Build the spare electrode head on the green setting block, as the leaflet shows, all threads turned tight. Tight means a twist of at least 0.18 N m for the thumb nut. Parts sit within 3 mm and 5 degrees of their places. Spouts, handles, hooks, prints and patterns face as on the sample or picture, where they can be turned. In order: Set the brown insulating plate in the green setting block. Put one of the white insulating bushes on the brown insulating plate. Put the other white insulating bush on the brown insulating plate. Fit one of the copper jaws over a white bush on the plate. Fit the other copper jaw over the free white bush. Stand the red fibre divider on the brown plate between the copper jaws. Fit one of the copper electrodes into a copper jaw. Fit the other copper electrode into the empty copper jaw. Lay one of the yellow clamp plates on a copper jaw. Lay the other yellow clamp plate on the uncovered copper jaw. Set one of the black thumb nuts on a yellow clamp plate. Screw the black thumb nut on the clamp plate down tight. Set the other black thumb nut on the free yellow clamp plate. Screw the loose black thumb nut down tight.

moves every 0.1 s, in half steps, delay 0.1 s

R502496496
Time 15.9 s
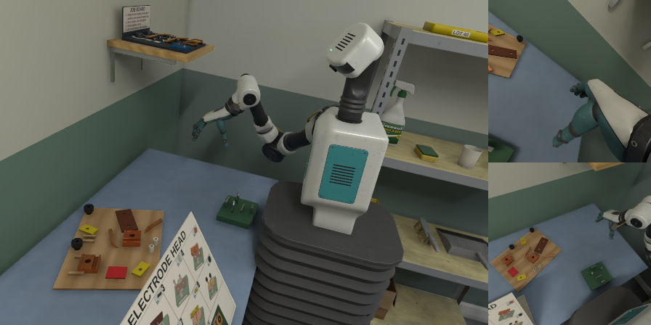C527 R492631538500600500402500521096t515488623i521606624m504606625r487607622l472604602e557639567

E492497
E470489
R500496498 E439477
E406465
E378455
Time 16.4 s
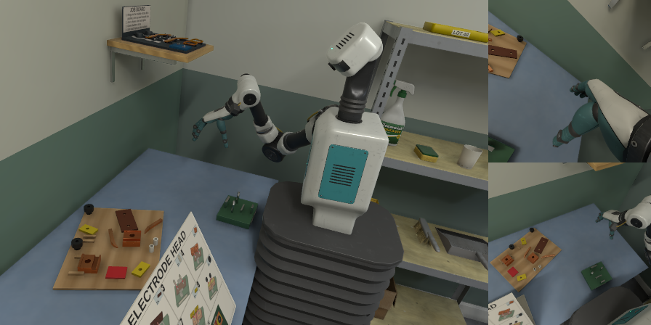C527 R492630538500600500402500521096t515488623i521606624m504606625r487607622l472604602e557639567

E359448
E351445
E355446
E370452
E396462
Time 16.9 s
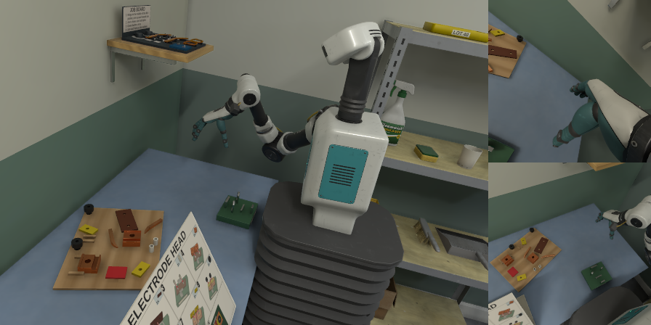C527 R492630538500600500402500521096t515488623i521606624m504606625r487607622l472604602e557639567

E429474
hold
hold
hold
hold
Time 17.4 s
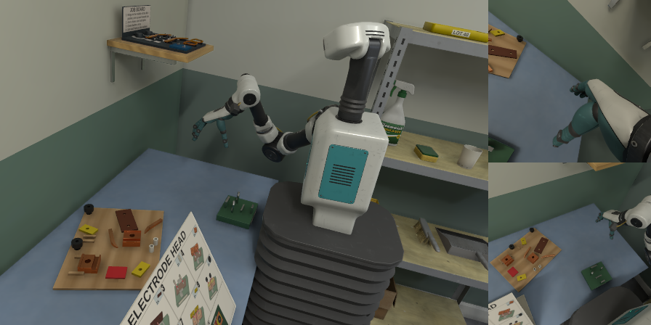C527 R492630538500600500402500521096t515488623i521606624m504606625r487607622l472604602e557639567

hold
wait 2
B499501503
B496503511
B492505523
B488508536
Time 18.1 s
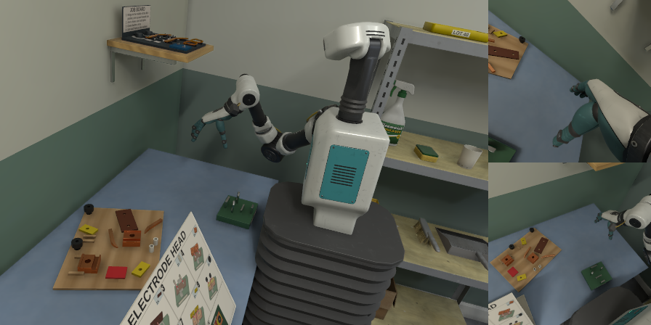C527 R491631533500600499402500518096t515488623i521606624m504606625r487607622l472604602e555639565

B484510547
B480512557
B477514565
B475516572
B474516575
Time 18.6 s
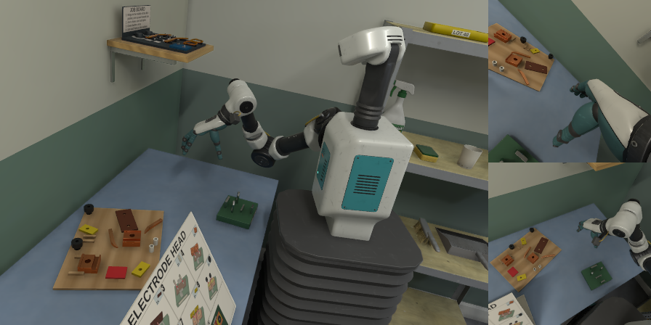C527 R488630503500600500400500496096t515488623i521606624m504606625r487607622l472604602e543639547

B474516577
B473516577
B474515575
B475515572
B478514564
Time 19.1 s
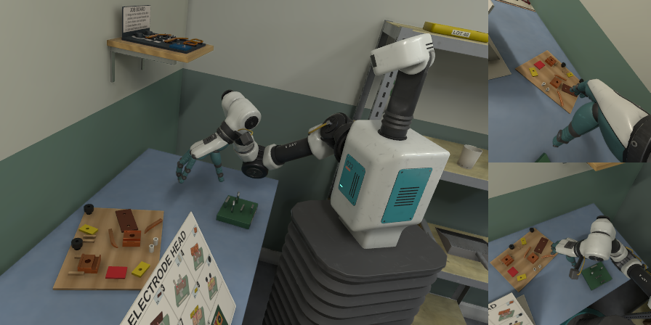C527 R493630464500600500405500468096t515488623i521606624m504606625r487607622l472604602e534639523

B481512556
B484510547
B488508535
B492505524
B497502511
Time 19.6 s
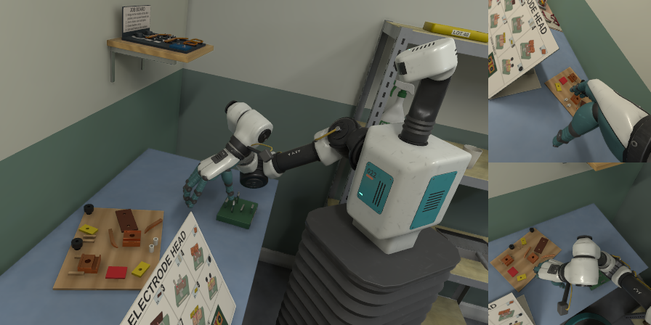C527 R501630443500600500412500453096t515488623i521606624m504606625r487607622l472604602e532639508

hold
hold
hold
hold
R505496497
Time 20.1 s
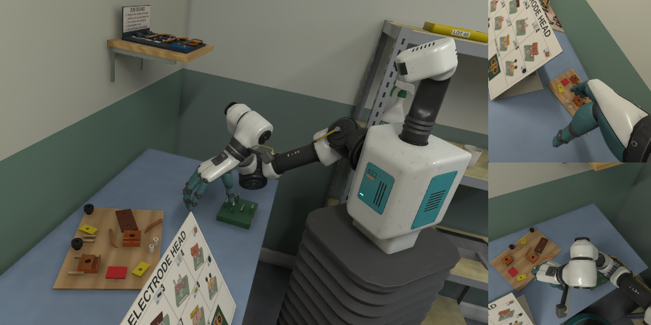C527 R501630443500600500412500453096t515488623i521606624m504606625r487607622l472604602e532639507

hold
hold
hold
R504490498
R504476498e503480505
R504460498e507464505
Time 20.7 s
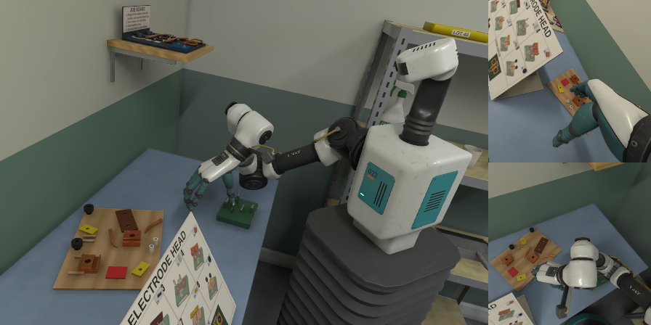C527 R501630443500600500412500453096t515488623i521606624m504606625r487607622l472604602e532638507

R504448498e510450506
R504442498e506448504
R504440498e504446503
R502444499e504448503
R501452497e507454505
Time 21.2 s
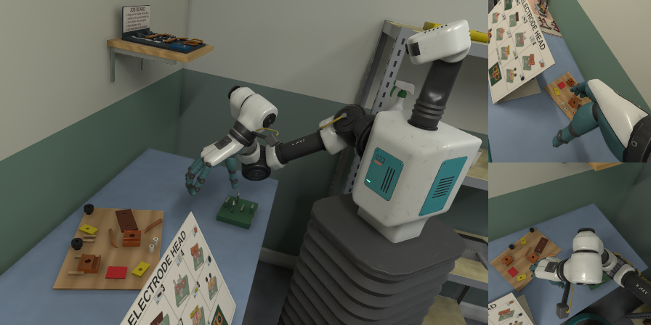C527 R502616443500600500412500453096t515488623i521606624m504606625r487607622l472604602e533625506

R501452497e507454505
R503450496e507452505
R504454498e509452509
R504454498e507452510
R502454499e506452508
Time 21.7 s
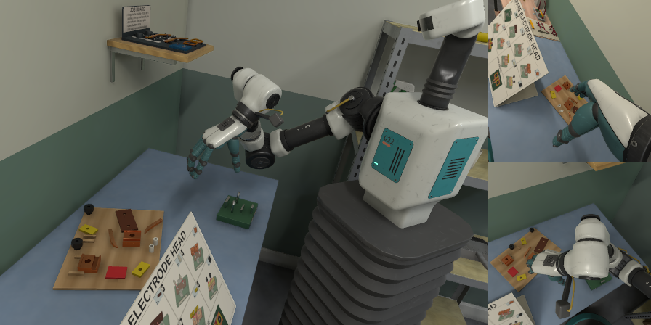C527 R501606443500600500412500453096t515488623i521606624m504606625r487607622l472604602e534616505

R502460499e507456510
R501472497e511466512
hold
R504496498
hold
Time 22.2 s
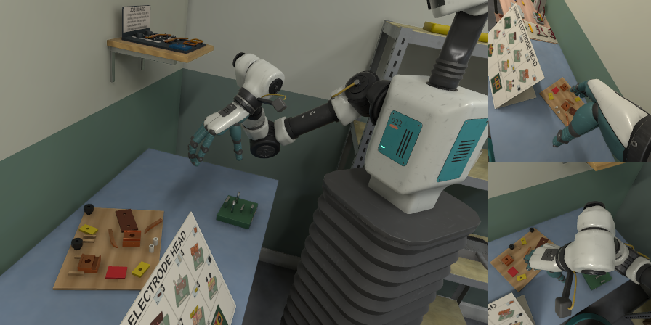C527 R501598443500600500412500453096t515488623i521606624m504606625r487607622l472604602e536607506

hold
hold
hold
hold
R504496494497500499500
R504496491495502498500
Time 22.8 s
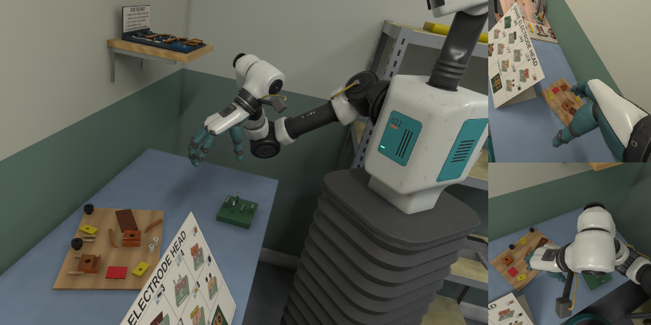C527 R501598443500600500412500453096t515488623i521606624m504606625r487607622l472604602e536607506

R506496486492502497500
R507496483487502496500
R509498478484504495500
R511498474480506492500
R515496468477506489500
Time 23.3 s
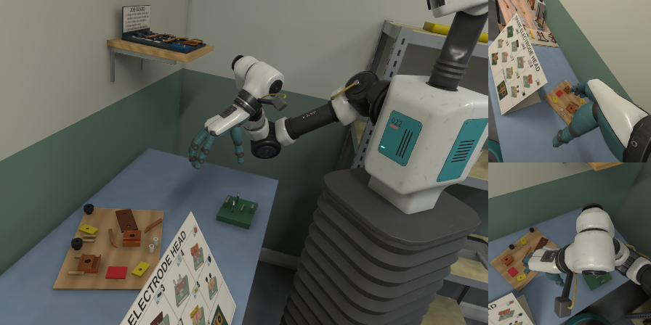C527 R503598439504599490411499455096t515488623i521606624m504606625r487607622l472604602e537609506

R518494464470508486500
R519494461467508483500
R520492461465510480500
R523488457461510477500
R527482455459512472500
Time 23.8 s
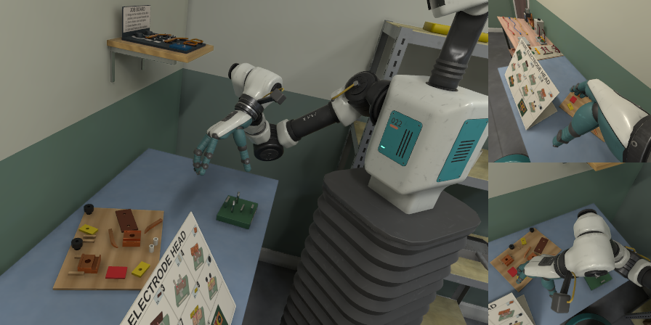C527 R507597429516592463408501462096t515488623i521606624m504606625r487607622l472604602e540611508

R528478454454514467500
R529472456453514461500
R528468459451516457500
R528462461448516450500
R525456465447516444500
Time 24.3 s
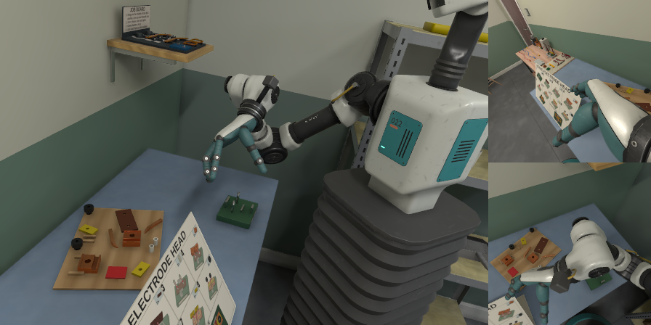C527 R514591418532566432406515470096t515488623i521606624m504606625r487607622l472604602e543613509

R520450472446518438500
R514448479446518433500
R509444487446518429500
R499442494445516422500
R489442501444516416500
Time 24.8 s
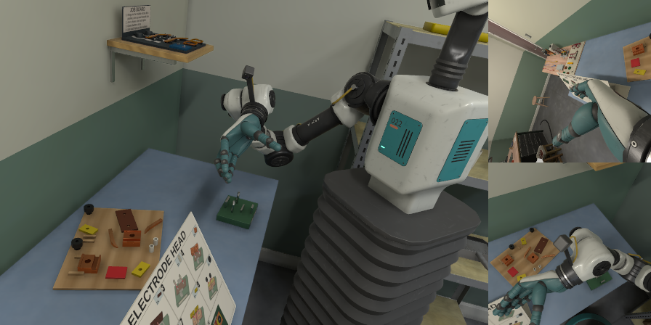C527 R518576411539500408422553467096t515488623i521606624m504606625r487607622l472604602e550617513

R479446511444514412500
R470450520442514408500
R461458529443512405500
R451468536442510404500
R441478543441508402500
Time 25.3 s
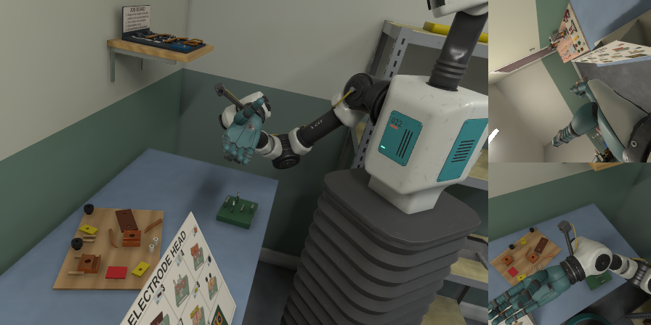C527 R510562415507442418465575444096t515488623i521606624m504606625r487607622l472604602e556620515

R435490549440508400500
R431504553440508400500
R428518557438506399500
R430532560437506402500
R431544562436508405500
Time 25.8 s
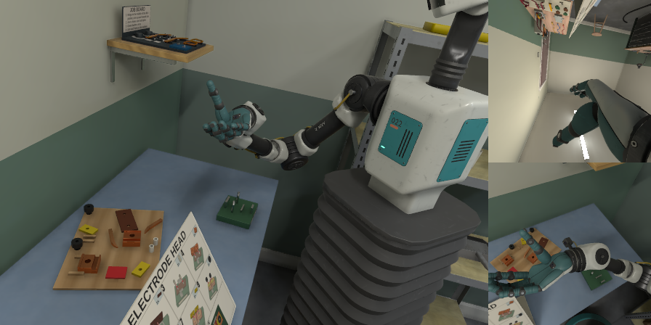C527 R489562432437434460519537409096t515488623i521606624m504606625r487607622l472604602e565622520

R435556562436508409500
R440566564434510410500
R447576563434512414500
R455582561434514419500
R463588559436516423500e528504511
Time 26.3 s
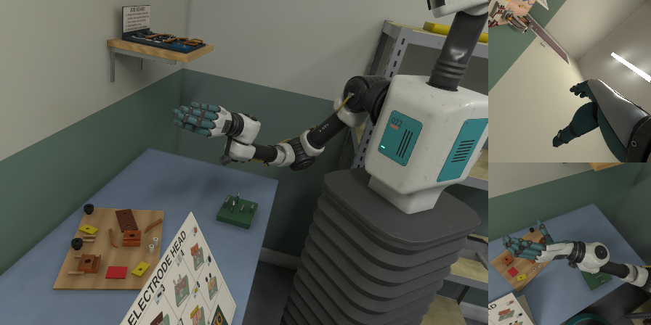C527 R472581450401487490514467407096t515488623i521606624m504606625r487607622l472604602e572624523

R470592556438518426500e525500514
R476592555439522432500
R484592553441524436500
R491590549443526441500
R498586546448526446500
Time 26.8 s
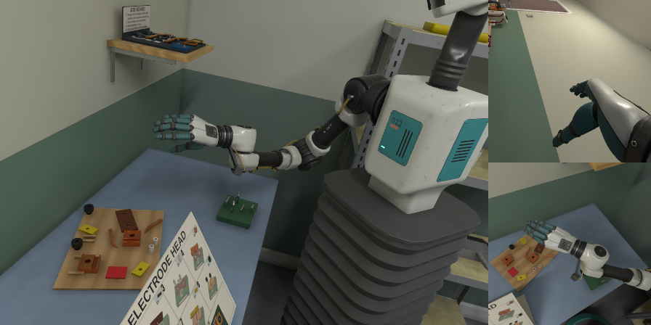C527 R465607465411545497466429439096t515488623i521606624m504606625r487607622l472604602e579624526

R504582543452528450500
R507580541457528455500
R511574539460528460500
R514568536464526464500
R516562532468526467500
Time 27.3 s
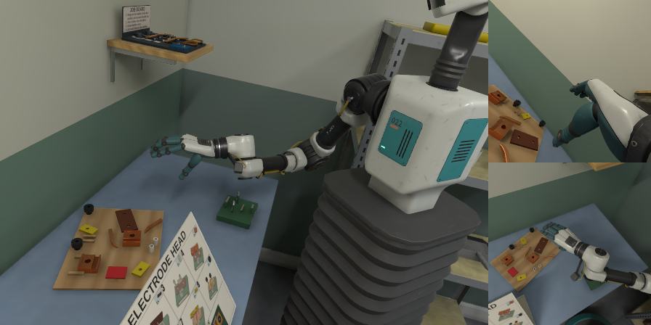C527 R468629476434575491428434481096t515488623i521606624m504606625r487607622l472604602e583623528

R516554528472524472500
R516546523477522476500
R514540520480518479500
R513532516485516483500
R511524512488514486500
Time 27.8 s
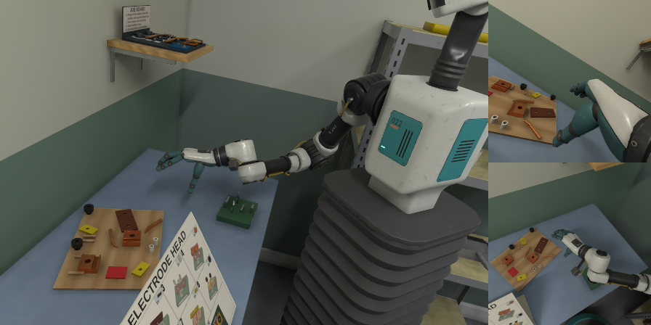C527 R472643483450585484414450509096t515488623i521606624m504606625r487607622l472604602e586623529

R509518509493510490500
R504510504495506494500
hold
hold
hold
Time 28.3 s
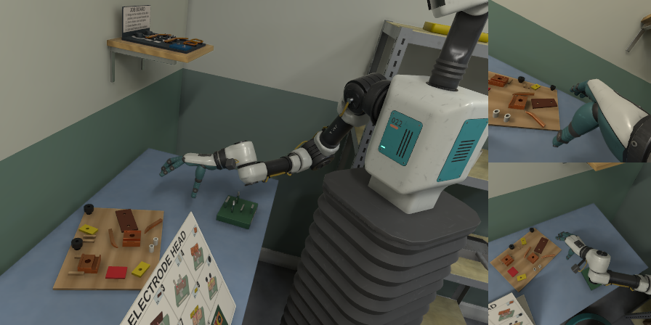C527 R474646485454587482412457517096t515488623i521606624m504606625r487607622l472604602e587623529

hold
hold
R502496495
R502494495
hold
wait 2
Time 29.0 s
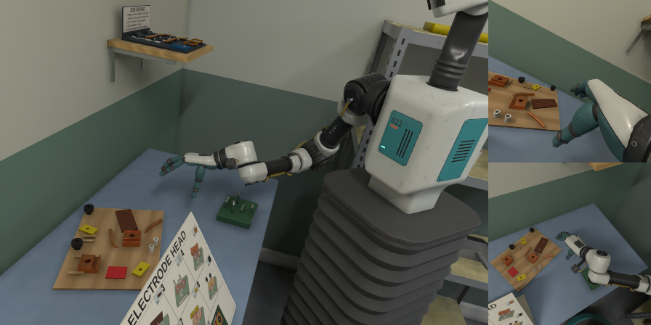C527 R474646484454587482412457517096t515488623i521606624m504606625r487607622l472604602e587623529

hold
Ri499500500m500491500r500498500
Ri497500500m500470494r500475500l501490505
Ri495500500m501448474r501445484l504460505
Ri495500500m502450454r502442458l507438483
Rm502471458r502464447l506449456
Rr501489464l503477457
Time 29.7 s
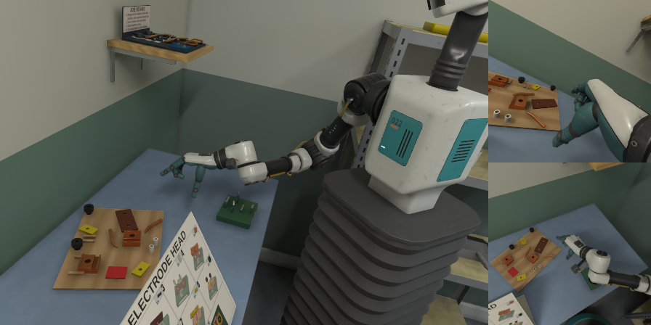C527 R474646485454587482412457517073t515488623i516605624m505547589r489544592l478548597e587623529

Rl500499477
Rm500500498r501500496l500501494
Rl501500498
Rl501500498
hold
Rl500500498 E503503
E516519
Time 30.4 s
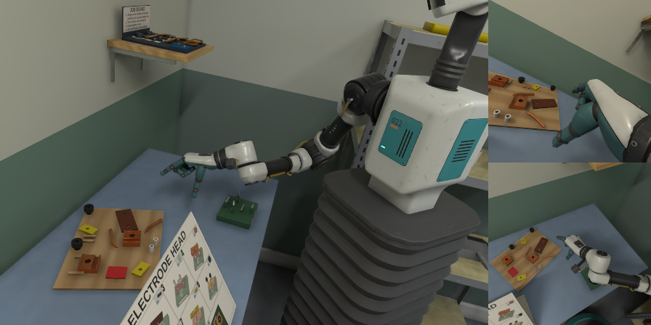C527 R474646485454587482412457517072t515488623i515605624m506544575r491541566l479539561e587623529

Rl500500499 E535543
E550561
E548560
E532540
hold
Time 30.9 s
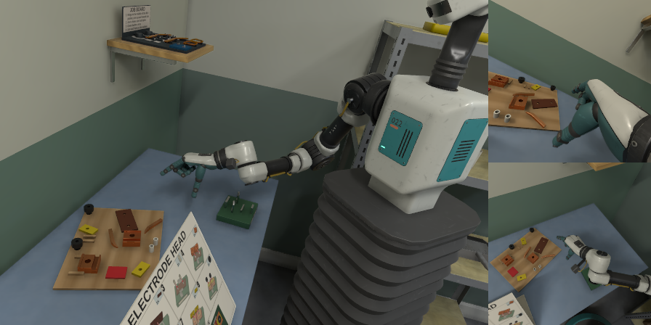C527 R474646485454587482412457517072t515488623i515605624m506544575r491541566l479539560e587623529

hold
hold
hold
hold
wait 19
R477508491507490494500t500506502i500488502
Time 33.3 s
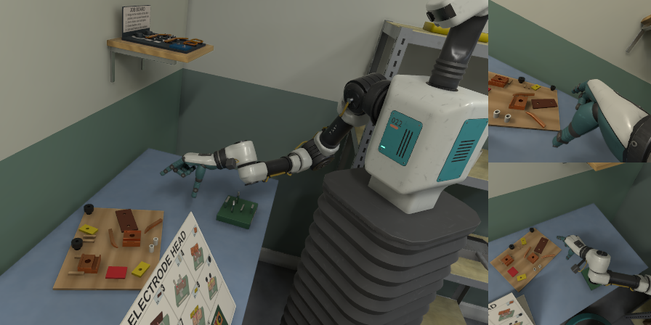C527 R474646485454587482412457517072t515488623i515605624m506544575r491541566l479539560e587623529

R453518485513480486500t500512501i500483498
R426530475519468477500i500485496
R410538471522460472500t500510499i500488487
R399540467523456469500t500509494i500495492
R401542467524456471500t500511488i500496493
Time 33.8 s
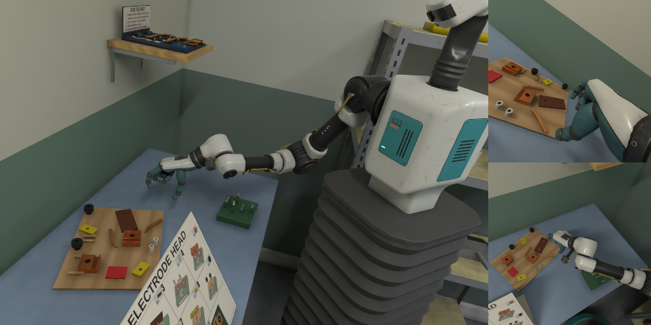C527 R456655480476596487404474486044t515504623i515582614m506544575r491541566l479539560e566625517

R409540467522458472500t500504493i500499497
R427536471521464476500t499504493
R440532476518470481500t500503499i501497499m500500499l500500499
R452532481515474484500t500502497i500501500
R468534489510484489500t500501497i500501500
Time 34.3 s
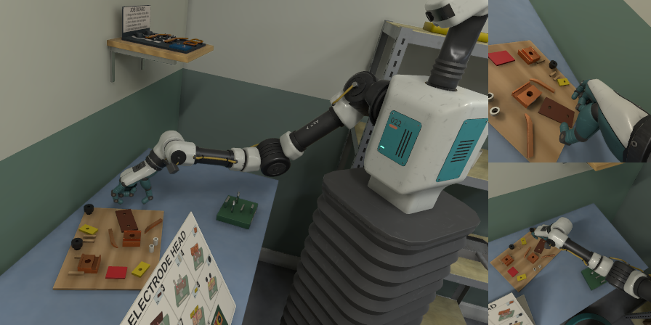C527 R440664474497600497409496458034t515512613i516580611m506544574r491541566l479539560e544618498

R488536495
R502524500m500500501
R504506499500500502500
hold
hold
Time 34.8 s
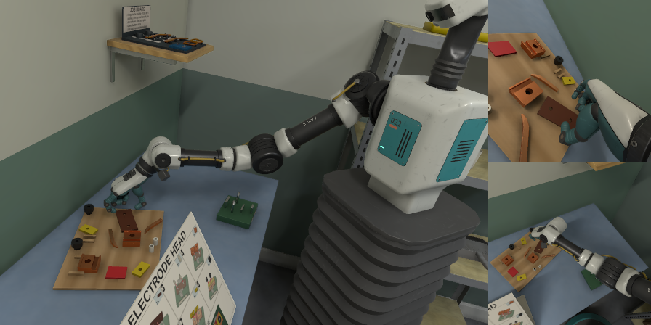C527 R437670473500600500412500453035t515513610i515581612m506544575r491541566l479539559e537612490

hold
R502496500
hold
R504506501
R504526501
R506540500
R504542499
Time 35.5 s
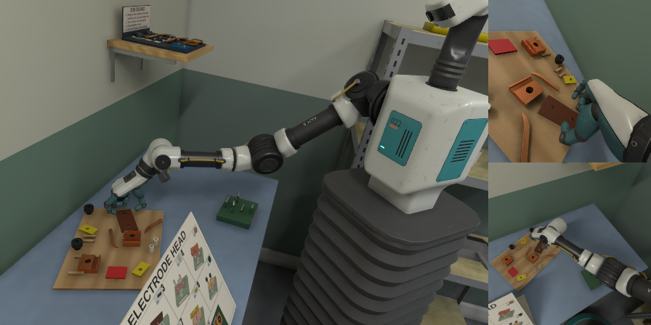C527 R437673473500600500412500453035t515513610i515581612m506544575r491541566l479539559e536612489

R504528501
R504512501
hold
R504496499
hold
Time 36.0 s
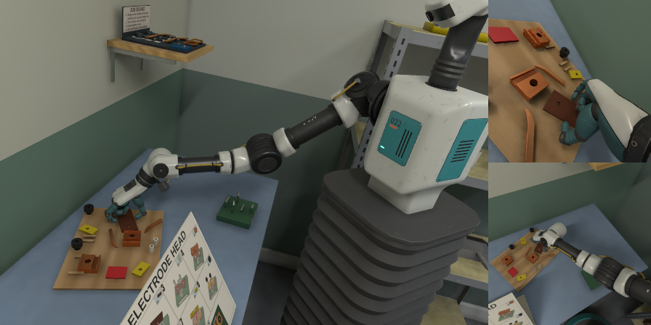C527 R437680473500600500412500453035t515513610i515581612m506544575r491541566l479539559e535611487

hold
R502498500
hold
R504500499
R504500499
R504500499
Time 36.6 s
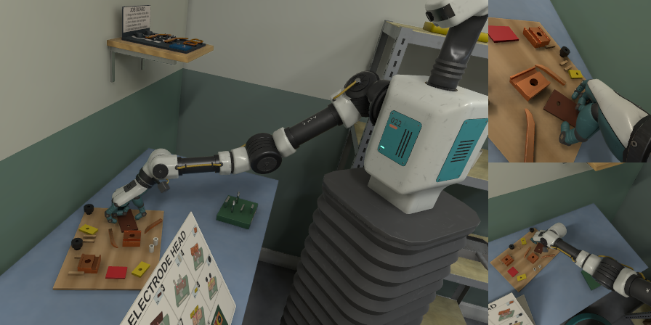C527 R437680473500600500412500453035t515513610i515581611m506544575r491541566l479539559e535610487

R504502499
R504504499
R504496499t500500501
hold
hold
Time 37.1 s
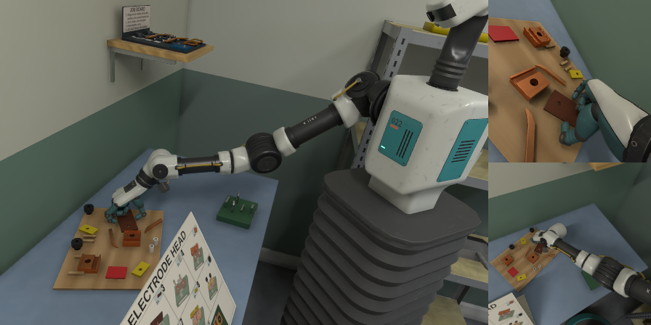C527 R437680473500600500412500453035t515513611i515581611m506544575r491541566l479539559e534610486

hold
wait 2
R504502499t501505496i501495496
R504508499
Ri501495497
Rt500501499i500500499
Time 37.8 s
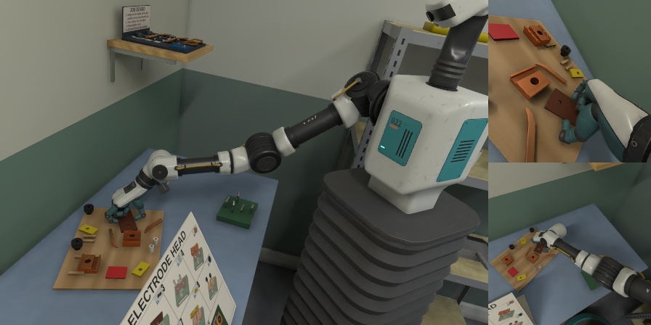C527 R437681473500600500412500453029t516517607i516577608m506544575r491541566l479539559e534610486

Rt500502500i500498500m500500499r500500499
Rt500503500i500497500m500500497r500500497l501501498
Rt500504499i500496499
R504488499i501496499m500500497r499500497l501500497
R504468499m500500497r499500497l500500498
R505440497
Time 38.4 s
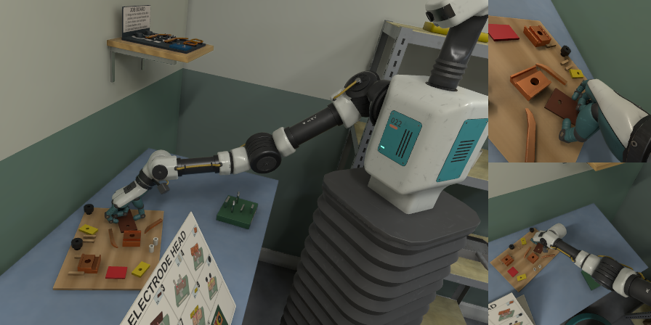C527 R437680473500600500412500453027t516518607i517576607m506544570r490540562l479539556e535611487

R506418492m500500497r500500497l500500498
R521418468502512501500
R537436427505528503500m500500497r500501498l500501498
R554468394507540502500
R553500390507542502500
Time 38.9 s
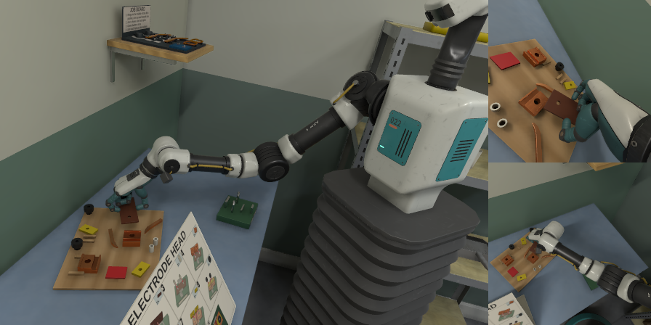C527 R443665461499600503405500468027t516518607i517576607m506544566r490541559l478540553e545619483

R540526414505532503500
R522542455502516501500i500496499m500501499r500501499
R508534490
R502518501
hold
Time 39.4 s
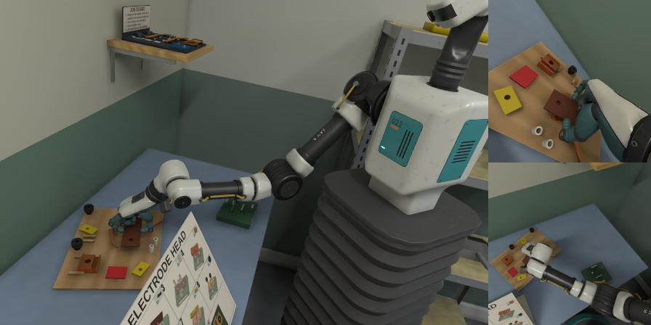C527 R448672450498600505402500482027t516518607i516576607m506545565r490542558l478540553e550622473

hold
hold
hold
hold
hold
hold
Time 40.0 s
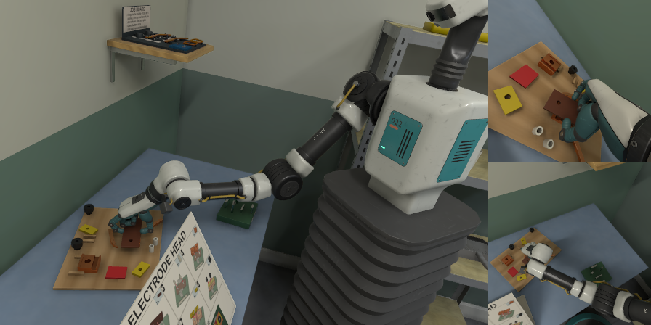C527 R448672450499600505402500482027t516518607i516576607m506545565r490542558l478540553e550622473

hold
R502494501
R505494503
hold
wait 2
R502504501494500500500
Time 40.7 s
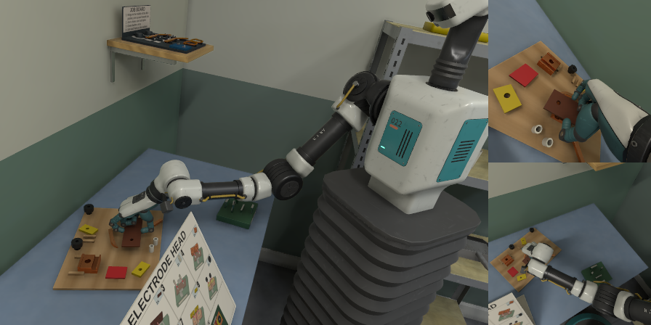C527 R448672451499600505402500482027t516518607i516576607m506545565r490542558l478540553e550623473

R501510504490502500500
R501514506490502500500
R502510501494500500500
R504506501
hold
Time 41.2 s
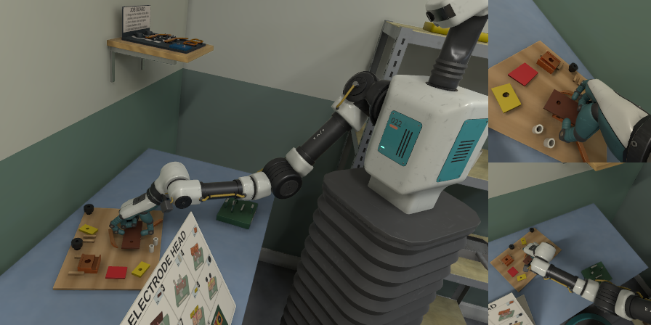C527 R448675451499600499402499482027t516518607i516576607m506545565r490542558l478540553e550623475

hold
hold
R502494500t500501500i500498500
R502492500t499500500i500499500
R501490498t499498501i499502501
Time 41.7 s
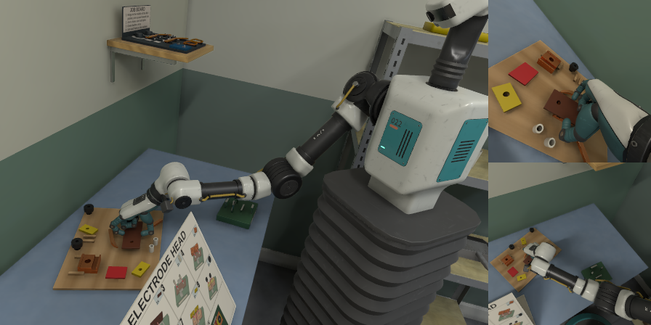C527 R448675451499600499402499482027t516518607i516576607m506545565r490542558l478540553e550623476

R503490497t499495503i499505504
R504490499t499492508i499506509m500499502r500500502l500500502
Rt500493508i500505508m500499505r500499504l500500503
Ri500504505m500500506r500499505l500500503
R502496500m500500506r500499504
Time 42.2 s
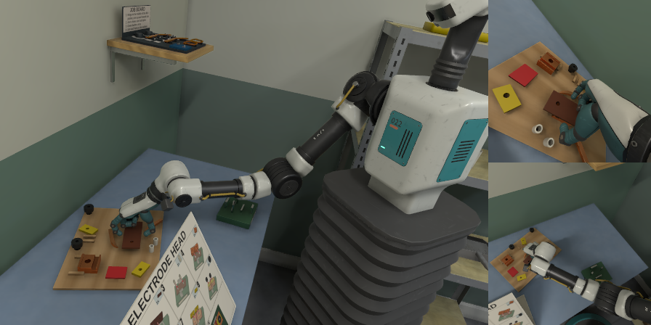C527 R448674451499600499402499482039t515510615i515584617m506544569r490541561l478540555e550623476

Rt500499501r500499503l500500502
Rr500500502
Rm500500501r500500502
R502490500m500500501l500500501
R504480499
R504472499l501499501
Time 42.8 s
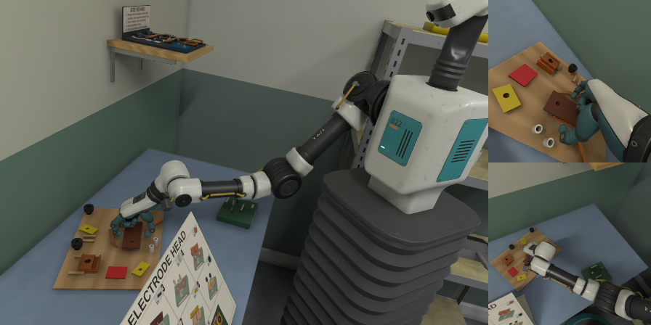C527 R448674451499600499402499482041t515509616i515585618m506544574r490540566l478540558e550623476

R502472500l501499501
R502478500
hold
hold
R502496500
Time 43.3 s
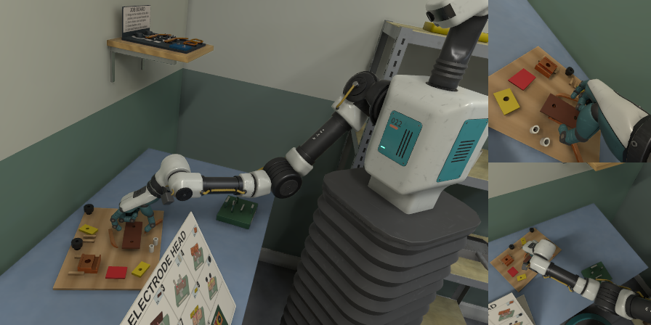C527 R448669451499600499402499482041t515509616i515585618m506544574r490540566l479539559e550623476

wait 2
Rt500498502i501503503m500500504
Rt501492506i503510507m499505523
Rt500486507i505514507m499528544
Rt496484504i506515503m500551543
Rt501489501i506507501m501554525
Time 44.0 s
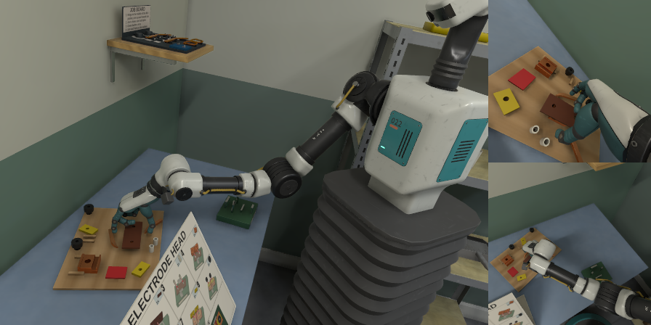C527 R448669451499600499402499482077t514494624i520602625m505570619r490540566l479539559e550623476

Rt501494499i504504499m502533506
Rm501516500
hold
hold
hold
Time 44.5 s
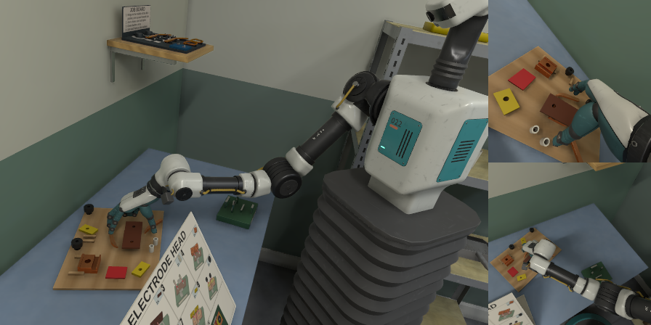C527 R448669451499600499402499482096t515488623i524606624m506606625r490540566l479539559e550623476

hold
R502482501t500506501i500496501m500497500
R502468508t500517502i500484502m500488500
R495468528506500500500t500517501i500484501m500488500
R491482546511500501500t500513500i500488500m500488500
R492494541511500501500t500505500i500497500m500489500
R497500528506500500500t500503500i500496500m500495500
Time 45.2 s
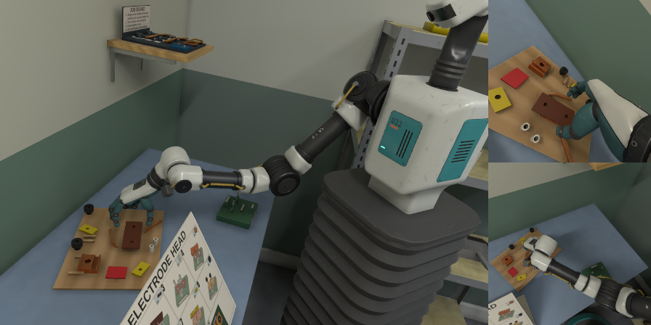C527 R447664458498600504402499482068t515507624i524588625m506591625r490540566l479539559e549622480

R501502512m500495500
R501498504t500506500i500499500m500500499r500500499
Rt499500500m500499500r500500499
Rt500499500i500499500m500499500r500499500
Rt500498500r500500501
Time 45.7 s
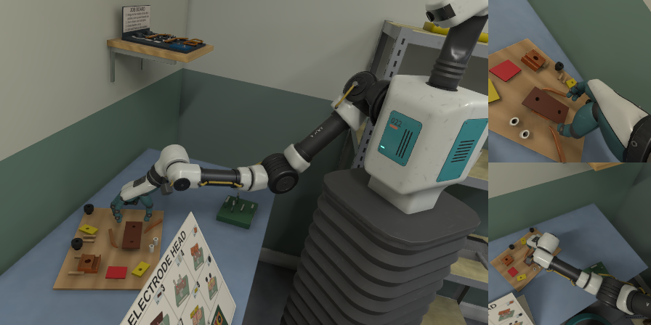C527 R446665460498600506402499482061t515509624i524585626m506585625r490540566l479539559e548622481

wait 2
R502514501502500500500
R502530501r500500499
R504534501
R504524499500498500500
R504512499
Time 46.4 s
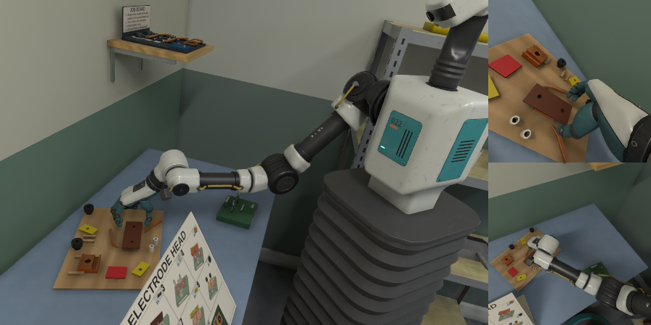C527 R446671461499600506402500482061t515509624i524585626m506585625r490540566l479539559e549622480

hold
hold
Rt500505500i500495500m500495500
hold
Ri500495500m500495500
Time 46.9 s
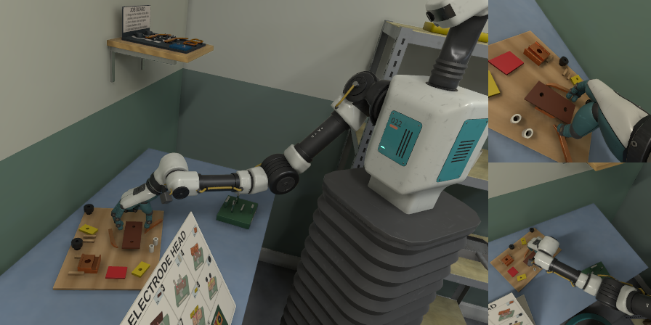C527 R446672461499600506402500481054t515512625i524581626m506581625r490540566l479539559e549622480

Rt500504500i500495500m500495500
Rt500504500i500495500m500495500
Rt500504500i500494500m500495500
Rt500499500i500499500m500495500
Rt500506499i500497499m500498499
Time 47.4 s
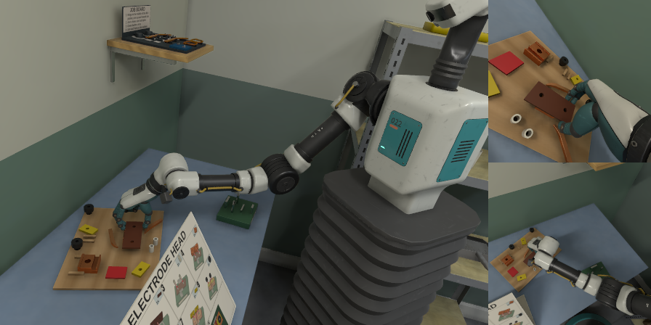C527 R446672461499600506402500481046t515515625i524576626m506576625r490540566l479539559e549622480

Rt501514498i499495499m500496499r500500497l500500498
Rt501520497i499492499m500494498
Rt501518497i499492499r500500497l501500497
Rt501518497i499490499m500491498r500500497
Ri499490498r500500497l501501498
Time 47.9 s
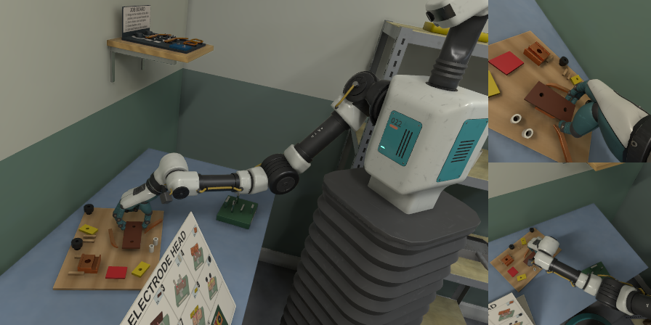C527 R446672461499600506402500481043t515517624i524575626m507576625r490540562l479539556e549622480

Rr500500497l500500498
hold
Rr500501497l500500498
R502486500
R502466500
R502444500r499501498l500501498
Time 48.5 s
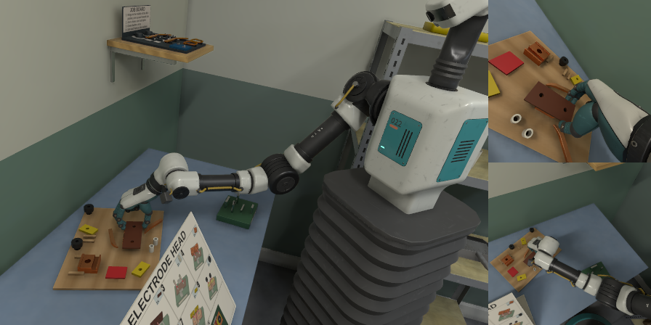C527 R446671461499600506402500481043t515517624i524575625m507575625r491541558l479540553e549622480

R502428500
R502426500
R502434500r500502499l500501499
R504456499
R504476499
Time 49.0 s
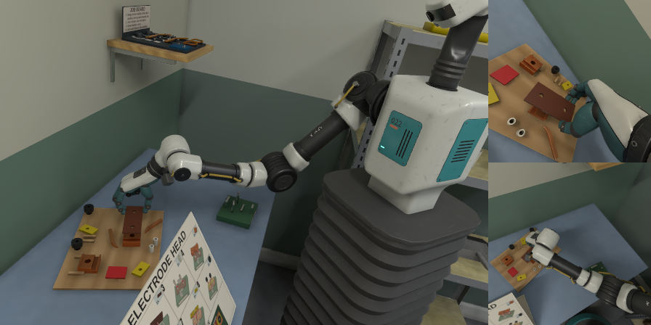C527 R446656461499600506402500481043t515517624i524575625m507575625r490543556l478541551e547621482

hold
hold
hold
R502496500 B497499495
B488497481
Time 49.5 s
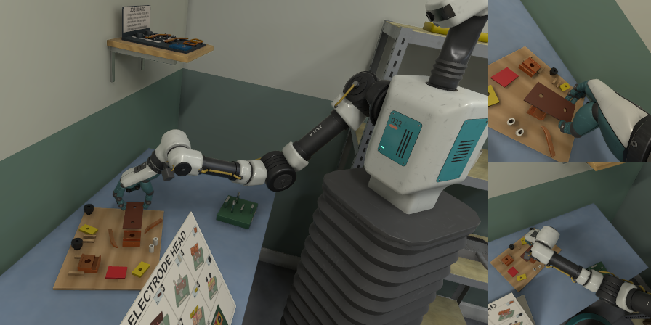C527 R446654462499600506402500482043t515517624i524575625m507575625r490543556l478542551e547621482

B477495463
B470494451
B469493449
B473494457
B484496475
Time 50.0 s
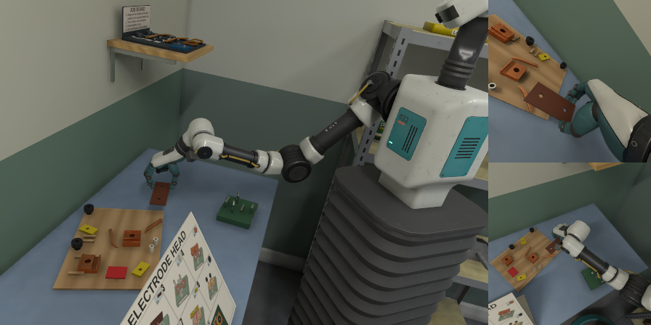C527 R464654499500600506400500498043t515517624i524575625m507575625r490543556l478542551e566621503

hold
hold
hold
hold
hold
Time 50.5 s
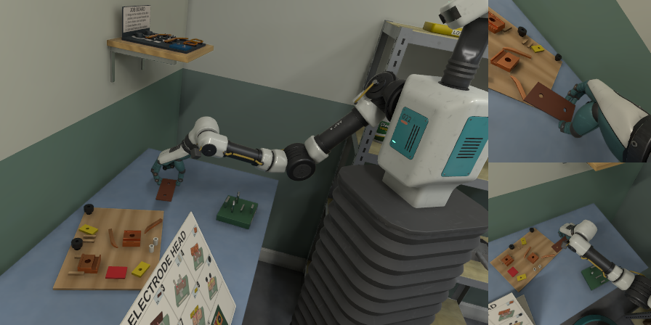C527 R463655500501600507400501499043t515517624i524575625m507575625r490543556l478542551e567621503

hold
hold
hold
hold
hold
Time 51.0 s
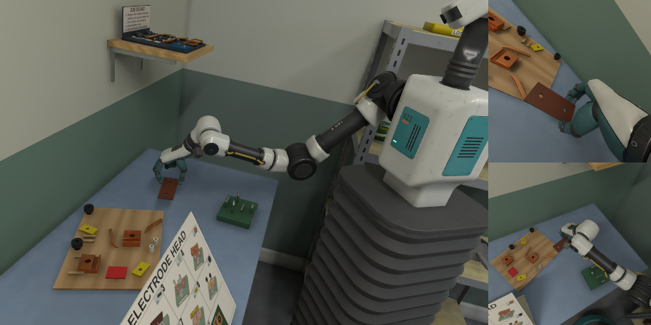C527 R464654501500600506400500499043t515517624i524575625m507575625r490543556l478542551e567621504

hold
R528496505500504500500
R556496512498506501500
R590496521496510502500
R614494526496514502500
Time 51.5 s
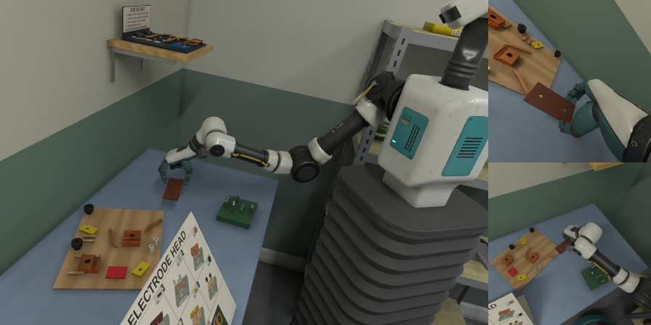C527 R473654503500600505400500503043t515517624i524575625m507575625r490543556l478542551e575626508

R631496529496516500500
R637498531496516500500t502518497m499491498
R639500532496518500500
R637500531497518497500
R630502527497516497500
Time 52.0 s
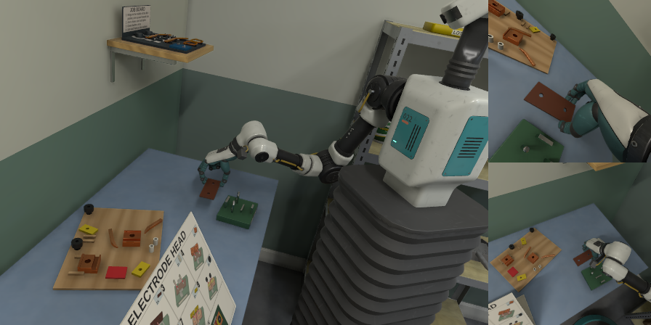C527 R506654511499600502401499517043t516516624i524575625m506575625r490543556l478542551e604631527

R616508525496514500500
R580520517497510499500
R541528508
R513522499499502498500
hold
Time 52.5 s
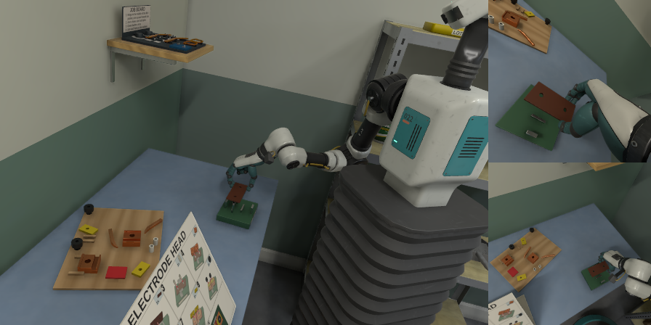C527 R524659515500600500403500524043t516516624i524575625m506575625r490543556l478542551e621627537

hold
hold
hold
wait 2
R498500496
hold
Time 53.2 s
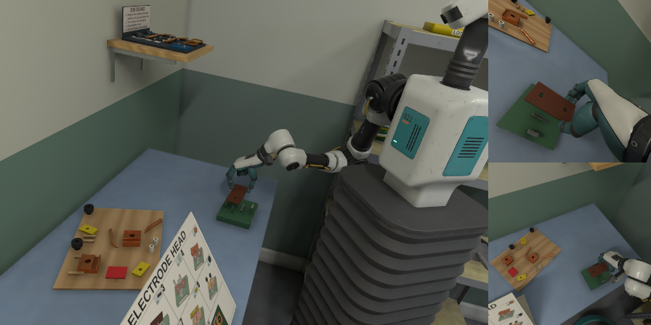C527 R524659515500600500403500524043t516516624i524575625m506575625r490543556l478542551e621627537

hold
hold
R497502497496498500500
R495508498493498499500
R497506499
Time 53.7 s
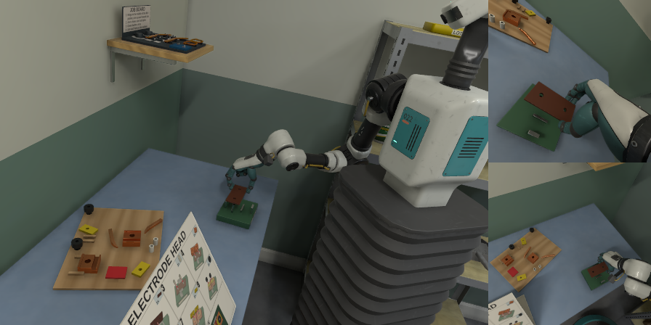C527 R523661514500600497403501523043t516516624i524575625m506575625r490543556l478542551e621626539

R499500498497500499500t500518497i500491499
hold
hold
hold
R499498498
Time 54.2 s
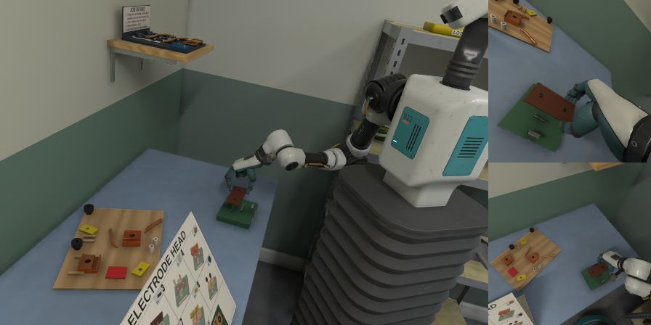C527 R523661514501600496403502523043t515517624i524575626m506575625r490543556l478542551e621625540

R501500497501498502500
R501504497
R501508497
R501510497
R500510496
R498510496
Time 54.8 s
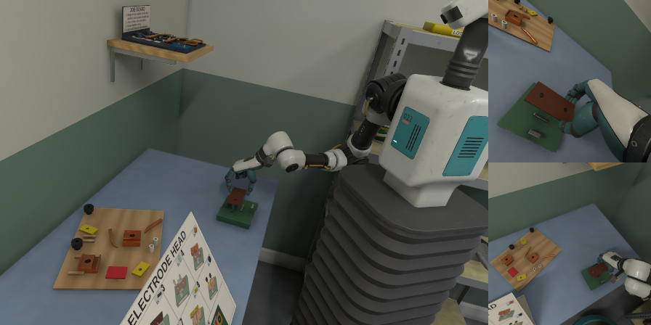C527 R523663515500600496403501523043t515517624i524575626m506575626r490543556l478542551e622626539

R498510496
R499510498
R501510497
R501512497t503518497m500491497
R498510496
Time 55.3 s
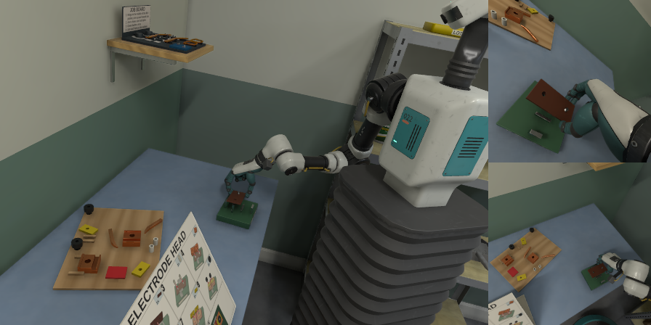C527 R523666515500600496403501523043t514517624i524575626m506575626r490543556l478542551e623626537

R499496498
hold
hold
R500498496
hold
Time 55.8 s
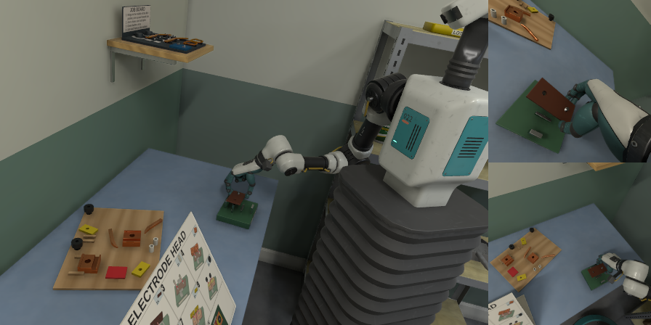C527 R523666515500600496403501523043t515516624i524575626m506575625r490543556l478542551e623626537

hold
R498496496
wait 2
R498498496
R499504498
R499508498
R501512497
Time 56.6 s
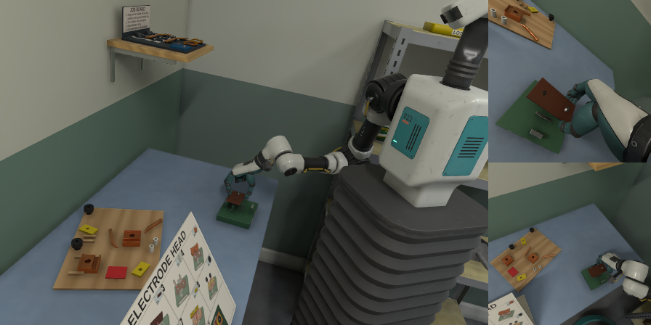C527 R523666515500600496403500523043t515516624i524575626m506575625r490543556l478542551e623626537

R499498498
hold
Rt502518496i499493499m500493499
Rm500497500
Rt501518496
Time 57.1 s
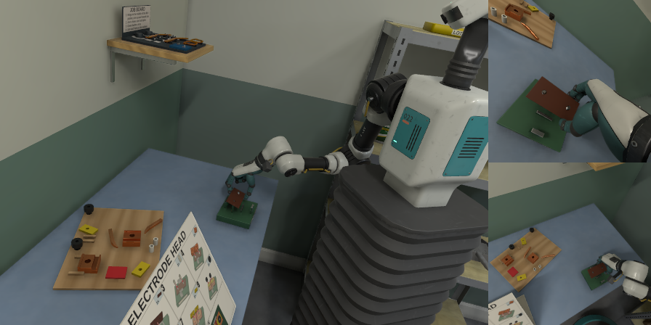C527 R524667515500600496403501523032t516521624i524570625m506566623r490543556l478542551e623626537

Ri499492498
R499498498500500500500
hold
hold
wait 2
Rt501508499i499496500m500499500
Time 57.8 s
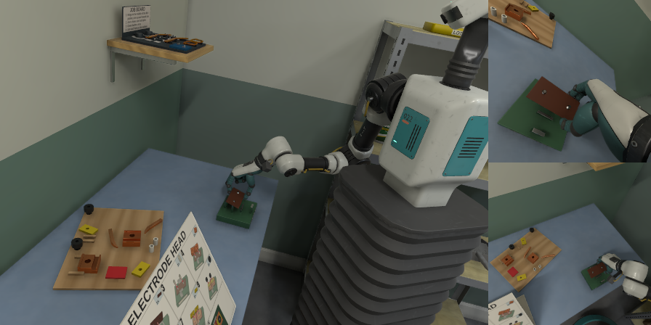C527 R524667515501600496403502523031t515522624i524570625m506566624r490543556l478542551e623626537

Rt500499500i500499500m500499500
Rt500498500i500502500m500502500
Rt500496500i500503500m500505500
Rt500490500i500510500m500514501r500499502l500499501
Rt500489500i500513500m500515501r500496504l501497503
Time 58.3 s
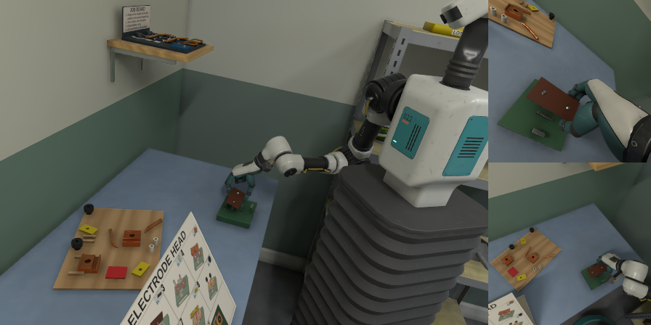C527 R524667515500600496403501523043t515516624i524576625m506573624r490543556l478542551e623626537

Rt500493500i500509500r500499505l500499504
Rt500498500i500503500r500499503l500499503
Ri500499500r500501505l500501504
Rl501499504
Rl501499504
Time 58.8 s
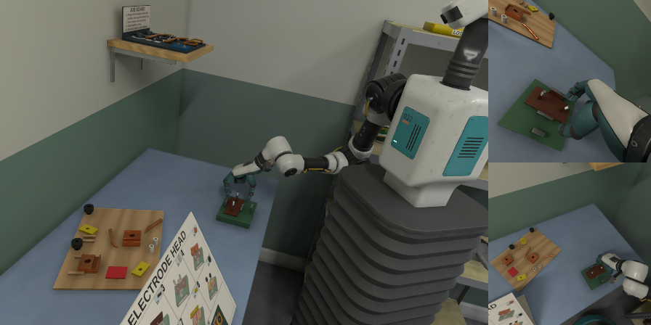C527 R524667515500600496403501523059t515510624i524584625m506583625r490541563l478540557e623626537

Rr500500502
hold
Rr500499501
Rr500499501
R498494496
R498480496
R498464496
R498458496
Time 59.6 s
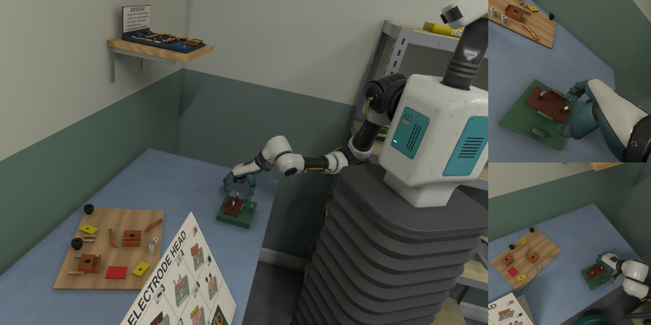C527 R523665515500600496403501523059t515510624i524584625m506583625r490540566l479539559e622626539

R499464498
R499478498
hold
hold
hold
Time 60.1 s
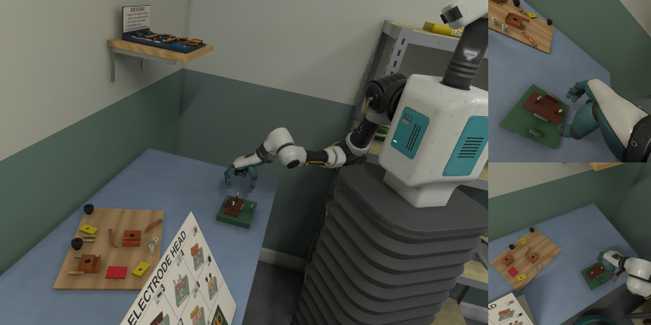C527 R523659515500600496403501523059t515510624i524584625m506583625r490540566l479539559e621624542

Rt500498501i499503501m500496499
Rt500491501i496511501m499480490
Rt500484500i494517500m499467472
Rt501482498i494517497m500468459
Rt501487498i495510497m501482467
hold
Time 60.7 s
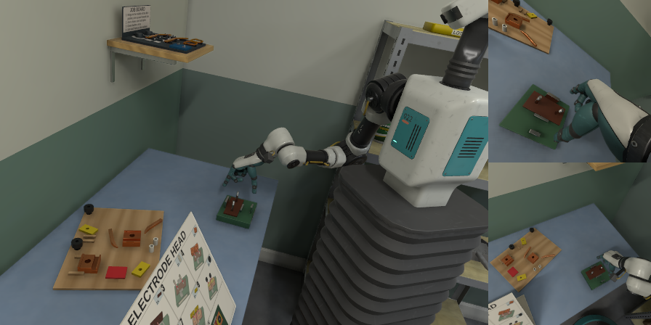C527 R523659515500600496403501523067t515492624i518602625m506546589r490540566l479539559e621624542

Rm500498493
Rm501500494
R498496495t499505501i499495500
R490484487501498502500t499512501i499489500
R477472473503496501500t500515501i500491500
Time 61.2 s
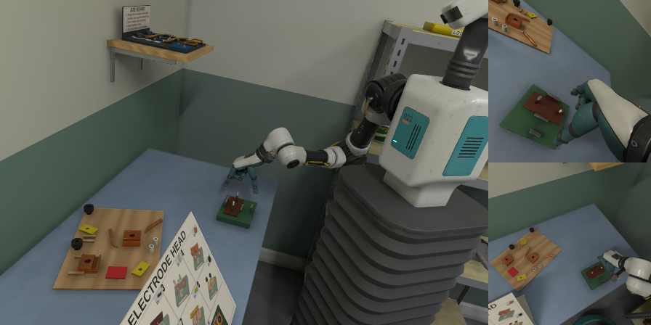C527 R523658514500600496403501522061t515494624i515595627m507544574r490540566l479539559e620625540

R450474448503494501500t500513500i500494498
R425482420502490499500t500512500i500492499
R409490400502488499500t500513500i500489500
R404494394503486501500t500512500i500487500
R405500396503486501500t500511500i500488500
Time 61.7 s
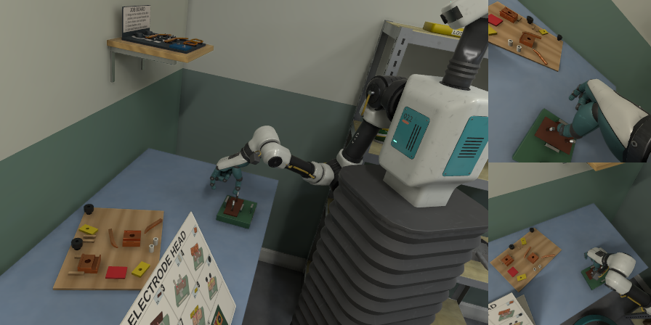C527 R505655495500600498401501514032t515515624i515579625m507544574r490540566l479539559e602635507

R406504397503488501500t500509500i500488500
R409514398501488502500t500508500i500490500
R411526399501488502500t500508500i500495500
R409532400501488502500t500503500i500497500
R409530400501488502500i500499500
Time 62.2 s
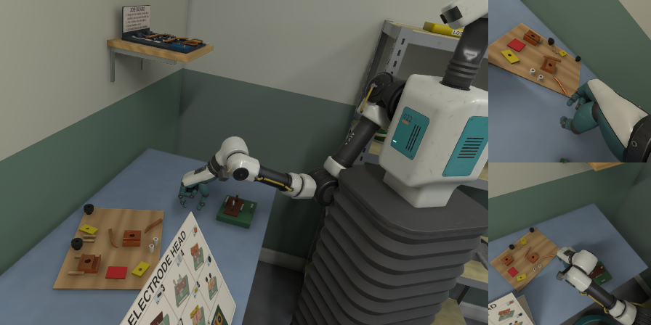C527 R482660470501600499400501503014t515527625i515566625m507544574r490540566l479539559e582628482

R415524407501488502500t500504499i501494499m499500499r500500499
R423520416501490502500t500501500i500499500m499500500r499500500
R445518441502494504500t501507499i501494499m500500499r500500499l500501499
R469520466499496503500t500500501i500502500m500500501r500500501l500501500
R491514489t500499500
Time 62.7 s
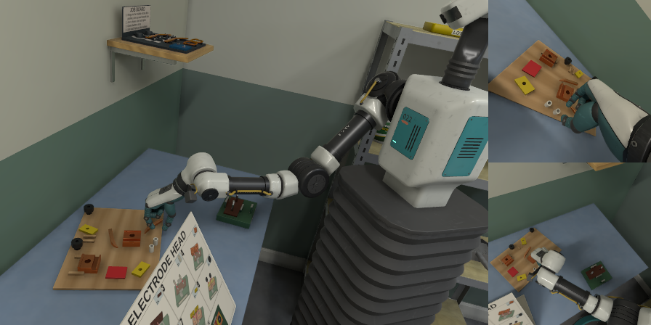C527 R465665452500600501400500495007t515531624i516562625m506544574r490540565l479539559e568617472

R499504498l500500501
hold
hold
Ri499500500
R502498499
hold
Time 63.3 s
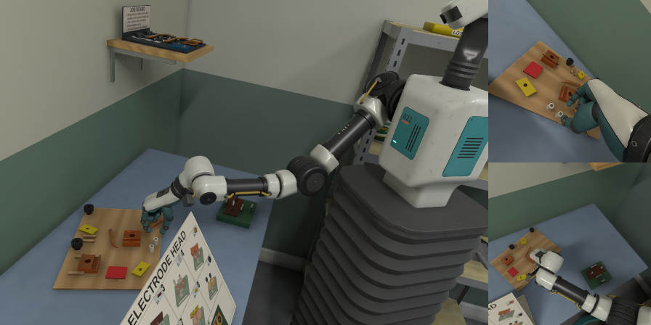C527 R464667451500600500400500495011t515528624i515565625m506544575r490540567l478539560e566616471

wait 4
R504496500
hold
hold
hold
R502518499
R504540500
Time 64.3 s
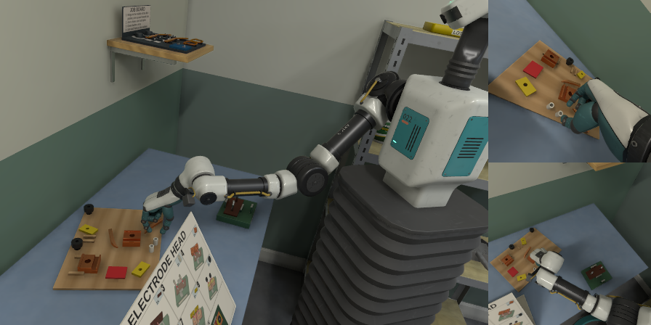C527 R465667452500600500400500495011t515528624i515565625m506544575r490540567l478539560e567616471

R504546500
R504534500501500502500
R502516499
hold
hold
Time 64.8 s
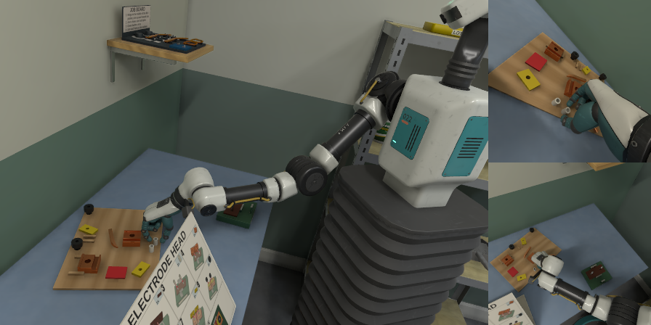C527 R465676452500600500400500495011t515528624i515565625m506544575r490540567l478539560e566616472

hold
Rt500504500i501497500
hold
Rt500504500i500496500
Rt500504500i500497500
Ri500497500
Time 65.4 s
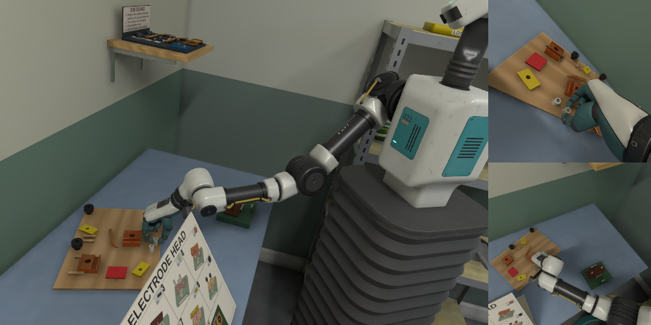C527 R465676452499600500400499495005t515532624i516561625m506544575r490540567l478539560e566616472

Rt499503500i500496500
Rt500501500i500499500r500500499
Rt501506498i501494498m500500498r500500498l501500499
Rt502512496i502489496m500500497r500500497l501500497
Rt501513495i502488495m500500497r500500497
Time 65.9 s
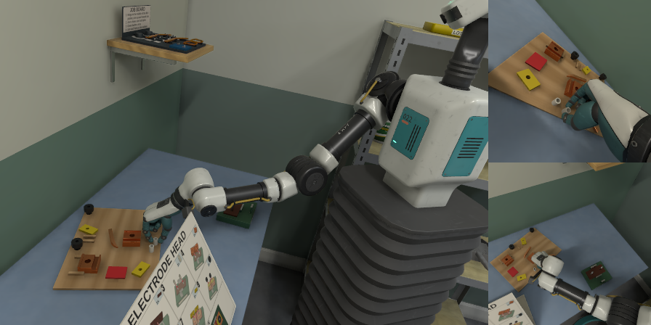C527 R465676452499600500400499495002t516535624i516559625m506544574r490540565l479539559e566616472

Rt501513496i502487496m500500497r500500497l501500497
Rm500500497r500500497
Rm500500497r500500497l500500498
Rt500512496i502487495m500500497r500500497l500500498
hold
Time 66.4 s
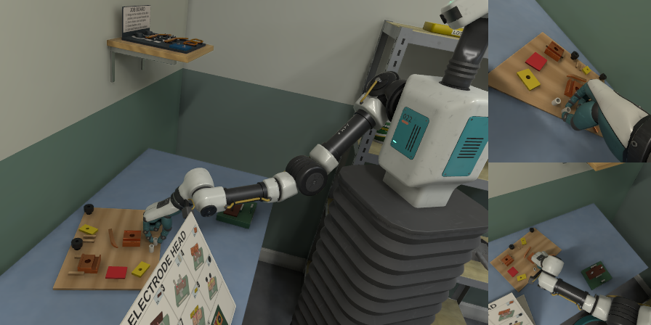C527 R465676452499600500400499495000t516536624i516558625m506544569r490540561l479540555e566616472

Rm500500497r500501497l500501498
R502486499
R502466499t501513496m500500497l500501498
R509446505500502500500
R523438518500506500500m500500497r500501499l500501499
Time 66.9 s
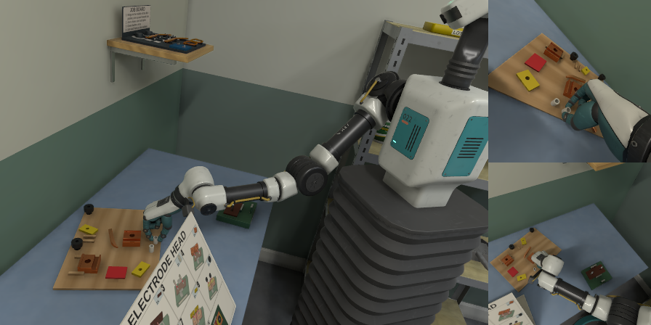C527 R465672452499600500400499495001t516535624i516558625m506544565r490541557l478541552e567617472

R545442541500512500500
R570454567502518499500
R587462588502522499500m500501500r499501499
R593464594499524498500
R593462596499526498500
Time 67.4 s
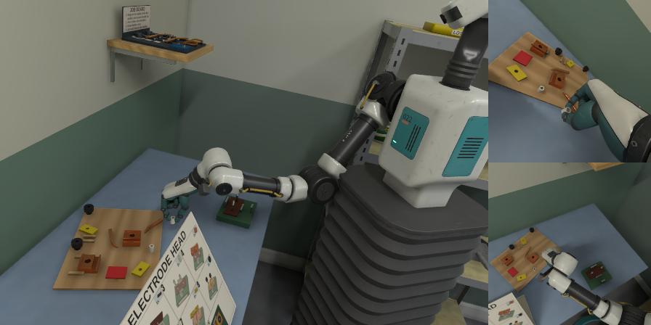C527 R477661464499600500400499506001t516535624i516558625m506545563r490542556l478542551e579626477

R593464594501526497500
R593470596502526499500
R595482595502526499500
R596492597501526497500
R596498597499526498500
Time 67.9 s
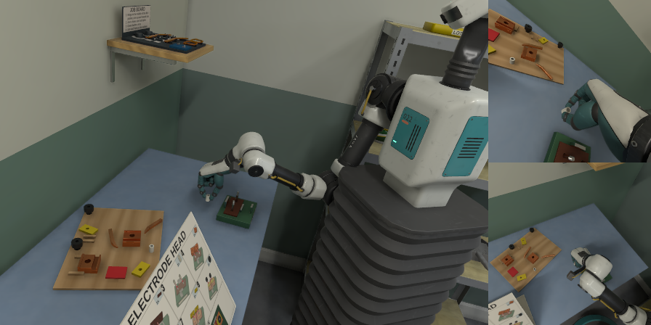C527 R502654491500600500405499530001t516536624i516558625m506545563r490542556l478542551e601636496

R593502594500526500500
R586504589502524499500
R565510567501518497500
R539520539501512497500
R517522514
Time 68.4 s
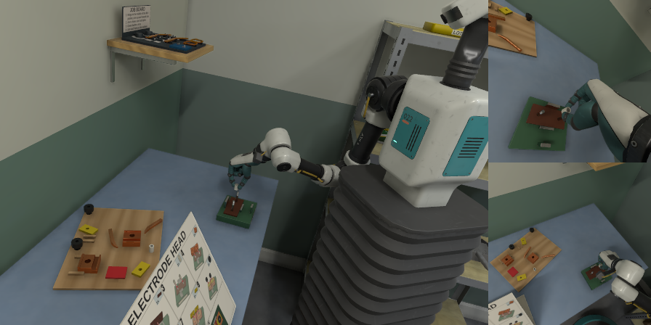C527 R522655511500600500412500547001t516536624i516558625m506545563r490542556l478542551e616634518

R505514502
hold
hold
hold
hold
hold
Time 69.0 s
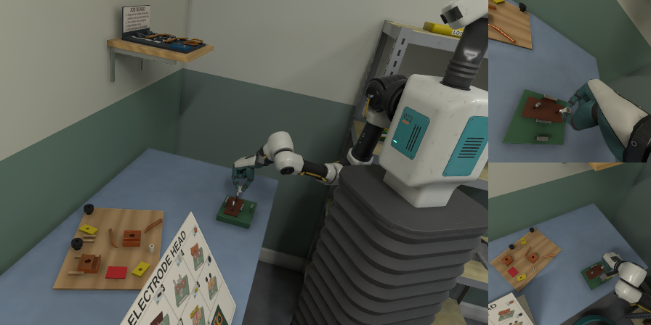C527 R524658513501600500413500549001t516536624i516558625m506545563r490542556l478542551e619633521

hold
R498498495
hold
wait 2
R495498498500498500500
R491498500499494503500
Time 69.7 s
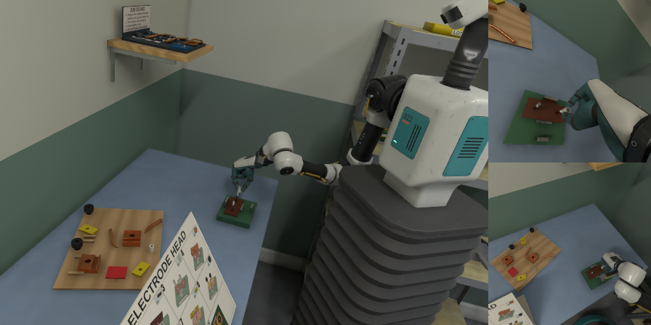C527 R524658513501600500413500549001t516536624i516558625m506545563r490542556l478542551e619634520

R491496500
hold
hold
hold
hold
hold
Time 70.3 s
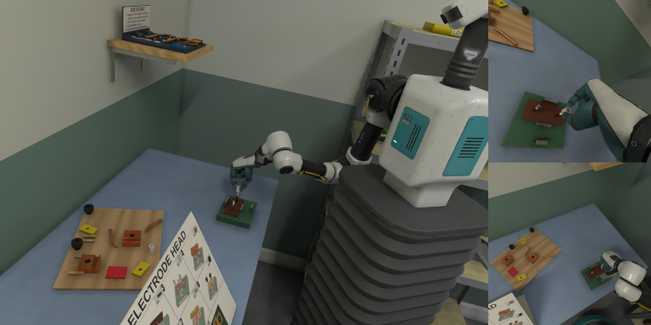C527 R522658513499600500411500546001t516536624i516558625m506545563r490542556l478542551e619633522

R502500499501498497500
R502504499
R500508500
R499510498
R501510497
R501510497
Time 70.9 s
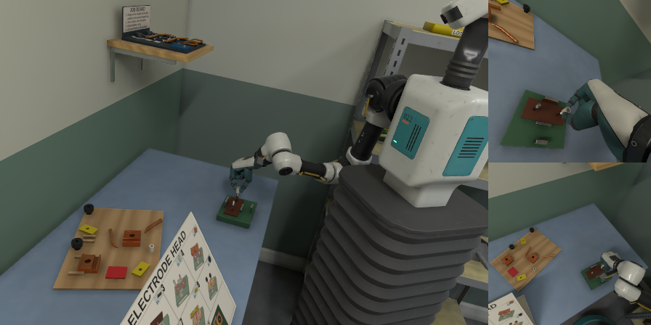C527 R522660513501600500411501546001t516536624i516558625m506545563r490542556l478542551e619633522

R501510497
R498510496
R498510496
R499510498
R501510497t501511496i502489496r500501500l500500499
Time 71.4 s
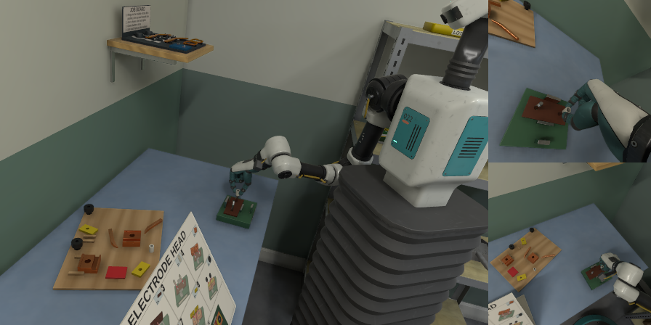C527 R522663513501600500411501546001t515536624i516558625m506545563r490542556l478542551e620633522

R500510496t501509497i502490497
R500510496t500507498i501492498
R498512496t501508498i501491497
R499512498t502509497i502489496
R499510498
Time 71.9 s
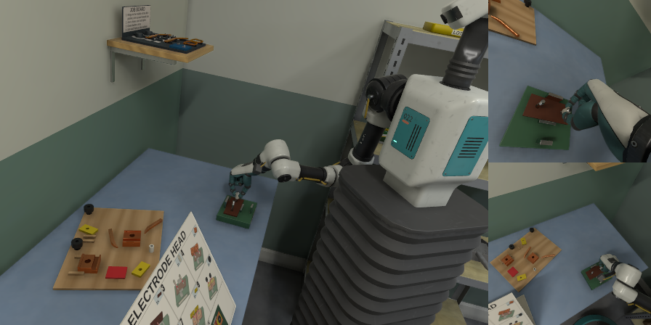C527 R522666513501600500411501546001t514535624i516559625m506545563r490543556l478542551e621633521

R501510497t501506498i501494498
R500510496t501507498i500493498
R500510496t501506498i500494498
R498506496i501494498l501500501
Rt501507498i501492497
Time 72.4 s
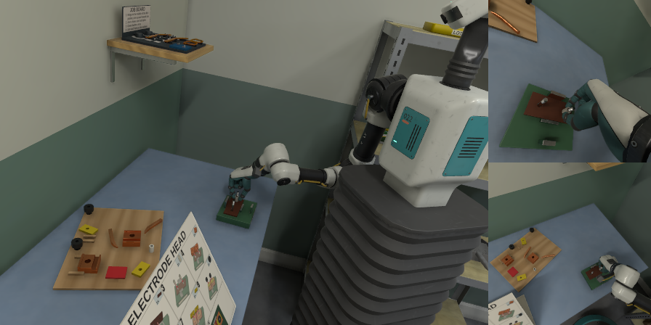C527 R523669513501600500411501546002t515536624i516559625m506545563r490543556l478542551e622633520

R499500498t502508498i502491497
Rt502510497i502489496
Rt502511497i502488496
Rt501508498i501491497
Rt500503499i500497499
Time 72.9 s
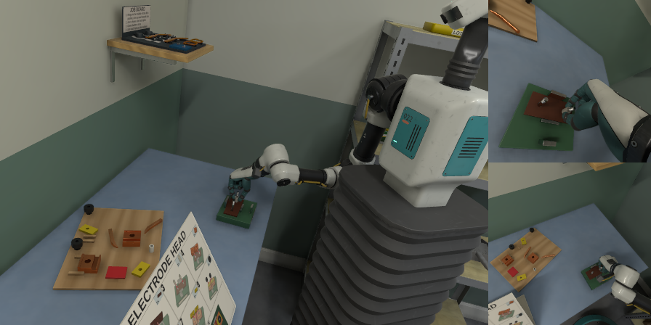C527 R523670513501600500411501546001t515536624i516559625m506545563r490543556l478542551e622633520

Rt500499500i500501500
Rt500497500i500503500
hold
hold
Rt501498500i500501500m500500502r500499502l500499502
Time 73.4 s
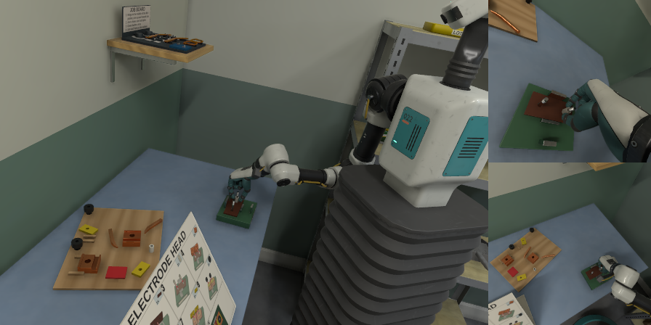C527 R522670513501600500411501546006t515533624i516562625m506545563r490543556l478542551e622633520

Rt500498500i499501500m500499506r500498506l500499503
Ri499501500m500499504r500499504l501497504
Rm500499507l501499505
Ri500501500r500500502
Rm500500505l500500503
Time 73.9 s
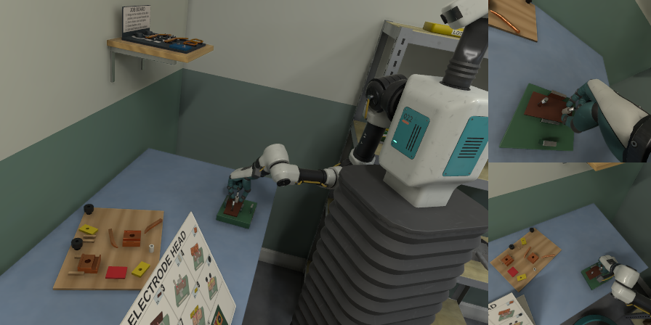C527 R522670513501600500411501546007t515531624i515563625m507544570r490542561l479539557e622633520

R499486498t500498500i500502500r500500502
R501464497m500500502r500500502l500500502
R498444495r500500502
R494434492
R479438472500494500500r500499501
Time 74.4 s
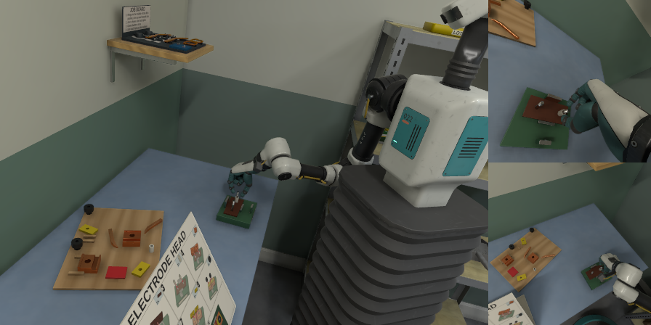C527 R522661513500600500411500546010t515529624i515565625m507544574r490541565l478539560e619633521

R452456442500482500500
R429476415500472500500r500499501
R416488400500466500500
R415496398500466500500
R415500398501468502500
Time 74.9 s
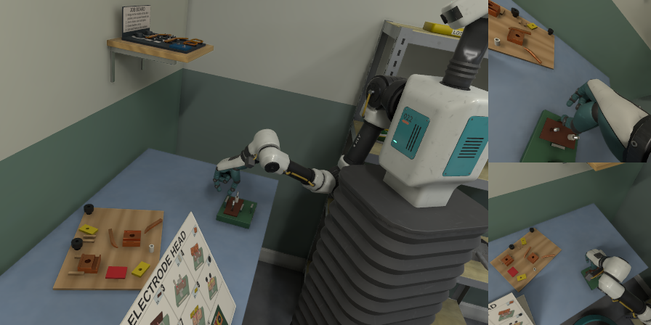C527 R508655496501600500404501528010t515529624i515565625m507544574r490540566l478539560e606636504

R416504400501468502500
R418510401501468502500
R418518399498468501500
R418524401498468501500
R419526402499468503500
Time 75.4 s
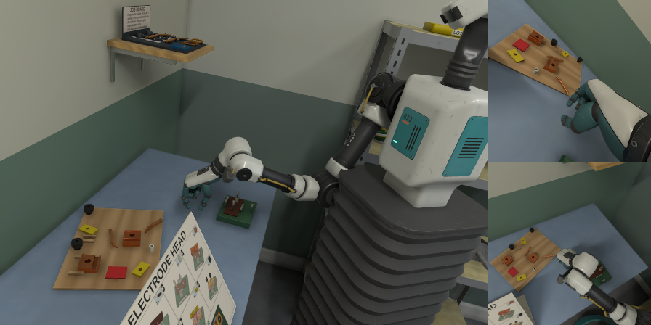C527 R484658469501600500400501497010t515529624i515565625m507544574r490540566l478539560e584629481

R419524402499468503500
R423520405499470503500
R428516412498472501500
R444516429498478501500
R465518456499486503500
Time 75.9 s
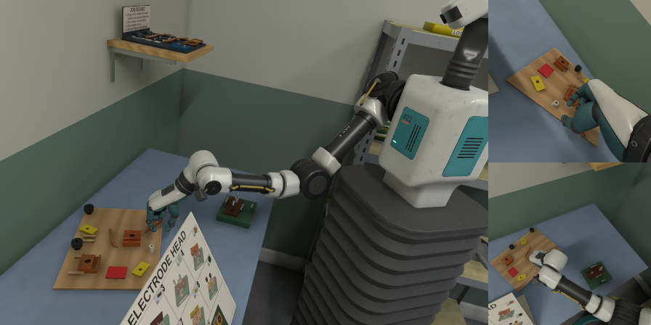C527 R467663448500600500404501474010t515529624i515565625m507544574r490540566l478539560e569618472

R485518481499494503500
hold
R502500499
R503496501500500500500
R502498499
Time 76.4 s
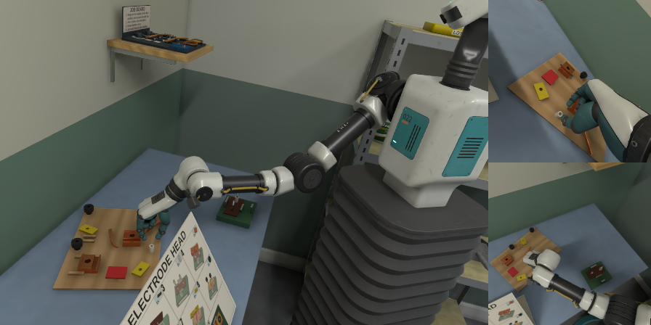C527 R463666444500600500405500469010t515529624i515565625m507544574r490540566l478539560e563613470

hold
hold
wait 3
R504496500
R507496501
hold
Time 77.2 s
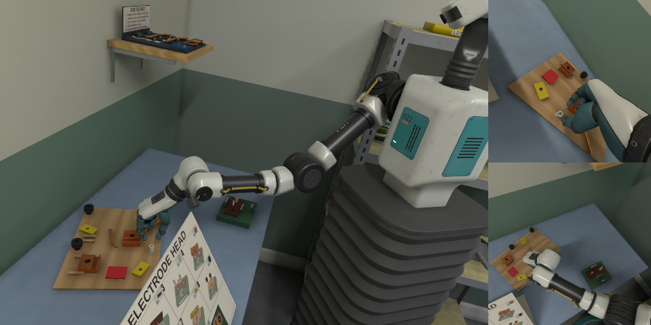C527 R463667444500600500405500469010t515529624i515565625m507544574r490540566l478539560e564613470

hold
hold
R502520499
R504540498
R504546498
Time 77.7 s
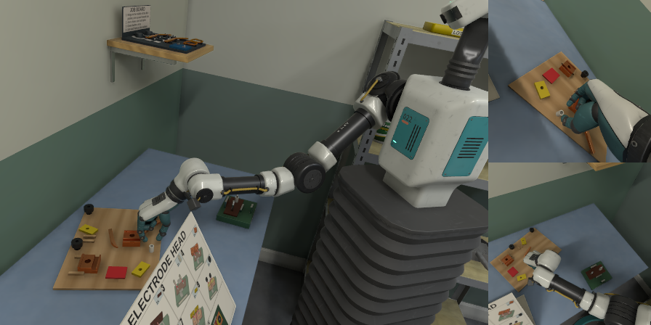C527 R464671444500600500405500469010t515529624i515565625m507544574r490540566l478539560e563613471

R502532499
R502516499
hold
hold
hold
Rt500504500i500496500
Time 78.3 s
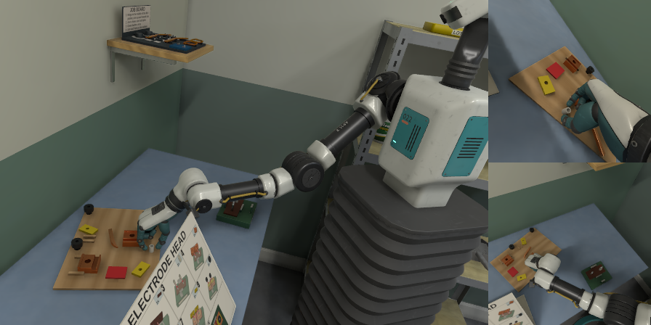C527 R464675444500600500405500469010t515529624i515565625m507544574r490540566l478539560e563612471

hold
Ri500496500
Rt500503500i500496500
Rt500503500i500496500
Ri500496500
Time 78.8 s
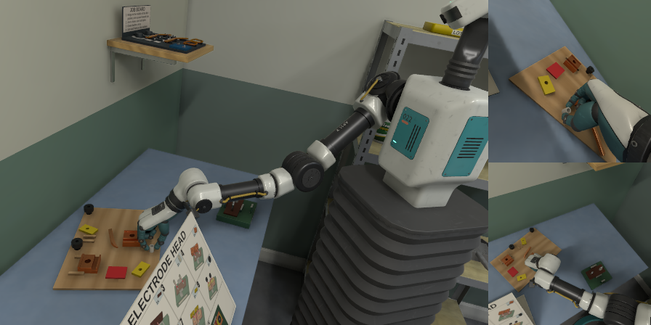C527 R464676444500600500405500469003t515534624i516560626m507544574r490540566l478539560e563612470

Rt500501500i500498500
Rt501506498i501493497m500500498r500500499l501500498
Rt501511496i502488495m500500497r500500497
Rt501513495i502487495m500500497l501500497
Rt502513496m500500497r500500497
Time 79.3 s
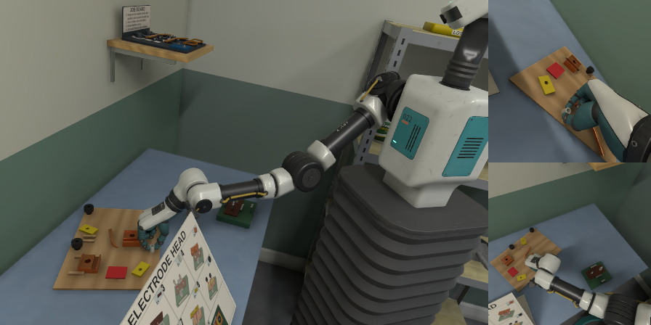C527 R464676444500600500405500469001t515535624i516557625m507544572r490540564l479539558e563612470

Rm500500497r500500497l501500497
Rm500500497r500500497
Rm500500497r500500497l500500498
Rm500500497r500501497l500500498
R502494499
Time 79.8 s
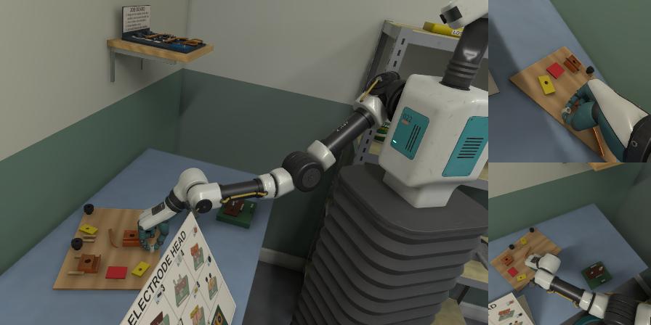C527 R464676444500600500405500469001t515535624i516557625m507544567r490540559l479539554e563612470

R502478499m500500497r500501498l500501498
R504460500
R512444508
R524440520m500501498r500501499l500501499
R546446543
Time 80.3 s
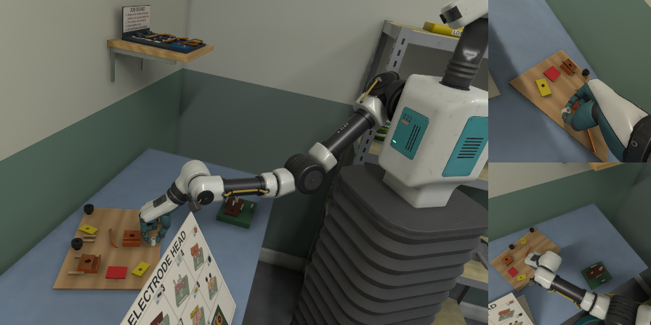C527 R466666446500600500405500469001t515535624i516558625m507544564r490541557l478541552e566616471

R568460564
R583470579r499501499l500501499
R588472583
R591474586
R592474588
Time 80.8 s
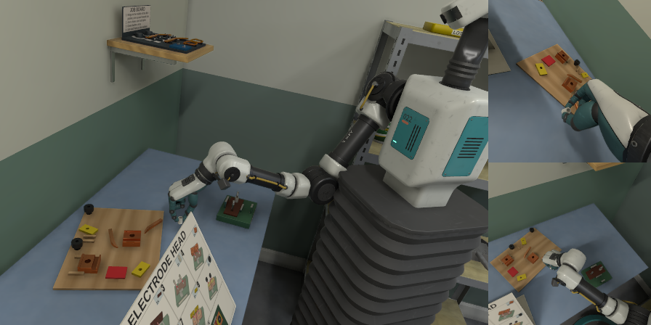C527 R485659464499600500405499469001t515535624i516558625m507545563r490542556l478542551e584629484

R592476588
R591478586
R592484588
R592490588
R585498582501502497500
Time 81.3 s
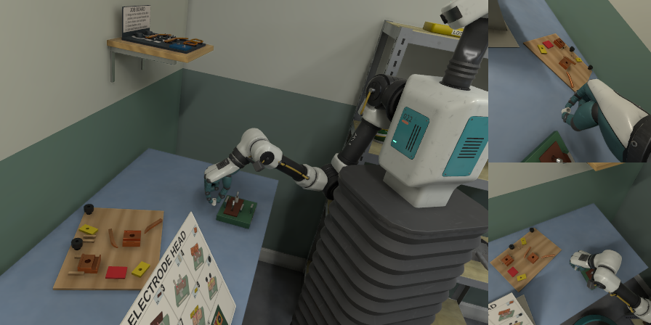C527 R507654487499600500405499469001t515535624i516558625m507545563r490542556l478542551e603635511

R577502575
R555512550
R530522524
R509520505
hold
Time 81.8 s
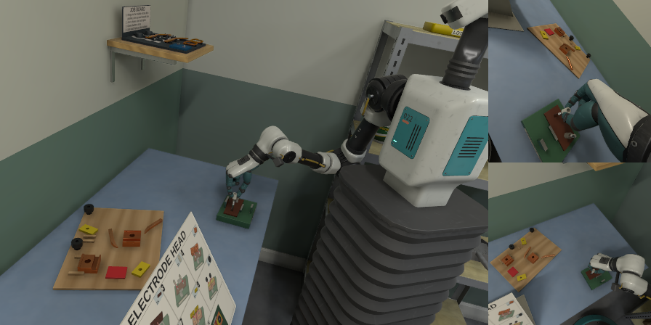C527 R519658498500600500405500470001t515535624i516558625m507545563r490542556l478542551e615630532

R499502498
hold
hold
hold
hold
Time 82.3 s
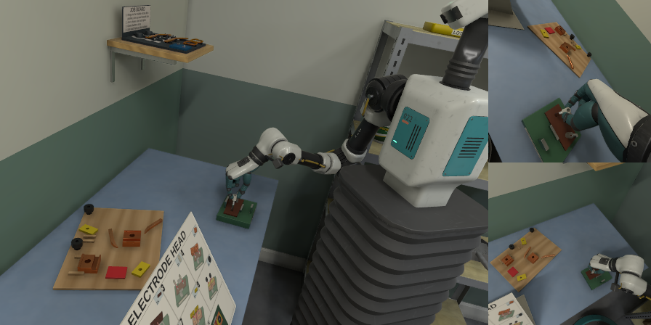C527 R519658498500600500405500470001t515535624i516558625m507545563r490542556l478542551e615629532

R498496496
hold
hold
R498500496498498501500
R498502496
R499506498
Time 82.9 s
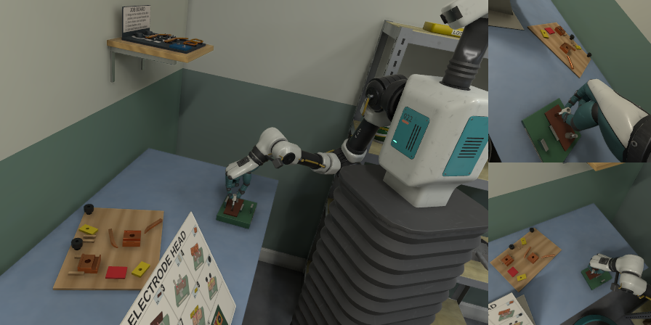C527 R519658498500600500405500470001t515535624i516558625m507545563r490542556l478542551e615629532

R501508497
R501510497
R501512497
R499512498
R499510498
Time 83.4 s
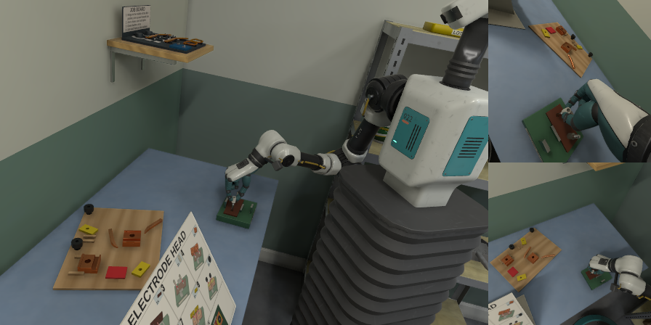C527 R519661498500600499405500469001t515535624i516558625m507545563r490542556l478542551e616630531

R499510498
R501510497
R501510497
R498510496
R498512496
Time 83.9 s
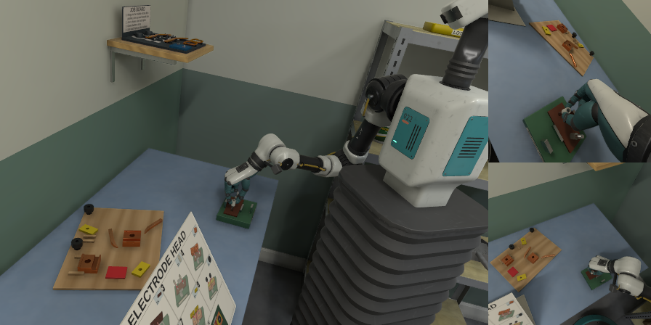C527 R519664498500600500405500469001t515535624i516557625m507545563r490542556l478542551e617630530

R498510496
R501510497
R501510497
R499512498
R499510498
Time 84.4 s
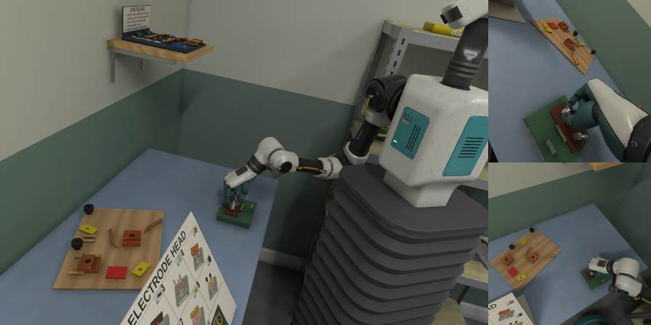C527 R519667498500600499405500469001t515535624i516557625m507545563r490542556l478542551e617631529

R499510498
R501508497
hold
hold
hold
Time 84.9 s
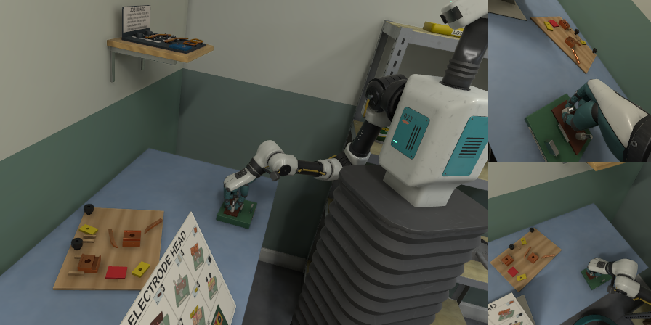C527 R519670498500600499405500469001t515535624i516557625m507545563r490542556l478542551e618631528

hold
R498498496
hold
R496500495
hold
R499498498i502490497r500501500
R498498496
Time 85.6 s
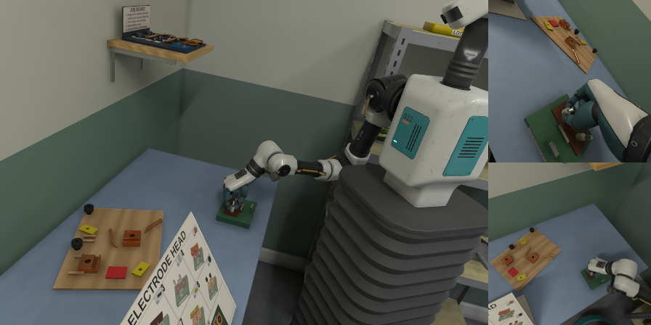C527 R519670498500600500405500469002t515534624i516556625m507545563r490542556l478542551e618631528

R498498496t502514495i502490496
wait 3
Rt502512496i501491497
Rt501506499i501496499
Rt500499500i500501500
Rt500498500i500502500
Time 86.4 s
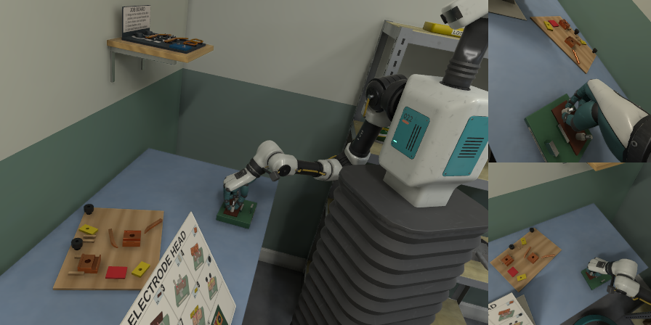C527 R519670498500600500405500469002t515534624i517557625m507545563r490543556l478542551e618631528

Rt500498500i499503500
Ri500502500
hold
hold
R499476498t500492500i499508500m500500502r500499502l500499501
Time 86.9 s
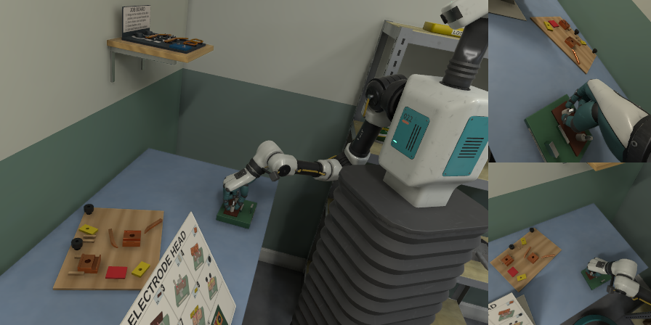C527 R519670498500600499405500469006t515531624i516560625m507545563r490543556l478542551e618631528

R499454498t500480500i499521500m500499505r500498503l500498504
R494436496t500480500i499521500m500498508r500498507l501498506
R484432494502502499500m499499508l501499504
R447444489500508500500m499500506r500500503
R408464484500514500500r500500502l500500502
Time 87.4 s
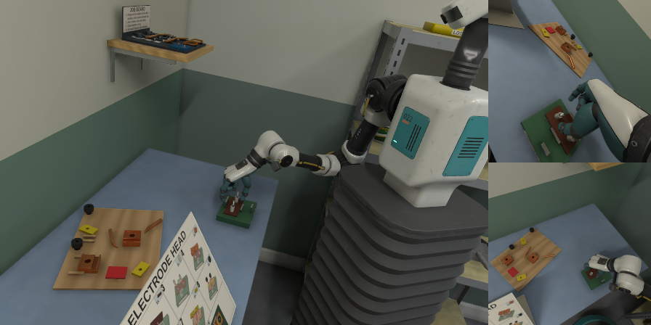C527 R517659498500600500405500470036t514512624i515582625m507543571r490541562l478540556e614630530

R379482480500518500500r500500502
R369490477502518499500r500500502
R369494475502518499500r500500502l501500501
R369496477503518501500
R370498479501518502500r500499501l501500501
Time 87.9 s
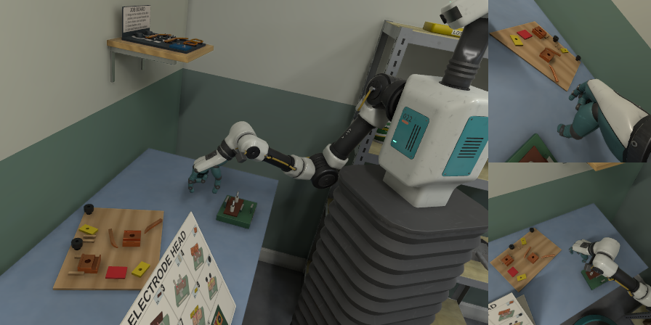C527 R486655493501600500401501485039t515510624i515583625m506544574r490541565l478540558e582629507

R373498480501518502500l500499501
R382496481501518502500
R393496482501516502500
R419496486502512504500
R448496491502508504500
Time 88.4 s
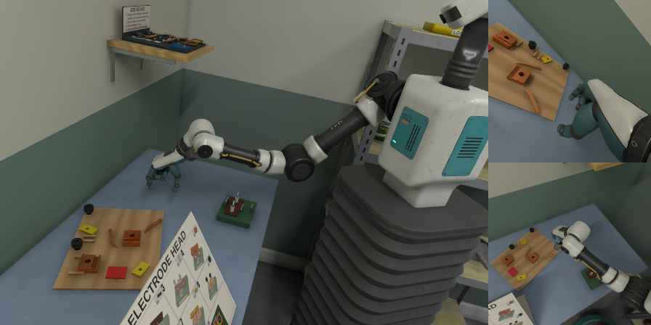C527 R456654488501600500400501499039t515510624i515583625m506544574r490540566l478539560e558614493

R474498496
R493498499501502502500
R502498499
hold
hold
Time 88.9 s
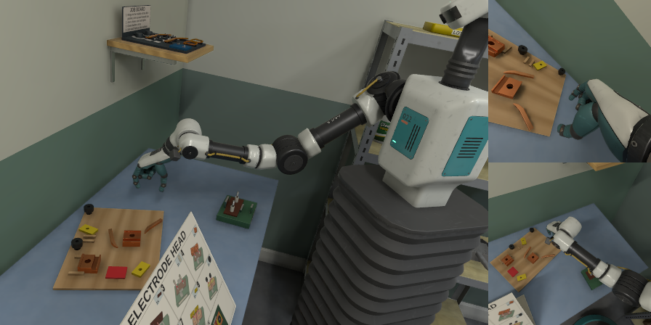C527 R451655488500600500400500502039t515510624i515583625m506544574r490540566l478539560e555611491

hold
hold
R504496500
hold
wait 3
B505504504
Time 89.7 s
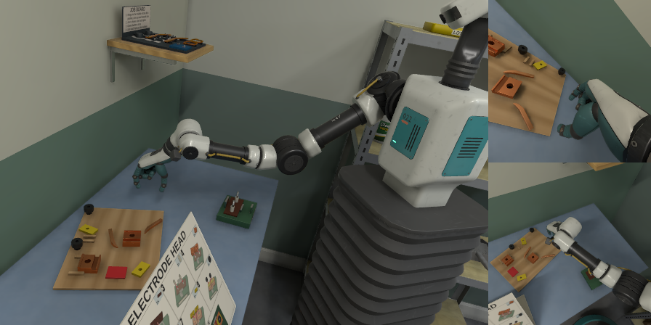C527 R451655488500600500400500502039t515510624i515583625m506544574r490540566l478539560e555611492

B514511512
B524519520
B532525526
B537529531
B539531533
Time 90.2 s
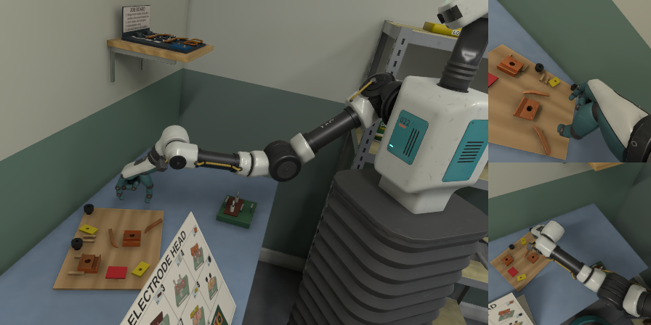C527 R440655459500600500400500494039t515510624i515583625m506544574r490540566l478539560e543611471

B538530533
B533527529
B527522524
B519515517
B510507509
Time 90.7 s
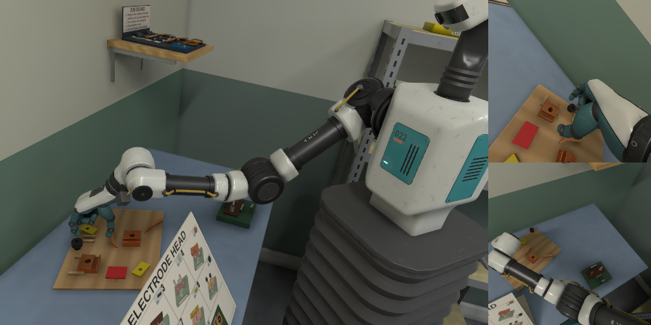C527 R429655422500600501401500484039t515510624i515583625m506544574r490540566l478539560e531611446

hold
hold
hold
hold
hold
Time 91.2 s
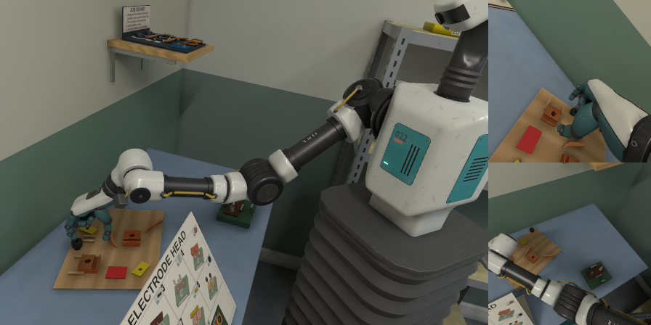C527 R429654422500600500401500484039t515510624i515583625m506544574r490540566l478539560e531611444

hold
hold
hold
hold
hold
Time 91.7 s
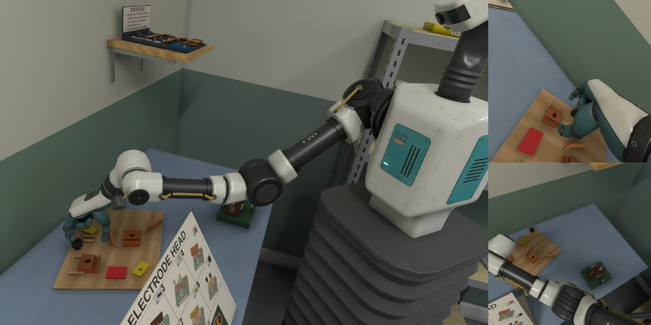C527 R429655421500600500401500484039t515510624i515583625m506544574r490540566l478539560e531611444

R502522501
R502546501
R503558503
R501548504
R503528503
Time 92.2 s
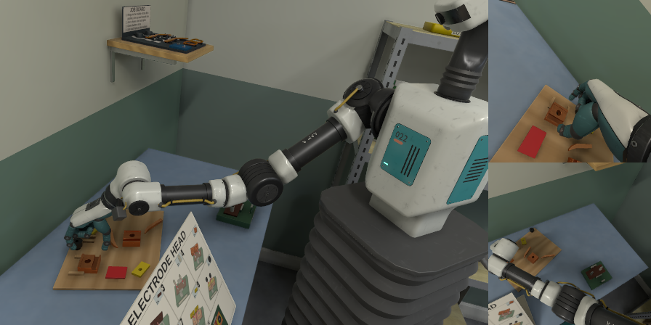C527 R429664422500600501401500484039t515510624i515583625m506544574r490540566l478539560e531611444

hold
hold
R504496499
hold
hold
R501518498
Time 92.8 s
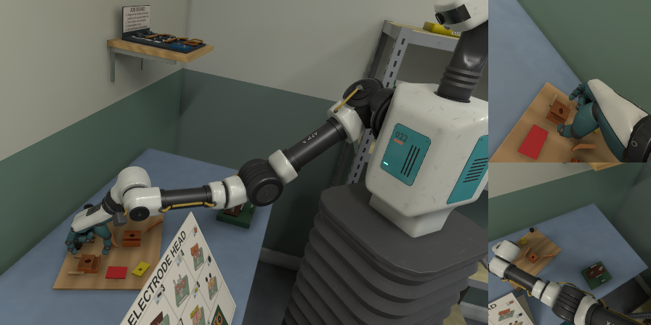C527 R429666423500600500401500484039t515510624i515583625m506544574r490540566l478539560e531611444

R501538498498502500500
R501544498
R502532500
R502514500
hold
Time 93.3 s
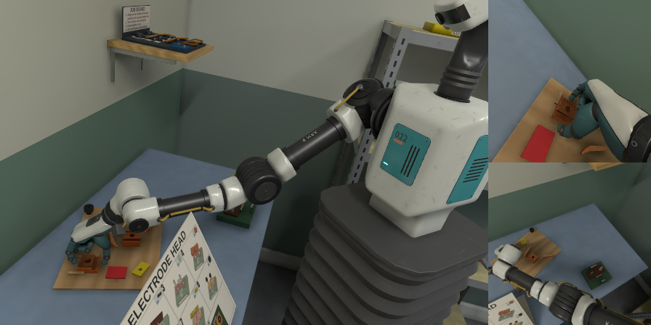C527 R428675422500600499401500485039t515510624i515583625m506544574r490540566l478539560e529609442

hold
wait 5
Rt501505500i500494500
hold
Rt500505500
Rt500504500i500496500
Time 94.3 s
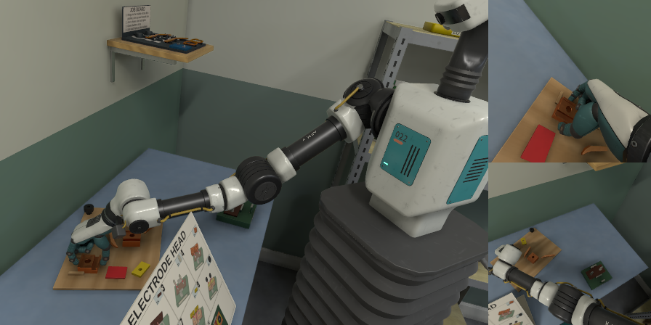C527 R428675422500600500401500485031t515514624i515577625m506544574r490540566l478539560e529609442

Rt500504500i500496500
hold
Rt500504500i500497500
Rt501514498i501487498m500500498r500501498l501501498
Rt502524495i503477495m500500497r500500497
Rt502526493i503474493m500500497r500500497l501501497
Rt502528493i503473492m500500497r500500497
Rm500500497r500500497l500500498
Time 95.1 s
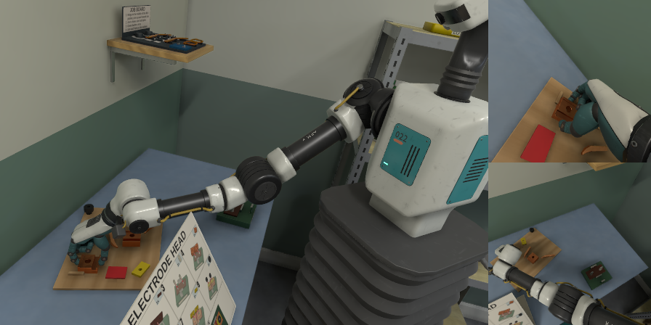C527 R428675422500600500401500485025t515518624i515574625m506544571r490540563l479540557e529609442

Rm500500497r500500497l500500498
Rm500500497r500500497l500500498
hold
R504492499m501500497r500501497l500501498
R504478499
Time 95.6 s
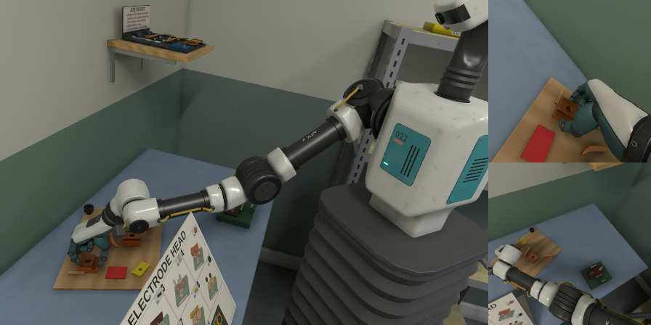C527 R428675422500600500401500485026t515518624i515574625m506544566r490540560l479540554e529609442

R504462499
R502440500m500501498r500501498l500501498
R502430500
R502420500
R502418500r499502499
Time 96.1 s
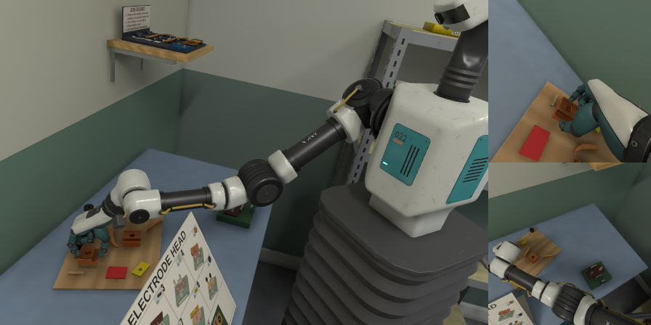C527 R429666422500600500401500485026t515518624i515574625m507545563r490542556l478542551e531611444

R504432499
R502450500
R502472500
R502484500
hold
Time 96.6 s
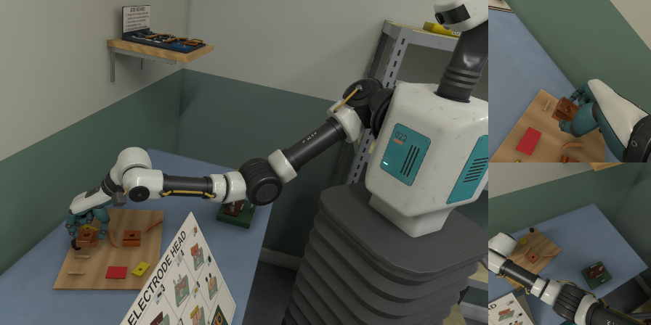C527 R429653422500600500401500485026t515518624i515574625m507545563r490543555l478542551e530611445

hold
hold
B501501497
B502504489
B504508477
B506512464
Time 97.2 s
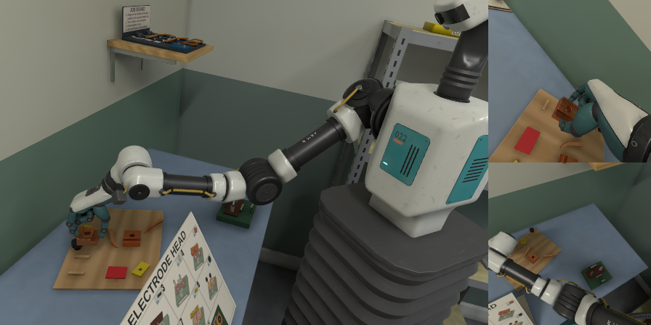C527 R428653424500600499401500486026t515518624i515574625m507545563r490543555l478542551e531611445

B508516452
B509519443
B511521435
B513523429
B514525425
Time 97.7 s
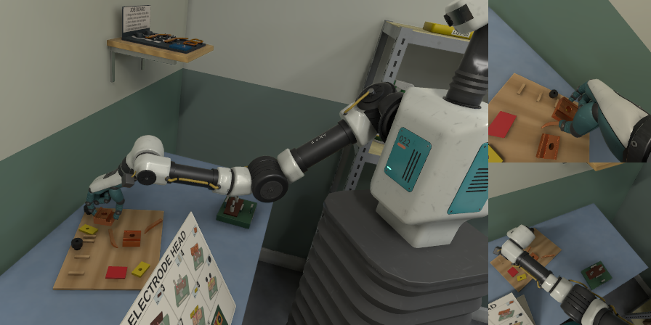C527 R433653451500600500400500507026t515518624i515574625m507545563r490543555l478542551e538611451

B514525423
B513525422
B513524424
B513524428
B512522435
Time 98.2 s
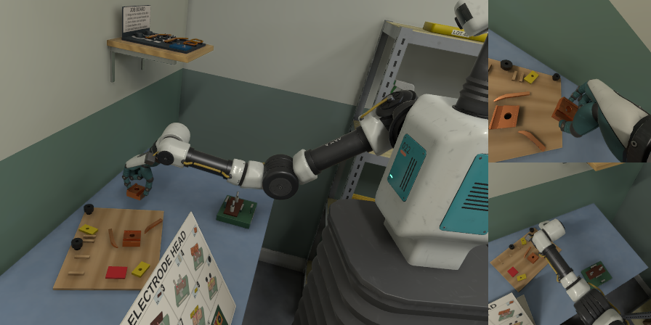C527 R445653483500600500405500532026t515518624i515574625m507545563r490543555l478542551e546611455

Rt501527493 B510519443
B508515452
B506511464
B504508476
B502504488
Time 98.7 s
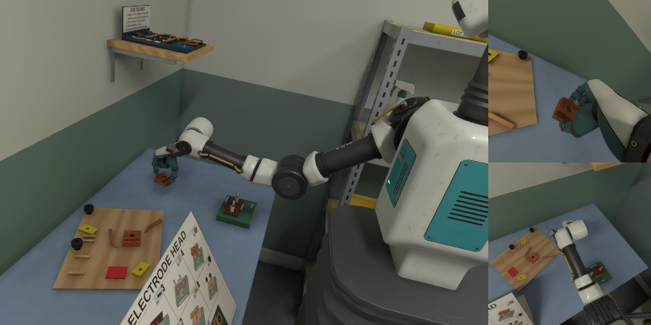C527 R461653505500600500414500551026t514518624i515574625m507545563r490543555l478542551e554611458

hold
hold
hold
hold
R515494493500486500500
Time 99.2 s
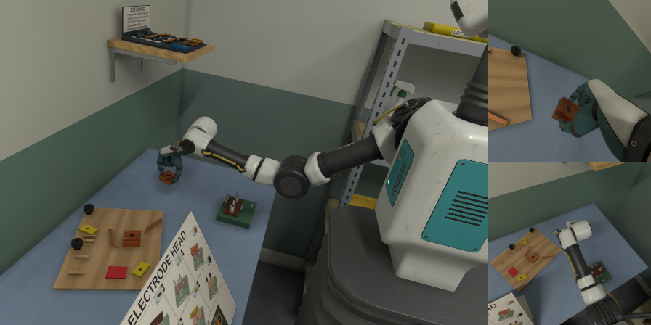C527 R462653506500600500415500552026t514518624i515574625m507545563r490543555l478542551e554611457

R532494493500472500500
R555494493500454500500
R566494491500440500500
R574494490500430500500
R578494487500426500500
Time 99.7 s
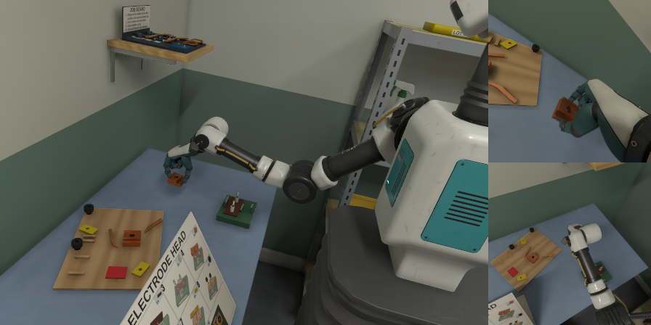C527 R473653505500600500402500521026t514518624i515574625m507545563r490543555l478542551e568618466

R579494486500424500500
R579494486500424500500
R579494486500422500500
R578494487498424499500
R580494489498424499500
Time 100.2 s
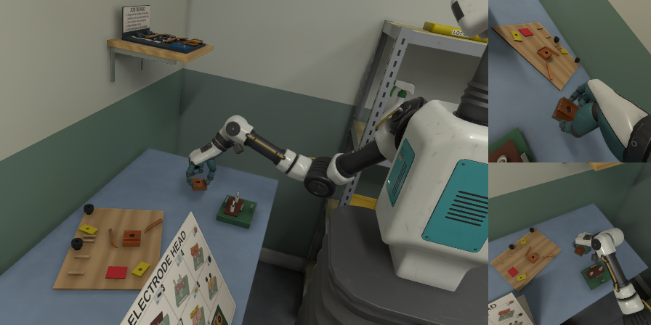C527 R490653503500600501407500463026t514518624i515574625m507545563r490543555l478542551e582617478

R580496489498424499500
R581498487498424499500
R579500486498426499500
R575500488498430499500
R567502489498436499500
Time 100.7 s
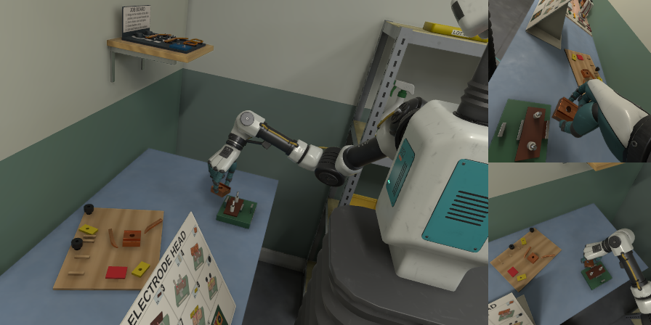C527 R511654500499600501453500412026t514518624i515574625m507545563r490543555l478542551e591612488

R547512492498456499500
R526520494500476497500
R510516497
R502504497t503528493
R501496498
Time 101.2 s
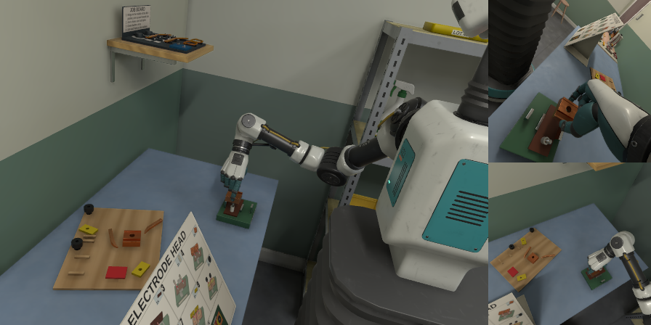C527 R519658499500600500479500402026t514518624i515574625m507545563r490543555l478542551e591613487

hold
hold
R506506499
R507518500500502500500
R507524500
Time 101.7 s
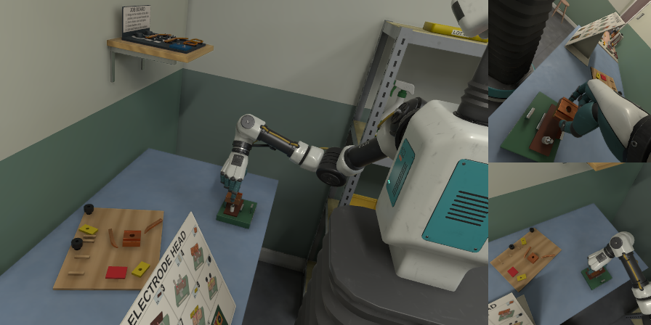C527 R520660499501600500478500402026t514518624i515574625m507545563r490543555l478542551e591613487

R503518500
R501508498
hold
hold
hold
hold
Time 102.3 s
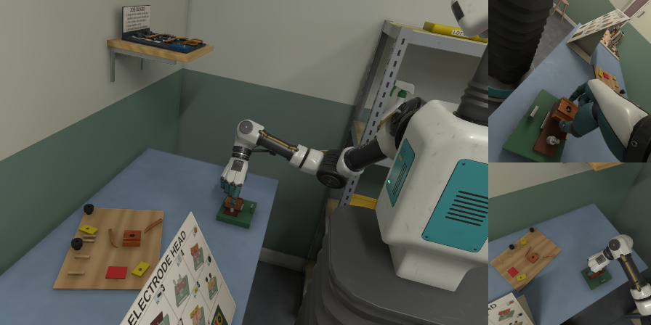C527 R520663499501600500478500402026t514518624i515574625m507545563r490543555l478542551e591614486

R500496497
R500496497500498500500
R498498496
R500502497
R500506497
R502508497
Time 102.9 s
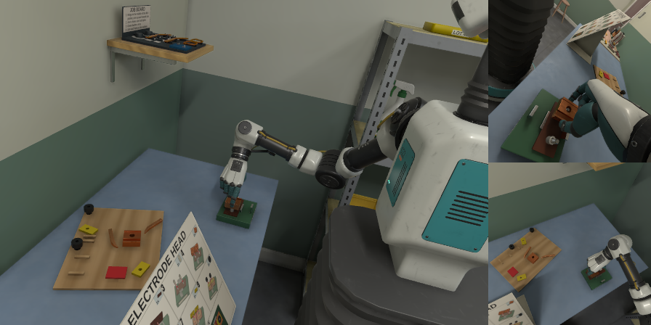C527 R520664499501600500479500402026t514518624i515574625m507545563r490543555l478542551e590614485

R502494497
hold
hold
hold
R501494498
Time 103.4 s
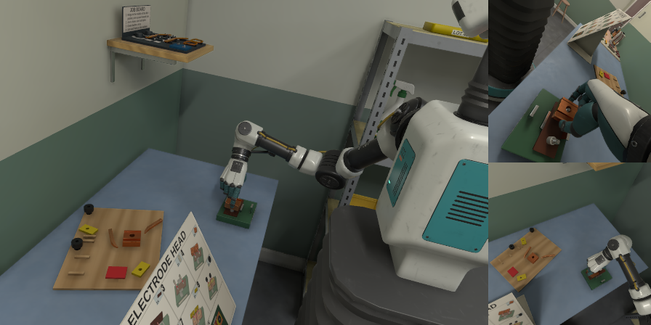C527 R520664499501600500479500402026t514518624i515574625m507545563r490543555l478542551e590615485

hold
hold
R501496498
R498496499
hold
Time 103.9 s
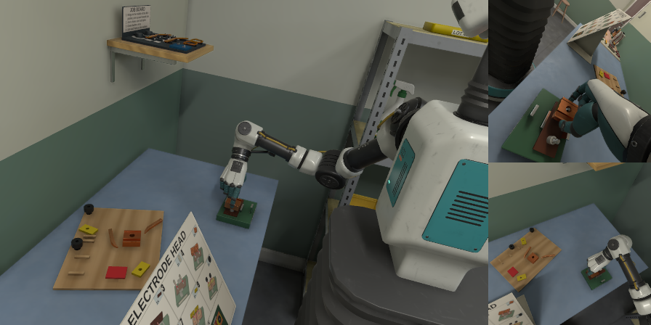C527 R520664499501600500479500402026t514518624i515574625m507545563r490543555l478542551e590614485

R499498494
hold
R504496495
hold
R504496498
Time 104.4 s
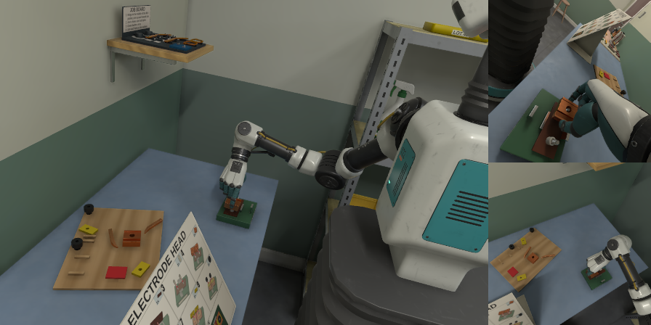C527 R520664499501600500479500402026t514518624i515574625m507545563r490543555l478542551e589615485

R503498500
R504496501
hold
R502498501
hold
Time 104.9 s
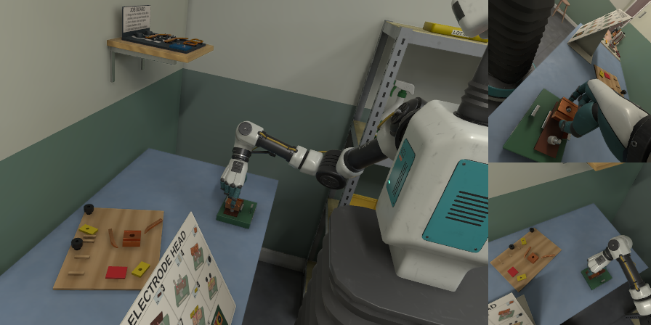C527 R520664499501600500479500402026t514518624i515574625m507545563r490543555l478542551e590615485

R498494499
R497494498
hold
R498496496
R500496497
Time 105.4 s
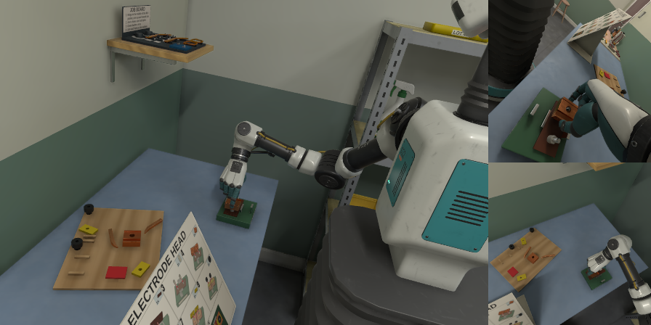C527 R520665499501600500479500402026t515518624i515574625m507545563r490543555l478542551e589615485

R501498496
R502498497
hold
hold
hold
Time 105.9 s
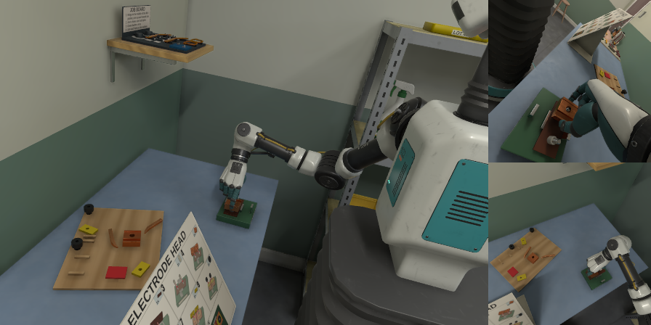C527 R519665499501600500479500402026t515518624i515574625m507545563r490543555l478542551e589615485

R502496497
R502498497
R502504497
R502506497
R502508497
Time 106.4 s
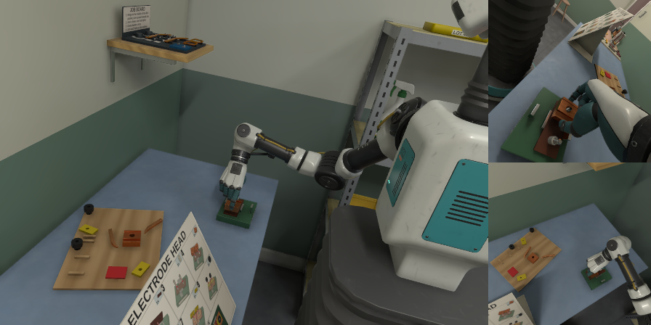C527 R520667499501600500479500402026t515518624i515574625m507545563r490543555l478542551e589615484

R501506496
R501506496
R500504497
hold
hold
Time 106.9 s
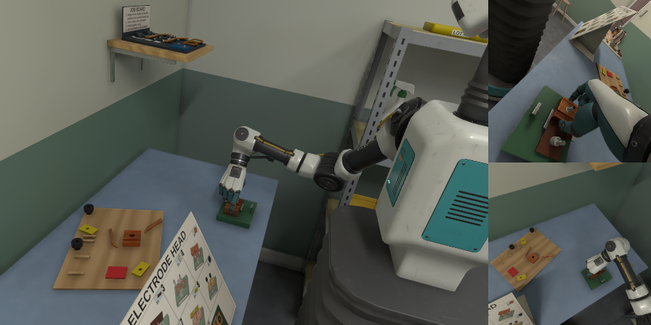C527 R520669499501600500479500402026t515518624i515574625m507545563r490543555l478542551e589616483

R502494497
hold
hold
hold
hold
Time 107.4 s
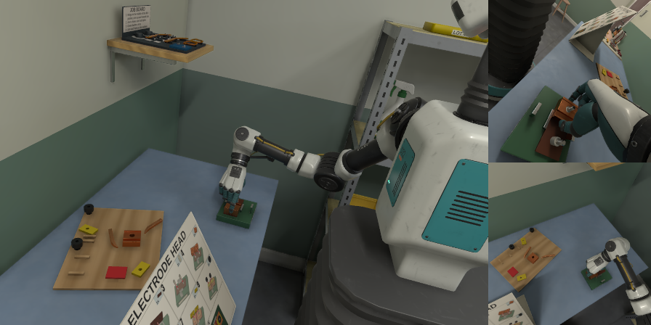C527 R520669499501600500479500402026t515518624i515574625m507545563r490543555l478542551e589616483

hold
R501496498t501514497i502486497
Rt500501500i500499500
Rt500498500i500502500
Rt500496500i500504500
Rt500494500i500506500m500499503r500499502l500499501
Ri500506500m500499507r501496503l501497503
Rt500498500i500503500m500498507r500499505l500499504
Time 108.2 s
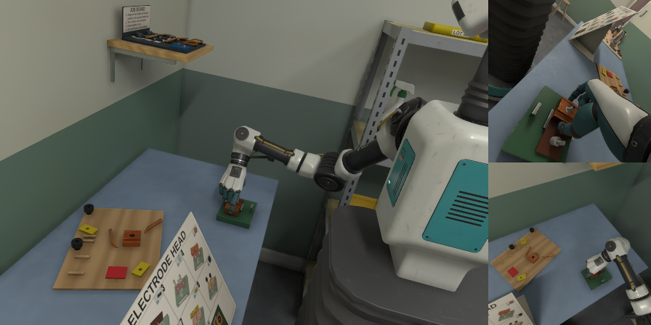C527 R520669499501600500479500402036t515512624i515581625m507544566r490541557l478540552e589616483

Rm499500506r500499504l501499503
Rt500501500m499500505r500500506l501500506
hold
Rm500500502r500500504
Rl500500501
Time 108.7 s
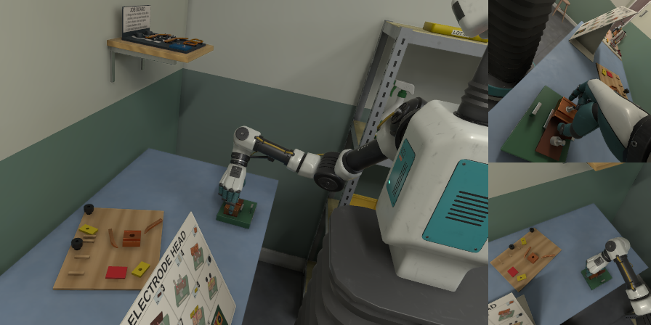C527 R520669499501600500479500402036t515512624i515582625m506543574r490540565l479540559e589616483

hold
R500494497t500498500i500502500
R501474496
R501450496
R493434493500502500500
R477432484500506500500
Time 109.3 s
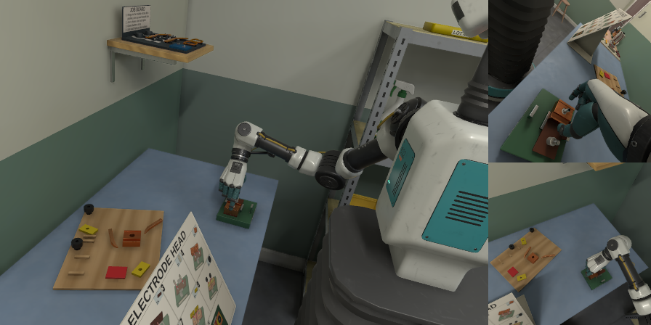C527 R519662499501600500478500402038t515510624i515584625m506543574r490540566l479539559e590614486

R443450459500524500500
R411472438500544500500
R392494424499554502500
R384504421499556502500
R384514421500556500500
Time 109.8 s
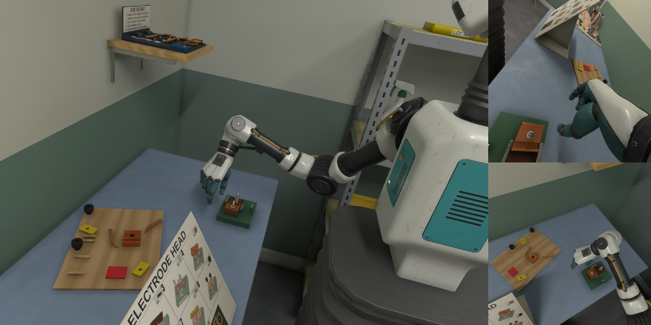C527 R498656485500600499447499415038t515510624i515584625m506543574r490540566l479539559e579619474

R385518424502554501500
R386518422502554501500
R384516421502554501500
R384516421502554501500
R386516422503554502500
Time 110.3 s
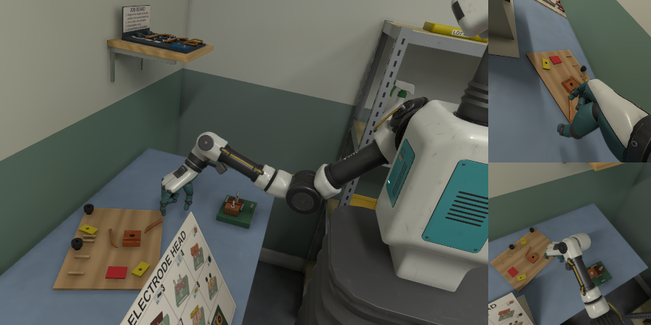C527 R469661466501600498414500449038t515510624i515584625m506543574r490540566l479539559e560619450

R393516425503552502500
R403516432503546502500
R432518451503532502500
R461520472502520501500
R487514488
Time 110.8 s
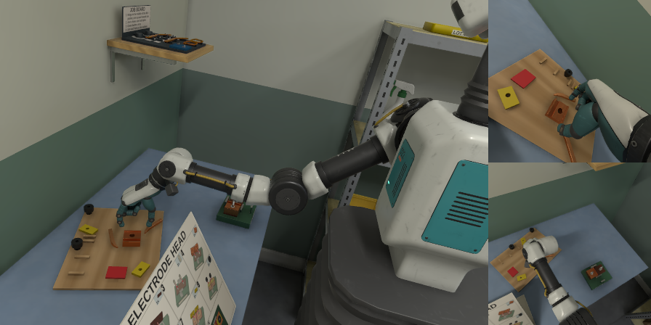C527 R448666452500600499402500479038t515510624i515584625m506543574r490540566l479539559e547609436

hold
hold
hold
R501498498
hold
hold
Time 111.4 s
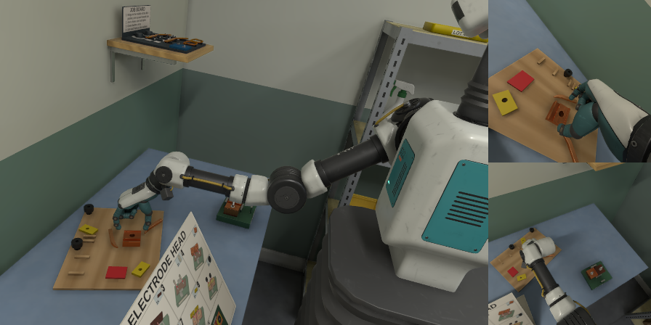C527 R448667452500600499402499481038t515510624i515584625m506543574r490540566l479539559e546608436

hold
hold
hold
R501518498503500500500
R501540498
R501544498
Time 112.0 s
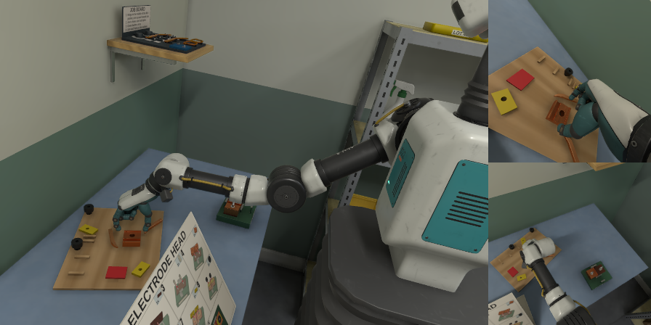C527 R448671452500600500402500481038t515510624i515584625m506543574r490540566l479539559e545607436

R500528500
R501514498
hold
hold
hold
Rt500505500i500494500
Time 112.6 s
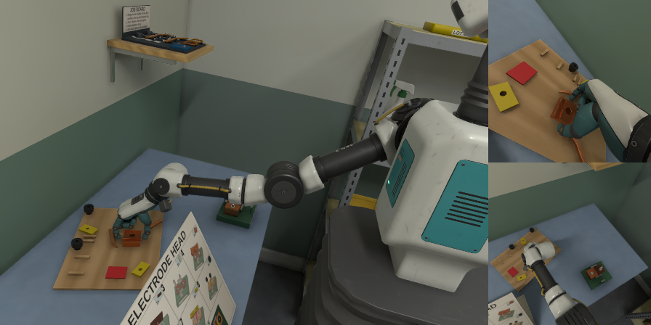C527 R447675452500600500402500481038t515510624i515584625m506543574r490540566l479539559e544606436

hold
Ri500495500
Rt500504500i500495500
Ri500495500
Rt500499500
Rt501508499i501492499m500500499r500500499
Rt501520496i502482496m500500497r500500497l500500497
Rt502529493i503475493l501500497
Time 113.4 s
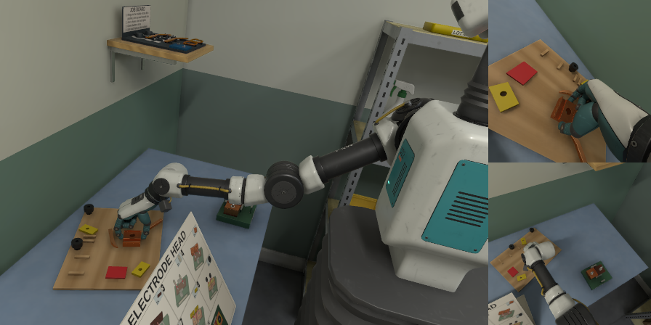C527 R447675452500600500402500481029t515515625i515575625m506543574r490540566l479539559e544606436

Rt502527494m500500497r500500497
Rt502528493i503473493m500500497r500500497l501501498
Rm500500497l501500498
Rm500500497r500500497l500500498
Rm500500497l500500498
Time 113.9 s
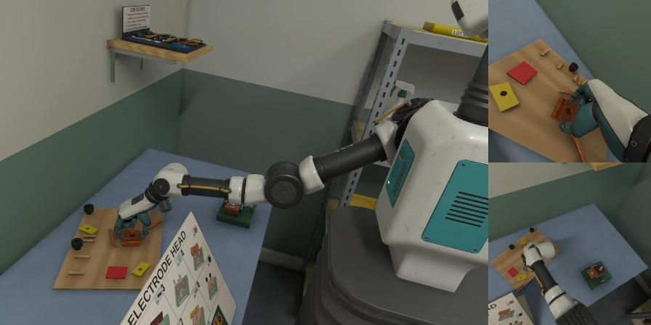C527 R447675452500600500402500481027t515517624i514574625m506543568r490540561l479540555e544606436

Rm500500497r500501497l500500498
R501492498
R501476498m500501498r500501498l500501498
R504456501
R514436508500502500500
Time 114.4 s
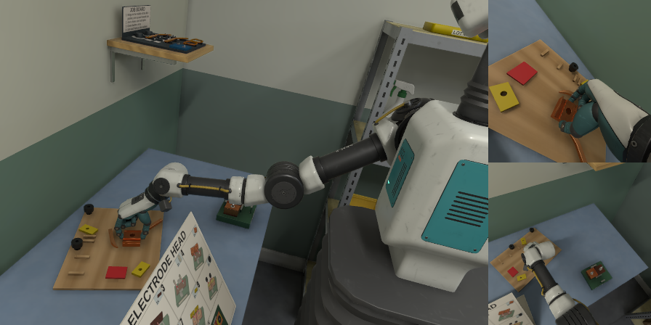C527 R447673452500600500402500481027t515517624i514574625m506544564r490541557l479540552e545607436

R532432521500504500500i505473492m500501499r499501499l500501499
R559442545500510500500
R587458568500514500500
R600468580500516500500
R603470582500516500500
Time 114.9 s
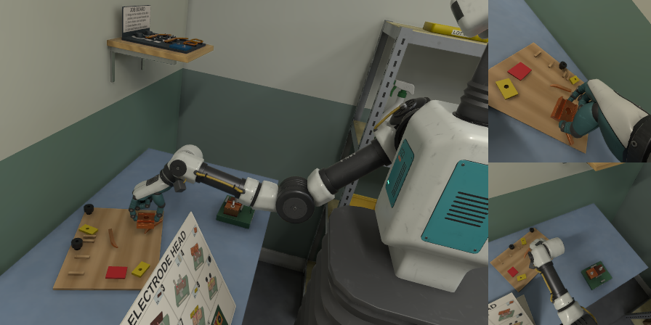C527 R461661463500600501401500488027t515517624i516574625m506545563r490542556l478542551e561621440

R603470582498516499500
R603472582498516499500
R601474583500516500500
R602476581501516498500
R603478582501516498500
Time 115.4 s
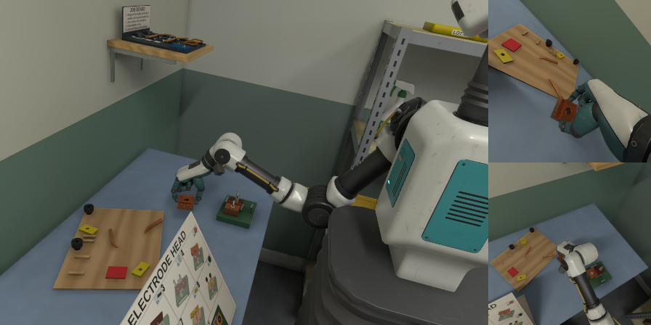C527 R484656481500600500400500501027t515517624i516574625m506545563r490542556l478542551e579628453

R603482582500516500500
R603488582498516499500
R603494582498516499500
R597498578500516500500
R585502567500514500500
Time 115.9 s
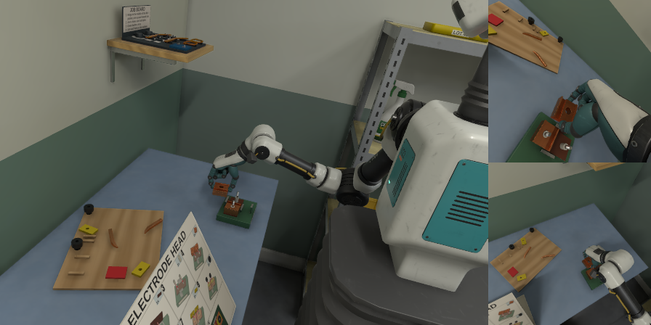C527 R512654505500600500401500516027t514517624i516574625m506545563r490542556l478542551e616617486

R556510543
R529518521501504498500
R508516506
Rt504528493r500501500
R498496499500500500500
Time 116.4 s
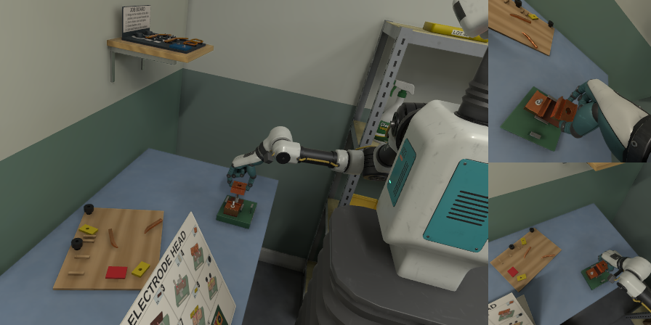C527 R523657513500600500402500522027t514517624i516574625m506545563r490542556l478542551e625608492

hold
hold
hold
hold
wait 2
R497496498
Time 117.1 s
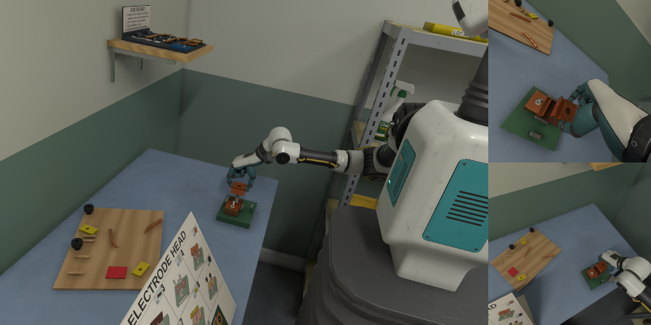C527 R522657513500600500402500522028t516517624i516574625m506545563r490543556l478542551e625608493

hold
R497496498
hold
hold
hold
R501506498
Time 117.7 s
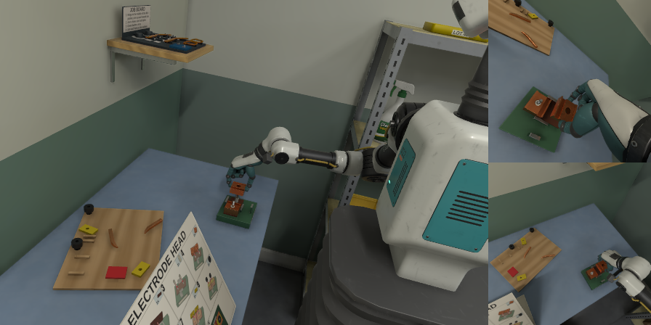C527 R522658513500600500402500522028t516517624i516574625m506545563r490543556l478542551e624609492

R503518500499500502500
R501522498
R501518498
R500508497
hold
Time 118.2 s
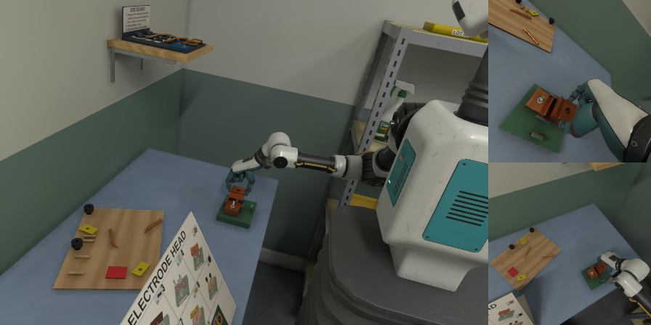C527 R522663513500600499402500522028t516517624i516574625m506545563r490543556l478542551e624611490

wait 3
R500496497
R501498498
R501500498499500502500
R501504498
R500506497
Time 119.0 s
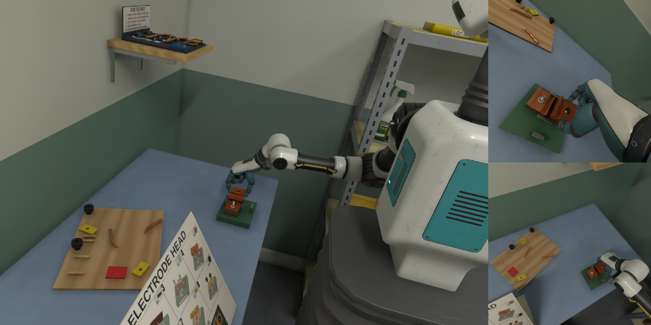C527 R522664513499600499402499522028t516517624i516574625m506545563r490543556l478542551e624612489

R500508497
R498506499
R498506499
R500506497
R501508498
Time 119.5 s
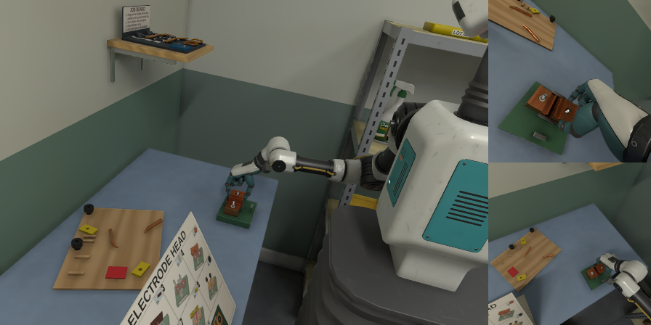C527 R522666513499600499402499522028t516517624i516574625m506545563r490543556l478542551e624614487

R501508498
R498508499
R498504499
hold
hold
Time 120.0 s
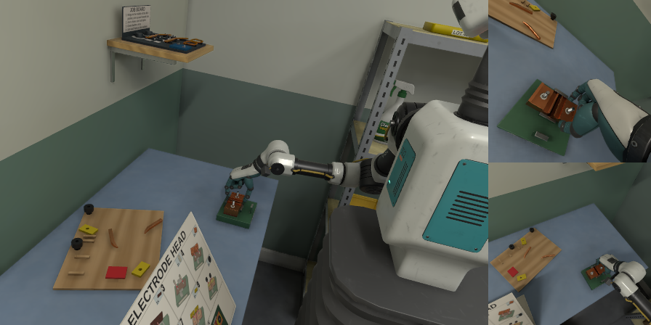C527 R522669514499600499402499522028t516517624i516574625m506545563r490543556l478542551e623615486

hold
hold
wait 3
R500498497t502521496i501479495
Rt501507499i500493499
R500496497t500499500i501501500
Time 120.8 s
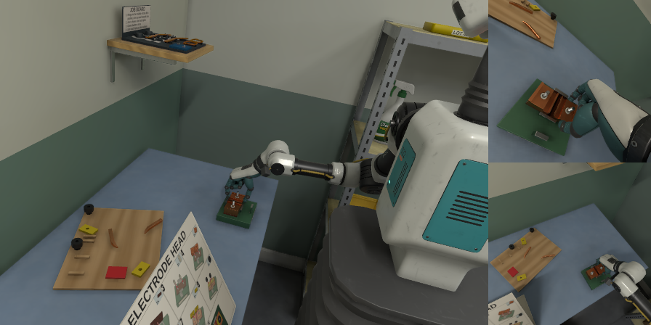C527 R522669514499600499402499522028t516517624i515574625m506545563r490543556l478542551e623615486

Rt500497500i501503500
Rt500495500i501505500
Rt500495500i500506500m500499505r500499502l500498504
Rt499497500i499504500m500500506r500498506l500499503
Rt499500500i499501500m500500506r500499504l501498506
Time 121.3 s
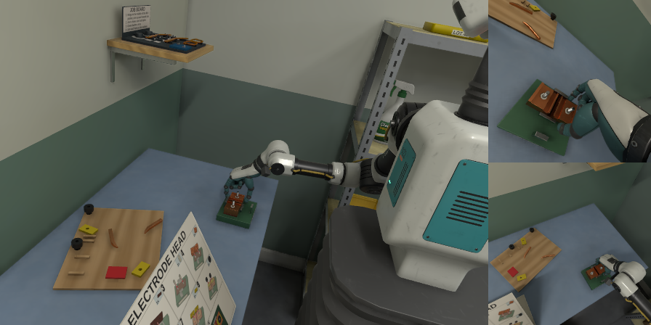C527 R522669514499600499402499522037t515511624i516582625m506544567r490541559l478540553e623615486

Rm500500505l501499504
Rt500501500m500499505r500500502l500500503
Rl500500502
Rr500500502
Rr500500502
Rr500500502l501500501
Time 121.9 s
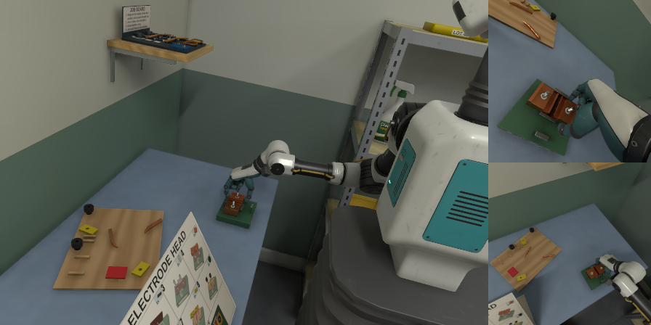C527 R522669514499600499402499522036t515512624i515581625m506544574r490541564l478539559e623615486

R500484497r500500502
R500462497
R496442495r500499501
R491432489r500499501
R480440473500484500500
R464460451500458500500
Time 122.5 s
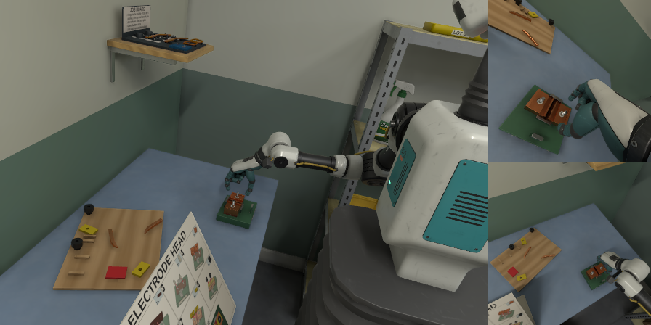C527 R521658512499600499402499521036t515512624i515581625m506544574r490540566l479539559e624609492

R449480434501438498500
R439490424501430498500
R434492418500426500500
R433494415500426500500
R433496415500426500500
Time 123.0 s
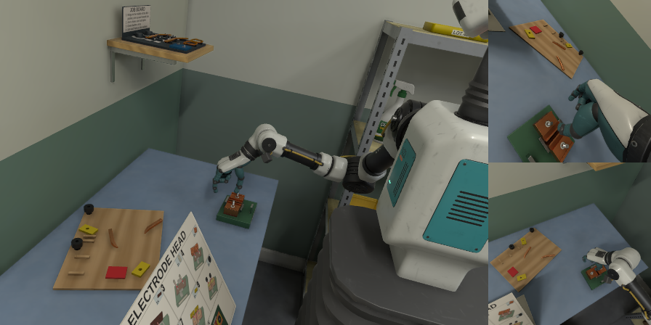C527 R508655495500600499406500467036t515512624i515581625m506544574r490540566l479539559e602620482

R433496415502426501500
R435496416502426501500
R435496416502426501500
R438496418500430500500
R441496421502432501500
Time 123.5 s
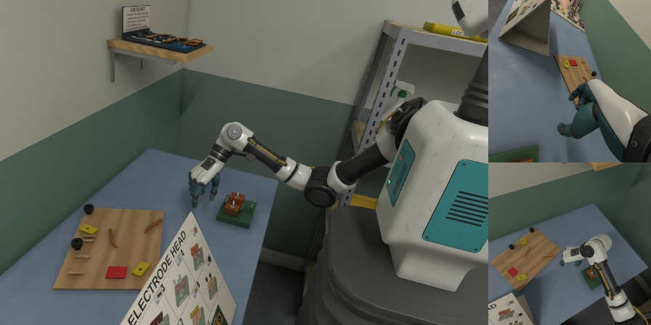C527 R493655477500600500439500421036t515512624i515581625m506544574r490540566l479539559e577621467

R454496434502444501500
R466494451502458501500
R481496472500476500500
R492496487500490500500
hold
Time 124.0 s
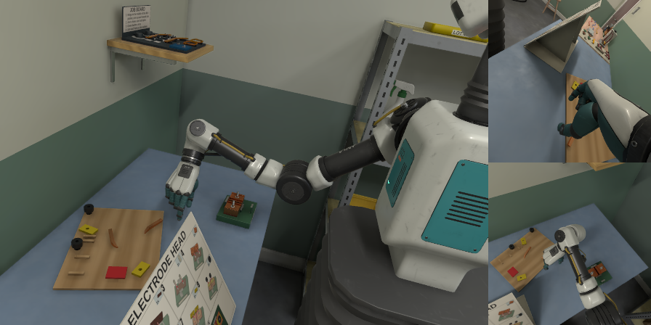C527 R482654462500600500478500403036t515512624i515581625m506544574r490540566l479539559e556613455

R503496500502500501500
hold
hold
hold
hold
hold
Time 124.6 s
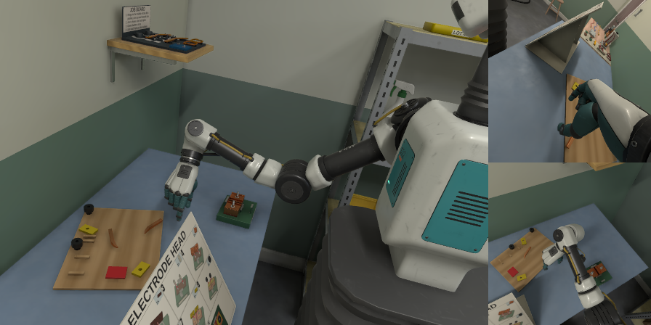C527 R482654462500600500479500402036t515512624i515581625m506544574r490540566l479539559e555613455

R503496500
hold
hold
R502498497
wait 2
Rt500498501i500504501
Rt500491501i499512501
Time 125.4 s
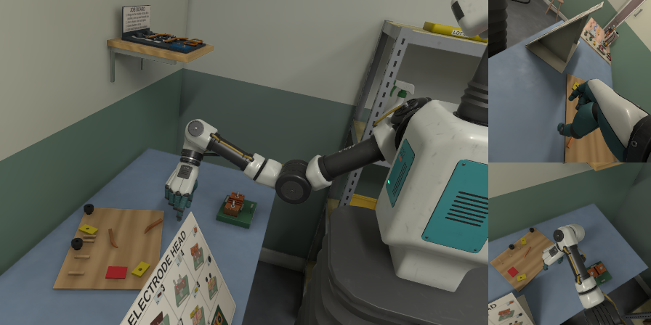C527 R482655462500600500479500402036t515512624i515582625m506544574r490540566l479539559e555613455

Rt500482500i500519499
Rt500480498i500518497
Rt500486497
Ri500505499
hold
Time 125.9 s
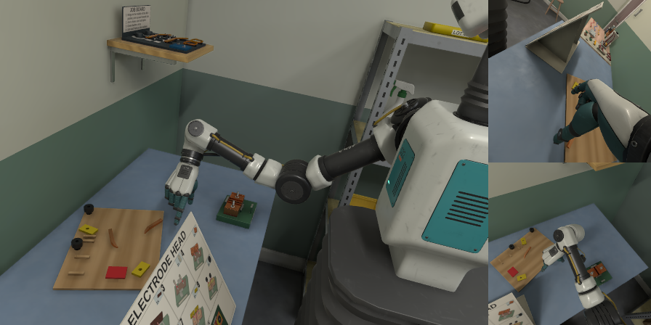C527 R482655462500600500479500402068t515490624i515604624m506544574r490540566l479539559e555613455

Rt500499500
hold
hold
B500500501
B503500509
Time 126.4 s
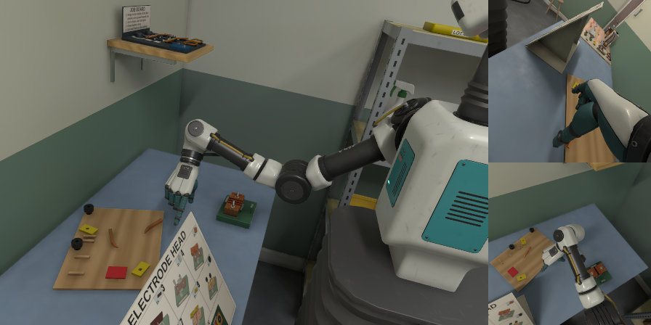C527 R482655462500600500479500402072t515488623i515605624m506544574r490540566l479539559e555613455

B508499525
B513498542
B518497555
B520498563
B521498568
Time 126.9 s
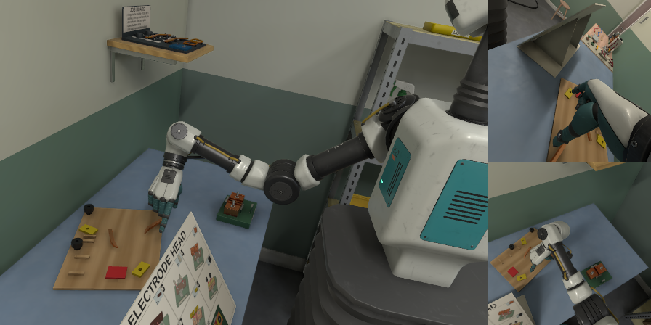C527 R470654450500600500490500401072t515488623i515605624m506544574r490540566l479539559e543613451

B520498564
B518498557
B514498543
B508499526
hold
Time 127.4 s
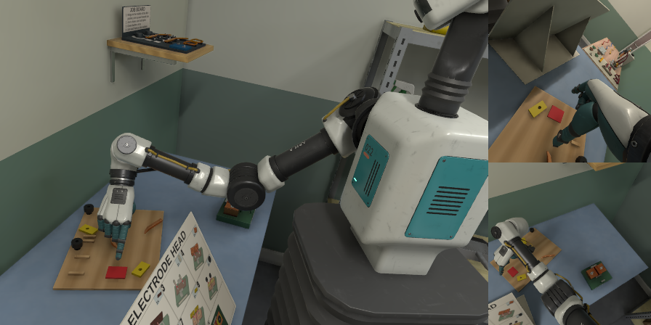C527 R448655421500600500513500401072t515488623i515605624m506544574r490540566l479539559e520613438

hold
hold
hold
hold
hold
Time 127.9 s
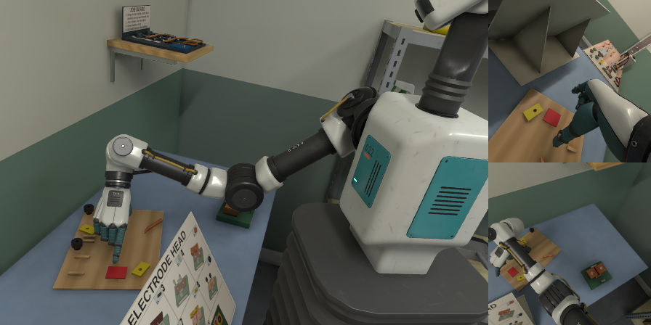C527 R449654420500600500513500401072t515488623i515605624m506544574r490540566l479539559e520613438

hold
hold
hold
R503514498t500508501i500492501
R502536499t500511501i500489501
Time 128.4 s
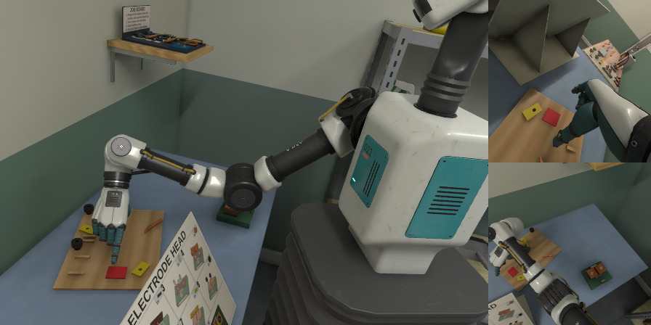C527 R448655420500600500513500401072t515488623i515605624m506544574r490540566l479539559e520613438

R501558497t500513501i500487500
R501564497t500510497i500487491
R502556496t500511491i500486484
R502540496t501513483i501490484
R502520496i501497493
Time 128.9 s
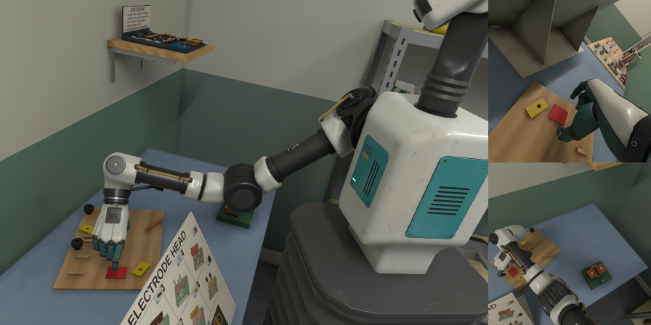C527 R448669420500600500513500401038t515509619i515580613m506544574r490540566l479539559e519613437

R502504499i501499498
Rt499501500i500498499
Rt500505500i501493497m500500498r500500498l500500498
Rt500502500i500499500m500500501r500501500l500500501
Rt500500498i499502500m500500501r500500501l500500501
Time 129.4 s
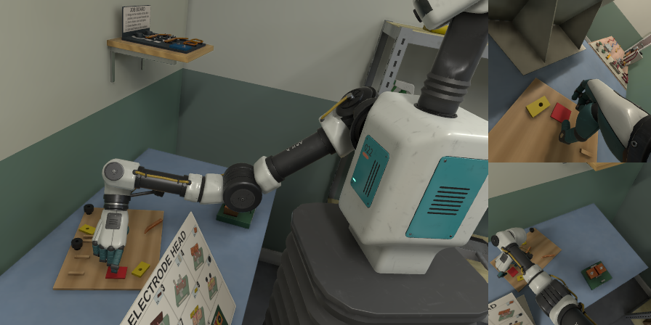C527 R448671420500600500513500401028t516516609i516576607m506544573r490540565l479539559e519612437

Ri499504501r500500501
Ri500502500
Rt500499500
R503506498
R503522498
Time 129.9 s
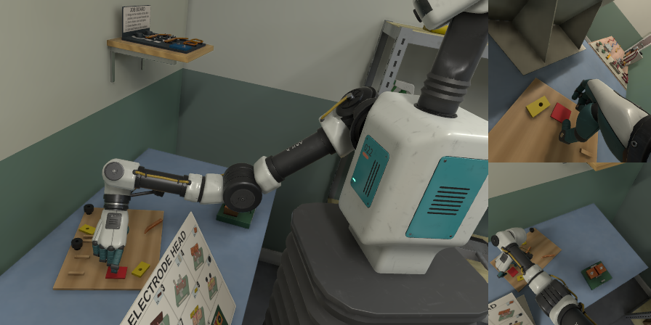C527 R448671420500600500513500401029t516516607i516578608m506544574r490540566l479539560e519612437

R502534496
R501540497
R501536497500498500500
R502526499
R502514499
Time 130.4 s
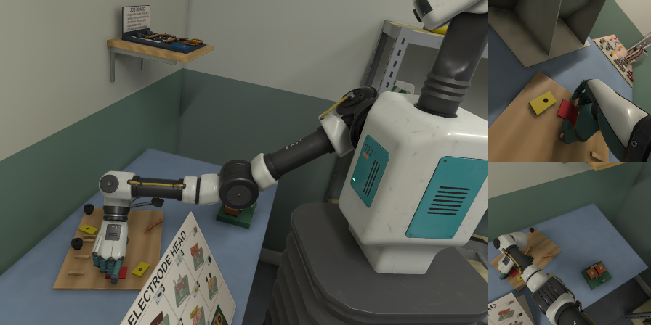C527 R448680419500600500514500401030t516516607i516578608m506544574r490540566l479539560e516610435

hold
hold
hold
Rt501505499i501495500
hold
Ri500495500
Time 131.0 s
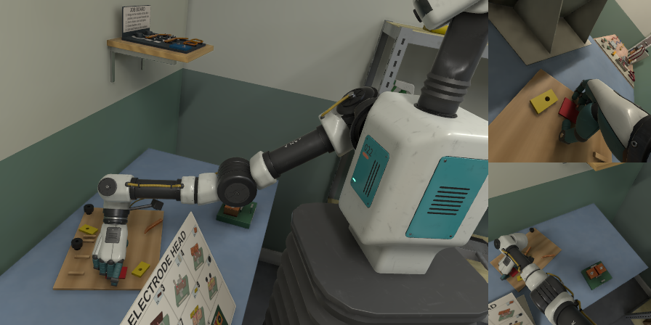C527 R448681420500600500514500401028t516517607i516577608m506544574r490540566l479539560e515608435

Rt500503500i500495500
Ri500495500
Rt500498500i500499500
Rt500500499i500498499m500500499r500500499l500500499
Rt500502499i500497498m500500497r500500497l500500497
Ri500498499l501500497
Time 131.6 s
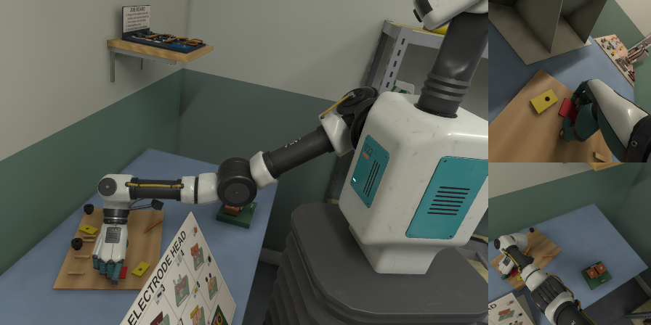C527 R448681419500600500514500401022t516520606i517570607m506544574r490540565l478539559e515608435

Rt500504499i500496499m500500497r500500497
Ri501495499m500500497r500500497l501501498
Rt500505499i501494499m500500497l500500498
Rm500500497r500500497l500500498
R503494498m500500497l500500498
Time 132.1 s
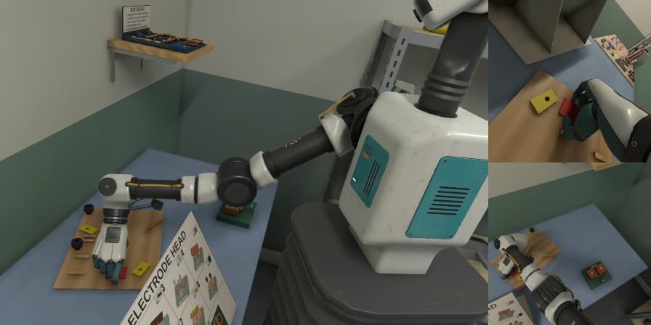C527 R448681420500600500514500401021t517522606i517571608m506544568r490540561l479539555e515608435

R503480498m500500497r500501497l501501498
R502460499
R503436501m500500497r500501498l500501498
R498426501500504500500
R486434507500524500500
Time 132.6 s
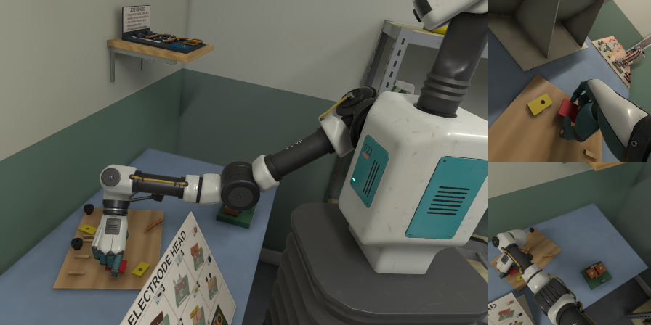C527 R448673420500600500514500401021t517522607i517571608m506544564r490541558l479541552e518611436

R470452516500546500500m500501499r499501499l500501499
R459470521500560500500
R453478523500566500500
R451488524500568500500
R454494524500570500500
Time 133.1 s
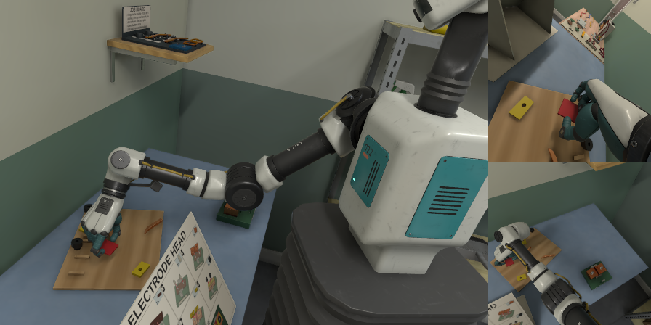C527 R437664425501600500465500406021t517522607i517571608m506545563r490542556l478542551e521614441

R452496525499570503500
R452496525499570503500
R451496524501570502500
R453498523501568502500
R451502524501568502500
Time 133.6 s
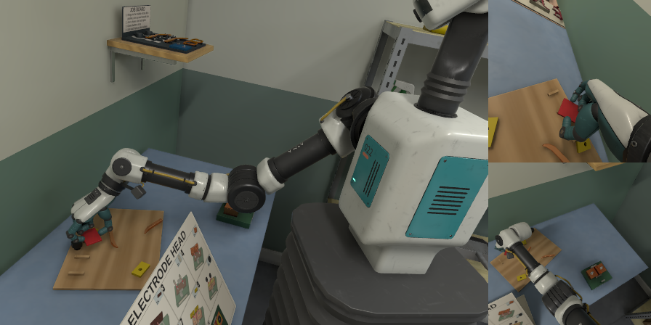C527 R426664431500600500422500438021t517522607i517571608m506545563r490542556l478542551e522615440

R451508524501568502500
R456512520503562501500
R465518516503552501500
R481526508501530502500
R494532502501512502500
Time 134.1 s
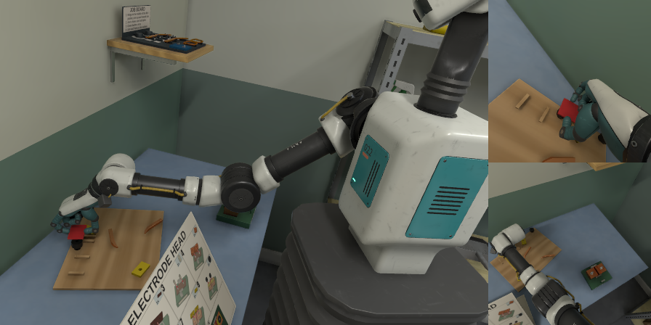C527 R415667437500600500401500484021t517522607i517571608m506545563r490542556l478542551e518611434

R503524498
hold
hold
hold
hold
R502504499493500500500
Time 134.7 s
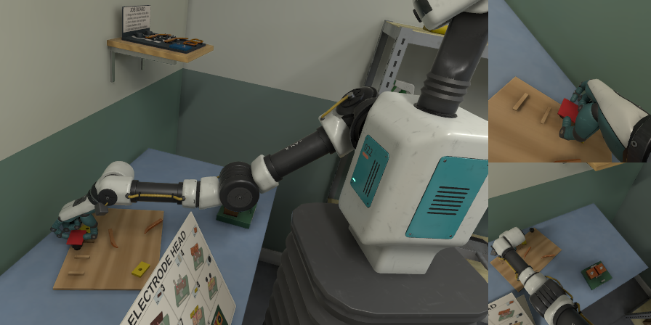C527 R414672437500600500401500487021t517522607i517571608m506545563r490542556l478542551e517610433

R501510502488500501500
R501510502488500501500
R502508499
R502504499
R502500499498500501500
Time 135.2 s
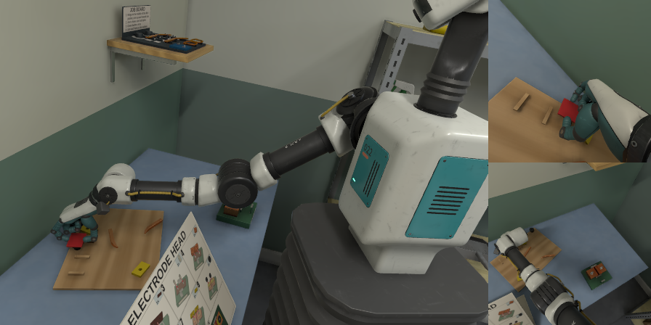C527 R414675437499600493401499487021t517522607i517571608m506545563r490542556l478542551e515608435

R504498499
hold
hold
hold
hold
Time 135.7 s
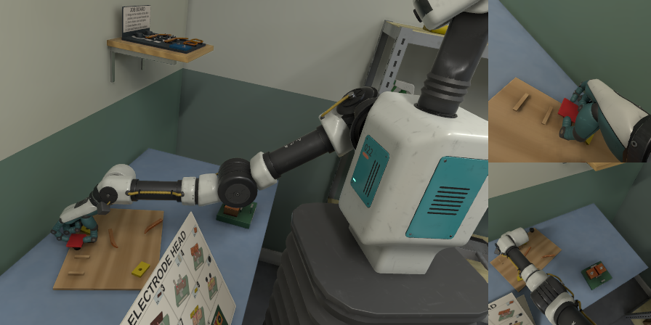C527 R414675437499600492401498487021t517522607i517571608m506545563r490542556l478542551e515609435

R503496498t500502499i500497499
R503494498t499500500i500499500
R503492498t500498500i500502500
R502490499t499495500i500505500
R502488499t499492503i499510502m500499503r500500502l500499501
Rm500499507r500500504l500500503
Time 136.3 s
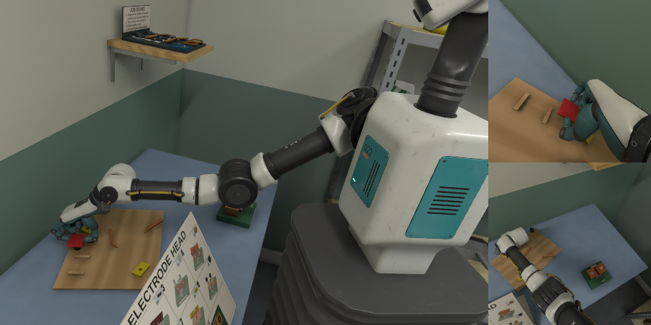C527 R414674437499600492401498487026t516518607i517574608m506545563r490542556l478542551e516609435

Rm500498507r500499503l500499504
Rt500499500i499501500m500500506r500499506l501497504
Rm500500505l501498505
Rr500499505
Rr500500502
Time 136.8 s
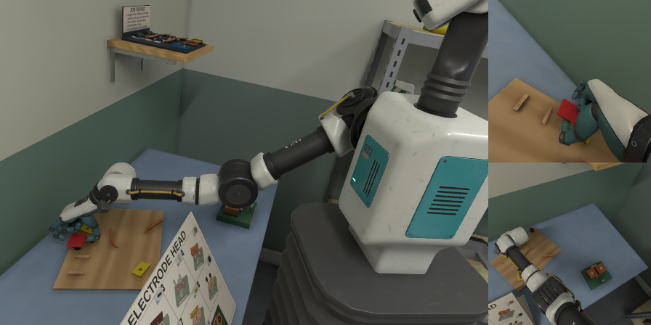C527 R414674437499600492401498487033t515514609i515581610m506543573r490541564l479539558e516609435

Rm500500501r500500502l500500501
Rr500500501
R503494498
hold
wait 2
R503484498
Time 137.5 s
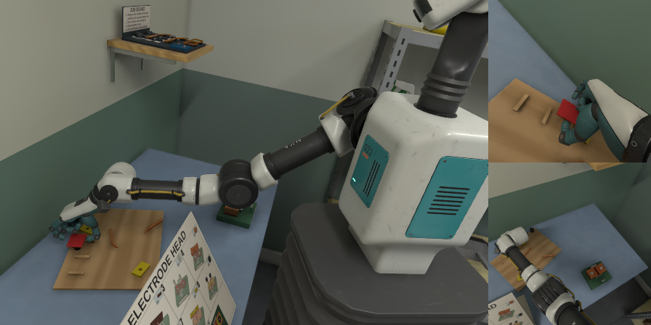C527 R414673437499600492401498487033t515514609i515581610m506543574r490540566l478539559e516609435

R503474498
R502470499
R502474499
R502482499
hold
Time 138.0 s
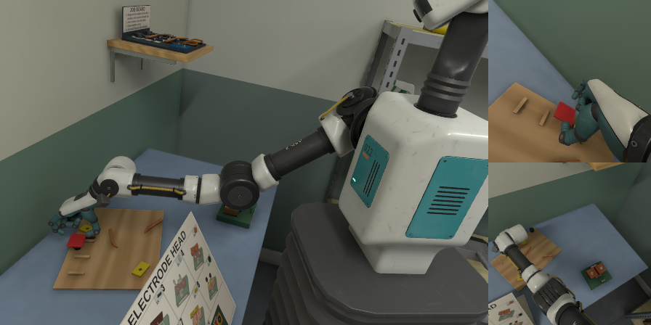C527 R414668437499600492401498487033t515514609i515581610m506543574r490540566l478539559e517610436

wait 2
R503496498t500500501i500501502
Rt501496507i499506508
Rt502488513i499515513
Rt498480513i500520511
Rt499480507i501515505
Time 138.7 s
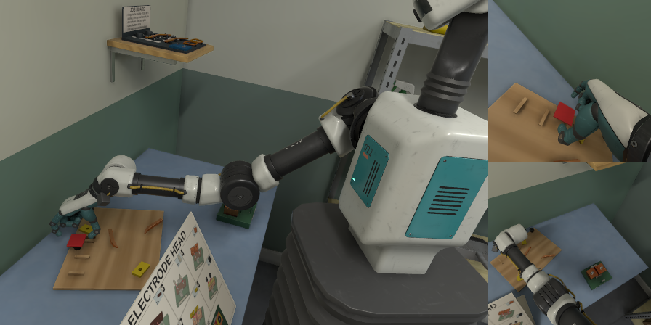C527 R414668437499600492401498487055t516501623i514598624m506543574r490540566l478539559e517611436

Rt500487500i501508500
Rt500494499
hold
hold
R503482498504494502500t500514502i500489502
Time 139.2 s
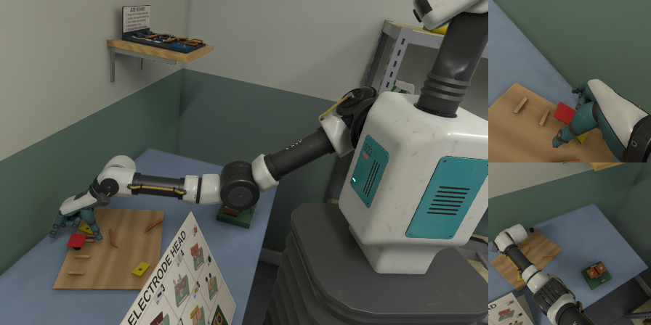C527 R414668437499600492401498487072t515487623i515606624m506543574r490540566l478539559e517611436

R503472498507488507500t500515502
R506472498514472517500t500513501i500486501
R511484498520458525500i500489500
R513490498525448534500i500491499
R515492497526446535500t500503498i500497499
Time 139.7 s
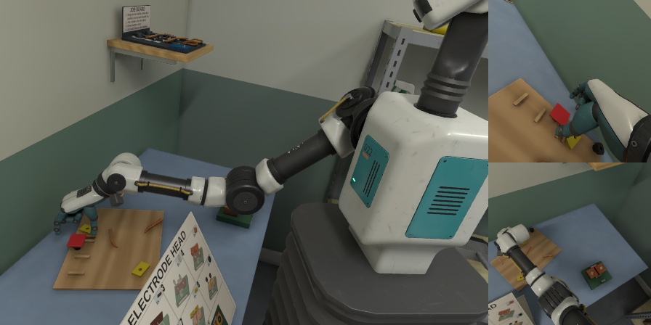C527 R415664437483599504409486460046t515504625i515586625m506543574r490540566l478539559e523616438

R513496498528444537500t500499500i500498500
R514498500529444536500t500506500i500493500m500500499r500500499l501500499
R514500500529444536500t500501500i500498500m500501500r501500500l501500500
R513498501528442537500t500506500i501495500m500500499r500500499
R513500501526442535500t500502500i500503500m500500501r500500501l500500501
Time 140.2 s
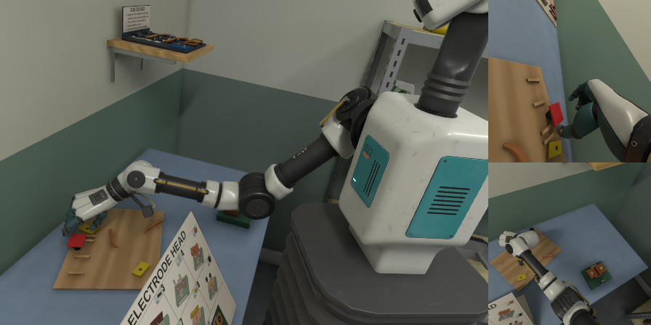C527 R417664437450586510446478419040t515508625i515581625m506544574r490540566l479539559e531621445

R514500503528444534500
R511502502529442536500
R512502504528444537500
R511502505525446534500
R509502503523452530500
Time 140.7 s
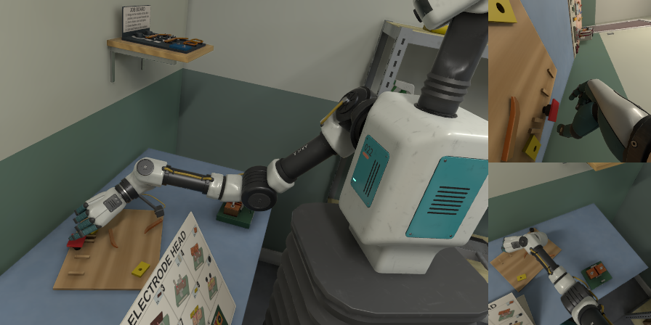C527 R418664438425566498495491401039t515510625i515583625m506544575r490540567l479539560e532620454

R506504501517464522500
R504506499512476514500
R504504499506488508500
R503498498502496503500
R503496498
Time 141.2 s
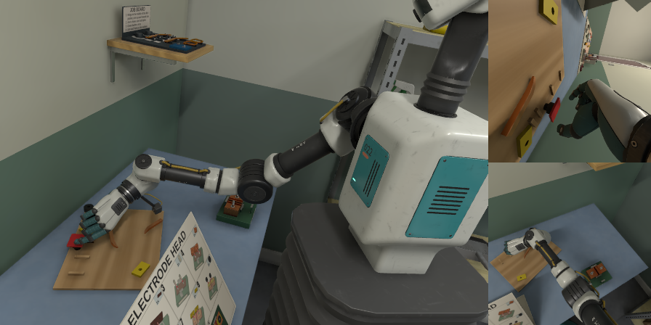C527 R419666438419557489514500401039t515510625i515583625m506544575r490540567l479539560e529618456

hold
hold
R503516498500502500500
R503532498
R503536498
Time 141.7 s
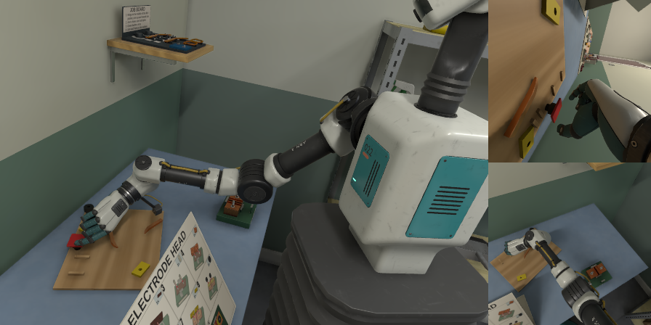C527 R419669438419557489513500401039t515510625i515583625m506544575r490540567l479539560e529618455

R502524499
R504512499
hold
hold
hold
Rt500504500i500494500
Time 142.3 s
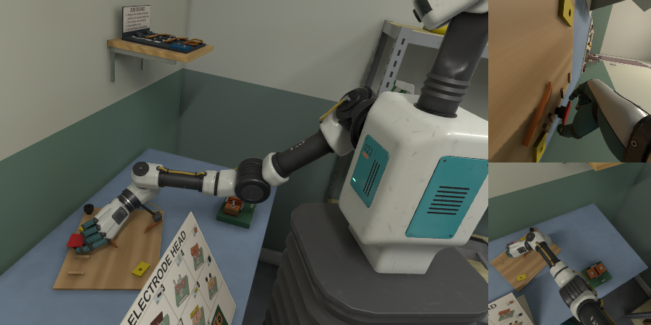C527 R419673438419557489513500401039t515510625i515583625m506544575r490540567l479539560e527617454

hold
Rt500504500i500495500
Rt500504500i500495500
hold
Rt500504500i500495500
Rt500503500i500497500m500500499r500500499
Rt500508499i501493499m500500497r500500497l500500498
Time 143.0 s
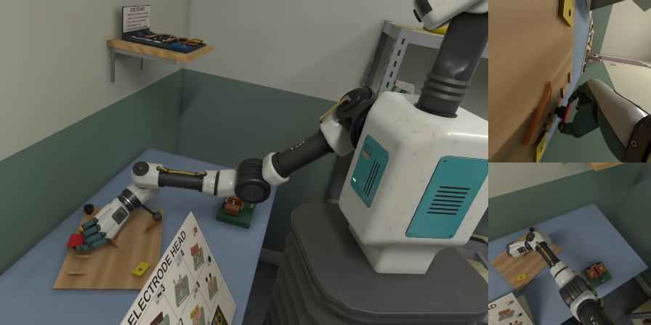C527 R419673438419557489513500401030t515515625i515575625m506543574r490540566l479539560e527617454

Rt501513498i502488498l501500497
Rm500500497r500500497
Rt501514498i501486498m500500497r500500497l501501497
Rm500500497r500500497
Rm500500497r500500497l500500498
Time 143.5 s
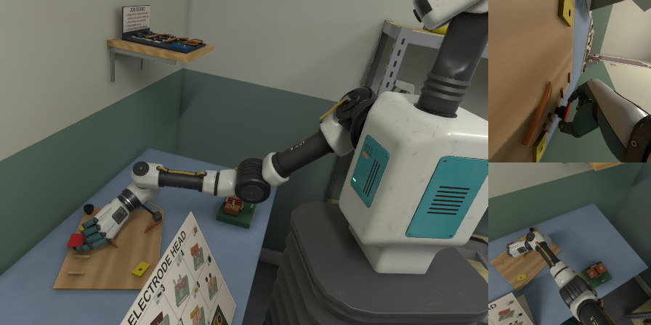C527 R419673438419557489513500401028t515516624i515575626m506544569r490540562l479540555e527617454

Rm500500497r500500497l500500498
hold
Rm500500497r500501497l500501498
R503486498
R503470498
R502452499m500501498r500501499l500501499
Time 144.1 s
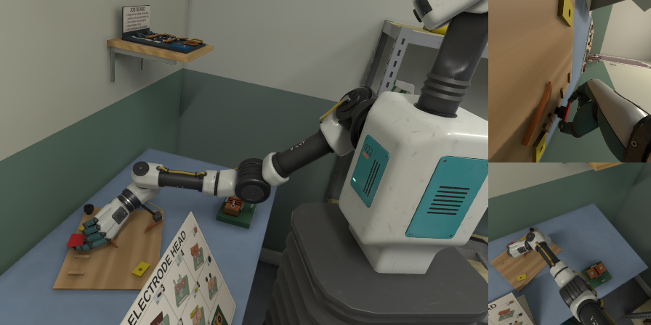C527 R419672438419557489513500401028t515516624i515575626m506544565r490541558l479540552e528617454

R502440499
R502428499
R502420496r499501499
R502424496
R502440499
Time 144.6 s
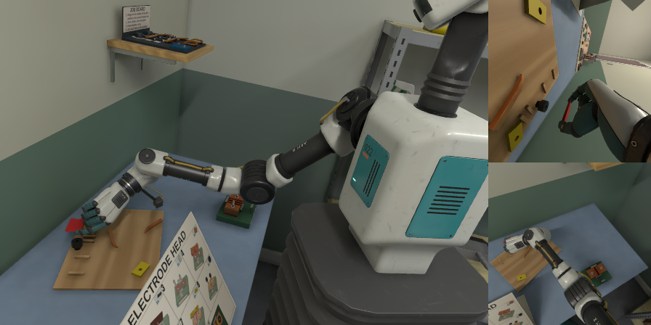C527 R419656438419557489513500401028t515516624i515575626m506545563r490542556l478541551e532619458

R502462499
R502480499
R503492498500500500500
hold
hold
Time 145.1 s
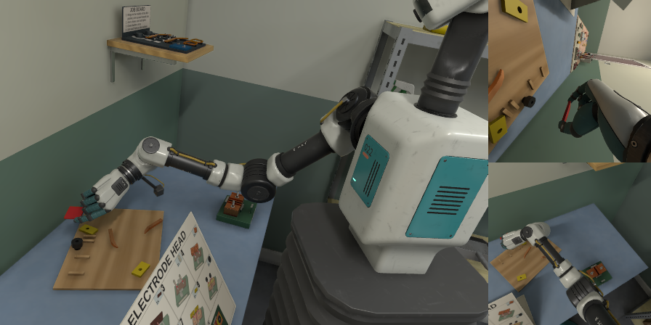C527 R419649438419557489513500401028t515516624i515575626m506545563r490542556l478542551e532619459

B500500499
B501503492
B502507479
B504512465
B505516452
B507520441
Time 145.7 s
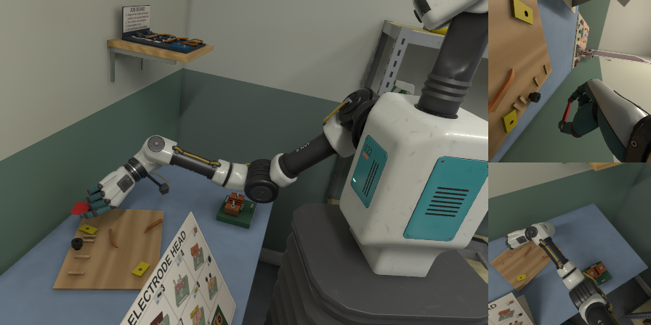C527 R422649447418557495506500400028t515516624i515575626m506545563r490542556l478542551e538619459

B508523432
B508525427
B508525426
B508524429
B508522434
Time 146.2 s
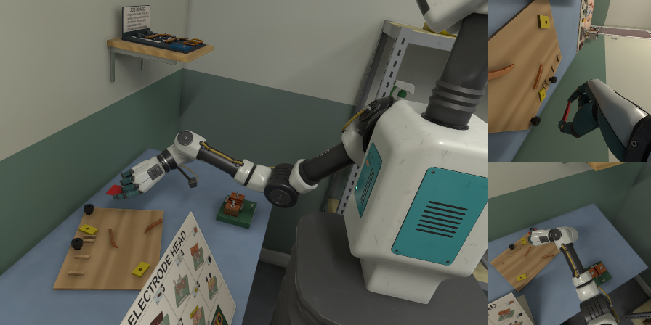C527 R439649474420557517480500402028t515516624i515575626m506545563r490542556l478542551e554619456

B507519442
B505515454
B503510468
B502506482
hold
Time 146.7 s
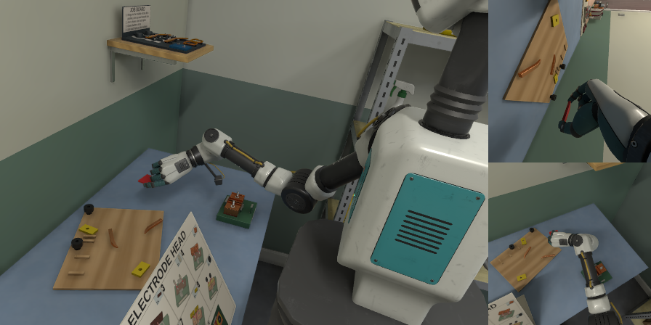C527 R454649489424557530464500407028t515516624i515575626m506545563r490542556l478542551e563618453

hold
hold
hold
hold
R513494500491506496500
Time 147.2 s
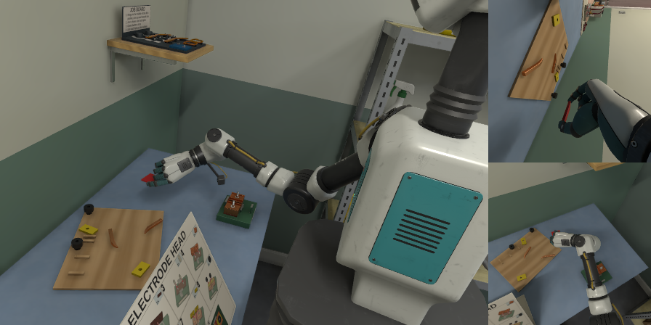C527 R454649490424557531463500407028t515516624i515575626m506545563r490542556l478542551e563619453

R529494505480514490500
R550494511469524482500
R563492513460530478500
R573490516454534475500
R573490518450536475500
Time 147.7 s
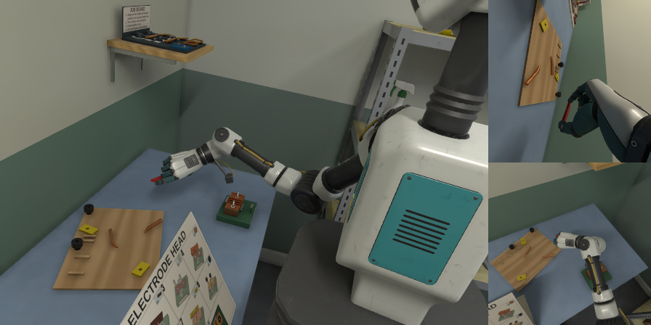C527 R465649493437573527446485417028t515516624i515575626m506545563r490542556l478542551e573619457

R575492519448538474500
R577494520447538472500
R577494520447538472500
R576494522447538472500
R576494522449538472500
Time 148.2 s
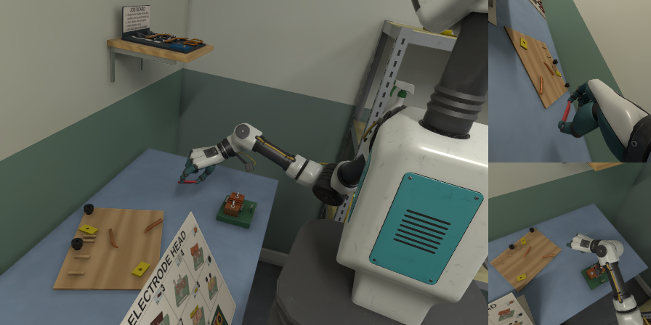C527 R483649497461591509421471446028t515516624i515575626m506545563r490542556l478542551e586615465

R576496522449538472500
R576496522449538472500
R578498523447538472500
R578502523447538472500
R578504523449538472500
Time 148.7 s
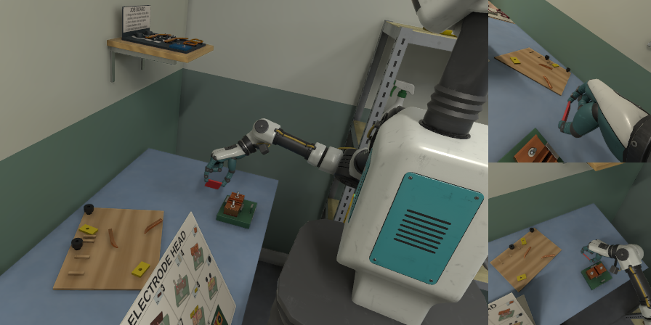C527 R503649502481595475403477488028t515516624i515575626m506545563r490542556l478542551e601604474

R574504521452536474500
R564506519458530477500
R542516510471520486500
R519522503486510493500
R505516498
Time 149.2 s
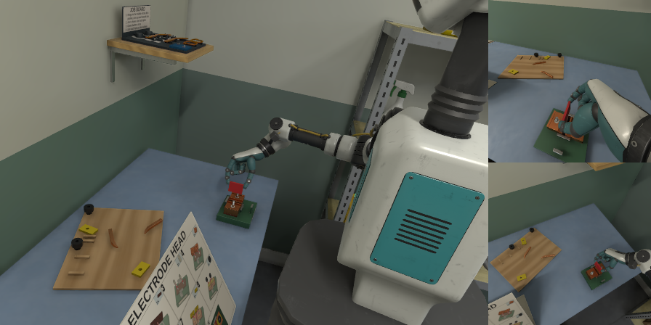C527 R520652506487582444402499521028t515516624i515575626m506545563r490542556l478542551e610595479

hold
hold
hold
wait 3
R498498499
hold
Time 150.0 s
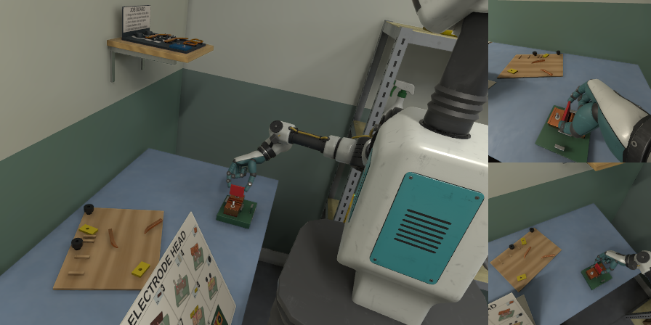C527 R521654506488582444402500521028t515516624i515575626m506545563r490542556l478542551e609596478

hold
hold
R500508500500502500500
R500520500
R500526500500502500500
R499522497
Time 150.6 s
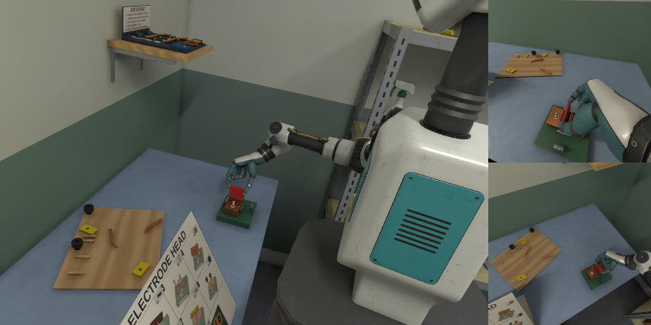C527 R521657507487582444402500522028t515516624i515575626m506545563r490542556l478542551e607599477

R501512498
hold
R499498497
hold
hold
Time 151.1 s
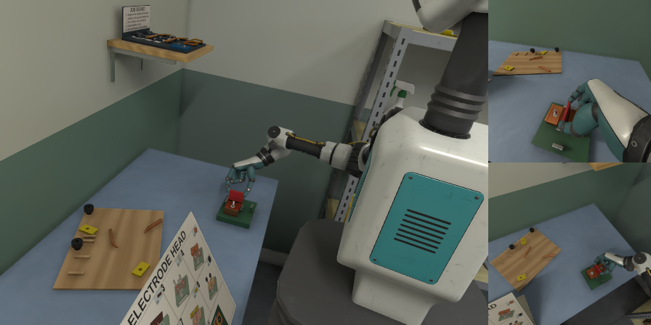C527 R521659507487582444402500522028t515516624i515575626m506545563r490542556l478542551e606600476

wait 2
R502498496501500498500
R504502497
R501504498
R501506498t500513498i502485497r500501499
R499508497
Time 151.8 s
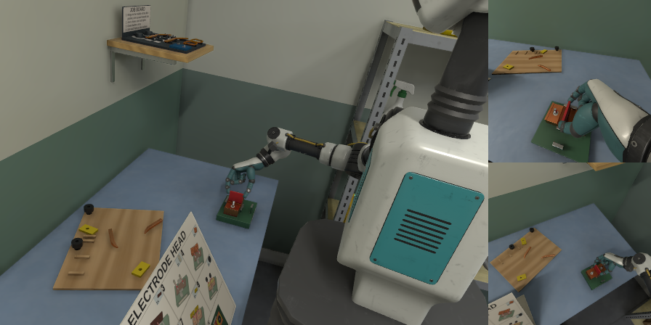C527 R521661507488582444402500522028t515516624i515575626m506545563r490542556l478542551e606601476

R499508497
R499508497
R499508497
R499508497
R501506498
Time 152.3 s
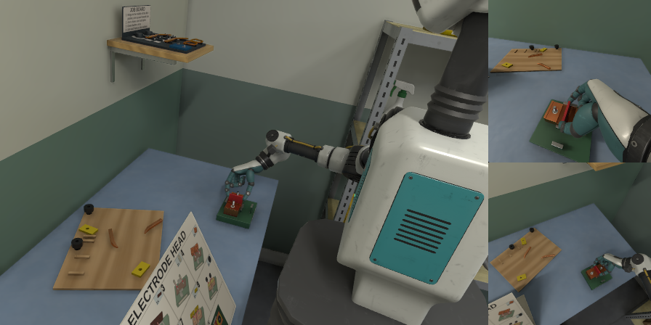C527 R521664507488582444402500522028t515516624i515574625m506545563r490543556l478542551e605603475

R501506498
R499506497
hold
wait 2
Rt501507499i501493499
Rt500499500i500499500
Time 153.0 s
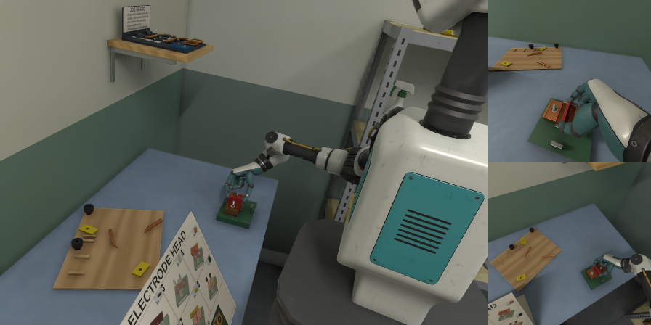C527 R521665507488582444402500522031t515514624i516575626m506545563r490543556l478542551e603604474

Rt500498500i500502500
Rt500496500i500504500
Rt500496500i500507500m500499503r500499502l500499502
Rt500497500m500500506r500497503l500499504
Rt501500500m500500506r500498506l500499503
Rt500501500m500500506r500499504l501498503
Ri499500500m500499505l501498503
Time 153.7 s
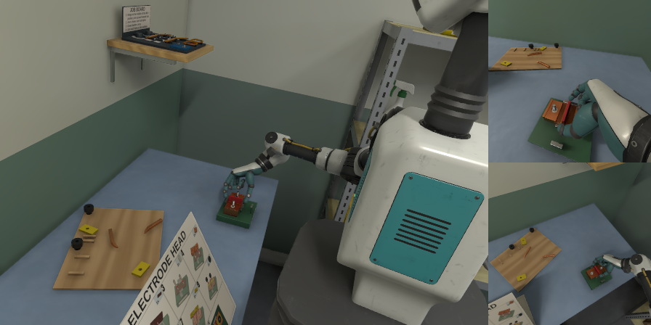C527 R521665507488582444402500522037t515511624i516582626m506544568r490540559l478540554e604604474

Rm500499504r500500502l501499503
Rr500500502
Rr500500502l501500502
Rr500500502l500500502
R501494498r500500502
R501476498r500500502
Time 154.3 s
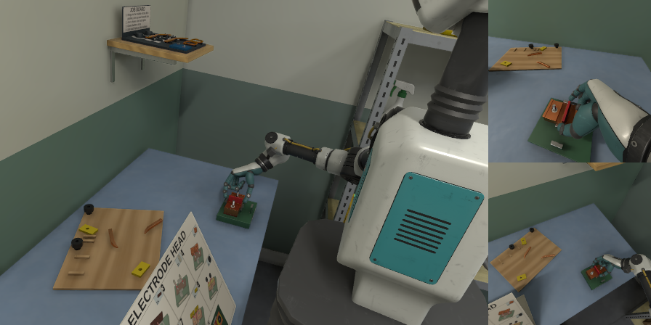C527 R521665507488582444402500522036t515511624i515582625m506543574r490540565l479539559e604604474

R501458498
R499450497
R500456496
R500472496500498500500
hold
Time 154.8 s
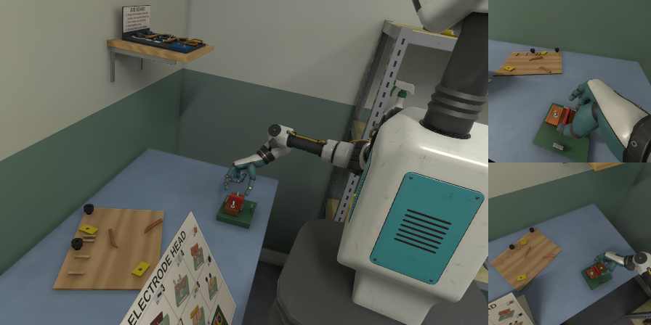C527 R521656507488582444402500522036t515511624i515582625m506543574r490540566l478539560e608598477

hold
hold
hold
R485492490505504498500t500512500i500488500
R467486481511508496500
R437486464517512493500t500511500i500488500
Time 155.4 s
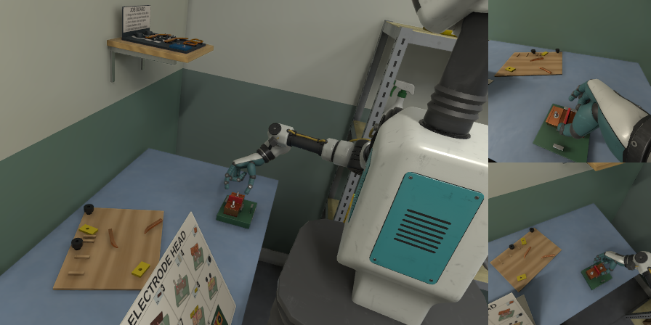C527 R519656506488583446403501523027t515517625i515576626m506543574r490540566l478539560e608599477

R414490453525516490500t500509500
R399494448528520489500t500503500i500494500
R396494449529520490500t500504500
R395502450530520488500t501503499i501494499
R392510447530522488500t500502500i500499500
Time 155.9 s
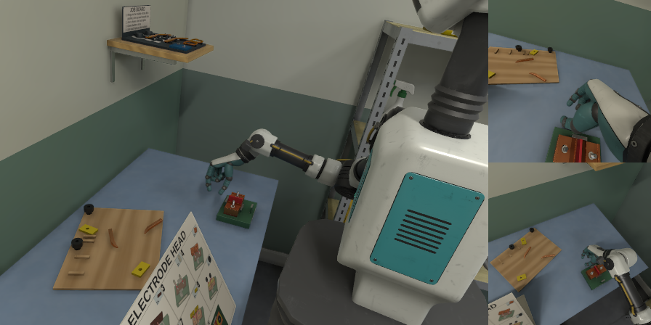C527 R497655496489593466407502537012t515527625i515565626m506543574r490540566l478539560e591619460

R391520446531522486500
R390526443533522487500
R395530446531520486500
R405532449529518487500
R430530461522514491500
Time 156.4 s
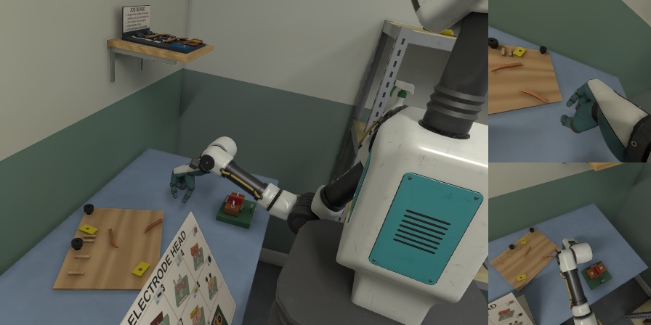C527 R470661484495600492416500554010t515529625i515565626m506543574r490540566l478539560e557627431

R457530474516508495500
R483522489
R496510496
hold
hold
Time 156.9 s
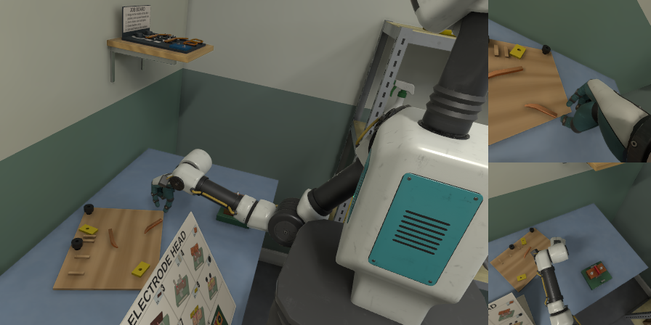C527 R462667480498600501419498558010t515529625i515565626m506543574r490540566l478539560e551625425

hold
hold
hold
R504498497
hold
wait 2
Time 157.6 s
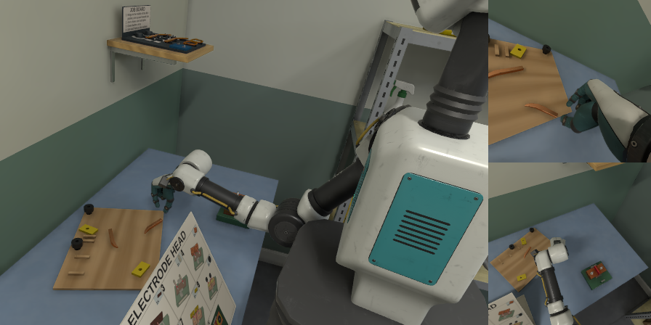C527 R463667480498600501419498558010t515529625i515565626m506543574r490540566l478539560e552625425

R493500479
R484506461
R480518450
R484528456
R493536474
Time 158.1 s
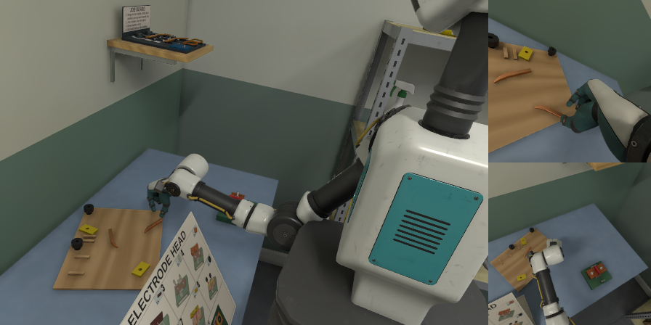C527 R460669474498600501419498558010t515529625i515565626m506543574r490540566l478539560e550625421

R498536490
R501524498
hold
hold
hold
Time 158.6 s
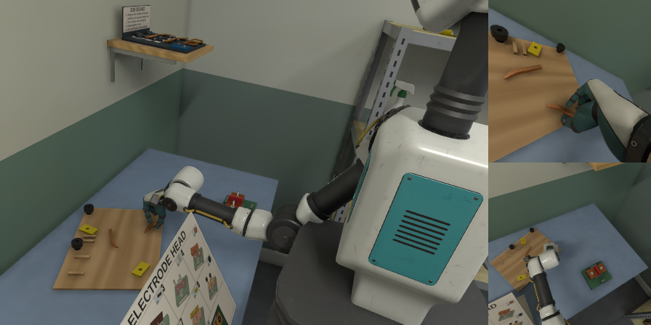C527 R459676471498600501419498558010t515529625i515565626m506543574r490540566l478539560e549625419

hold
hold
R501498498
R503500499
R501500498
R501500498
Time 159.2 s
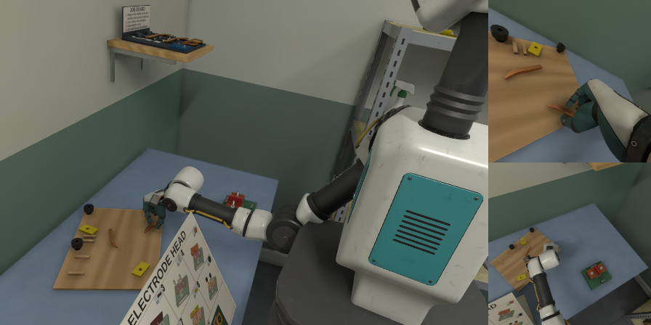C527 R459677471498600501419498558010t515529625i515565626m506543574r490540566l478539560e550625419

R501500498
R501500498
hold
R501502498
hold
R501496498
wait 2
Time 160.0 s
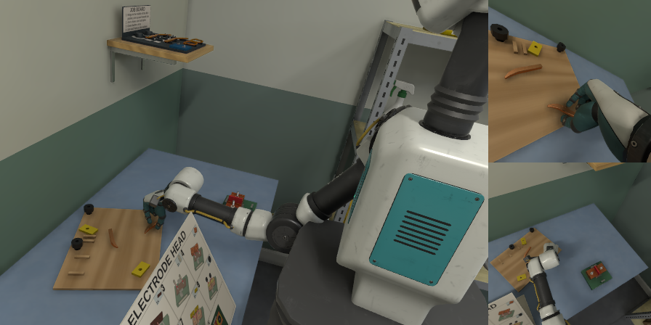C527 R459677471498600501419498558010t515529625i515565626m506543574r490540566l478539560e549625419

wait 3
Rt500505500i501494500
hold
Rt500506500i501493500
Rt500505500i500493500
Rt500505500i500493500
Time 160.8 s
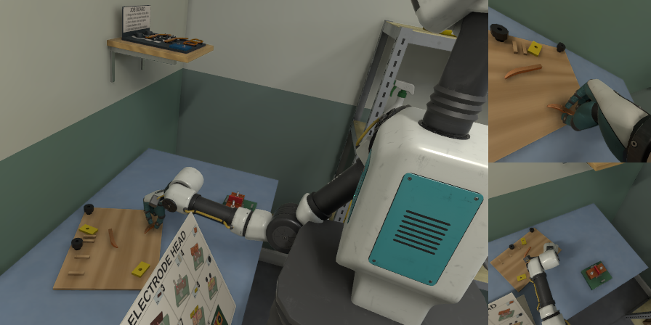C527 R459677471498600501419498558003t515533625i516559626m506543574r490540566l478539560e549625419

Rt500502499i500495499
Rt500506498i501493497m500500499r500500499l501501499
Rt501509497i502492497m500500497r500500497l501500497
Ri501493497l501500497
Rt501510497i501492497m500500497r500500497l501500497
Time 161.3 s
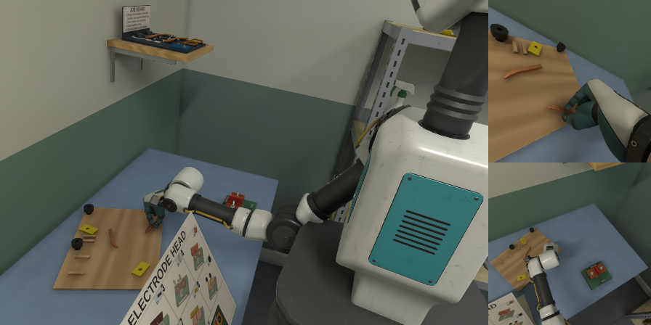C527 R459677471498600501419498558000t515535625i516555626m506543572r490540564l479539558e549625419

Rm500500497r500500497l501500497
Rt501509498m500500497
Rm500500497r500500497l500500498
hold
R502482496m500500497r500501498l500501499
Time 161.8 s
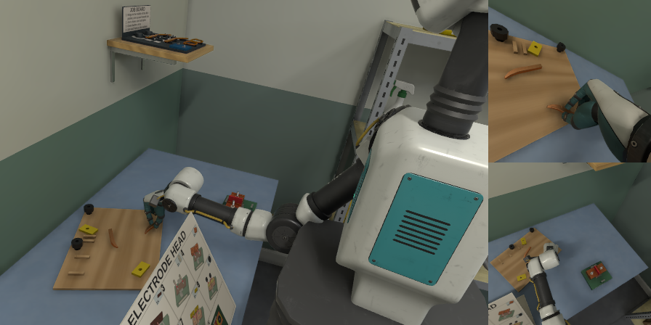C527 R459677471498600501419498558000t515536625i516556626m506543567r490540560l479539554e549625419

R502464496
R503446495500496500500
R504440493501488498500m500501499r499501499l500501499
R505450485501468498500
R508468475501446498500
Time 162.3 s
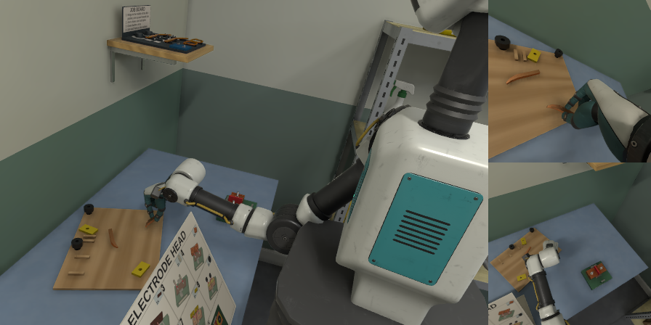C527 R459667471499600501416498554000t515535625i516556626m506544565r490541558l479541553e550625419

R511482470500432500500
R512486466500428500500
R512488466500426500500
R511492465498426499500
R510494467498426499500
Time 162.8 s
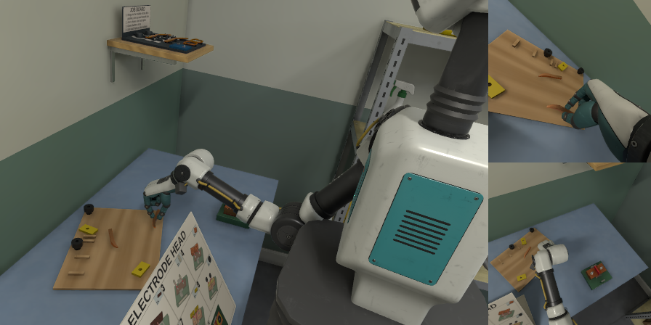C527 R462664463499600501400499498000t515535625i516556626m506544565r490541558l478541552e553626425

R510496467500428500500
R512498466501426498500
R512496466501426498500
R512494468498426499500
R512496468498428499500
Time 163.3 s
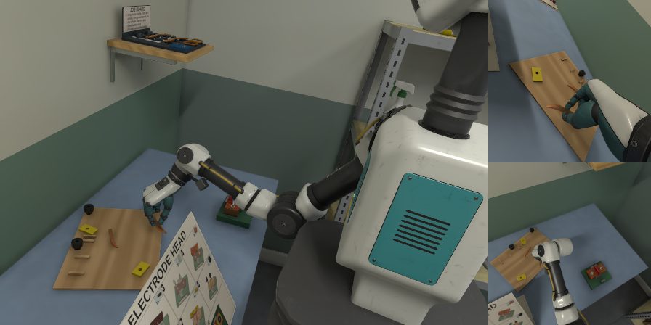C527 R464664456499600501417500444000t515535625i516556626m506544565r490541558l478541552e550623431

R512498466500428500500
R511500465501428498500
R511504465501428498500
R510506467501426498500
R512512468500432500500
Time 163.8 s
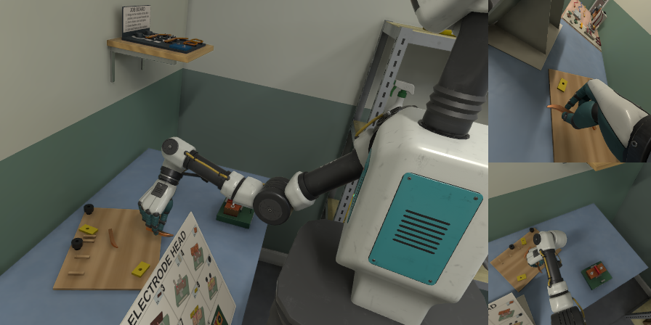C527 R467665448500600500471500404000t515535625i516556626m506544565r490541558l478541552e537613432

R510516471500442500500
R507528481500462500500
R504536491500482500500
R504530497
hold
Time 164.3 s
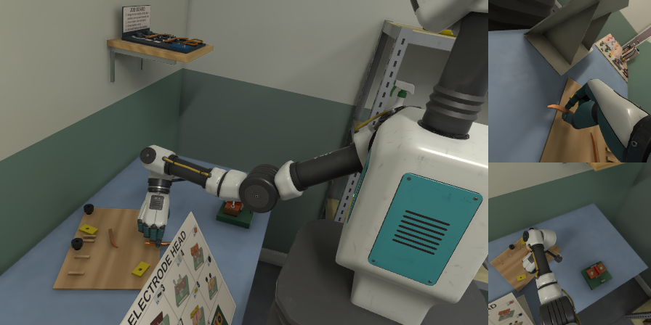C527 R468672443500600500507500400000t515535625i516556626m506544565r490541558l478541552e530606431

R501498498502500501500
hold
hold
hold
hold
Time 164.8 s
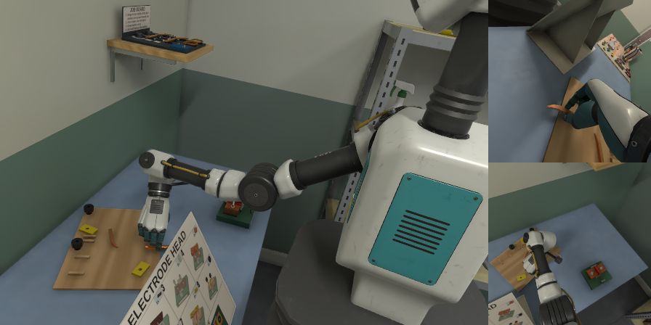C527 R468673443500600500507500400000t515535625i516556626m506544565r490541558l478541552e530606430

R500506500500498500500
R500512500501496498500
R501514498
R502510496
hold
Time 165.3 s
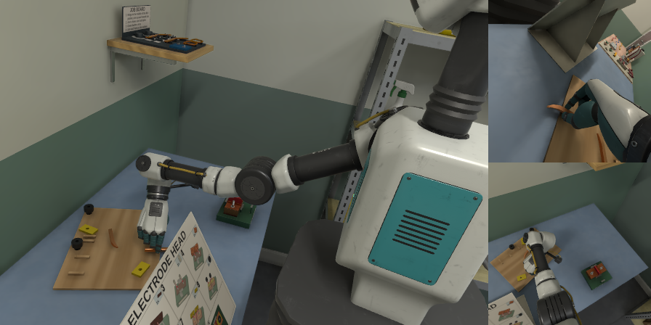C527 R468676443501600500509500400000t515535625i516556626m506544565r490541558l478541552e527602431

hold
hold
Rt500505499i500496499
Rt501500500i500499500
Rt500498500i500502500
Rt500496500i500504500
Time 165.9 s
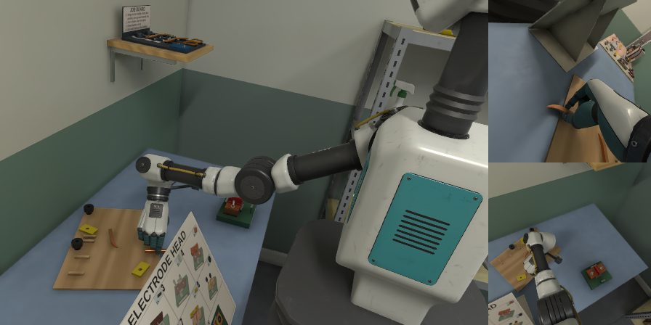C527 R468676443500600501509500400001t515535625i516557626m506544565r490541558l478541552e527602431

Rt500491499i499510499m500500502r500500502l500500502
Rt500494499m500501504r500500503l500500503
Rm500501504r500500504l500499503
Ri500502500m500499506r500500504l500500503
Rl500500502
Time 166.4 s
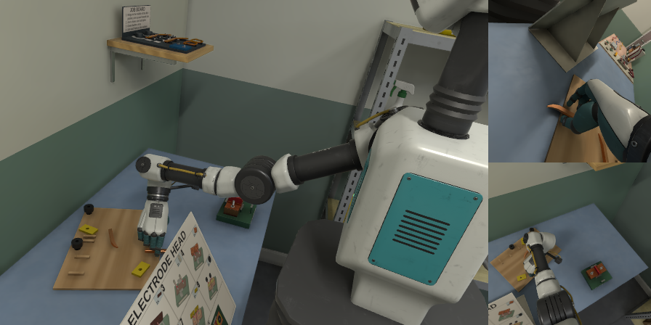C527 R468676443500600501509500400014t515527624i515566625m506545569r490541562l478540556e527602431

Ri500499500m500499504r500500502
Rt500501500r500500502l501500501
Rm500500502
Rr500499501
R501494498r500499501l501499502
R496484498t500504499i500495499m500500499r500499500l501499501
R490474497t500499500i499500500m499500500r500500501l500499501
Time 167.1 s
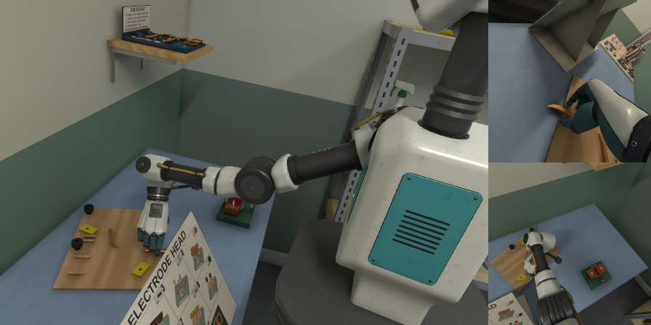C527 R468676443500600500509500400011t515528624i515566625m507543574r490540566l479540559e527602431

R484474496497502501500t500503499i500497499m500500499r500500499
R479484497t500498501i500502501m500500501r500500501
R483492498t500503500i500497500m500500499r500500499
Rt500505499i501494499m500500497r500500497l501500497
Rt500499500i500501500m500500501r500500501l501500501
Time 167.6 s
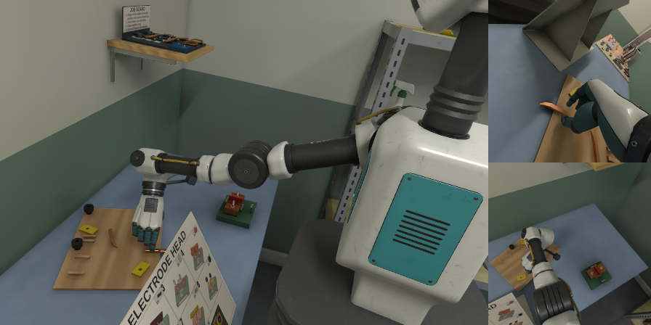C527 R464672443500600499507499400008t515530624i515563625m506543573r490540566l478539559e521590434

Rm500500502r500500501
Ri499504501l500500502
hold
hold
R504496497500502500500e505512498
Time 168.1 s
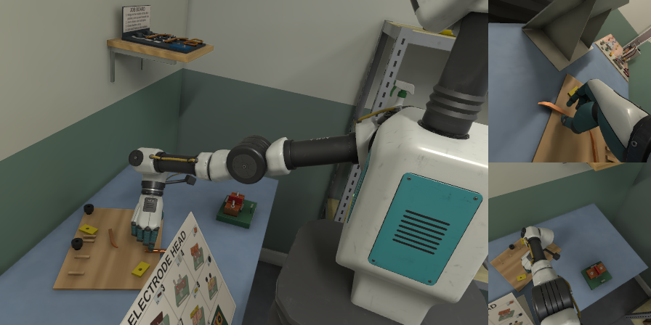C527 R464673443500600499508499400010t515529624i515565626m506543574r490540566l479539560e521590434

R510498498e526548493
R521500497
R532504498500502500500
R536506500
R538512499503502499500
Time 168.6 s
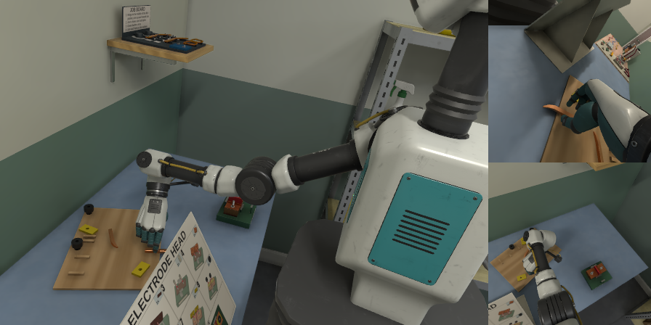C527 R469674444500600499506499400010t515529624i515565626m506543574r490540566l479539560e530606431

R532516498503502499500
R517518497
R504512500
hold
hold
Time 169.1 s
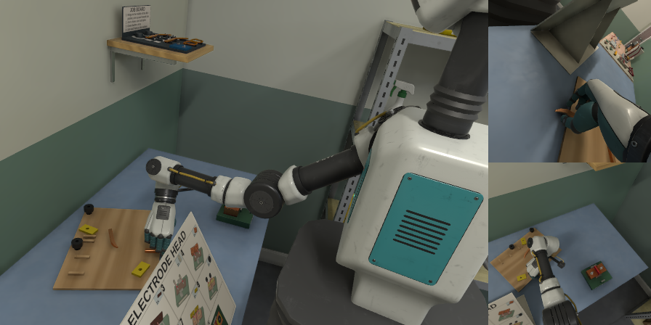C527 R473678444500600500505500400010t515529624i515565626m506543574r490540566l479539560e534610430

hold
hold
Rt500504500i501494500
hold
Rt500504501i501494500
Rt500503501i501494500
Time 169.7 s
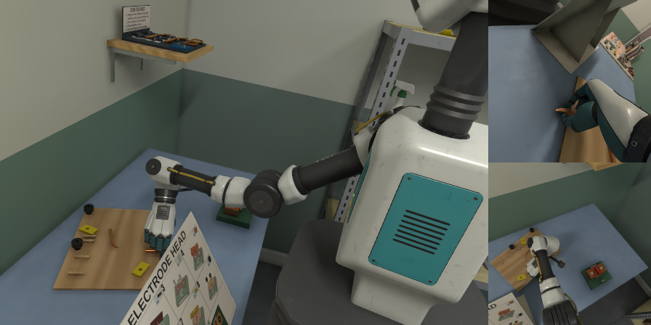C527 R473678444500600500505500400005t515532624i516560626m506543574r490540566l479539560e534610430

Rt500504500i500494500
Rt500506500i500494500
Rt500504499i500496499
Rt501510497i502491496m500500498r500500498l500500498
Rt501515495i502486494m500500497r500500497l501500497
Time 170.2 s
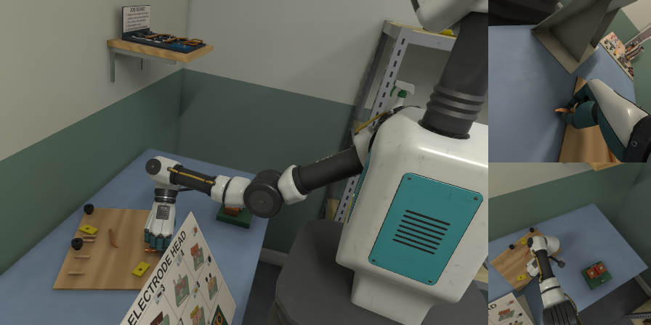C527 R473678444500600500505500400000t515535625i516555626m506543574r490540566l479539559e534610430

Rt502516494i503485493m500500497r500500497
Ri503485494m500500497r500500497l501501497
R502496496t501514495m500500497r500500497
Rm500500497r500500497l500500498
Rm500500497r500500497l500500498
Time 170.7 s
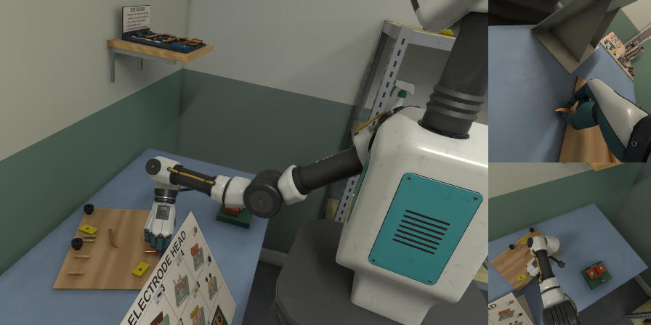C527 R473678444500600500505500400000t515536624i517555626m506544569r490540561l479540555e534610430

hold
Rt502514495m500500497r500501497l500501498
R501484498
R501466498m500500497l500501498
R501452498
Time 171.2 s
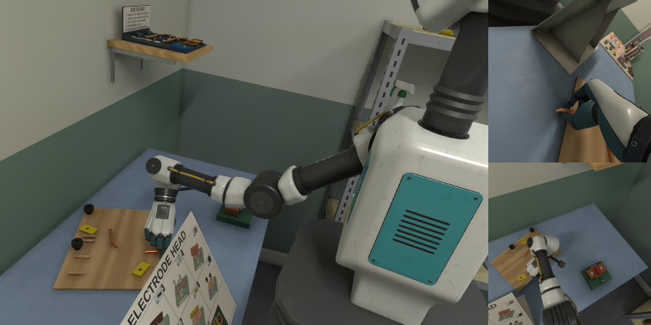C527 R473675444500600500505500400000t515536624i517555626m506544565r490541557l478541552e535611430

R504446497m500501498r500501499l500501499
R512444508499502502500
R526448524498504504500
R549460549499508506500r499502499
R569470568502512510500
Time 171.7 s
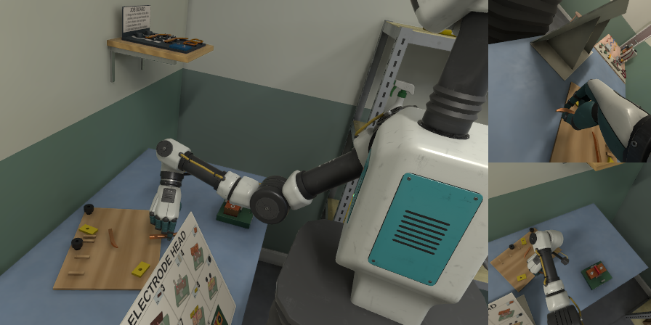C527 R477663449497600500502500400000t515536624i517555626m506545563r490542556l478542551e542616433

R585472580501514512500
R590466585500516513500
R589466586500516513500
R589468586500514513500
R588476584500514513500t503514495
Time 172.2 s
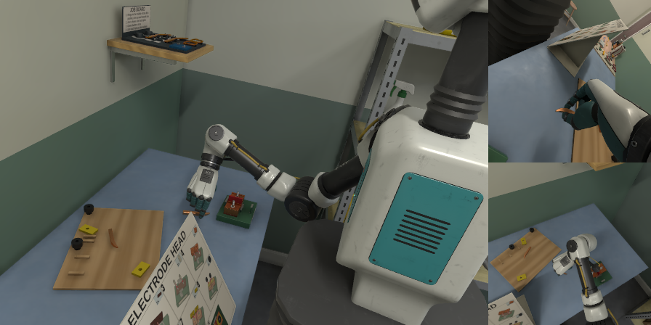C527 R497657468487599502490501400000t515536624i517555626m506545563r490543556l478542551e564622449

R589482586500514513500
R591490587500516513500
R592496588500516513500
R588502584501516512500
R578504577501514512500
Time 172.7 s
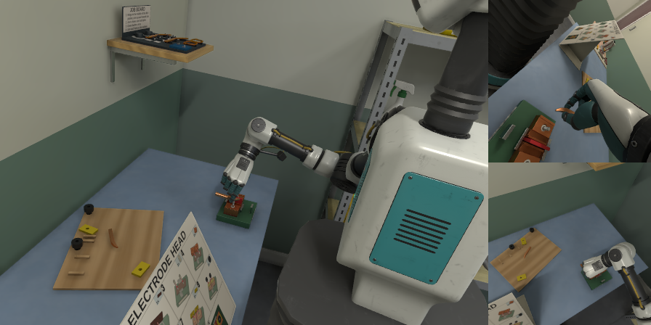C527 R521655493476597505476499403000t516536624i517555626m506545563r490543556l478542551e603604474

R556514554502510510500
R529526528
R508526506
R500512500
hold
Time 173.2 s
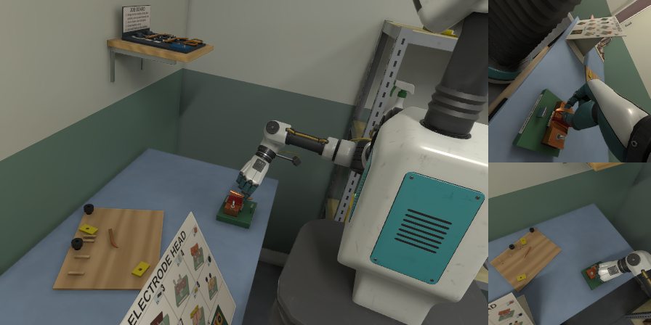C527 R528660500472596507472499404000t516536624i517555626m506545563r490543556l478542551e609598477

hold
hold
R498510499500504496500
R496524500499508493500
R494530499
R496526498
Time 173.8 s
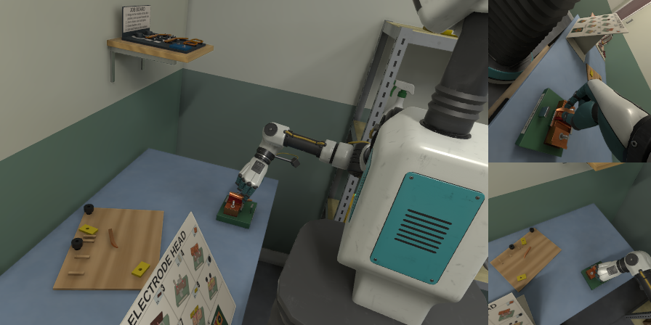C527 R528662501474596507469499405000t516536624i517555626m506545563r490543556l478542551e607601476

R499514497
hold
hold
R501496498
hold
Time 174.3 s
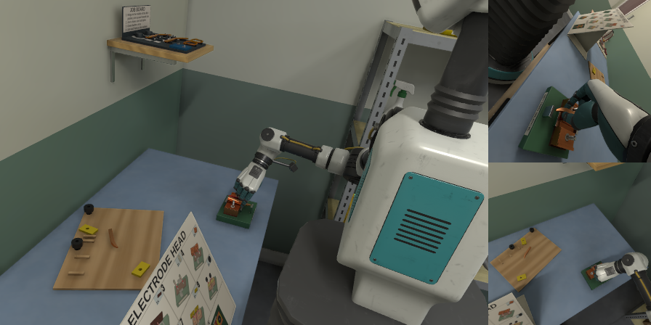C527 R528666501475597507468499405000t516536624i517555626m506545563r490543556l478542551e605604474

Rt503514496
hold
hold
hold
hold
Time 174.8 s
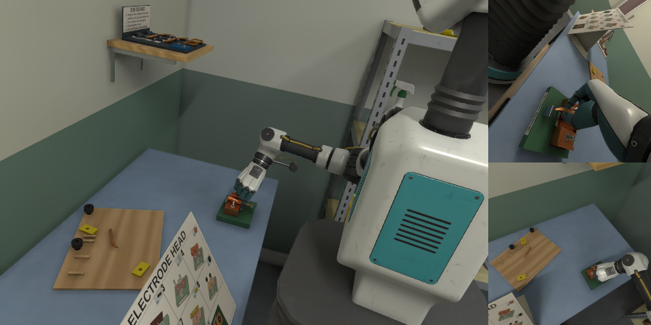C527 R528666501475597507468499405000t517536625i517555626m506545563r490543556l478542551e605604474

R499496497
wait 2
R499498497500498500500
R499498497498492504500
R499502497498490504500
R501504498
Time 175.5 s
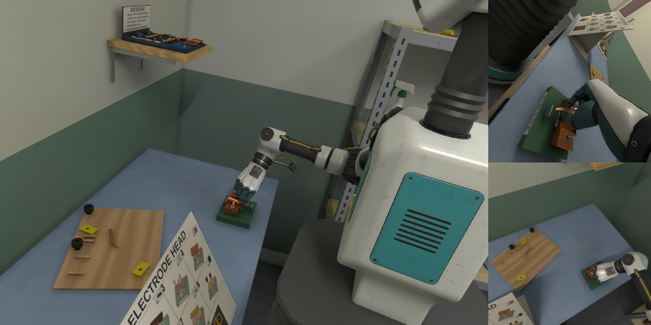C527 R528666501473596505472498404000t517536625i517555626m506545563r490543556l478542551e604605474

R501506498
R501508498
R499508497499500497500
R496502498500500491500
R496498498498500486500
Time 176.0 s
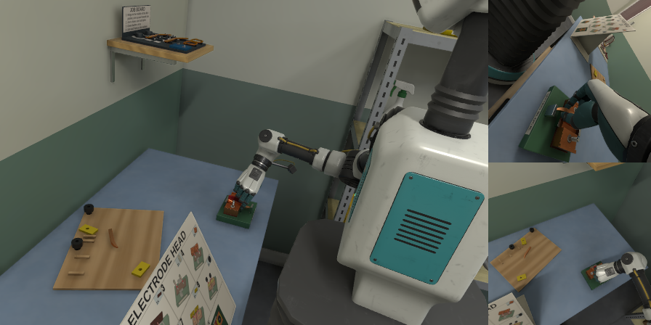C527 R528669501474597505473498404000t517535625i517555626m506545563r490543556l478542551e603606473

R496496498497500483500
R496496498495500482500
R496494498497500483500
R498494499497500487500
R500496500499500493500
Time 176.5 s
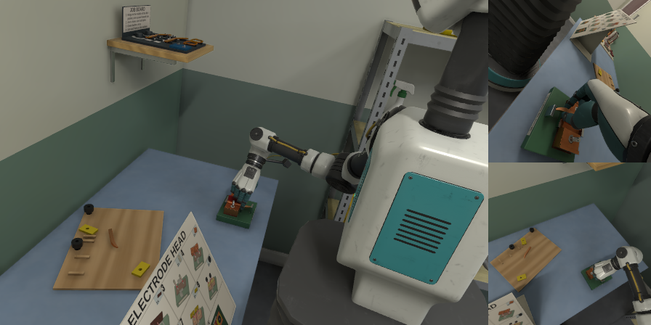C527 R527668501488599502473499404000t517535625i517555626m506545563r490543556l478542551e594609471

hold
hold
hold
Rt500507498i500492498
Rt501500500i500499500
Rt500498500i500502500
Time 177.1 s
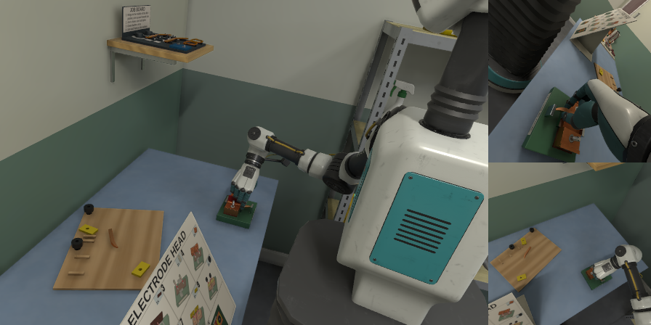C527 R527669501490600501473499404000t517535625i517555626m506545563r490543556l478542551e592610471

Rt500496500i500504500
Rt500497500
Ri500502500
Rt501500500
Rt500501500
hold
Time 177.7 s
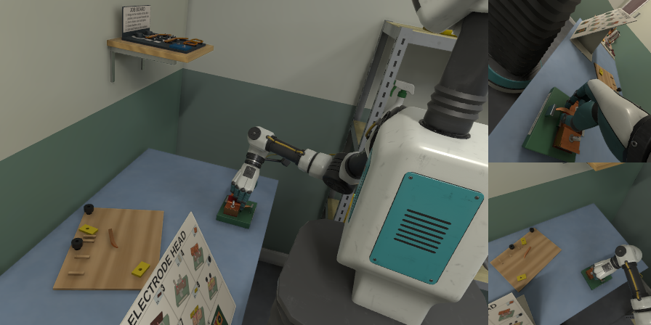C527 R527669501490599502473499404005t517532625i517559626m506545563r490543556l478542551e592610471

hold
R499470497
R499444497
R501432498i500501500m500500501r500499501l500500501
R502442496
R502464496i499501500m500501503r500499504l501498502
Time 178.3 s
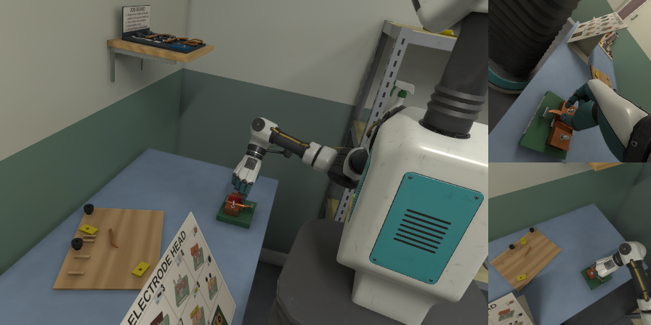C527 R527658501490599502473499404005t517532625i517560626m506545564r490542557l478542552e596605474

R499484497t499501500m500500504l500499502
Rr501497504l501498505
Rm500499507r500499506l500500504
Rl501500502
Rl500500502
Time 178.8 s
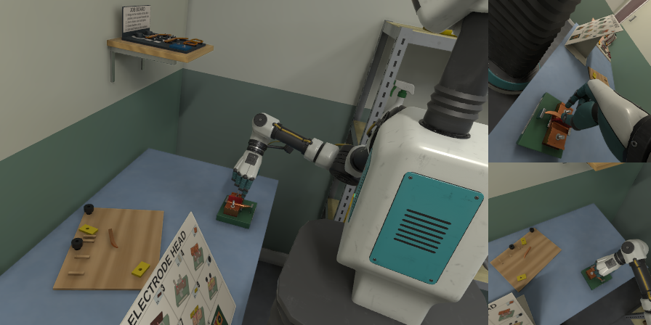C527 R527656501490600501473499404004t516533625i516560626m507544572r490540564l478540557e596604475

Rm500500502r500500502
hold
Rt499500499i499500499m500500501l501500501
R491494496500506500500t499496499i499505499
R471488490500514500500i499505500
R442486482498528499500l500499501
R408490474496544498500
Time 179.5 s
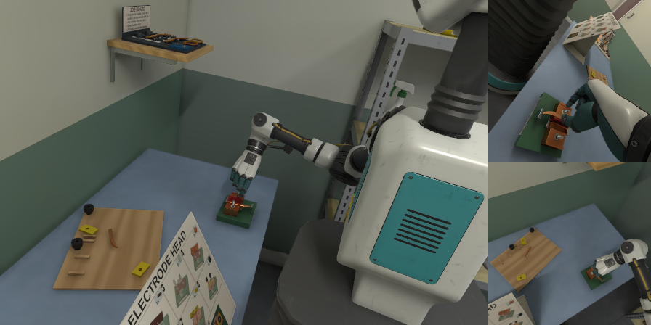C527 R524655500490600502467499406009t515530624i515564625m507544574r490540566l479540559e594606474

R382494468496558498500
R368494464497564496500
R367494463497566496500
R364496464496568498500
R366496465496568498500
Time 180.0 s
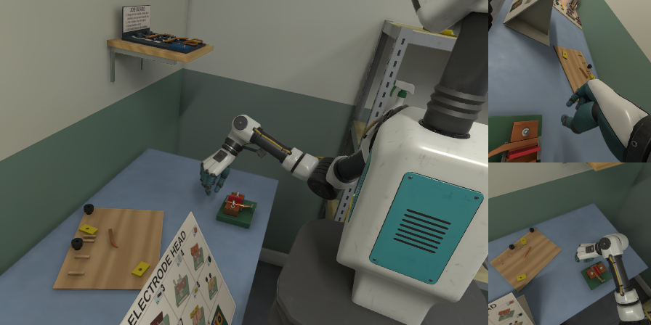C527 R494654493495600502425497434010t515529624i515565626m507544574r490540566l478539559e574616462

R366496465496566498500
R370496465496564498500
R380498467499560497500
R402496474499552497500
R427496480500538500500
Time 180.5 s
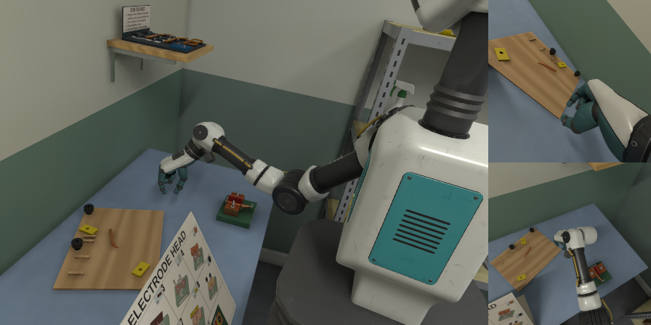C527 R462655485498600500402498482010t515529624i515565626m507544574r490540566l478539559e548616444

R457496488500524500500
R484498492
R497496496
hold
hold
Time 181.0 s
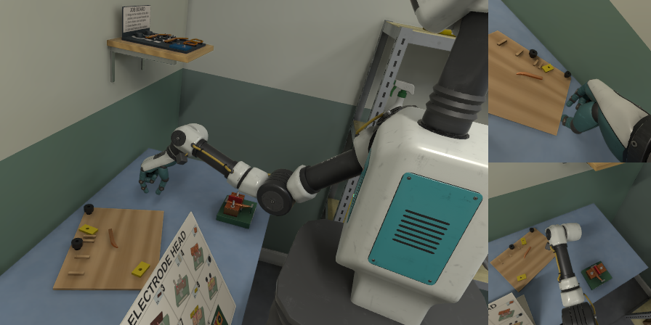C527 R454654483498600500400498497010t515529624i515565626m507544574r490540566l478539559e544614441

hold
hold
B500498504
B500492516
B500483534
B500476549
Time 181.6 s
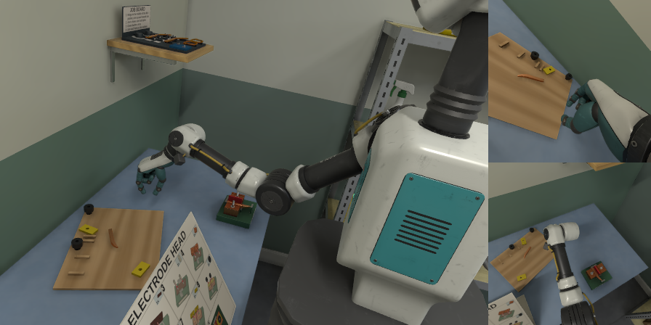C527 R450654479498600500400498491010t515529624i515565626m507544574r490540566l478539559e541614442

B501470560
B501467565
B501467565
B501471560
B501476550
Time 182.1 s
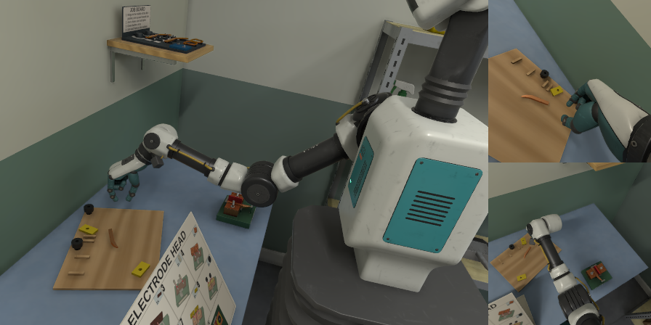C527 R432655464498600499405498469010t515529624i515565626m507544574r490540566l478539559e529614448

B500484534
B500493516
hold
hold
hold
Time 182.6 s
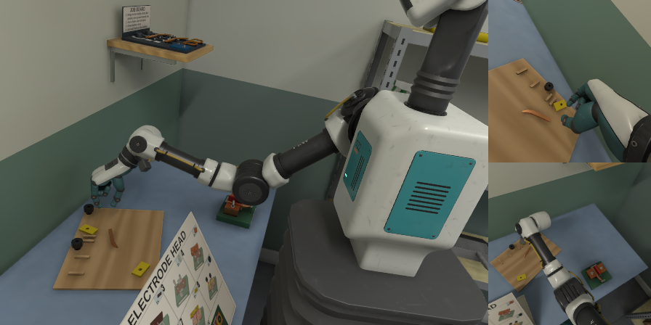C527 R428654458499600499407498463010t515529624i515565626m507544574r490540566l478539559e526614448

hold
hold
hold
hold
hold
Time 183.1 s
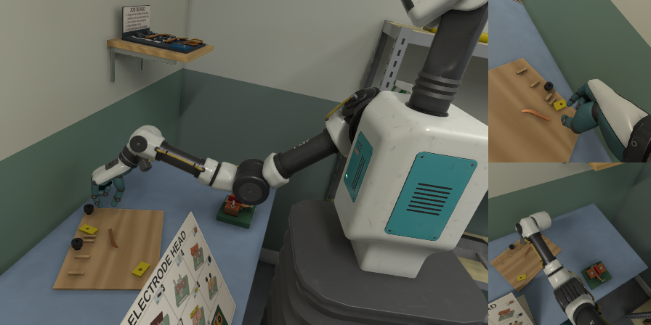C527 R428654458498600499407498463010t515529624i515565626m507544574r490540566l478539559e526614449

hold
hold
R503522500
R503548503
R506560503
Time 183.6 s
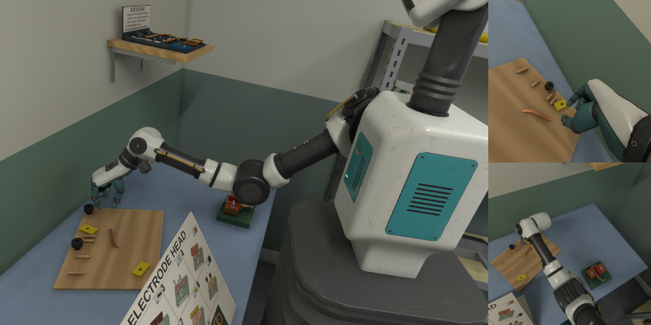C527 R428659458499600499407499463010t515529624i515565626m507544574r490540566l478539559e526615448

R504550501
R503530500
hold
hold
hold
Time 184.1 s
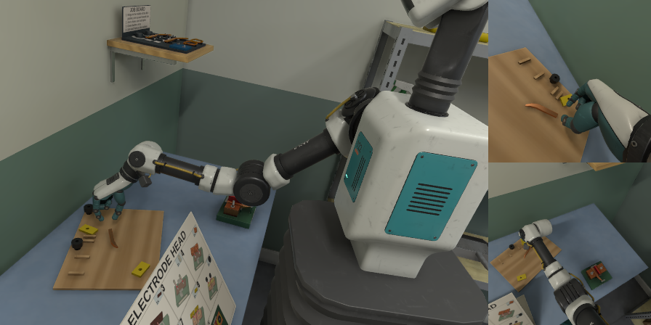C527 R428667459498600499407498463010t515529624i515565626m507544574r490540566l478539559e527615448

hold
R513500479
R525506462
R530518454
R523528461
R516536476
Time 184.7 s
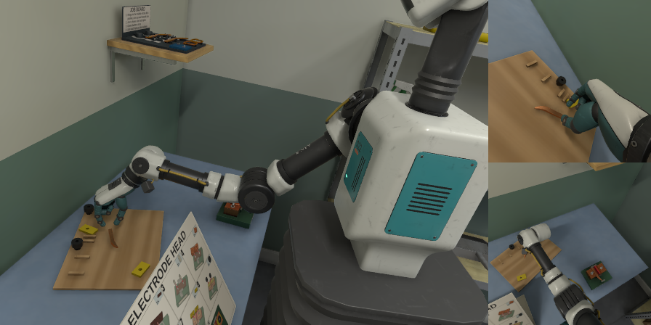C527 R432669453498600499407498463010t515529624i515565626m507544574r490540566l478539559e532620444

R507538490
R501524499
hold
R501496499501502501500
R503494497
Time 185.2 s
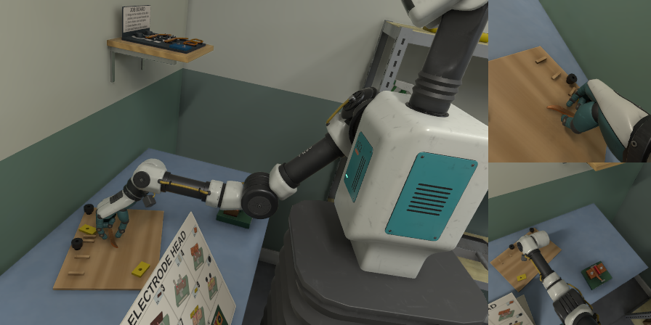C527 R433676451499600499407498463010t515529624i515565626m507544574r490540566l478539559e532620443

hold
hold
R501498499
hold
R501500499
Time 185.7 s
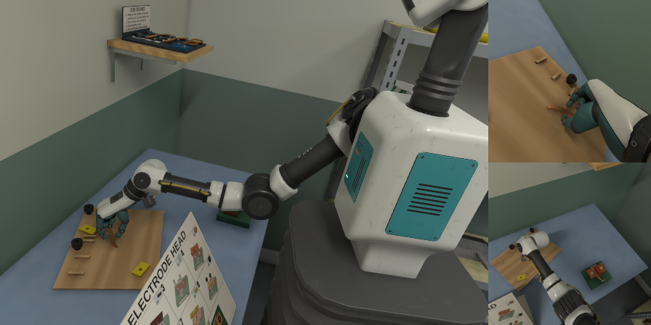C527 R433676451498600500407498464010t515529624i515565626m507544574r490540566l478539559e533621443

R501500499
R501500499
R501500499
hold
R501500499
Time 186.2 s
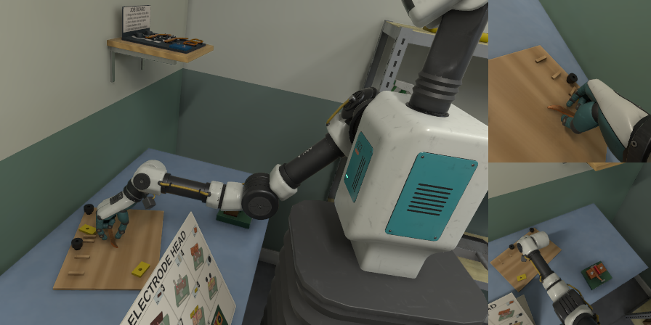C527 R433677451498600500407498464010t515529624i515564626m507544574r490540566l478539559e532620443

hold
R503500497
Rt500500501
hold
R501496499
hold
R501498499t500499500
hold
Rt500499500
hold
Rt500505500i501494500
hold
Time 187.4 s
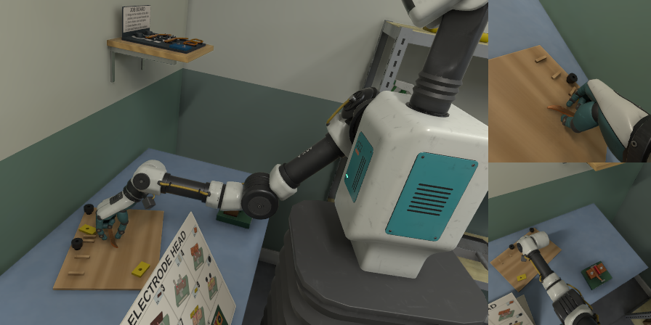C527 R433677451498600500407498464010t515529625i515564626m507544574r490540566l478539559e532620443

R503498497t500506500i501494500
Rt500506500i500494500
Rt500506500i500494500
Rt500507499i501494499
Rt500505498i501495498
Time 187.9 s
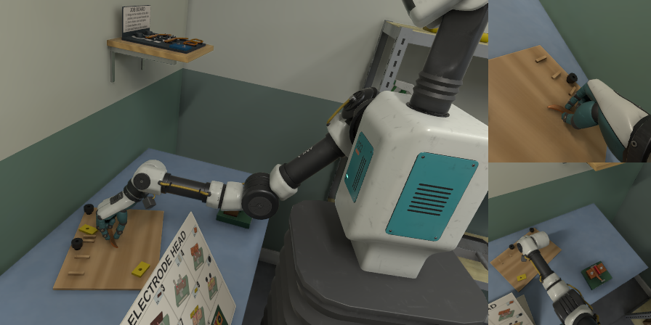C527 R433677451498600500407498464001t515534625i516556626m507544574r490540566l478539559e532620443

Rt501509497i502492497m500500497r500500497l501501498
Ri501492497
Rt501510497i501492497m500500497r500500497l501500497
Rm500500497r500500497l500500498
hold
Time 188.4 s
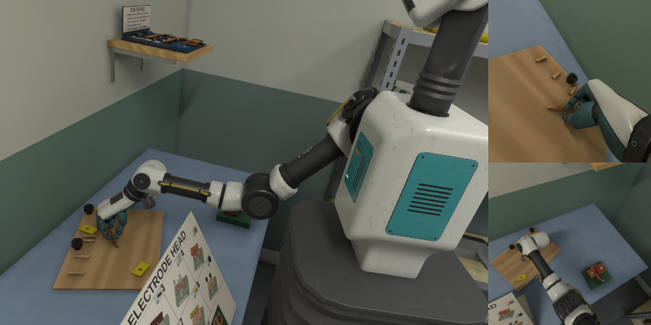C527 R433677451498600500407498464000t515535625i516555626m507544570r490540563l479539557e532620443

Rm500500497r500500497l500500498
R501494499
R501478499m500500497r500501497l501501498
R503458500
R507440513500502500500
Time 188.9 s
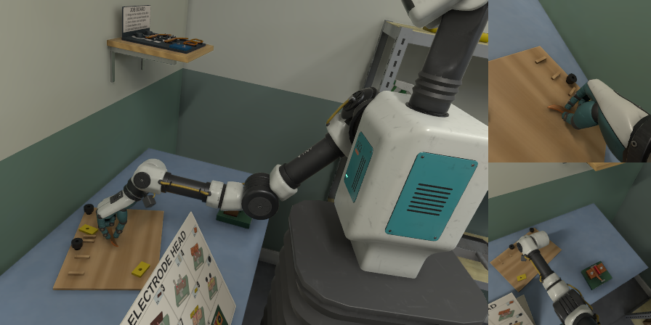C527 R433675451498600500407498464000t515536625i516556626m507544566r490541559l479540554e533621443

R516436531500506500500m500500498r500501499l500501499
R530450566500516500500
R544470597499524499500
R552488617500528497500
R553498618500528497500
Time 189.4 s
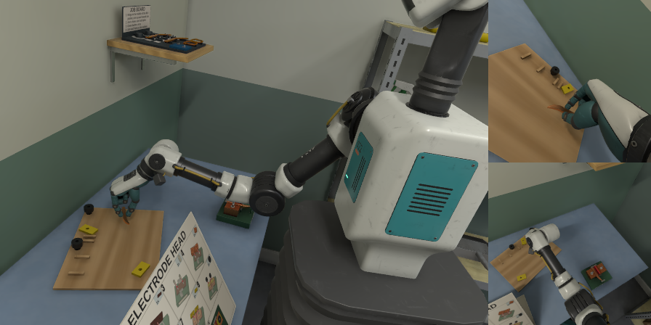C527 R440664466499600500403499476000t515536625i516556626m507544564r490542558l479541553e538623451

R546514605500526497500
R540528587500522500500
R523538550500512500500
R511540517
R501524499
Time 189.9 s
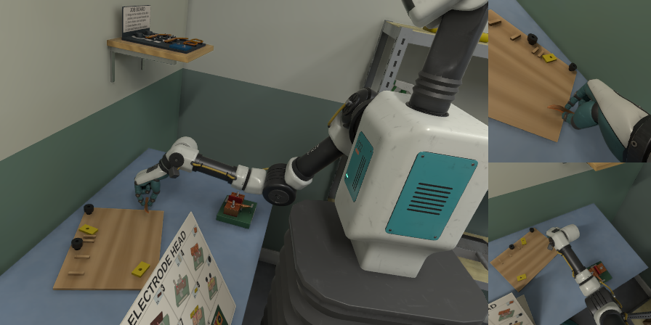C527 R449672487500600499400500493000t515536625i516556626m507544564r490542558l479541553e548623466

hold
R501496499
hold
hold
hold
R501504499501502501500
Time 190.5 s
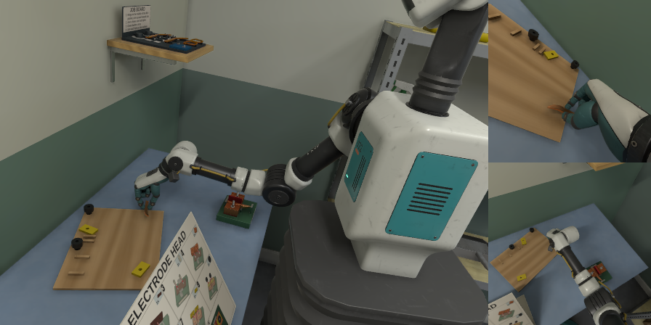C527 R449673487500600499400500492000t515536625i516556626m507544564r490542558l479541553e548624465

R501512499503504500500
R503514500
R501510499
hold
hold
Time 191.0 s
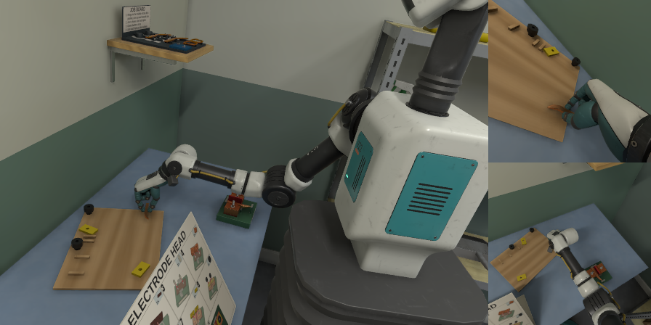C527 R449676488500600501400500494000t515536625i516556626m507544564r490542558l479541553e548624464

hold
Rt501507498i501493498
Rt500502499i500498499
Rt500499500i500501500
Rt500497500i500503500
Rt500495500i499505500
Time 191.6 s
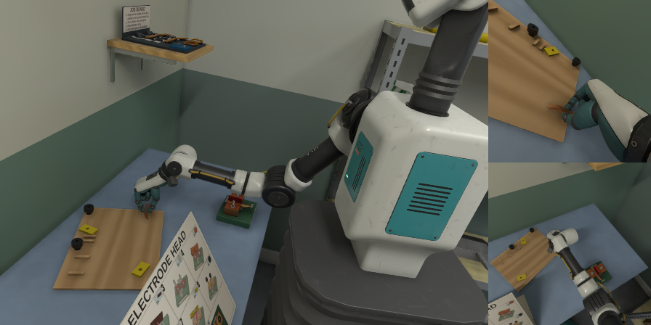C527 R449676488500600501400500494001t515534625i516557626m507544564r490542558l479541553e548624464

Rt500492500i499510500m500499504r500500502l500498502
Rt500495500i499507500m500500504l500499504
Rm500500503r500499506
Rm500500502l500500503
Rm500500502r500499505
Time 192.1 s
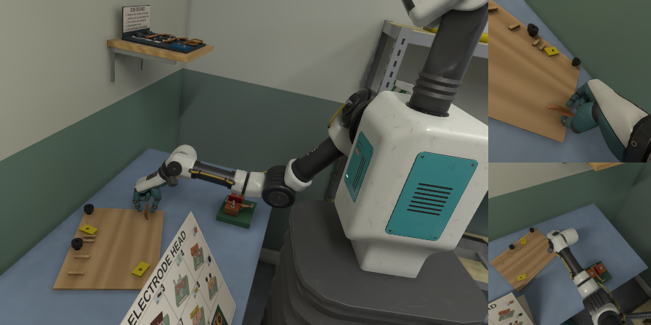C527 R449676487500600501400500494012t515527625i515566626m507544568r490541562l478540556e548624464

Rr500500502l500500502
Rm500500502r500500502
Rm499500502l500500501
Rm499500502
Rm500500502l501499501
Rm500500502
R501496504499498501500m500500502
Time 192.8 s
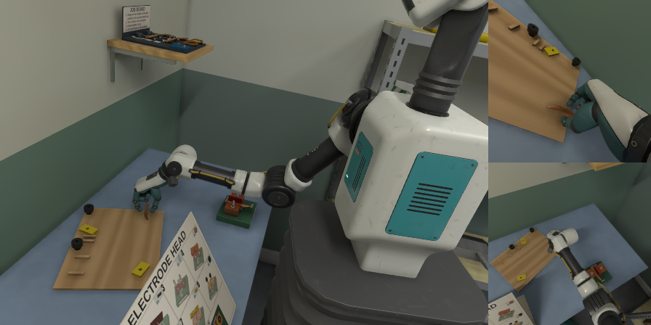C527 R449676488500600501400500494012t515527625i515566626m506543572r490540566l479539559e548624464

R500496517499496501500m500500502
R498496527500494500500
R498496527500492500500
R500498520
R500504511
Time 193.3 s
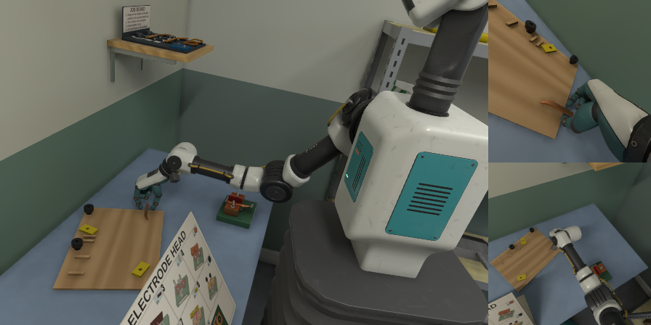C527 R448677492500600500401500490012t515527625i515566626m506543574r490540566l479539560e546622467

R500504506
hold
hold
hold
Rt500506500i500494500
hold
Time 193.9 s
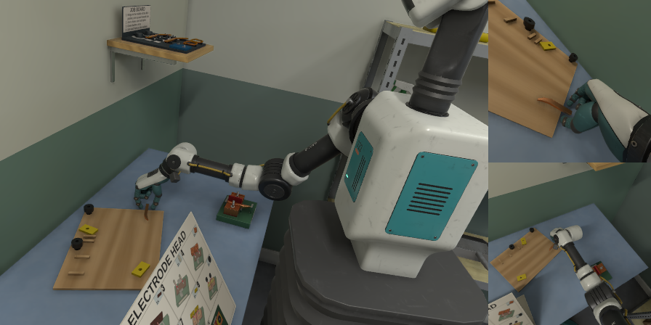C527 R448678494500600500401500489011t515528625i515565626m506543574r490540566l479539560e545621468

Rt501506500i501493500
Rt500506500i501493500
Rt500505500i501493500
Rt500506499i501493499
Rt501504498r500500499
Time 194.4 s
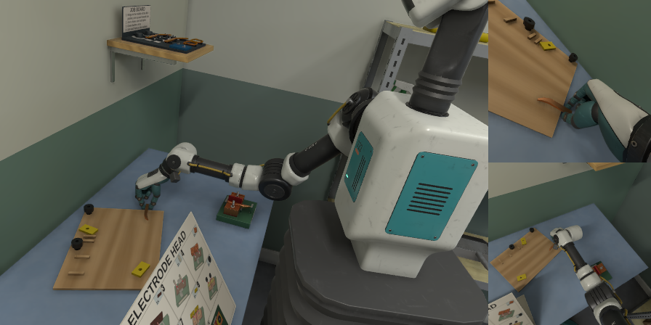C527 R448678494500600500401500489000t515535625i516557627m506543574r490540566l479539560e545621468

Rt501506497i501493497m500500497r500500497l500500498
Rt501506498
Ri501495498m500500497r500500497l500500497
Rm500500497r500500497
hold
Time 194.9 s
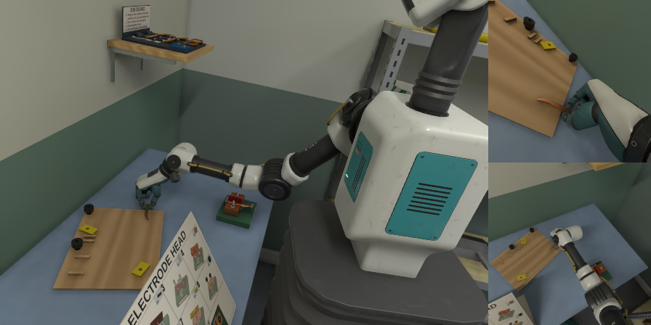C527 R448678494500600500401500489000t515535624i516556626m506544570r491540562l479539556e545621468

Rm500500497r499501498l500501498
R501494499500498500500t500505498
R501482499t500504499i500496499m500500499
R501468501500498500500m500500501
R501462501500498500500t500503500i500497499r500500501l501500501
R501460501m500500502
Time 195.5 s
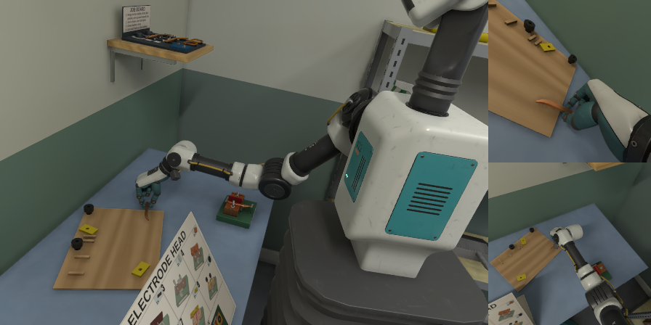C527 R448675494500600500401500488000t515535624i516556626m506544568r490541560l478540555e546620469

R501460501500498500500m500500502r500500502l500499502
R500460503500496500500
R500460503m500500501
R501460501500498500500t501503499m500500501r500500501
R501462501500498500500
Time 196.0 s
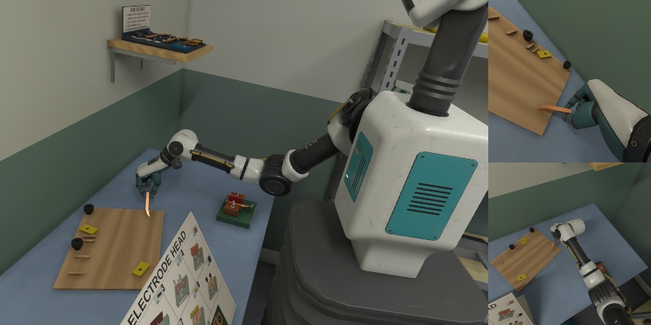C527 R448665495500600500401500486000t515535625i516556626m507544570r490541563l478539557e546619473

R501464501l501500501
R500476500500498500500t500503499i500498499m500500501
R501488499
hold
hold
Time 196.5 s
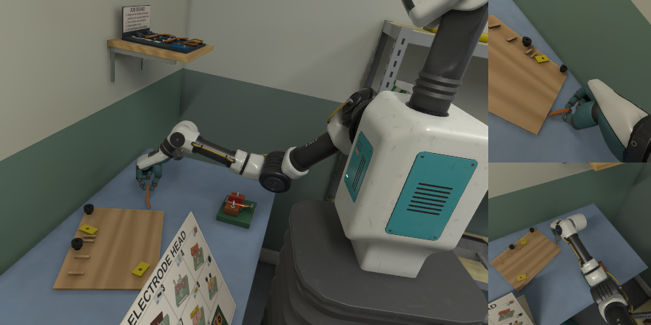C527 R448660496500600500401500485000t515535625i516557626m507544572r490541563l479539558e546618474

R503496497510500502500t501506498i501494498m500500499l500500499
R503496497517500503500t501507498i501493498m500500497r500500498l500501498
R503496494521500505500r500500497
R503496494523500503500m500500497l500501498
R503498494523500503500m500500497r500501498l500500498
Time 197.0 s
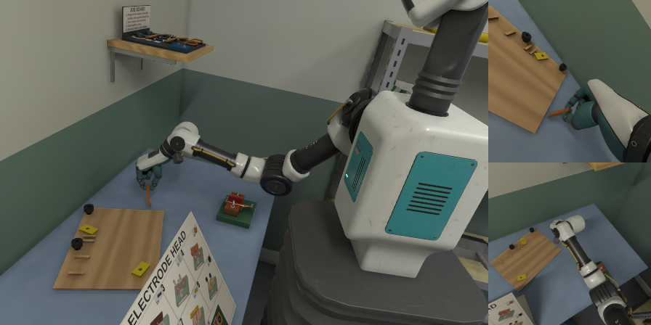C527 R448660496498599510401500485000t515536624i516556626m507544569r490541561l478540556e547621471

R501498496523500503500r500501498
R501498496523500503500
R501498496524500505500
R503498497523500503500
R501498496523500503500
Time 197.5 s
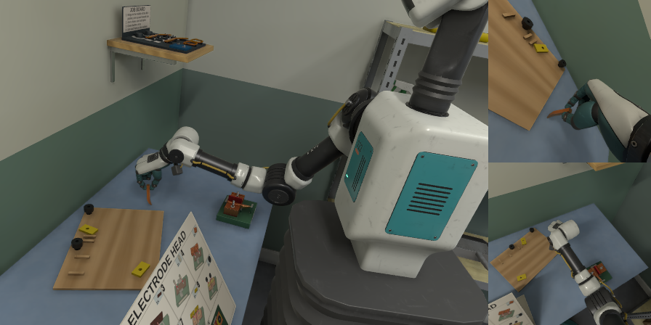C527 R448660496496596528401500485000t515536624i516556626m507544567r490542559l478540554e549624465

R501498496523500503500
R503500494523500503500
R501498496523500503500
R501498496523500503500
R503498497523500503500
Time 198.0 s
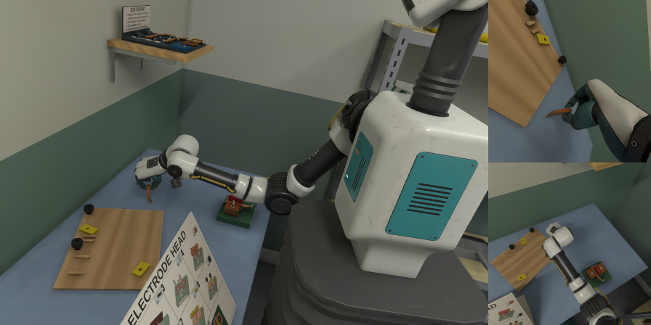C527 R448661496493589545401500485000t515536624i516556626m507544567r490542559l478540554e550627459

R503500497521500505500
R503500497521500505500
R501500496524500505500
R501498496524500505500
R501500496523500503500
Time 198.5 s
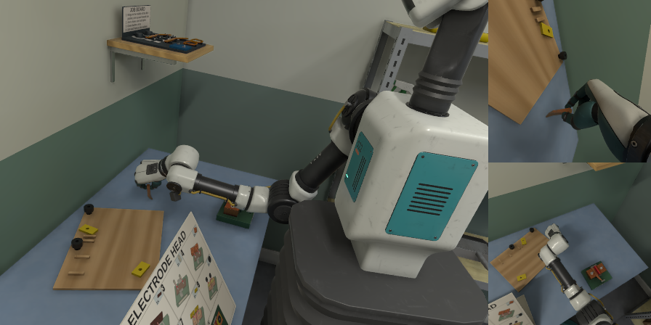C527 R448661497490577563401500485000t515536624i516556626m507544567r490542559l478540554e552630451

R503500497523500503500
R501500496521502505500
R503504489517502503500
R503508477510500502500
R508510468
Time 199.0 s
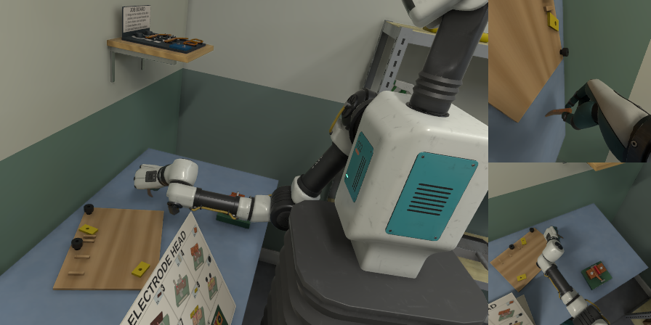C527 R448662496489565575401500486000t516536624i516556626m507544567r490542559l478540554e554631447

R508508462500500500500
R508504459497500500500
R506502461494500500500
R506502463487500498500
R506504469483500497500
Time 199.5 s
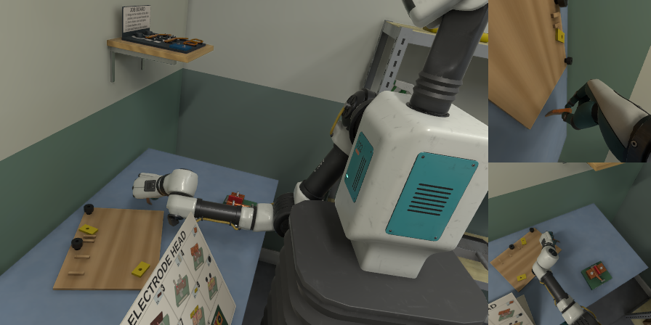C527 R449664487489567574401500485000t516536624i516556626m507544567r490542559l478540554e555632441

R503504475480500497500
R505506479477500497500
R503504486477500497500
R503506492477500497500
R501506496477500497500
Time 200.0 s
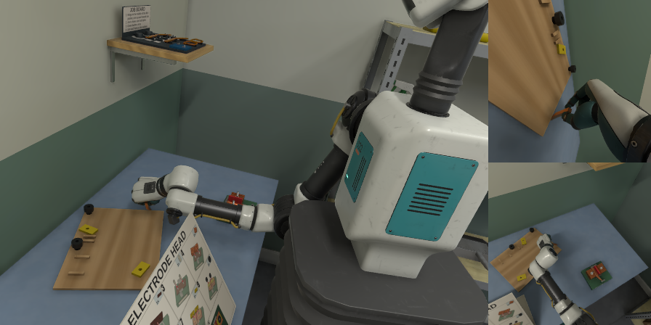C527 R450667481491579561401500485000t515536624i516556626m507544567r490542559l478540554e555632441

R501506499477500497500
R500504503477500497500
R500506503477500497500t499506498
R500506503477500497500
R501506501477500497500
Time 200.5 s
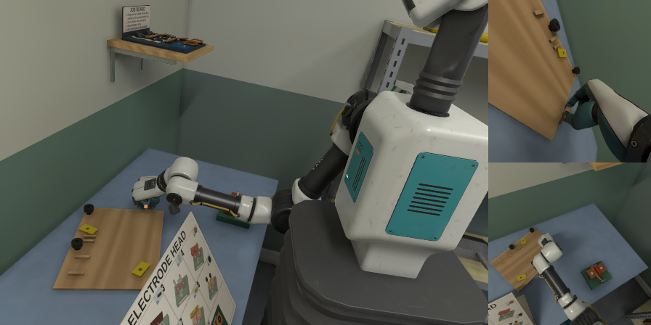C527 R450670481493589545401500485000t515536624i516556626m507544567r490542559l478540554e553631446

R500506503479500498500
R501506504480500497500
R501506504479500495500
R500506506477500497500
R500506506477500497500t502506498
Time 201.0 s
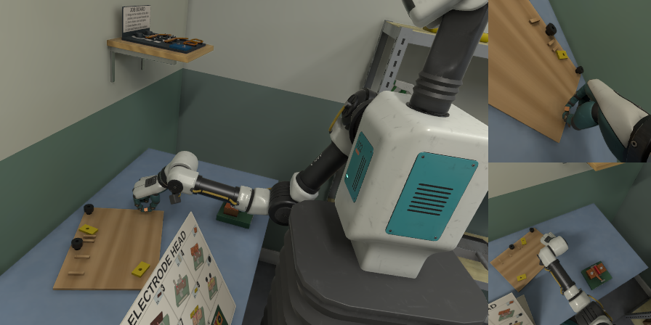C527 R450673482496596526401500485000t514536624i516556626m507544567r490542559l478540554e552629454

R501506507477500497500
R500506506477500497500
R500506506477500497500
R500506506479500498500
R500506506482500498500
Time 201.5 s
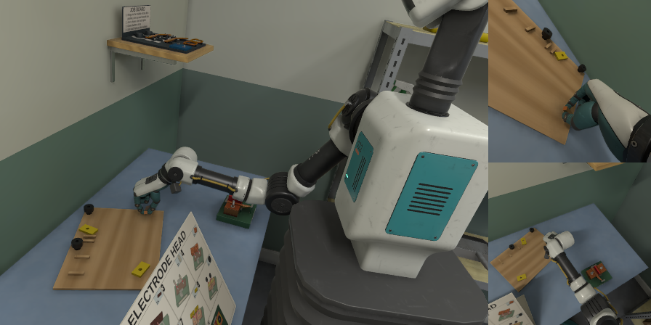C527 R450675483499600507401500485000t515536624i516556626m507544567r490542559l478540554e550626462

R501502501487500498500
hold
R503496497500500500500
hold
hold
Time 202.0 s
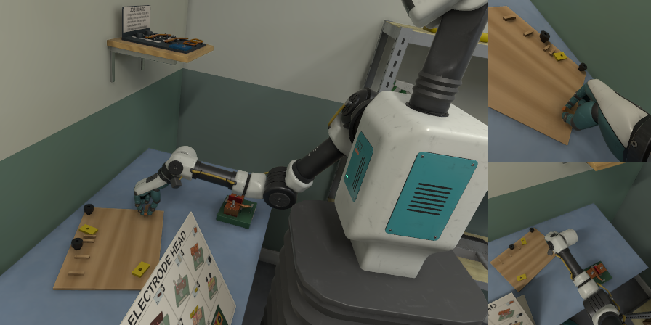C527 R450676483500600500401500485000t515536624i516556626m507544567r490542559l478540554e549625464

R501498499t500503499i500497499
Rt501500500i500499500
Rt500498500i500502500
Rt500496500i499504500
Rt500492500i499510499m500500502r500500502l500500501
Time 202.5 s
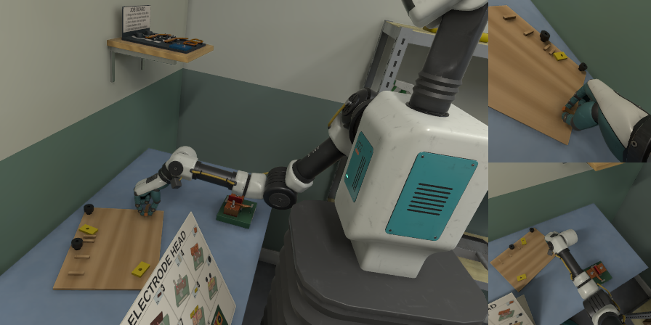C527 R450676483500600500401500485001t515534624i516557626m507544567r490542559l478540554e549625464

Rt500494500m500500504l500500502
Rt500497500i499505500m500500505
Ri500501500m500500505r500500502l500500502
Rm500500502
Rm499500502r500500502l501500502
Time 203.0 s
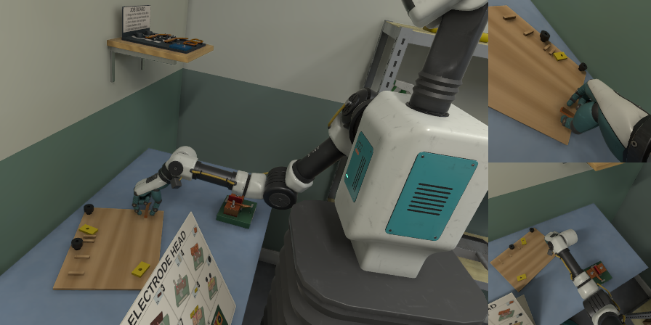C527 R450676483500600500401500485012t515528624i515566625m507543573r490542562l478540556e549625464

Rr500500502
Rr500500502
Rm500500501l500500501
R501492499r500499502l500499502
R501476499t500505499i500496499m500500499r500499500l500499500
R504458499t500499500i500501500m500501500r500499501l500499501
R514438506500492500500t500503499i500497499m500500499r500499500l501500499
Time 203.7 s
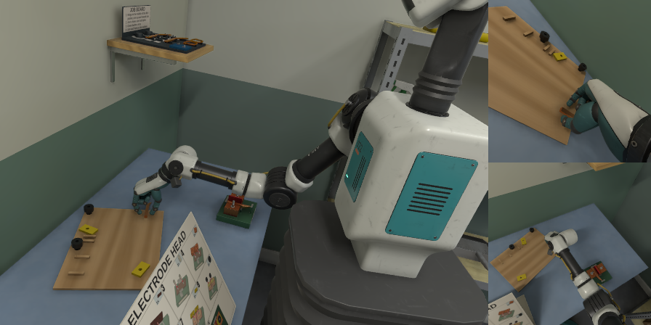C527 R450674483500600500401500485009t515530624i515564625m506543573r490541565l478539559e549625464

R531426515500480500500t500504499i500497499m500500497r500500497l501501498
R556428532500464500500r500500497l501500497
R577440542500452500500i500498500m500500497r500500497l500500497
R583454545500448500500m500500497r500500497
R574464539499452499500t500495501i499505501m500500504r500500504l500500503
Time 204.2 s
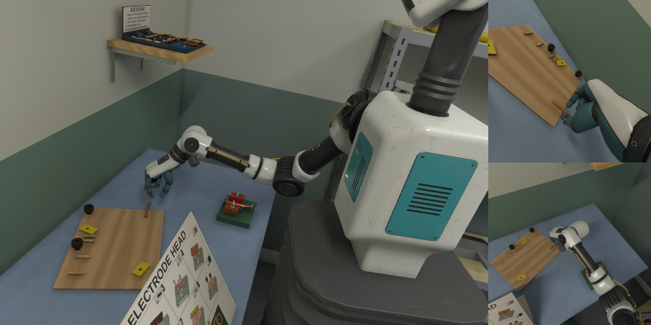C527 R459660489499600501406500465004t515533623i516561624m506544570r490540563l479539556e558620479

R556474529499462499500i499504501r500501504
R538480519499474499500t500496501
R520488509500486500500r500500501
hold
hold
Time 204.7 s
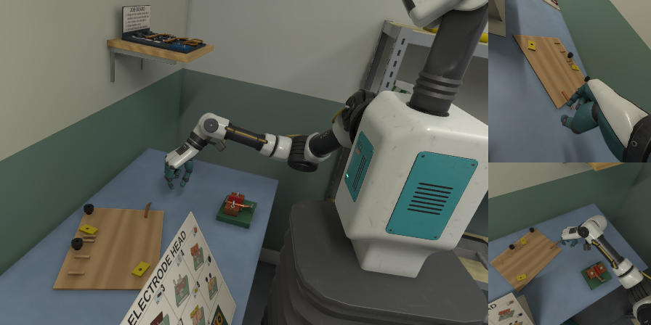C527 R472654496499600500420500440011t515529624i515566625m506543574r490541566l479539559e567609495

Ri500499500
hold
B499499502
B497497508
B495494518
B492491528
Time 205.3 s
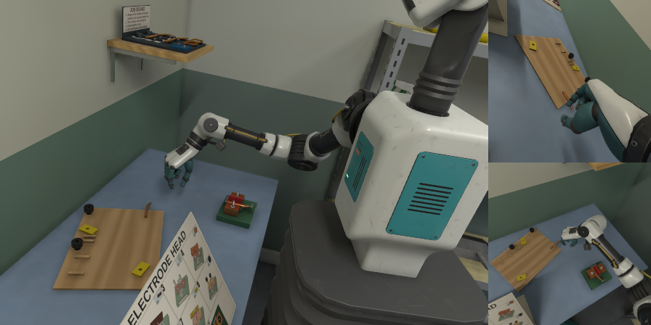C527 R471654496500600500421500439011t515529624i515565625m506543574r490540566l479539559e567609496

B489488537
B487485545
R503496497 B485481553
B483479560
B481477566
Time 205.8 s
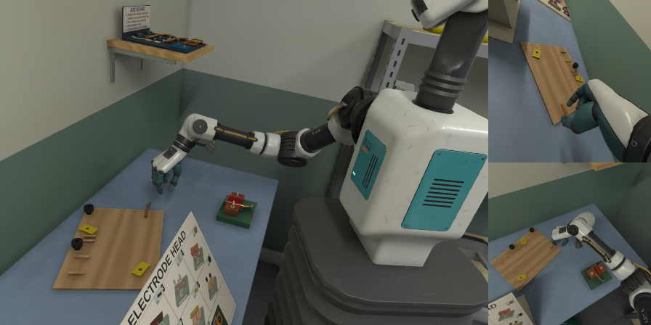C527 R462654484499600500433500426011t515529624i515565625m506543574r490540566l479539559e554609500

B479476571
B479474575
B478473579
B477472581
B477472582
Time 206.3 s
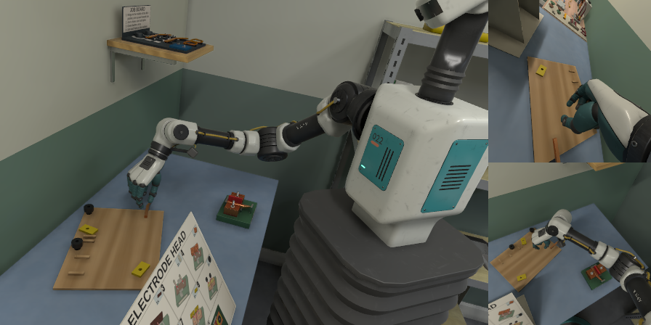C527 R451654461499600500456500410011t515529624i515565625m506543574r490540566l479539559e535609502

B477471581
B478472579
B479473577
B479474575
B480476569
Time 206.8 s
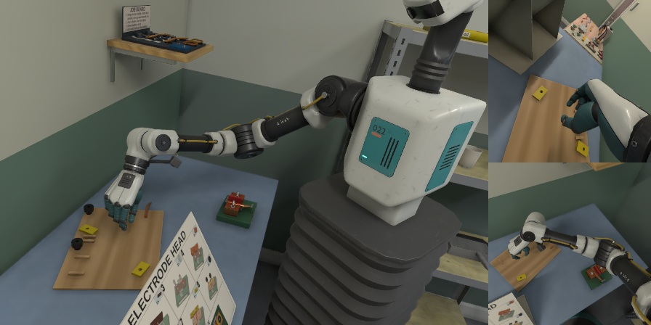C527 R448654435499600500484500401011t515529624i515565625m506543574r490540566l479539559e516609499

B482479563
B484481557
B486483550
B488486541
B490489532
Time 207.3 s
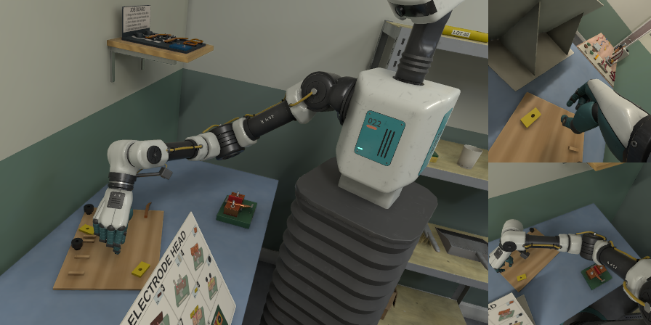C527 R450654417499600500504500400011t515529624i515565625m506543574r490540566l479539559e505609494

B493492523
B496495514
hold
hold
hold
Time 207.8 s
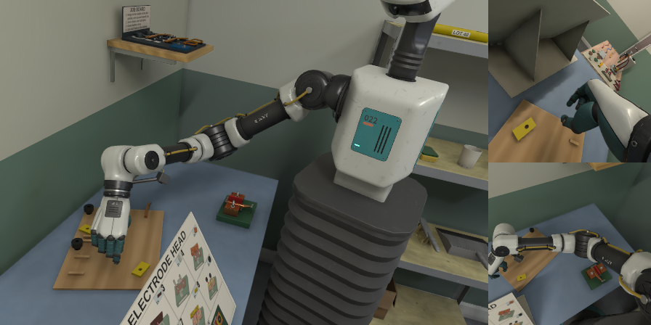C527 R451654410499600500512500401011t515529624i515565625m506543574r490540566l479539559e500609492

hold
hold
R502498521500488500500
R502502544500474500500
R503506573500458500500
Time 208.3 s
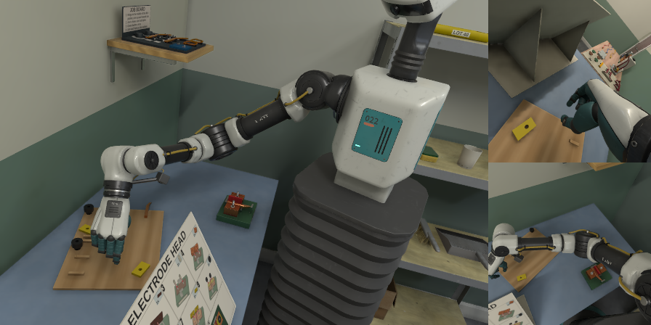C527 R451655412499600500517500401011t515529624i515565625m506543574r490540566l479539559e499606495

R501510594500446500500
R501510608500436500500
R501510616500432500500
R503510619501430498500
R503512619502430499500
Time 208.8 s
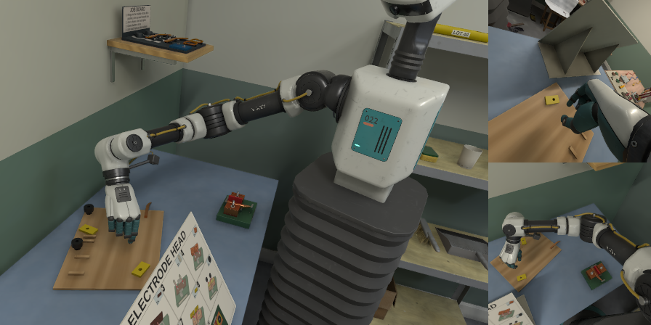C527 R451658437499600499562500422011t515529624i515565625m506543574r490540566l479539559e494594504

R504512619502430499500
R504512619502428499500
R504512621502428501500
R503514617502430501500
R503514611502436499500
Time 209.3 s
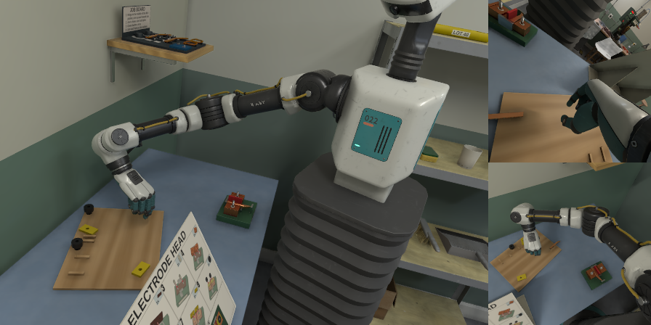C527 R451661467499600499596500471011t515529624i515565625m506543574r490540566l479539559e493590507

R505514597502444499500
R504518568502460499500
R504518538502476501500
R505512514502490501500
hold
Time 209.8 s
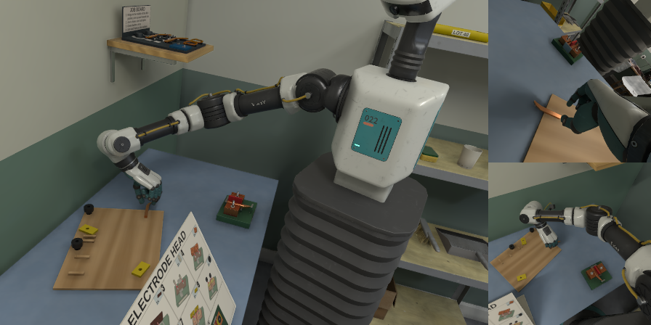C527 R451666484501600499600499506011t515529624i515565625m506543574r490540566l479539559e495591509

hold
R502496499
hold
hold
R498500516
R493504533
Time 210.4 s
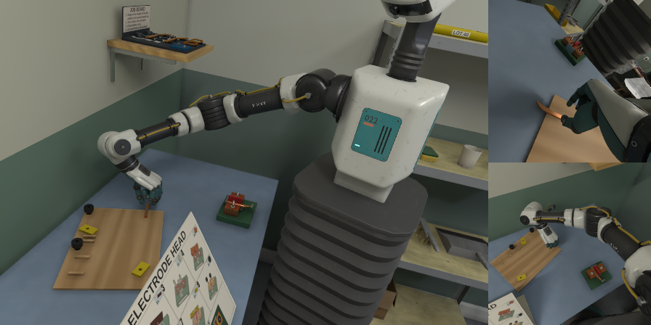C527 R451667485500600500600500507011t515529624i515565625m506543574r490540566l479539559e495592508

R490512545499502502500
R492522543
R496534530
R501540513
R504532499
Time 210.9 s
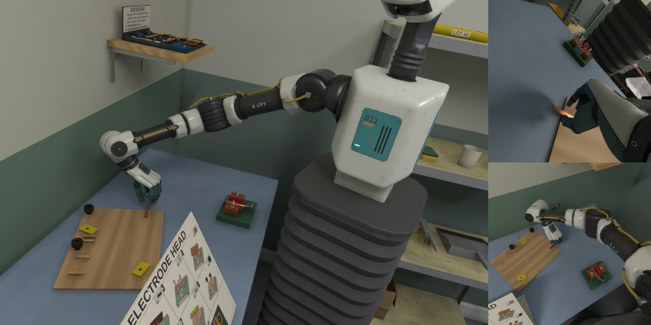C527 R448672494500600499600500506011t515529624i515565625m506543574r490540566l479539559e495594507

R505520497
R503508497
hold
hold
hold
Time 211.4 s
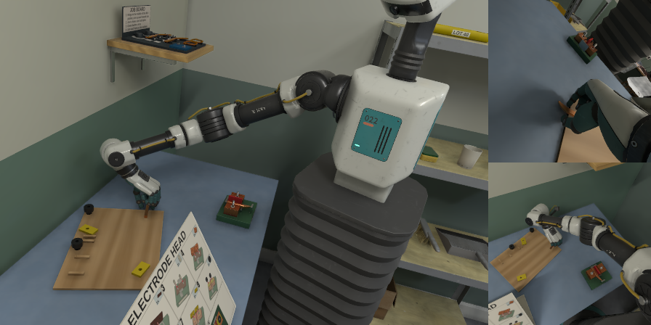C527 R448678494500600500600500506011t515529624i515565625m506543574r490540566l479539559e496599501

R504496499
Rt500504500i500496500
hold
Ri500495500
Rt500503500i501495500
Rt500503500i501495500
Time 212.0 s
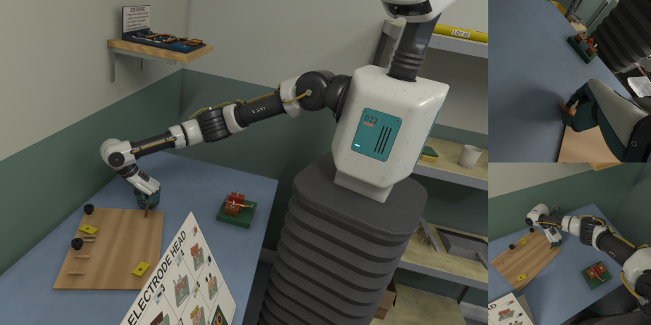C527 R448678494500600500600500506004t515533624i516560625m506543574r490540566l479539559e496599501

Rt500503500i501495500
Rt500503500i500495500
Rt500502500i500497499
Rt501507498i501493497m500500498r500500498l500500499
Rt501513496i502488495m500500497r500500497l501500497
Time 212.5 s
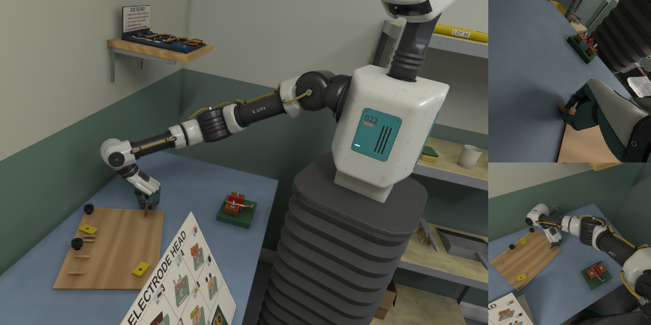C527 R448678494500600500600500506001t515534625i516556626m506543574r490540566l479539559e496599501

Rt501514495i502488495m500500497
Rt501514495i502487495m500500497r500500497l501501497
Ri502486495m500500497r500500497
Rm500500497l500500498
Rm500500497r500500497l500500498
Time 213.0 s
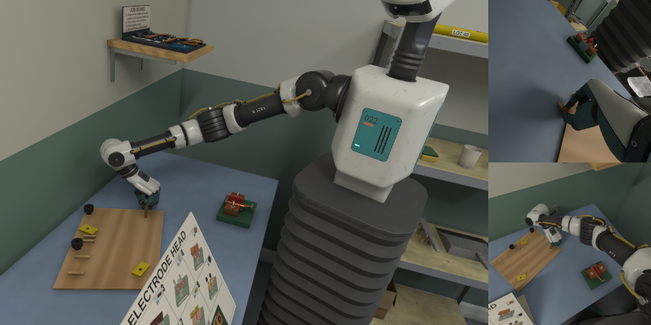C527 R448678494500600500600500506000t515536624i516555625m506544569r490540561l479540555e496599501

hold
Rm500500497r500501497l500501498
hold
R506494500t502513496m500500497l500501498
Rr499501499
hold
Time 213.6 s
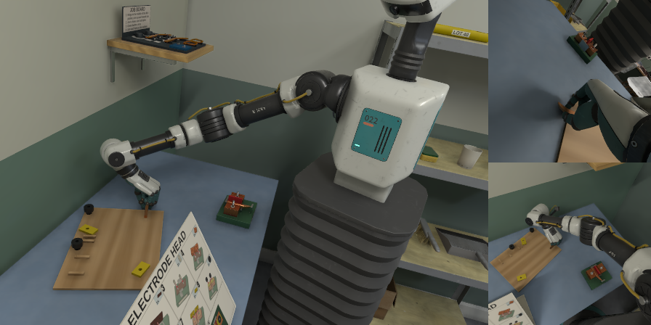C527 R448678494500600500600500506000t515536624i516555625m506544565r491541557l479541552e496599501

Rm500501498r499501499l500501499
hold
hold
R502476499
R502456499
R504442499
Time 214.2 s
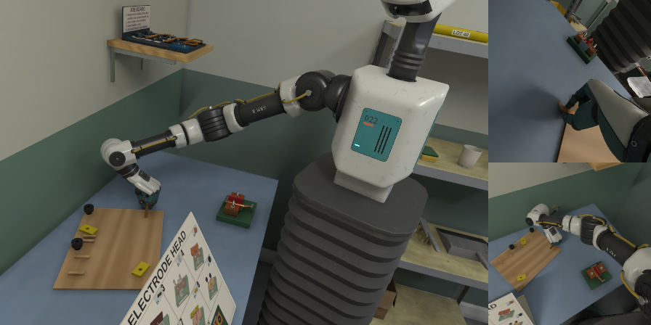C527 R448677494500600499600500506000t515536624i516555625m506545562r490542556l478542551e496598503

R505442495
R506444477498504499500
R509448453496508501500
R512456420492514500500
R512466395487518501500
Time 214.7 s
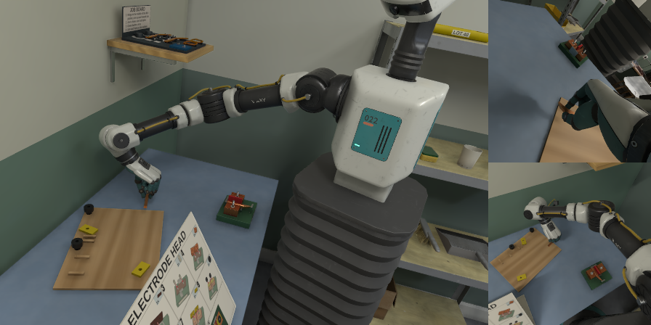C527 R449664490499600499600501504000t515536624i516555625m506545562r490542556l478542551e493586512

R513472379485522500500
R515476378485524500500
R516476376485524500500
R515478380485522502500
R513478385487520503500
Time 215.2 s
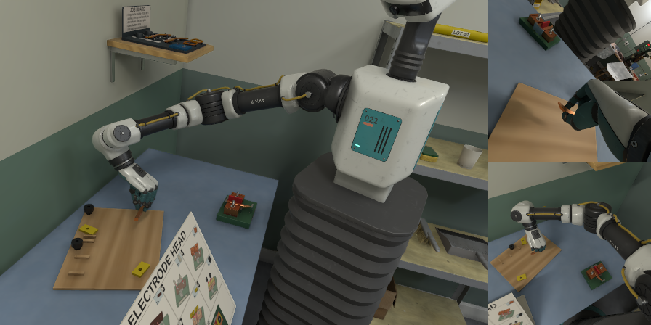C527 R452657461498599488599501486000t515536624i516555625m506545562r490542556l478542551e492589507

R511480399489518501500
R509484422490514499500
R507488446492510500500
R505492474
hold
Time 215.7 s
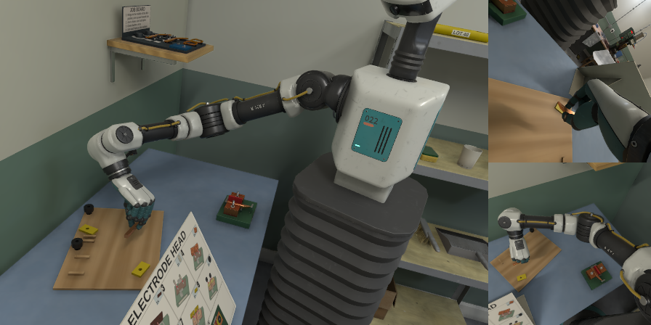C527 R454654437495598480596499472000t515536624i516555625m506545562r490542556l478542551e493597499

R502496499
hold
hold
B499501498
B497503490
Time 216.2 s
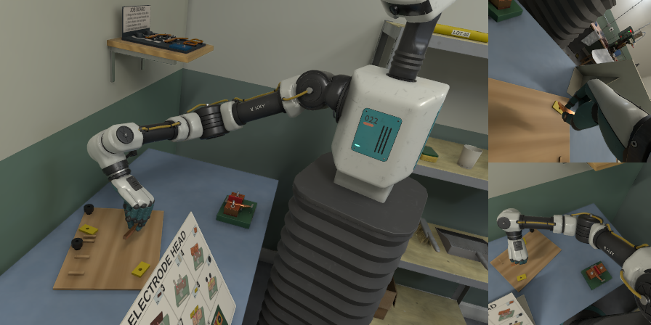C527 R454654437495598479596499471000t515536624i516555625m506545562r490542556l478542551e493597499

R504496501 B495505480
B492508469
B489511459
B487514449
B485516441
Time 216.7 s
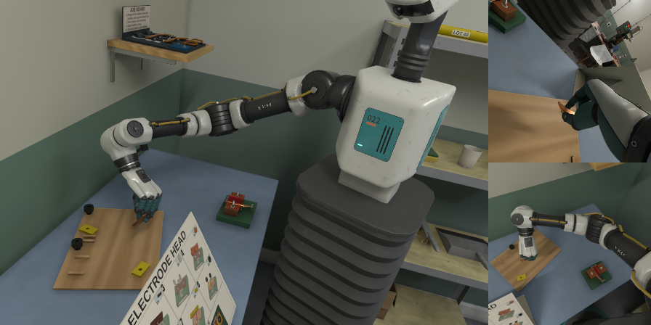C527 R457654451493598480593499463000t515536624i516555625m506545562r490542556l478542551e503596509

B483519434
B482521428
B481521424
B480522421
B480523421
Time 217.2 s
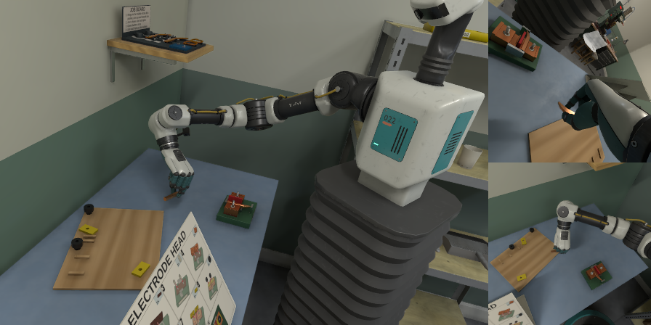C527 R478653491488598483579499439000t515536624i516555625m506545562r490542556l478542551e542597537

B480523420
B481522421
B481521424
B482520430
B484518437
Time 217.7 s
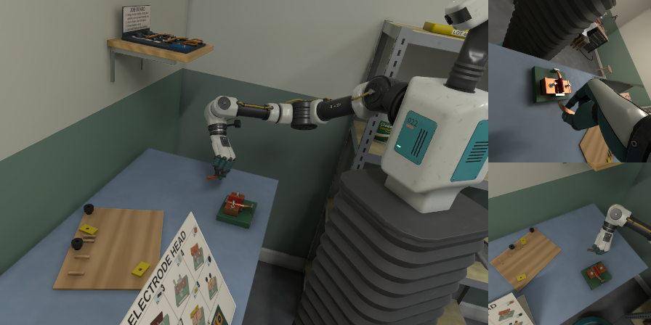C527 R511653526483598487558499419000t515536624i516555625m506545562r490542556l478542551e584597551

B486516444
B488513451
B490510461
B492507472
B495505482
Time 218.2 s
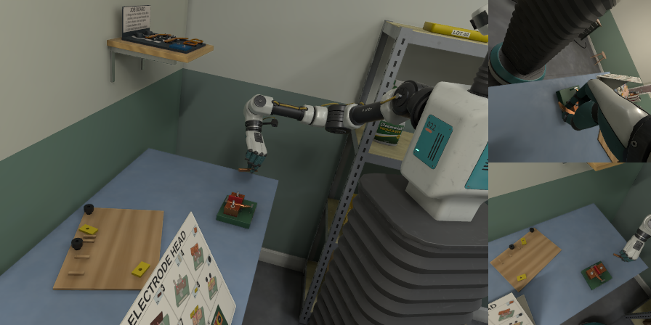C527 R535653541481598490543499410000t515536624i516555625m506545562r490542556l478542551e607597553

hold
hold
hold
hold
hold
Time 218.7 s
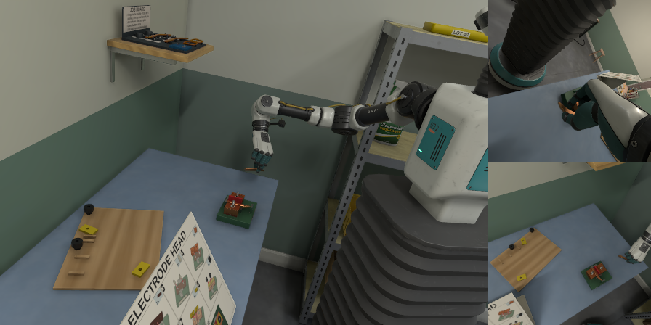C527 R539654543481598491540499408000t515536624i516555625m506545562r490542556l478542551e612597553

hold
R499496477501512502500
R490496454499524503500
R485498425501538504500
R479498405499550506500
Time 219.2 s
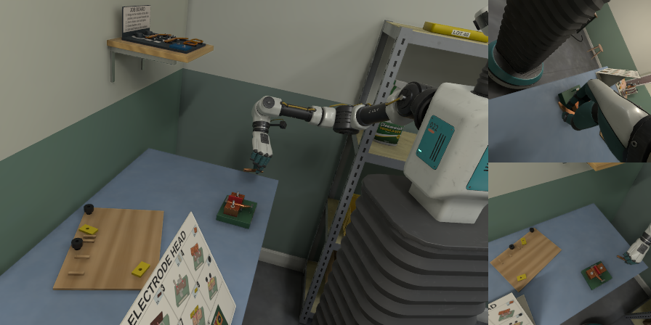C527 R537654538479598493530500405000t515536624i516555625m506545562r490542556l478542551e616596555

R477498388500560507500
R474500380498564508500
R476504386498560508500
R478510404498552508500
R486520440499532506500
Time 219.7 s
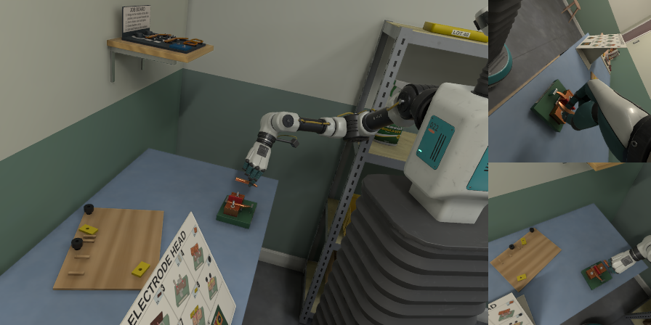C527 R531655512473596505481500402000t515536624i516555625m506545562r490542556l478542551e624610546

R494528473
R497520492
R501508497
hold
hold
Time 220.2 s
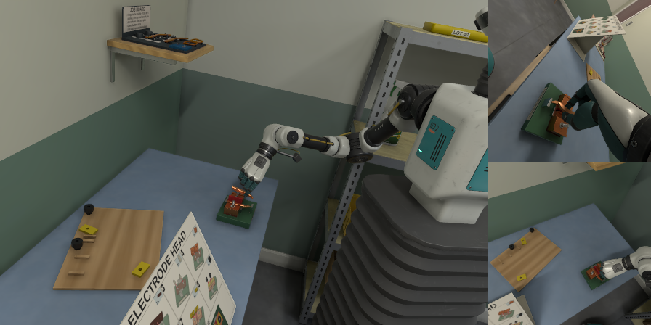C527 R530659507472596507472499404000t515536624i516555625m506545562r490542556l478542551e625616540

hold
hold
R499498498
R497500499
hold
hold
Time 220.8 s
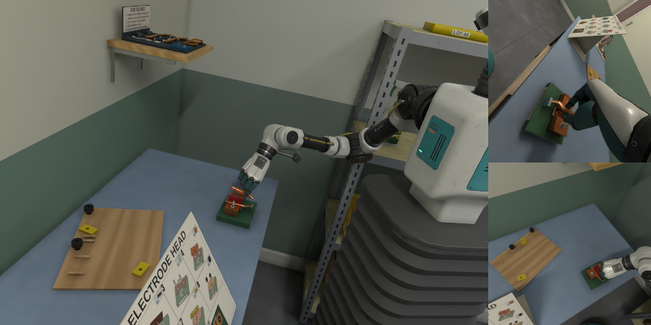C527 R530660507472596507472499404000t515536624i516555625m506545562r490542556l478542551e625616540

hold
R499510498498504494500
R497522499499506488500
R497530499
R497528499501502497500
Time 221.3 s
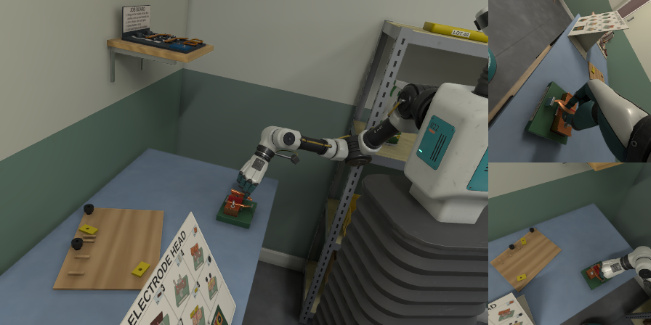C527 R529664507478597507470500405000t515536624i516555625m506545562r490542556l478542551e623619536

R499518498
hold
hold
hold
hold
R502496499497502499500
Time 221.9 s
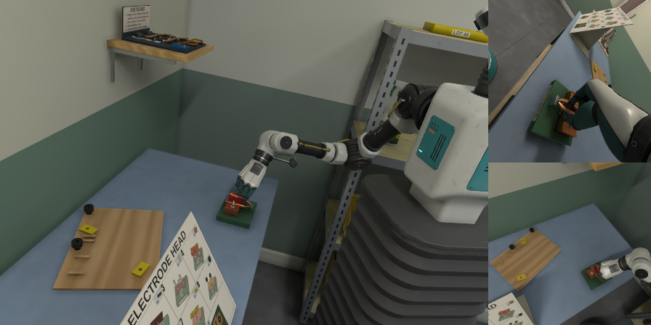C527 R529666507477597507469500405000t515536624i516555625m506545562r490542556l478542551e624620534

R502498499496504501500
R500500500494504502500
R500504500
R502508499
R501508497
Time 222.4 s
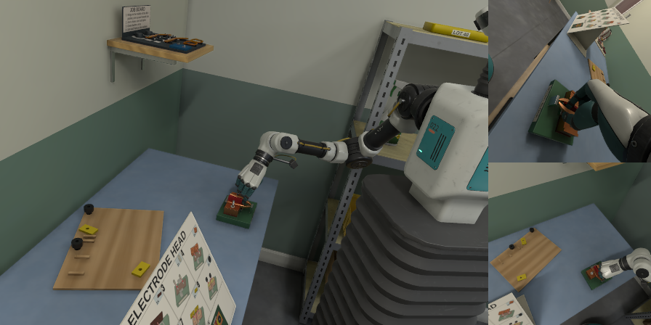C527 R529668507477597505467497406000t515536624i516555625m506545562r490542556l478542551e624620536

R501506497501500497500
R499502498499500491500
R497498499497500485500
R496496498496500483500
R497496499496500483500
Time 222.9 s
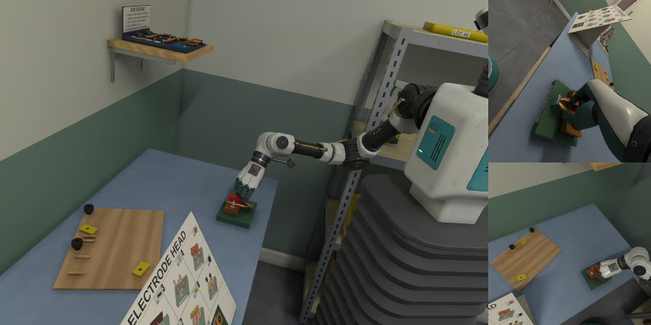C527 R529669507484599503467498406000t515536624i516555625m506545562r490542556l478542551e622620534

R496496498496500483500
R499494498498500487500
hold
hold
R501498497500500500500
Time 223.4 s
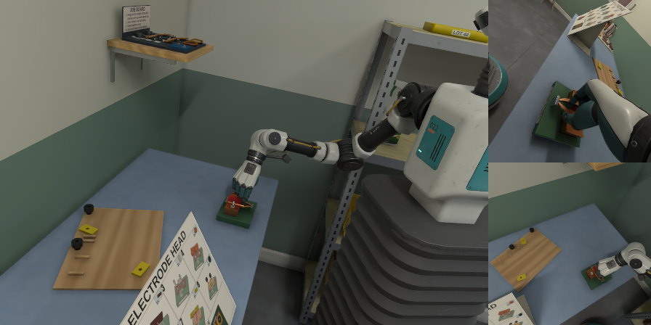C527 R529669507494600501467499406000t515536624i516555625m506545562r490542556l478542551e616621532

hold
hold
R500494500t501511496i502490496r500501500
R501494502t500504499i500497499
Rt500499500i500501500r500499500
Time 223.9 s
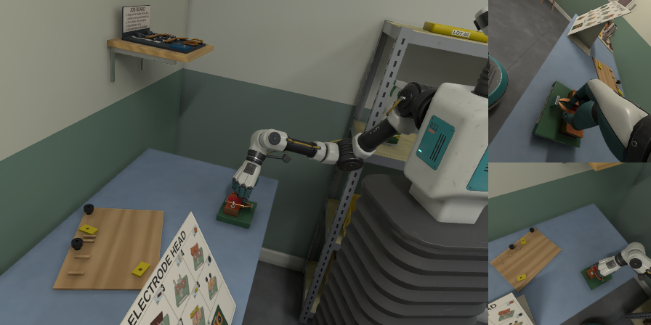C527 R529668507494600501467499406000t515535624i516556626m506545562r490543556l478542551e616620532

Rt500497500i500503500r500499500
Rt500497500
hold
Rt500501500
R501482497
R501458497
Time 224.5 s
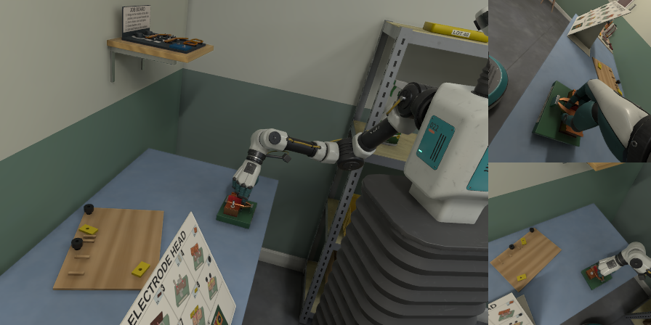C527 R529668508494600501467499406004t515533624i516558625m506545562r490542556l478542551e616620533

R501440497i499502500m500500501r500500501l500500501
R502440499
R502454499m500499503r500499502l500499502
Rm500498504l500499502
R501490497t500499500m500497505r500499506l501498505
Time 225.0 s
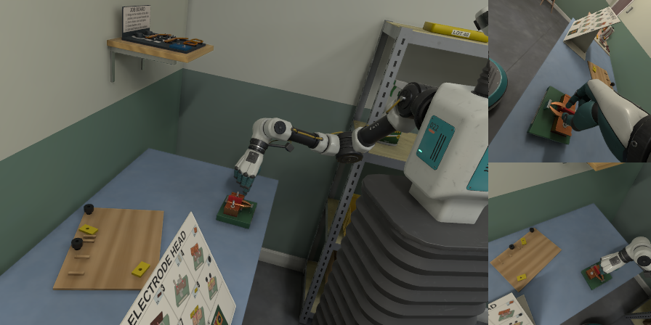C527 R529656508494600501467499406003t515534624i516560626m507544565r490541558l478541552e616615538

Rm500500506l501499503
Rm500501505r500500503
Rm500501503r500500502l500500502
Rm500500502r500500502
Rm500500502r500500502
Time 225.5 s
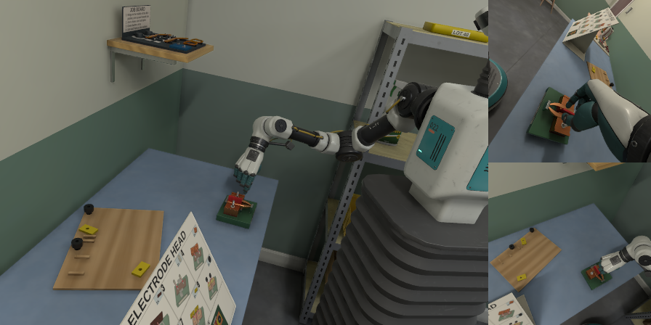C527 R529656507494600501467499406004t515533624i515561626m507543572r490540563l478540557e616615538

Rm499500502r500500502l500500502
R501498502
R504492519500494500500m500500501
R507486546500488500500l501499501
R511488577499480498500
R514494595501476497500
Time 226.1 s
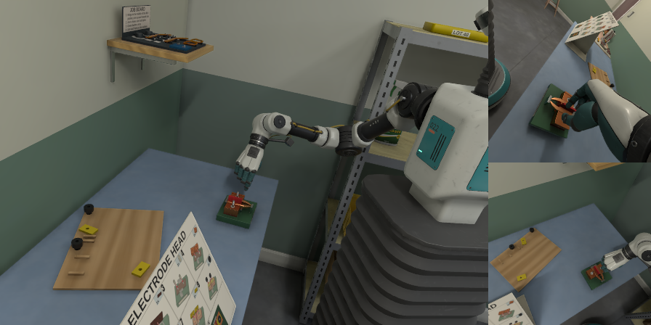C527 R530655516494600500474499403004t515533624i515561626m506543574r490540566l479539560e615609545

R513496586501478497500
R510496561500482500500
R506496530500490500500
hold
hold
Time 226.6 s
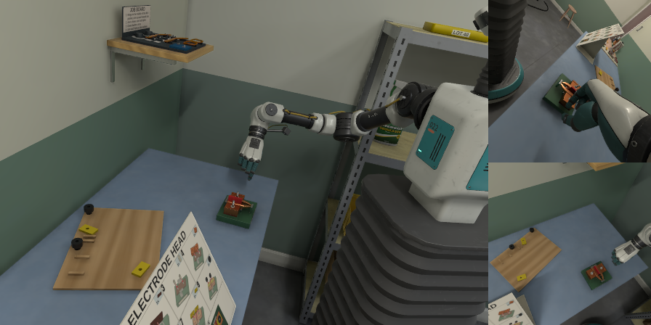C527 R532655530495600499487499401004t515533624i515561626m506543574r490540566l479539560e614602550

hold
Rt500499501i500502501
Rt500490502i499513502
Rt500474503i499529502
Rt500463499i499538498
Rt501466496i501530495
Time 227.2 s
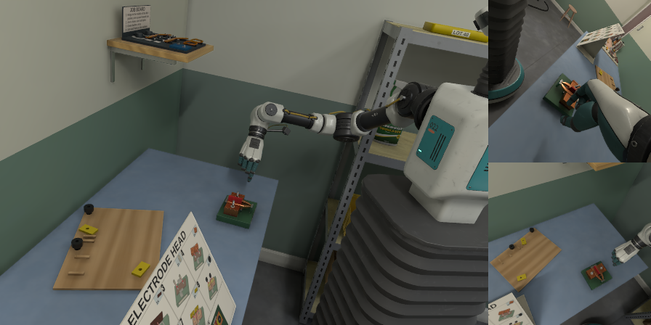C527 R532655530495600500486499401033t515515627i514583628m506543574r490540566l479539560e614602550

Ri501516496
hold
Rt500497499
hold
hold
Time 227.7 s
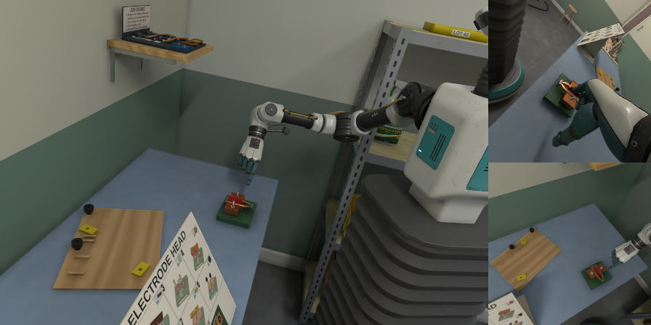C527 R532655530495600500486499401071t515488623i515604624m506543574r490540566l479539560e614602550

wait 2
B501499502
B502498509
B505495519
B507493529
B510490539
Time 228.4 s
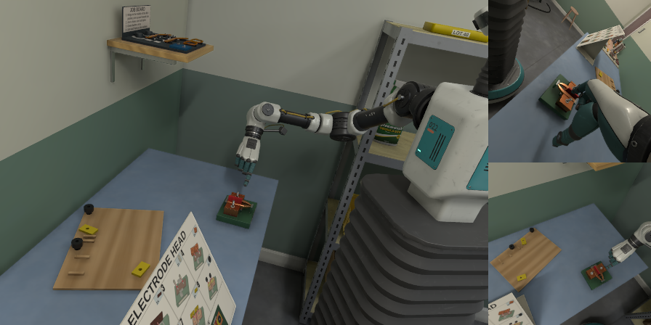C527 R526654525495600499491499400071t515488623i515604624m506543574r490540566l479539560e606602550

B512488548
B514487555
B516485563
B518484569
B519482574
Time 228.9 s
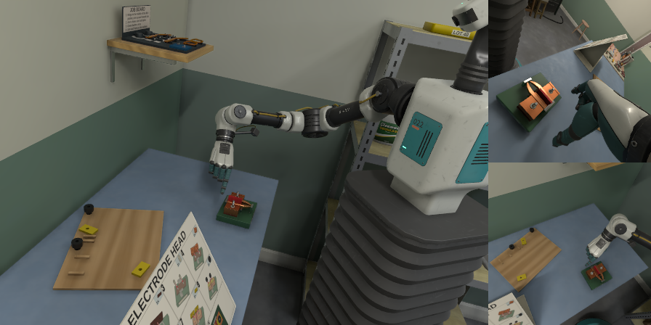C527 R502655504495600498513499401071t515488623i515604624m506543574r490540566l479539560e574602545

B520482578
B521481579
B522481580
B521481581
B521481581
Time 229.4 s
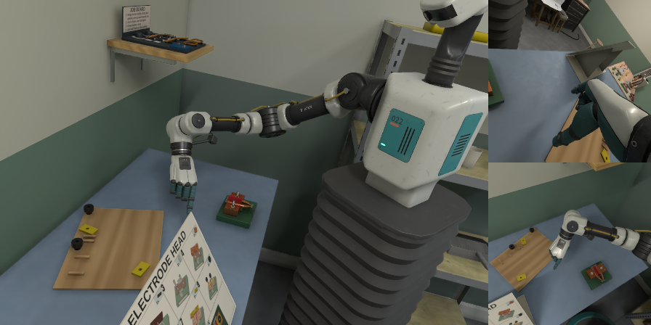C527 R476655467496600497542499409071t515488623i515604624m506543574r490540566l479539560e534602528

B520482577
B519483573
B517484568
B516485561
B514487554
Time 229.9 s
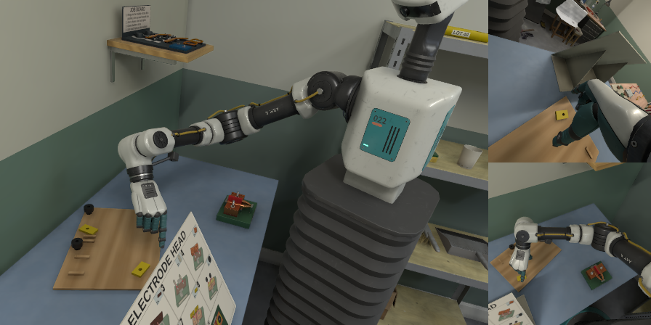C527 R464655429497600496564499423071t515488623i515604624m506543574r490540566l479539560e504602503

B512489546
B509491537
B507493527
B504496518
hold
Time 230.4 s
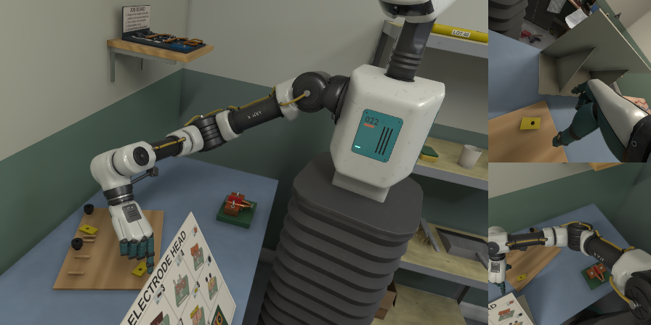C527 R462655409498600496573499432071t515488623i515604624m506543574r490540566l479539560e491602488

hold
hold
hold
hold
hold
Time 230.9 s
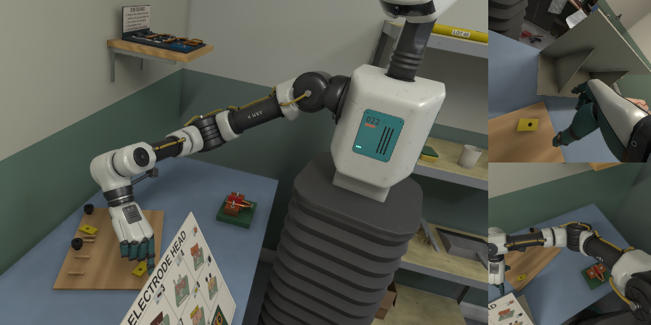C527 R462655410498600496574499432071t515488623i515604624m506543574r490540566l479539560e492602488

hold
hold
hold
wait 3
R485500516500512500500t500515501i500491501
R466504534500524500500t500517499i500488501
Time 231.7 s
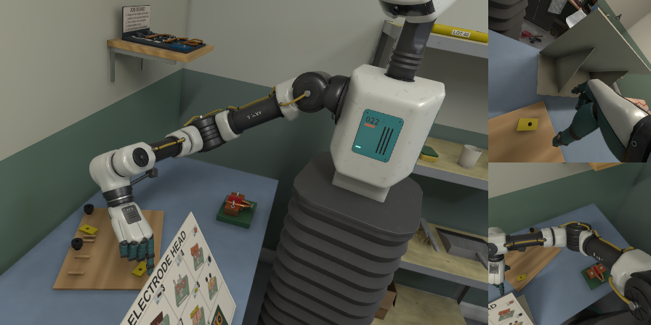C527 R462655410498600496573499432070t515489623i515604624m506543574r490540566l479539560e491601489

R441508559501540498500t500516495i500487499
R427510575501550498500t500512488i500488490
R413512587501560498500t500511485i500487482
R410514590501564498500t501512488i501489485
R408514591503564499500t500505494i501491492
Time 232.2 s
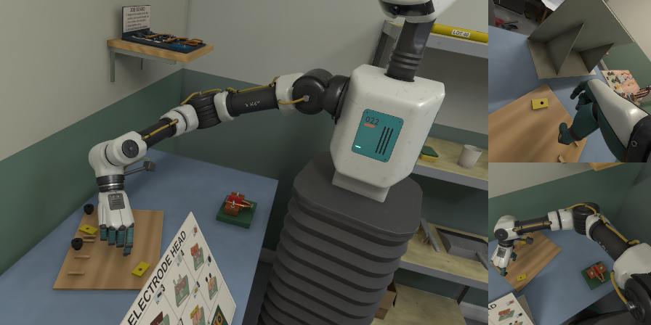C527 R447658424498600497546498411035t516513613i515581615m506543574r490540566l479539560e487586501

R408514589503564499500t500502498i501496499
R408516589501564498500t500501500i500499500
R410520590501564498500t500504499i500498499m500500499r500500499l500500499
R417524582503558499500t500503500i500498500m499500500r500500501l500501500
R431528570503548499500i500497499r500500499l500500499
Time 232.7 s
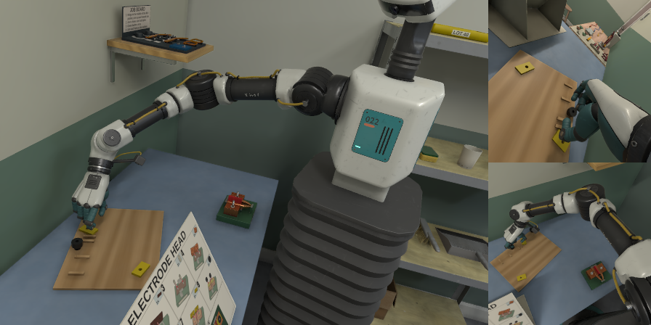C527 R423663447499600499491499400024t516520607i516574608m506543574r490540566l479539559e485575505

R461534541501530498500i500499500m500500501r500500501l500500501
R487538517t500501499i500498499m501500500r500500499l501500500
R503526499t501500500i500501501r500500501l500500501
hold
hold
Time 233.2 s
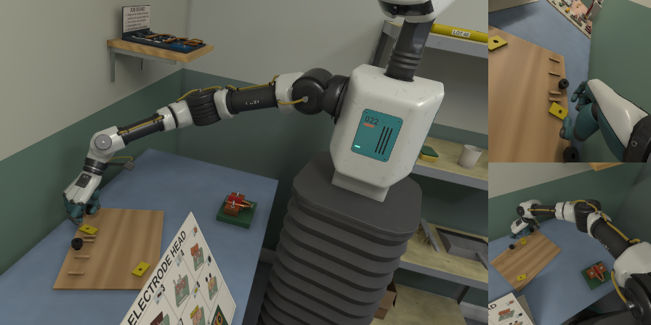C527 R413671457501600499468500405021t517522606i517571607m507543574r490540566l479539560e487587501

hold
hold
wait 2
R507494498
hold
hold
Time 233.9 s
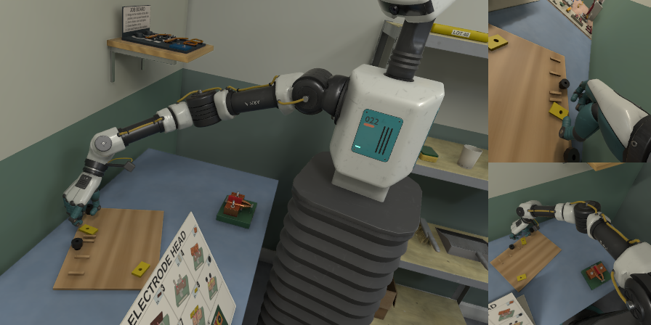C527 R413671457501600500469500405021t517522607i517572608m507543574r490540567l478539560e487587501

hold
R504510500
R504526500501500503500
R505538498
R503538497
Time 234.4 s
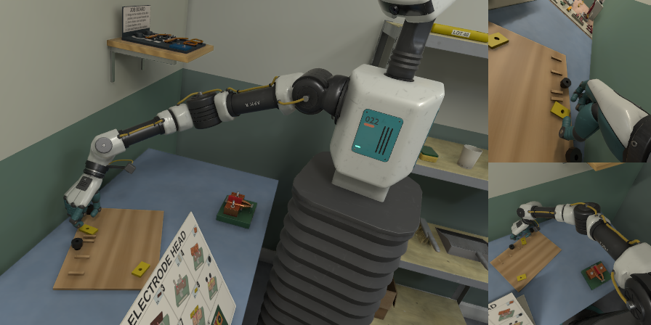C527 R413674457500600500469500405021t517522607i517572608m507543574r490540567l478539560e488589500

R505530498
R505518498
R504506500
hold
hold
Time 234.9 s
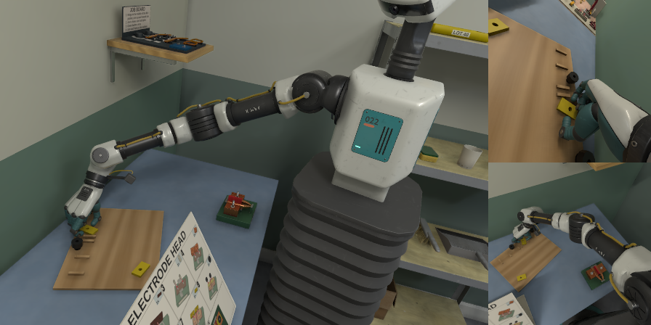C527 R413681457500600500469500405021t517522607i517572608m507543574r490540567l478539560e489596493

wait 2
Rt500505500i500495500
hold
Ri501495500
Rt500502500i501495500
Ri501495500
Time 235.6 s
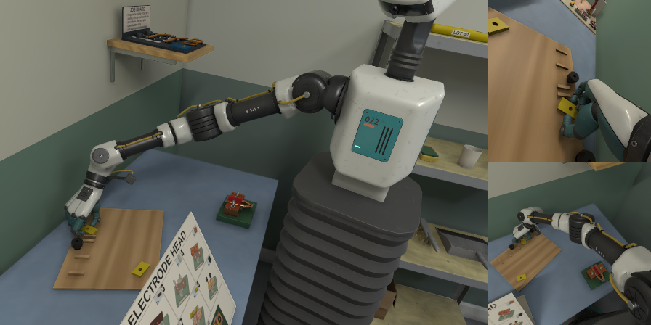C527 R413681457500600500469500405014t517526607i517567608m507543574r490540567l478539560e489596493

Rt500498499i500499499r500500499
Rt500501498i500498498m500500499r500500498l501500498
Rt500504498i500496498m500500497r500500497l501500497
Rr500500497
Rt501505499i501495498m500500497r500500497l501500497
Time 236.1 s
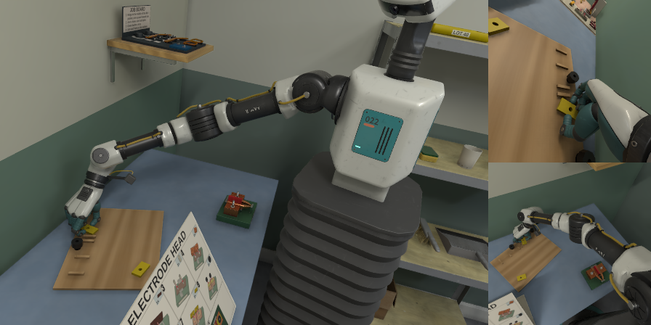C527 R413681457500600500469500405013t517527606i517565607m507543572r490540564l479539558e489596493

Ri501493498m500500497r500500497
Rm500500497r500500497l500500498
Rm500500497r500500497l500500498
hold
R504484500t499504498m500500497r500501497l500501498
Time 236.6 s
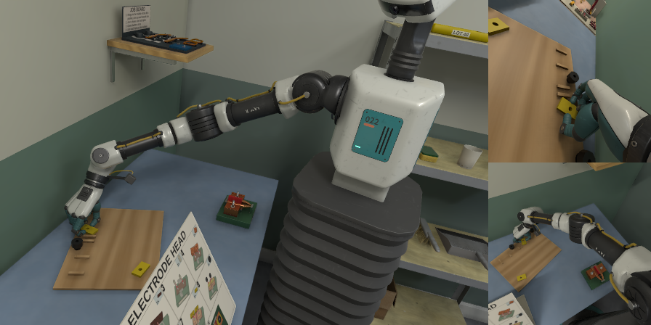C527 R413681457500600500469500405012t518527607i517565608m507543568r490540560l479539555e489596493

R504466500
R503442499m500500497l500501498
R504424495
R510420474503506497500m500501498r499501499l500501499
R522430438509514493500
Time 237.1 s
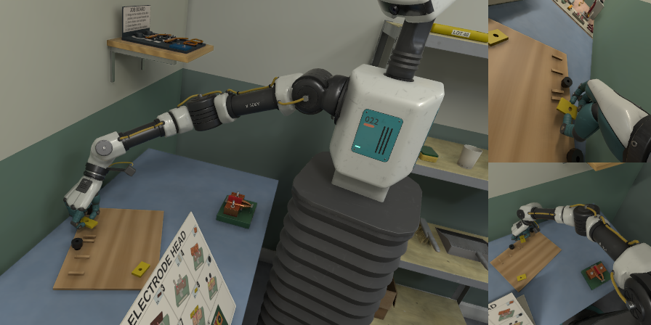C527 R413670456499600501468500405012t517527607i517565608m507544564r490541557l478541552e487583503

R531444413512522492500
R539460408512526496500m500501500r500502499l500501499
R548472413510530497500
R553478424506536500500
R555478435503540503500
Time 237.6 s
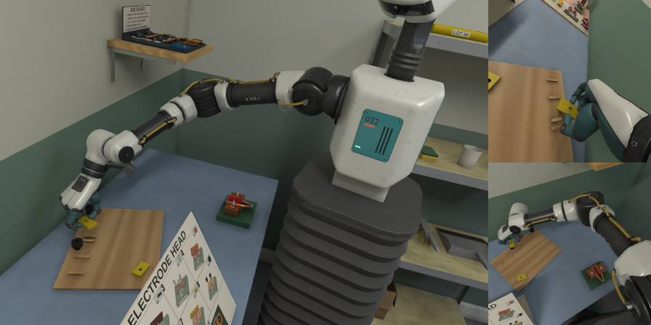C527 R421660439505599509453510412013t517527607i517565608m507545563r490543556l478542551e487581505

R560480444500542506500
R563482451497544507500
R569482460493548508500
R568482468488550508500
R555484480488542508500
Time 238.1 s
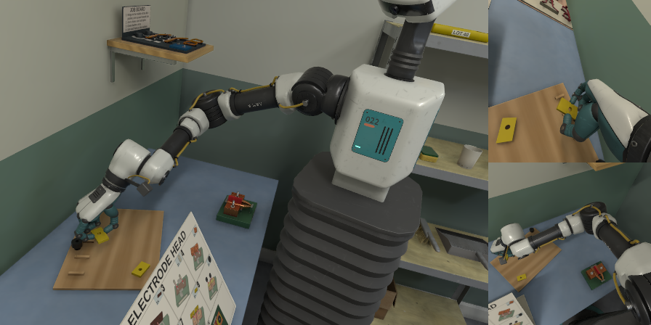C527 R437656424503600506422506438013t517527607i517565608m507545563r490543556l478542551e494592507

R538488489492528505500
R519494496497514503500
hold
R501498498500500500500
hold
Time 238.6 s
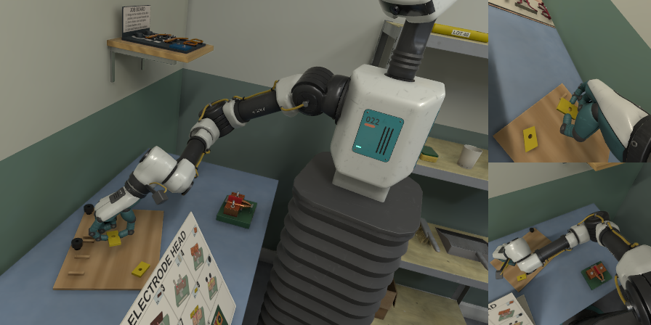C527 R444654422500600500412500453013t517527607i517565608m507545563r490543556l478542551e497597508

R501496498
B499501496
B497502488
B494503477
B492504466
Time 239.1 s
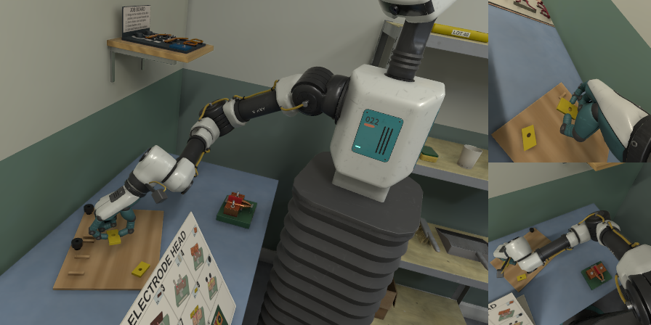C527 R443654426500600500411500455013t517527607i517565608m507545563r490543556l478542551e500596512

B489506456
B487507447
B485508438
B484509432
B483511426
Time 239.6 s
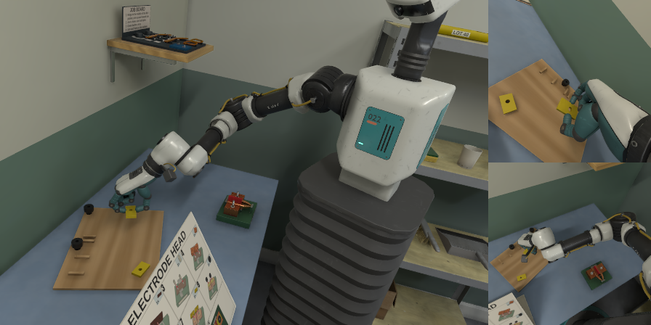C527 R448654460500600500404500472013t517527607i517565608m507545563r490543556l478542551e522596535

B482511423
B481511421
B481511420
B482511422
B482511425
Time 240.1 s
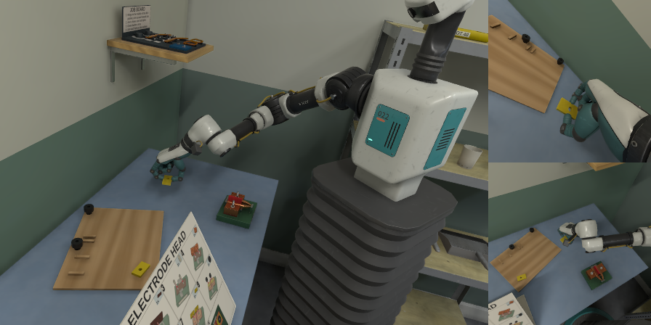C527 R468654508500600500400500501013t517527607i517565608m507545563r490543556l478542551e560596559

B483510429
B484509434
B486508442
B488507449
B491506459
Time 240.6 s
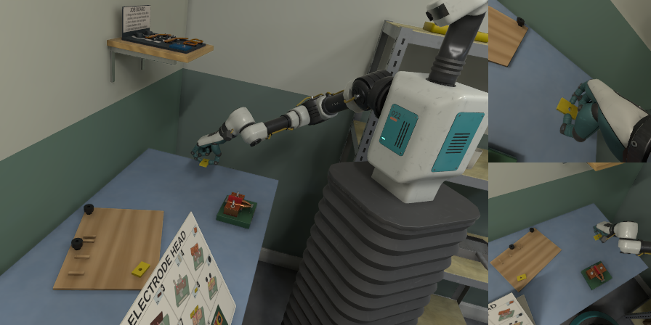C527 R494654543500600500403500526013t517527607i517565608m507545563r490543556l478542551e595596570

B493504469
B495502481
B498501491
hold
hold
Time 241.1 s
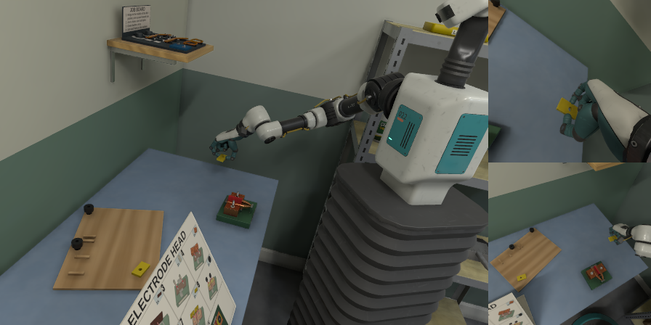C527 R505654553500600500406500534013t517527607i517565608m507545563r490543556l478542551e605596571

hold
hold
hold
R512496476500498500500
R524498450500496500500
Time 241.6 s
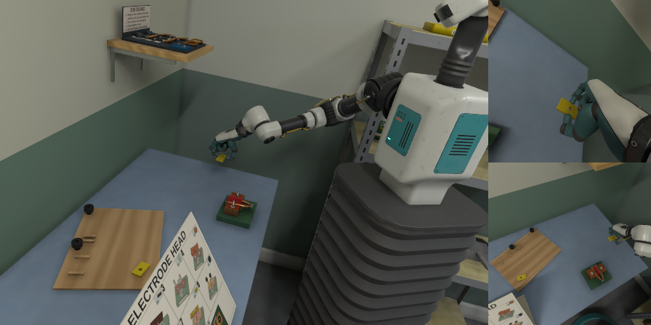C527 R504654553500600500406500533013t517527607i517565608m507545563r490543556l478542551e604596571

R537498418500492500500
R546500398500490500500
R552500386500490500500
R551502384500490500500
R547514390500490500500
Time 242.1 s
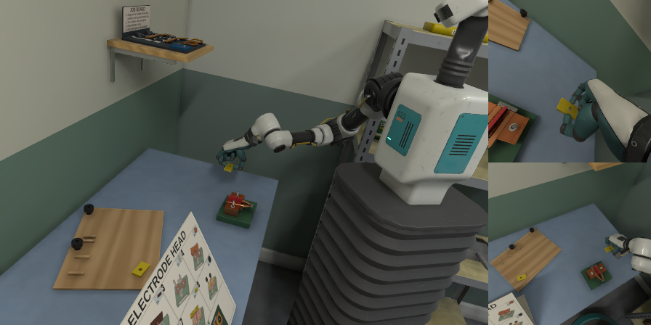C527 R515654530500600500404500527013t517527607i517565608m507545563r490543556l478542551e615620550

R544530401499492498500
R529542434499494498500
R513544469
R502532495
R500516500
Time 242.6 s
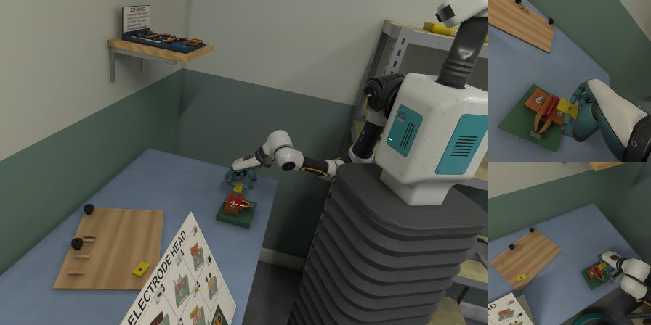C527 R523662514500600500402500521013t517527607i517565608m507545563r490543556l478542551e622632526

R500502500
hold
hold
hold
hold
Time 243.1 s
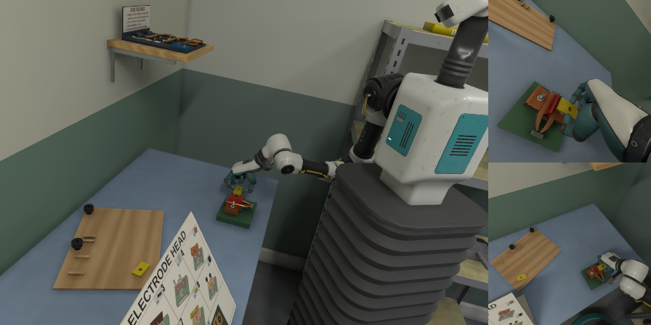C527 R523664514500600500402500521013t517527607i517565608m507545563r490543556l478542551e623632526

R497500499
hold
R497498499
hold
hold
hold
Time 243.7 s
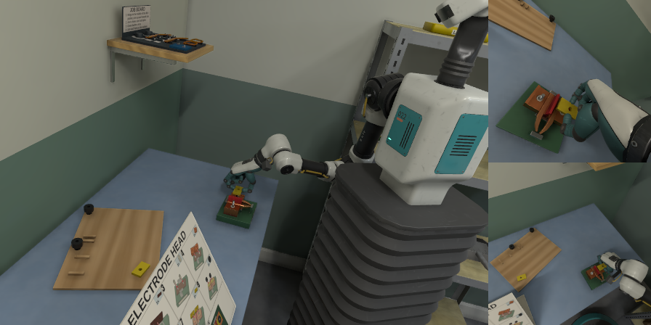C527 R522664514500600500402500521013t517527607i517565608m507545563r490543556l478542551e623632526

R499500498498500501500
R499500498496500502500
R501504497
R501506497
R499508498
R499508498
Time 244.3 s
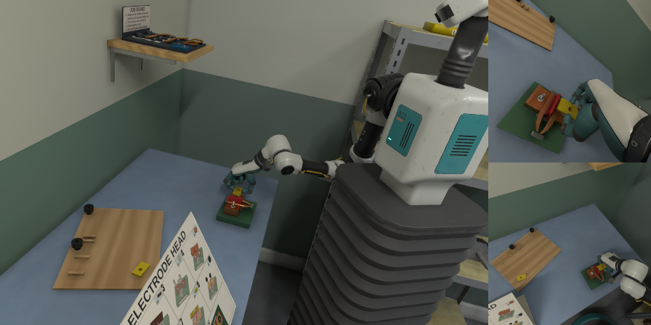C527 R522665514499600498402500521013t517527607i517565608m507545563r490543556l478542551e624632527

R499508498
R501510497
R501508497
R498508496
R498508496
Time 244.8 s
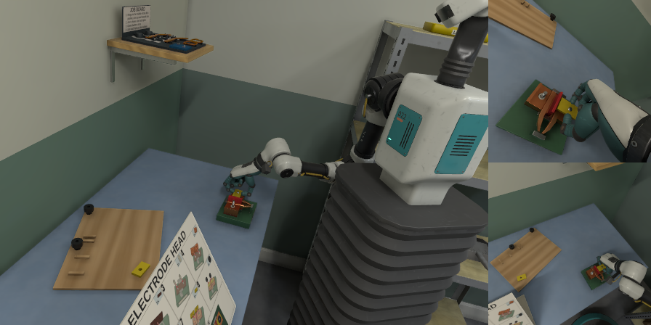C527 R522668514499600498402500521013t517527607i517565608m507545563r490543556l478542551e624632526

R499508498
hold
R499496498
hold
hold
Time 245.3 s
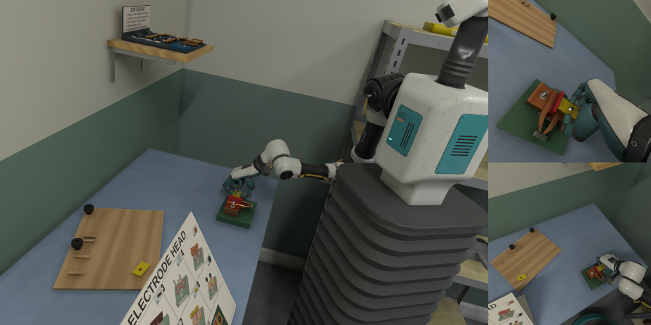C527 R522669514499600498402500521013t517527607i517565608m507545563r490543556l478542551e624632526

hold
hold
hold
R499496498
Rt499504498i502493496
hold
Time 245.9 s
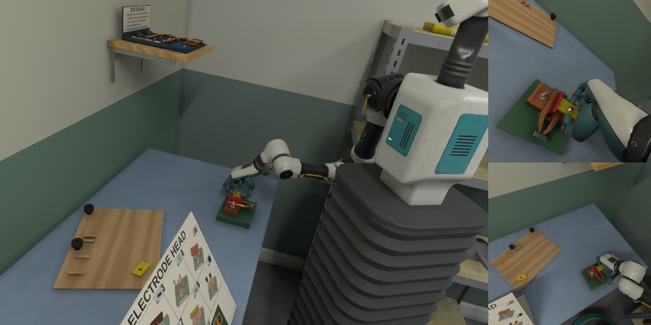C527 R522669514499600498402500521013t517527607i518565608m507545563r490543556l478542551e624632526

hold
hold
R499502498
R499506498
hold
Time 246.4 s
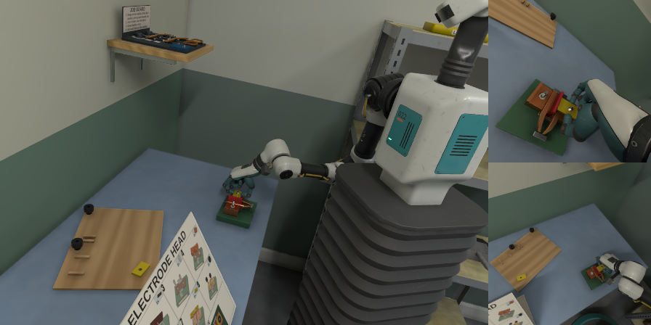C527 R522669514499600498402499521013t517527607i518565608m507545563r490543556l478542551e624632526

hold
hold
R499498498
hold
hold
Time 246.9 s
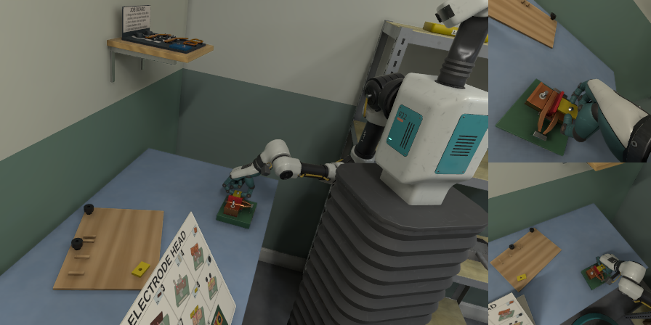C527 R522669514499600498402500521013t517527607i518565608m507545563r490543556l478542551e624632526

hold
Rt500502499i500496498
Rt500501500i500499500
Rt500498500i500502500
Rt499496500i500504500
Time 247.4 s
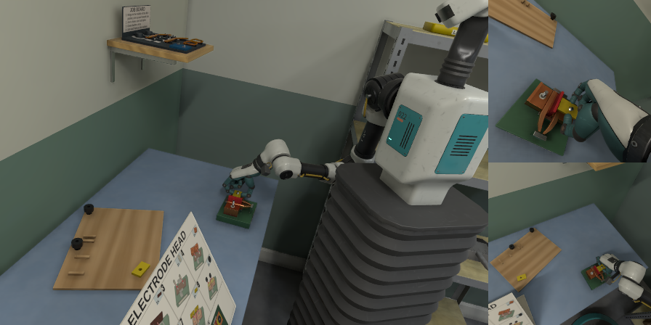C527 R522669514499600498402500521014t517527607i518566608m507545563r490543556l478542551e624632526

Rt499494501i500505500
Rt500496500
Rt500499500i499502500m500499505r500498503l501498503
Ri499501500m500499506r500497504l500499503
Rm500500506r500498507l501498506
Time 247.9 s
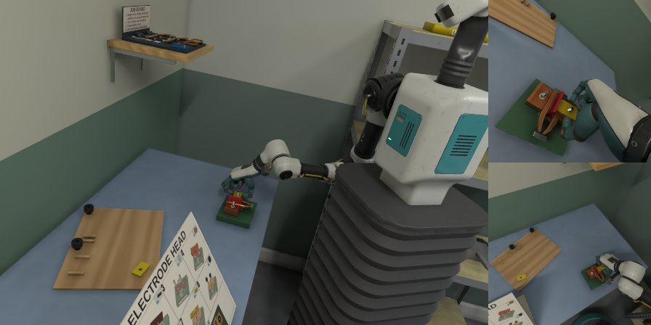C527 R522669514499600498402500521021t516522607i517571608m507544567r490541558l478541553e624632526

Rm499500506l500499503
Rm499499505r500499503l501498503
Rr500500502l501499503
Rr500500502
Ri499501500m500500501r500500502
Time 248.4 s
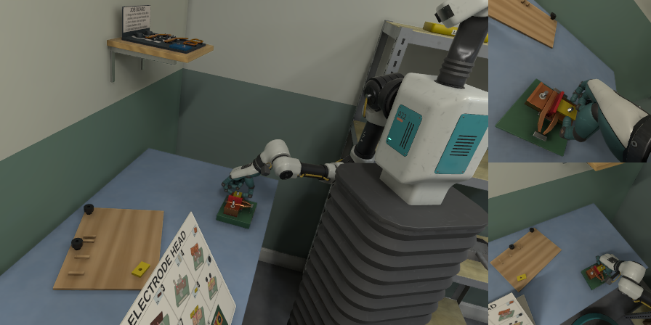C527 R522669514499600498402500521020t516522607i517571608m506543574r490540565l479539558e624632526

R499484498
R501464497r500500501l500500501
R500444500
R497434504500502500500
R489432523497518504500
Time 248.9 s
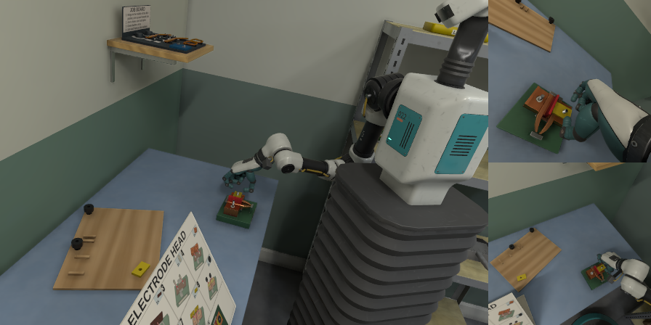C527 R522660515499600498402499522020t516522607i517572608m506543574r490540566l479539560e622631530

R484436544494538505500
R476440564493554508500
R471442575494562510500
R469444583494566510500
R469446583492568511500
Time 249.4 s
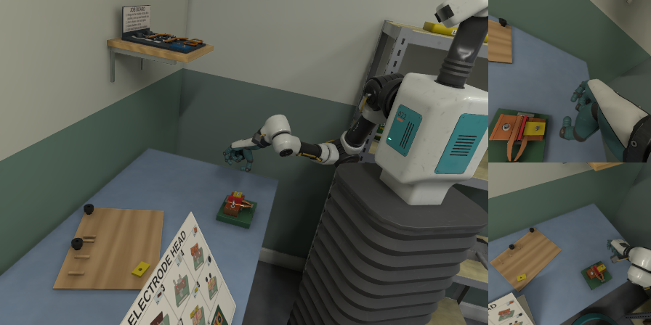C527 R516646531490599495421496561020t516522607i517572608m506543574r490540566l479539560e612622547

R469446583492568511500
R468446582492568511500
R469446581492568511500
R469448581492568511500
R471450575494564510500
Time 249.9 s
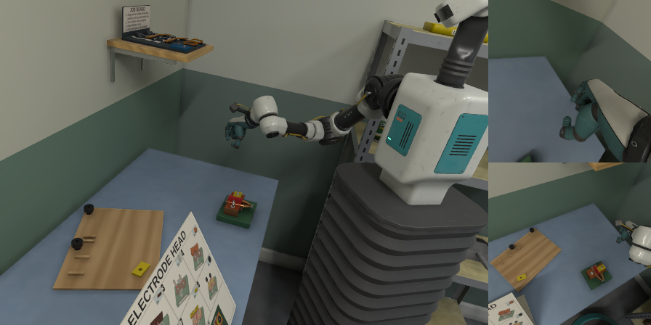C527 R508633552478597496469497595020t516522607i517572608m506543574r490540566l479539560e598608561

R474454567493556508500
R479464551495544507500
R487474536498532505500
R493486517499518503500
R498492505
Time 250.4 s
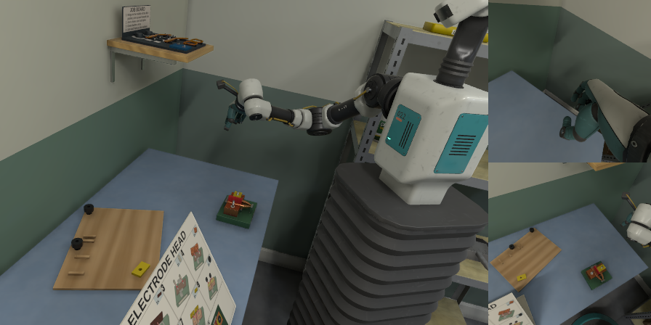C527 R503626565472596501503500600020t516522607i517572608m506543574r490540566l479539560e590604561

hold
hold
hold
B500500502
B502501508
B504502518
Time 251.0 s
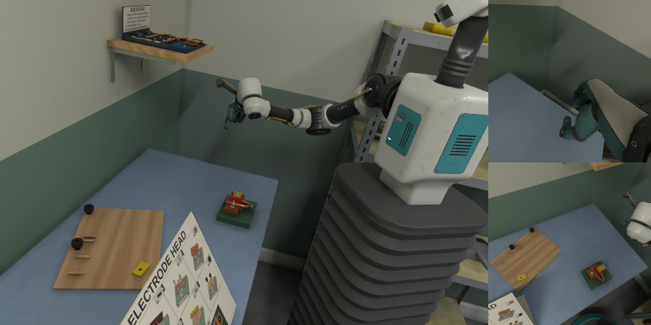C527 R503625565472596501504500600020t516522607i517572608m506543574r490540566l479539560e589604561

B506503530
B507505541
B509506551
B511507558
B512508565
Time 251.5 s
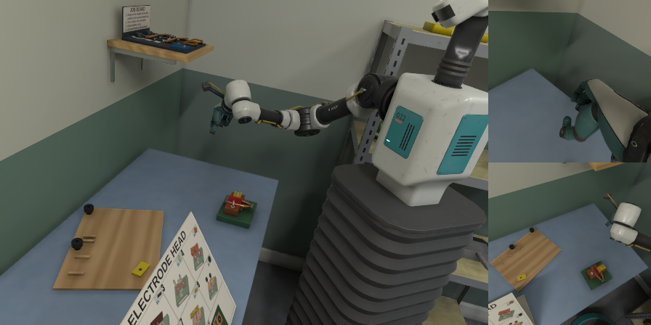C527 R488625546472596498492500600020t516522607i517572608m506543574r490540566l479539560e574604552

B513509572
B514509576
B515509578
B515510579
B514510579
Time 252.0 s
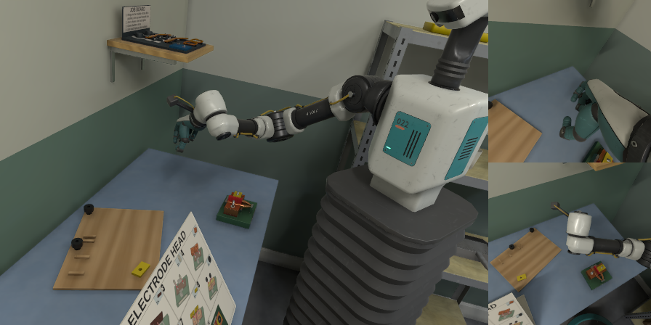C527 R462625493474596490463500593020t516522607i517572608m506543574r490540566l479539560e540604521

B514509578
B513509573
B512508568
B511507561
B510506554
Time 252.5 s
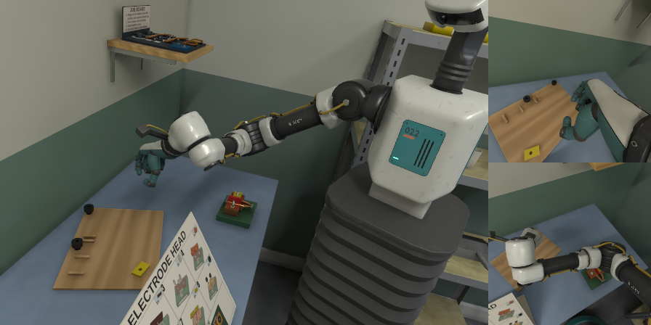C527 R454625439478596483439500579020t516522607i517572608m506543574r490540566l479539560e521604489

B509505544
B506504533
B504503523
B502502512
hold
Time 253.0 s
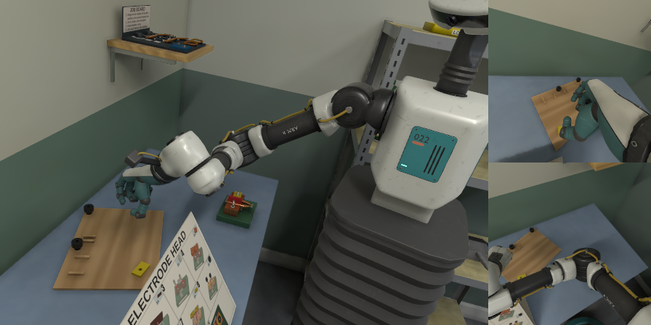C527 R455625412480596480429500570020t516522607i517572608m506543574r490540566l479539560e516604474

hold
hold
hold
hold
R506520502500492500500
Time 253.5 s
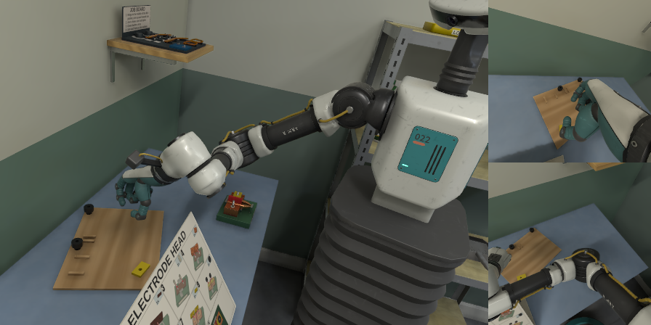C527 R455625413480596480429500570020t516522607i517572608m506543574r490540566l479539560e516604474

R508546512500484500500
R511578521500474500500
R516598525500468500500
R519616529500462500500
R519622529500460500500
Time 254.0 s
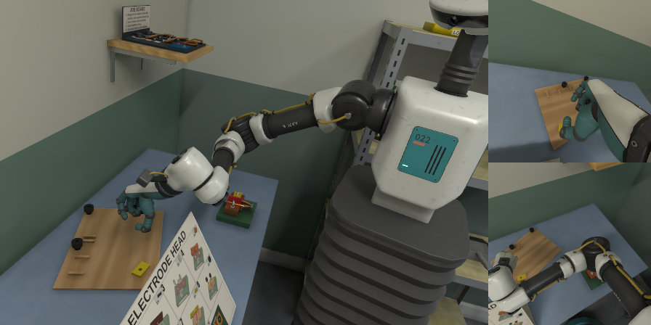C527 R457640416484596478419500558020t516522607i517572608m506543574r490540566l479539560e517597487

R518618526500462500500
R516604521500468500500
R510582514500480500500
R504556506
R503528499
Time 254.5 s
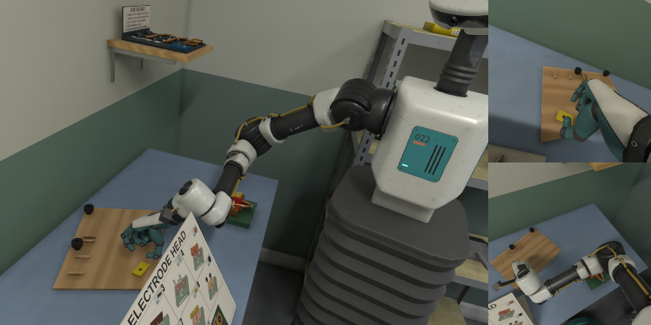C527 R461668423491596474406500533020t516522607i517572608m506543574r490540566l479539560e530606495

R501508496
hold
hold
hold
R501514498
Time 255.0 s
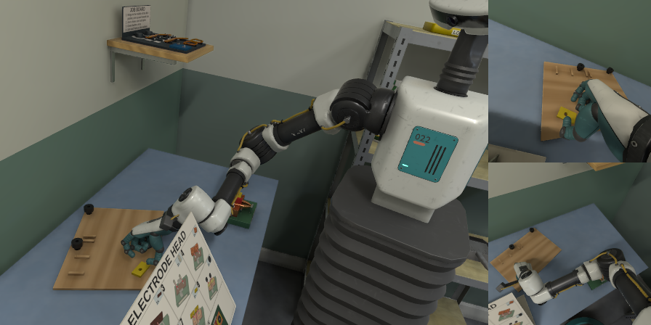C527 R461671423491596474406500533020t516522607i517572608m506543574r490540566l479539560e531607495

R501530498
R501542498499500502500
R501540498499498502500
R503532499
R503522499
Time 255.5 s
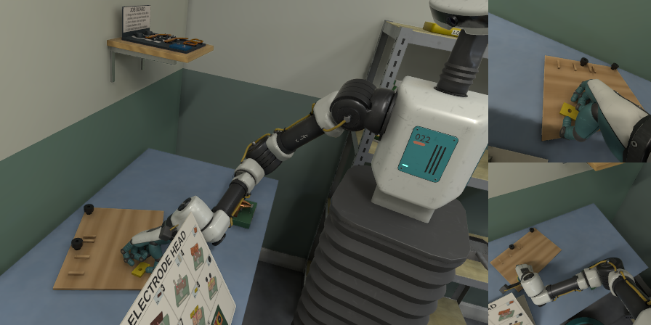C527 R461680423491596474405500532020t516522607i517572608m506543574r490540566l479539560e537615490

hold
hold
Rt501499500
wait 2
R501498498t501505500i501495500
hold
Ri500495500
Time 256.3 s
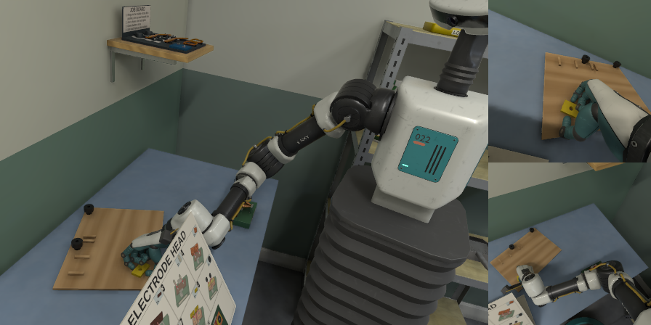C527 R461681423491596474405500532018t517524606i517570608m506543574r490540566l479539560e538616490

Rt500502500i500495500
Ri501495500
Rt499498499i500499499
Rt499501499i500498498m500500499r500500498l500501499
Rt500504498i500496497m501500497r500500497l501500497
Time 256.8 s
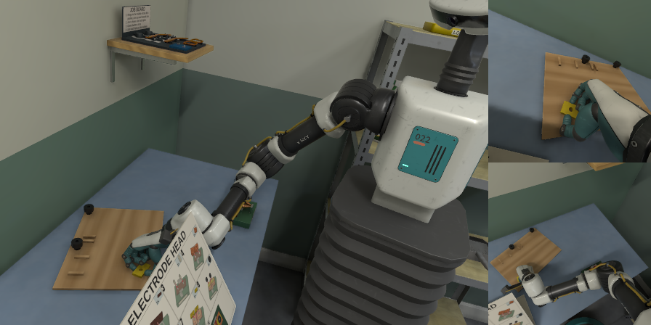C527 R461682423491596474405500532014t517525606i518566608m506543574r490540566l479539560e538616489

Rr500500497l501500497
Rt501505499i501494499m500500497r500500497l501500497
Rt500502499i500496499m500500497r500500497l501500497
Rt500501500i500497500m500500497r500500497l500500498
Rm500500497r500501498l500501499
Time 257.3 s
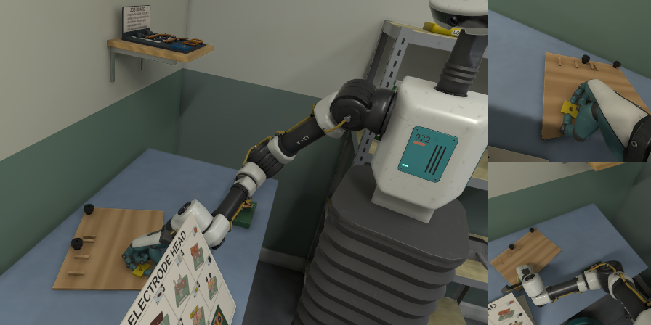C527 R461682423491596474405500532012t518527606i517565608m506543569r490540561l479539555e538616489

Rm500501498
Rl500501500
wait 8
R501494498i500498499
R501490498t501500500i500499500
R501488498t500498500i500502500
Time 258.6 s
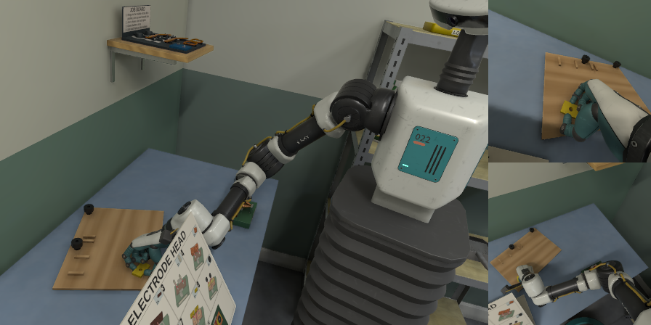C527 R461681423491596474405500532013t518527607i517566608m506544567r490541560l479540554e538616490

R501488498t499495500i499504500
R501490498t498491500i499509499m500500502r500500502l500500501
Rt499494500i499507499m500499504r500500503l500499502
Rm500499505r500501503l500498503
Rt500501500m500500505r500500502
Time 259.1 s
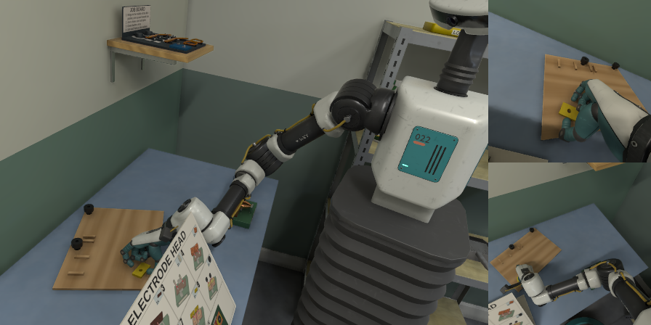C527 R461680423491596474405500532025t517519607i516574608m506543571r490541563l479539556e537615491

Rt500501500r500500502l500500502
Rr500500502
Rl501500502
Rr500499502
Rl500500501
Ri500499500
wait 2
R503484499i500499500
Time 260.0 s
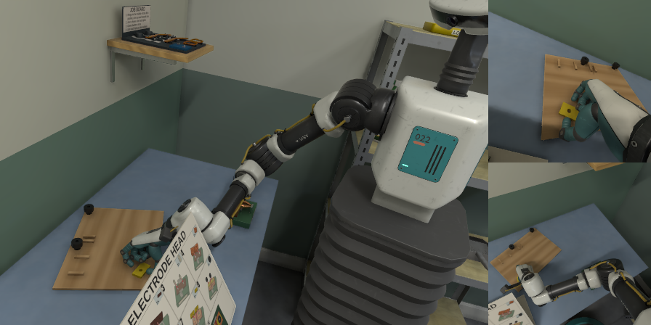C527 R461680423491596474405500532024t517520607i516574608m506544574r490540566l478539560e537615490

R503474499501502498500t500503499i501496499m500500498r500501498l501501498
R502476501t500500499i500499500m500500501r499500500l501500500
R501488498t500503499i500496499m500500499r500500499l500500499
Rt500500501i500501501m500500501r500500501l500500501
hold
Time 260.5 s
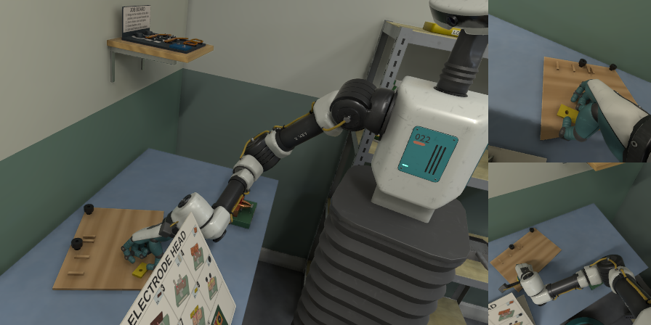C527 R461676423491596474406500533020t516522606i517570607m506544573r490540565l479539559e535612492

hold
R501508496499498502500
R504518495
R504522495
R504516495
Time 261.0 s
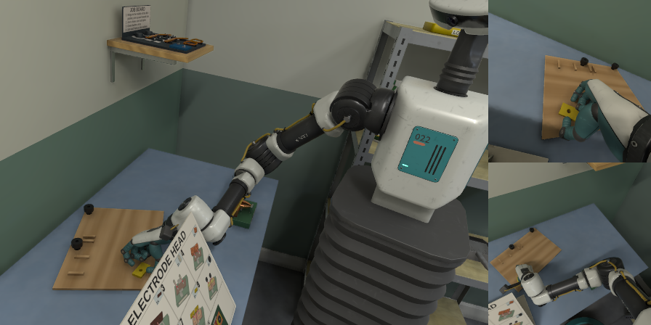C527 R461679423491596473405500532022t517521607i517572608m506544574r490540566l479539560e536614491

R503510497
hold
R501498498
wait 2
R501498498
R501500498
R501502498
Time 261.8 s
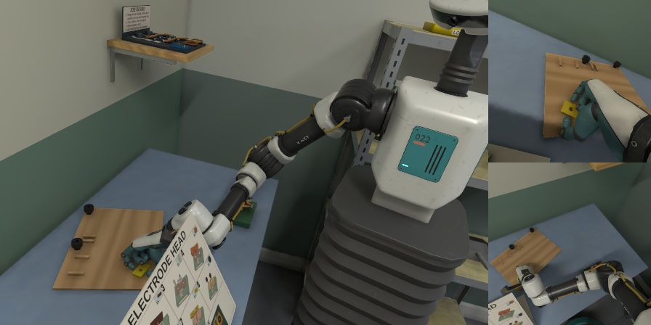C527 R461681422491596473405500532022t517521607i517572608m506544574r490540566l479539560e538616489

R501502498
R503502499
R502504501
R501498498
hold
hold
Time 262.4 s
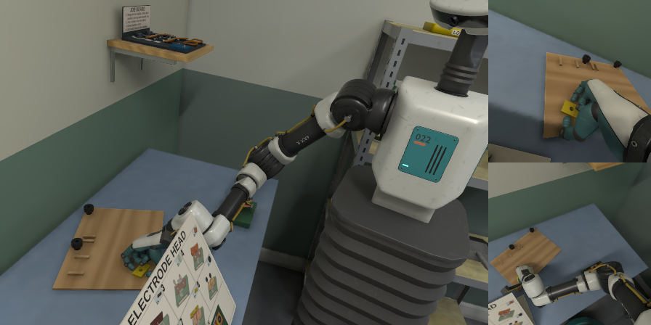C527 R461681422491596473405500532021t517522607i517572608m506544574r490540566l479539560e538616489

Rt500501500
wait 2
R502498501t500505500i500495500
hold
Ri500495500
Rt500502500i500495500
Ri500495500
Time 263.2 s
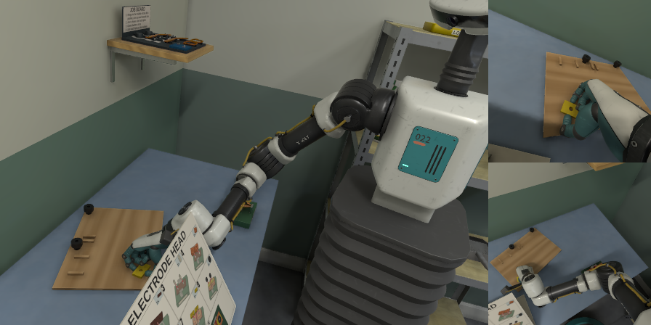C527 R461681422491596473405500532015t517526607i517567608m506544574r490540566l479539560e538616489

Rt500498499i500499499
Rt500501499i501498498m500500499r500500498l500500499
Rt500504498i501496497m500500497r500500497l500500497
Rt500503499i500498499l501500497
Rt500501500i500498500m500500497r500500497
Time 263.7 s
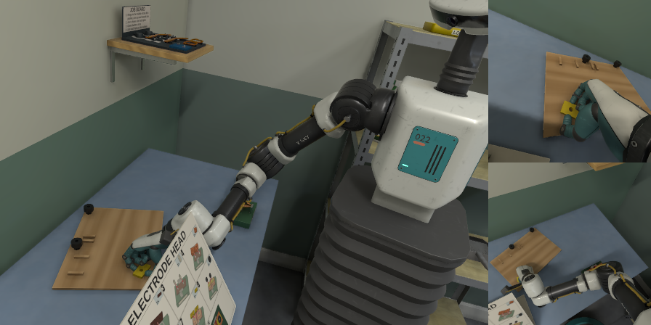C527 R461682422491596473405500532013t517527606i518565607m507544572r490540564l479539558e538616489

Ri500497500m500500497r500500497l500500498
Rm500500497
Rr500501498l500501499
hold
hold
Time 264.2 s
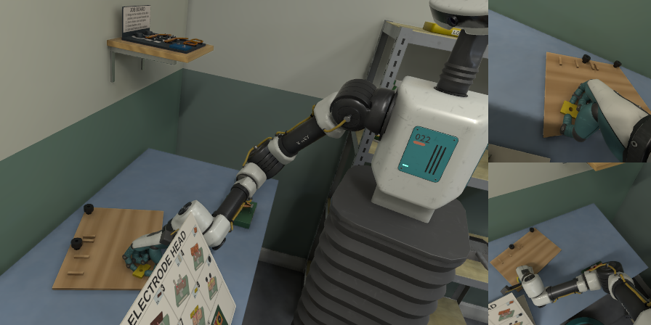C527 R461682422491596473405500532013t517527606i517565608m507544568r490541560l479540555e538616489

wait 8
R501492498i500499500
R501490498i500499500
R501486498t500498500i500502500
R501488496t500495500i500504499
R501490496t499491500i499509499m500500502r500500501l500500501
Rt499495500m500500504r500499503l500499502
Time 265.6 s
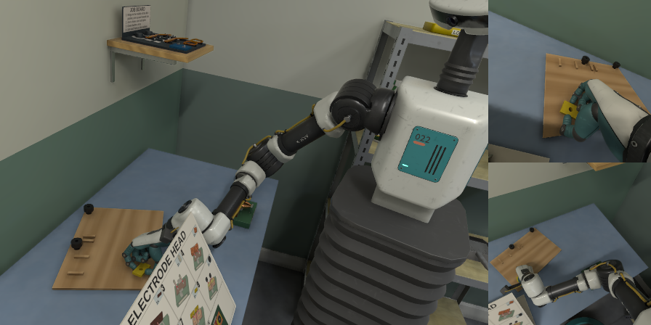C527 R461680422491596473405500532018t517523606i517568608m507544568r490541560l479540555e537615490

Ri499504500m500500505r500498503l500499503
Rr500499503
Rm500500502l500500502
Rr500500502
Rm500500501r500500502l500500501
hold
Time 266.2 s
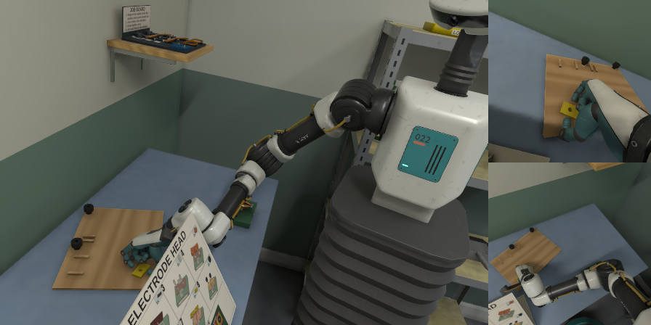C527 R461680422491596473405500532025t516519606i516574608m507544574r490540566l478539559e537615490

hold
R500504500502496501500t500501500i500498500
R500510500503496499500t500503500i500496499m500500498r500501498l501500499
R501510498t500501500i500499500m499500500r500501500l501500500
R501502496500498500500t500503499i500497499m500500499r500500499l500500499
Rt500499500i500499500m500500501r500500501l500500501
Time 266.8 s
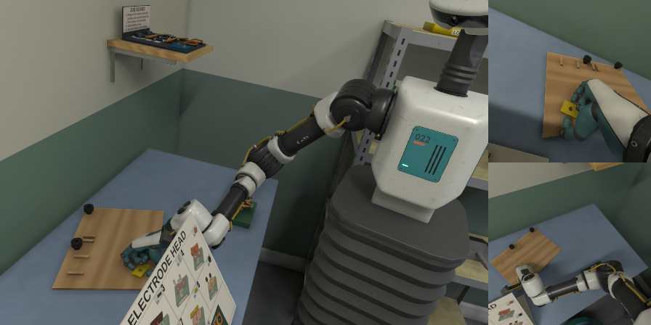C527 R461681422492596474405500530021t516522606i517572607m506544573r491540565l479539559e538616489

Rt501500500i500501500
hold
Rt501504500i501496500
Rt500505500i500495500
hold
Rt500503500i500496500
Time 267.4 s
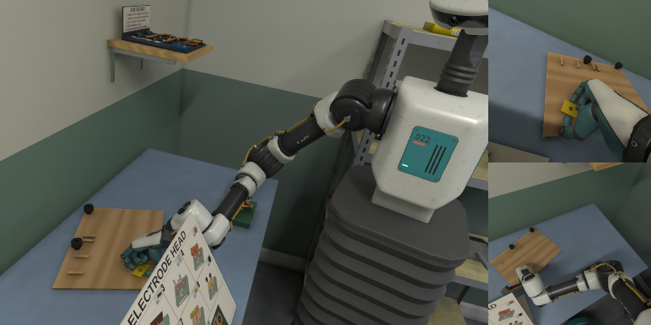C527 R461681422492596474404500530016t517525606i517568607m506544574r491540566l479539560e538616490

Ri500496500
Rt500499500i500500501
Rt500500499i500499499
Rt500503499i501497498m500500497r500500497l500500497
Rt500504499i501495498
Rt501505499i501495499m500500497l501500497
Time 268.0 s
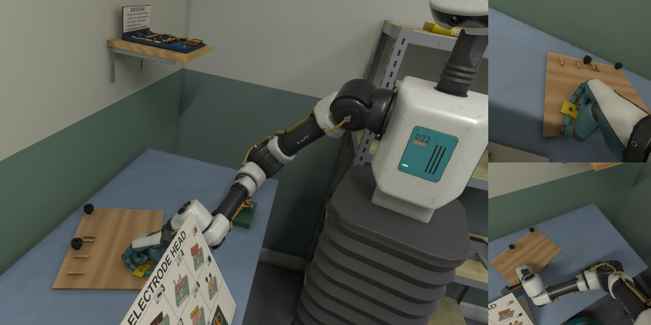C527 R461681422492596474405500530013t517527606i518565607m506544572r491540564l479539558e538616490

Ri501494499m500500497r499500497l501501498
Rm500500497l501501498
Rt500505498m500500497r500500497l500500498
Rm500500497r500500497l500500498
hold
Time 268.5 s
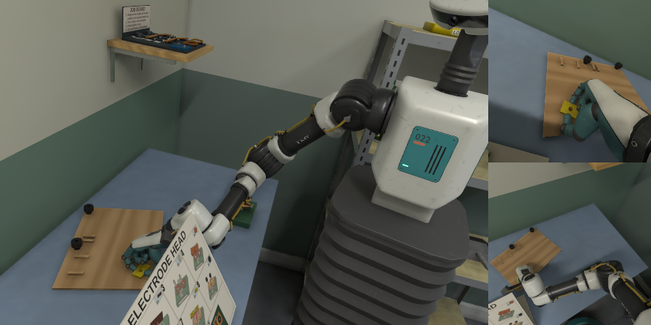C527 R461681422492596474404500530012t518527606i518565608m506544568r490540560l479540554e538616490

Ri501494497m500500497r500501497l500501498
R501494498
R501488498
R501482498m500501498r500501499l500501499
R501482498
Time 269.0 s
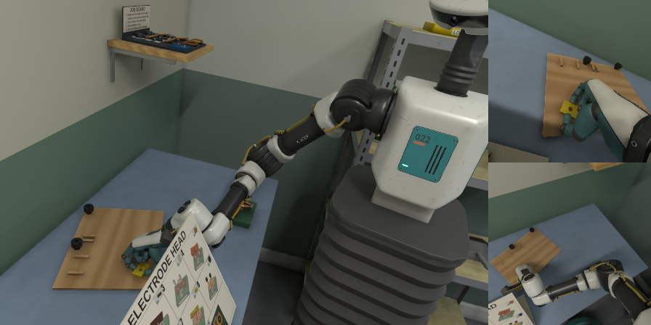C527 R461680422492596474405500530012t518527607i518565608m506544564r490541557l478541552e538615490

R503486499
Rr499501499
hold
hold
hold
R501472498
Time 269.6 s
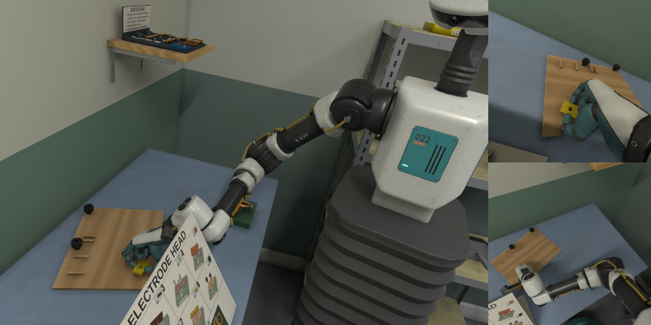C527 R461678422492596474405500530013t518527607i518565608m506545563r490542556l478542551e536614491

R500444496
R497412486
R493396474500502500500
R490382453
R487382439498504499500
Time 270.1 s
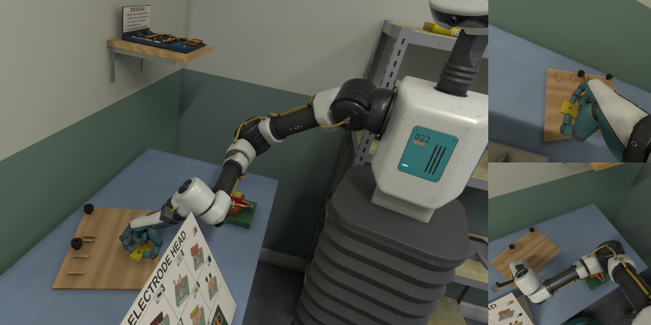C527 R460658418491596474405500531013t518528606i518565608m506545563r490542556l478542551e523598495

R482382429
R481384426
R482392429500502500500
R486406435499504502500
R489428449
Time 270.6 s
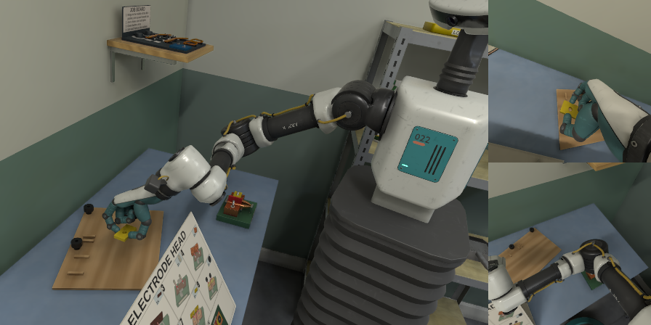C527 R455631401490596473406500533013t518528606i518565608m506545563r490542556l478542551e517603478

R494448466
R496472483
R500488494
R503496499498500499500
hold
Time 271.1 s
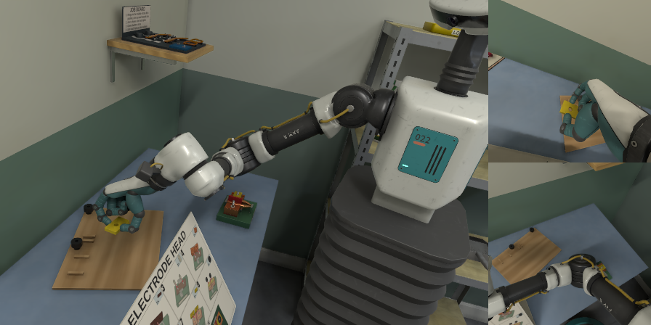C527 R454625397490596473406500534013t518528606i518565608m506545563r490542556l478542551e517607469

hold
hold
B500500497
B498499490
B496498479
B493496468
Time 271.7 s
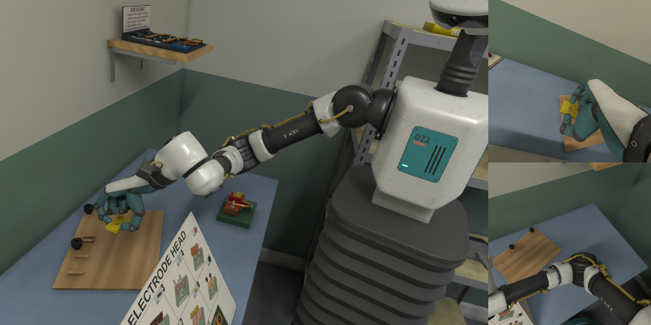C527 R453625398490596472406500535013t518528606i518565608m506545563r490542556l478542551e517607471

B491495458
B489494448
B488494440
B487494433
B485493428
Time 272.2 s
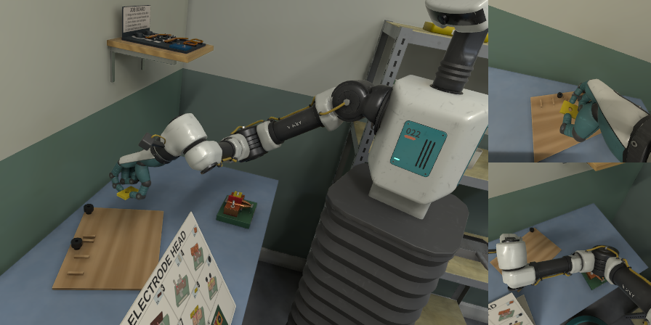C527 R450625438485596475415500552013t518528606i518565608m506545563r490542556l478542551e528607500

B484492424
B484492421
B484493419
B484493421
B484492423
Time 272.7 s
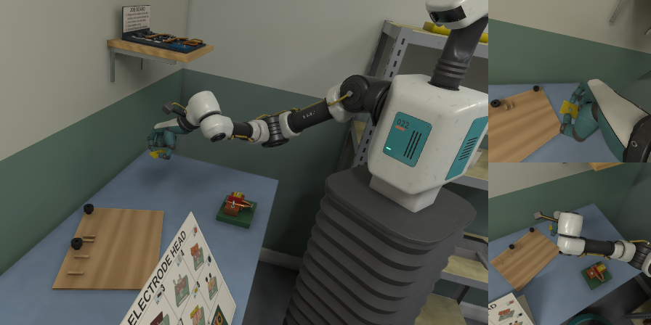C527 R457625490479596479431501572013t518528606i518565608m506545563r490542556l478542551e547606527

B485492427
B486493433
B488495441
B490495449
B491496457
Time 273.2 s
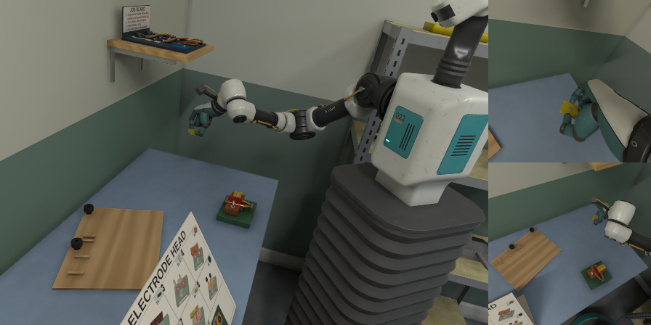C527 R481625542474596486454500589013t518528606i518565608m506545563r490542556l478542551e579607554

B493496467
B496498478
B498499489
hold
hold
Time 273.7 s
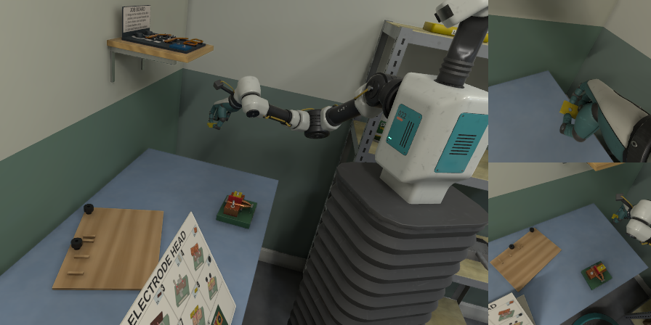C527 R491624557473595488462500592013t518528606i518565608m506545563r490542556l478542551e588606559

hold
hold
hold
R511508478500490500500
R523520452500478500500
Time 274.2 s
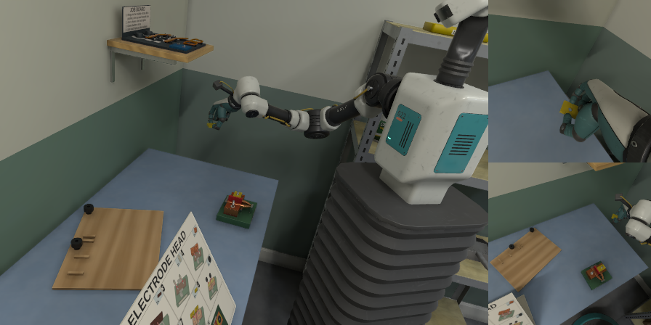C527 R491625556473596488461500592013t518528606i518565608m506545563r490542556l478542551e588607559

R537534423500466500500
R545544405500456500500
R551554390500448500500
R552556388500446500500
R552556383500444500500
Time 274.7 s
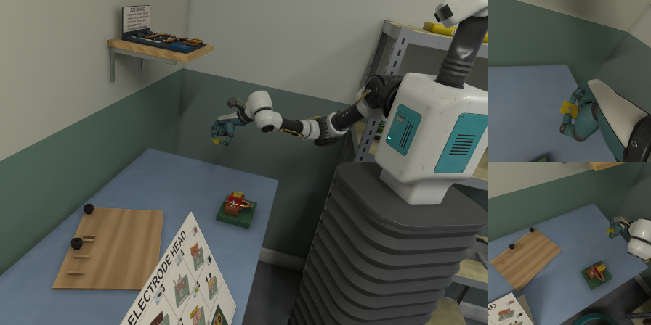C527 R501636535479596480432500574013t518528606i518565608m506545563r490542556l478542551e602617554

R552558383500444500500
R551560386498446501500
R550564388498448501500
R546568397500452500500
R539568415500460500500
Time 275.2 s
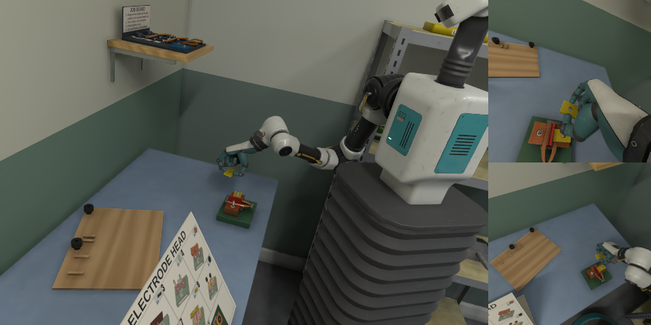C527 R515651507489596472406500535013t518528606i518565608m506545563r490542556l478542551e618632528

R523562448500476500500
R510550479500490500500
R501530497
hold
R499500498
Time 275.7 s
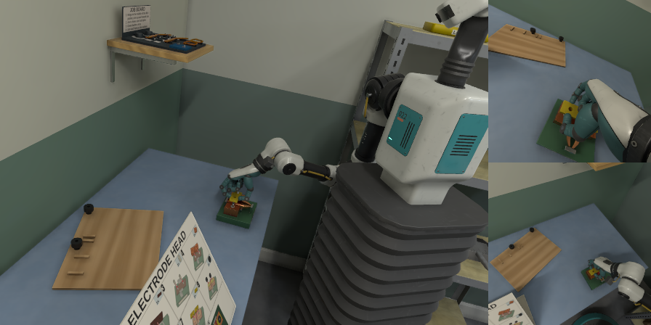C527 R519664498494596471402500521013t518528606i518565608m506545563r490542556l478542551e624634520

hold
hold
hold
R499498498
R497502499
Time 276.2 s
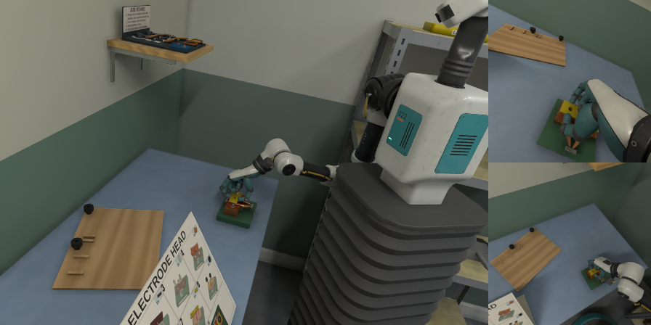C527 R519664498493596471402500521013t518528606i518565608m506545563r490542556l478542551e624634520

R497506499
R499510498
R501510497
R501510497
R501508497
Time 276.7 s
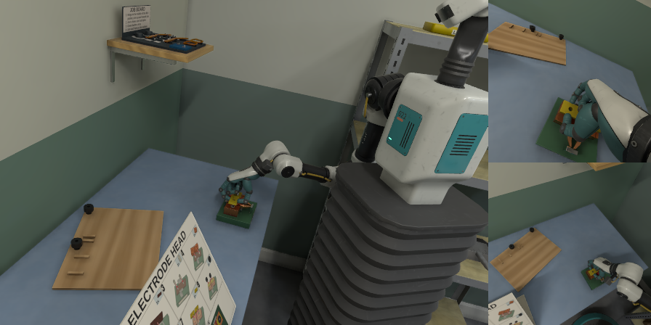C527 R519666498493596471402500521013t518528606i518565608m506545563r490542556l478542551e624634519

R499510498
R499510498
R499510498
R501508497
R501506497
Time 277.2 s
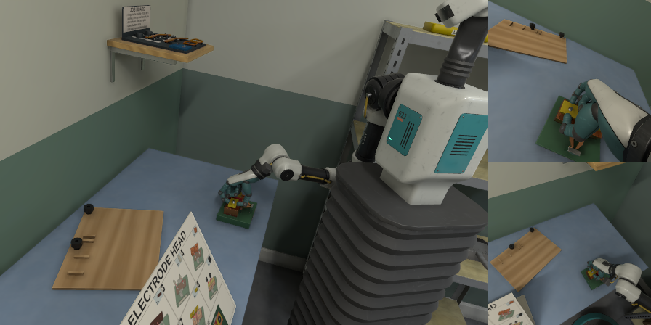C527 R519669498493596471402500521013t518528607i518565608m506545563r490542556l478542551e625634519

R501504497
R499498498
hold
hold
hold
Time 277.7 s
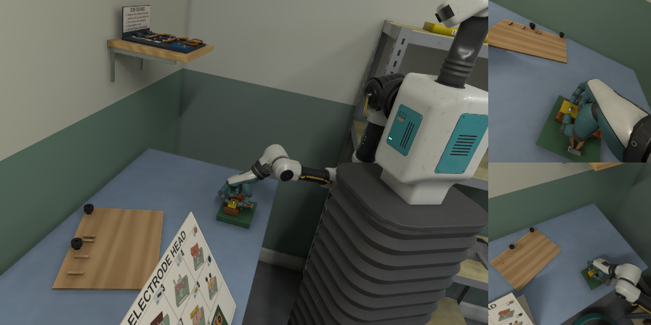C527 R519669498493596471402500521013t518527607i518565608m506545563r490542556l478542551e625634519

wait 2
R501498497t500503499i500495498
Rt500501500i500499500
Rt500499500i500501500
Rt499496500i500504500
Rt500494501i500506499m500500501
Rt499496500i499505500m500499505r501497503l500500503
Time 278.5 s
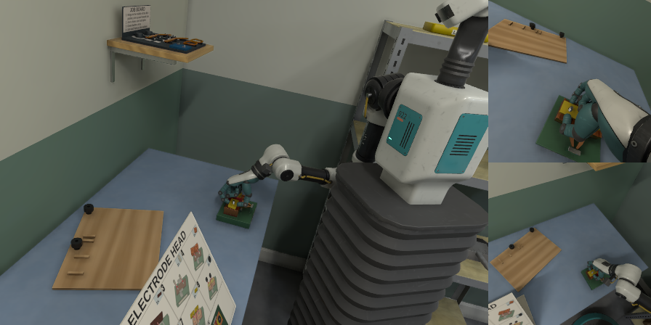C527 R519669498493596471402500521016t517525607i518568608m506545563r490542556l478542551e625634519

Rm500498507r500498508l501498505
Rm500498507r500499507l500499503
Rm500500506r500500505l501498504
Rm500501504r500500505
Rm500501503r500500506l501499503
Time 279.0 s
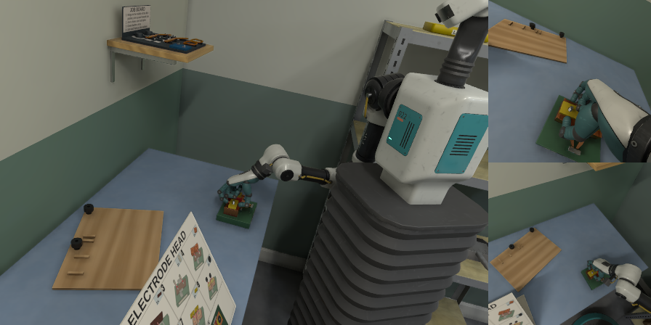C527 R519669498493596471402500521020t517522607i517572608m506543572r490540564l479540557e625634519

Rr500501505l500500502
hold
hold
R498486496
R498470496
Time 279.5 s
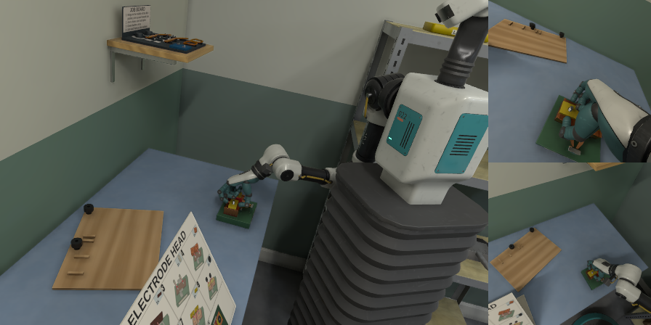C527 R519669498493596471402500521021t517522607i517572608m506544574r490540569l479539559e625634519

R499450498r500500499
R501440497r500500498
R501442497
R499452498r500500498
R499468498r500500498
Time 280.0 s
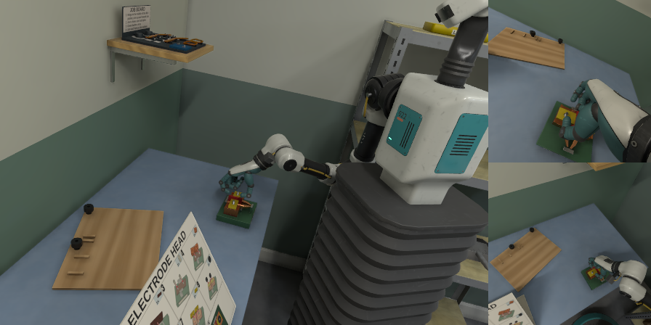C527 R519657498493596471402500521021t517522607i517572608m506544574r490541568l479539559e622634521

hold
hold
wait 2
Rt501498504i499504506
Rt501489514i498515515
Rt501476517i498527515
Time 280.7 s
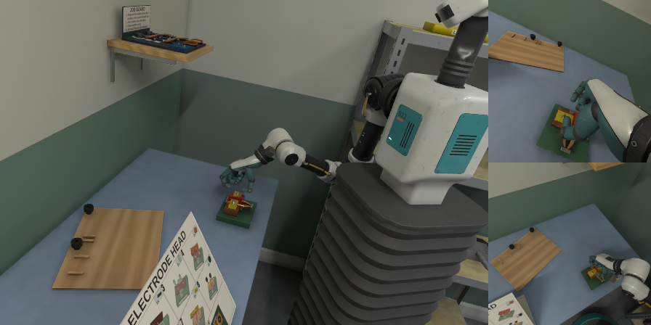C527 R519655498493596471402500521022t517521608i516573610m506544574r490541566l479539559e621634522

Rt498472511i500524508
Rt498479503
Rt498490499i501507499
Rt499495499
hold
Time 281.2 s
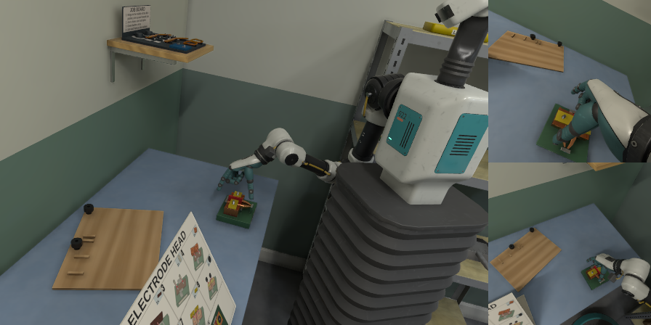C527 R519655498493596471402500521072t515488623i515606624m506544574r490541566l479539559e621634522

hold
B501500501
B504499510
B510498525
B518498541
B524498554
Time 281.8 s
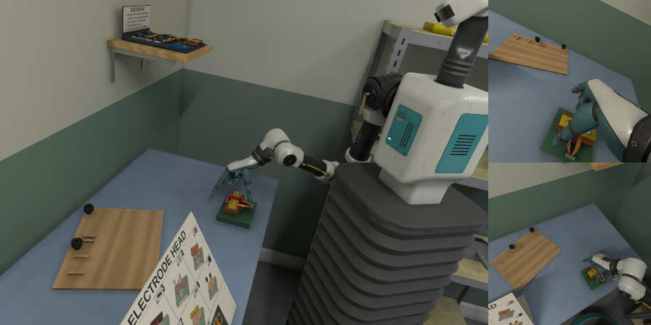C527 R513654490495596471401499515072t515487623i515606624m506544574r490541566l479539559e612634520

B528497563
B530497569
B531497570
B529497567
B525497558
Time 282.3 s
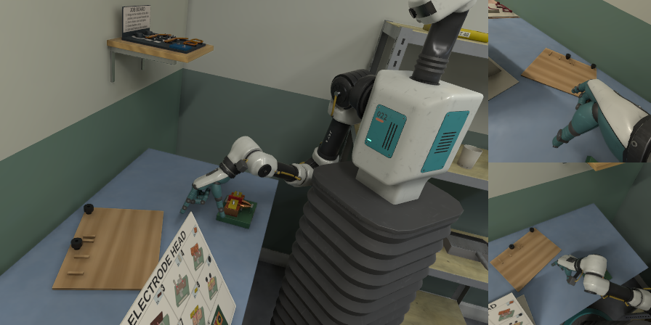C527 R492655457503596471401500490072t515487623i515606624m506544574r490541566l479539559e583634510

B520498547
B514499533
B507499516
hold
hold
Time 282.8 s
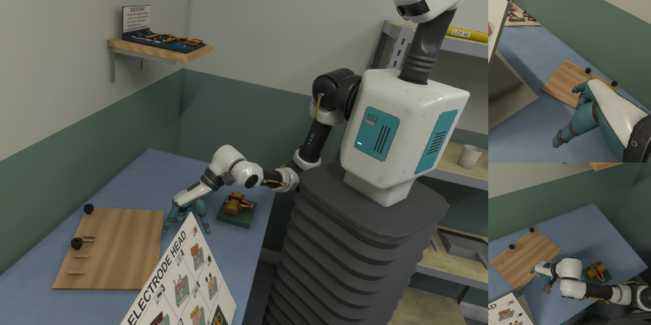C527 R487655441506596472402500479072t515487623i515606624m506544574r490541566l479539559e571634504

hold
hold
hold
R476502505506496504500t500504502i500498501
R453504517512490505500t500514502i500488502
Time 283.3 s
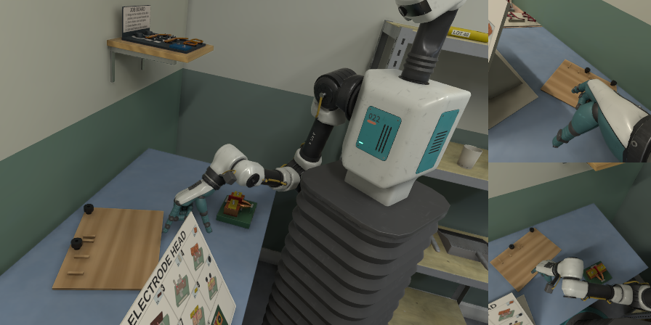C527 R486655442505596472402499479071t515489623i515605624m506544574r490541566l479539559e570634505

R422506531519482511500i500489501
R400508538523478513500t500512500i500489500
R382510545527474516500t500510500
R378508547529474516500t500510499i500491499
R378510547529474518500t500512500i500488500
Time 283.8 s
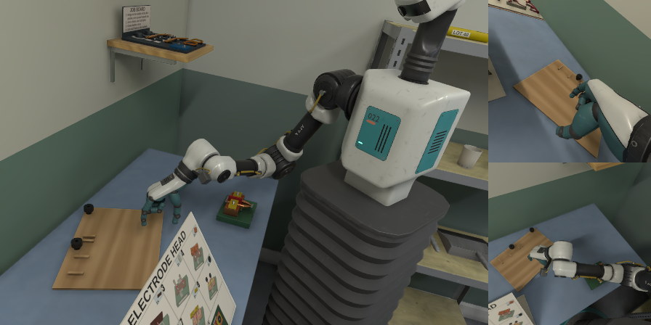C527 R464658452499599490408495462045t515507625i515590625m506544574r490541566l479539559e552628513

R380510547529474518500t500511500i500487500
R381512549529474518500t500501500i500498500
R379512549529474518500t500505499i500495499m500500498r500500498l500500499
R379514549529472518500t500502500i500496500m500499500r500499500l501500500
R381514549529472518500t500503500m500500501l500500501
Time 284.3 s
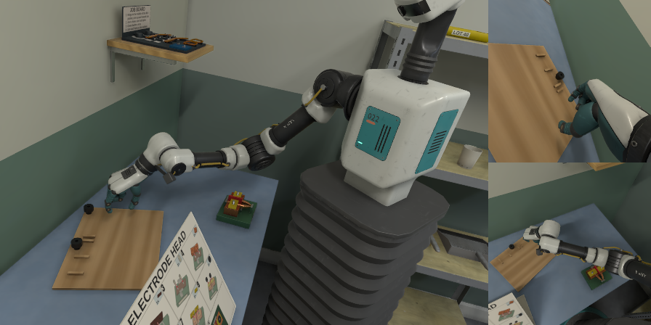C527 R429661466483597515421495439026t515518624i515575625m506544573r490540565l479539559e529620506

R388514546529474516500t500501500m500500501l500500501
R400516540525478517500t500507499i500494499m500500498r500501498l500500499
R431518526519484513500t500502500i500498500m500500499r500501500l501500500
R463520514512490507500t500499500i500501500m500500501
R488512503r500500501l500500501
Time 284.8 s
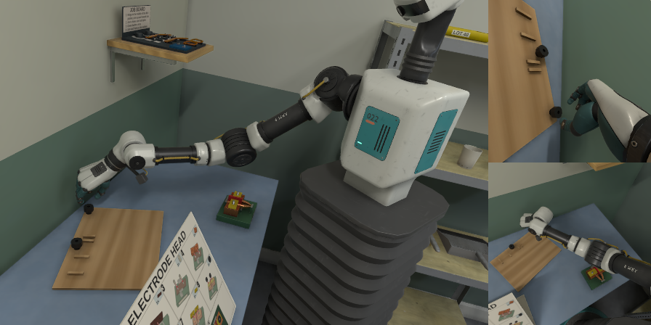C527 R407666476470591528432500426021t515522624i516572625m506543573r490540566l479539559e515611493

hold
R504498498500500502500
hold
hold
hold
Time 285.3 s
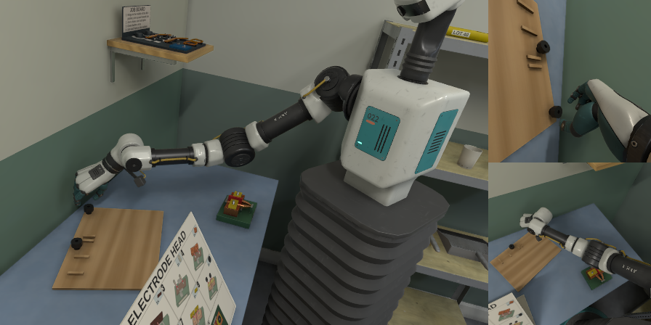C527 R407667476469591529433500426024t515520624i515574625m506543575r490540566l479539560e515611492

hold
hold
R504494500
R506492502
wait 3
R504514502500498500500
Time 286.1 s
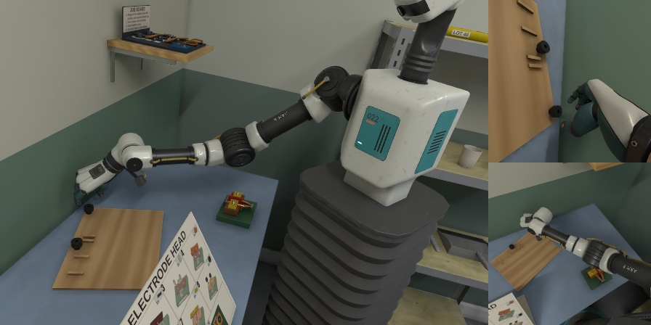C527 R407667476469591529433500426024t515520624i515574625m506543575r490540566l479539560e515611493

R504532504
R506536504
R504526502
hold
hold
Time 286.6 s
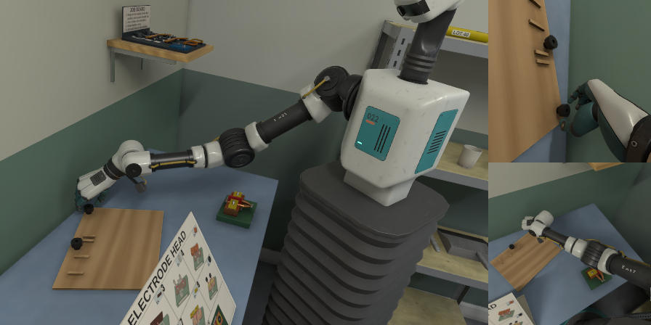C527 R407674477469591528433500425024t515520624i515574625m506543575r490540566l479539560e514611490

hold
R506496500
hold
R504496500
Rt500505500i500496500
hold
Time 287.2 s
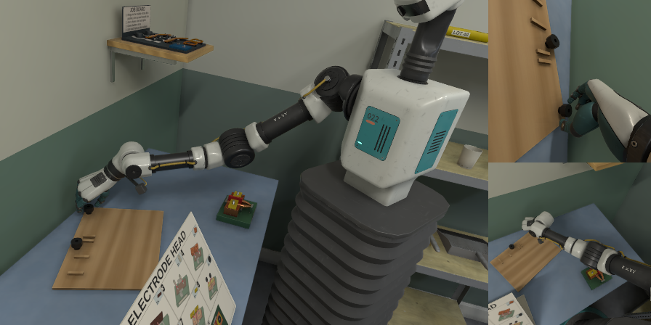C527 R407674477469591528433500425024t515520624i515574625m506543575r490540566l479539560e514611490

hold
Rt500503500i500496500
Rt500503500
Rt500503500i500496500
Rt500503500i500496500
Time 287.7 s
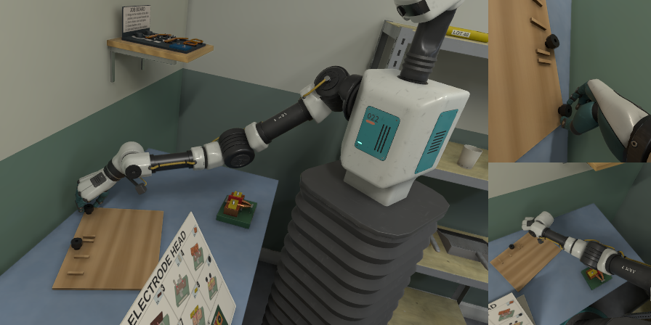C527 R407674477469591528433500425014t515526624i516567625m506543575r490540566l479539560e514611490

Rt500503500i500496500
Ri500498499m500500499
Rt501508498i501493498m500500497r500500498l500500498
Rt501513496i501488496r500500497l501500497
Rt501513496i501487496m500500497
Ri502486496m500500497r500500497l501501497
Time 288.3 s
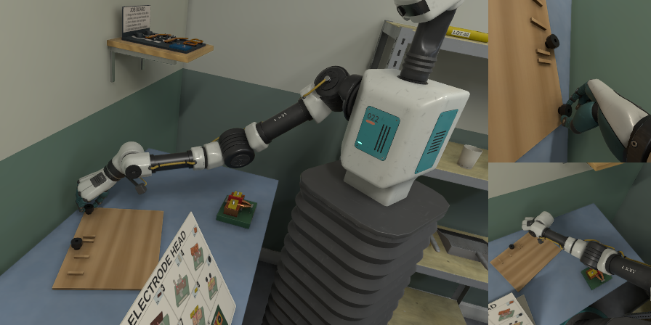C527 R407674477469591528433500425011t515528624i516566625m506543572r490540564l479539558e514611490

Rt501513497m500500497r500500497
Rm500500497r500500497l500500498
Rm500500497r500500497l500500498
hold
R504492500m500500497r500501497l500501498
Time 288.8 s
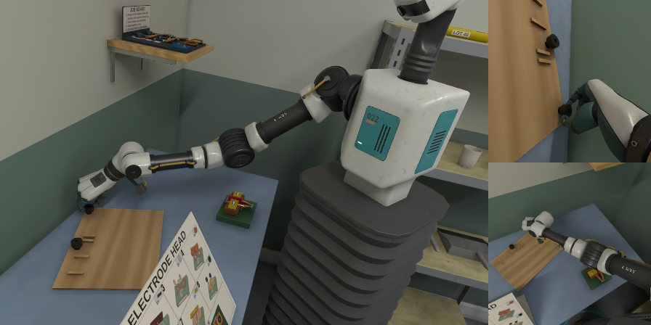C527 R407674477469591528433500425011t515528624i516565625m507544567r490540560l479540554e514611490

R504474500
R506454498
R520438493m500501498r499501499l500501498
R541434484
R572444470500502500500
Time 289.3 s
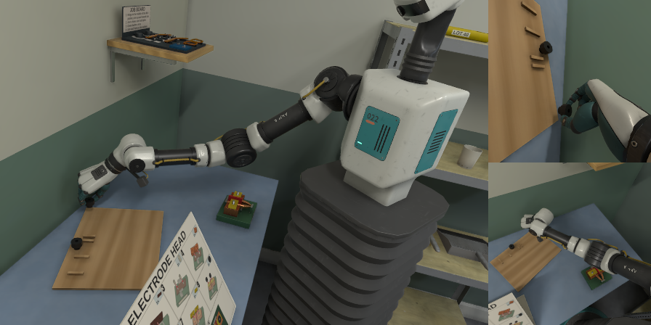C527 R409666476469591528433500425011t515528624i516565625m507544564r490542557l478541552e516613494

R594458459500504500500r500501499
R611470450500504500500
R619474445498504500500
R627478441498504500500
R629478441500506500500
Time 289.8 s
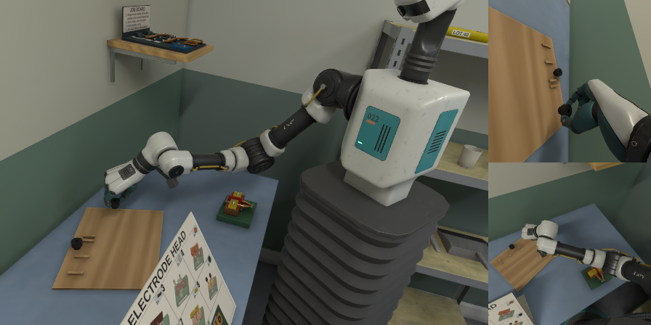C527 R437656464469590529431499428011t515528624i516565625m507545563r490542556l478542551e536624506

R625480443
R617480447500504498500
R596484454500504498500
R570488466
R541492480
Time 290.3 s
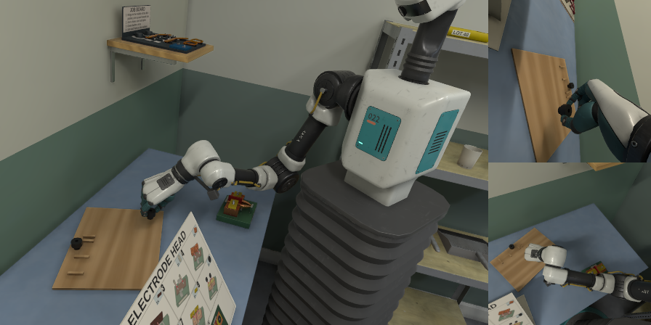C527 R463652452470590530428499430011t515528624i516565625m507545563r490542556l478542551e556634496

hold
hold
R500498498
hold
hold
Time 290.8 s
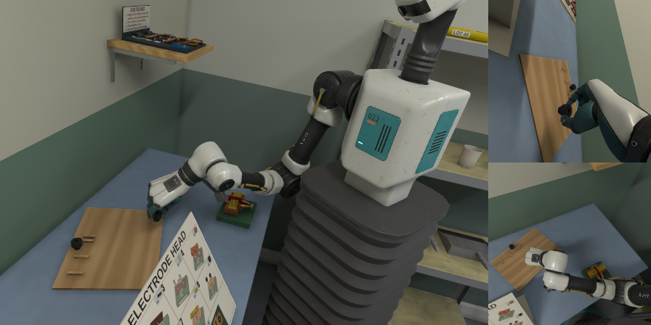C527 R465652451470591530428500430011t515528624i516565625m507545563r490542556l478542551e558634495

hold
R502500496
hold
R500500496
hold
hold
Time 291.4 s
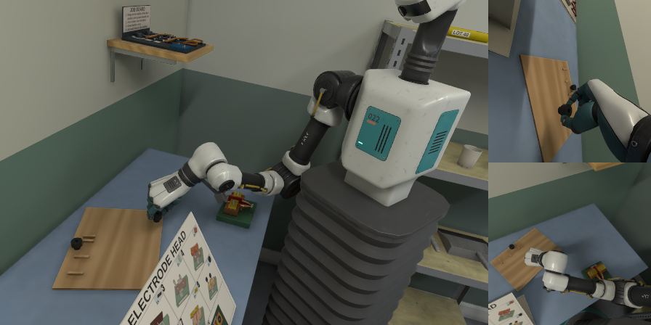C527 R465652451470591530428500430011t515528624i516565625m507545563r490542556l478542551e558634494

hold
B499501497
B498504488
B498509476
B497513464
R506494495 B495517453
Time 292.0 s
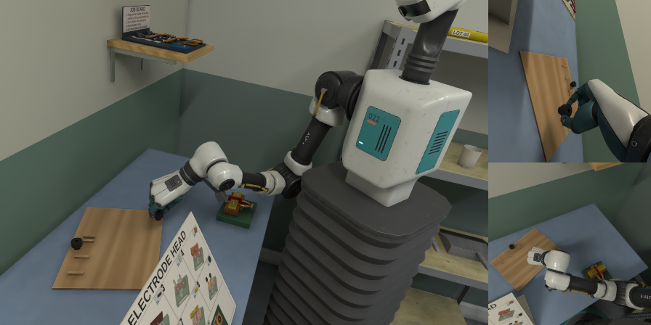C527 R467653456472591531425500434011t515528624i516565625m507545563r490542556l478542551e563635495

B494520443
B494522436
B494525428
B494527424
B493528421
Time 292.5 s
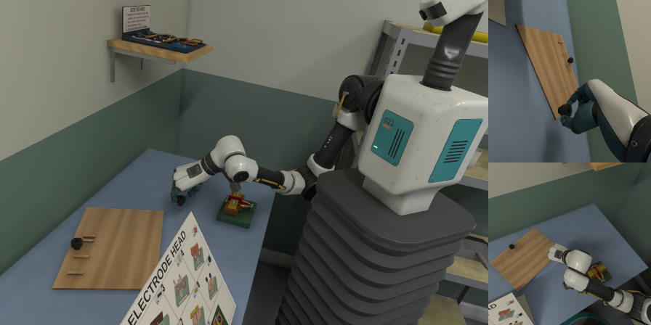C527 R482652480480591537412500453011t515528624i516565625m507545563r490542556l478542551e585635495

B493528422
B493527424
B494526426
B494524432
Ri501488497r500501500 B495521439
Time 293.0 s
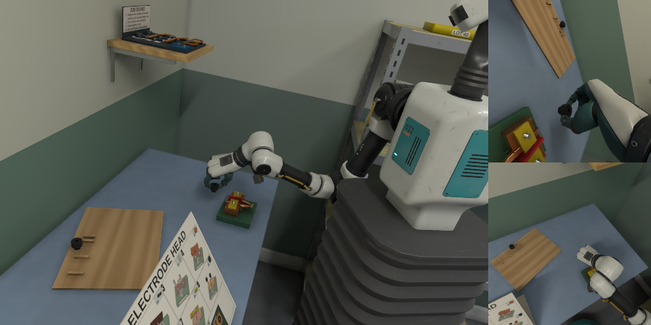C527 R504652502490591541403499477011t515528624i516565625m507545563r490542556l478542551e606634491

B495518448
B496514458
B497510470
B498506482
B499503493
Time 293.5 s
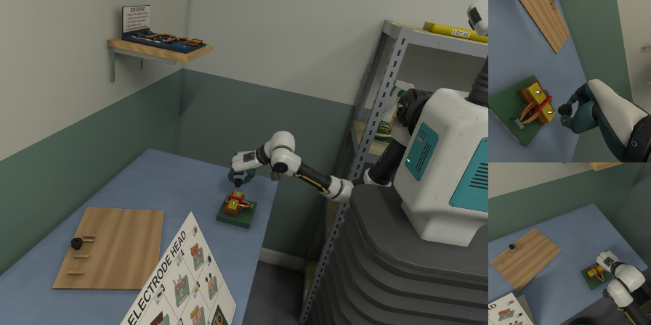C527 R522652513497591542400499495011t515529624i515566625m507545563r490543556l478542551e620634485

hold
hold
hold
hold
R501498496
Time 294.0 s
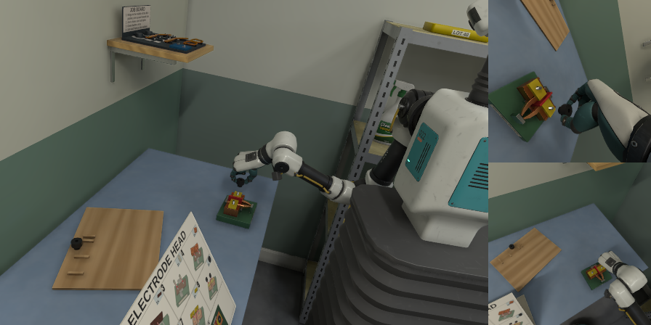C527 R523653514498591542400500496011t515529624i515566625m507545563r490543556l478542551e621634484

R500508494
R496518493
R494520492
R496516493500498500500
R499508496
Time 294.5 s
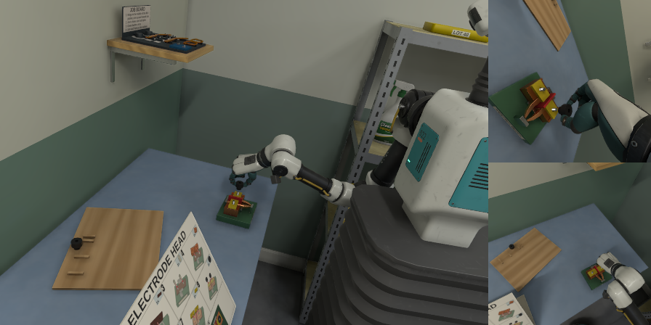C527 R523656513498591542400500496011t515529624i515566625m507545563r490543556l478542551e621635481

R500502497t500513496
hold
hold
Ri502486496
hold
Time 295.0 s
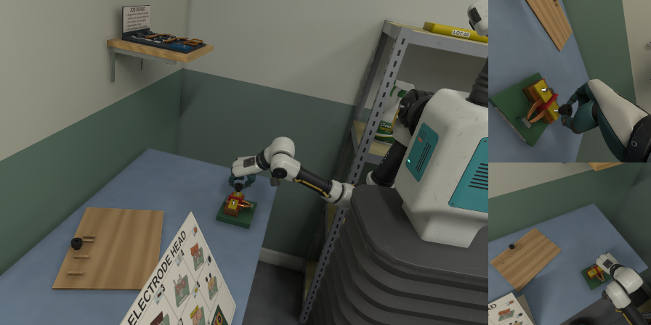C527 R522657513498591542400500495011t515529624i515566625m507545563r490543556l478542551e622635481

hold
hold
hold
R500498500
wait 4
R501498499501500499500
R501502499
R501504499
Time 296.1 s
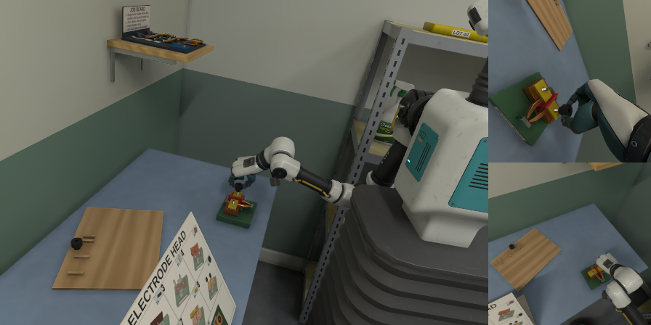C527 R523657513498591542400500495011t515529624i515566625m507545563r490543556l478542551e622635482

R501506499
R500506500
R499508499
R500508497
R500506497
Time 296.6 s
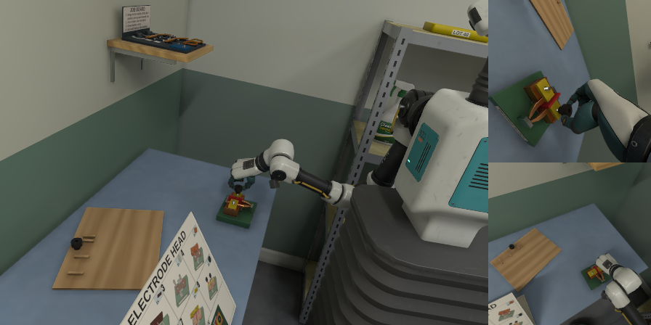C527 R523660513498590543400500495011t515529624i515566625m507545563r490543556l478542551e622635481

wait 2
Rt500510498i502490498
Rt500503499i501497499
Rt500499500i500501500
Rt500497500i499503500
Rt500496500i500504500
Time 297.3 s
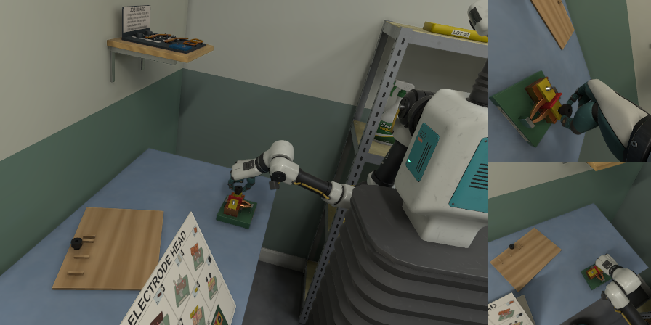C527 R523660513498590543400500495014t515527624i515567625m507545563r490543556l478542551e622635481

Ri500503500
Rm500499503r500498502l500499502
Rt500498500i500501500m500500506r500498504l500499503
Ri500501500m500500506r500498507l501497504
Rm500500506l501499505
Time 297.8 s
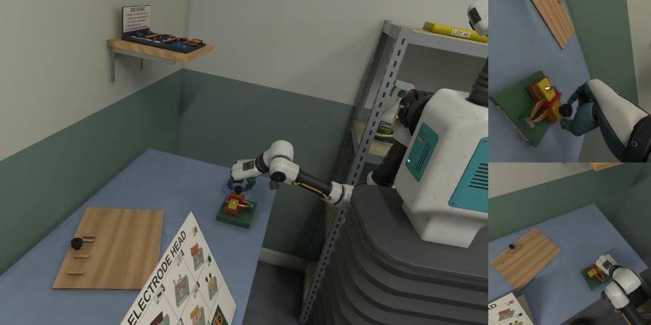C527 R523660513498590543400500495019t515523624i515571625m507544568r490541560l478540554e622635481

Rm500500502r500499504
Rm500500502r500500502l500500503
Rm500500502r500500502
Rm500499503r500500502l500500502
R500496500492502500500m499500502
R500496503479502499500
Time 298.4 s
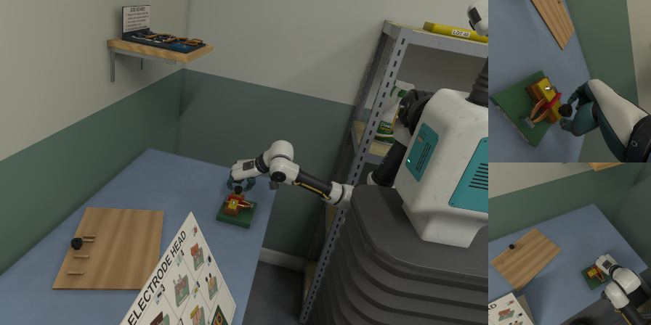C527 R523660513499591541400500496020t515523624i515571625m506543573r490540566l479539559e622635482

R500494506463500497500m500500501
R500494508449500498500
R500494508448500499500
R501496507458500497500
R501496501473500499500
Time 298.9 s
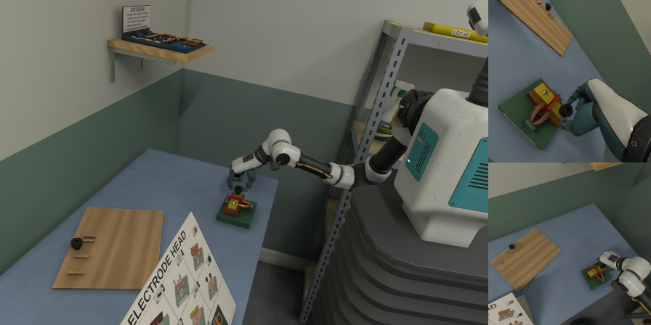C527 R523660514500600506400500496020t515522624i515571625m506543574r490540566l479539559e624626505

hold
hold
hold
hold
hold
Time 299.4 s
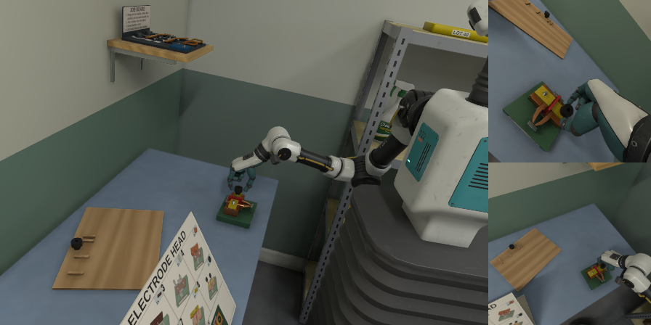C527 R523660514500600500400500496020t515522624i515571625m506543574r490540566l479539559e625625508

hold
hold
R511496489
R518494484
R517496508
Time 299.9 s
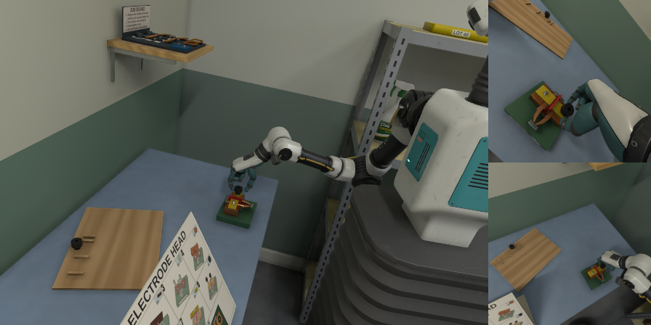C527 R524660513500600500400500496020t515522624i515572625m506543574r490540566l479540559e626625508

R505496535
R480498528
R460498497i500495500
R464498462i500498500
R487496448500500500500
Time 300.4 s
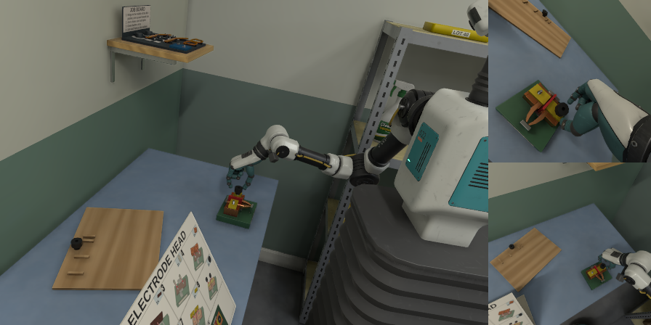C527 R520660516500600500400500496020t514522624i515571626m506543574r490540566l479540559e624624510

R518496465i500501500
R538496498t503506500i500501500
R536498535
R513498549
R480500531t500499500
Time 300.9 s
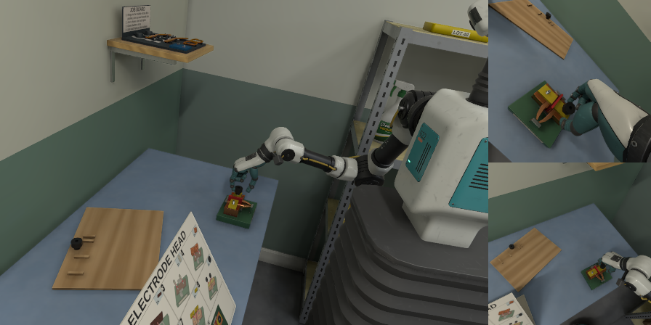C527 R525660516500600500400500496021t515523624i515575626m506543574r490540566l479540559e628622512

R460498495t500499500i500495499
R464496459i500498500
R488496446
R518496465
R540498500t502507500
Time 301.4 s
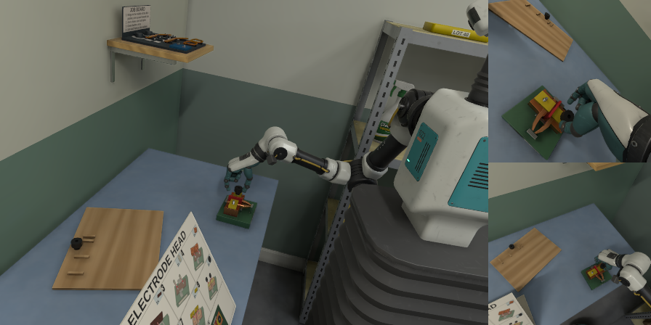C527 R521660510500600500400500496022t515520624i515571626m506543574r490540566l479540559e623627504

R534498537t500503500
R513498549t500501500
R480500531
R460500495t500499500
R464496459
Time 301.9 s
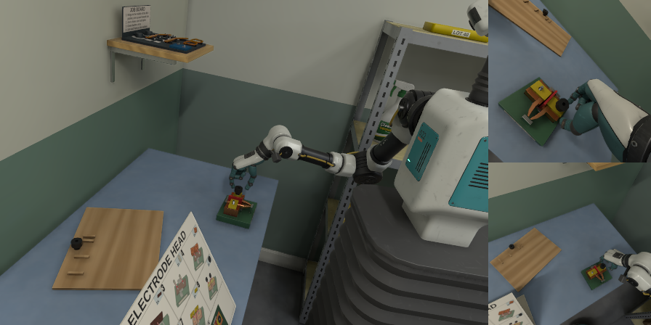C527 R522660517500600500400500496019t515523624i515571626m506543574r490540566l479540559e624624510

R487496445
R518496465
R540496500t503507500
R536498535t501503500
R513498549t500501500
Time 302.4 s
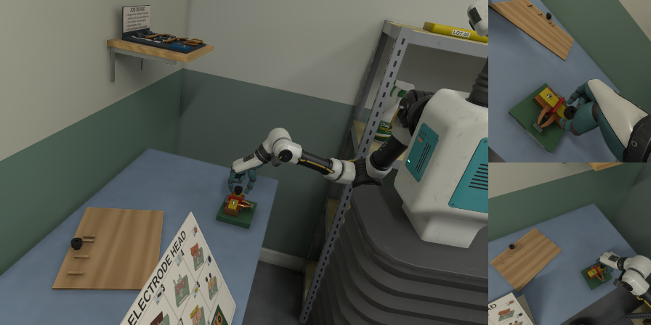C527 R525660513500600500400500496021t516523625i515574626m506543574r490540566l479540559e628624509

R480500531
R460498495t499499500
R464496459
R488496446
R520496466
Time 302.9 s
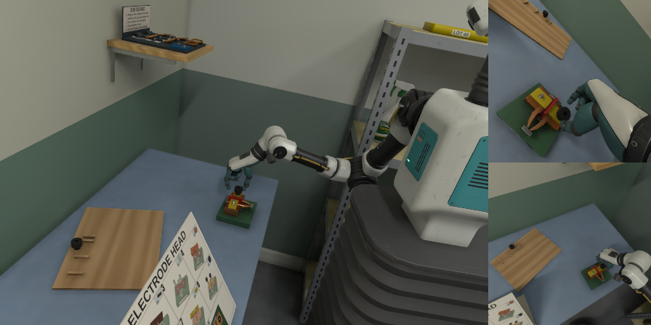C527 R520660512501600500400501496025t512517625i515571626m506543574r490540566l479540559e621627504

R540498497t504507499
R536498535t502503500
R513498549t501501500
R480498531t499500500
R460498495i500495499
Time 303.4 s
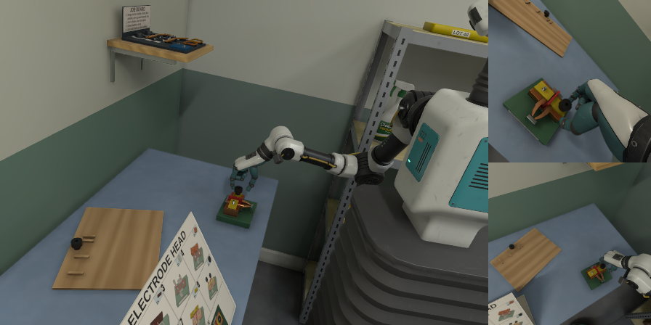C527 R525660517500600500400500496020t516523625i515573626m506543574r490540566l479540559e628622512

R464496459i500499500
R487498445
R518496465t503503500
R540498500t503506500
R534498537
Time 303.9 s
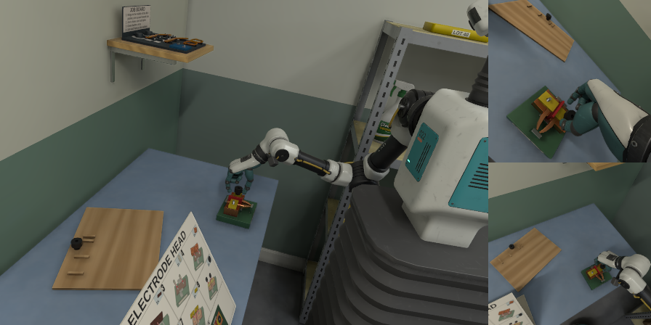C527 R523660511500600501400500496020t515522625i515572626m506543574r490540566l479540559e626626506

R513498549
R480498531t500500499
R460498495t500499500i500495499
R464496459i500498500
R488496446i500500499
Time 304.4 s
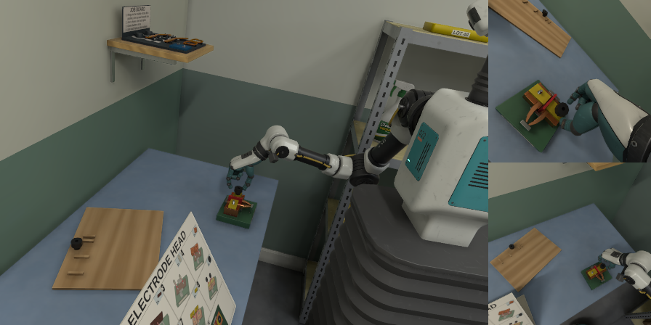C527 R520660515501600500400501496023t513519625i515571626m506543574r490540566l479540559e622625507

R518496465
R540498500t502506499
R534498537
R513498549t500501500i500500501
R480498531
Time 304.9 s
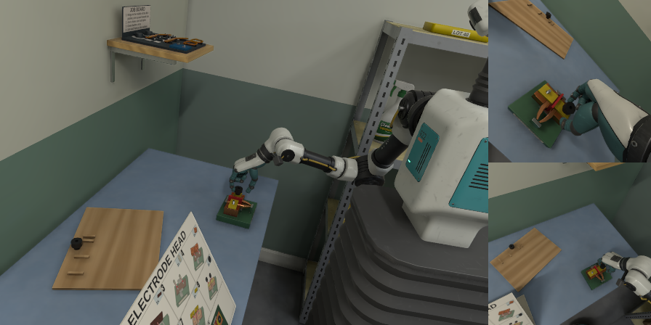C527 R525660516500600500400500496021t515523624i515575625m506543574r490540566l479540559e628622512

R460500495i500495500
R464496459i500498500
R487496445
R518496465i500501500
R540498500t503506499
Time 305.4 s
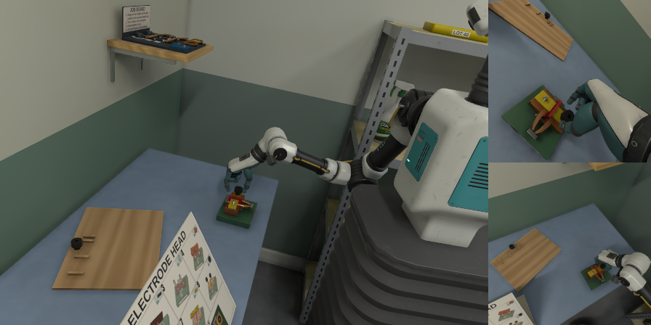C527 R521660510500600500400500496022t514521625i515571626m506543574r490540566l479540559e622627503

R536498535t501503499
R513498549t500501500
R480498531t499499500i499497499
R459498496i500495499
R464496459i500498500
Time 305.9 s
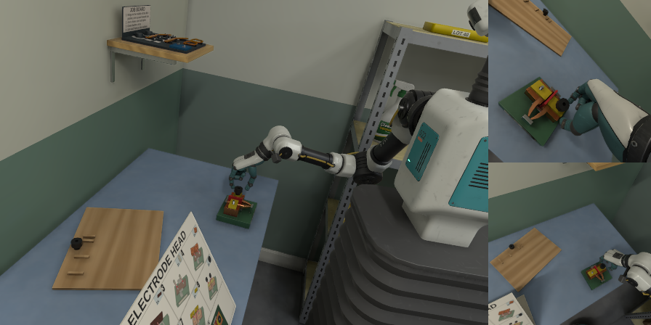C527 R522660517500600500400500496020t515522624i515572625m506543574r490540566l479540559e624624510

R488496446
R521496464t503504500
R540498500
R534498537
R510498549
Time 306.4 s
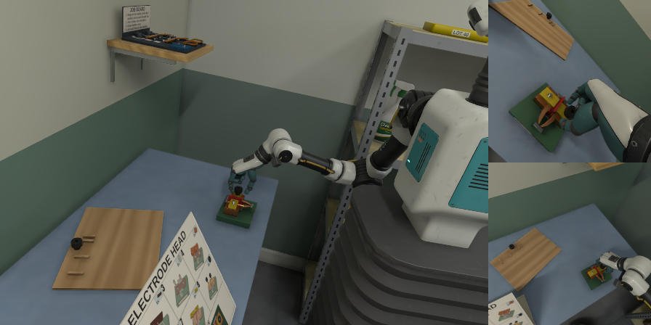C527 R525660513500600500400500496021t515523624i515574626m506543574r490540566l479540559e628624509

R480498531
R460498495
R464496459
R487498445
R520496463t503503500
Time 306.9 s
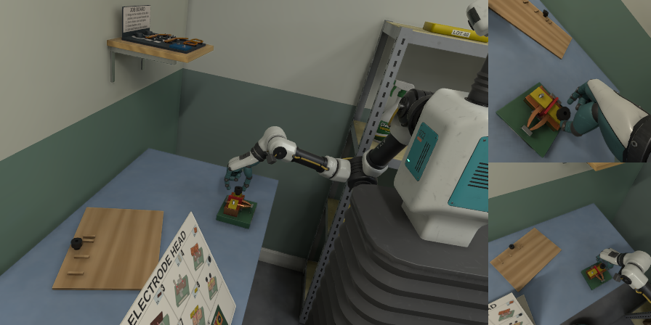C527 R520661513501600500400501496025t512517625i515571626m506543574r490540566l479540559e622625507

R540496497t503507499
R536498535t501503500
R512498551t500501500
R480500534t500499500
R460500497
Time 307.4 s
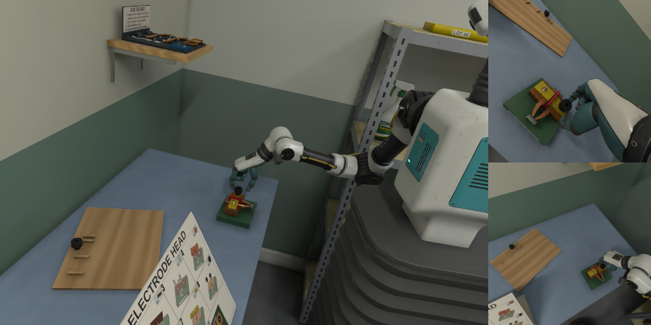C527 R524661518500600500400500496020t515523624i515572626m506543574r490540566l479540559e627622512

R464496459
R484496442
R497496455
Rt502507500
R500498497
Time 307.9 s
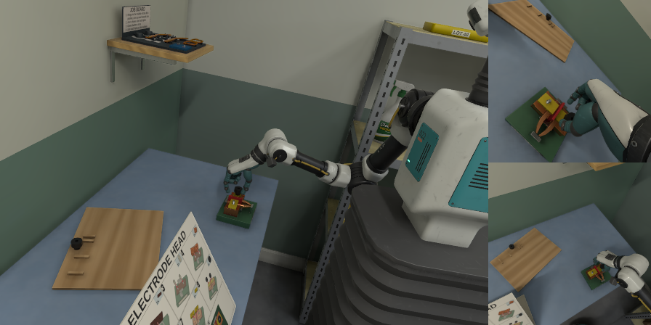C527 R520660509500600500400500496021t515522624i515571626m506543574r490540566l479540559e621628501

Rt500501500
hold
R513498501
R535496510t499499500
R540496528
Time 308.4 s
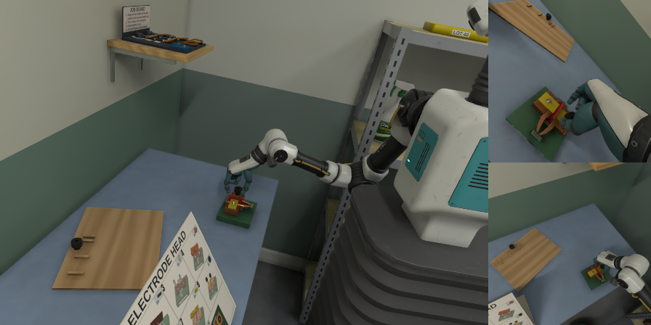C527 R522661510500600500400500496020t515523625i515571626m506543574r490540566l479540559e624627504

R524496546
R495498540
R468500513
R459498476
R474496449
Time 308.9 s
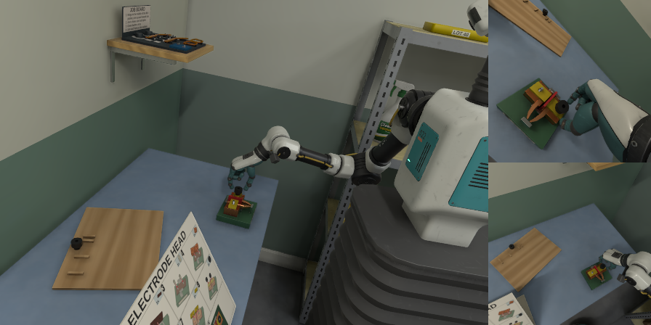C527 R520661516500600500400500496021t514521625i515571626m506543574r490540566l479540559e622625508

R504496453
R532496481t504506500
R540498519t502505499
R526498548t501502500
R495498542
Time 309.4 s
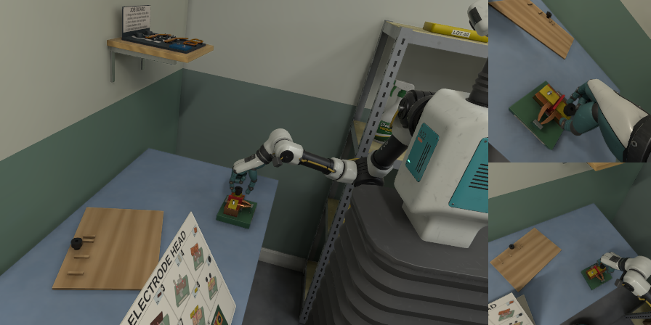C527 R525660514500600500400500496021t515523624i515575626m506543574r490540566l479540559e628623510

R469500514t500499500
R460498475
R474496446
R504496453
R532496481t503506500
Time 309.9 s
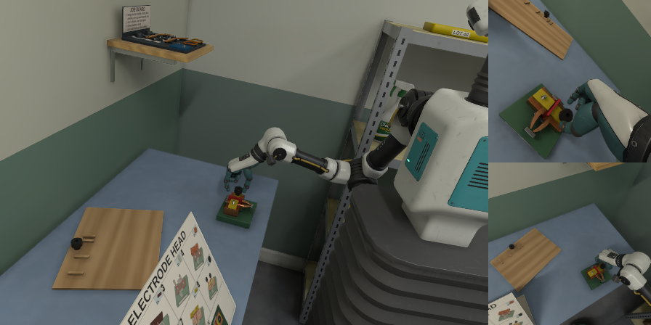C527 R520661512501600500400501496025t514517625i515571626m506543574r490540566l479540559e621626505

R540498519
R526498548t500501500
R495498542
R469500514
R460496475
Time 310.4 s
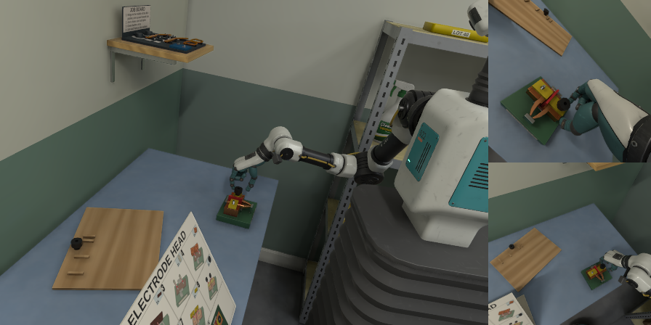C527 R523661517500600500400500496020t515522625i515572626m506543574r490540566l479540559e625623511

R476496448
R504496453
R531496483t503506500
R540498519
R526498548t500501500
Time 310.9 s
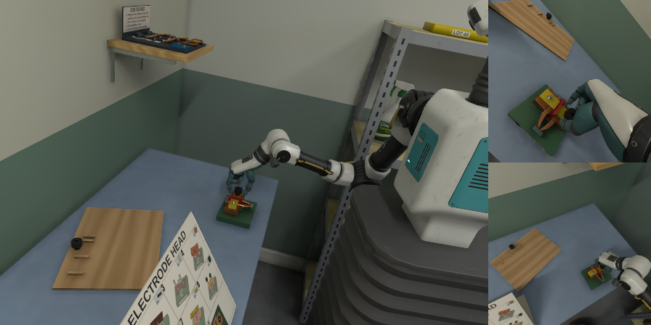C527 R523661511500600500400500496020t515522625i515571626m506543574r490540566l479540559e624627504

R495498542
R468500516
R460498475
R474496446
R505496452
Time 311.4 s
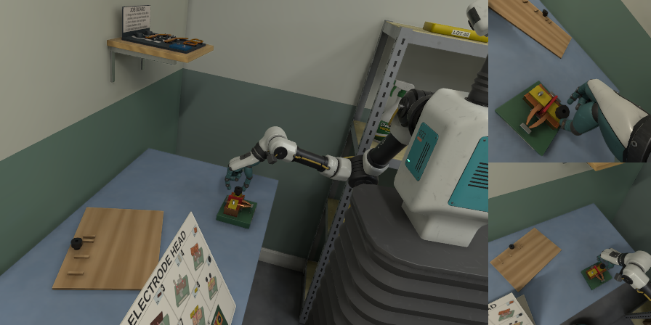C527 R520661513501600500400501496025t511517625i515571626m506543574r490540566l479540559e621626505

R532496479
R540498519t504506499
R526498548t501502500
R495498542
R468500516t499499500
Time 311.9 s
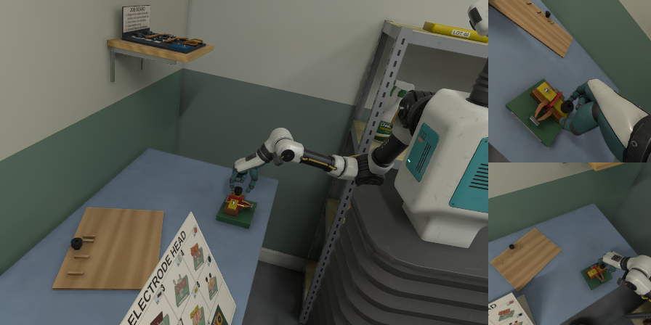C527 R525661517500600500400500496020t516523625i515573626m506543574r490540566l479540559e628622512

R460498478
R476496448
R505496452
R531496480t504505500
R538498518t503505500
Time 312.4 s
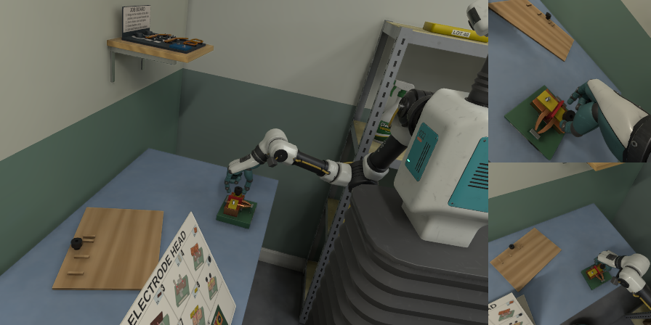C527 R522661510500600500400500496021t514521625i515571626m506543574r490540566l479540559e624627504

R524498546t501502500
R496498544
R469500517
R462498476t500499500
R474496446
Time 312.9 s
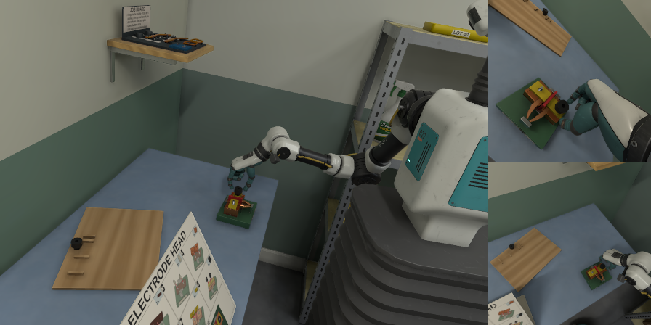C527 R521661516500600500400500496020t515522625i515571626m506543574r490540566l479540559e623625508

R504496450
R531496480t503506500
R540498519
R526498548t500501500
R496498544
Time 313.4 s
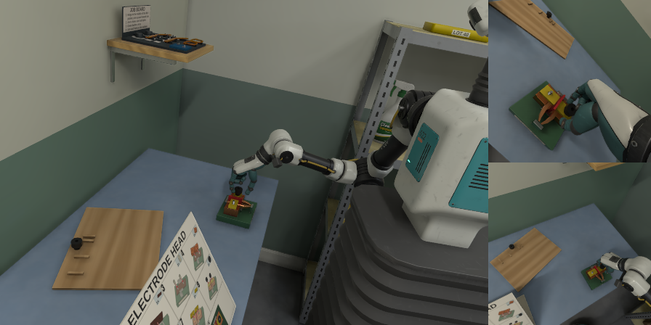C527 R525661514500600500400500496021t515523625i515575626m506543574r490540566l479540559e628624510

R469500514
R459498476
R473496448
R504496453
R532496481t504506499
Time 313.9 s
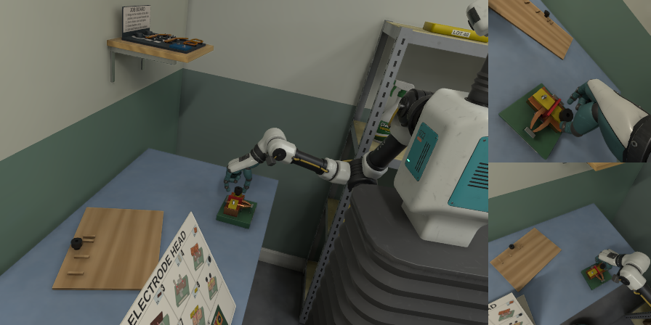C527 R520661511500600500400500496024t513518625i515571626m506543574r490540566l479540559e622628503

R541498518t503506499
R526498548t501502500
R495498542
R469500514t499499500
R460498475
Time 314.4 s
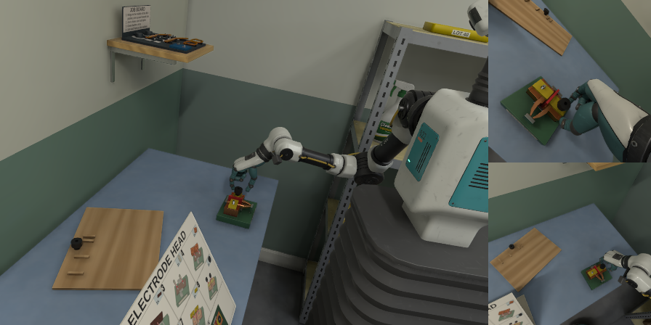C527 R523661517500600500400500496020t516523625i515572626m506543574r490540566l479540559e625623511

R474496449
R504496453
R531496480t503506500
R541498518
R526498548t501502500
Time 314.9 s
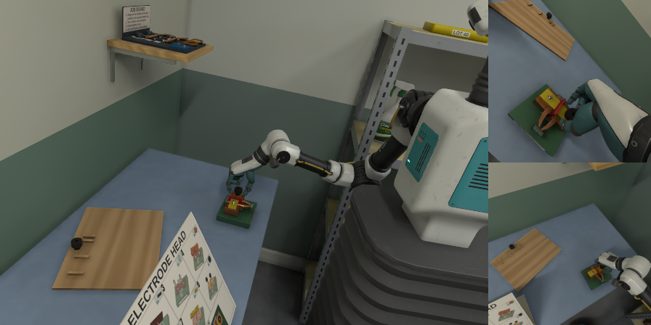C527 R524661512500600500400500496020t515522624i515571626m506543574r490540566l479540559e627626507

R496498544
R468500516t500499500
R459498476t500499500
R473496448
R498496456
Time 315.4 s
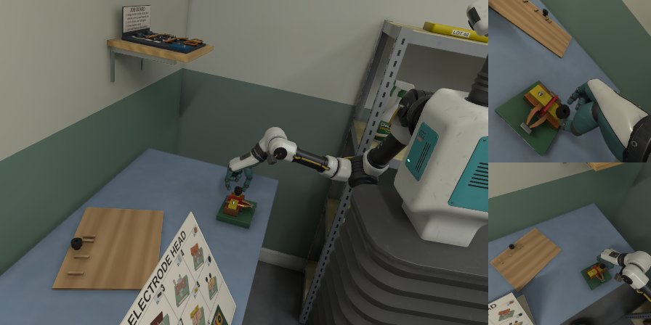C527 R520662513501600500400501496025t512517625i515571626m506543574r490540566l479540559e621627505

R514496491t504506500
R519496518t503507499
R513498518t501503500
R506498506t500501500
Rt500499500
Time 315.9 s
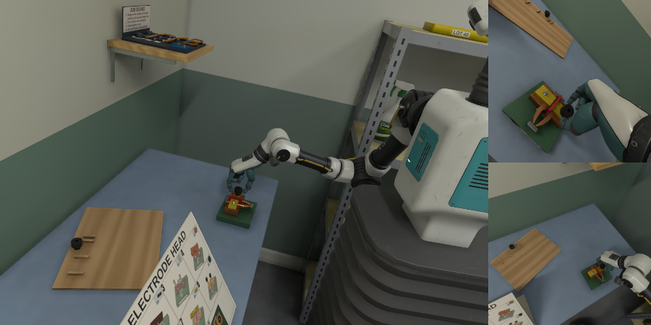C527 R522662514500600500400500496019t516523624i515571626m506543574r490540566l479540559e625625507

hold
hold
hold
hold
R511494491
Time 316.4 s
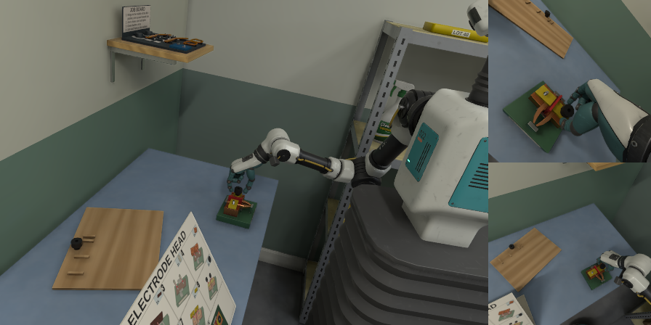C527 R522661514500600500400500496020t515522624i515571626m506543574r490540566l479540559e625625507

R521490487
R517492508
R503494534i500499500
R480496528i500496499
R462498499i500495499
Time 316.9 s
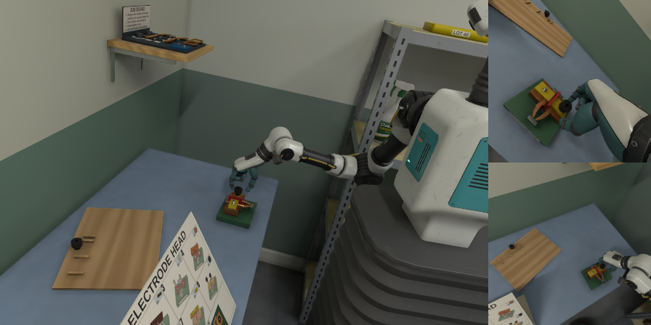C527 R524660517500600500400500496020t515522624i515572626m506543574r490540566l479540559e627622512

R466498463i500498500
R488498446
R520496463i500501500
R540496497t503507500
R534498537t501503500
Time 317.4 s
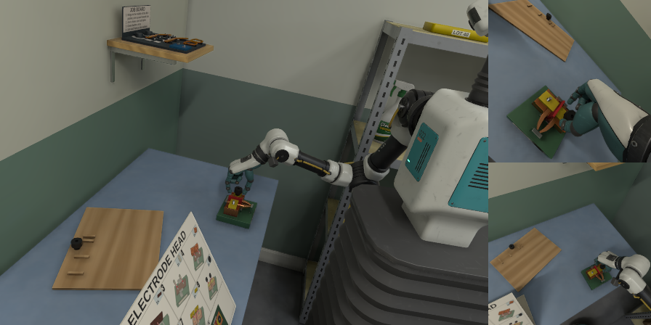C527 R522660510500600500400500496021t515521624i515571625m506543574r490540566l479540559e623628503

R512498551t500501500
R479498533t499499500i499497500
R460498497i500495500
R464496459i500498500
R487496445
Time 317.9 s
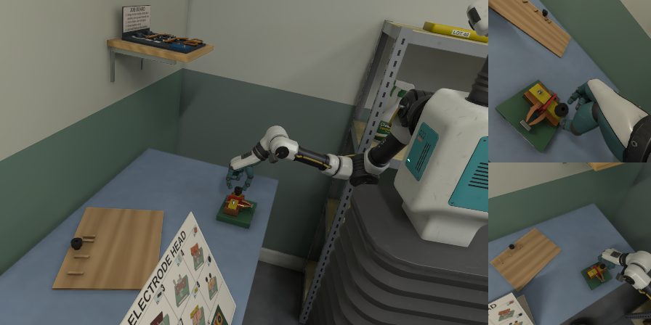C527 R520661515501600500400501496023t511519625i515571626m506543574r490540566l479540559e622626507

R520496463t504503500
R540496494t508507500
R534498534
R512498551t501501500
R480500534t499500500
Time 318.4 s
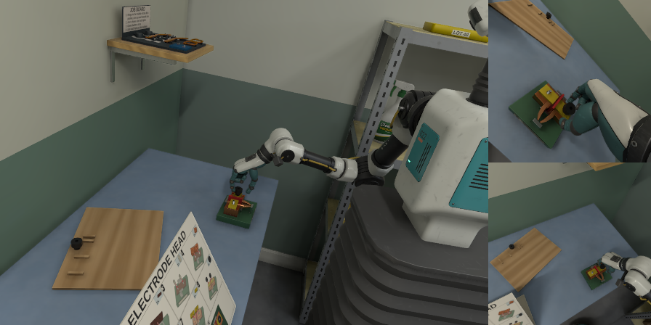C527 R525660515500600500400500496021t516523625i515575626m506543574r490540566l479540559e628623511

R460500497
R464496459
R487496445
R520496463
R540496497t506507500
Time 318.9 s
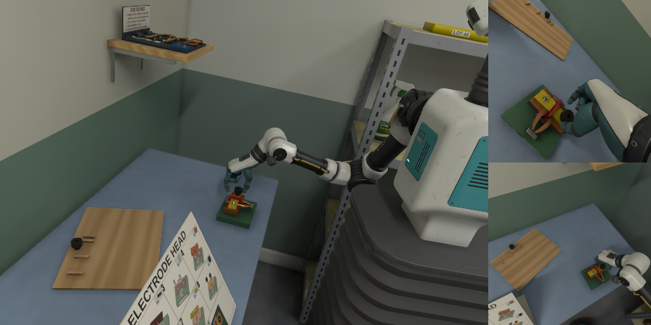C527 R521661510500600500400500496022t514520625i515572626m506543574r490540566l479540559e623628503

R536498535
R513498549t500501500
R480498531
R460498497i500495499
R464496459
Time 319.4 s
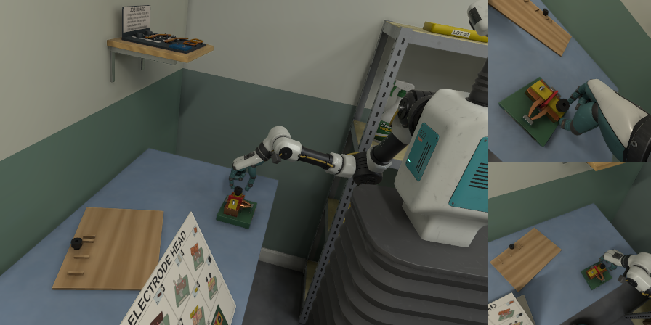C527 R523661517500600500400500496020t515523625i515572626m506543574r490540566l479540559e627622512

R487496445i500499500
R520496463i500501500
R540496497t506507499
R534498534
R512498551t501500500
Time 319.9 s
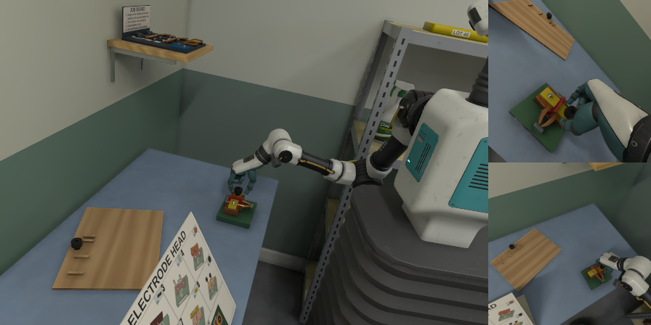C527 R524661511500600500400500496020t515523624i515572625m506543574r490540566l479540559e626626505

R479498533t499499500
R460498497i500495500
R464496459
R488496446i500499500
R520496463t503503500
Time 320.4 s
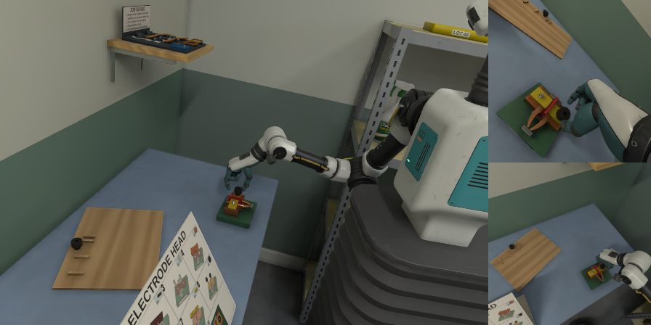C527 R520661512501600500400501496026t510516624i515571625m506543574r490540566l479540559e621627504

R538496495t506507500
R534498534t502503500
R512498551
R480498531
R460500497t499500500
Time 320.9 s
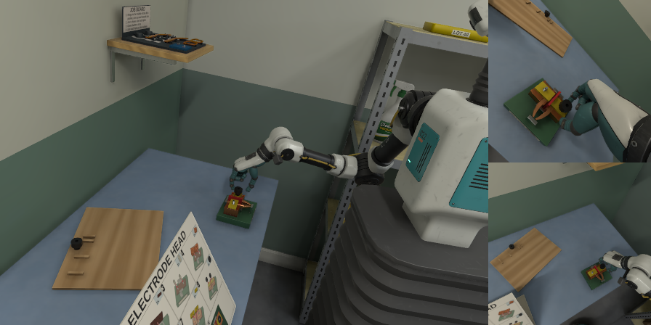C527 R524661517500600500400500496020t516523624i515572625m506543574r490540566l479540559e627622512

R464496459
R487496448
R508496472t504503500
R520496505t507508500
R516498521t504505499
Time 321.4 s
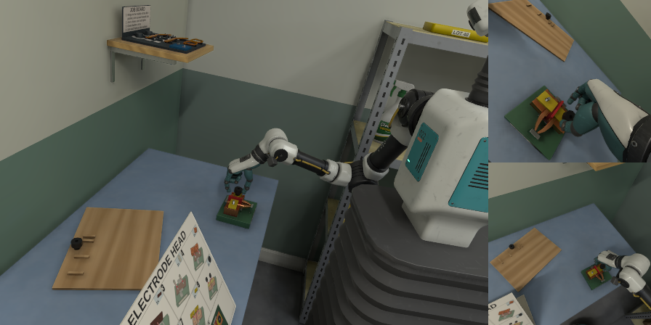C527 R521661511500600500400500496022t514521625i515571625m506543574r490540566l479540559e622627503

Rt501501500
Rt499499500
hold
R501496496
hold
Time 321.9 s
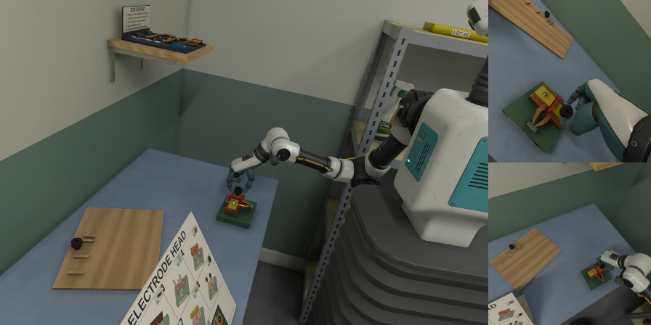C527 R522661513500600500400500496020t515522624i515571625m506543574r490540566l479540559e624625507

hold
hold
R500502500t500505500i500495500
R500504500
R500504497t500505500i500495500
R500500497t500499500i500495500
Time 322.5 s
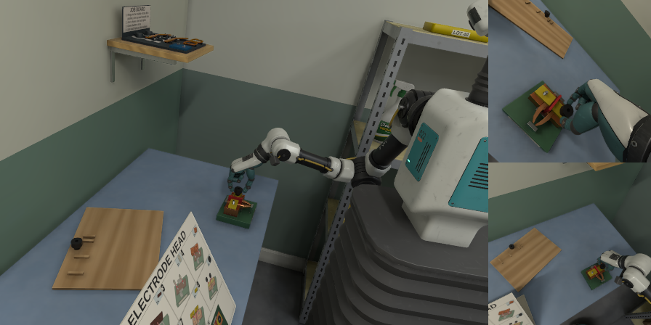C527 R523661514500600500400500496015t515526624i515568625m506543574r490540566l479540559e625625507

Rt500507498i500493498
Rt502523492i503478492m500500497r500500497l500500498
Rt504537484i506466483
Rt504539482i507463481m500500497r500500497l501500497
Ri507463481m500500497r500500497
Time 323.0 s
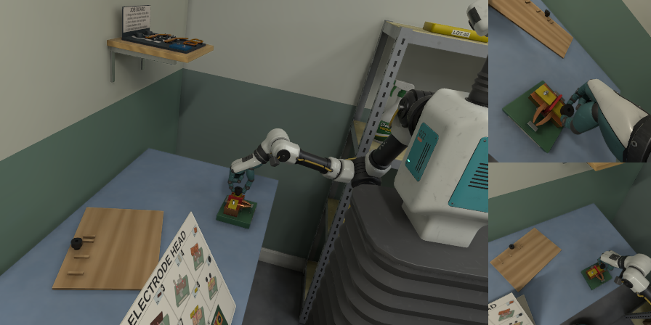C527 R523662514500600500400500496010t516529624i516565625m507543571r490540563l479540557e625625507

Rm500500497r500500497l501501498
Rm500500497r500500497l500500498
Rm500500497r500500497l500500498
hold
Rm500500497r500501497l500501498
R500496497500502500500
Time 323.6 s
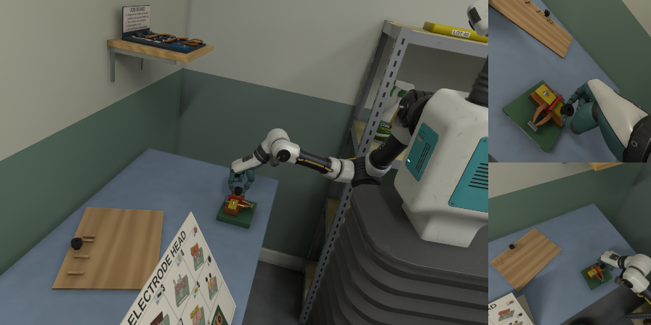C527 R523662514500600500400500496010t516529624i516565625m507543567r490540559l479540554e625625507

R500496497500516500500
R500498497500530500500m500501498r499501499l500501498
R500498497500538500500
R500498497500540500500
R500498500500540500500m500501499r500502499
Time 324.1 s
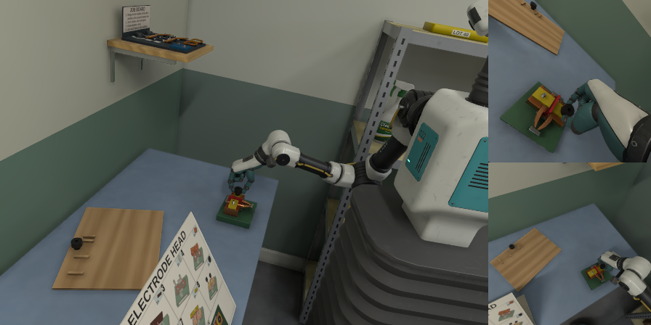C527 R523662513500600499401500517010t512529623i516565625m507544563r490542556l478542551e624629500

R500498500501540499500
R501498501501540499500t511538482
R503500500501540499500
R503500500501540499500
R503500500501538499500t514538482
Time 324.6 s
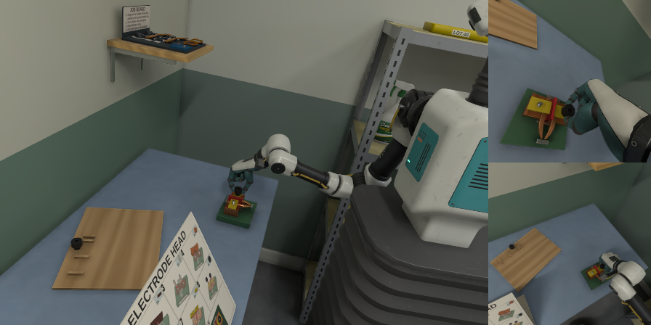C527 R522662513500600499413500549010t508530623i517564625m507545563r490543556l478542551e620633488

R503500500501526499500
Rt516538482
hold
hold
R503500500500516500500
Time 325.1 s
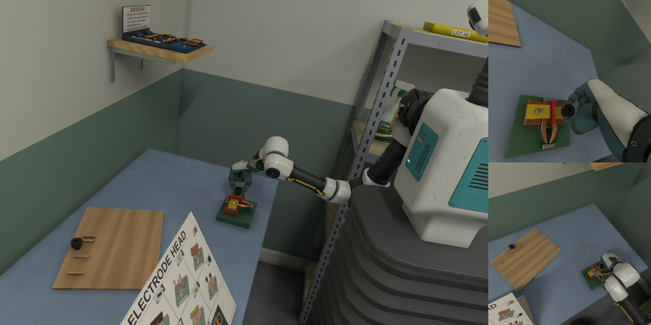C527 R522662513500600500421500561010t509530623i517564625m507545563r490543556l478542551e618634485

R503500500500530500500t516538481
R503500500501540499500
R503500500501540499500
R501500499500542500500t516539481i505465482
R501500499499538499500
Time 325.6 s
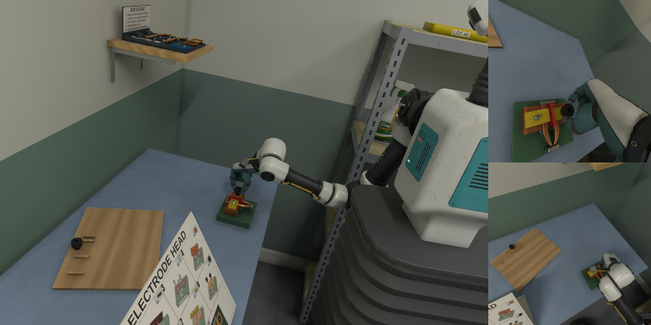C527 R523662514500600500440500580010t511530623i517564625m507545563r490543556l478542551e613635478

R501500499499526499500
R501500499501512499500
Rt517539480
hold
hold
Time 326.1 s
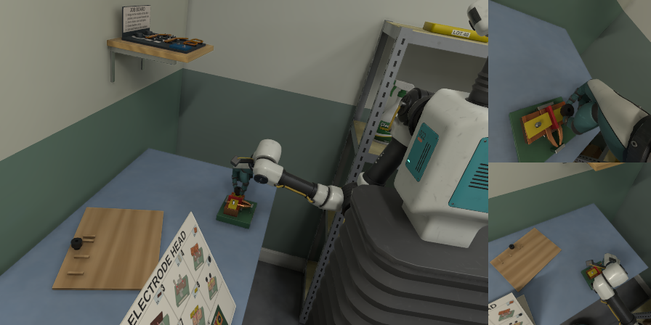C527 R523662514500600500452500588010t511529623i517564625m507545563r490543556l478542551e610635475

Rt510521493i502481493
Rt499500500i500499500
Rt500498500i500502500
Rt501496500i500504500
R501498499t502493500i499506500m500499503r500499502l500499501
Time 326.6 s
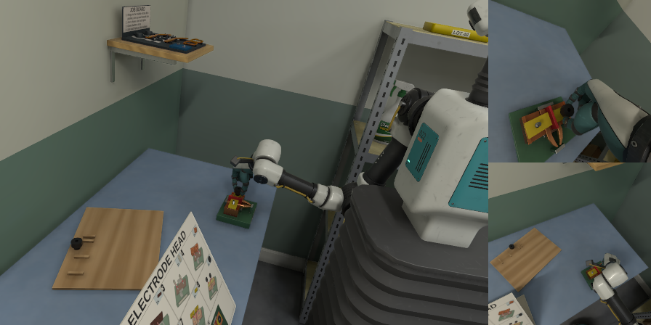C527 R523662514500600500453500588014t510527623i517566625m507545563r490543556l478542551e610635475

Rt504494500i499507500m500499506r500496504l501498505
Rt503497501i498503500r500499505l500499504
Ri499500500m500500506r500499503l501498504
Rm500500505r500501504l500499504
Rt501501500m500499505l501499504
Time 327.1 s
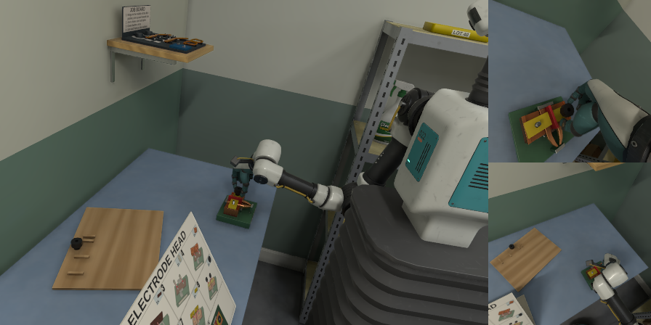C527 R523662514500600500453500588021t514521624i515572625m507544570r490541561l479539556e610635475

Rr500501503
Rr500500502
hold
R500494497t500498500i499502500r500499501
R500476497r500499501
R497456500i500502500
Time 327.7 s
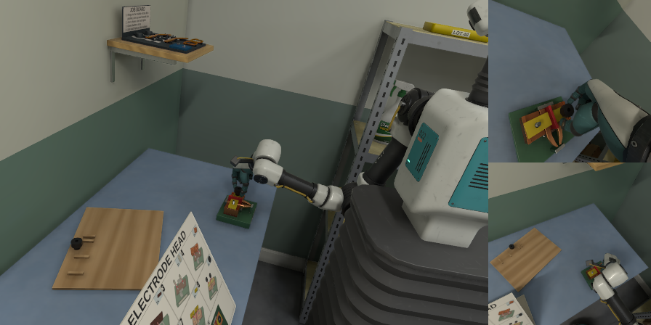C527 R523661514500600500453500588022t515521624i515573625m507543574r490541565l479539559e610635475

R483442509
R462444519500498500500
R428458533500496500500
R401476546500494500500
R386490556500494500500
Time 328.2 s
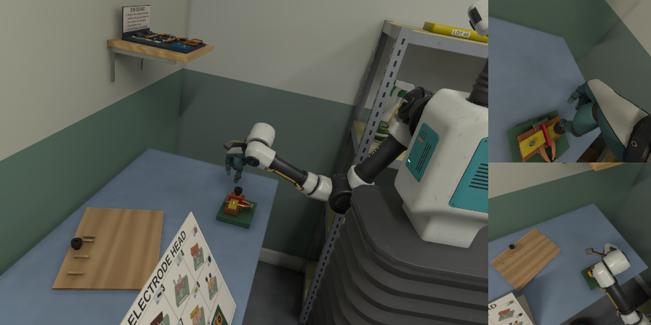C527 R510650520500600500450500587023t514520624i515574625m507543574r490540566l479539559e596629481

R384496557500494500500
R393496552500494500500
R408494545
R431496533500496503500
R452496523
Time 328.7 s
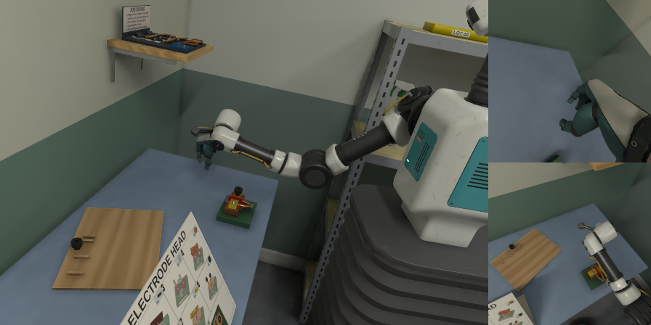C527 R485650533501600499447501585023t515520624i515574625m507543574r490540566l479539559e573614486

R476498510
hold
hold
R503496497
hold
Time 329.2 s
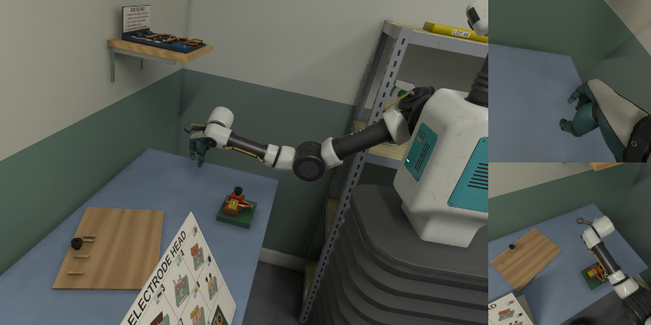C527 R481650535500600499446501584023t515520624i515574625m507543574r490540566l479539559e570611486

hold
B500500501
B503500508
B509500520
B515501535
B520502549
B525503560
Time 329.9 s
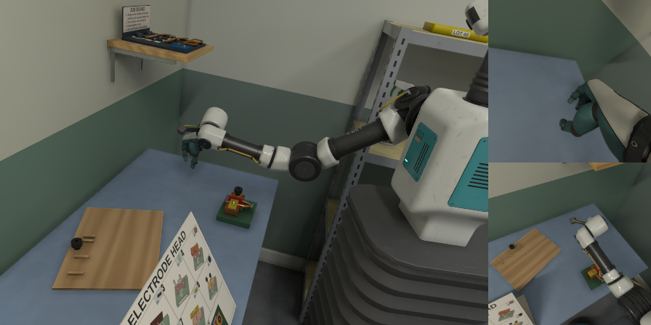C527 R470650524500600499440501580023t514520624i515574625m507543574r490540566l479539559e558611480

B528503567
B530503572
B530503573
B529504572
B527504567
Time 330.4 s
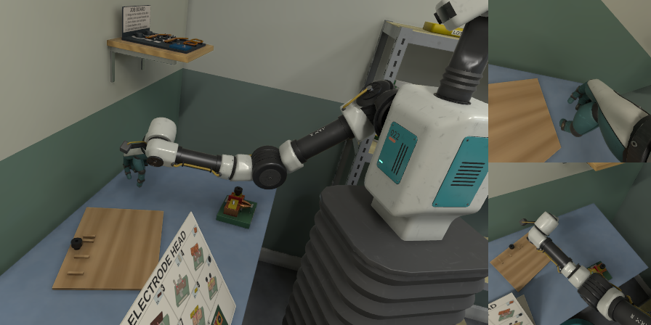C527 R435650483500600499423501564023t515520624i515574625m507543574r490540566l479539559e534611464

B524503561
B520502550
B515501537
B509500522
hold
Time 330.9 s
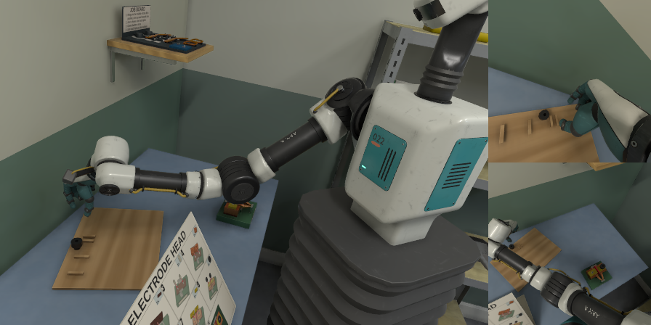C527 R414650441501600500412501547023t515520624i515574625m507543574r490540566l479539559e516611443

hold
hold
hold
hold
hold
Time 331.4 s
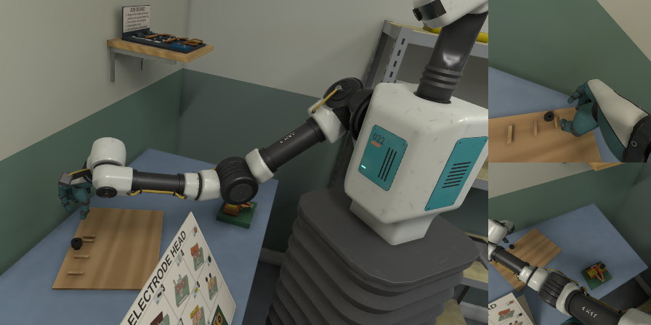C527 R414650439500600499411501546023t515520624i515574625m507543574r490540566l479539559e515611442

hold
hold
hold
R504514499
R505536497
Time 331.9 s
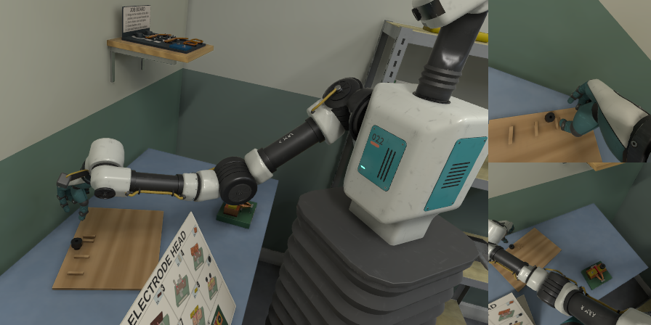C527 R413650438500600499411501546023t515520624i515574625m507543574r490540566l479539559e515611441

R507558496
R507566496
R506558498501500502500
R504540499
R504518499
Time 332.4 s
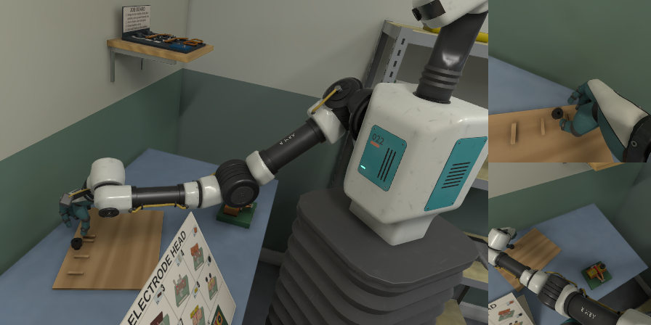C527 R414665438500600500411500546023t515520624i515574625m507543574r490540566l479539559e516612440

hold
R504496499
hold
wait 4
R504494501
hold
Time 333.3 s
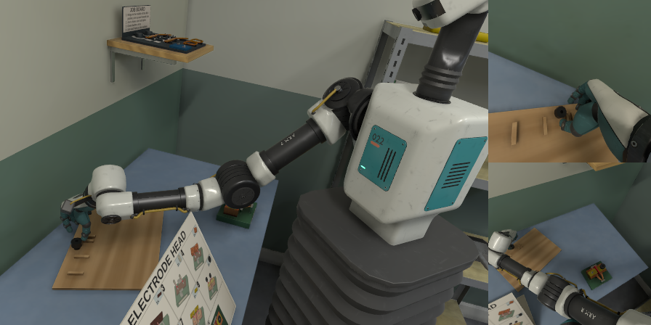C527 R415666438500600500411500546023t515520624i515574625m507543574r490540566l479539559e516613440

hold
hold
R502516499502498499500
R499534498
R499536498
R499524498
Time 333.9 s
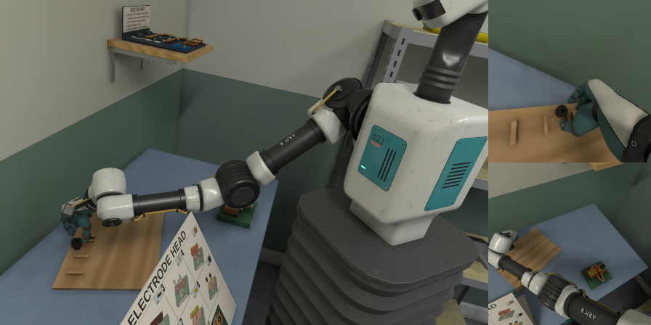C527 R414671438500600500411500545023t515520624i515574625m507543574r490540566l479539559e515611439

R502512499
hold
hold
hold
Rt501505500i500496500
hold
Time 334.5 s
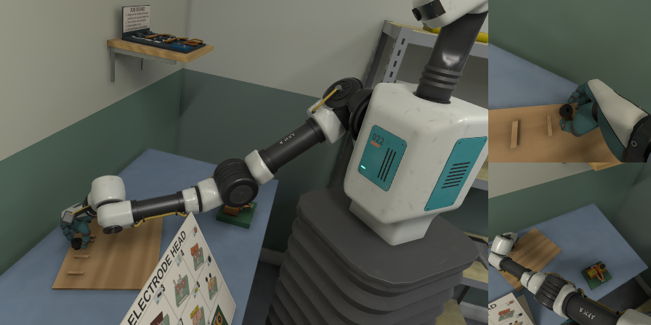C527 R414674438500600500411500545023t515520624i515574625m507543574r490540566l479539559e515611439

Rt500505500i500496500
Rt500504500i500496500
Rt500503500i500496500
Rt500503500i500496500
Rt500499500i499500500
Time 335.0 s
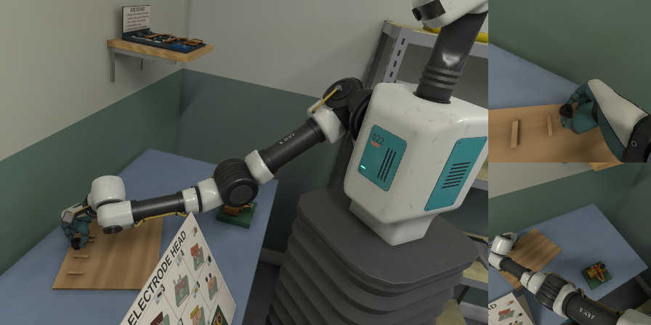C527 R414674438500600500411500545014t515527624i515568625m507543574r490540566l479539559e515611439

Rt500505499i500495499
Rt501510497i502490497m500500497r500500497l500501498
Rt501514496i502487496l501500497
Rm500500497r500500497l501500497
Rt501513497i502488497m500500497r500500497l501500497
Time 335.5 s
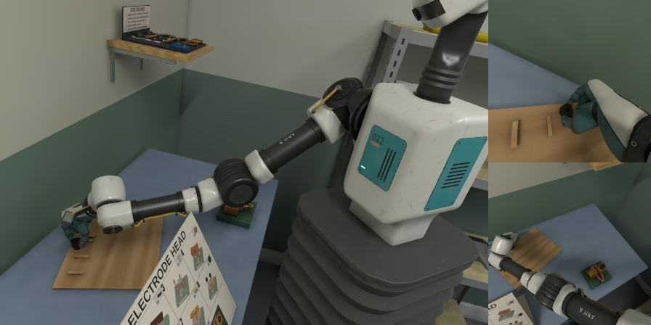C527 R414674438500600500411500545011t515528624i516566625m507543572r490540563l479539557e515611439

Rm500500497r500500497
Rm500500497r500500497l500500498
Rm500500497r500500497l500500498
R504492499
R502476499m500500497r500501498l500501498
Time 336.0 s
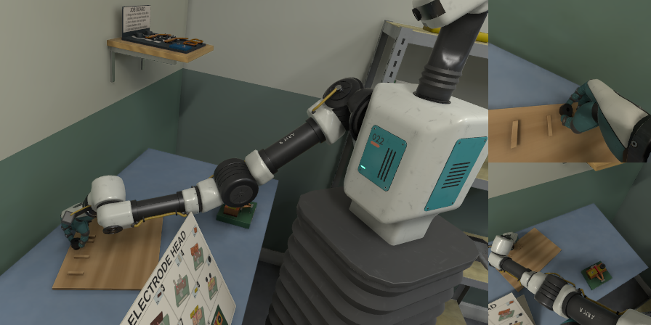C527 R414674438500600500411500545011t516529624i516566625m507543567r491540559l479539553e515611439

R506456500
R520438505
R542434511500498500500m500501498r499501499l500501499
R567442517500496500500
R587456522500494500500
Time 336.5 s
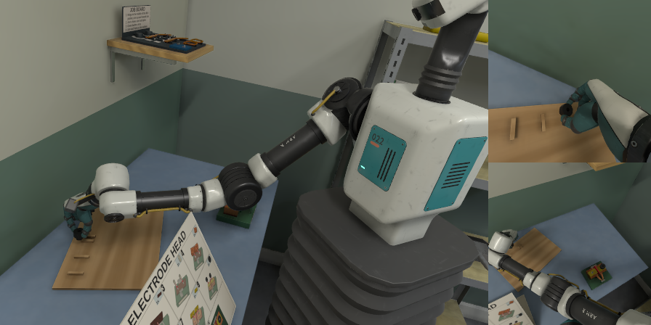C527 R419662439500600500410500544011t516529624i516566625m507544563r490541557l479541551e523619445

R598466525500494500500m500501500r500501499l500501500
R612468530499492498500
R620468532499492498500
R632468535501490498500
R634468534502490499500
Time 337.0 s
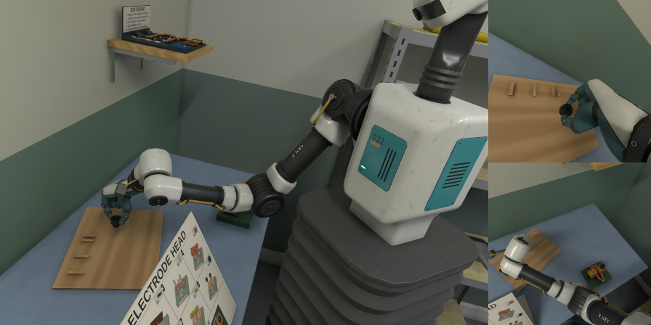C527 R445654446499600500408499539012t516529624i516566625m507545563r490542556l478542551e544631462

R625470532499492498500
R614472529499494498500
R587478522499494498500
R558486513
R529492507
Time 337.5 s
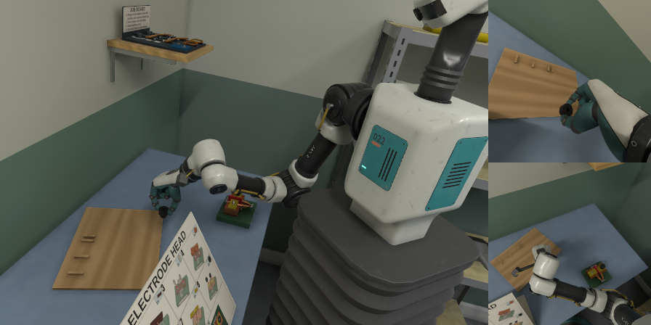C527 R472648454499600500405499533012t516529624i516566625m507545563r490542556l478542551e562631481

hold
hold
hold
hold
hold
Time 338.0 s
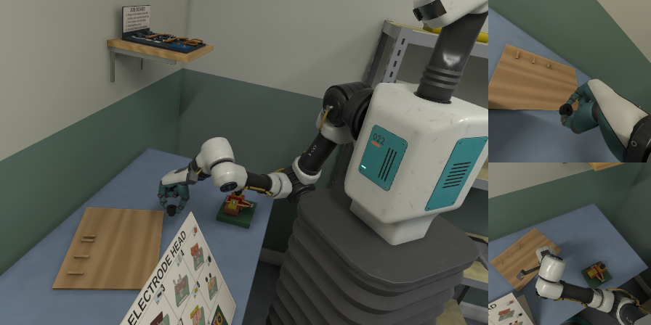C527 R474647455500600500405500533012t516529624i516566625m507545563r490542556l478542551e563630482

R499500496
hold
R499500496
hold
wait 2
B499501495
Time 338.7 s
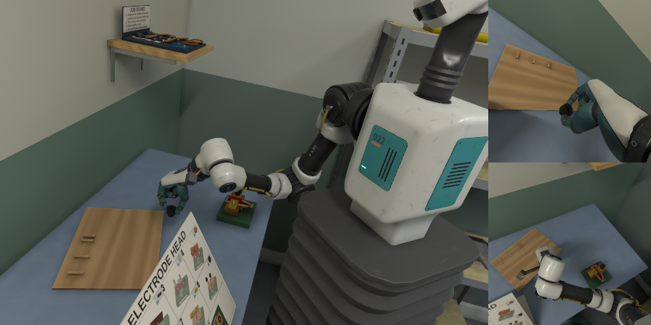C527 R474648454500600500405500533012t516529624i516566625m507545563r490542556l478542551e563630481

B495502483
B491504467
B487506452
B484507440
B481508433
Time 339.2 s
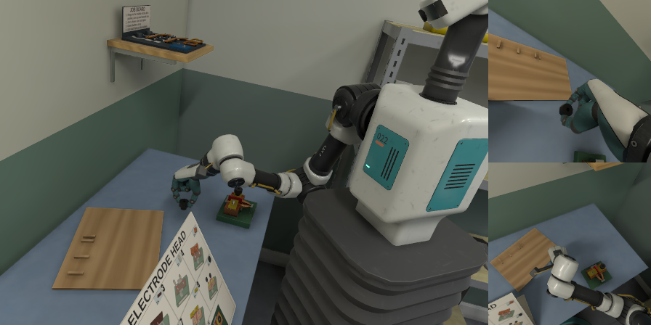C527 R487648471500600500411500545012t516529624i516566625m507545563r490542556l478542551e579631485

B481509431
B481509431
B483508437
B486507449
B490505462
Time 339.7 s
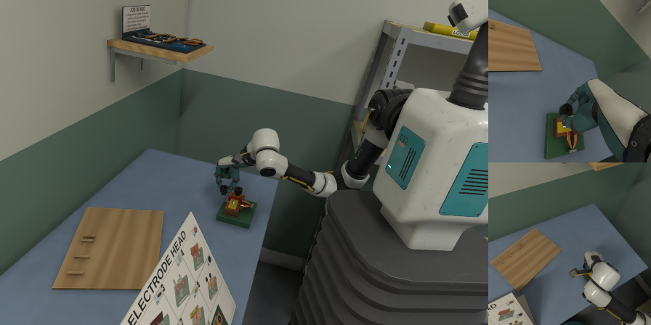C527 R513648493500600500423500564012t516529624i516566625m507545563r490542556l478542551e602631487

B495503479
hold
hold
hold
hold
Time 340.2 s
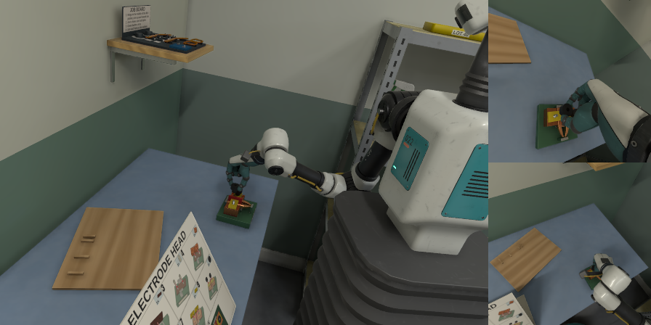C527 R518648498500600500426500568012t516529624i516566625m507545563r490542556l478542551e611630487

hold
hold
Rt502512497i501487496r500501500
hold
hold
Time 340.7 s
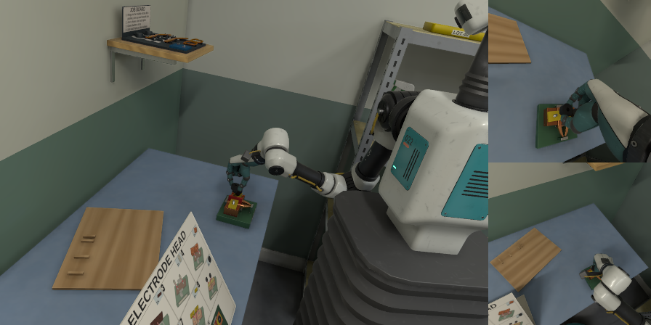C527 R519648498500600500426500568012t516529624i516566625m507545563r490543556l478542551e611630487

R500518500
R503536500
R503544500
R503538500
R502522499
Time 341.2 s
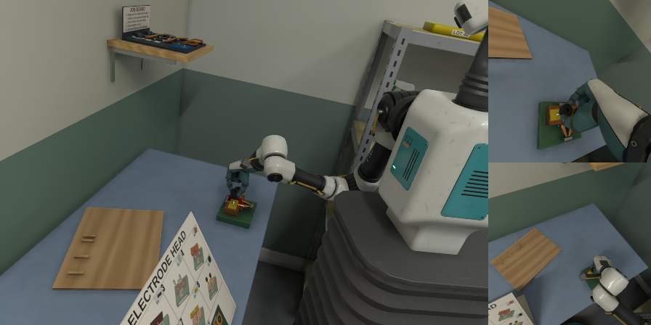C527 R519656498500600500426500568012t517529624i515566625m507545563r490543556l478542551e614631485

R500508497
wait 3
Rt500512497
hold
R500498500
R500500503
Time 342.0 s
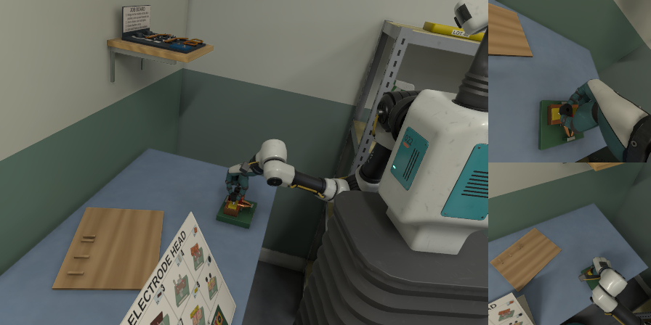C527 R519657498500600500426500568012t517529624i515566625m507545563r490543556l478542551e615631485

R501504502t499513497
R500508500
R500510497
R500498497
R499492498
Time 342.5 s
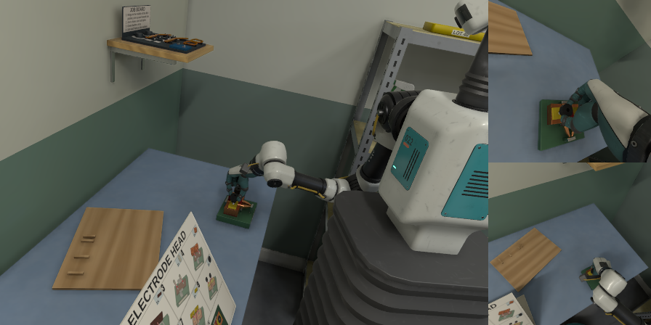C527 R520659499500600500426500568012t515529624i515566625m507545563r490543556l478542551e616631485

hold
hold
hold
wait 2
R497498497
R496500498
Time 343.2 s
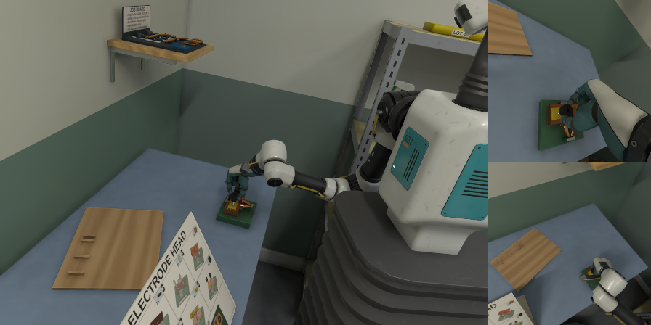C527 R519658499500600500426500568012t515528624i515566625m507545563r490543556l478542551e615631485

R496502498
R497502497
R499500496
R499500496
R502500496
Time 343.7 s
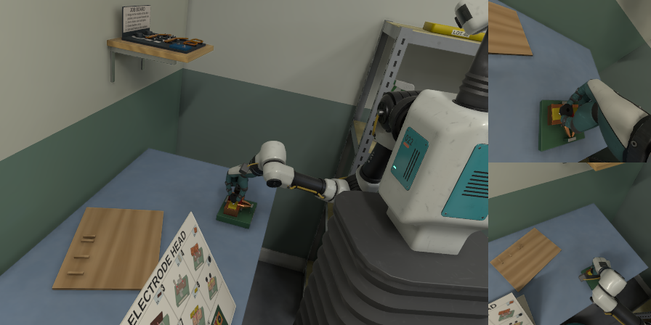C527 R519659499500600500426500568012t515528624i515566625m507545563r490543556l478542551e615631484

R503500497
hold
R502500499
R501500502
hold
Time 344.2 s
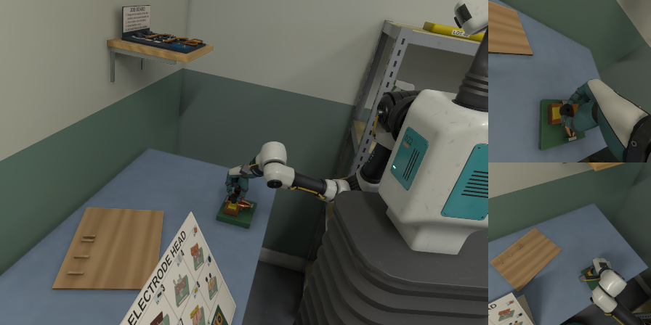C527 R520659499500600500426500568012t515529624i515566625m507545563r490543556l478542551e616631485

R498500501
R497502500
R497502500
R497502500
hold
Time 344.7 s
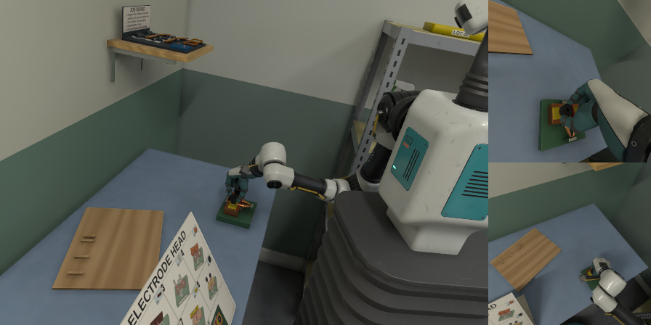C527 R519660499500600500426500568012t516528625i516565625m507545563r490543556l478542551e616631485

R496500498
R497500497
hold
R500500497
hold
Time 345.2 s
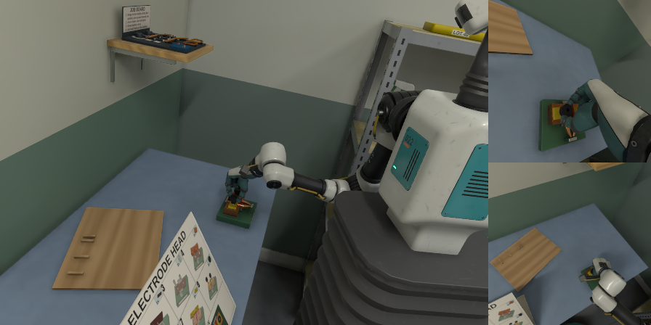C527 R519660499500600500426500568012t515528624i515565625m507545563r490543556l478542551e616631485

hold
R499498498
hold
R499500498
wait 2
Rt501509497i501492498
Rt500502500i500498500
Rt500498500i500502500
Rt500497500i500503500
Rt500497500i500504500
hold
Rt500497500i500501500m500499503r500499502l500499502
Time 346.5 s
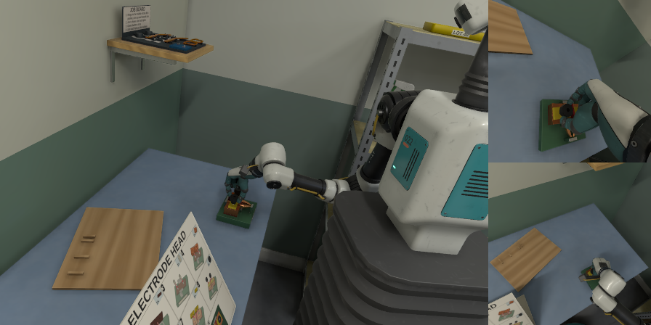C527 R519660499500600500426500568018t515525625i515569625m507545563r490543556l478542551e616631484

Rm500499506r500497504l501498503
Ri500501501r500497505l501498506
Rm499500506r500499506
Ri500501500m499500505r500500504l500500503
Rm500499504r500501503l500500502
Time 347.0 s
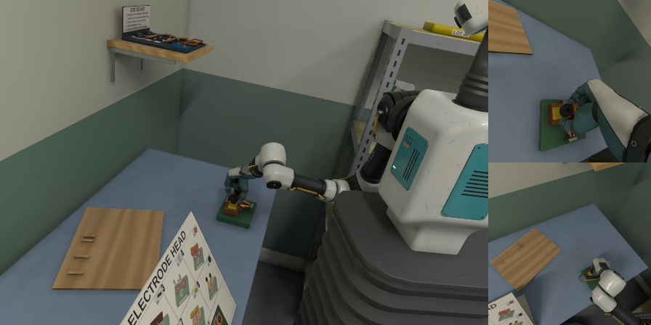C527 R519660499500600500426500568020t515522624i515571626m507544569r490540562l479539557e616631484

Rm500500502r500500502l500500502
Rm500500502r500500502
R502494486
R503492472
R515492483
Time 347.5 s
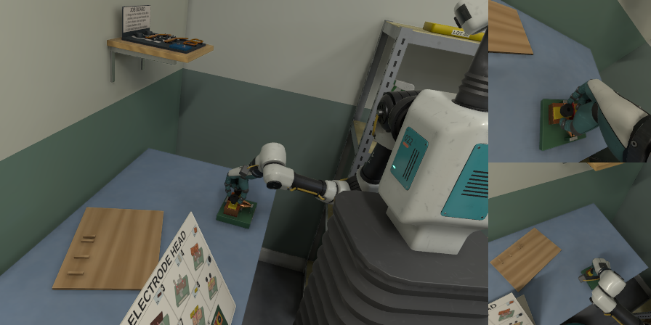C527 R520660497500600500426500568021t515522624i515572625m506543574r490540566l479540559e616632481

R528494513
R515496532
R484498531i500493500
R457498507i500496500
R450498476i500499500
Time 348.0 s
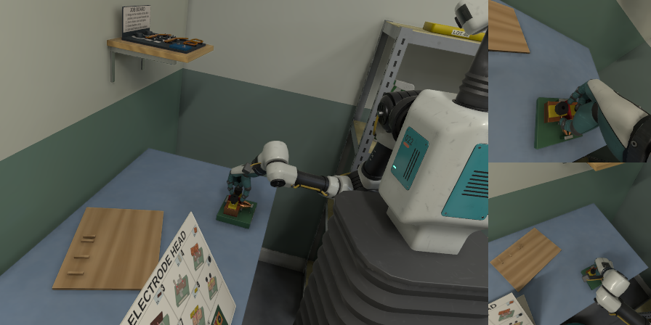C527 R519659501500600500426500568021t514521625i515571626m506543574r490540566l479540559e615630488

R477498459
R517498463t502505500
R545498492
R550498521t500501500
R522498537
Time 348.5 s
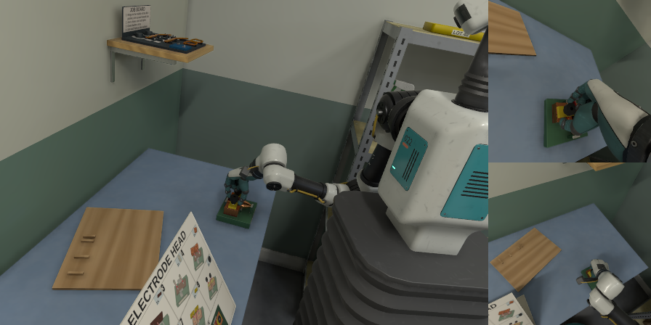C527 R520659496500600500426500568022t515522625i516575626m506543575r490540566l479540559e616633480

R484500531
R454496503
R447496473
R477496459
R518498465t503505499
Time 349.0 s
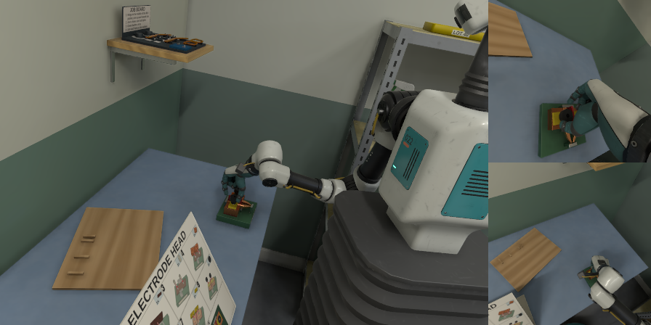C527 R515659498500600500426500568024t514519625i515571625m506543575r490540566l479540559e612632484

R548500492
R550498521
R520498535
R481498531
R454496503
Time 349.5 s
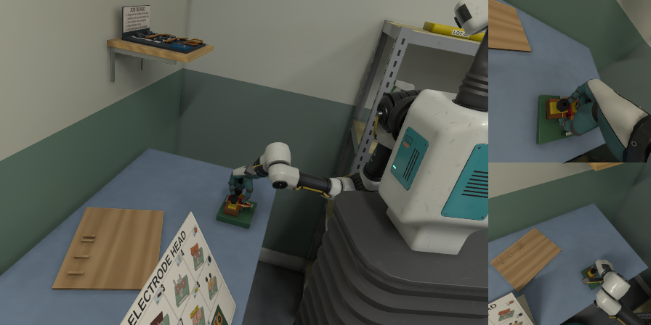C527 R522659500500600500426500568020t515523624i515572626m506543575r490540566l479540559e619630487

R449498474
R477498459t501501500
R518498465t502505500
R547498491
R550498521
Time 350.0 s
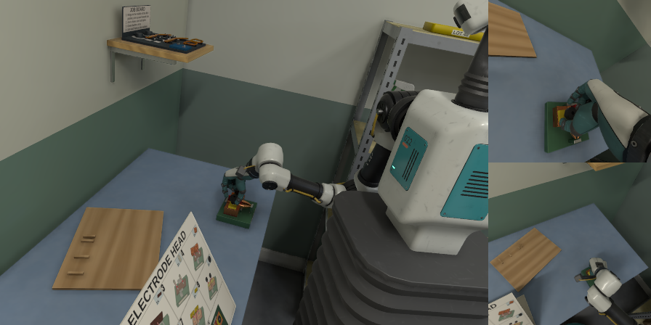C527 R518659495500600500426500568020t515522624i515571625m506543575r490540566l479540559e613633479

R522498537
R484500531
R454496503
R447496473
R477496459
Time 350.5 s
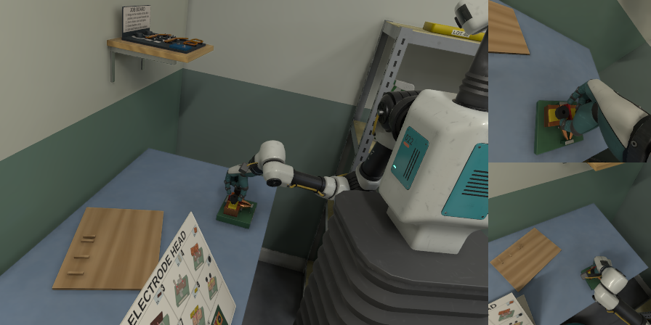C527 R517659499500600500426500568024t513518625i515571625m506543575r490540566l479540559e612632484

R516498466
R545500492
R550498521
R522498537
R484498531
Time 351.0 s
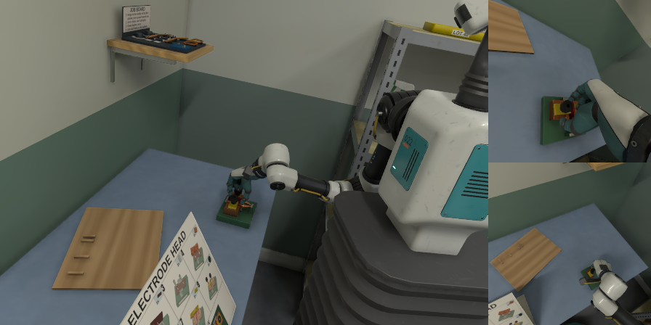C527 R523660500500600500426500568021t515522624i515573626m506543575r490540566l479540559e619630487

R454496503
R447498473
R477498459
R517498463
R547498491
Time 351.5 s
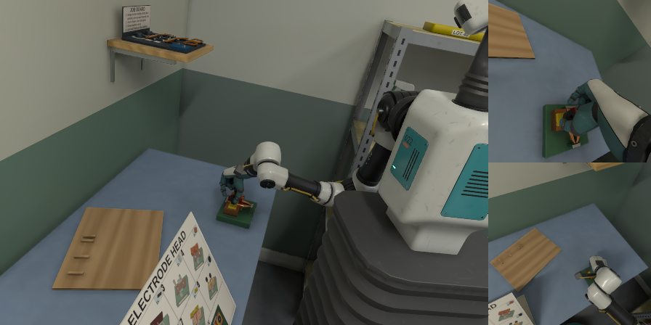C527 R517660496500600500426500568020t515522624i515571625m506543575r490540566l479540559e613633479

R550498521
R522498537
R484500531
R454496503
R449496474
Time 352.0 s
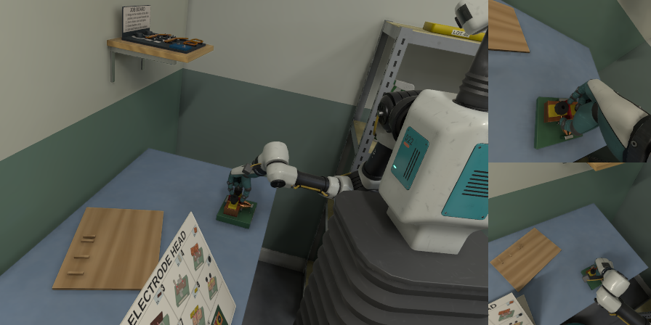C527 R519660501500600500426500568021t514521624i515571625m506543575r490540566l479540559e615630487

R477498459
R515498465
R545500492
R552498523
R522498537
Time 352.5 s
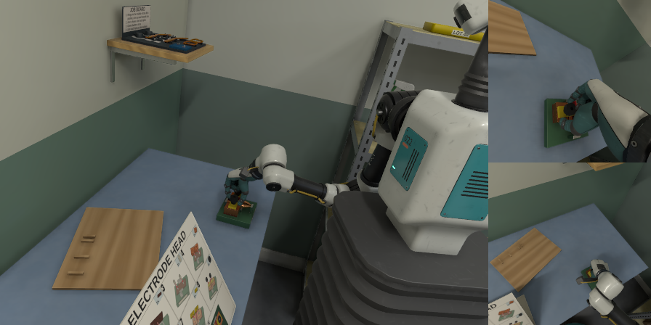C527 R522660497500600500426500568023t515522624i515577626m506543575r490540566l479540559e618631483

R484498531
R454496503
R447498473
R477498459
R515496465
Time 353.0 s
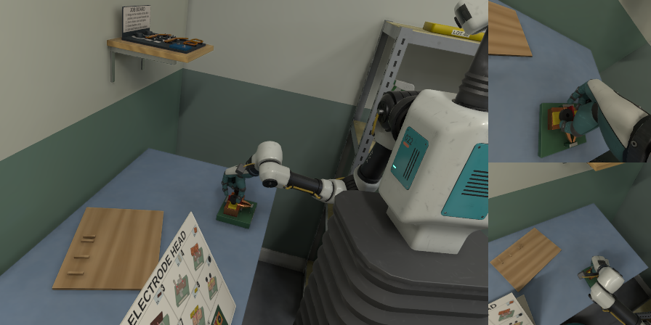C527 R516660498500600500426500568023t514519625i515571625m506543575r490540566l479540559e613632484

R547498491
R550498521
R522498537
R484500531
R454498503
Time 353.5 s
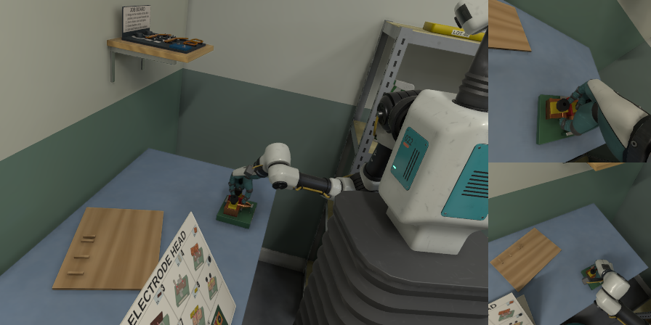C527 R521660501500600500426500568020t515522624i515572625m506543575r490540566l479540559e618629489

R447498473
R477496459
R515496465
R545500492
R550498521
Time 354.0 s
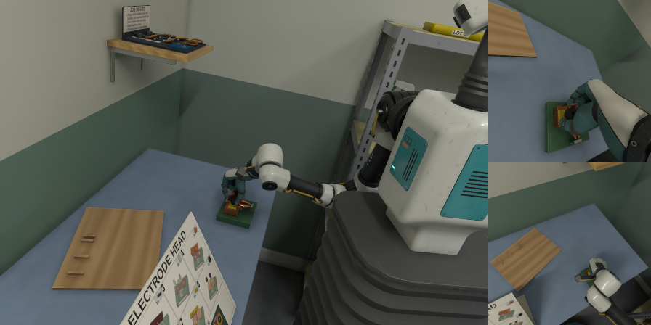C527 R518660495500600500426500568020t515522624i515571625m506543575r490540566l479540559e613633479

R522498537
R484500531
R454496503
R449496474
R477498459
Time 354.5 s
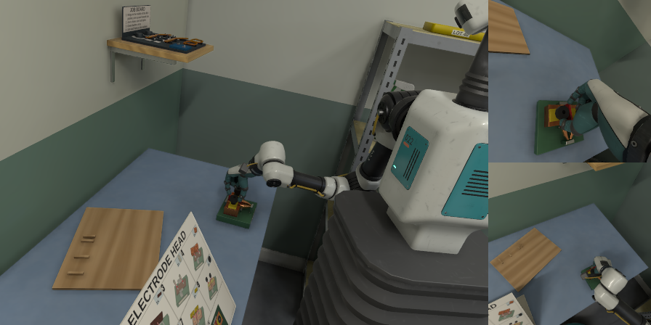C527 R518660501500600500426500568023t513519625i515571625m506543575r490540566l479540559e615630487

R515498465
R545500492
R550498521
R520498535
R484498531
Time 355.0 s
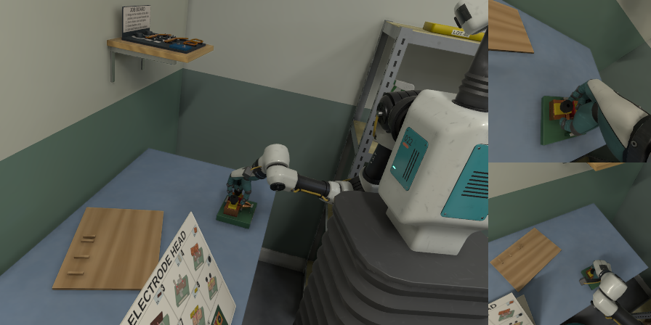C527 R523660499500600500426500568021t515522624i515573626m506543575r490540566l479540559e620630487

R454496503
R449496474
R461498464
hold
hold
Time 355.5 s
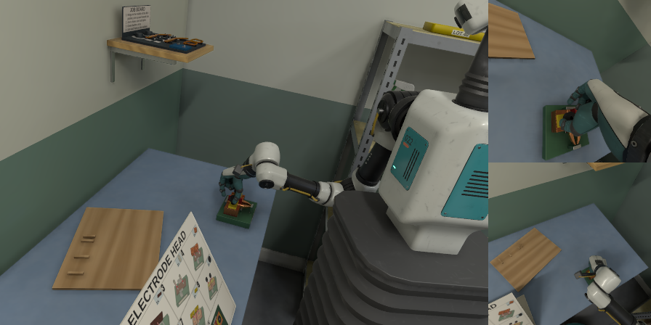C527 R514660497500600500426500568020t515522624i515571625m506543575r490540566l479540559e610633480

R501498502
hold
hold
hold
R499496496
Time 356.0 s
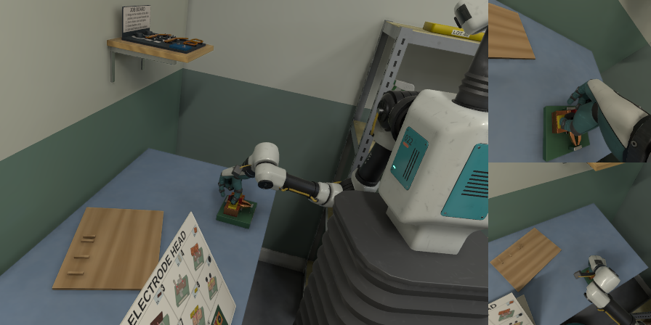C527 R514660497500600500426500568020t515523624i515571625m506543575r490540566l479540559e610633480

hold
hold
R522496490
R543496483
R554498500
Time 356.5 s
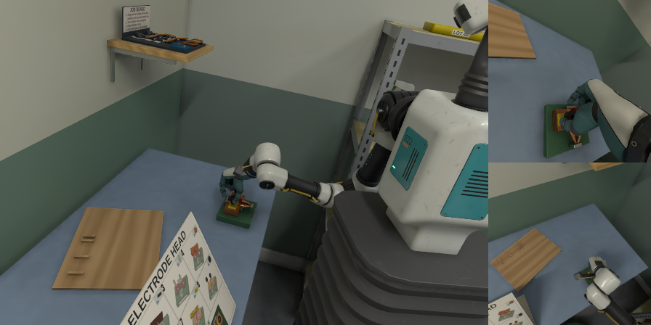C527 R518660496500600500426500568020t515523624i515571625m506543575r490540566l479540559e614633479

R544498523
R509500534
R472498525i500493499
R448496496
R455498469i500499500
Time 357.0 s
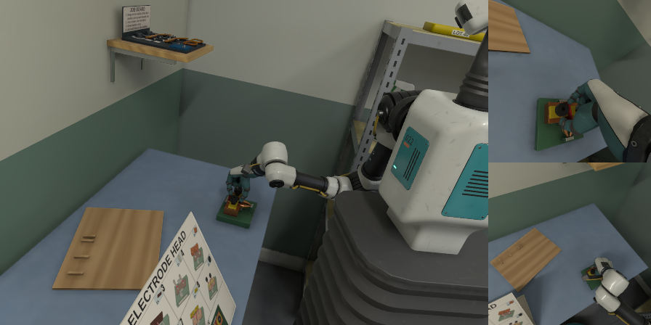C527 R518660501500600500426500568022t513520625i515571625m506543574r490540566l479540559e614630486

R490498459i500501500
R527498470
R550498501t500501500
R544498526
R510500535i499496500
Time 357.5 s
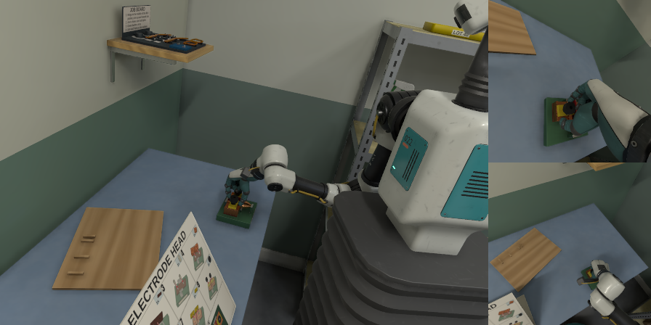C527 R522660498500600500426500568023t515522624i515577626m506543575r490540566l479540559e619631484

R472498525i500493500
R449496494i500497500
R454498468i500499500
R489498458
R527498470
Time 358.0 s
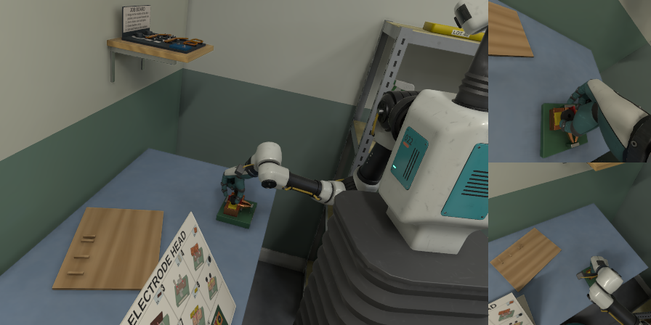C527 R515660497500600500426500568022t514520625i515571626m506543574r490540566l479540559e612632482

R551498503
R545498528
R512498537
R472498525i500493499
R449496494i500497499
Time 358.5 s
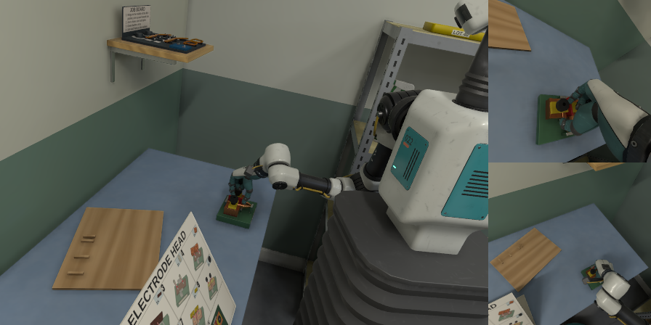C527 R521660501500600500426500568020t515522624i515571626m506543574r490540566l479540559e617629488

R454498468i500499500
R489496458i500501500
R527498470
R550500501
R545498528
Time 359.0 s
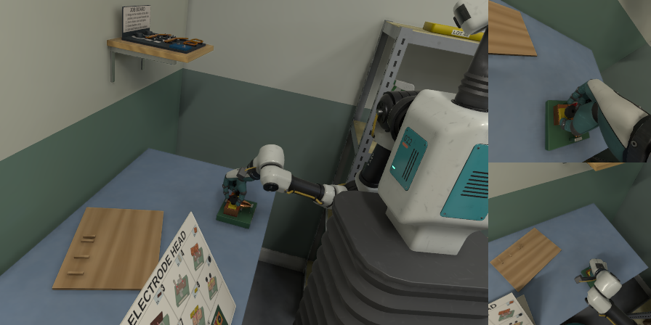C527 R519660495500600500426500568021t515522625i515572625m506543575r490540566l479540559e614633478

R512498537
R472498525i500493499
R449496494i500497500
R454498468i500499500
R489498458
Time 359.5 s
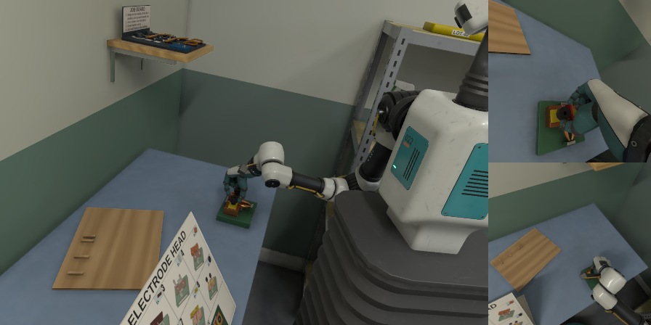C527 R516660499500600500426500568024t512518625i515571625m506543574r490540566l479540559e612632482

R525498470t504505500
R550498501t501502500
R545498528
R513498538t500499500
R476498527i499493499
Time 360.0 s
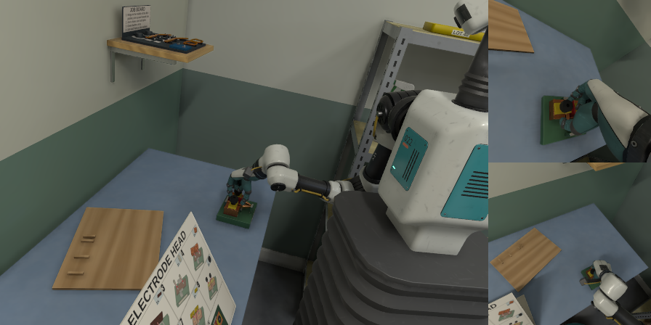C527 R523661500500600500426500567020t515523625i515573626m506543575r490540566l479540559e620629487

R451496496
R454498468i500499500
R489498458
R526496469t503505499
R550498501t501502500
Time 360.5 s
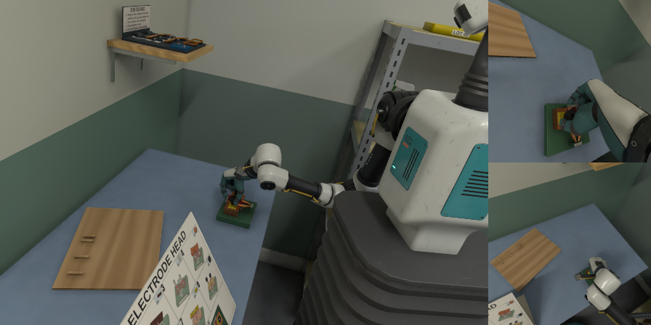C527 R518660495500600500426500568021t515522624i515571625m506543574r490540566l479540559e614633478

R545498528t500501500
R512500537
R474500526i499493499
R449496494
R454496468i500499500
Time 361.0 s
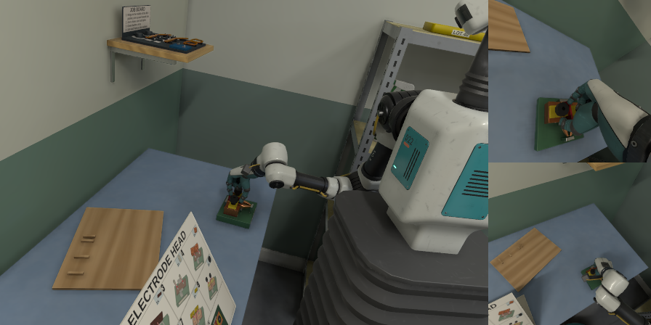C527 R518661501500600500426500568022t513520625i515571625m506543574r490540566l479540559e615631486

R489496458i500501500
R526498472
R550500501
R545498528
R510498535i500496500
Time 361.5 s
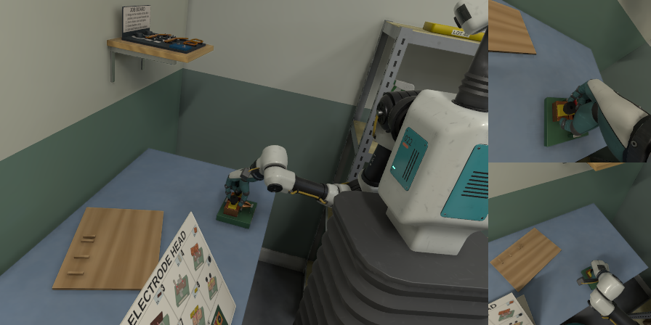C527 R522660498500600500426500567023t515522625i515577626m506543575r490540566l479540559e619631484

R474498526i500493500
R449496494i500497500
R454498468i500499500
R487496459
R526496469
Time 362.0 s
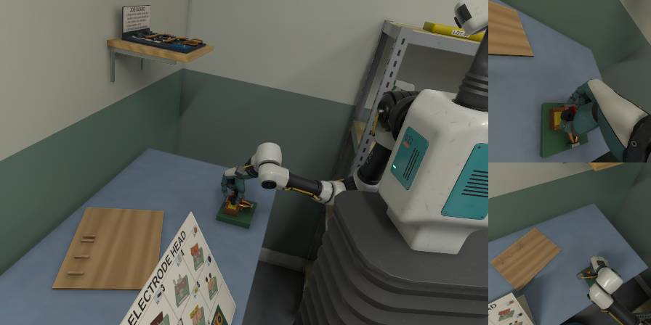C527 R516660496500600500426500568021t515521625i515571626m506543574r490540566l479540559e612633479

R550498501
R545500528
R512500537
R474500526i499493499
R449496494
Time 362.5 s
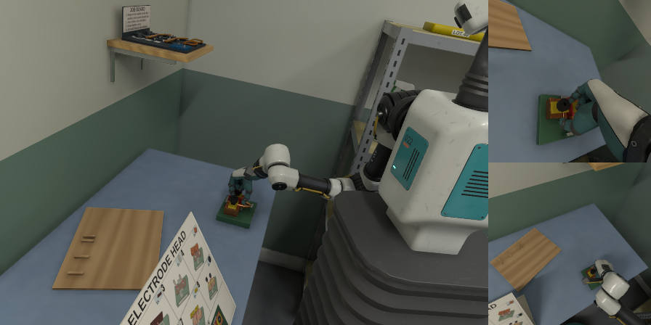C527 R521661501500600500426500568020t515522624i515571626m506543574r490540566l479540559e617630488

R454496468i500499500
R490496459i500501500
R526496472
R550500501
R544498526
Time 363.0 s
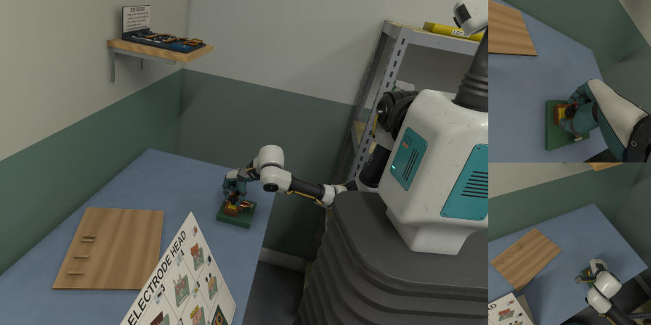C527 R520661495500600500426500568022t515522625i515575626m506543575r490540566l479540559e617633480

R512500537i500496500
R474498526i500492499
R449496494i500497500
R453496471
R486498473i500501500
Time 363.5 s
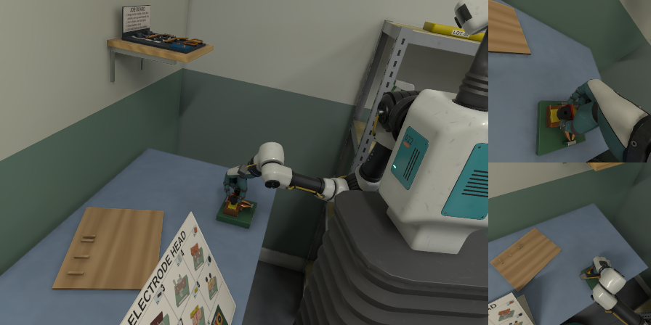C527 R517661500500600500426500568024t512518625i515571626m506543574r490540566l479540559e615631486

R518498491
R528498503
hold
hold
hold
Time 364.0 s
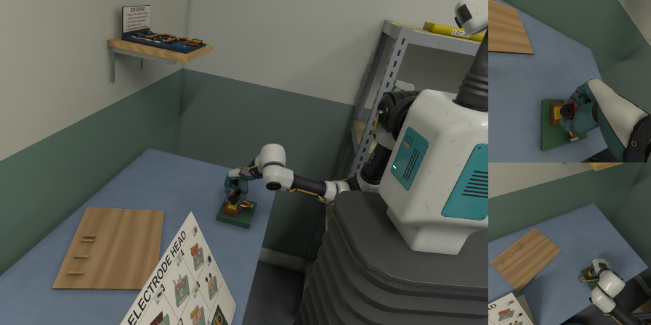C527 R519661498500600500426500568020t515522625i515572625m506543575r490540566l479540559e616632483

R499498496
hold
hold
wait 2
R499498498
R500498500
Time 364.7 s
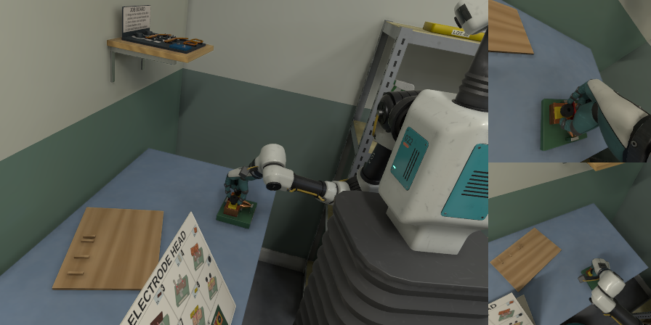C527 R519661498500600500426500568020t515522625i515572625m506543575r490540566l479540559e616632483

hold
R499498498
R499498498
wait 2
R499500498500486500500t500505500i500495500
R499500498500474500500
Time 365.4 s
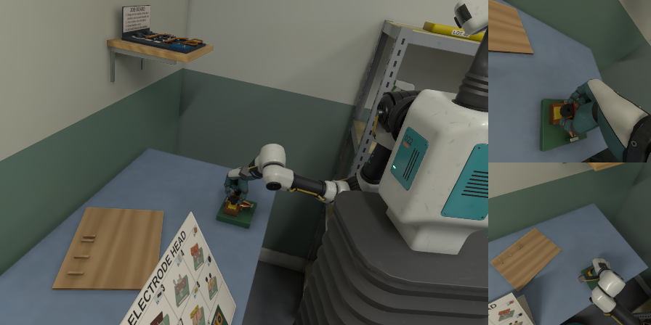C527 R519661498500600500426500567020t515523625i515571625m506543575r490540566l479540559e616631485

R499500498500470500500t500505500i500495500
R499498498500474500500t499500500i500495500
R499498498500482500500i500495500
Rt501509498i501492498m500500499
R499498496t502525492i503478491m500500497r500500497l500500498
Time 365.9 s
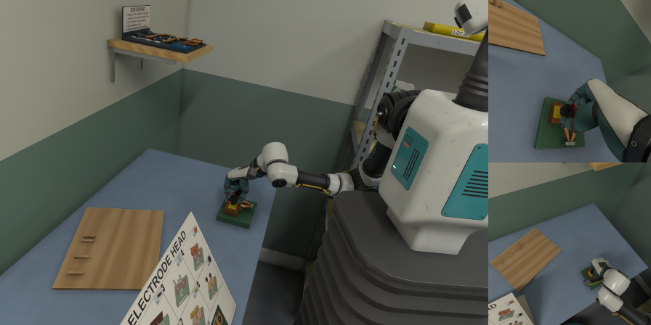C527 R519661499500600500414500551014t515525625i515566626m506543575r490540566l479540559e619627492

Rt504538484i506466483
Rt505540481i507463480m500500497r500500497l501500497
Rt506540481i508462480m500500497r500500497
Rm500500497r500500497l501501498
Rm500500497r500500497l500500498
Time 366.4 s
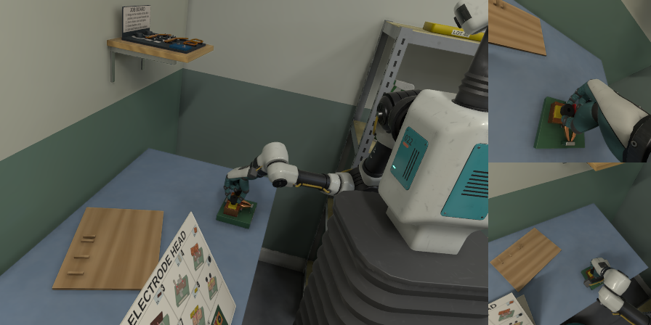C527 R519661499500600500414500550010t514529624i516564625m506544570r490540562l479540556e620627492

Rm500500497r500500497l500500498
hold
Rt507539481m500500497r500501497l500501498
hold
Rm500500497l500501498
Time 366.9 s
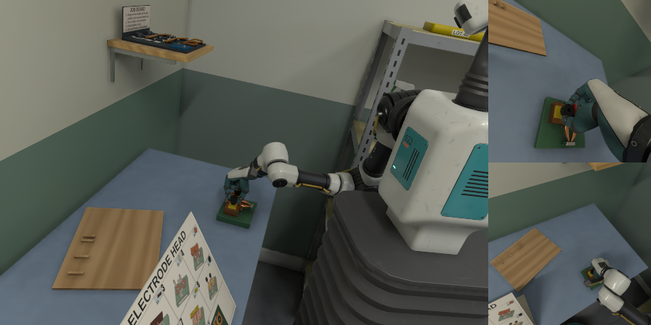C527 R519661499500600500414500550010t514529624i515564625m506544565r491541557l479541553e620627492

Rm500501498r499501499
hold
hold
R497496497r500502499l500501499
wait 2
R497496497500516500500
R497496497500532500500
R497498497500540500500
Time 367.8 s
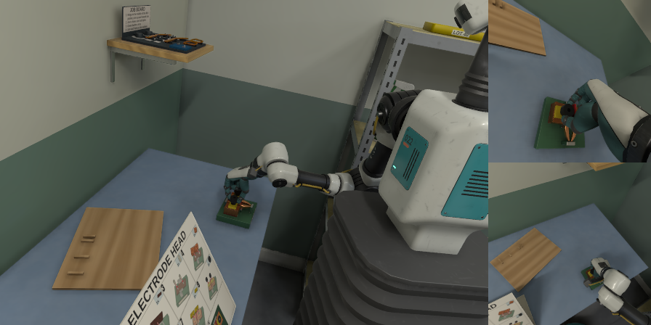C527 R519661498500600500417500556010t513529624i515564625m506545563r490543556l478542551e618630488

R497498497500542500500
R499498498502542499500
R500498500502542499500t514539481
R502498499502540499500
R502498499500540500500
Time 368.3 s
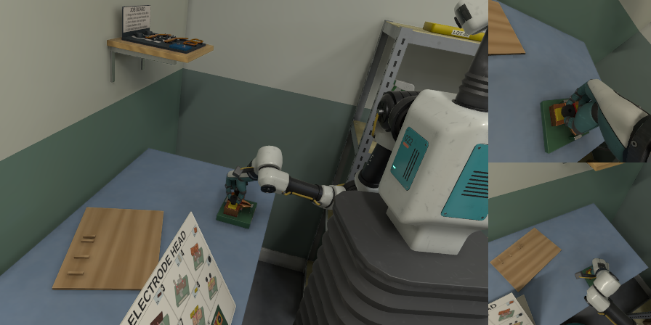C527 R519662498500600500441500581010t508530623i516564625m506545563r490543556l478542551e611634475

R502498499500542500500t516539481i507463481
R502498499499540498500
R500498497500526497500
hold
R503498497500504500500t518540480
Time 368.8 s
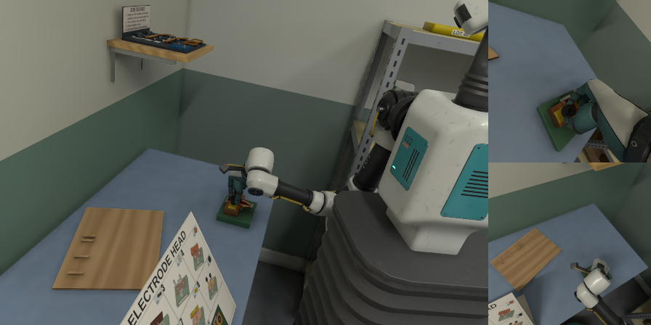C527 R519662498500600500465500594010t508529623i516564625m506545563r490543556l478542551e605635470

hold
hold
Rt510522493i502480493
Rt499500500i500499500
Rt500498500i500502500
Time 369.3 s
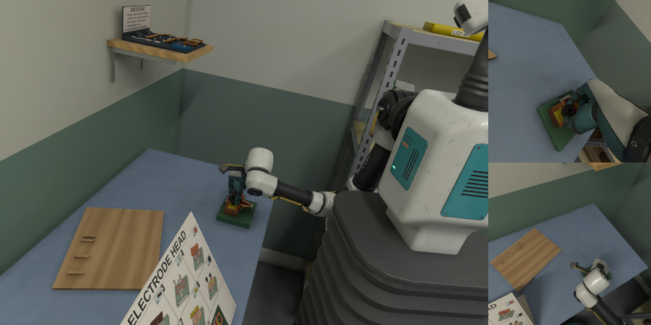C527 R519662498500600500466500594010t508529623i516564625m506545563r490543556l478542551e605635469

Rt500496500i500504500
Rt503492500i500507500m500499503r500499502l500499501
Rt505493501i499507500m500500506r500496504l501497503
Rt505497501i499504500m500500506r500499505l500498504
Rt504500501i499499500m500500506r500499503l501499506
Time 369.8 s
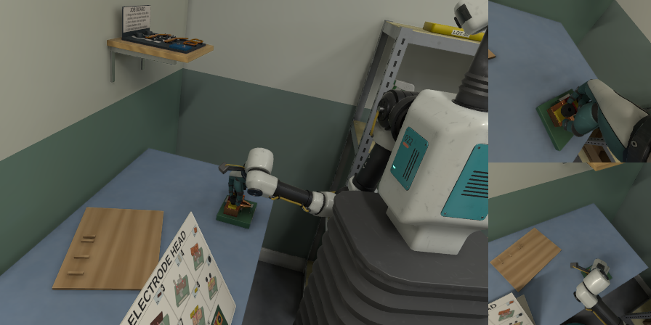C527 R519662498500600500467500594023t511521624i516574625m506544567r490541558l478540553e605635469

Rt503501500m500499505r500501504
Rt502501500m500499504r500500504l501500504
Ri500499500m500500502l500500502
Rr500500502
Rl500500501
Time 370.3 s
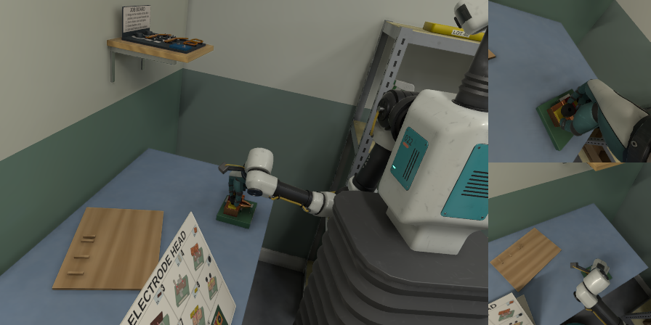C527 R519662498500600500467500594021t514522625i515572626m507543574r490541565l478540559e605635469

R499494498r500499501
R499478498m500500501r500499501
R499456498r500499501
R500434497
R500426497
R500434497
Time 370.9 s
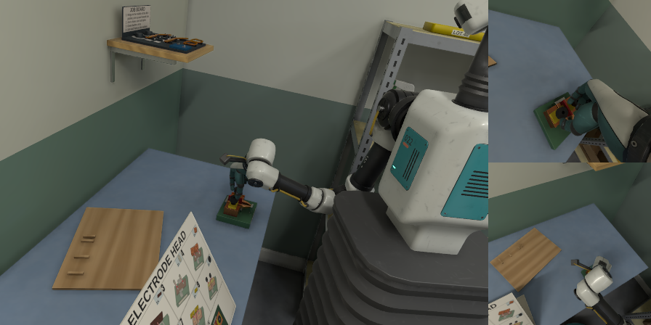C527 R519651498500600500467500594021t515522625i515572626m507543574r490540566l478540560e601635471

R500450497
R500470497
hold
hold
hold
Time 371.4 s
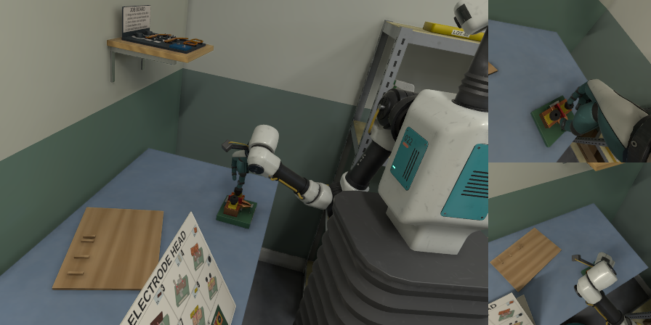C527 R519644498500600500467500594021t515522625i515572626m507543574r490540566l478540560e597634472

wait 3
R502498499
hold
hold
R500498497
hold
hold
R510486510t501489500i500511500
R523474525t501477500i500523500
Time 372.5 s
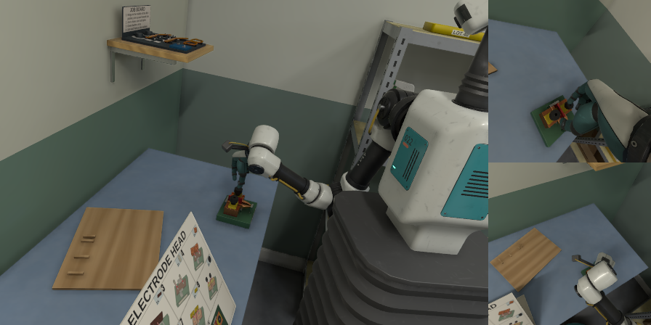C527 R519644498500600500467500594021t515522625i515572626m507543574r490540566l478540560e598634472

R535460541t500468498i500531498
R540454547
R534458539
R527468527i500503499
R514482512
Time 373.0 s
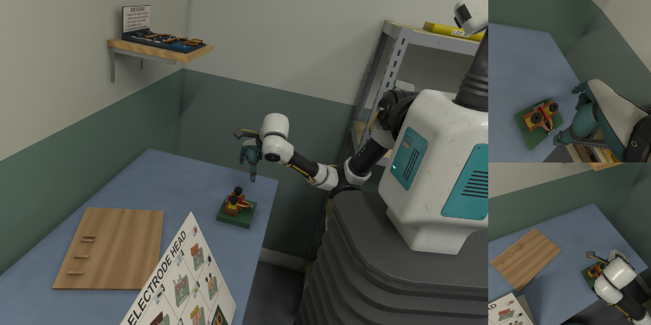C527 R527636508500600500467500594070t515489623i515605624m507543575r490540566l479540560e604627494

hold
hold
R496498495
hold
hold
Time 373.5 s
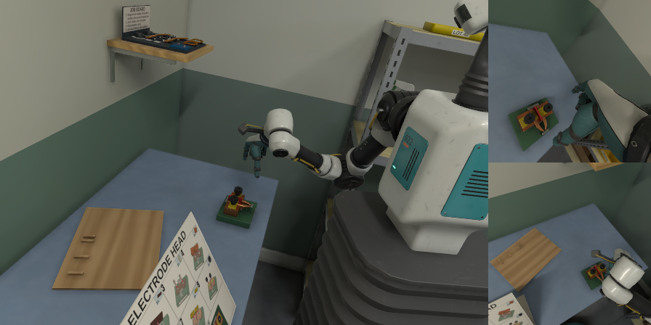C527 R529634510500600500467500594072t515488623i515606623m507543575r490540566l479540560e607623501

hold
hold
hold
hold
hold
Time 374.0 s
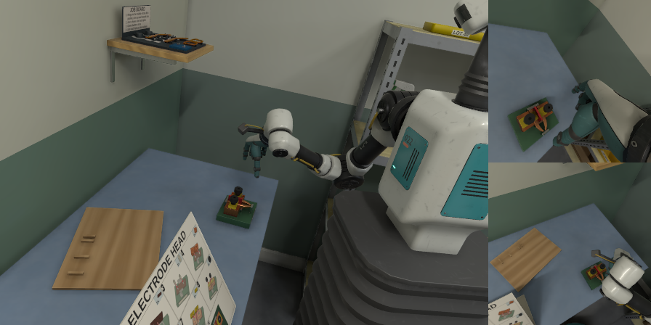C527 R529634510500600500467500594072t515488623i515606623m507543575r490540566l479540560e607623501

hold
hold
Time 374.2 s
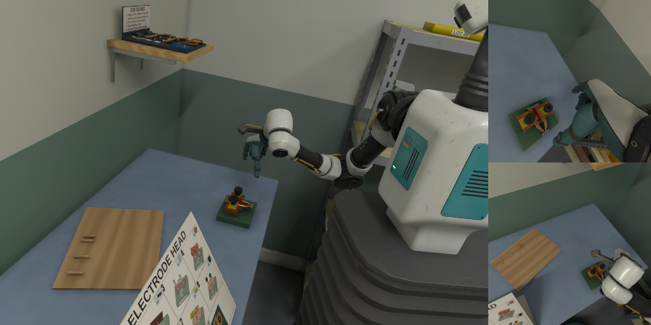C527 R528634510500600500467500594072t515488623i515606623m507543575r490540566l478540560e607623501

hold
hold
hold
hold
hold
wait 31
done
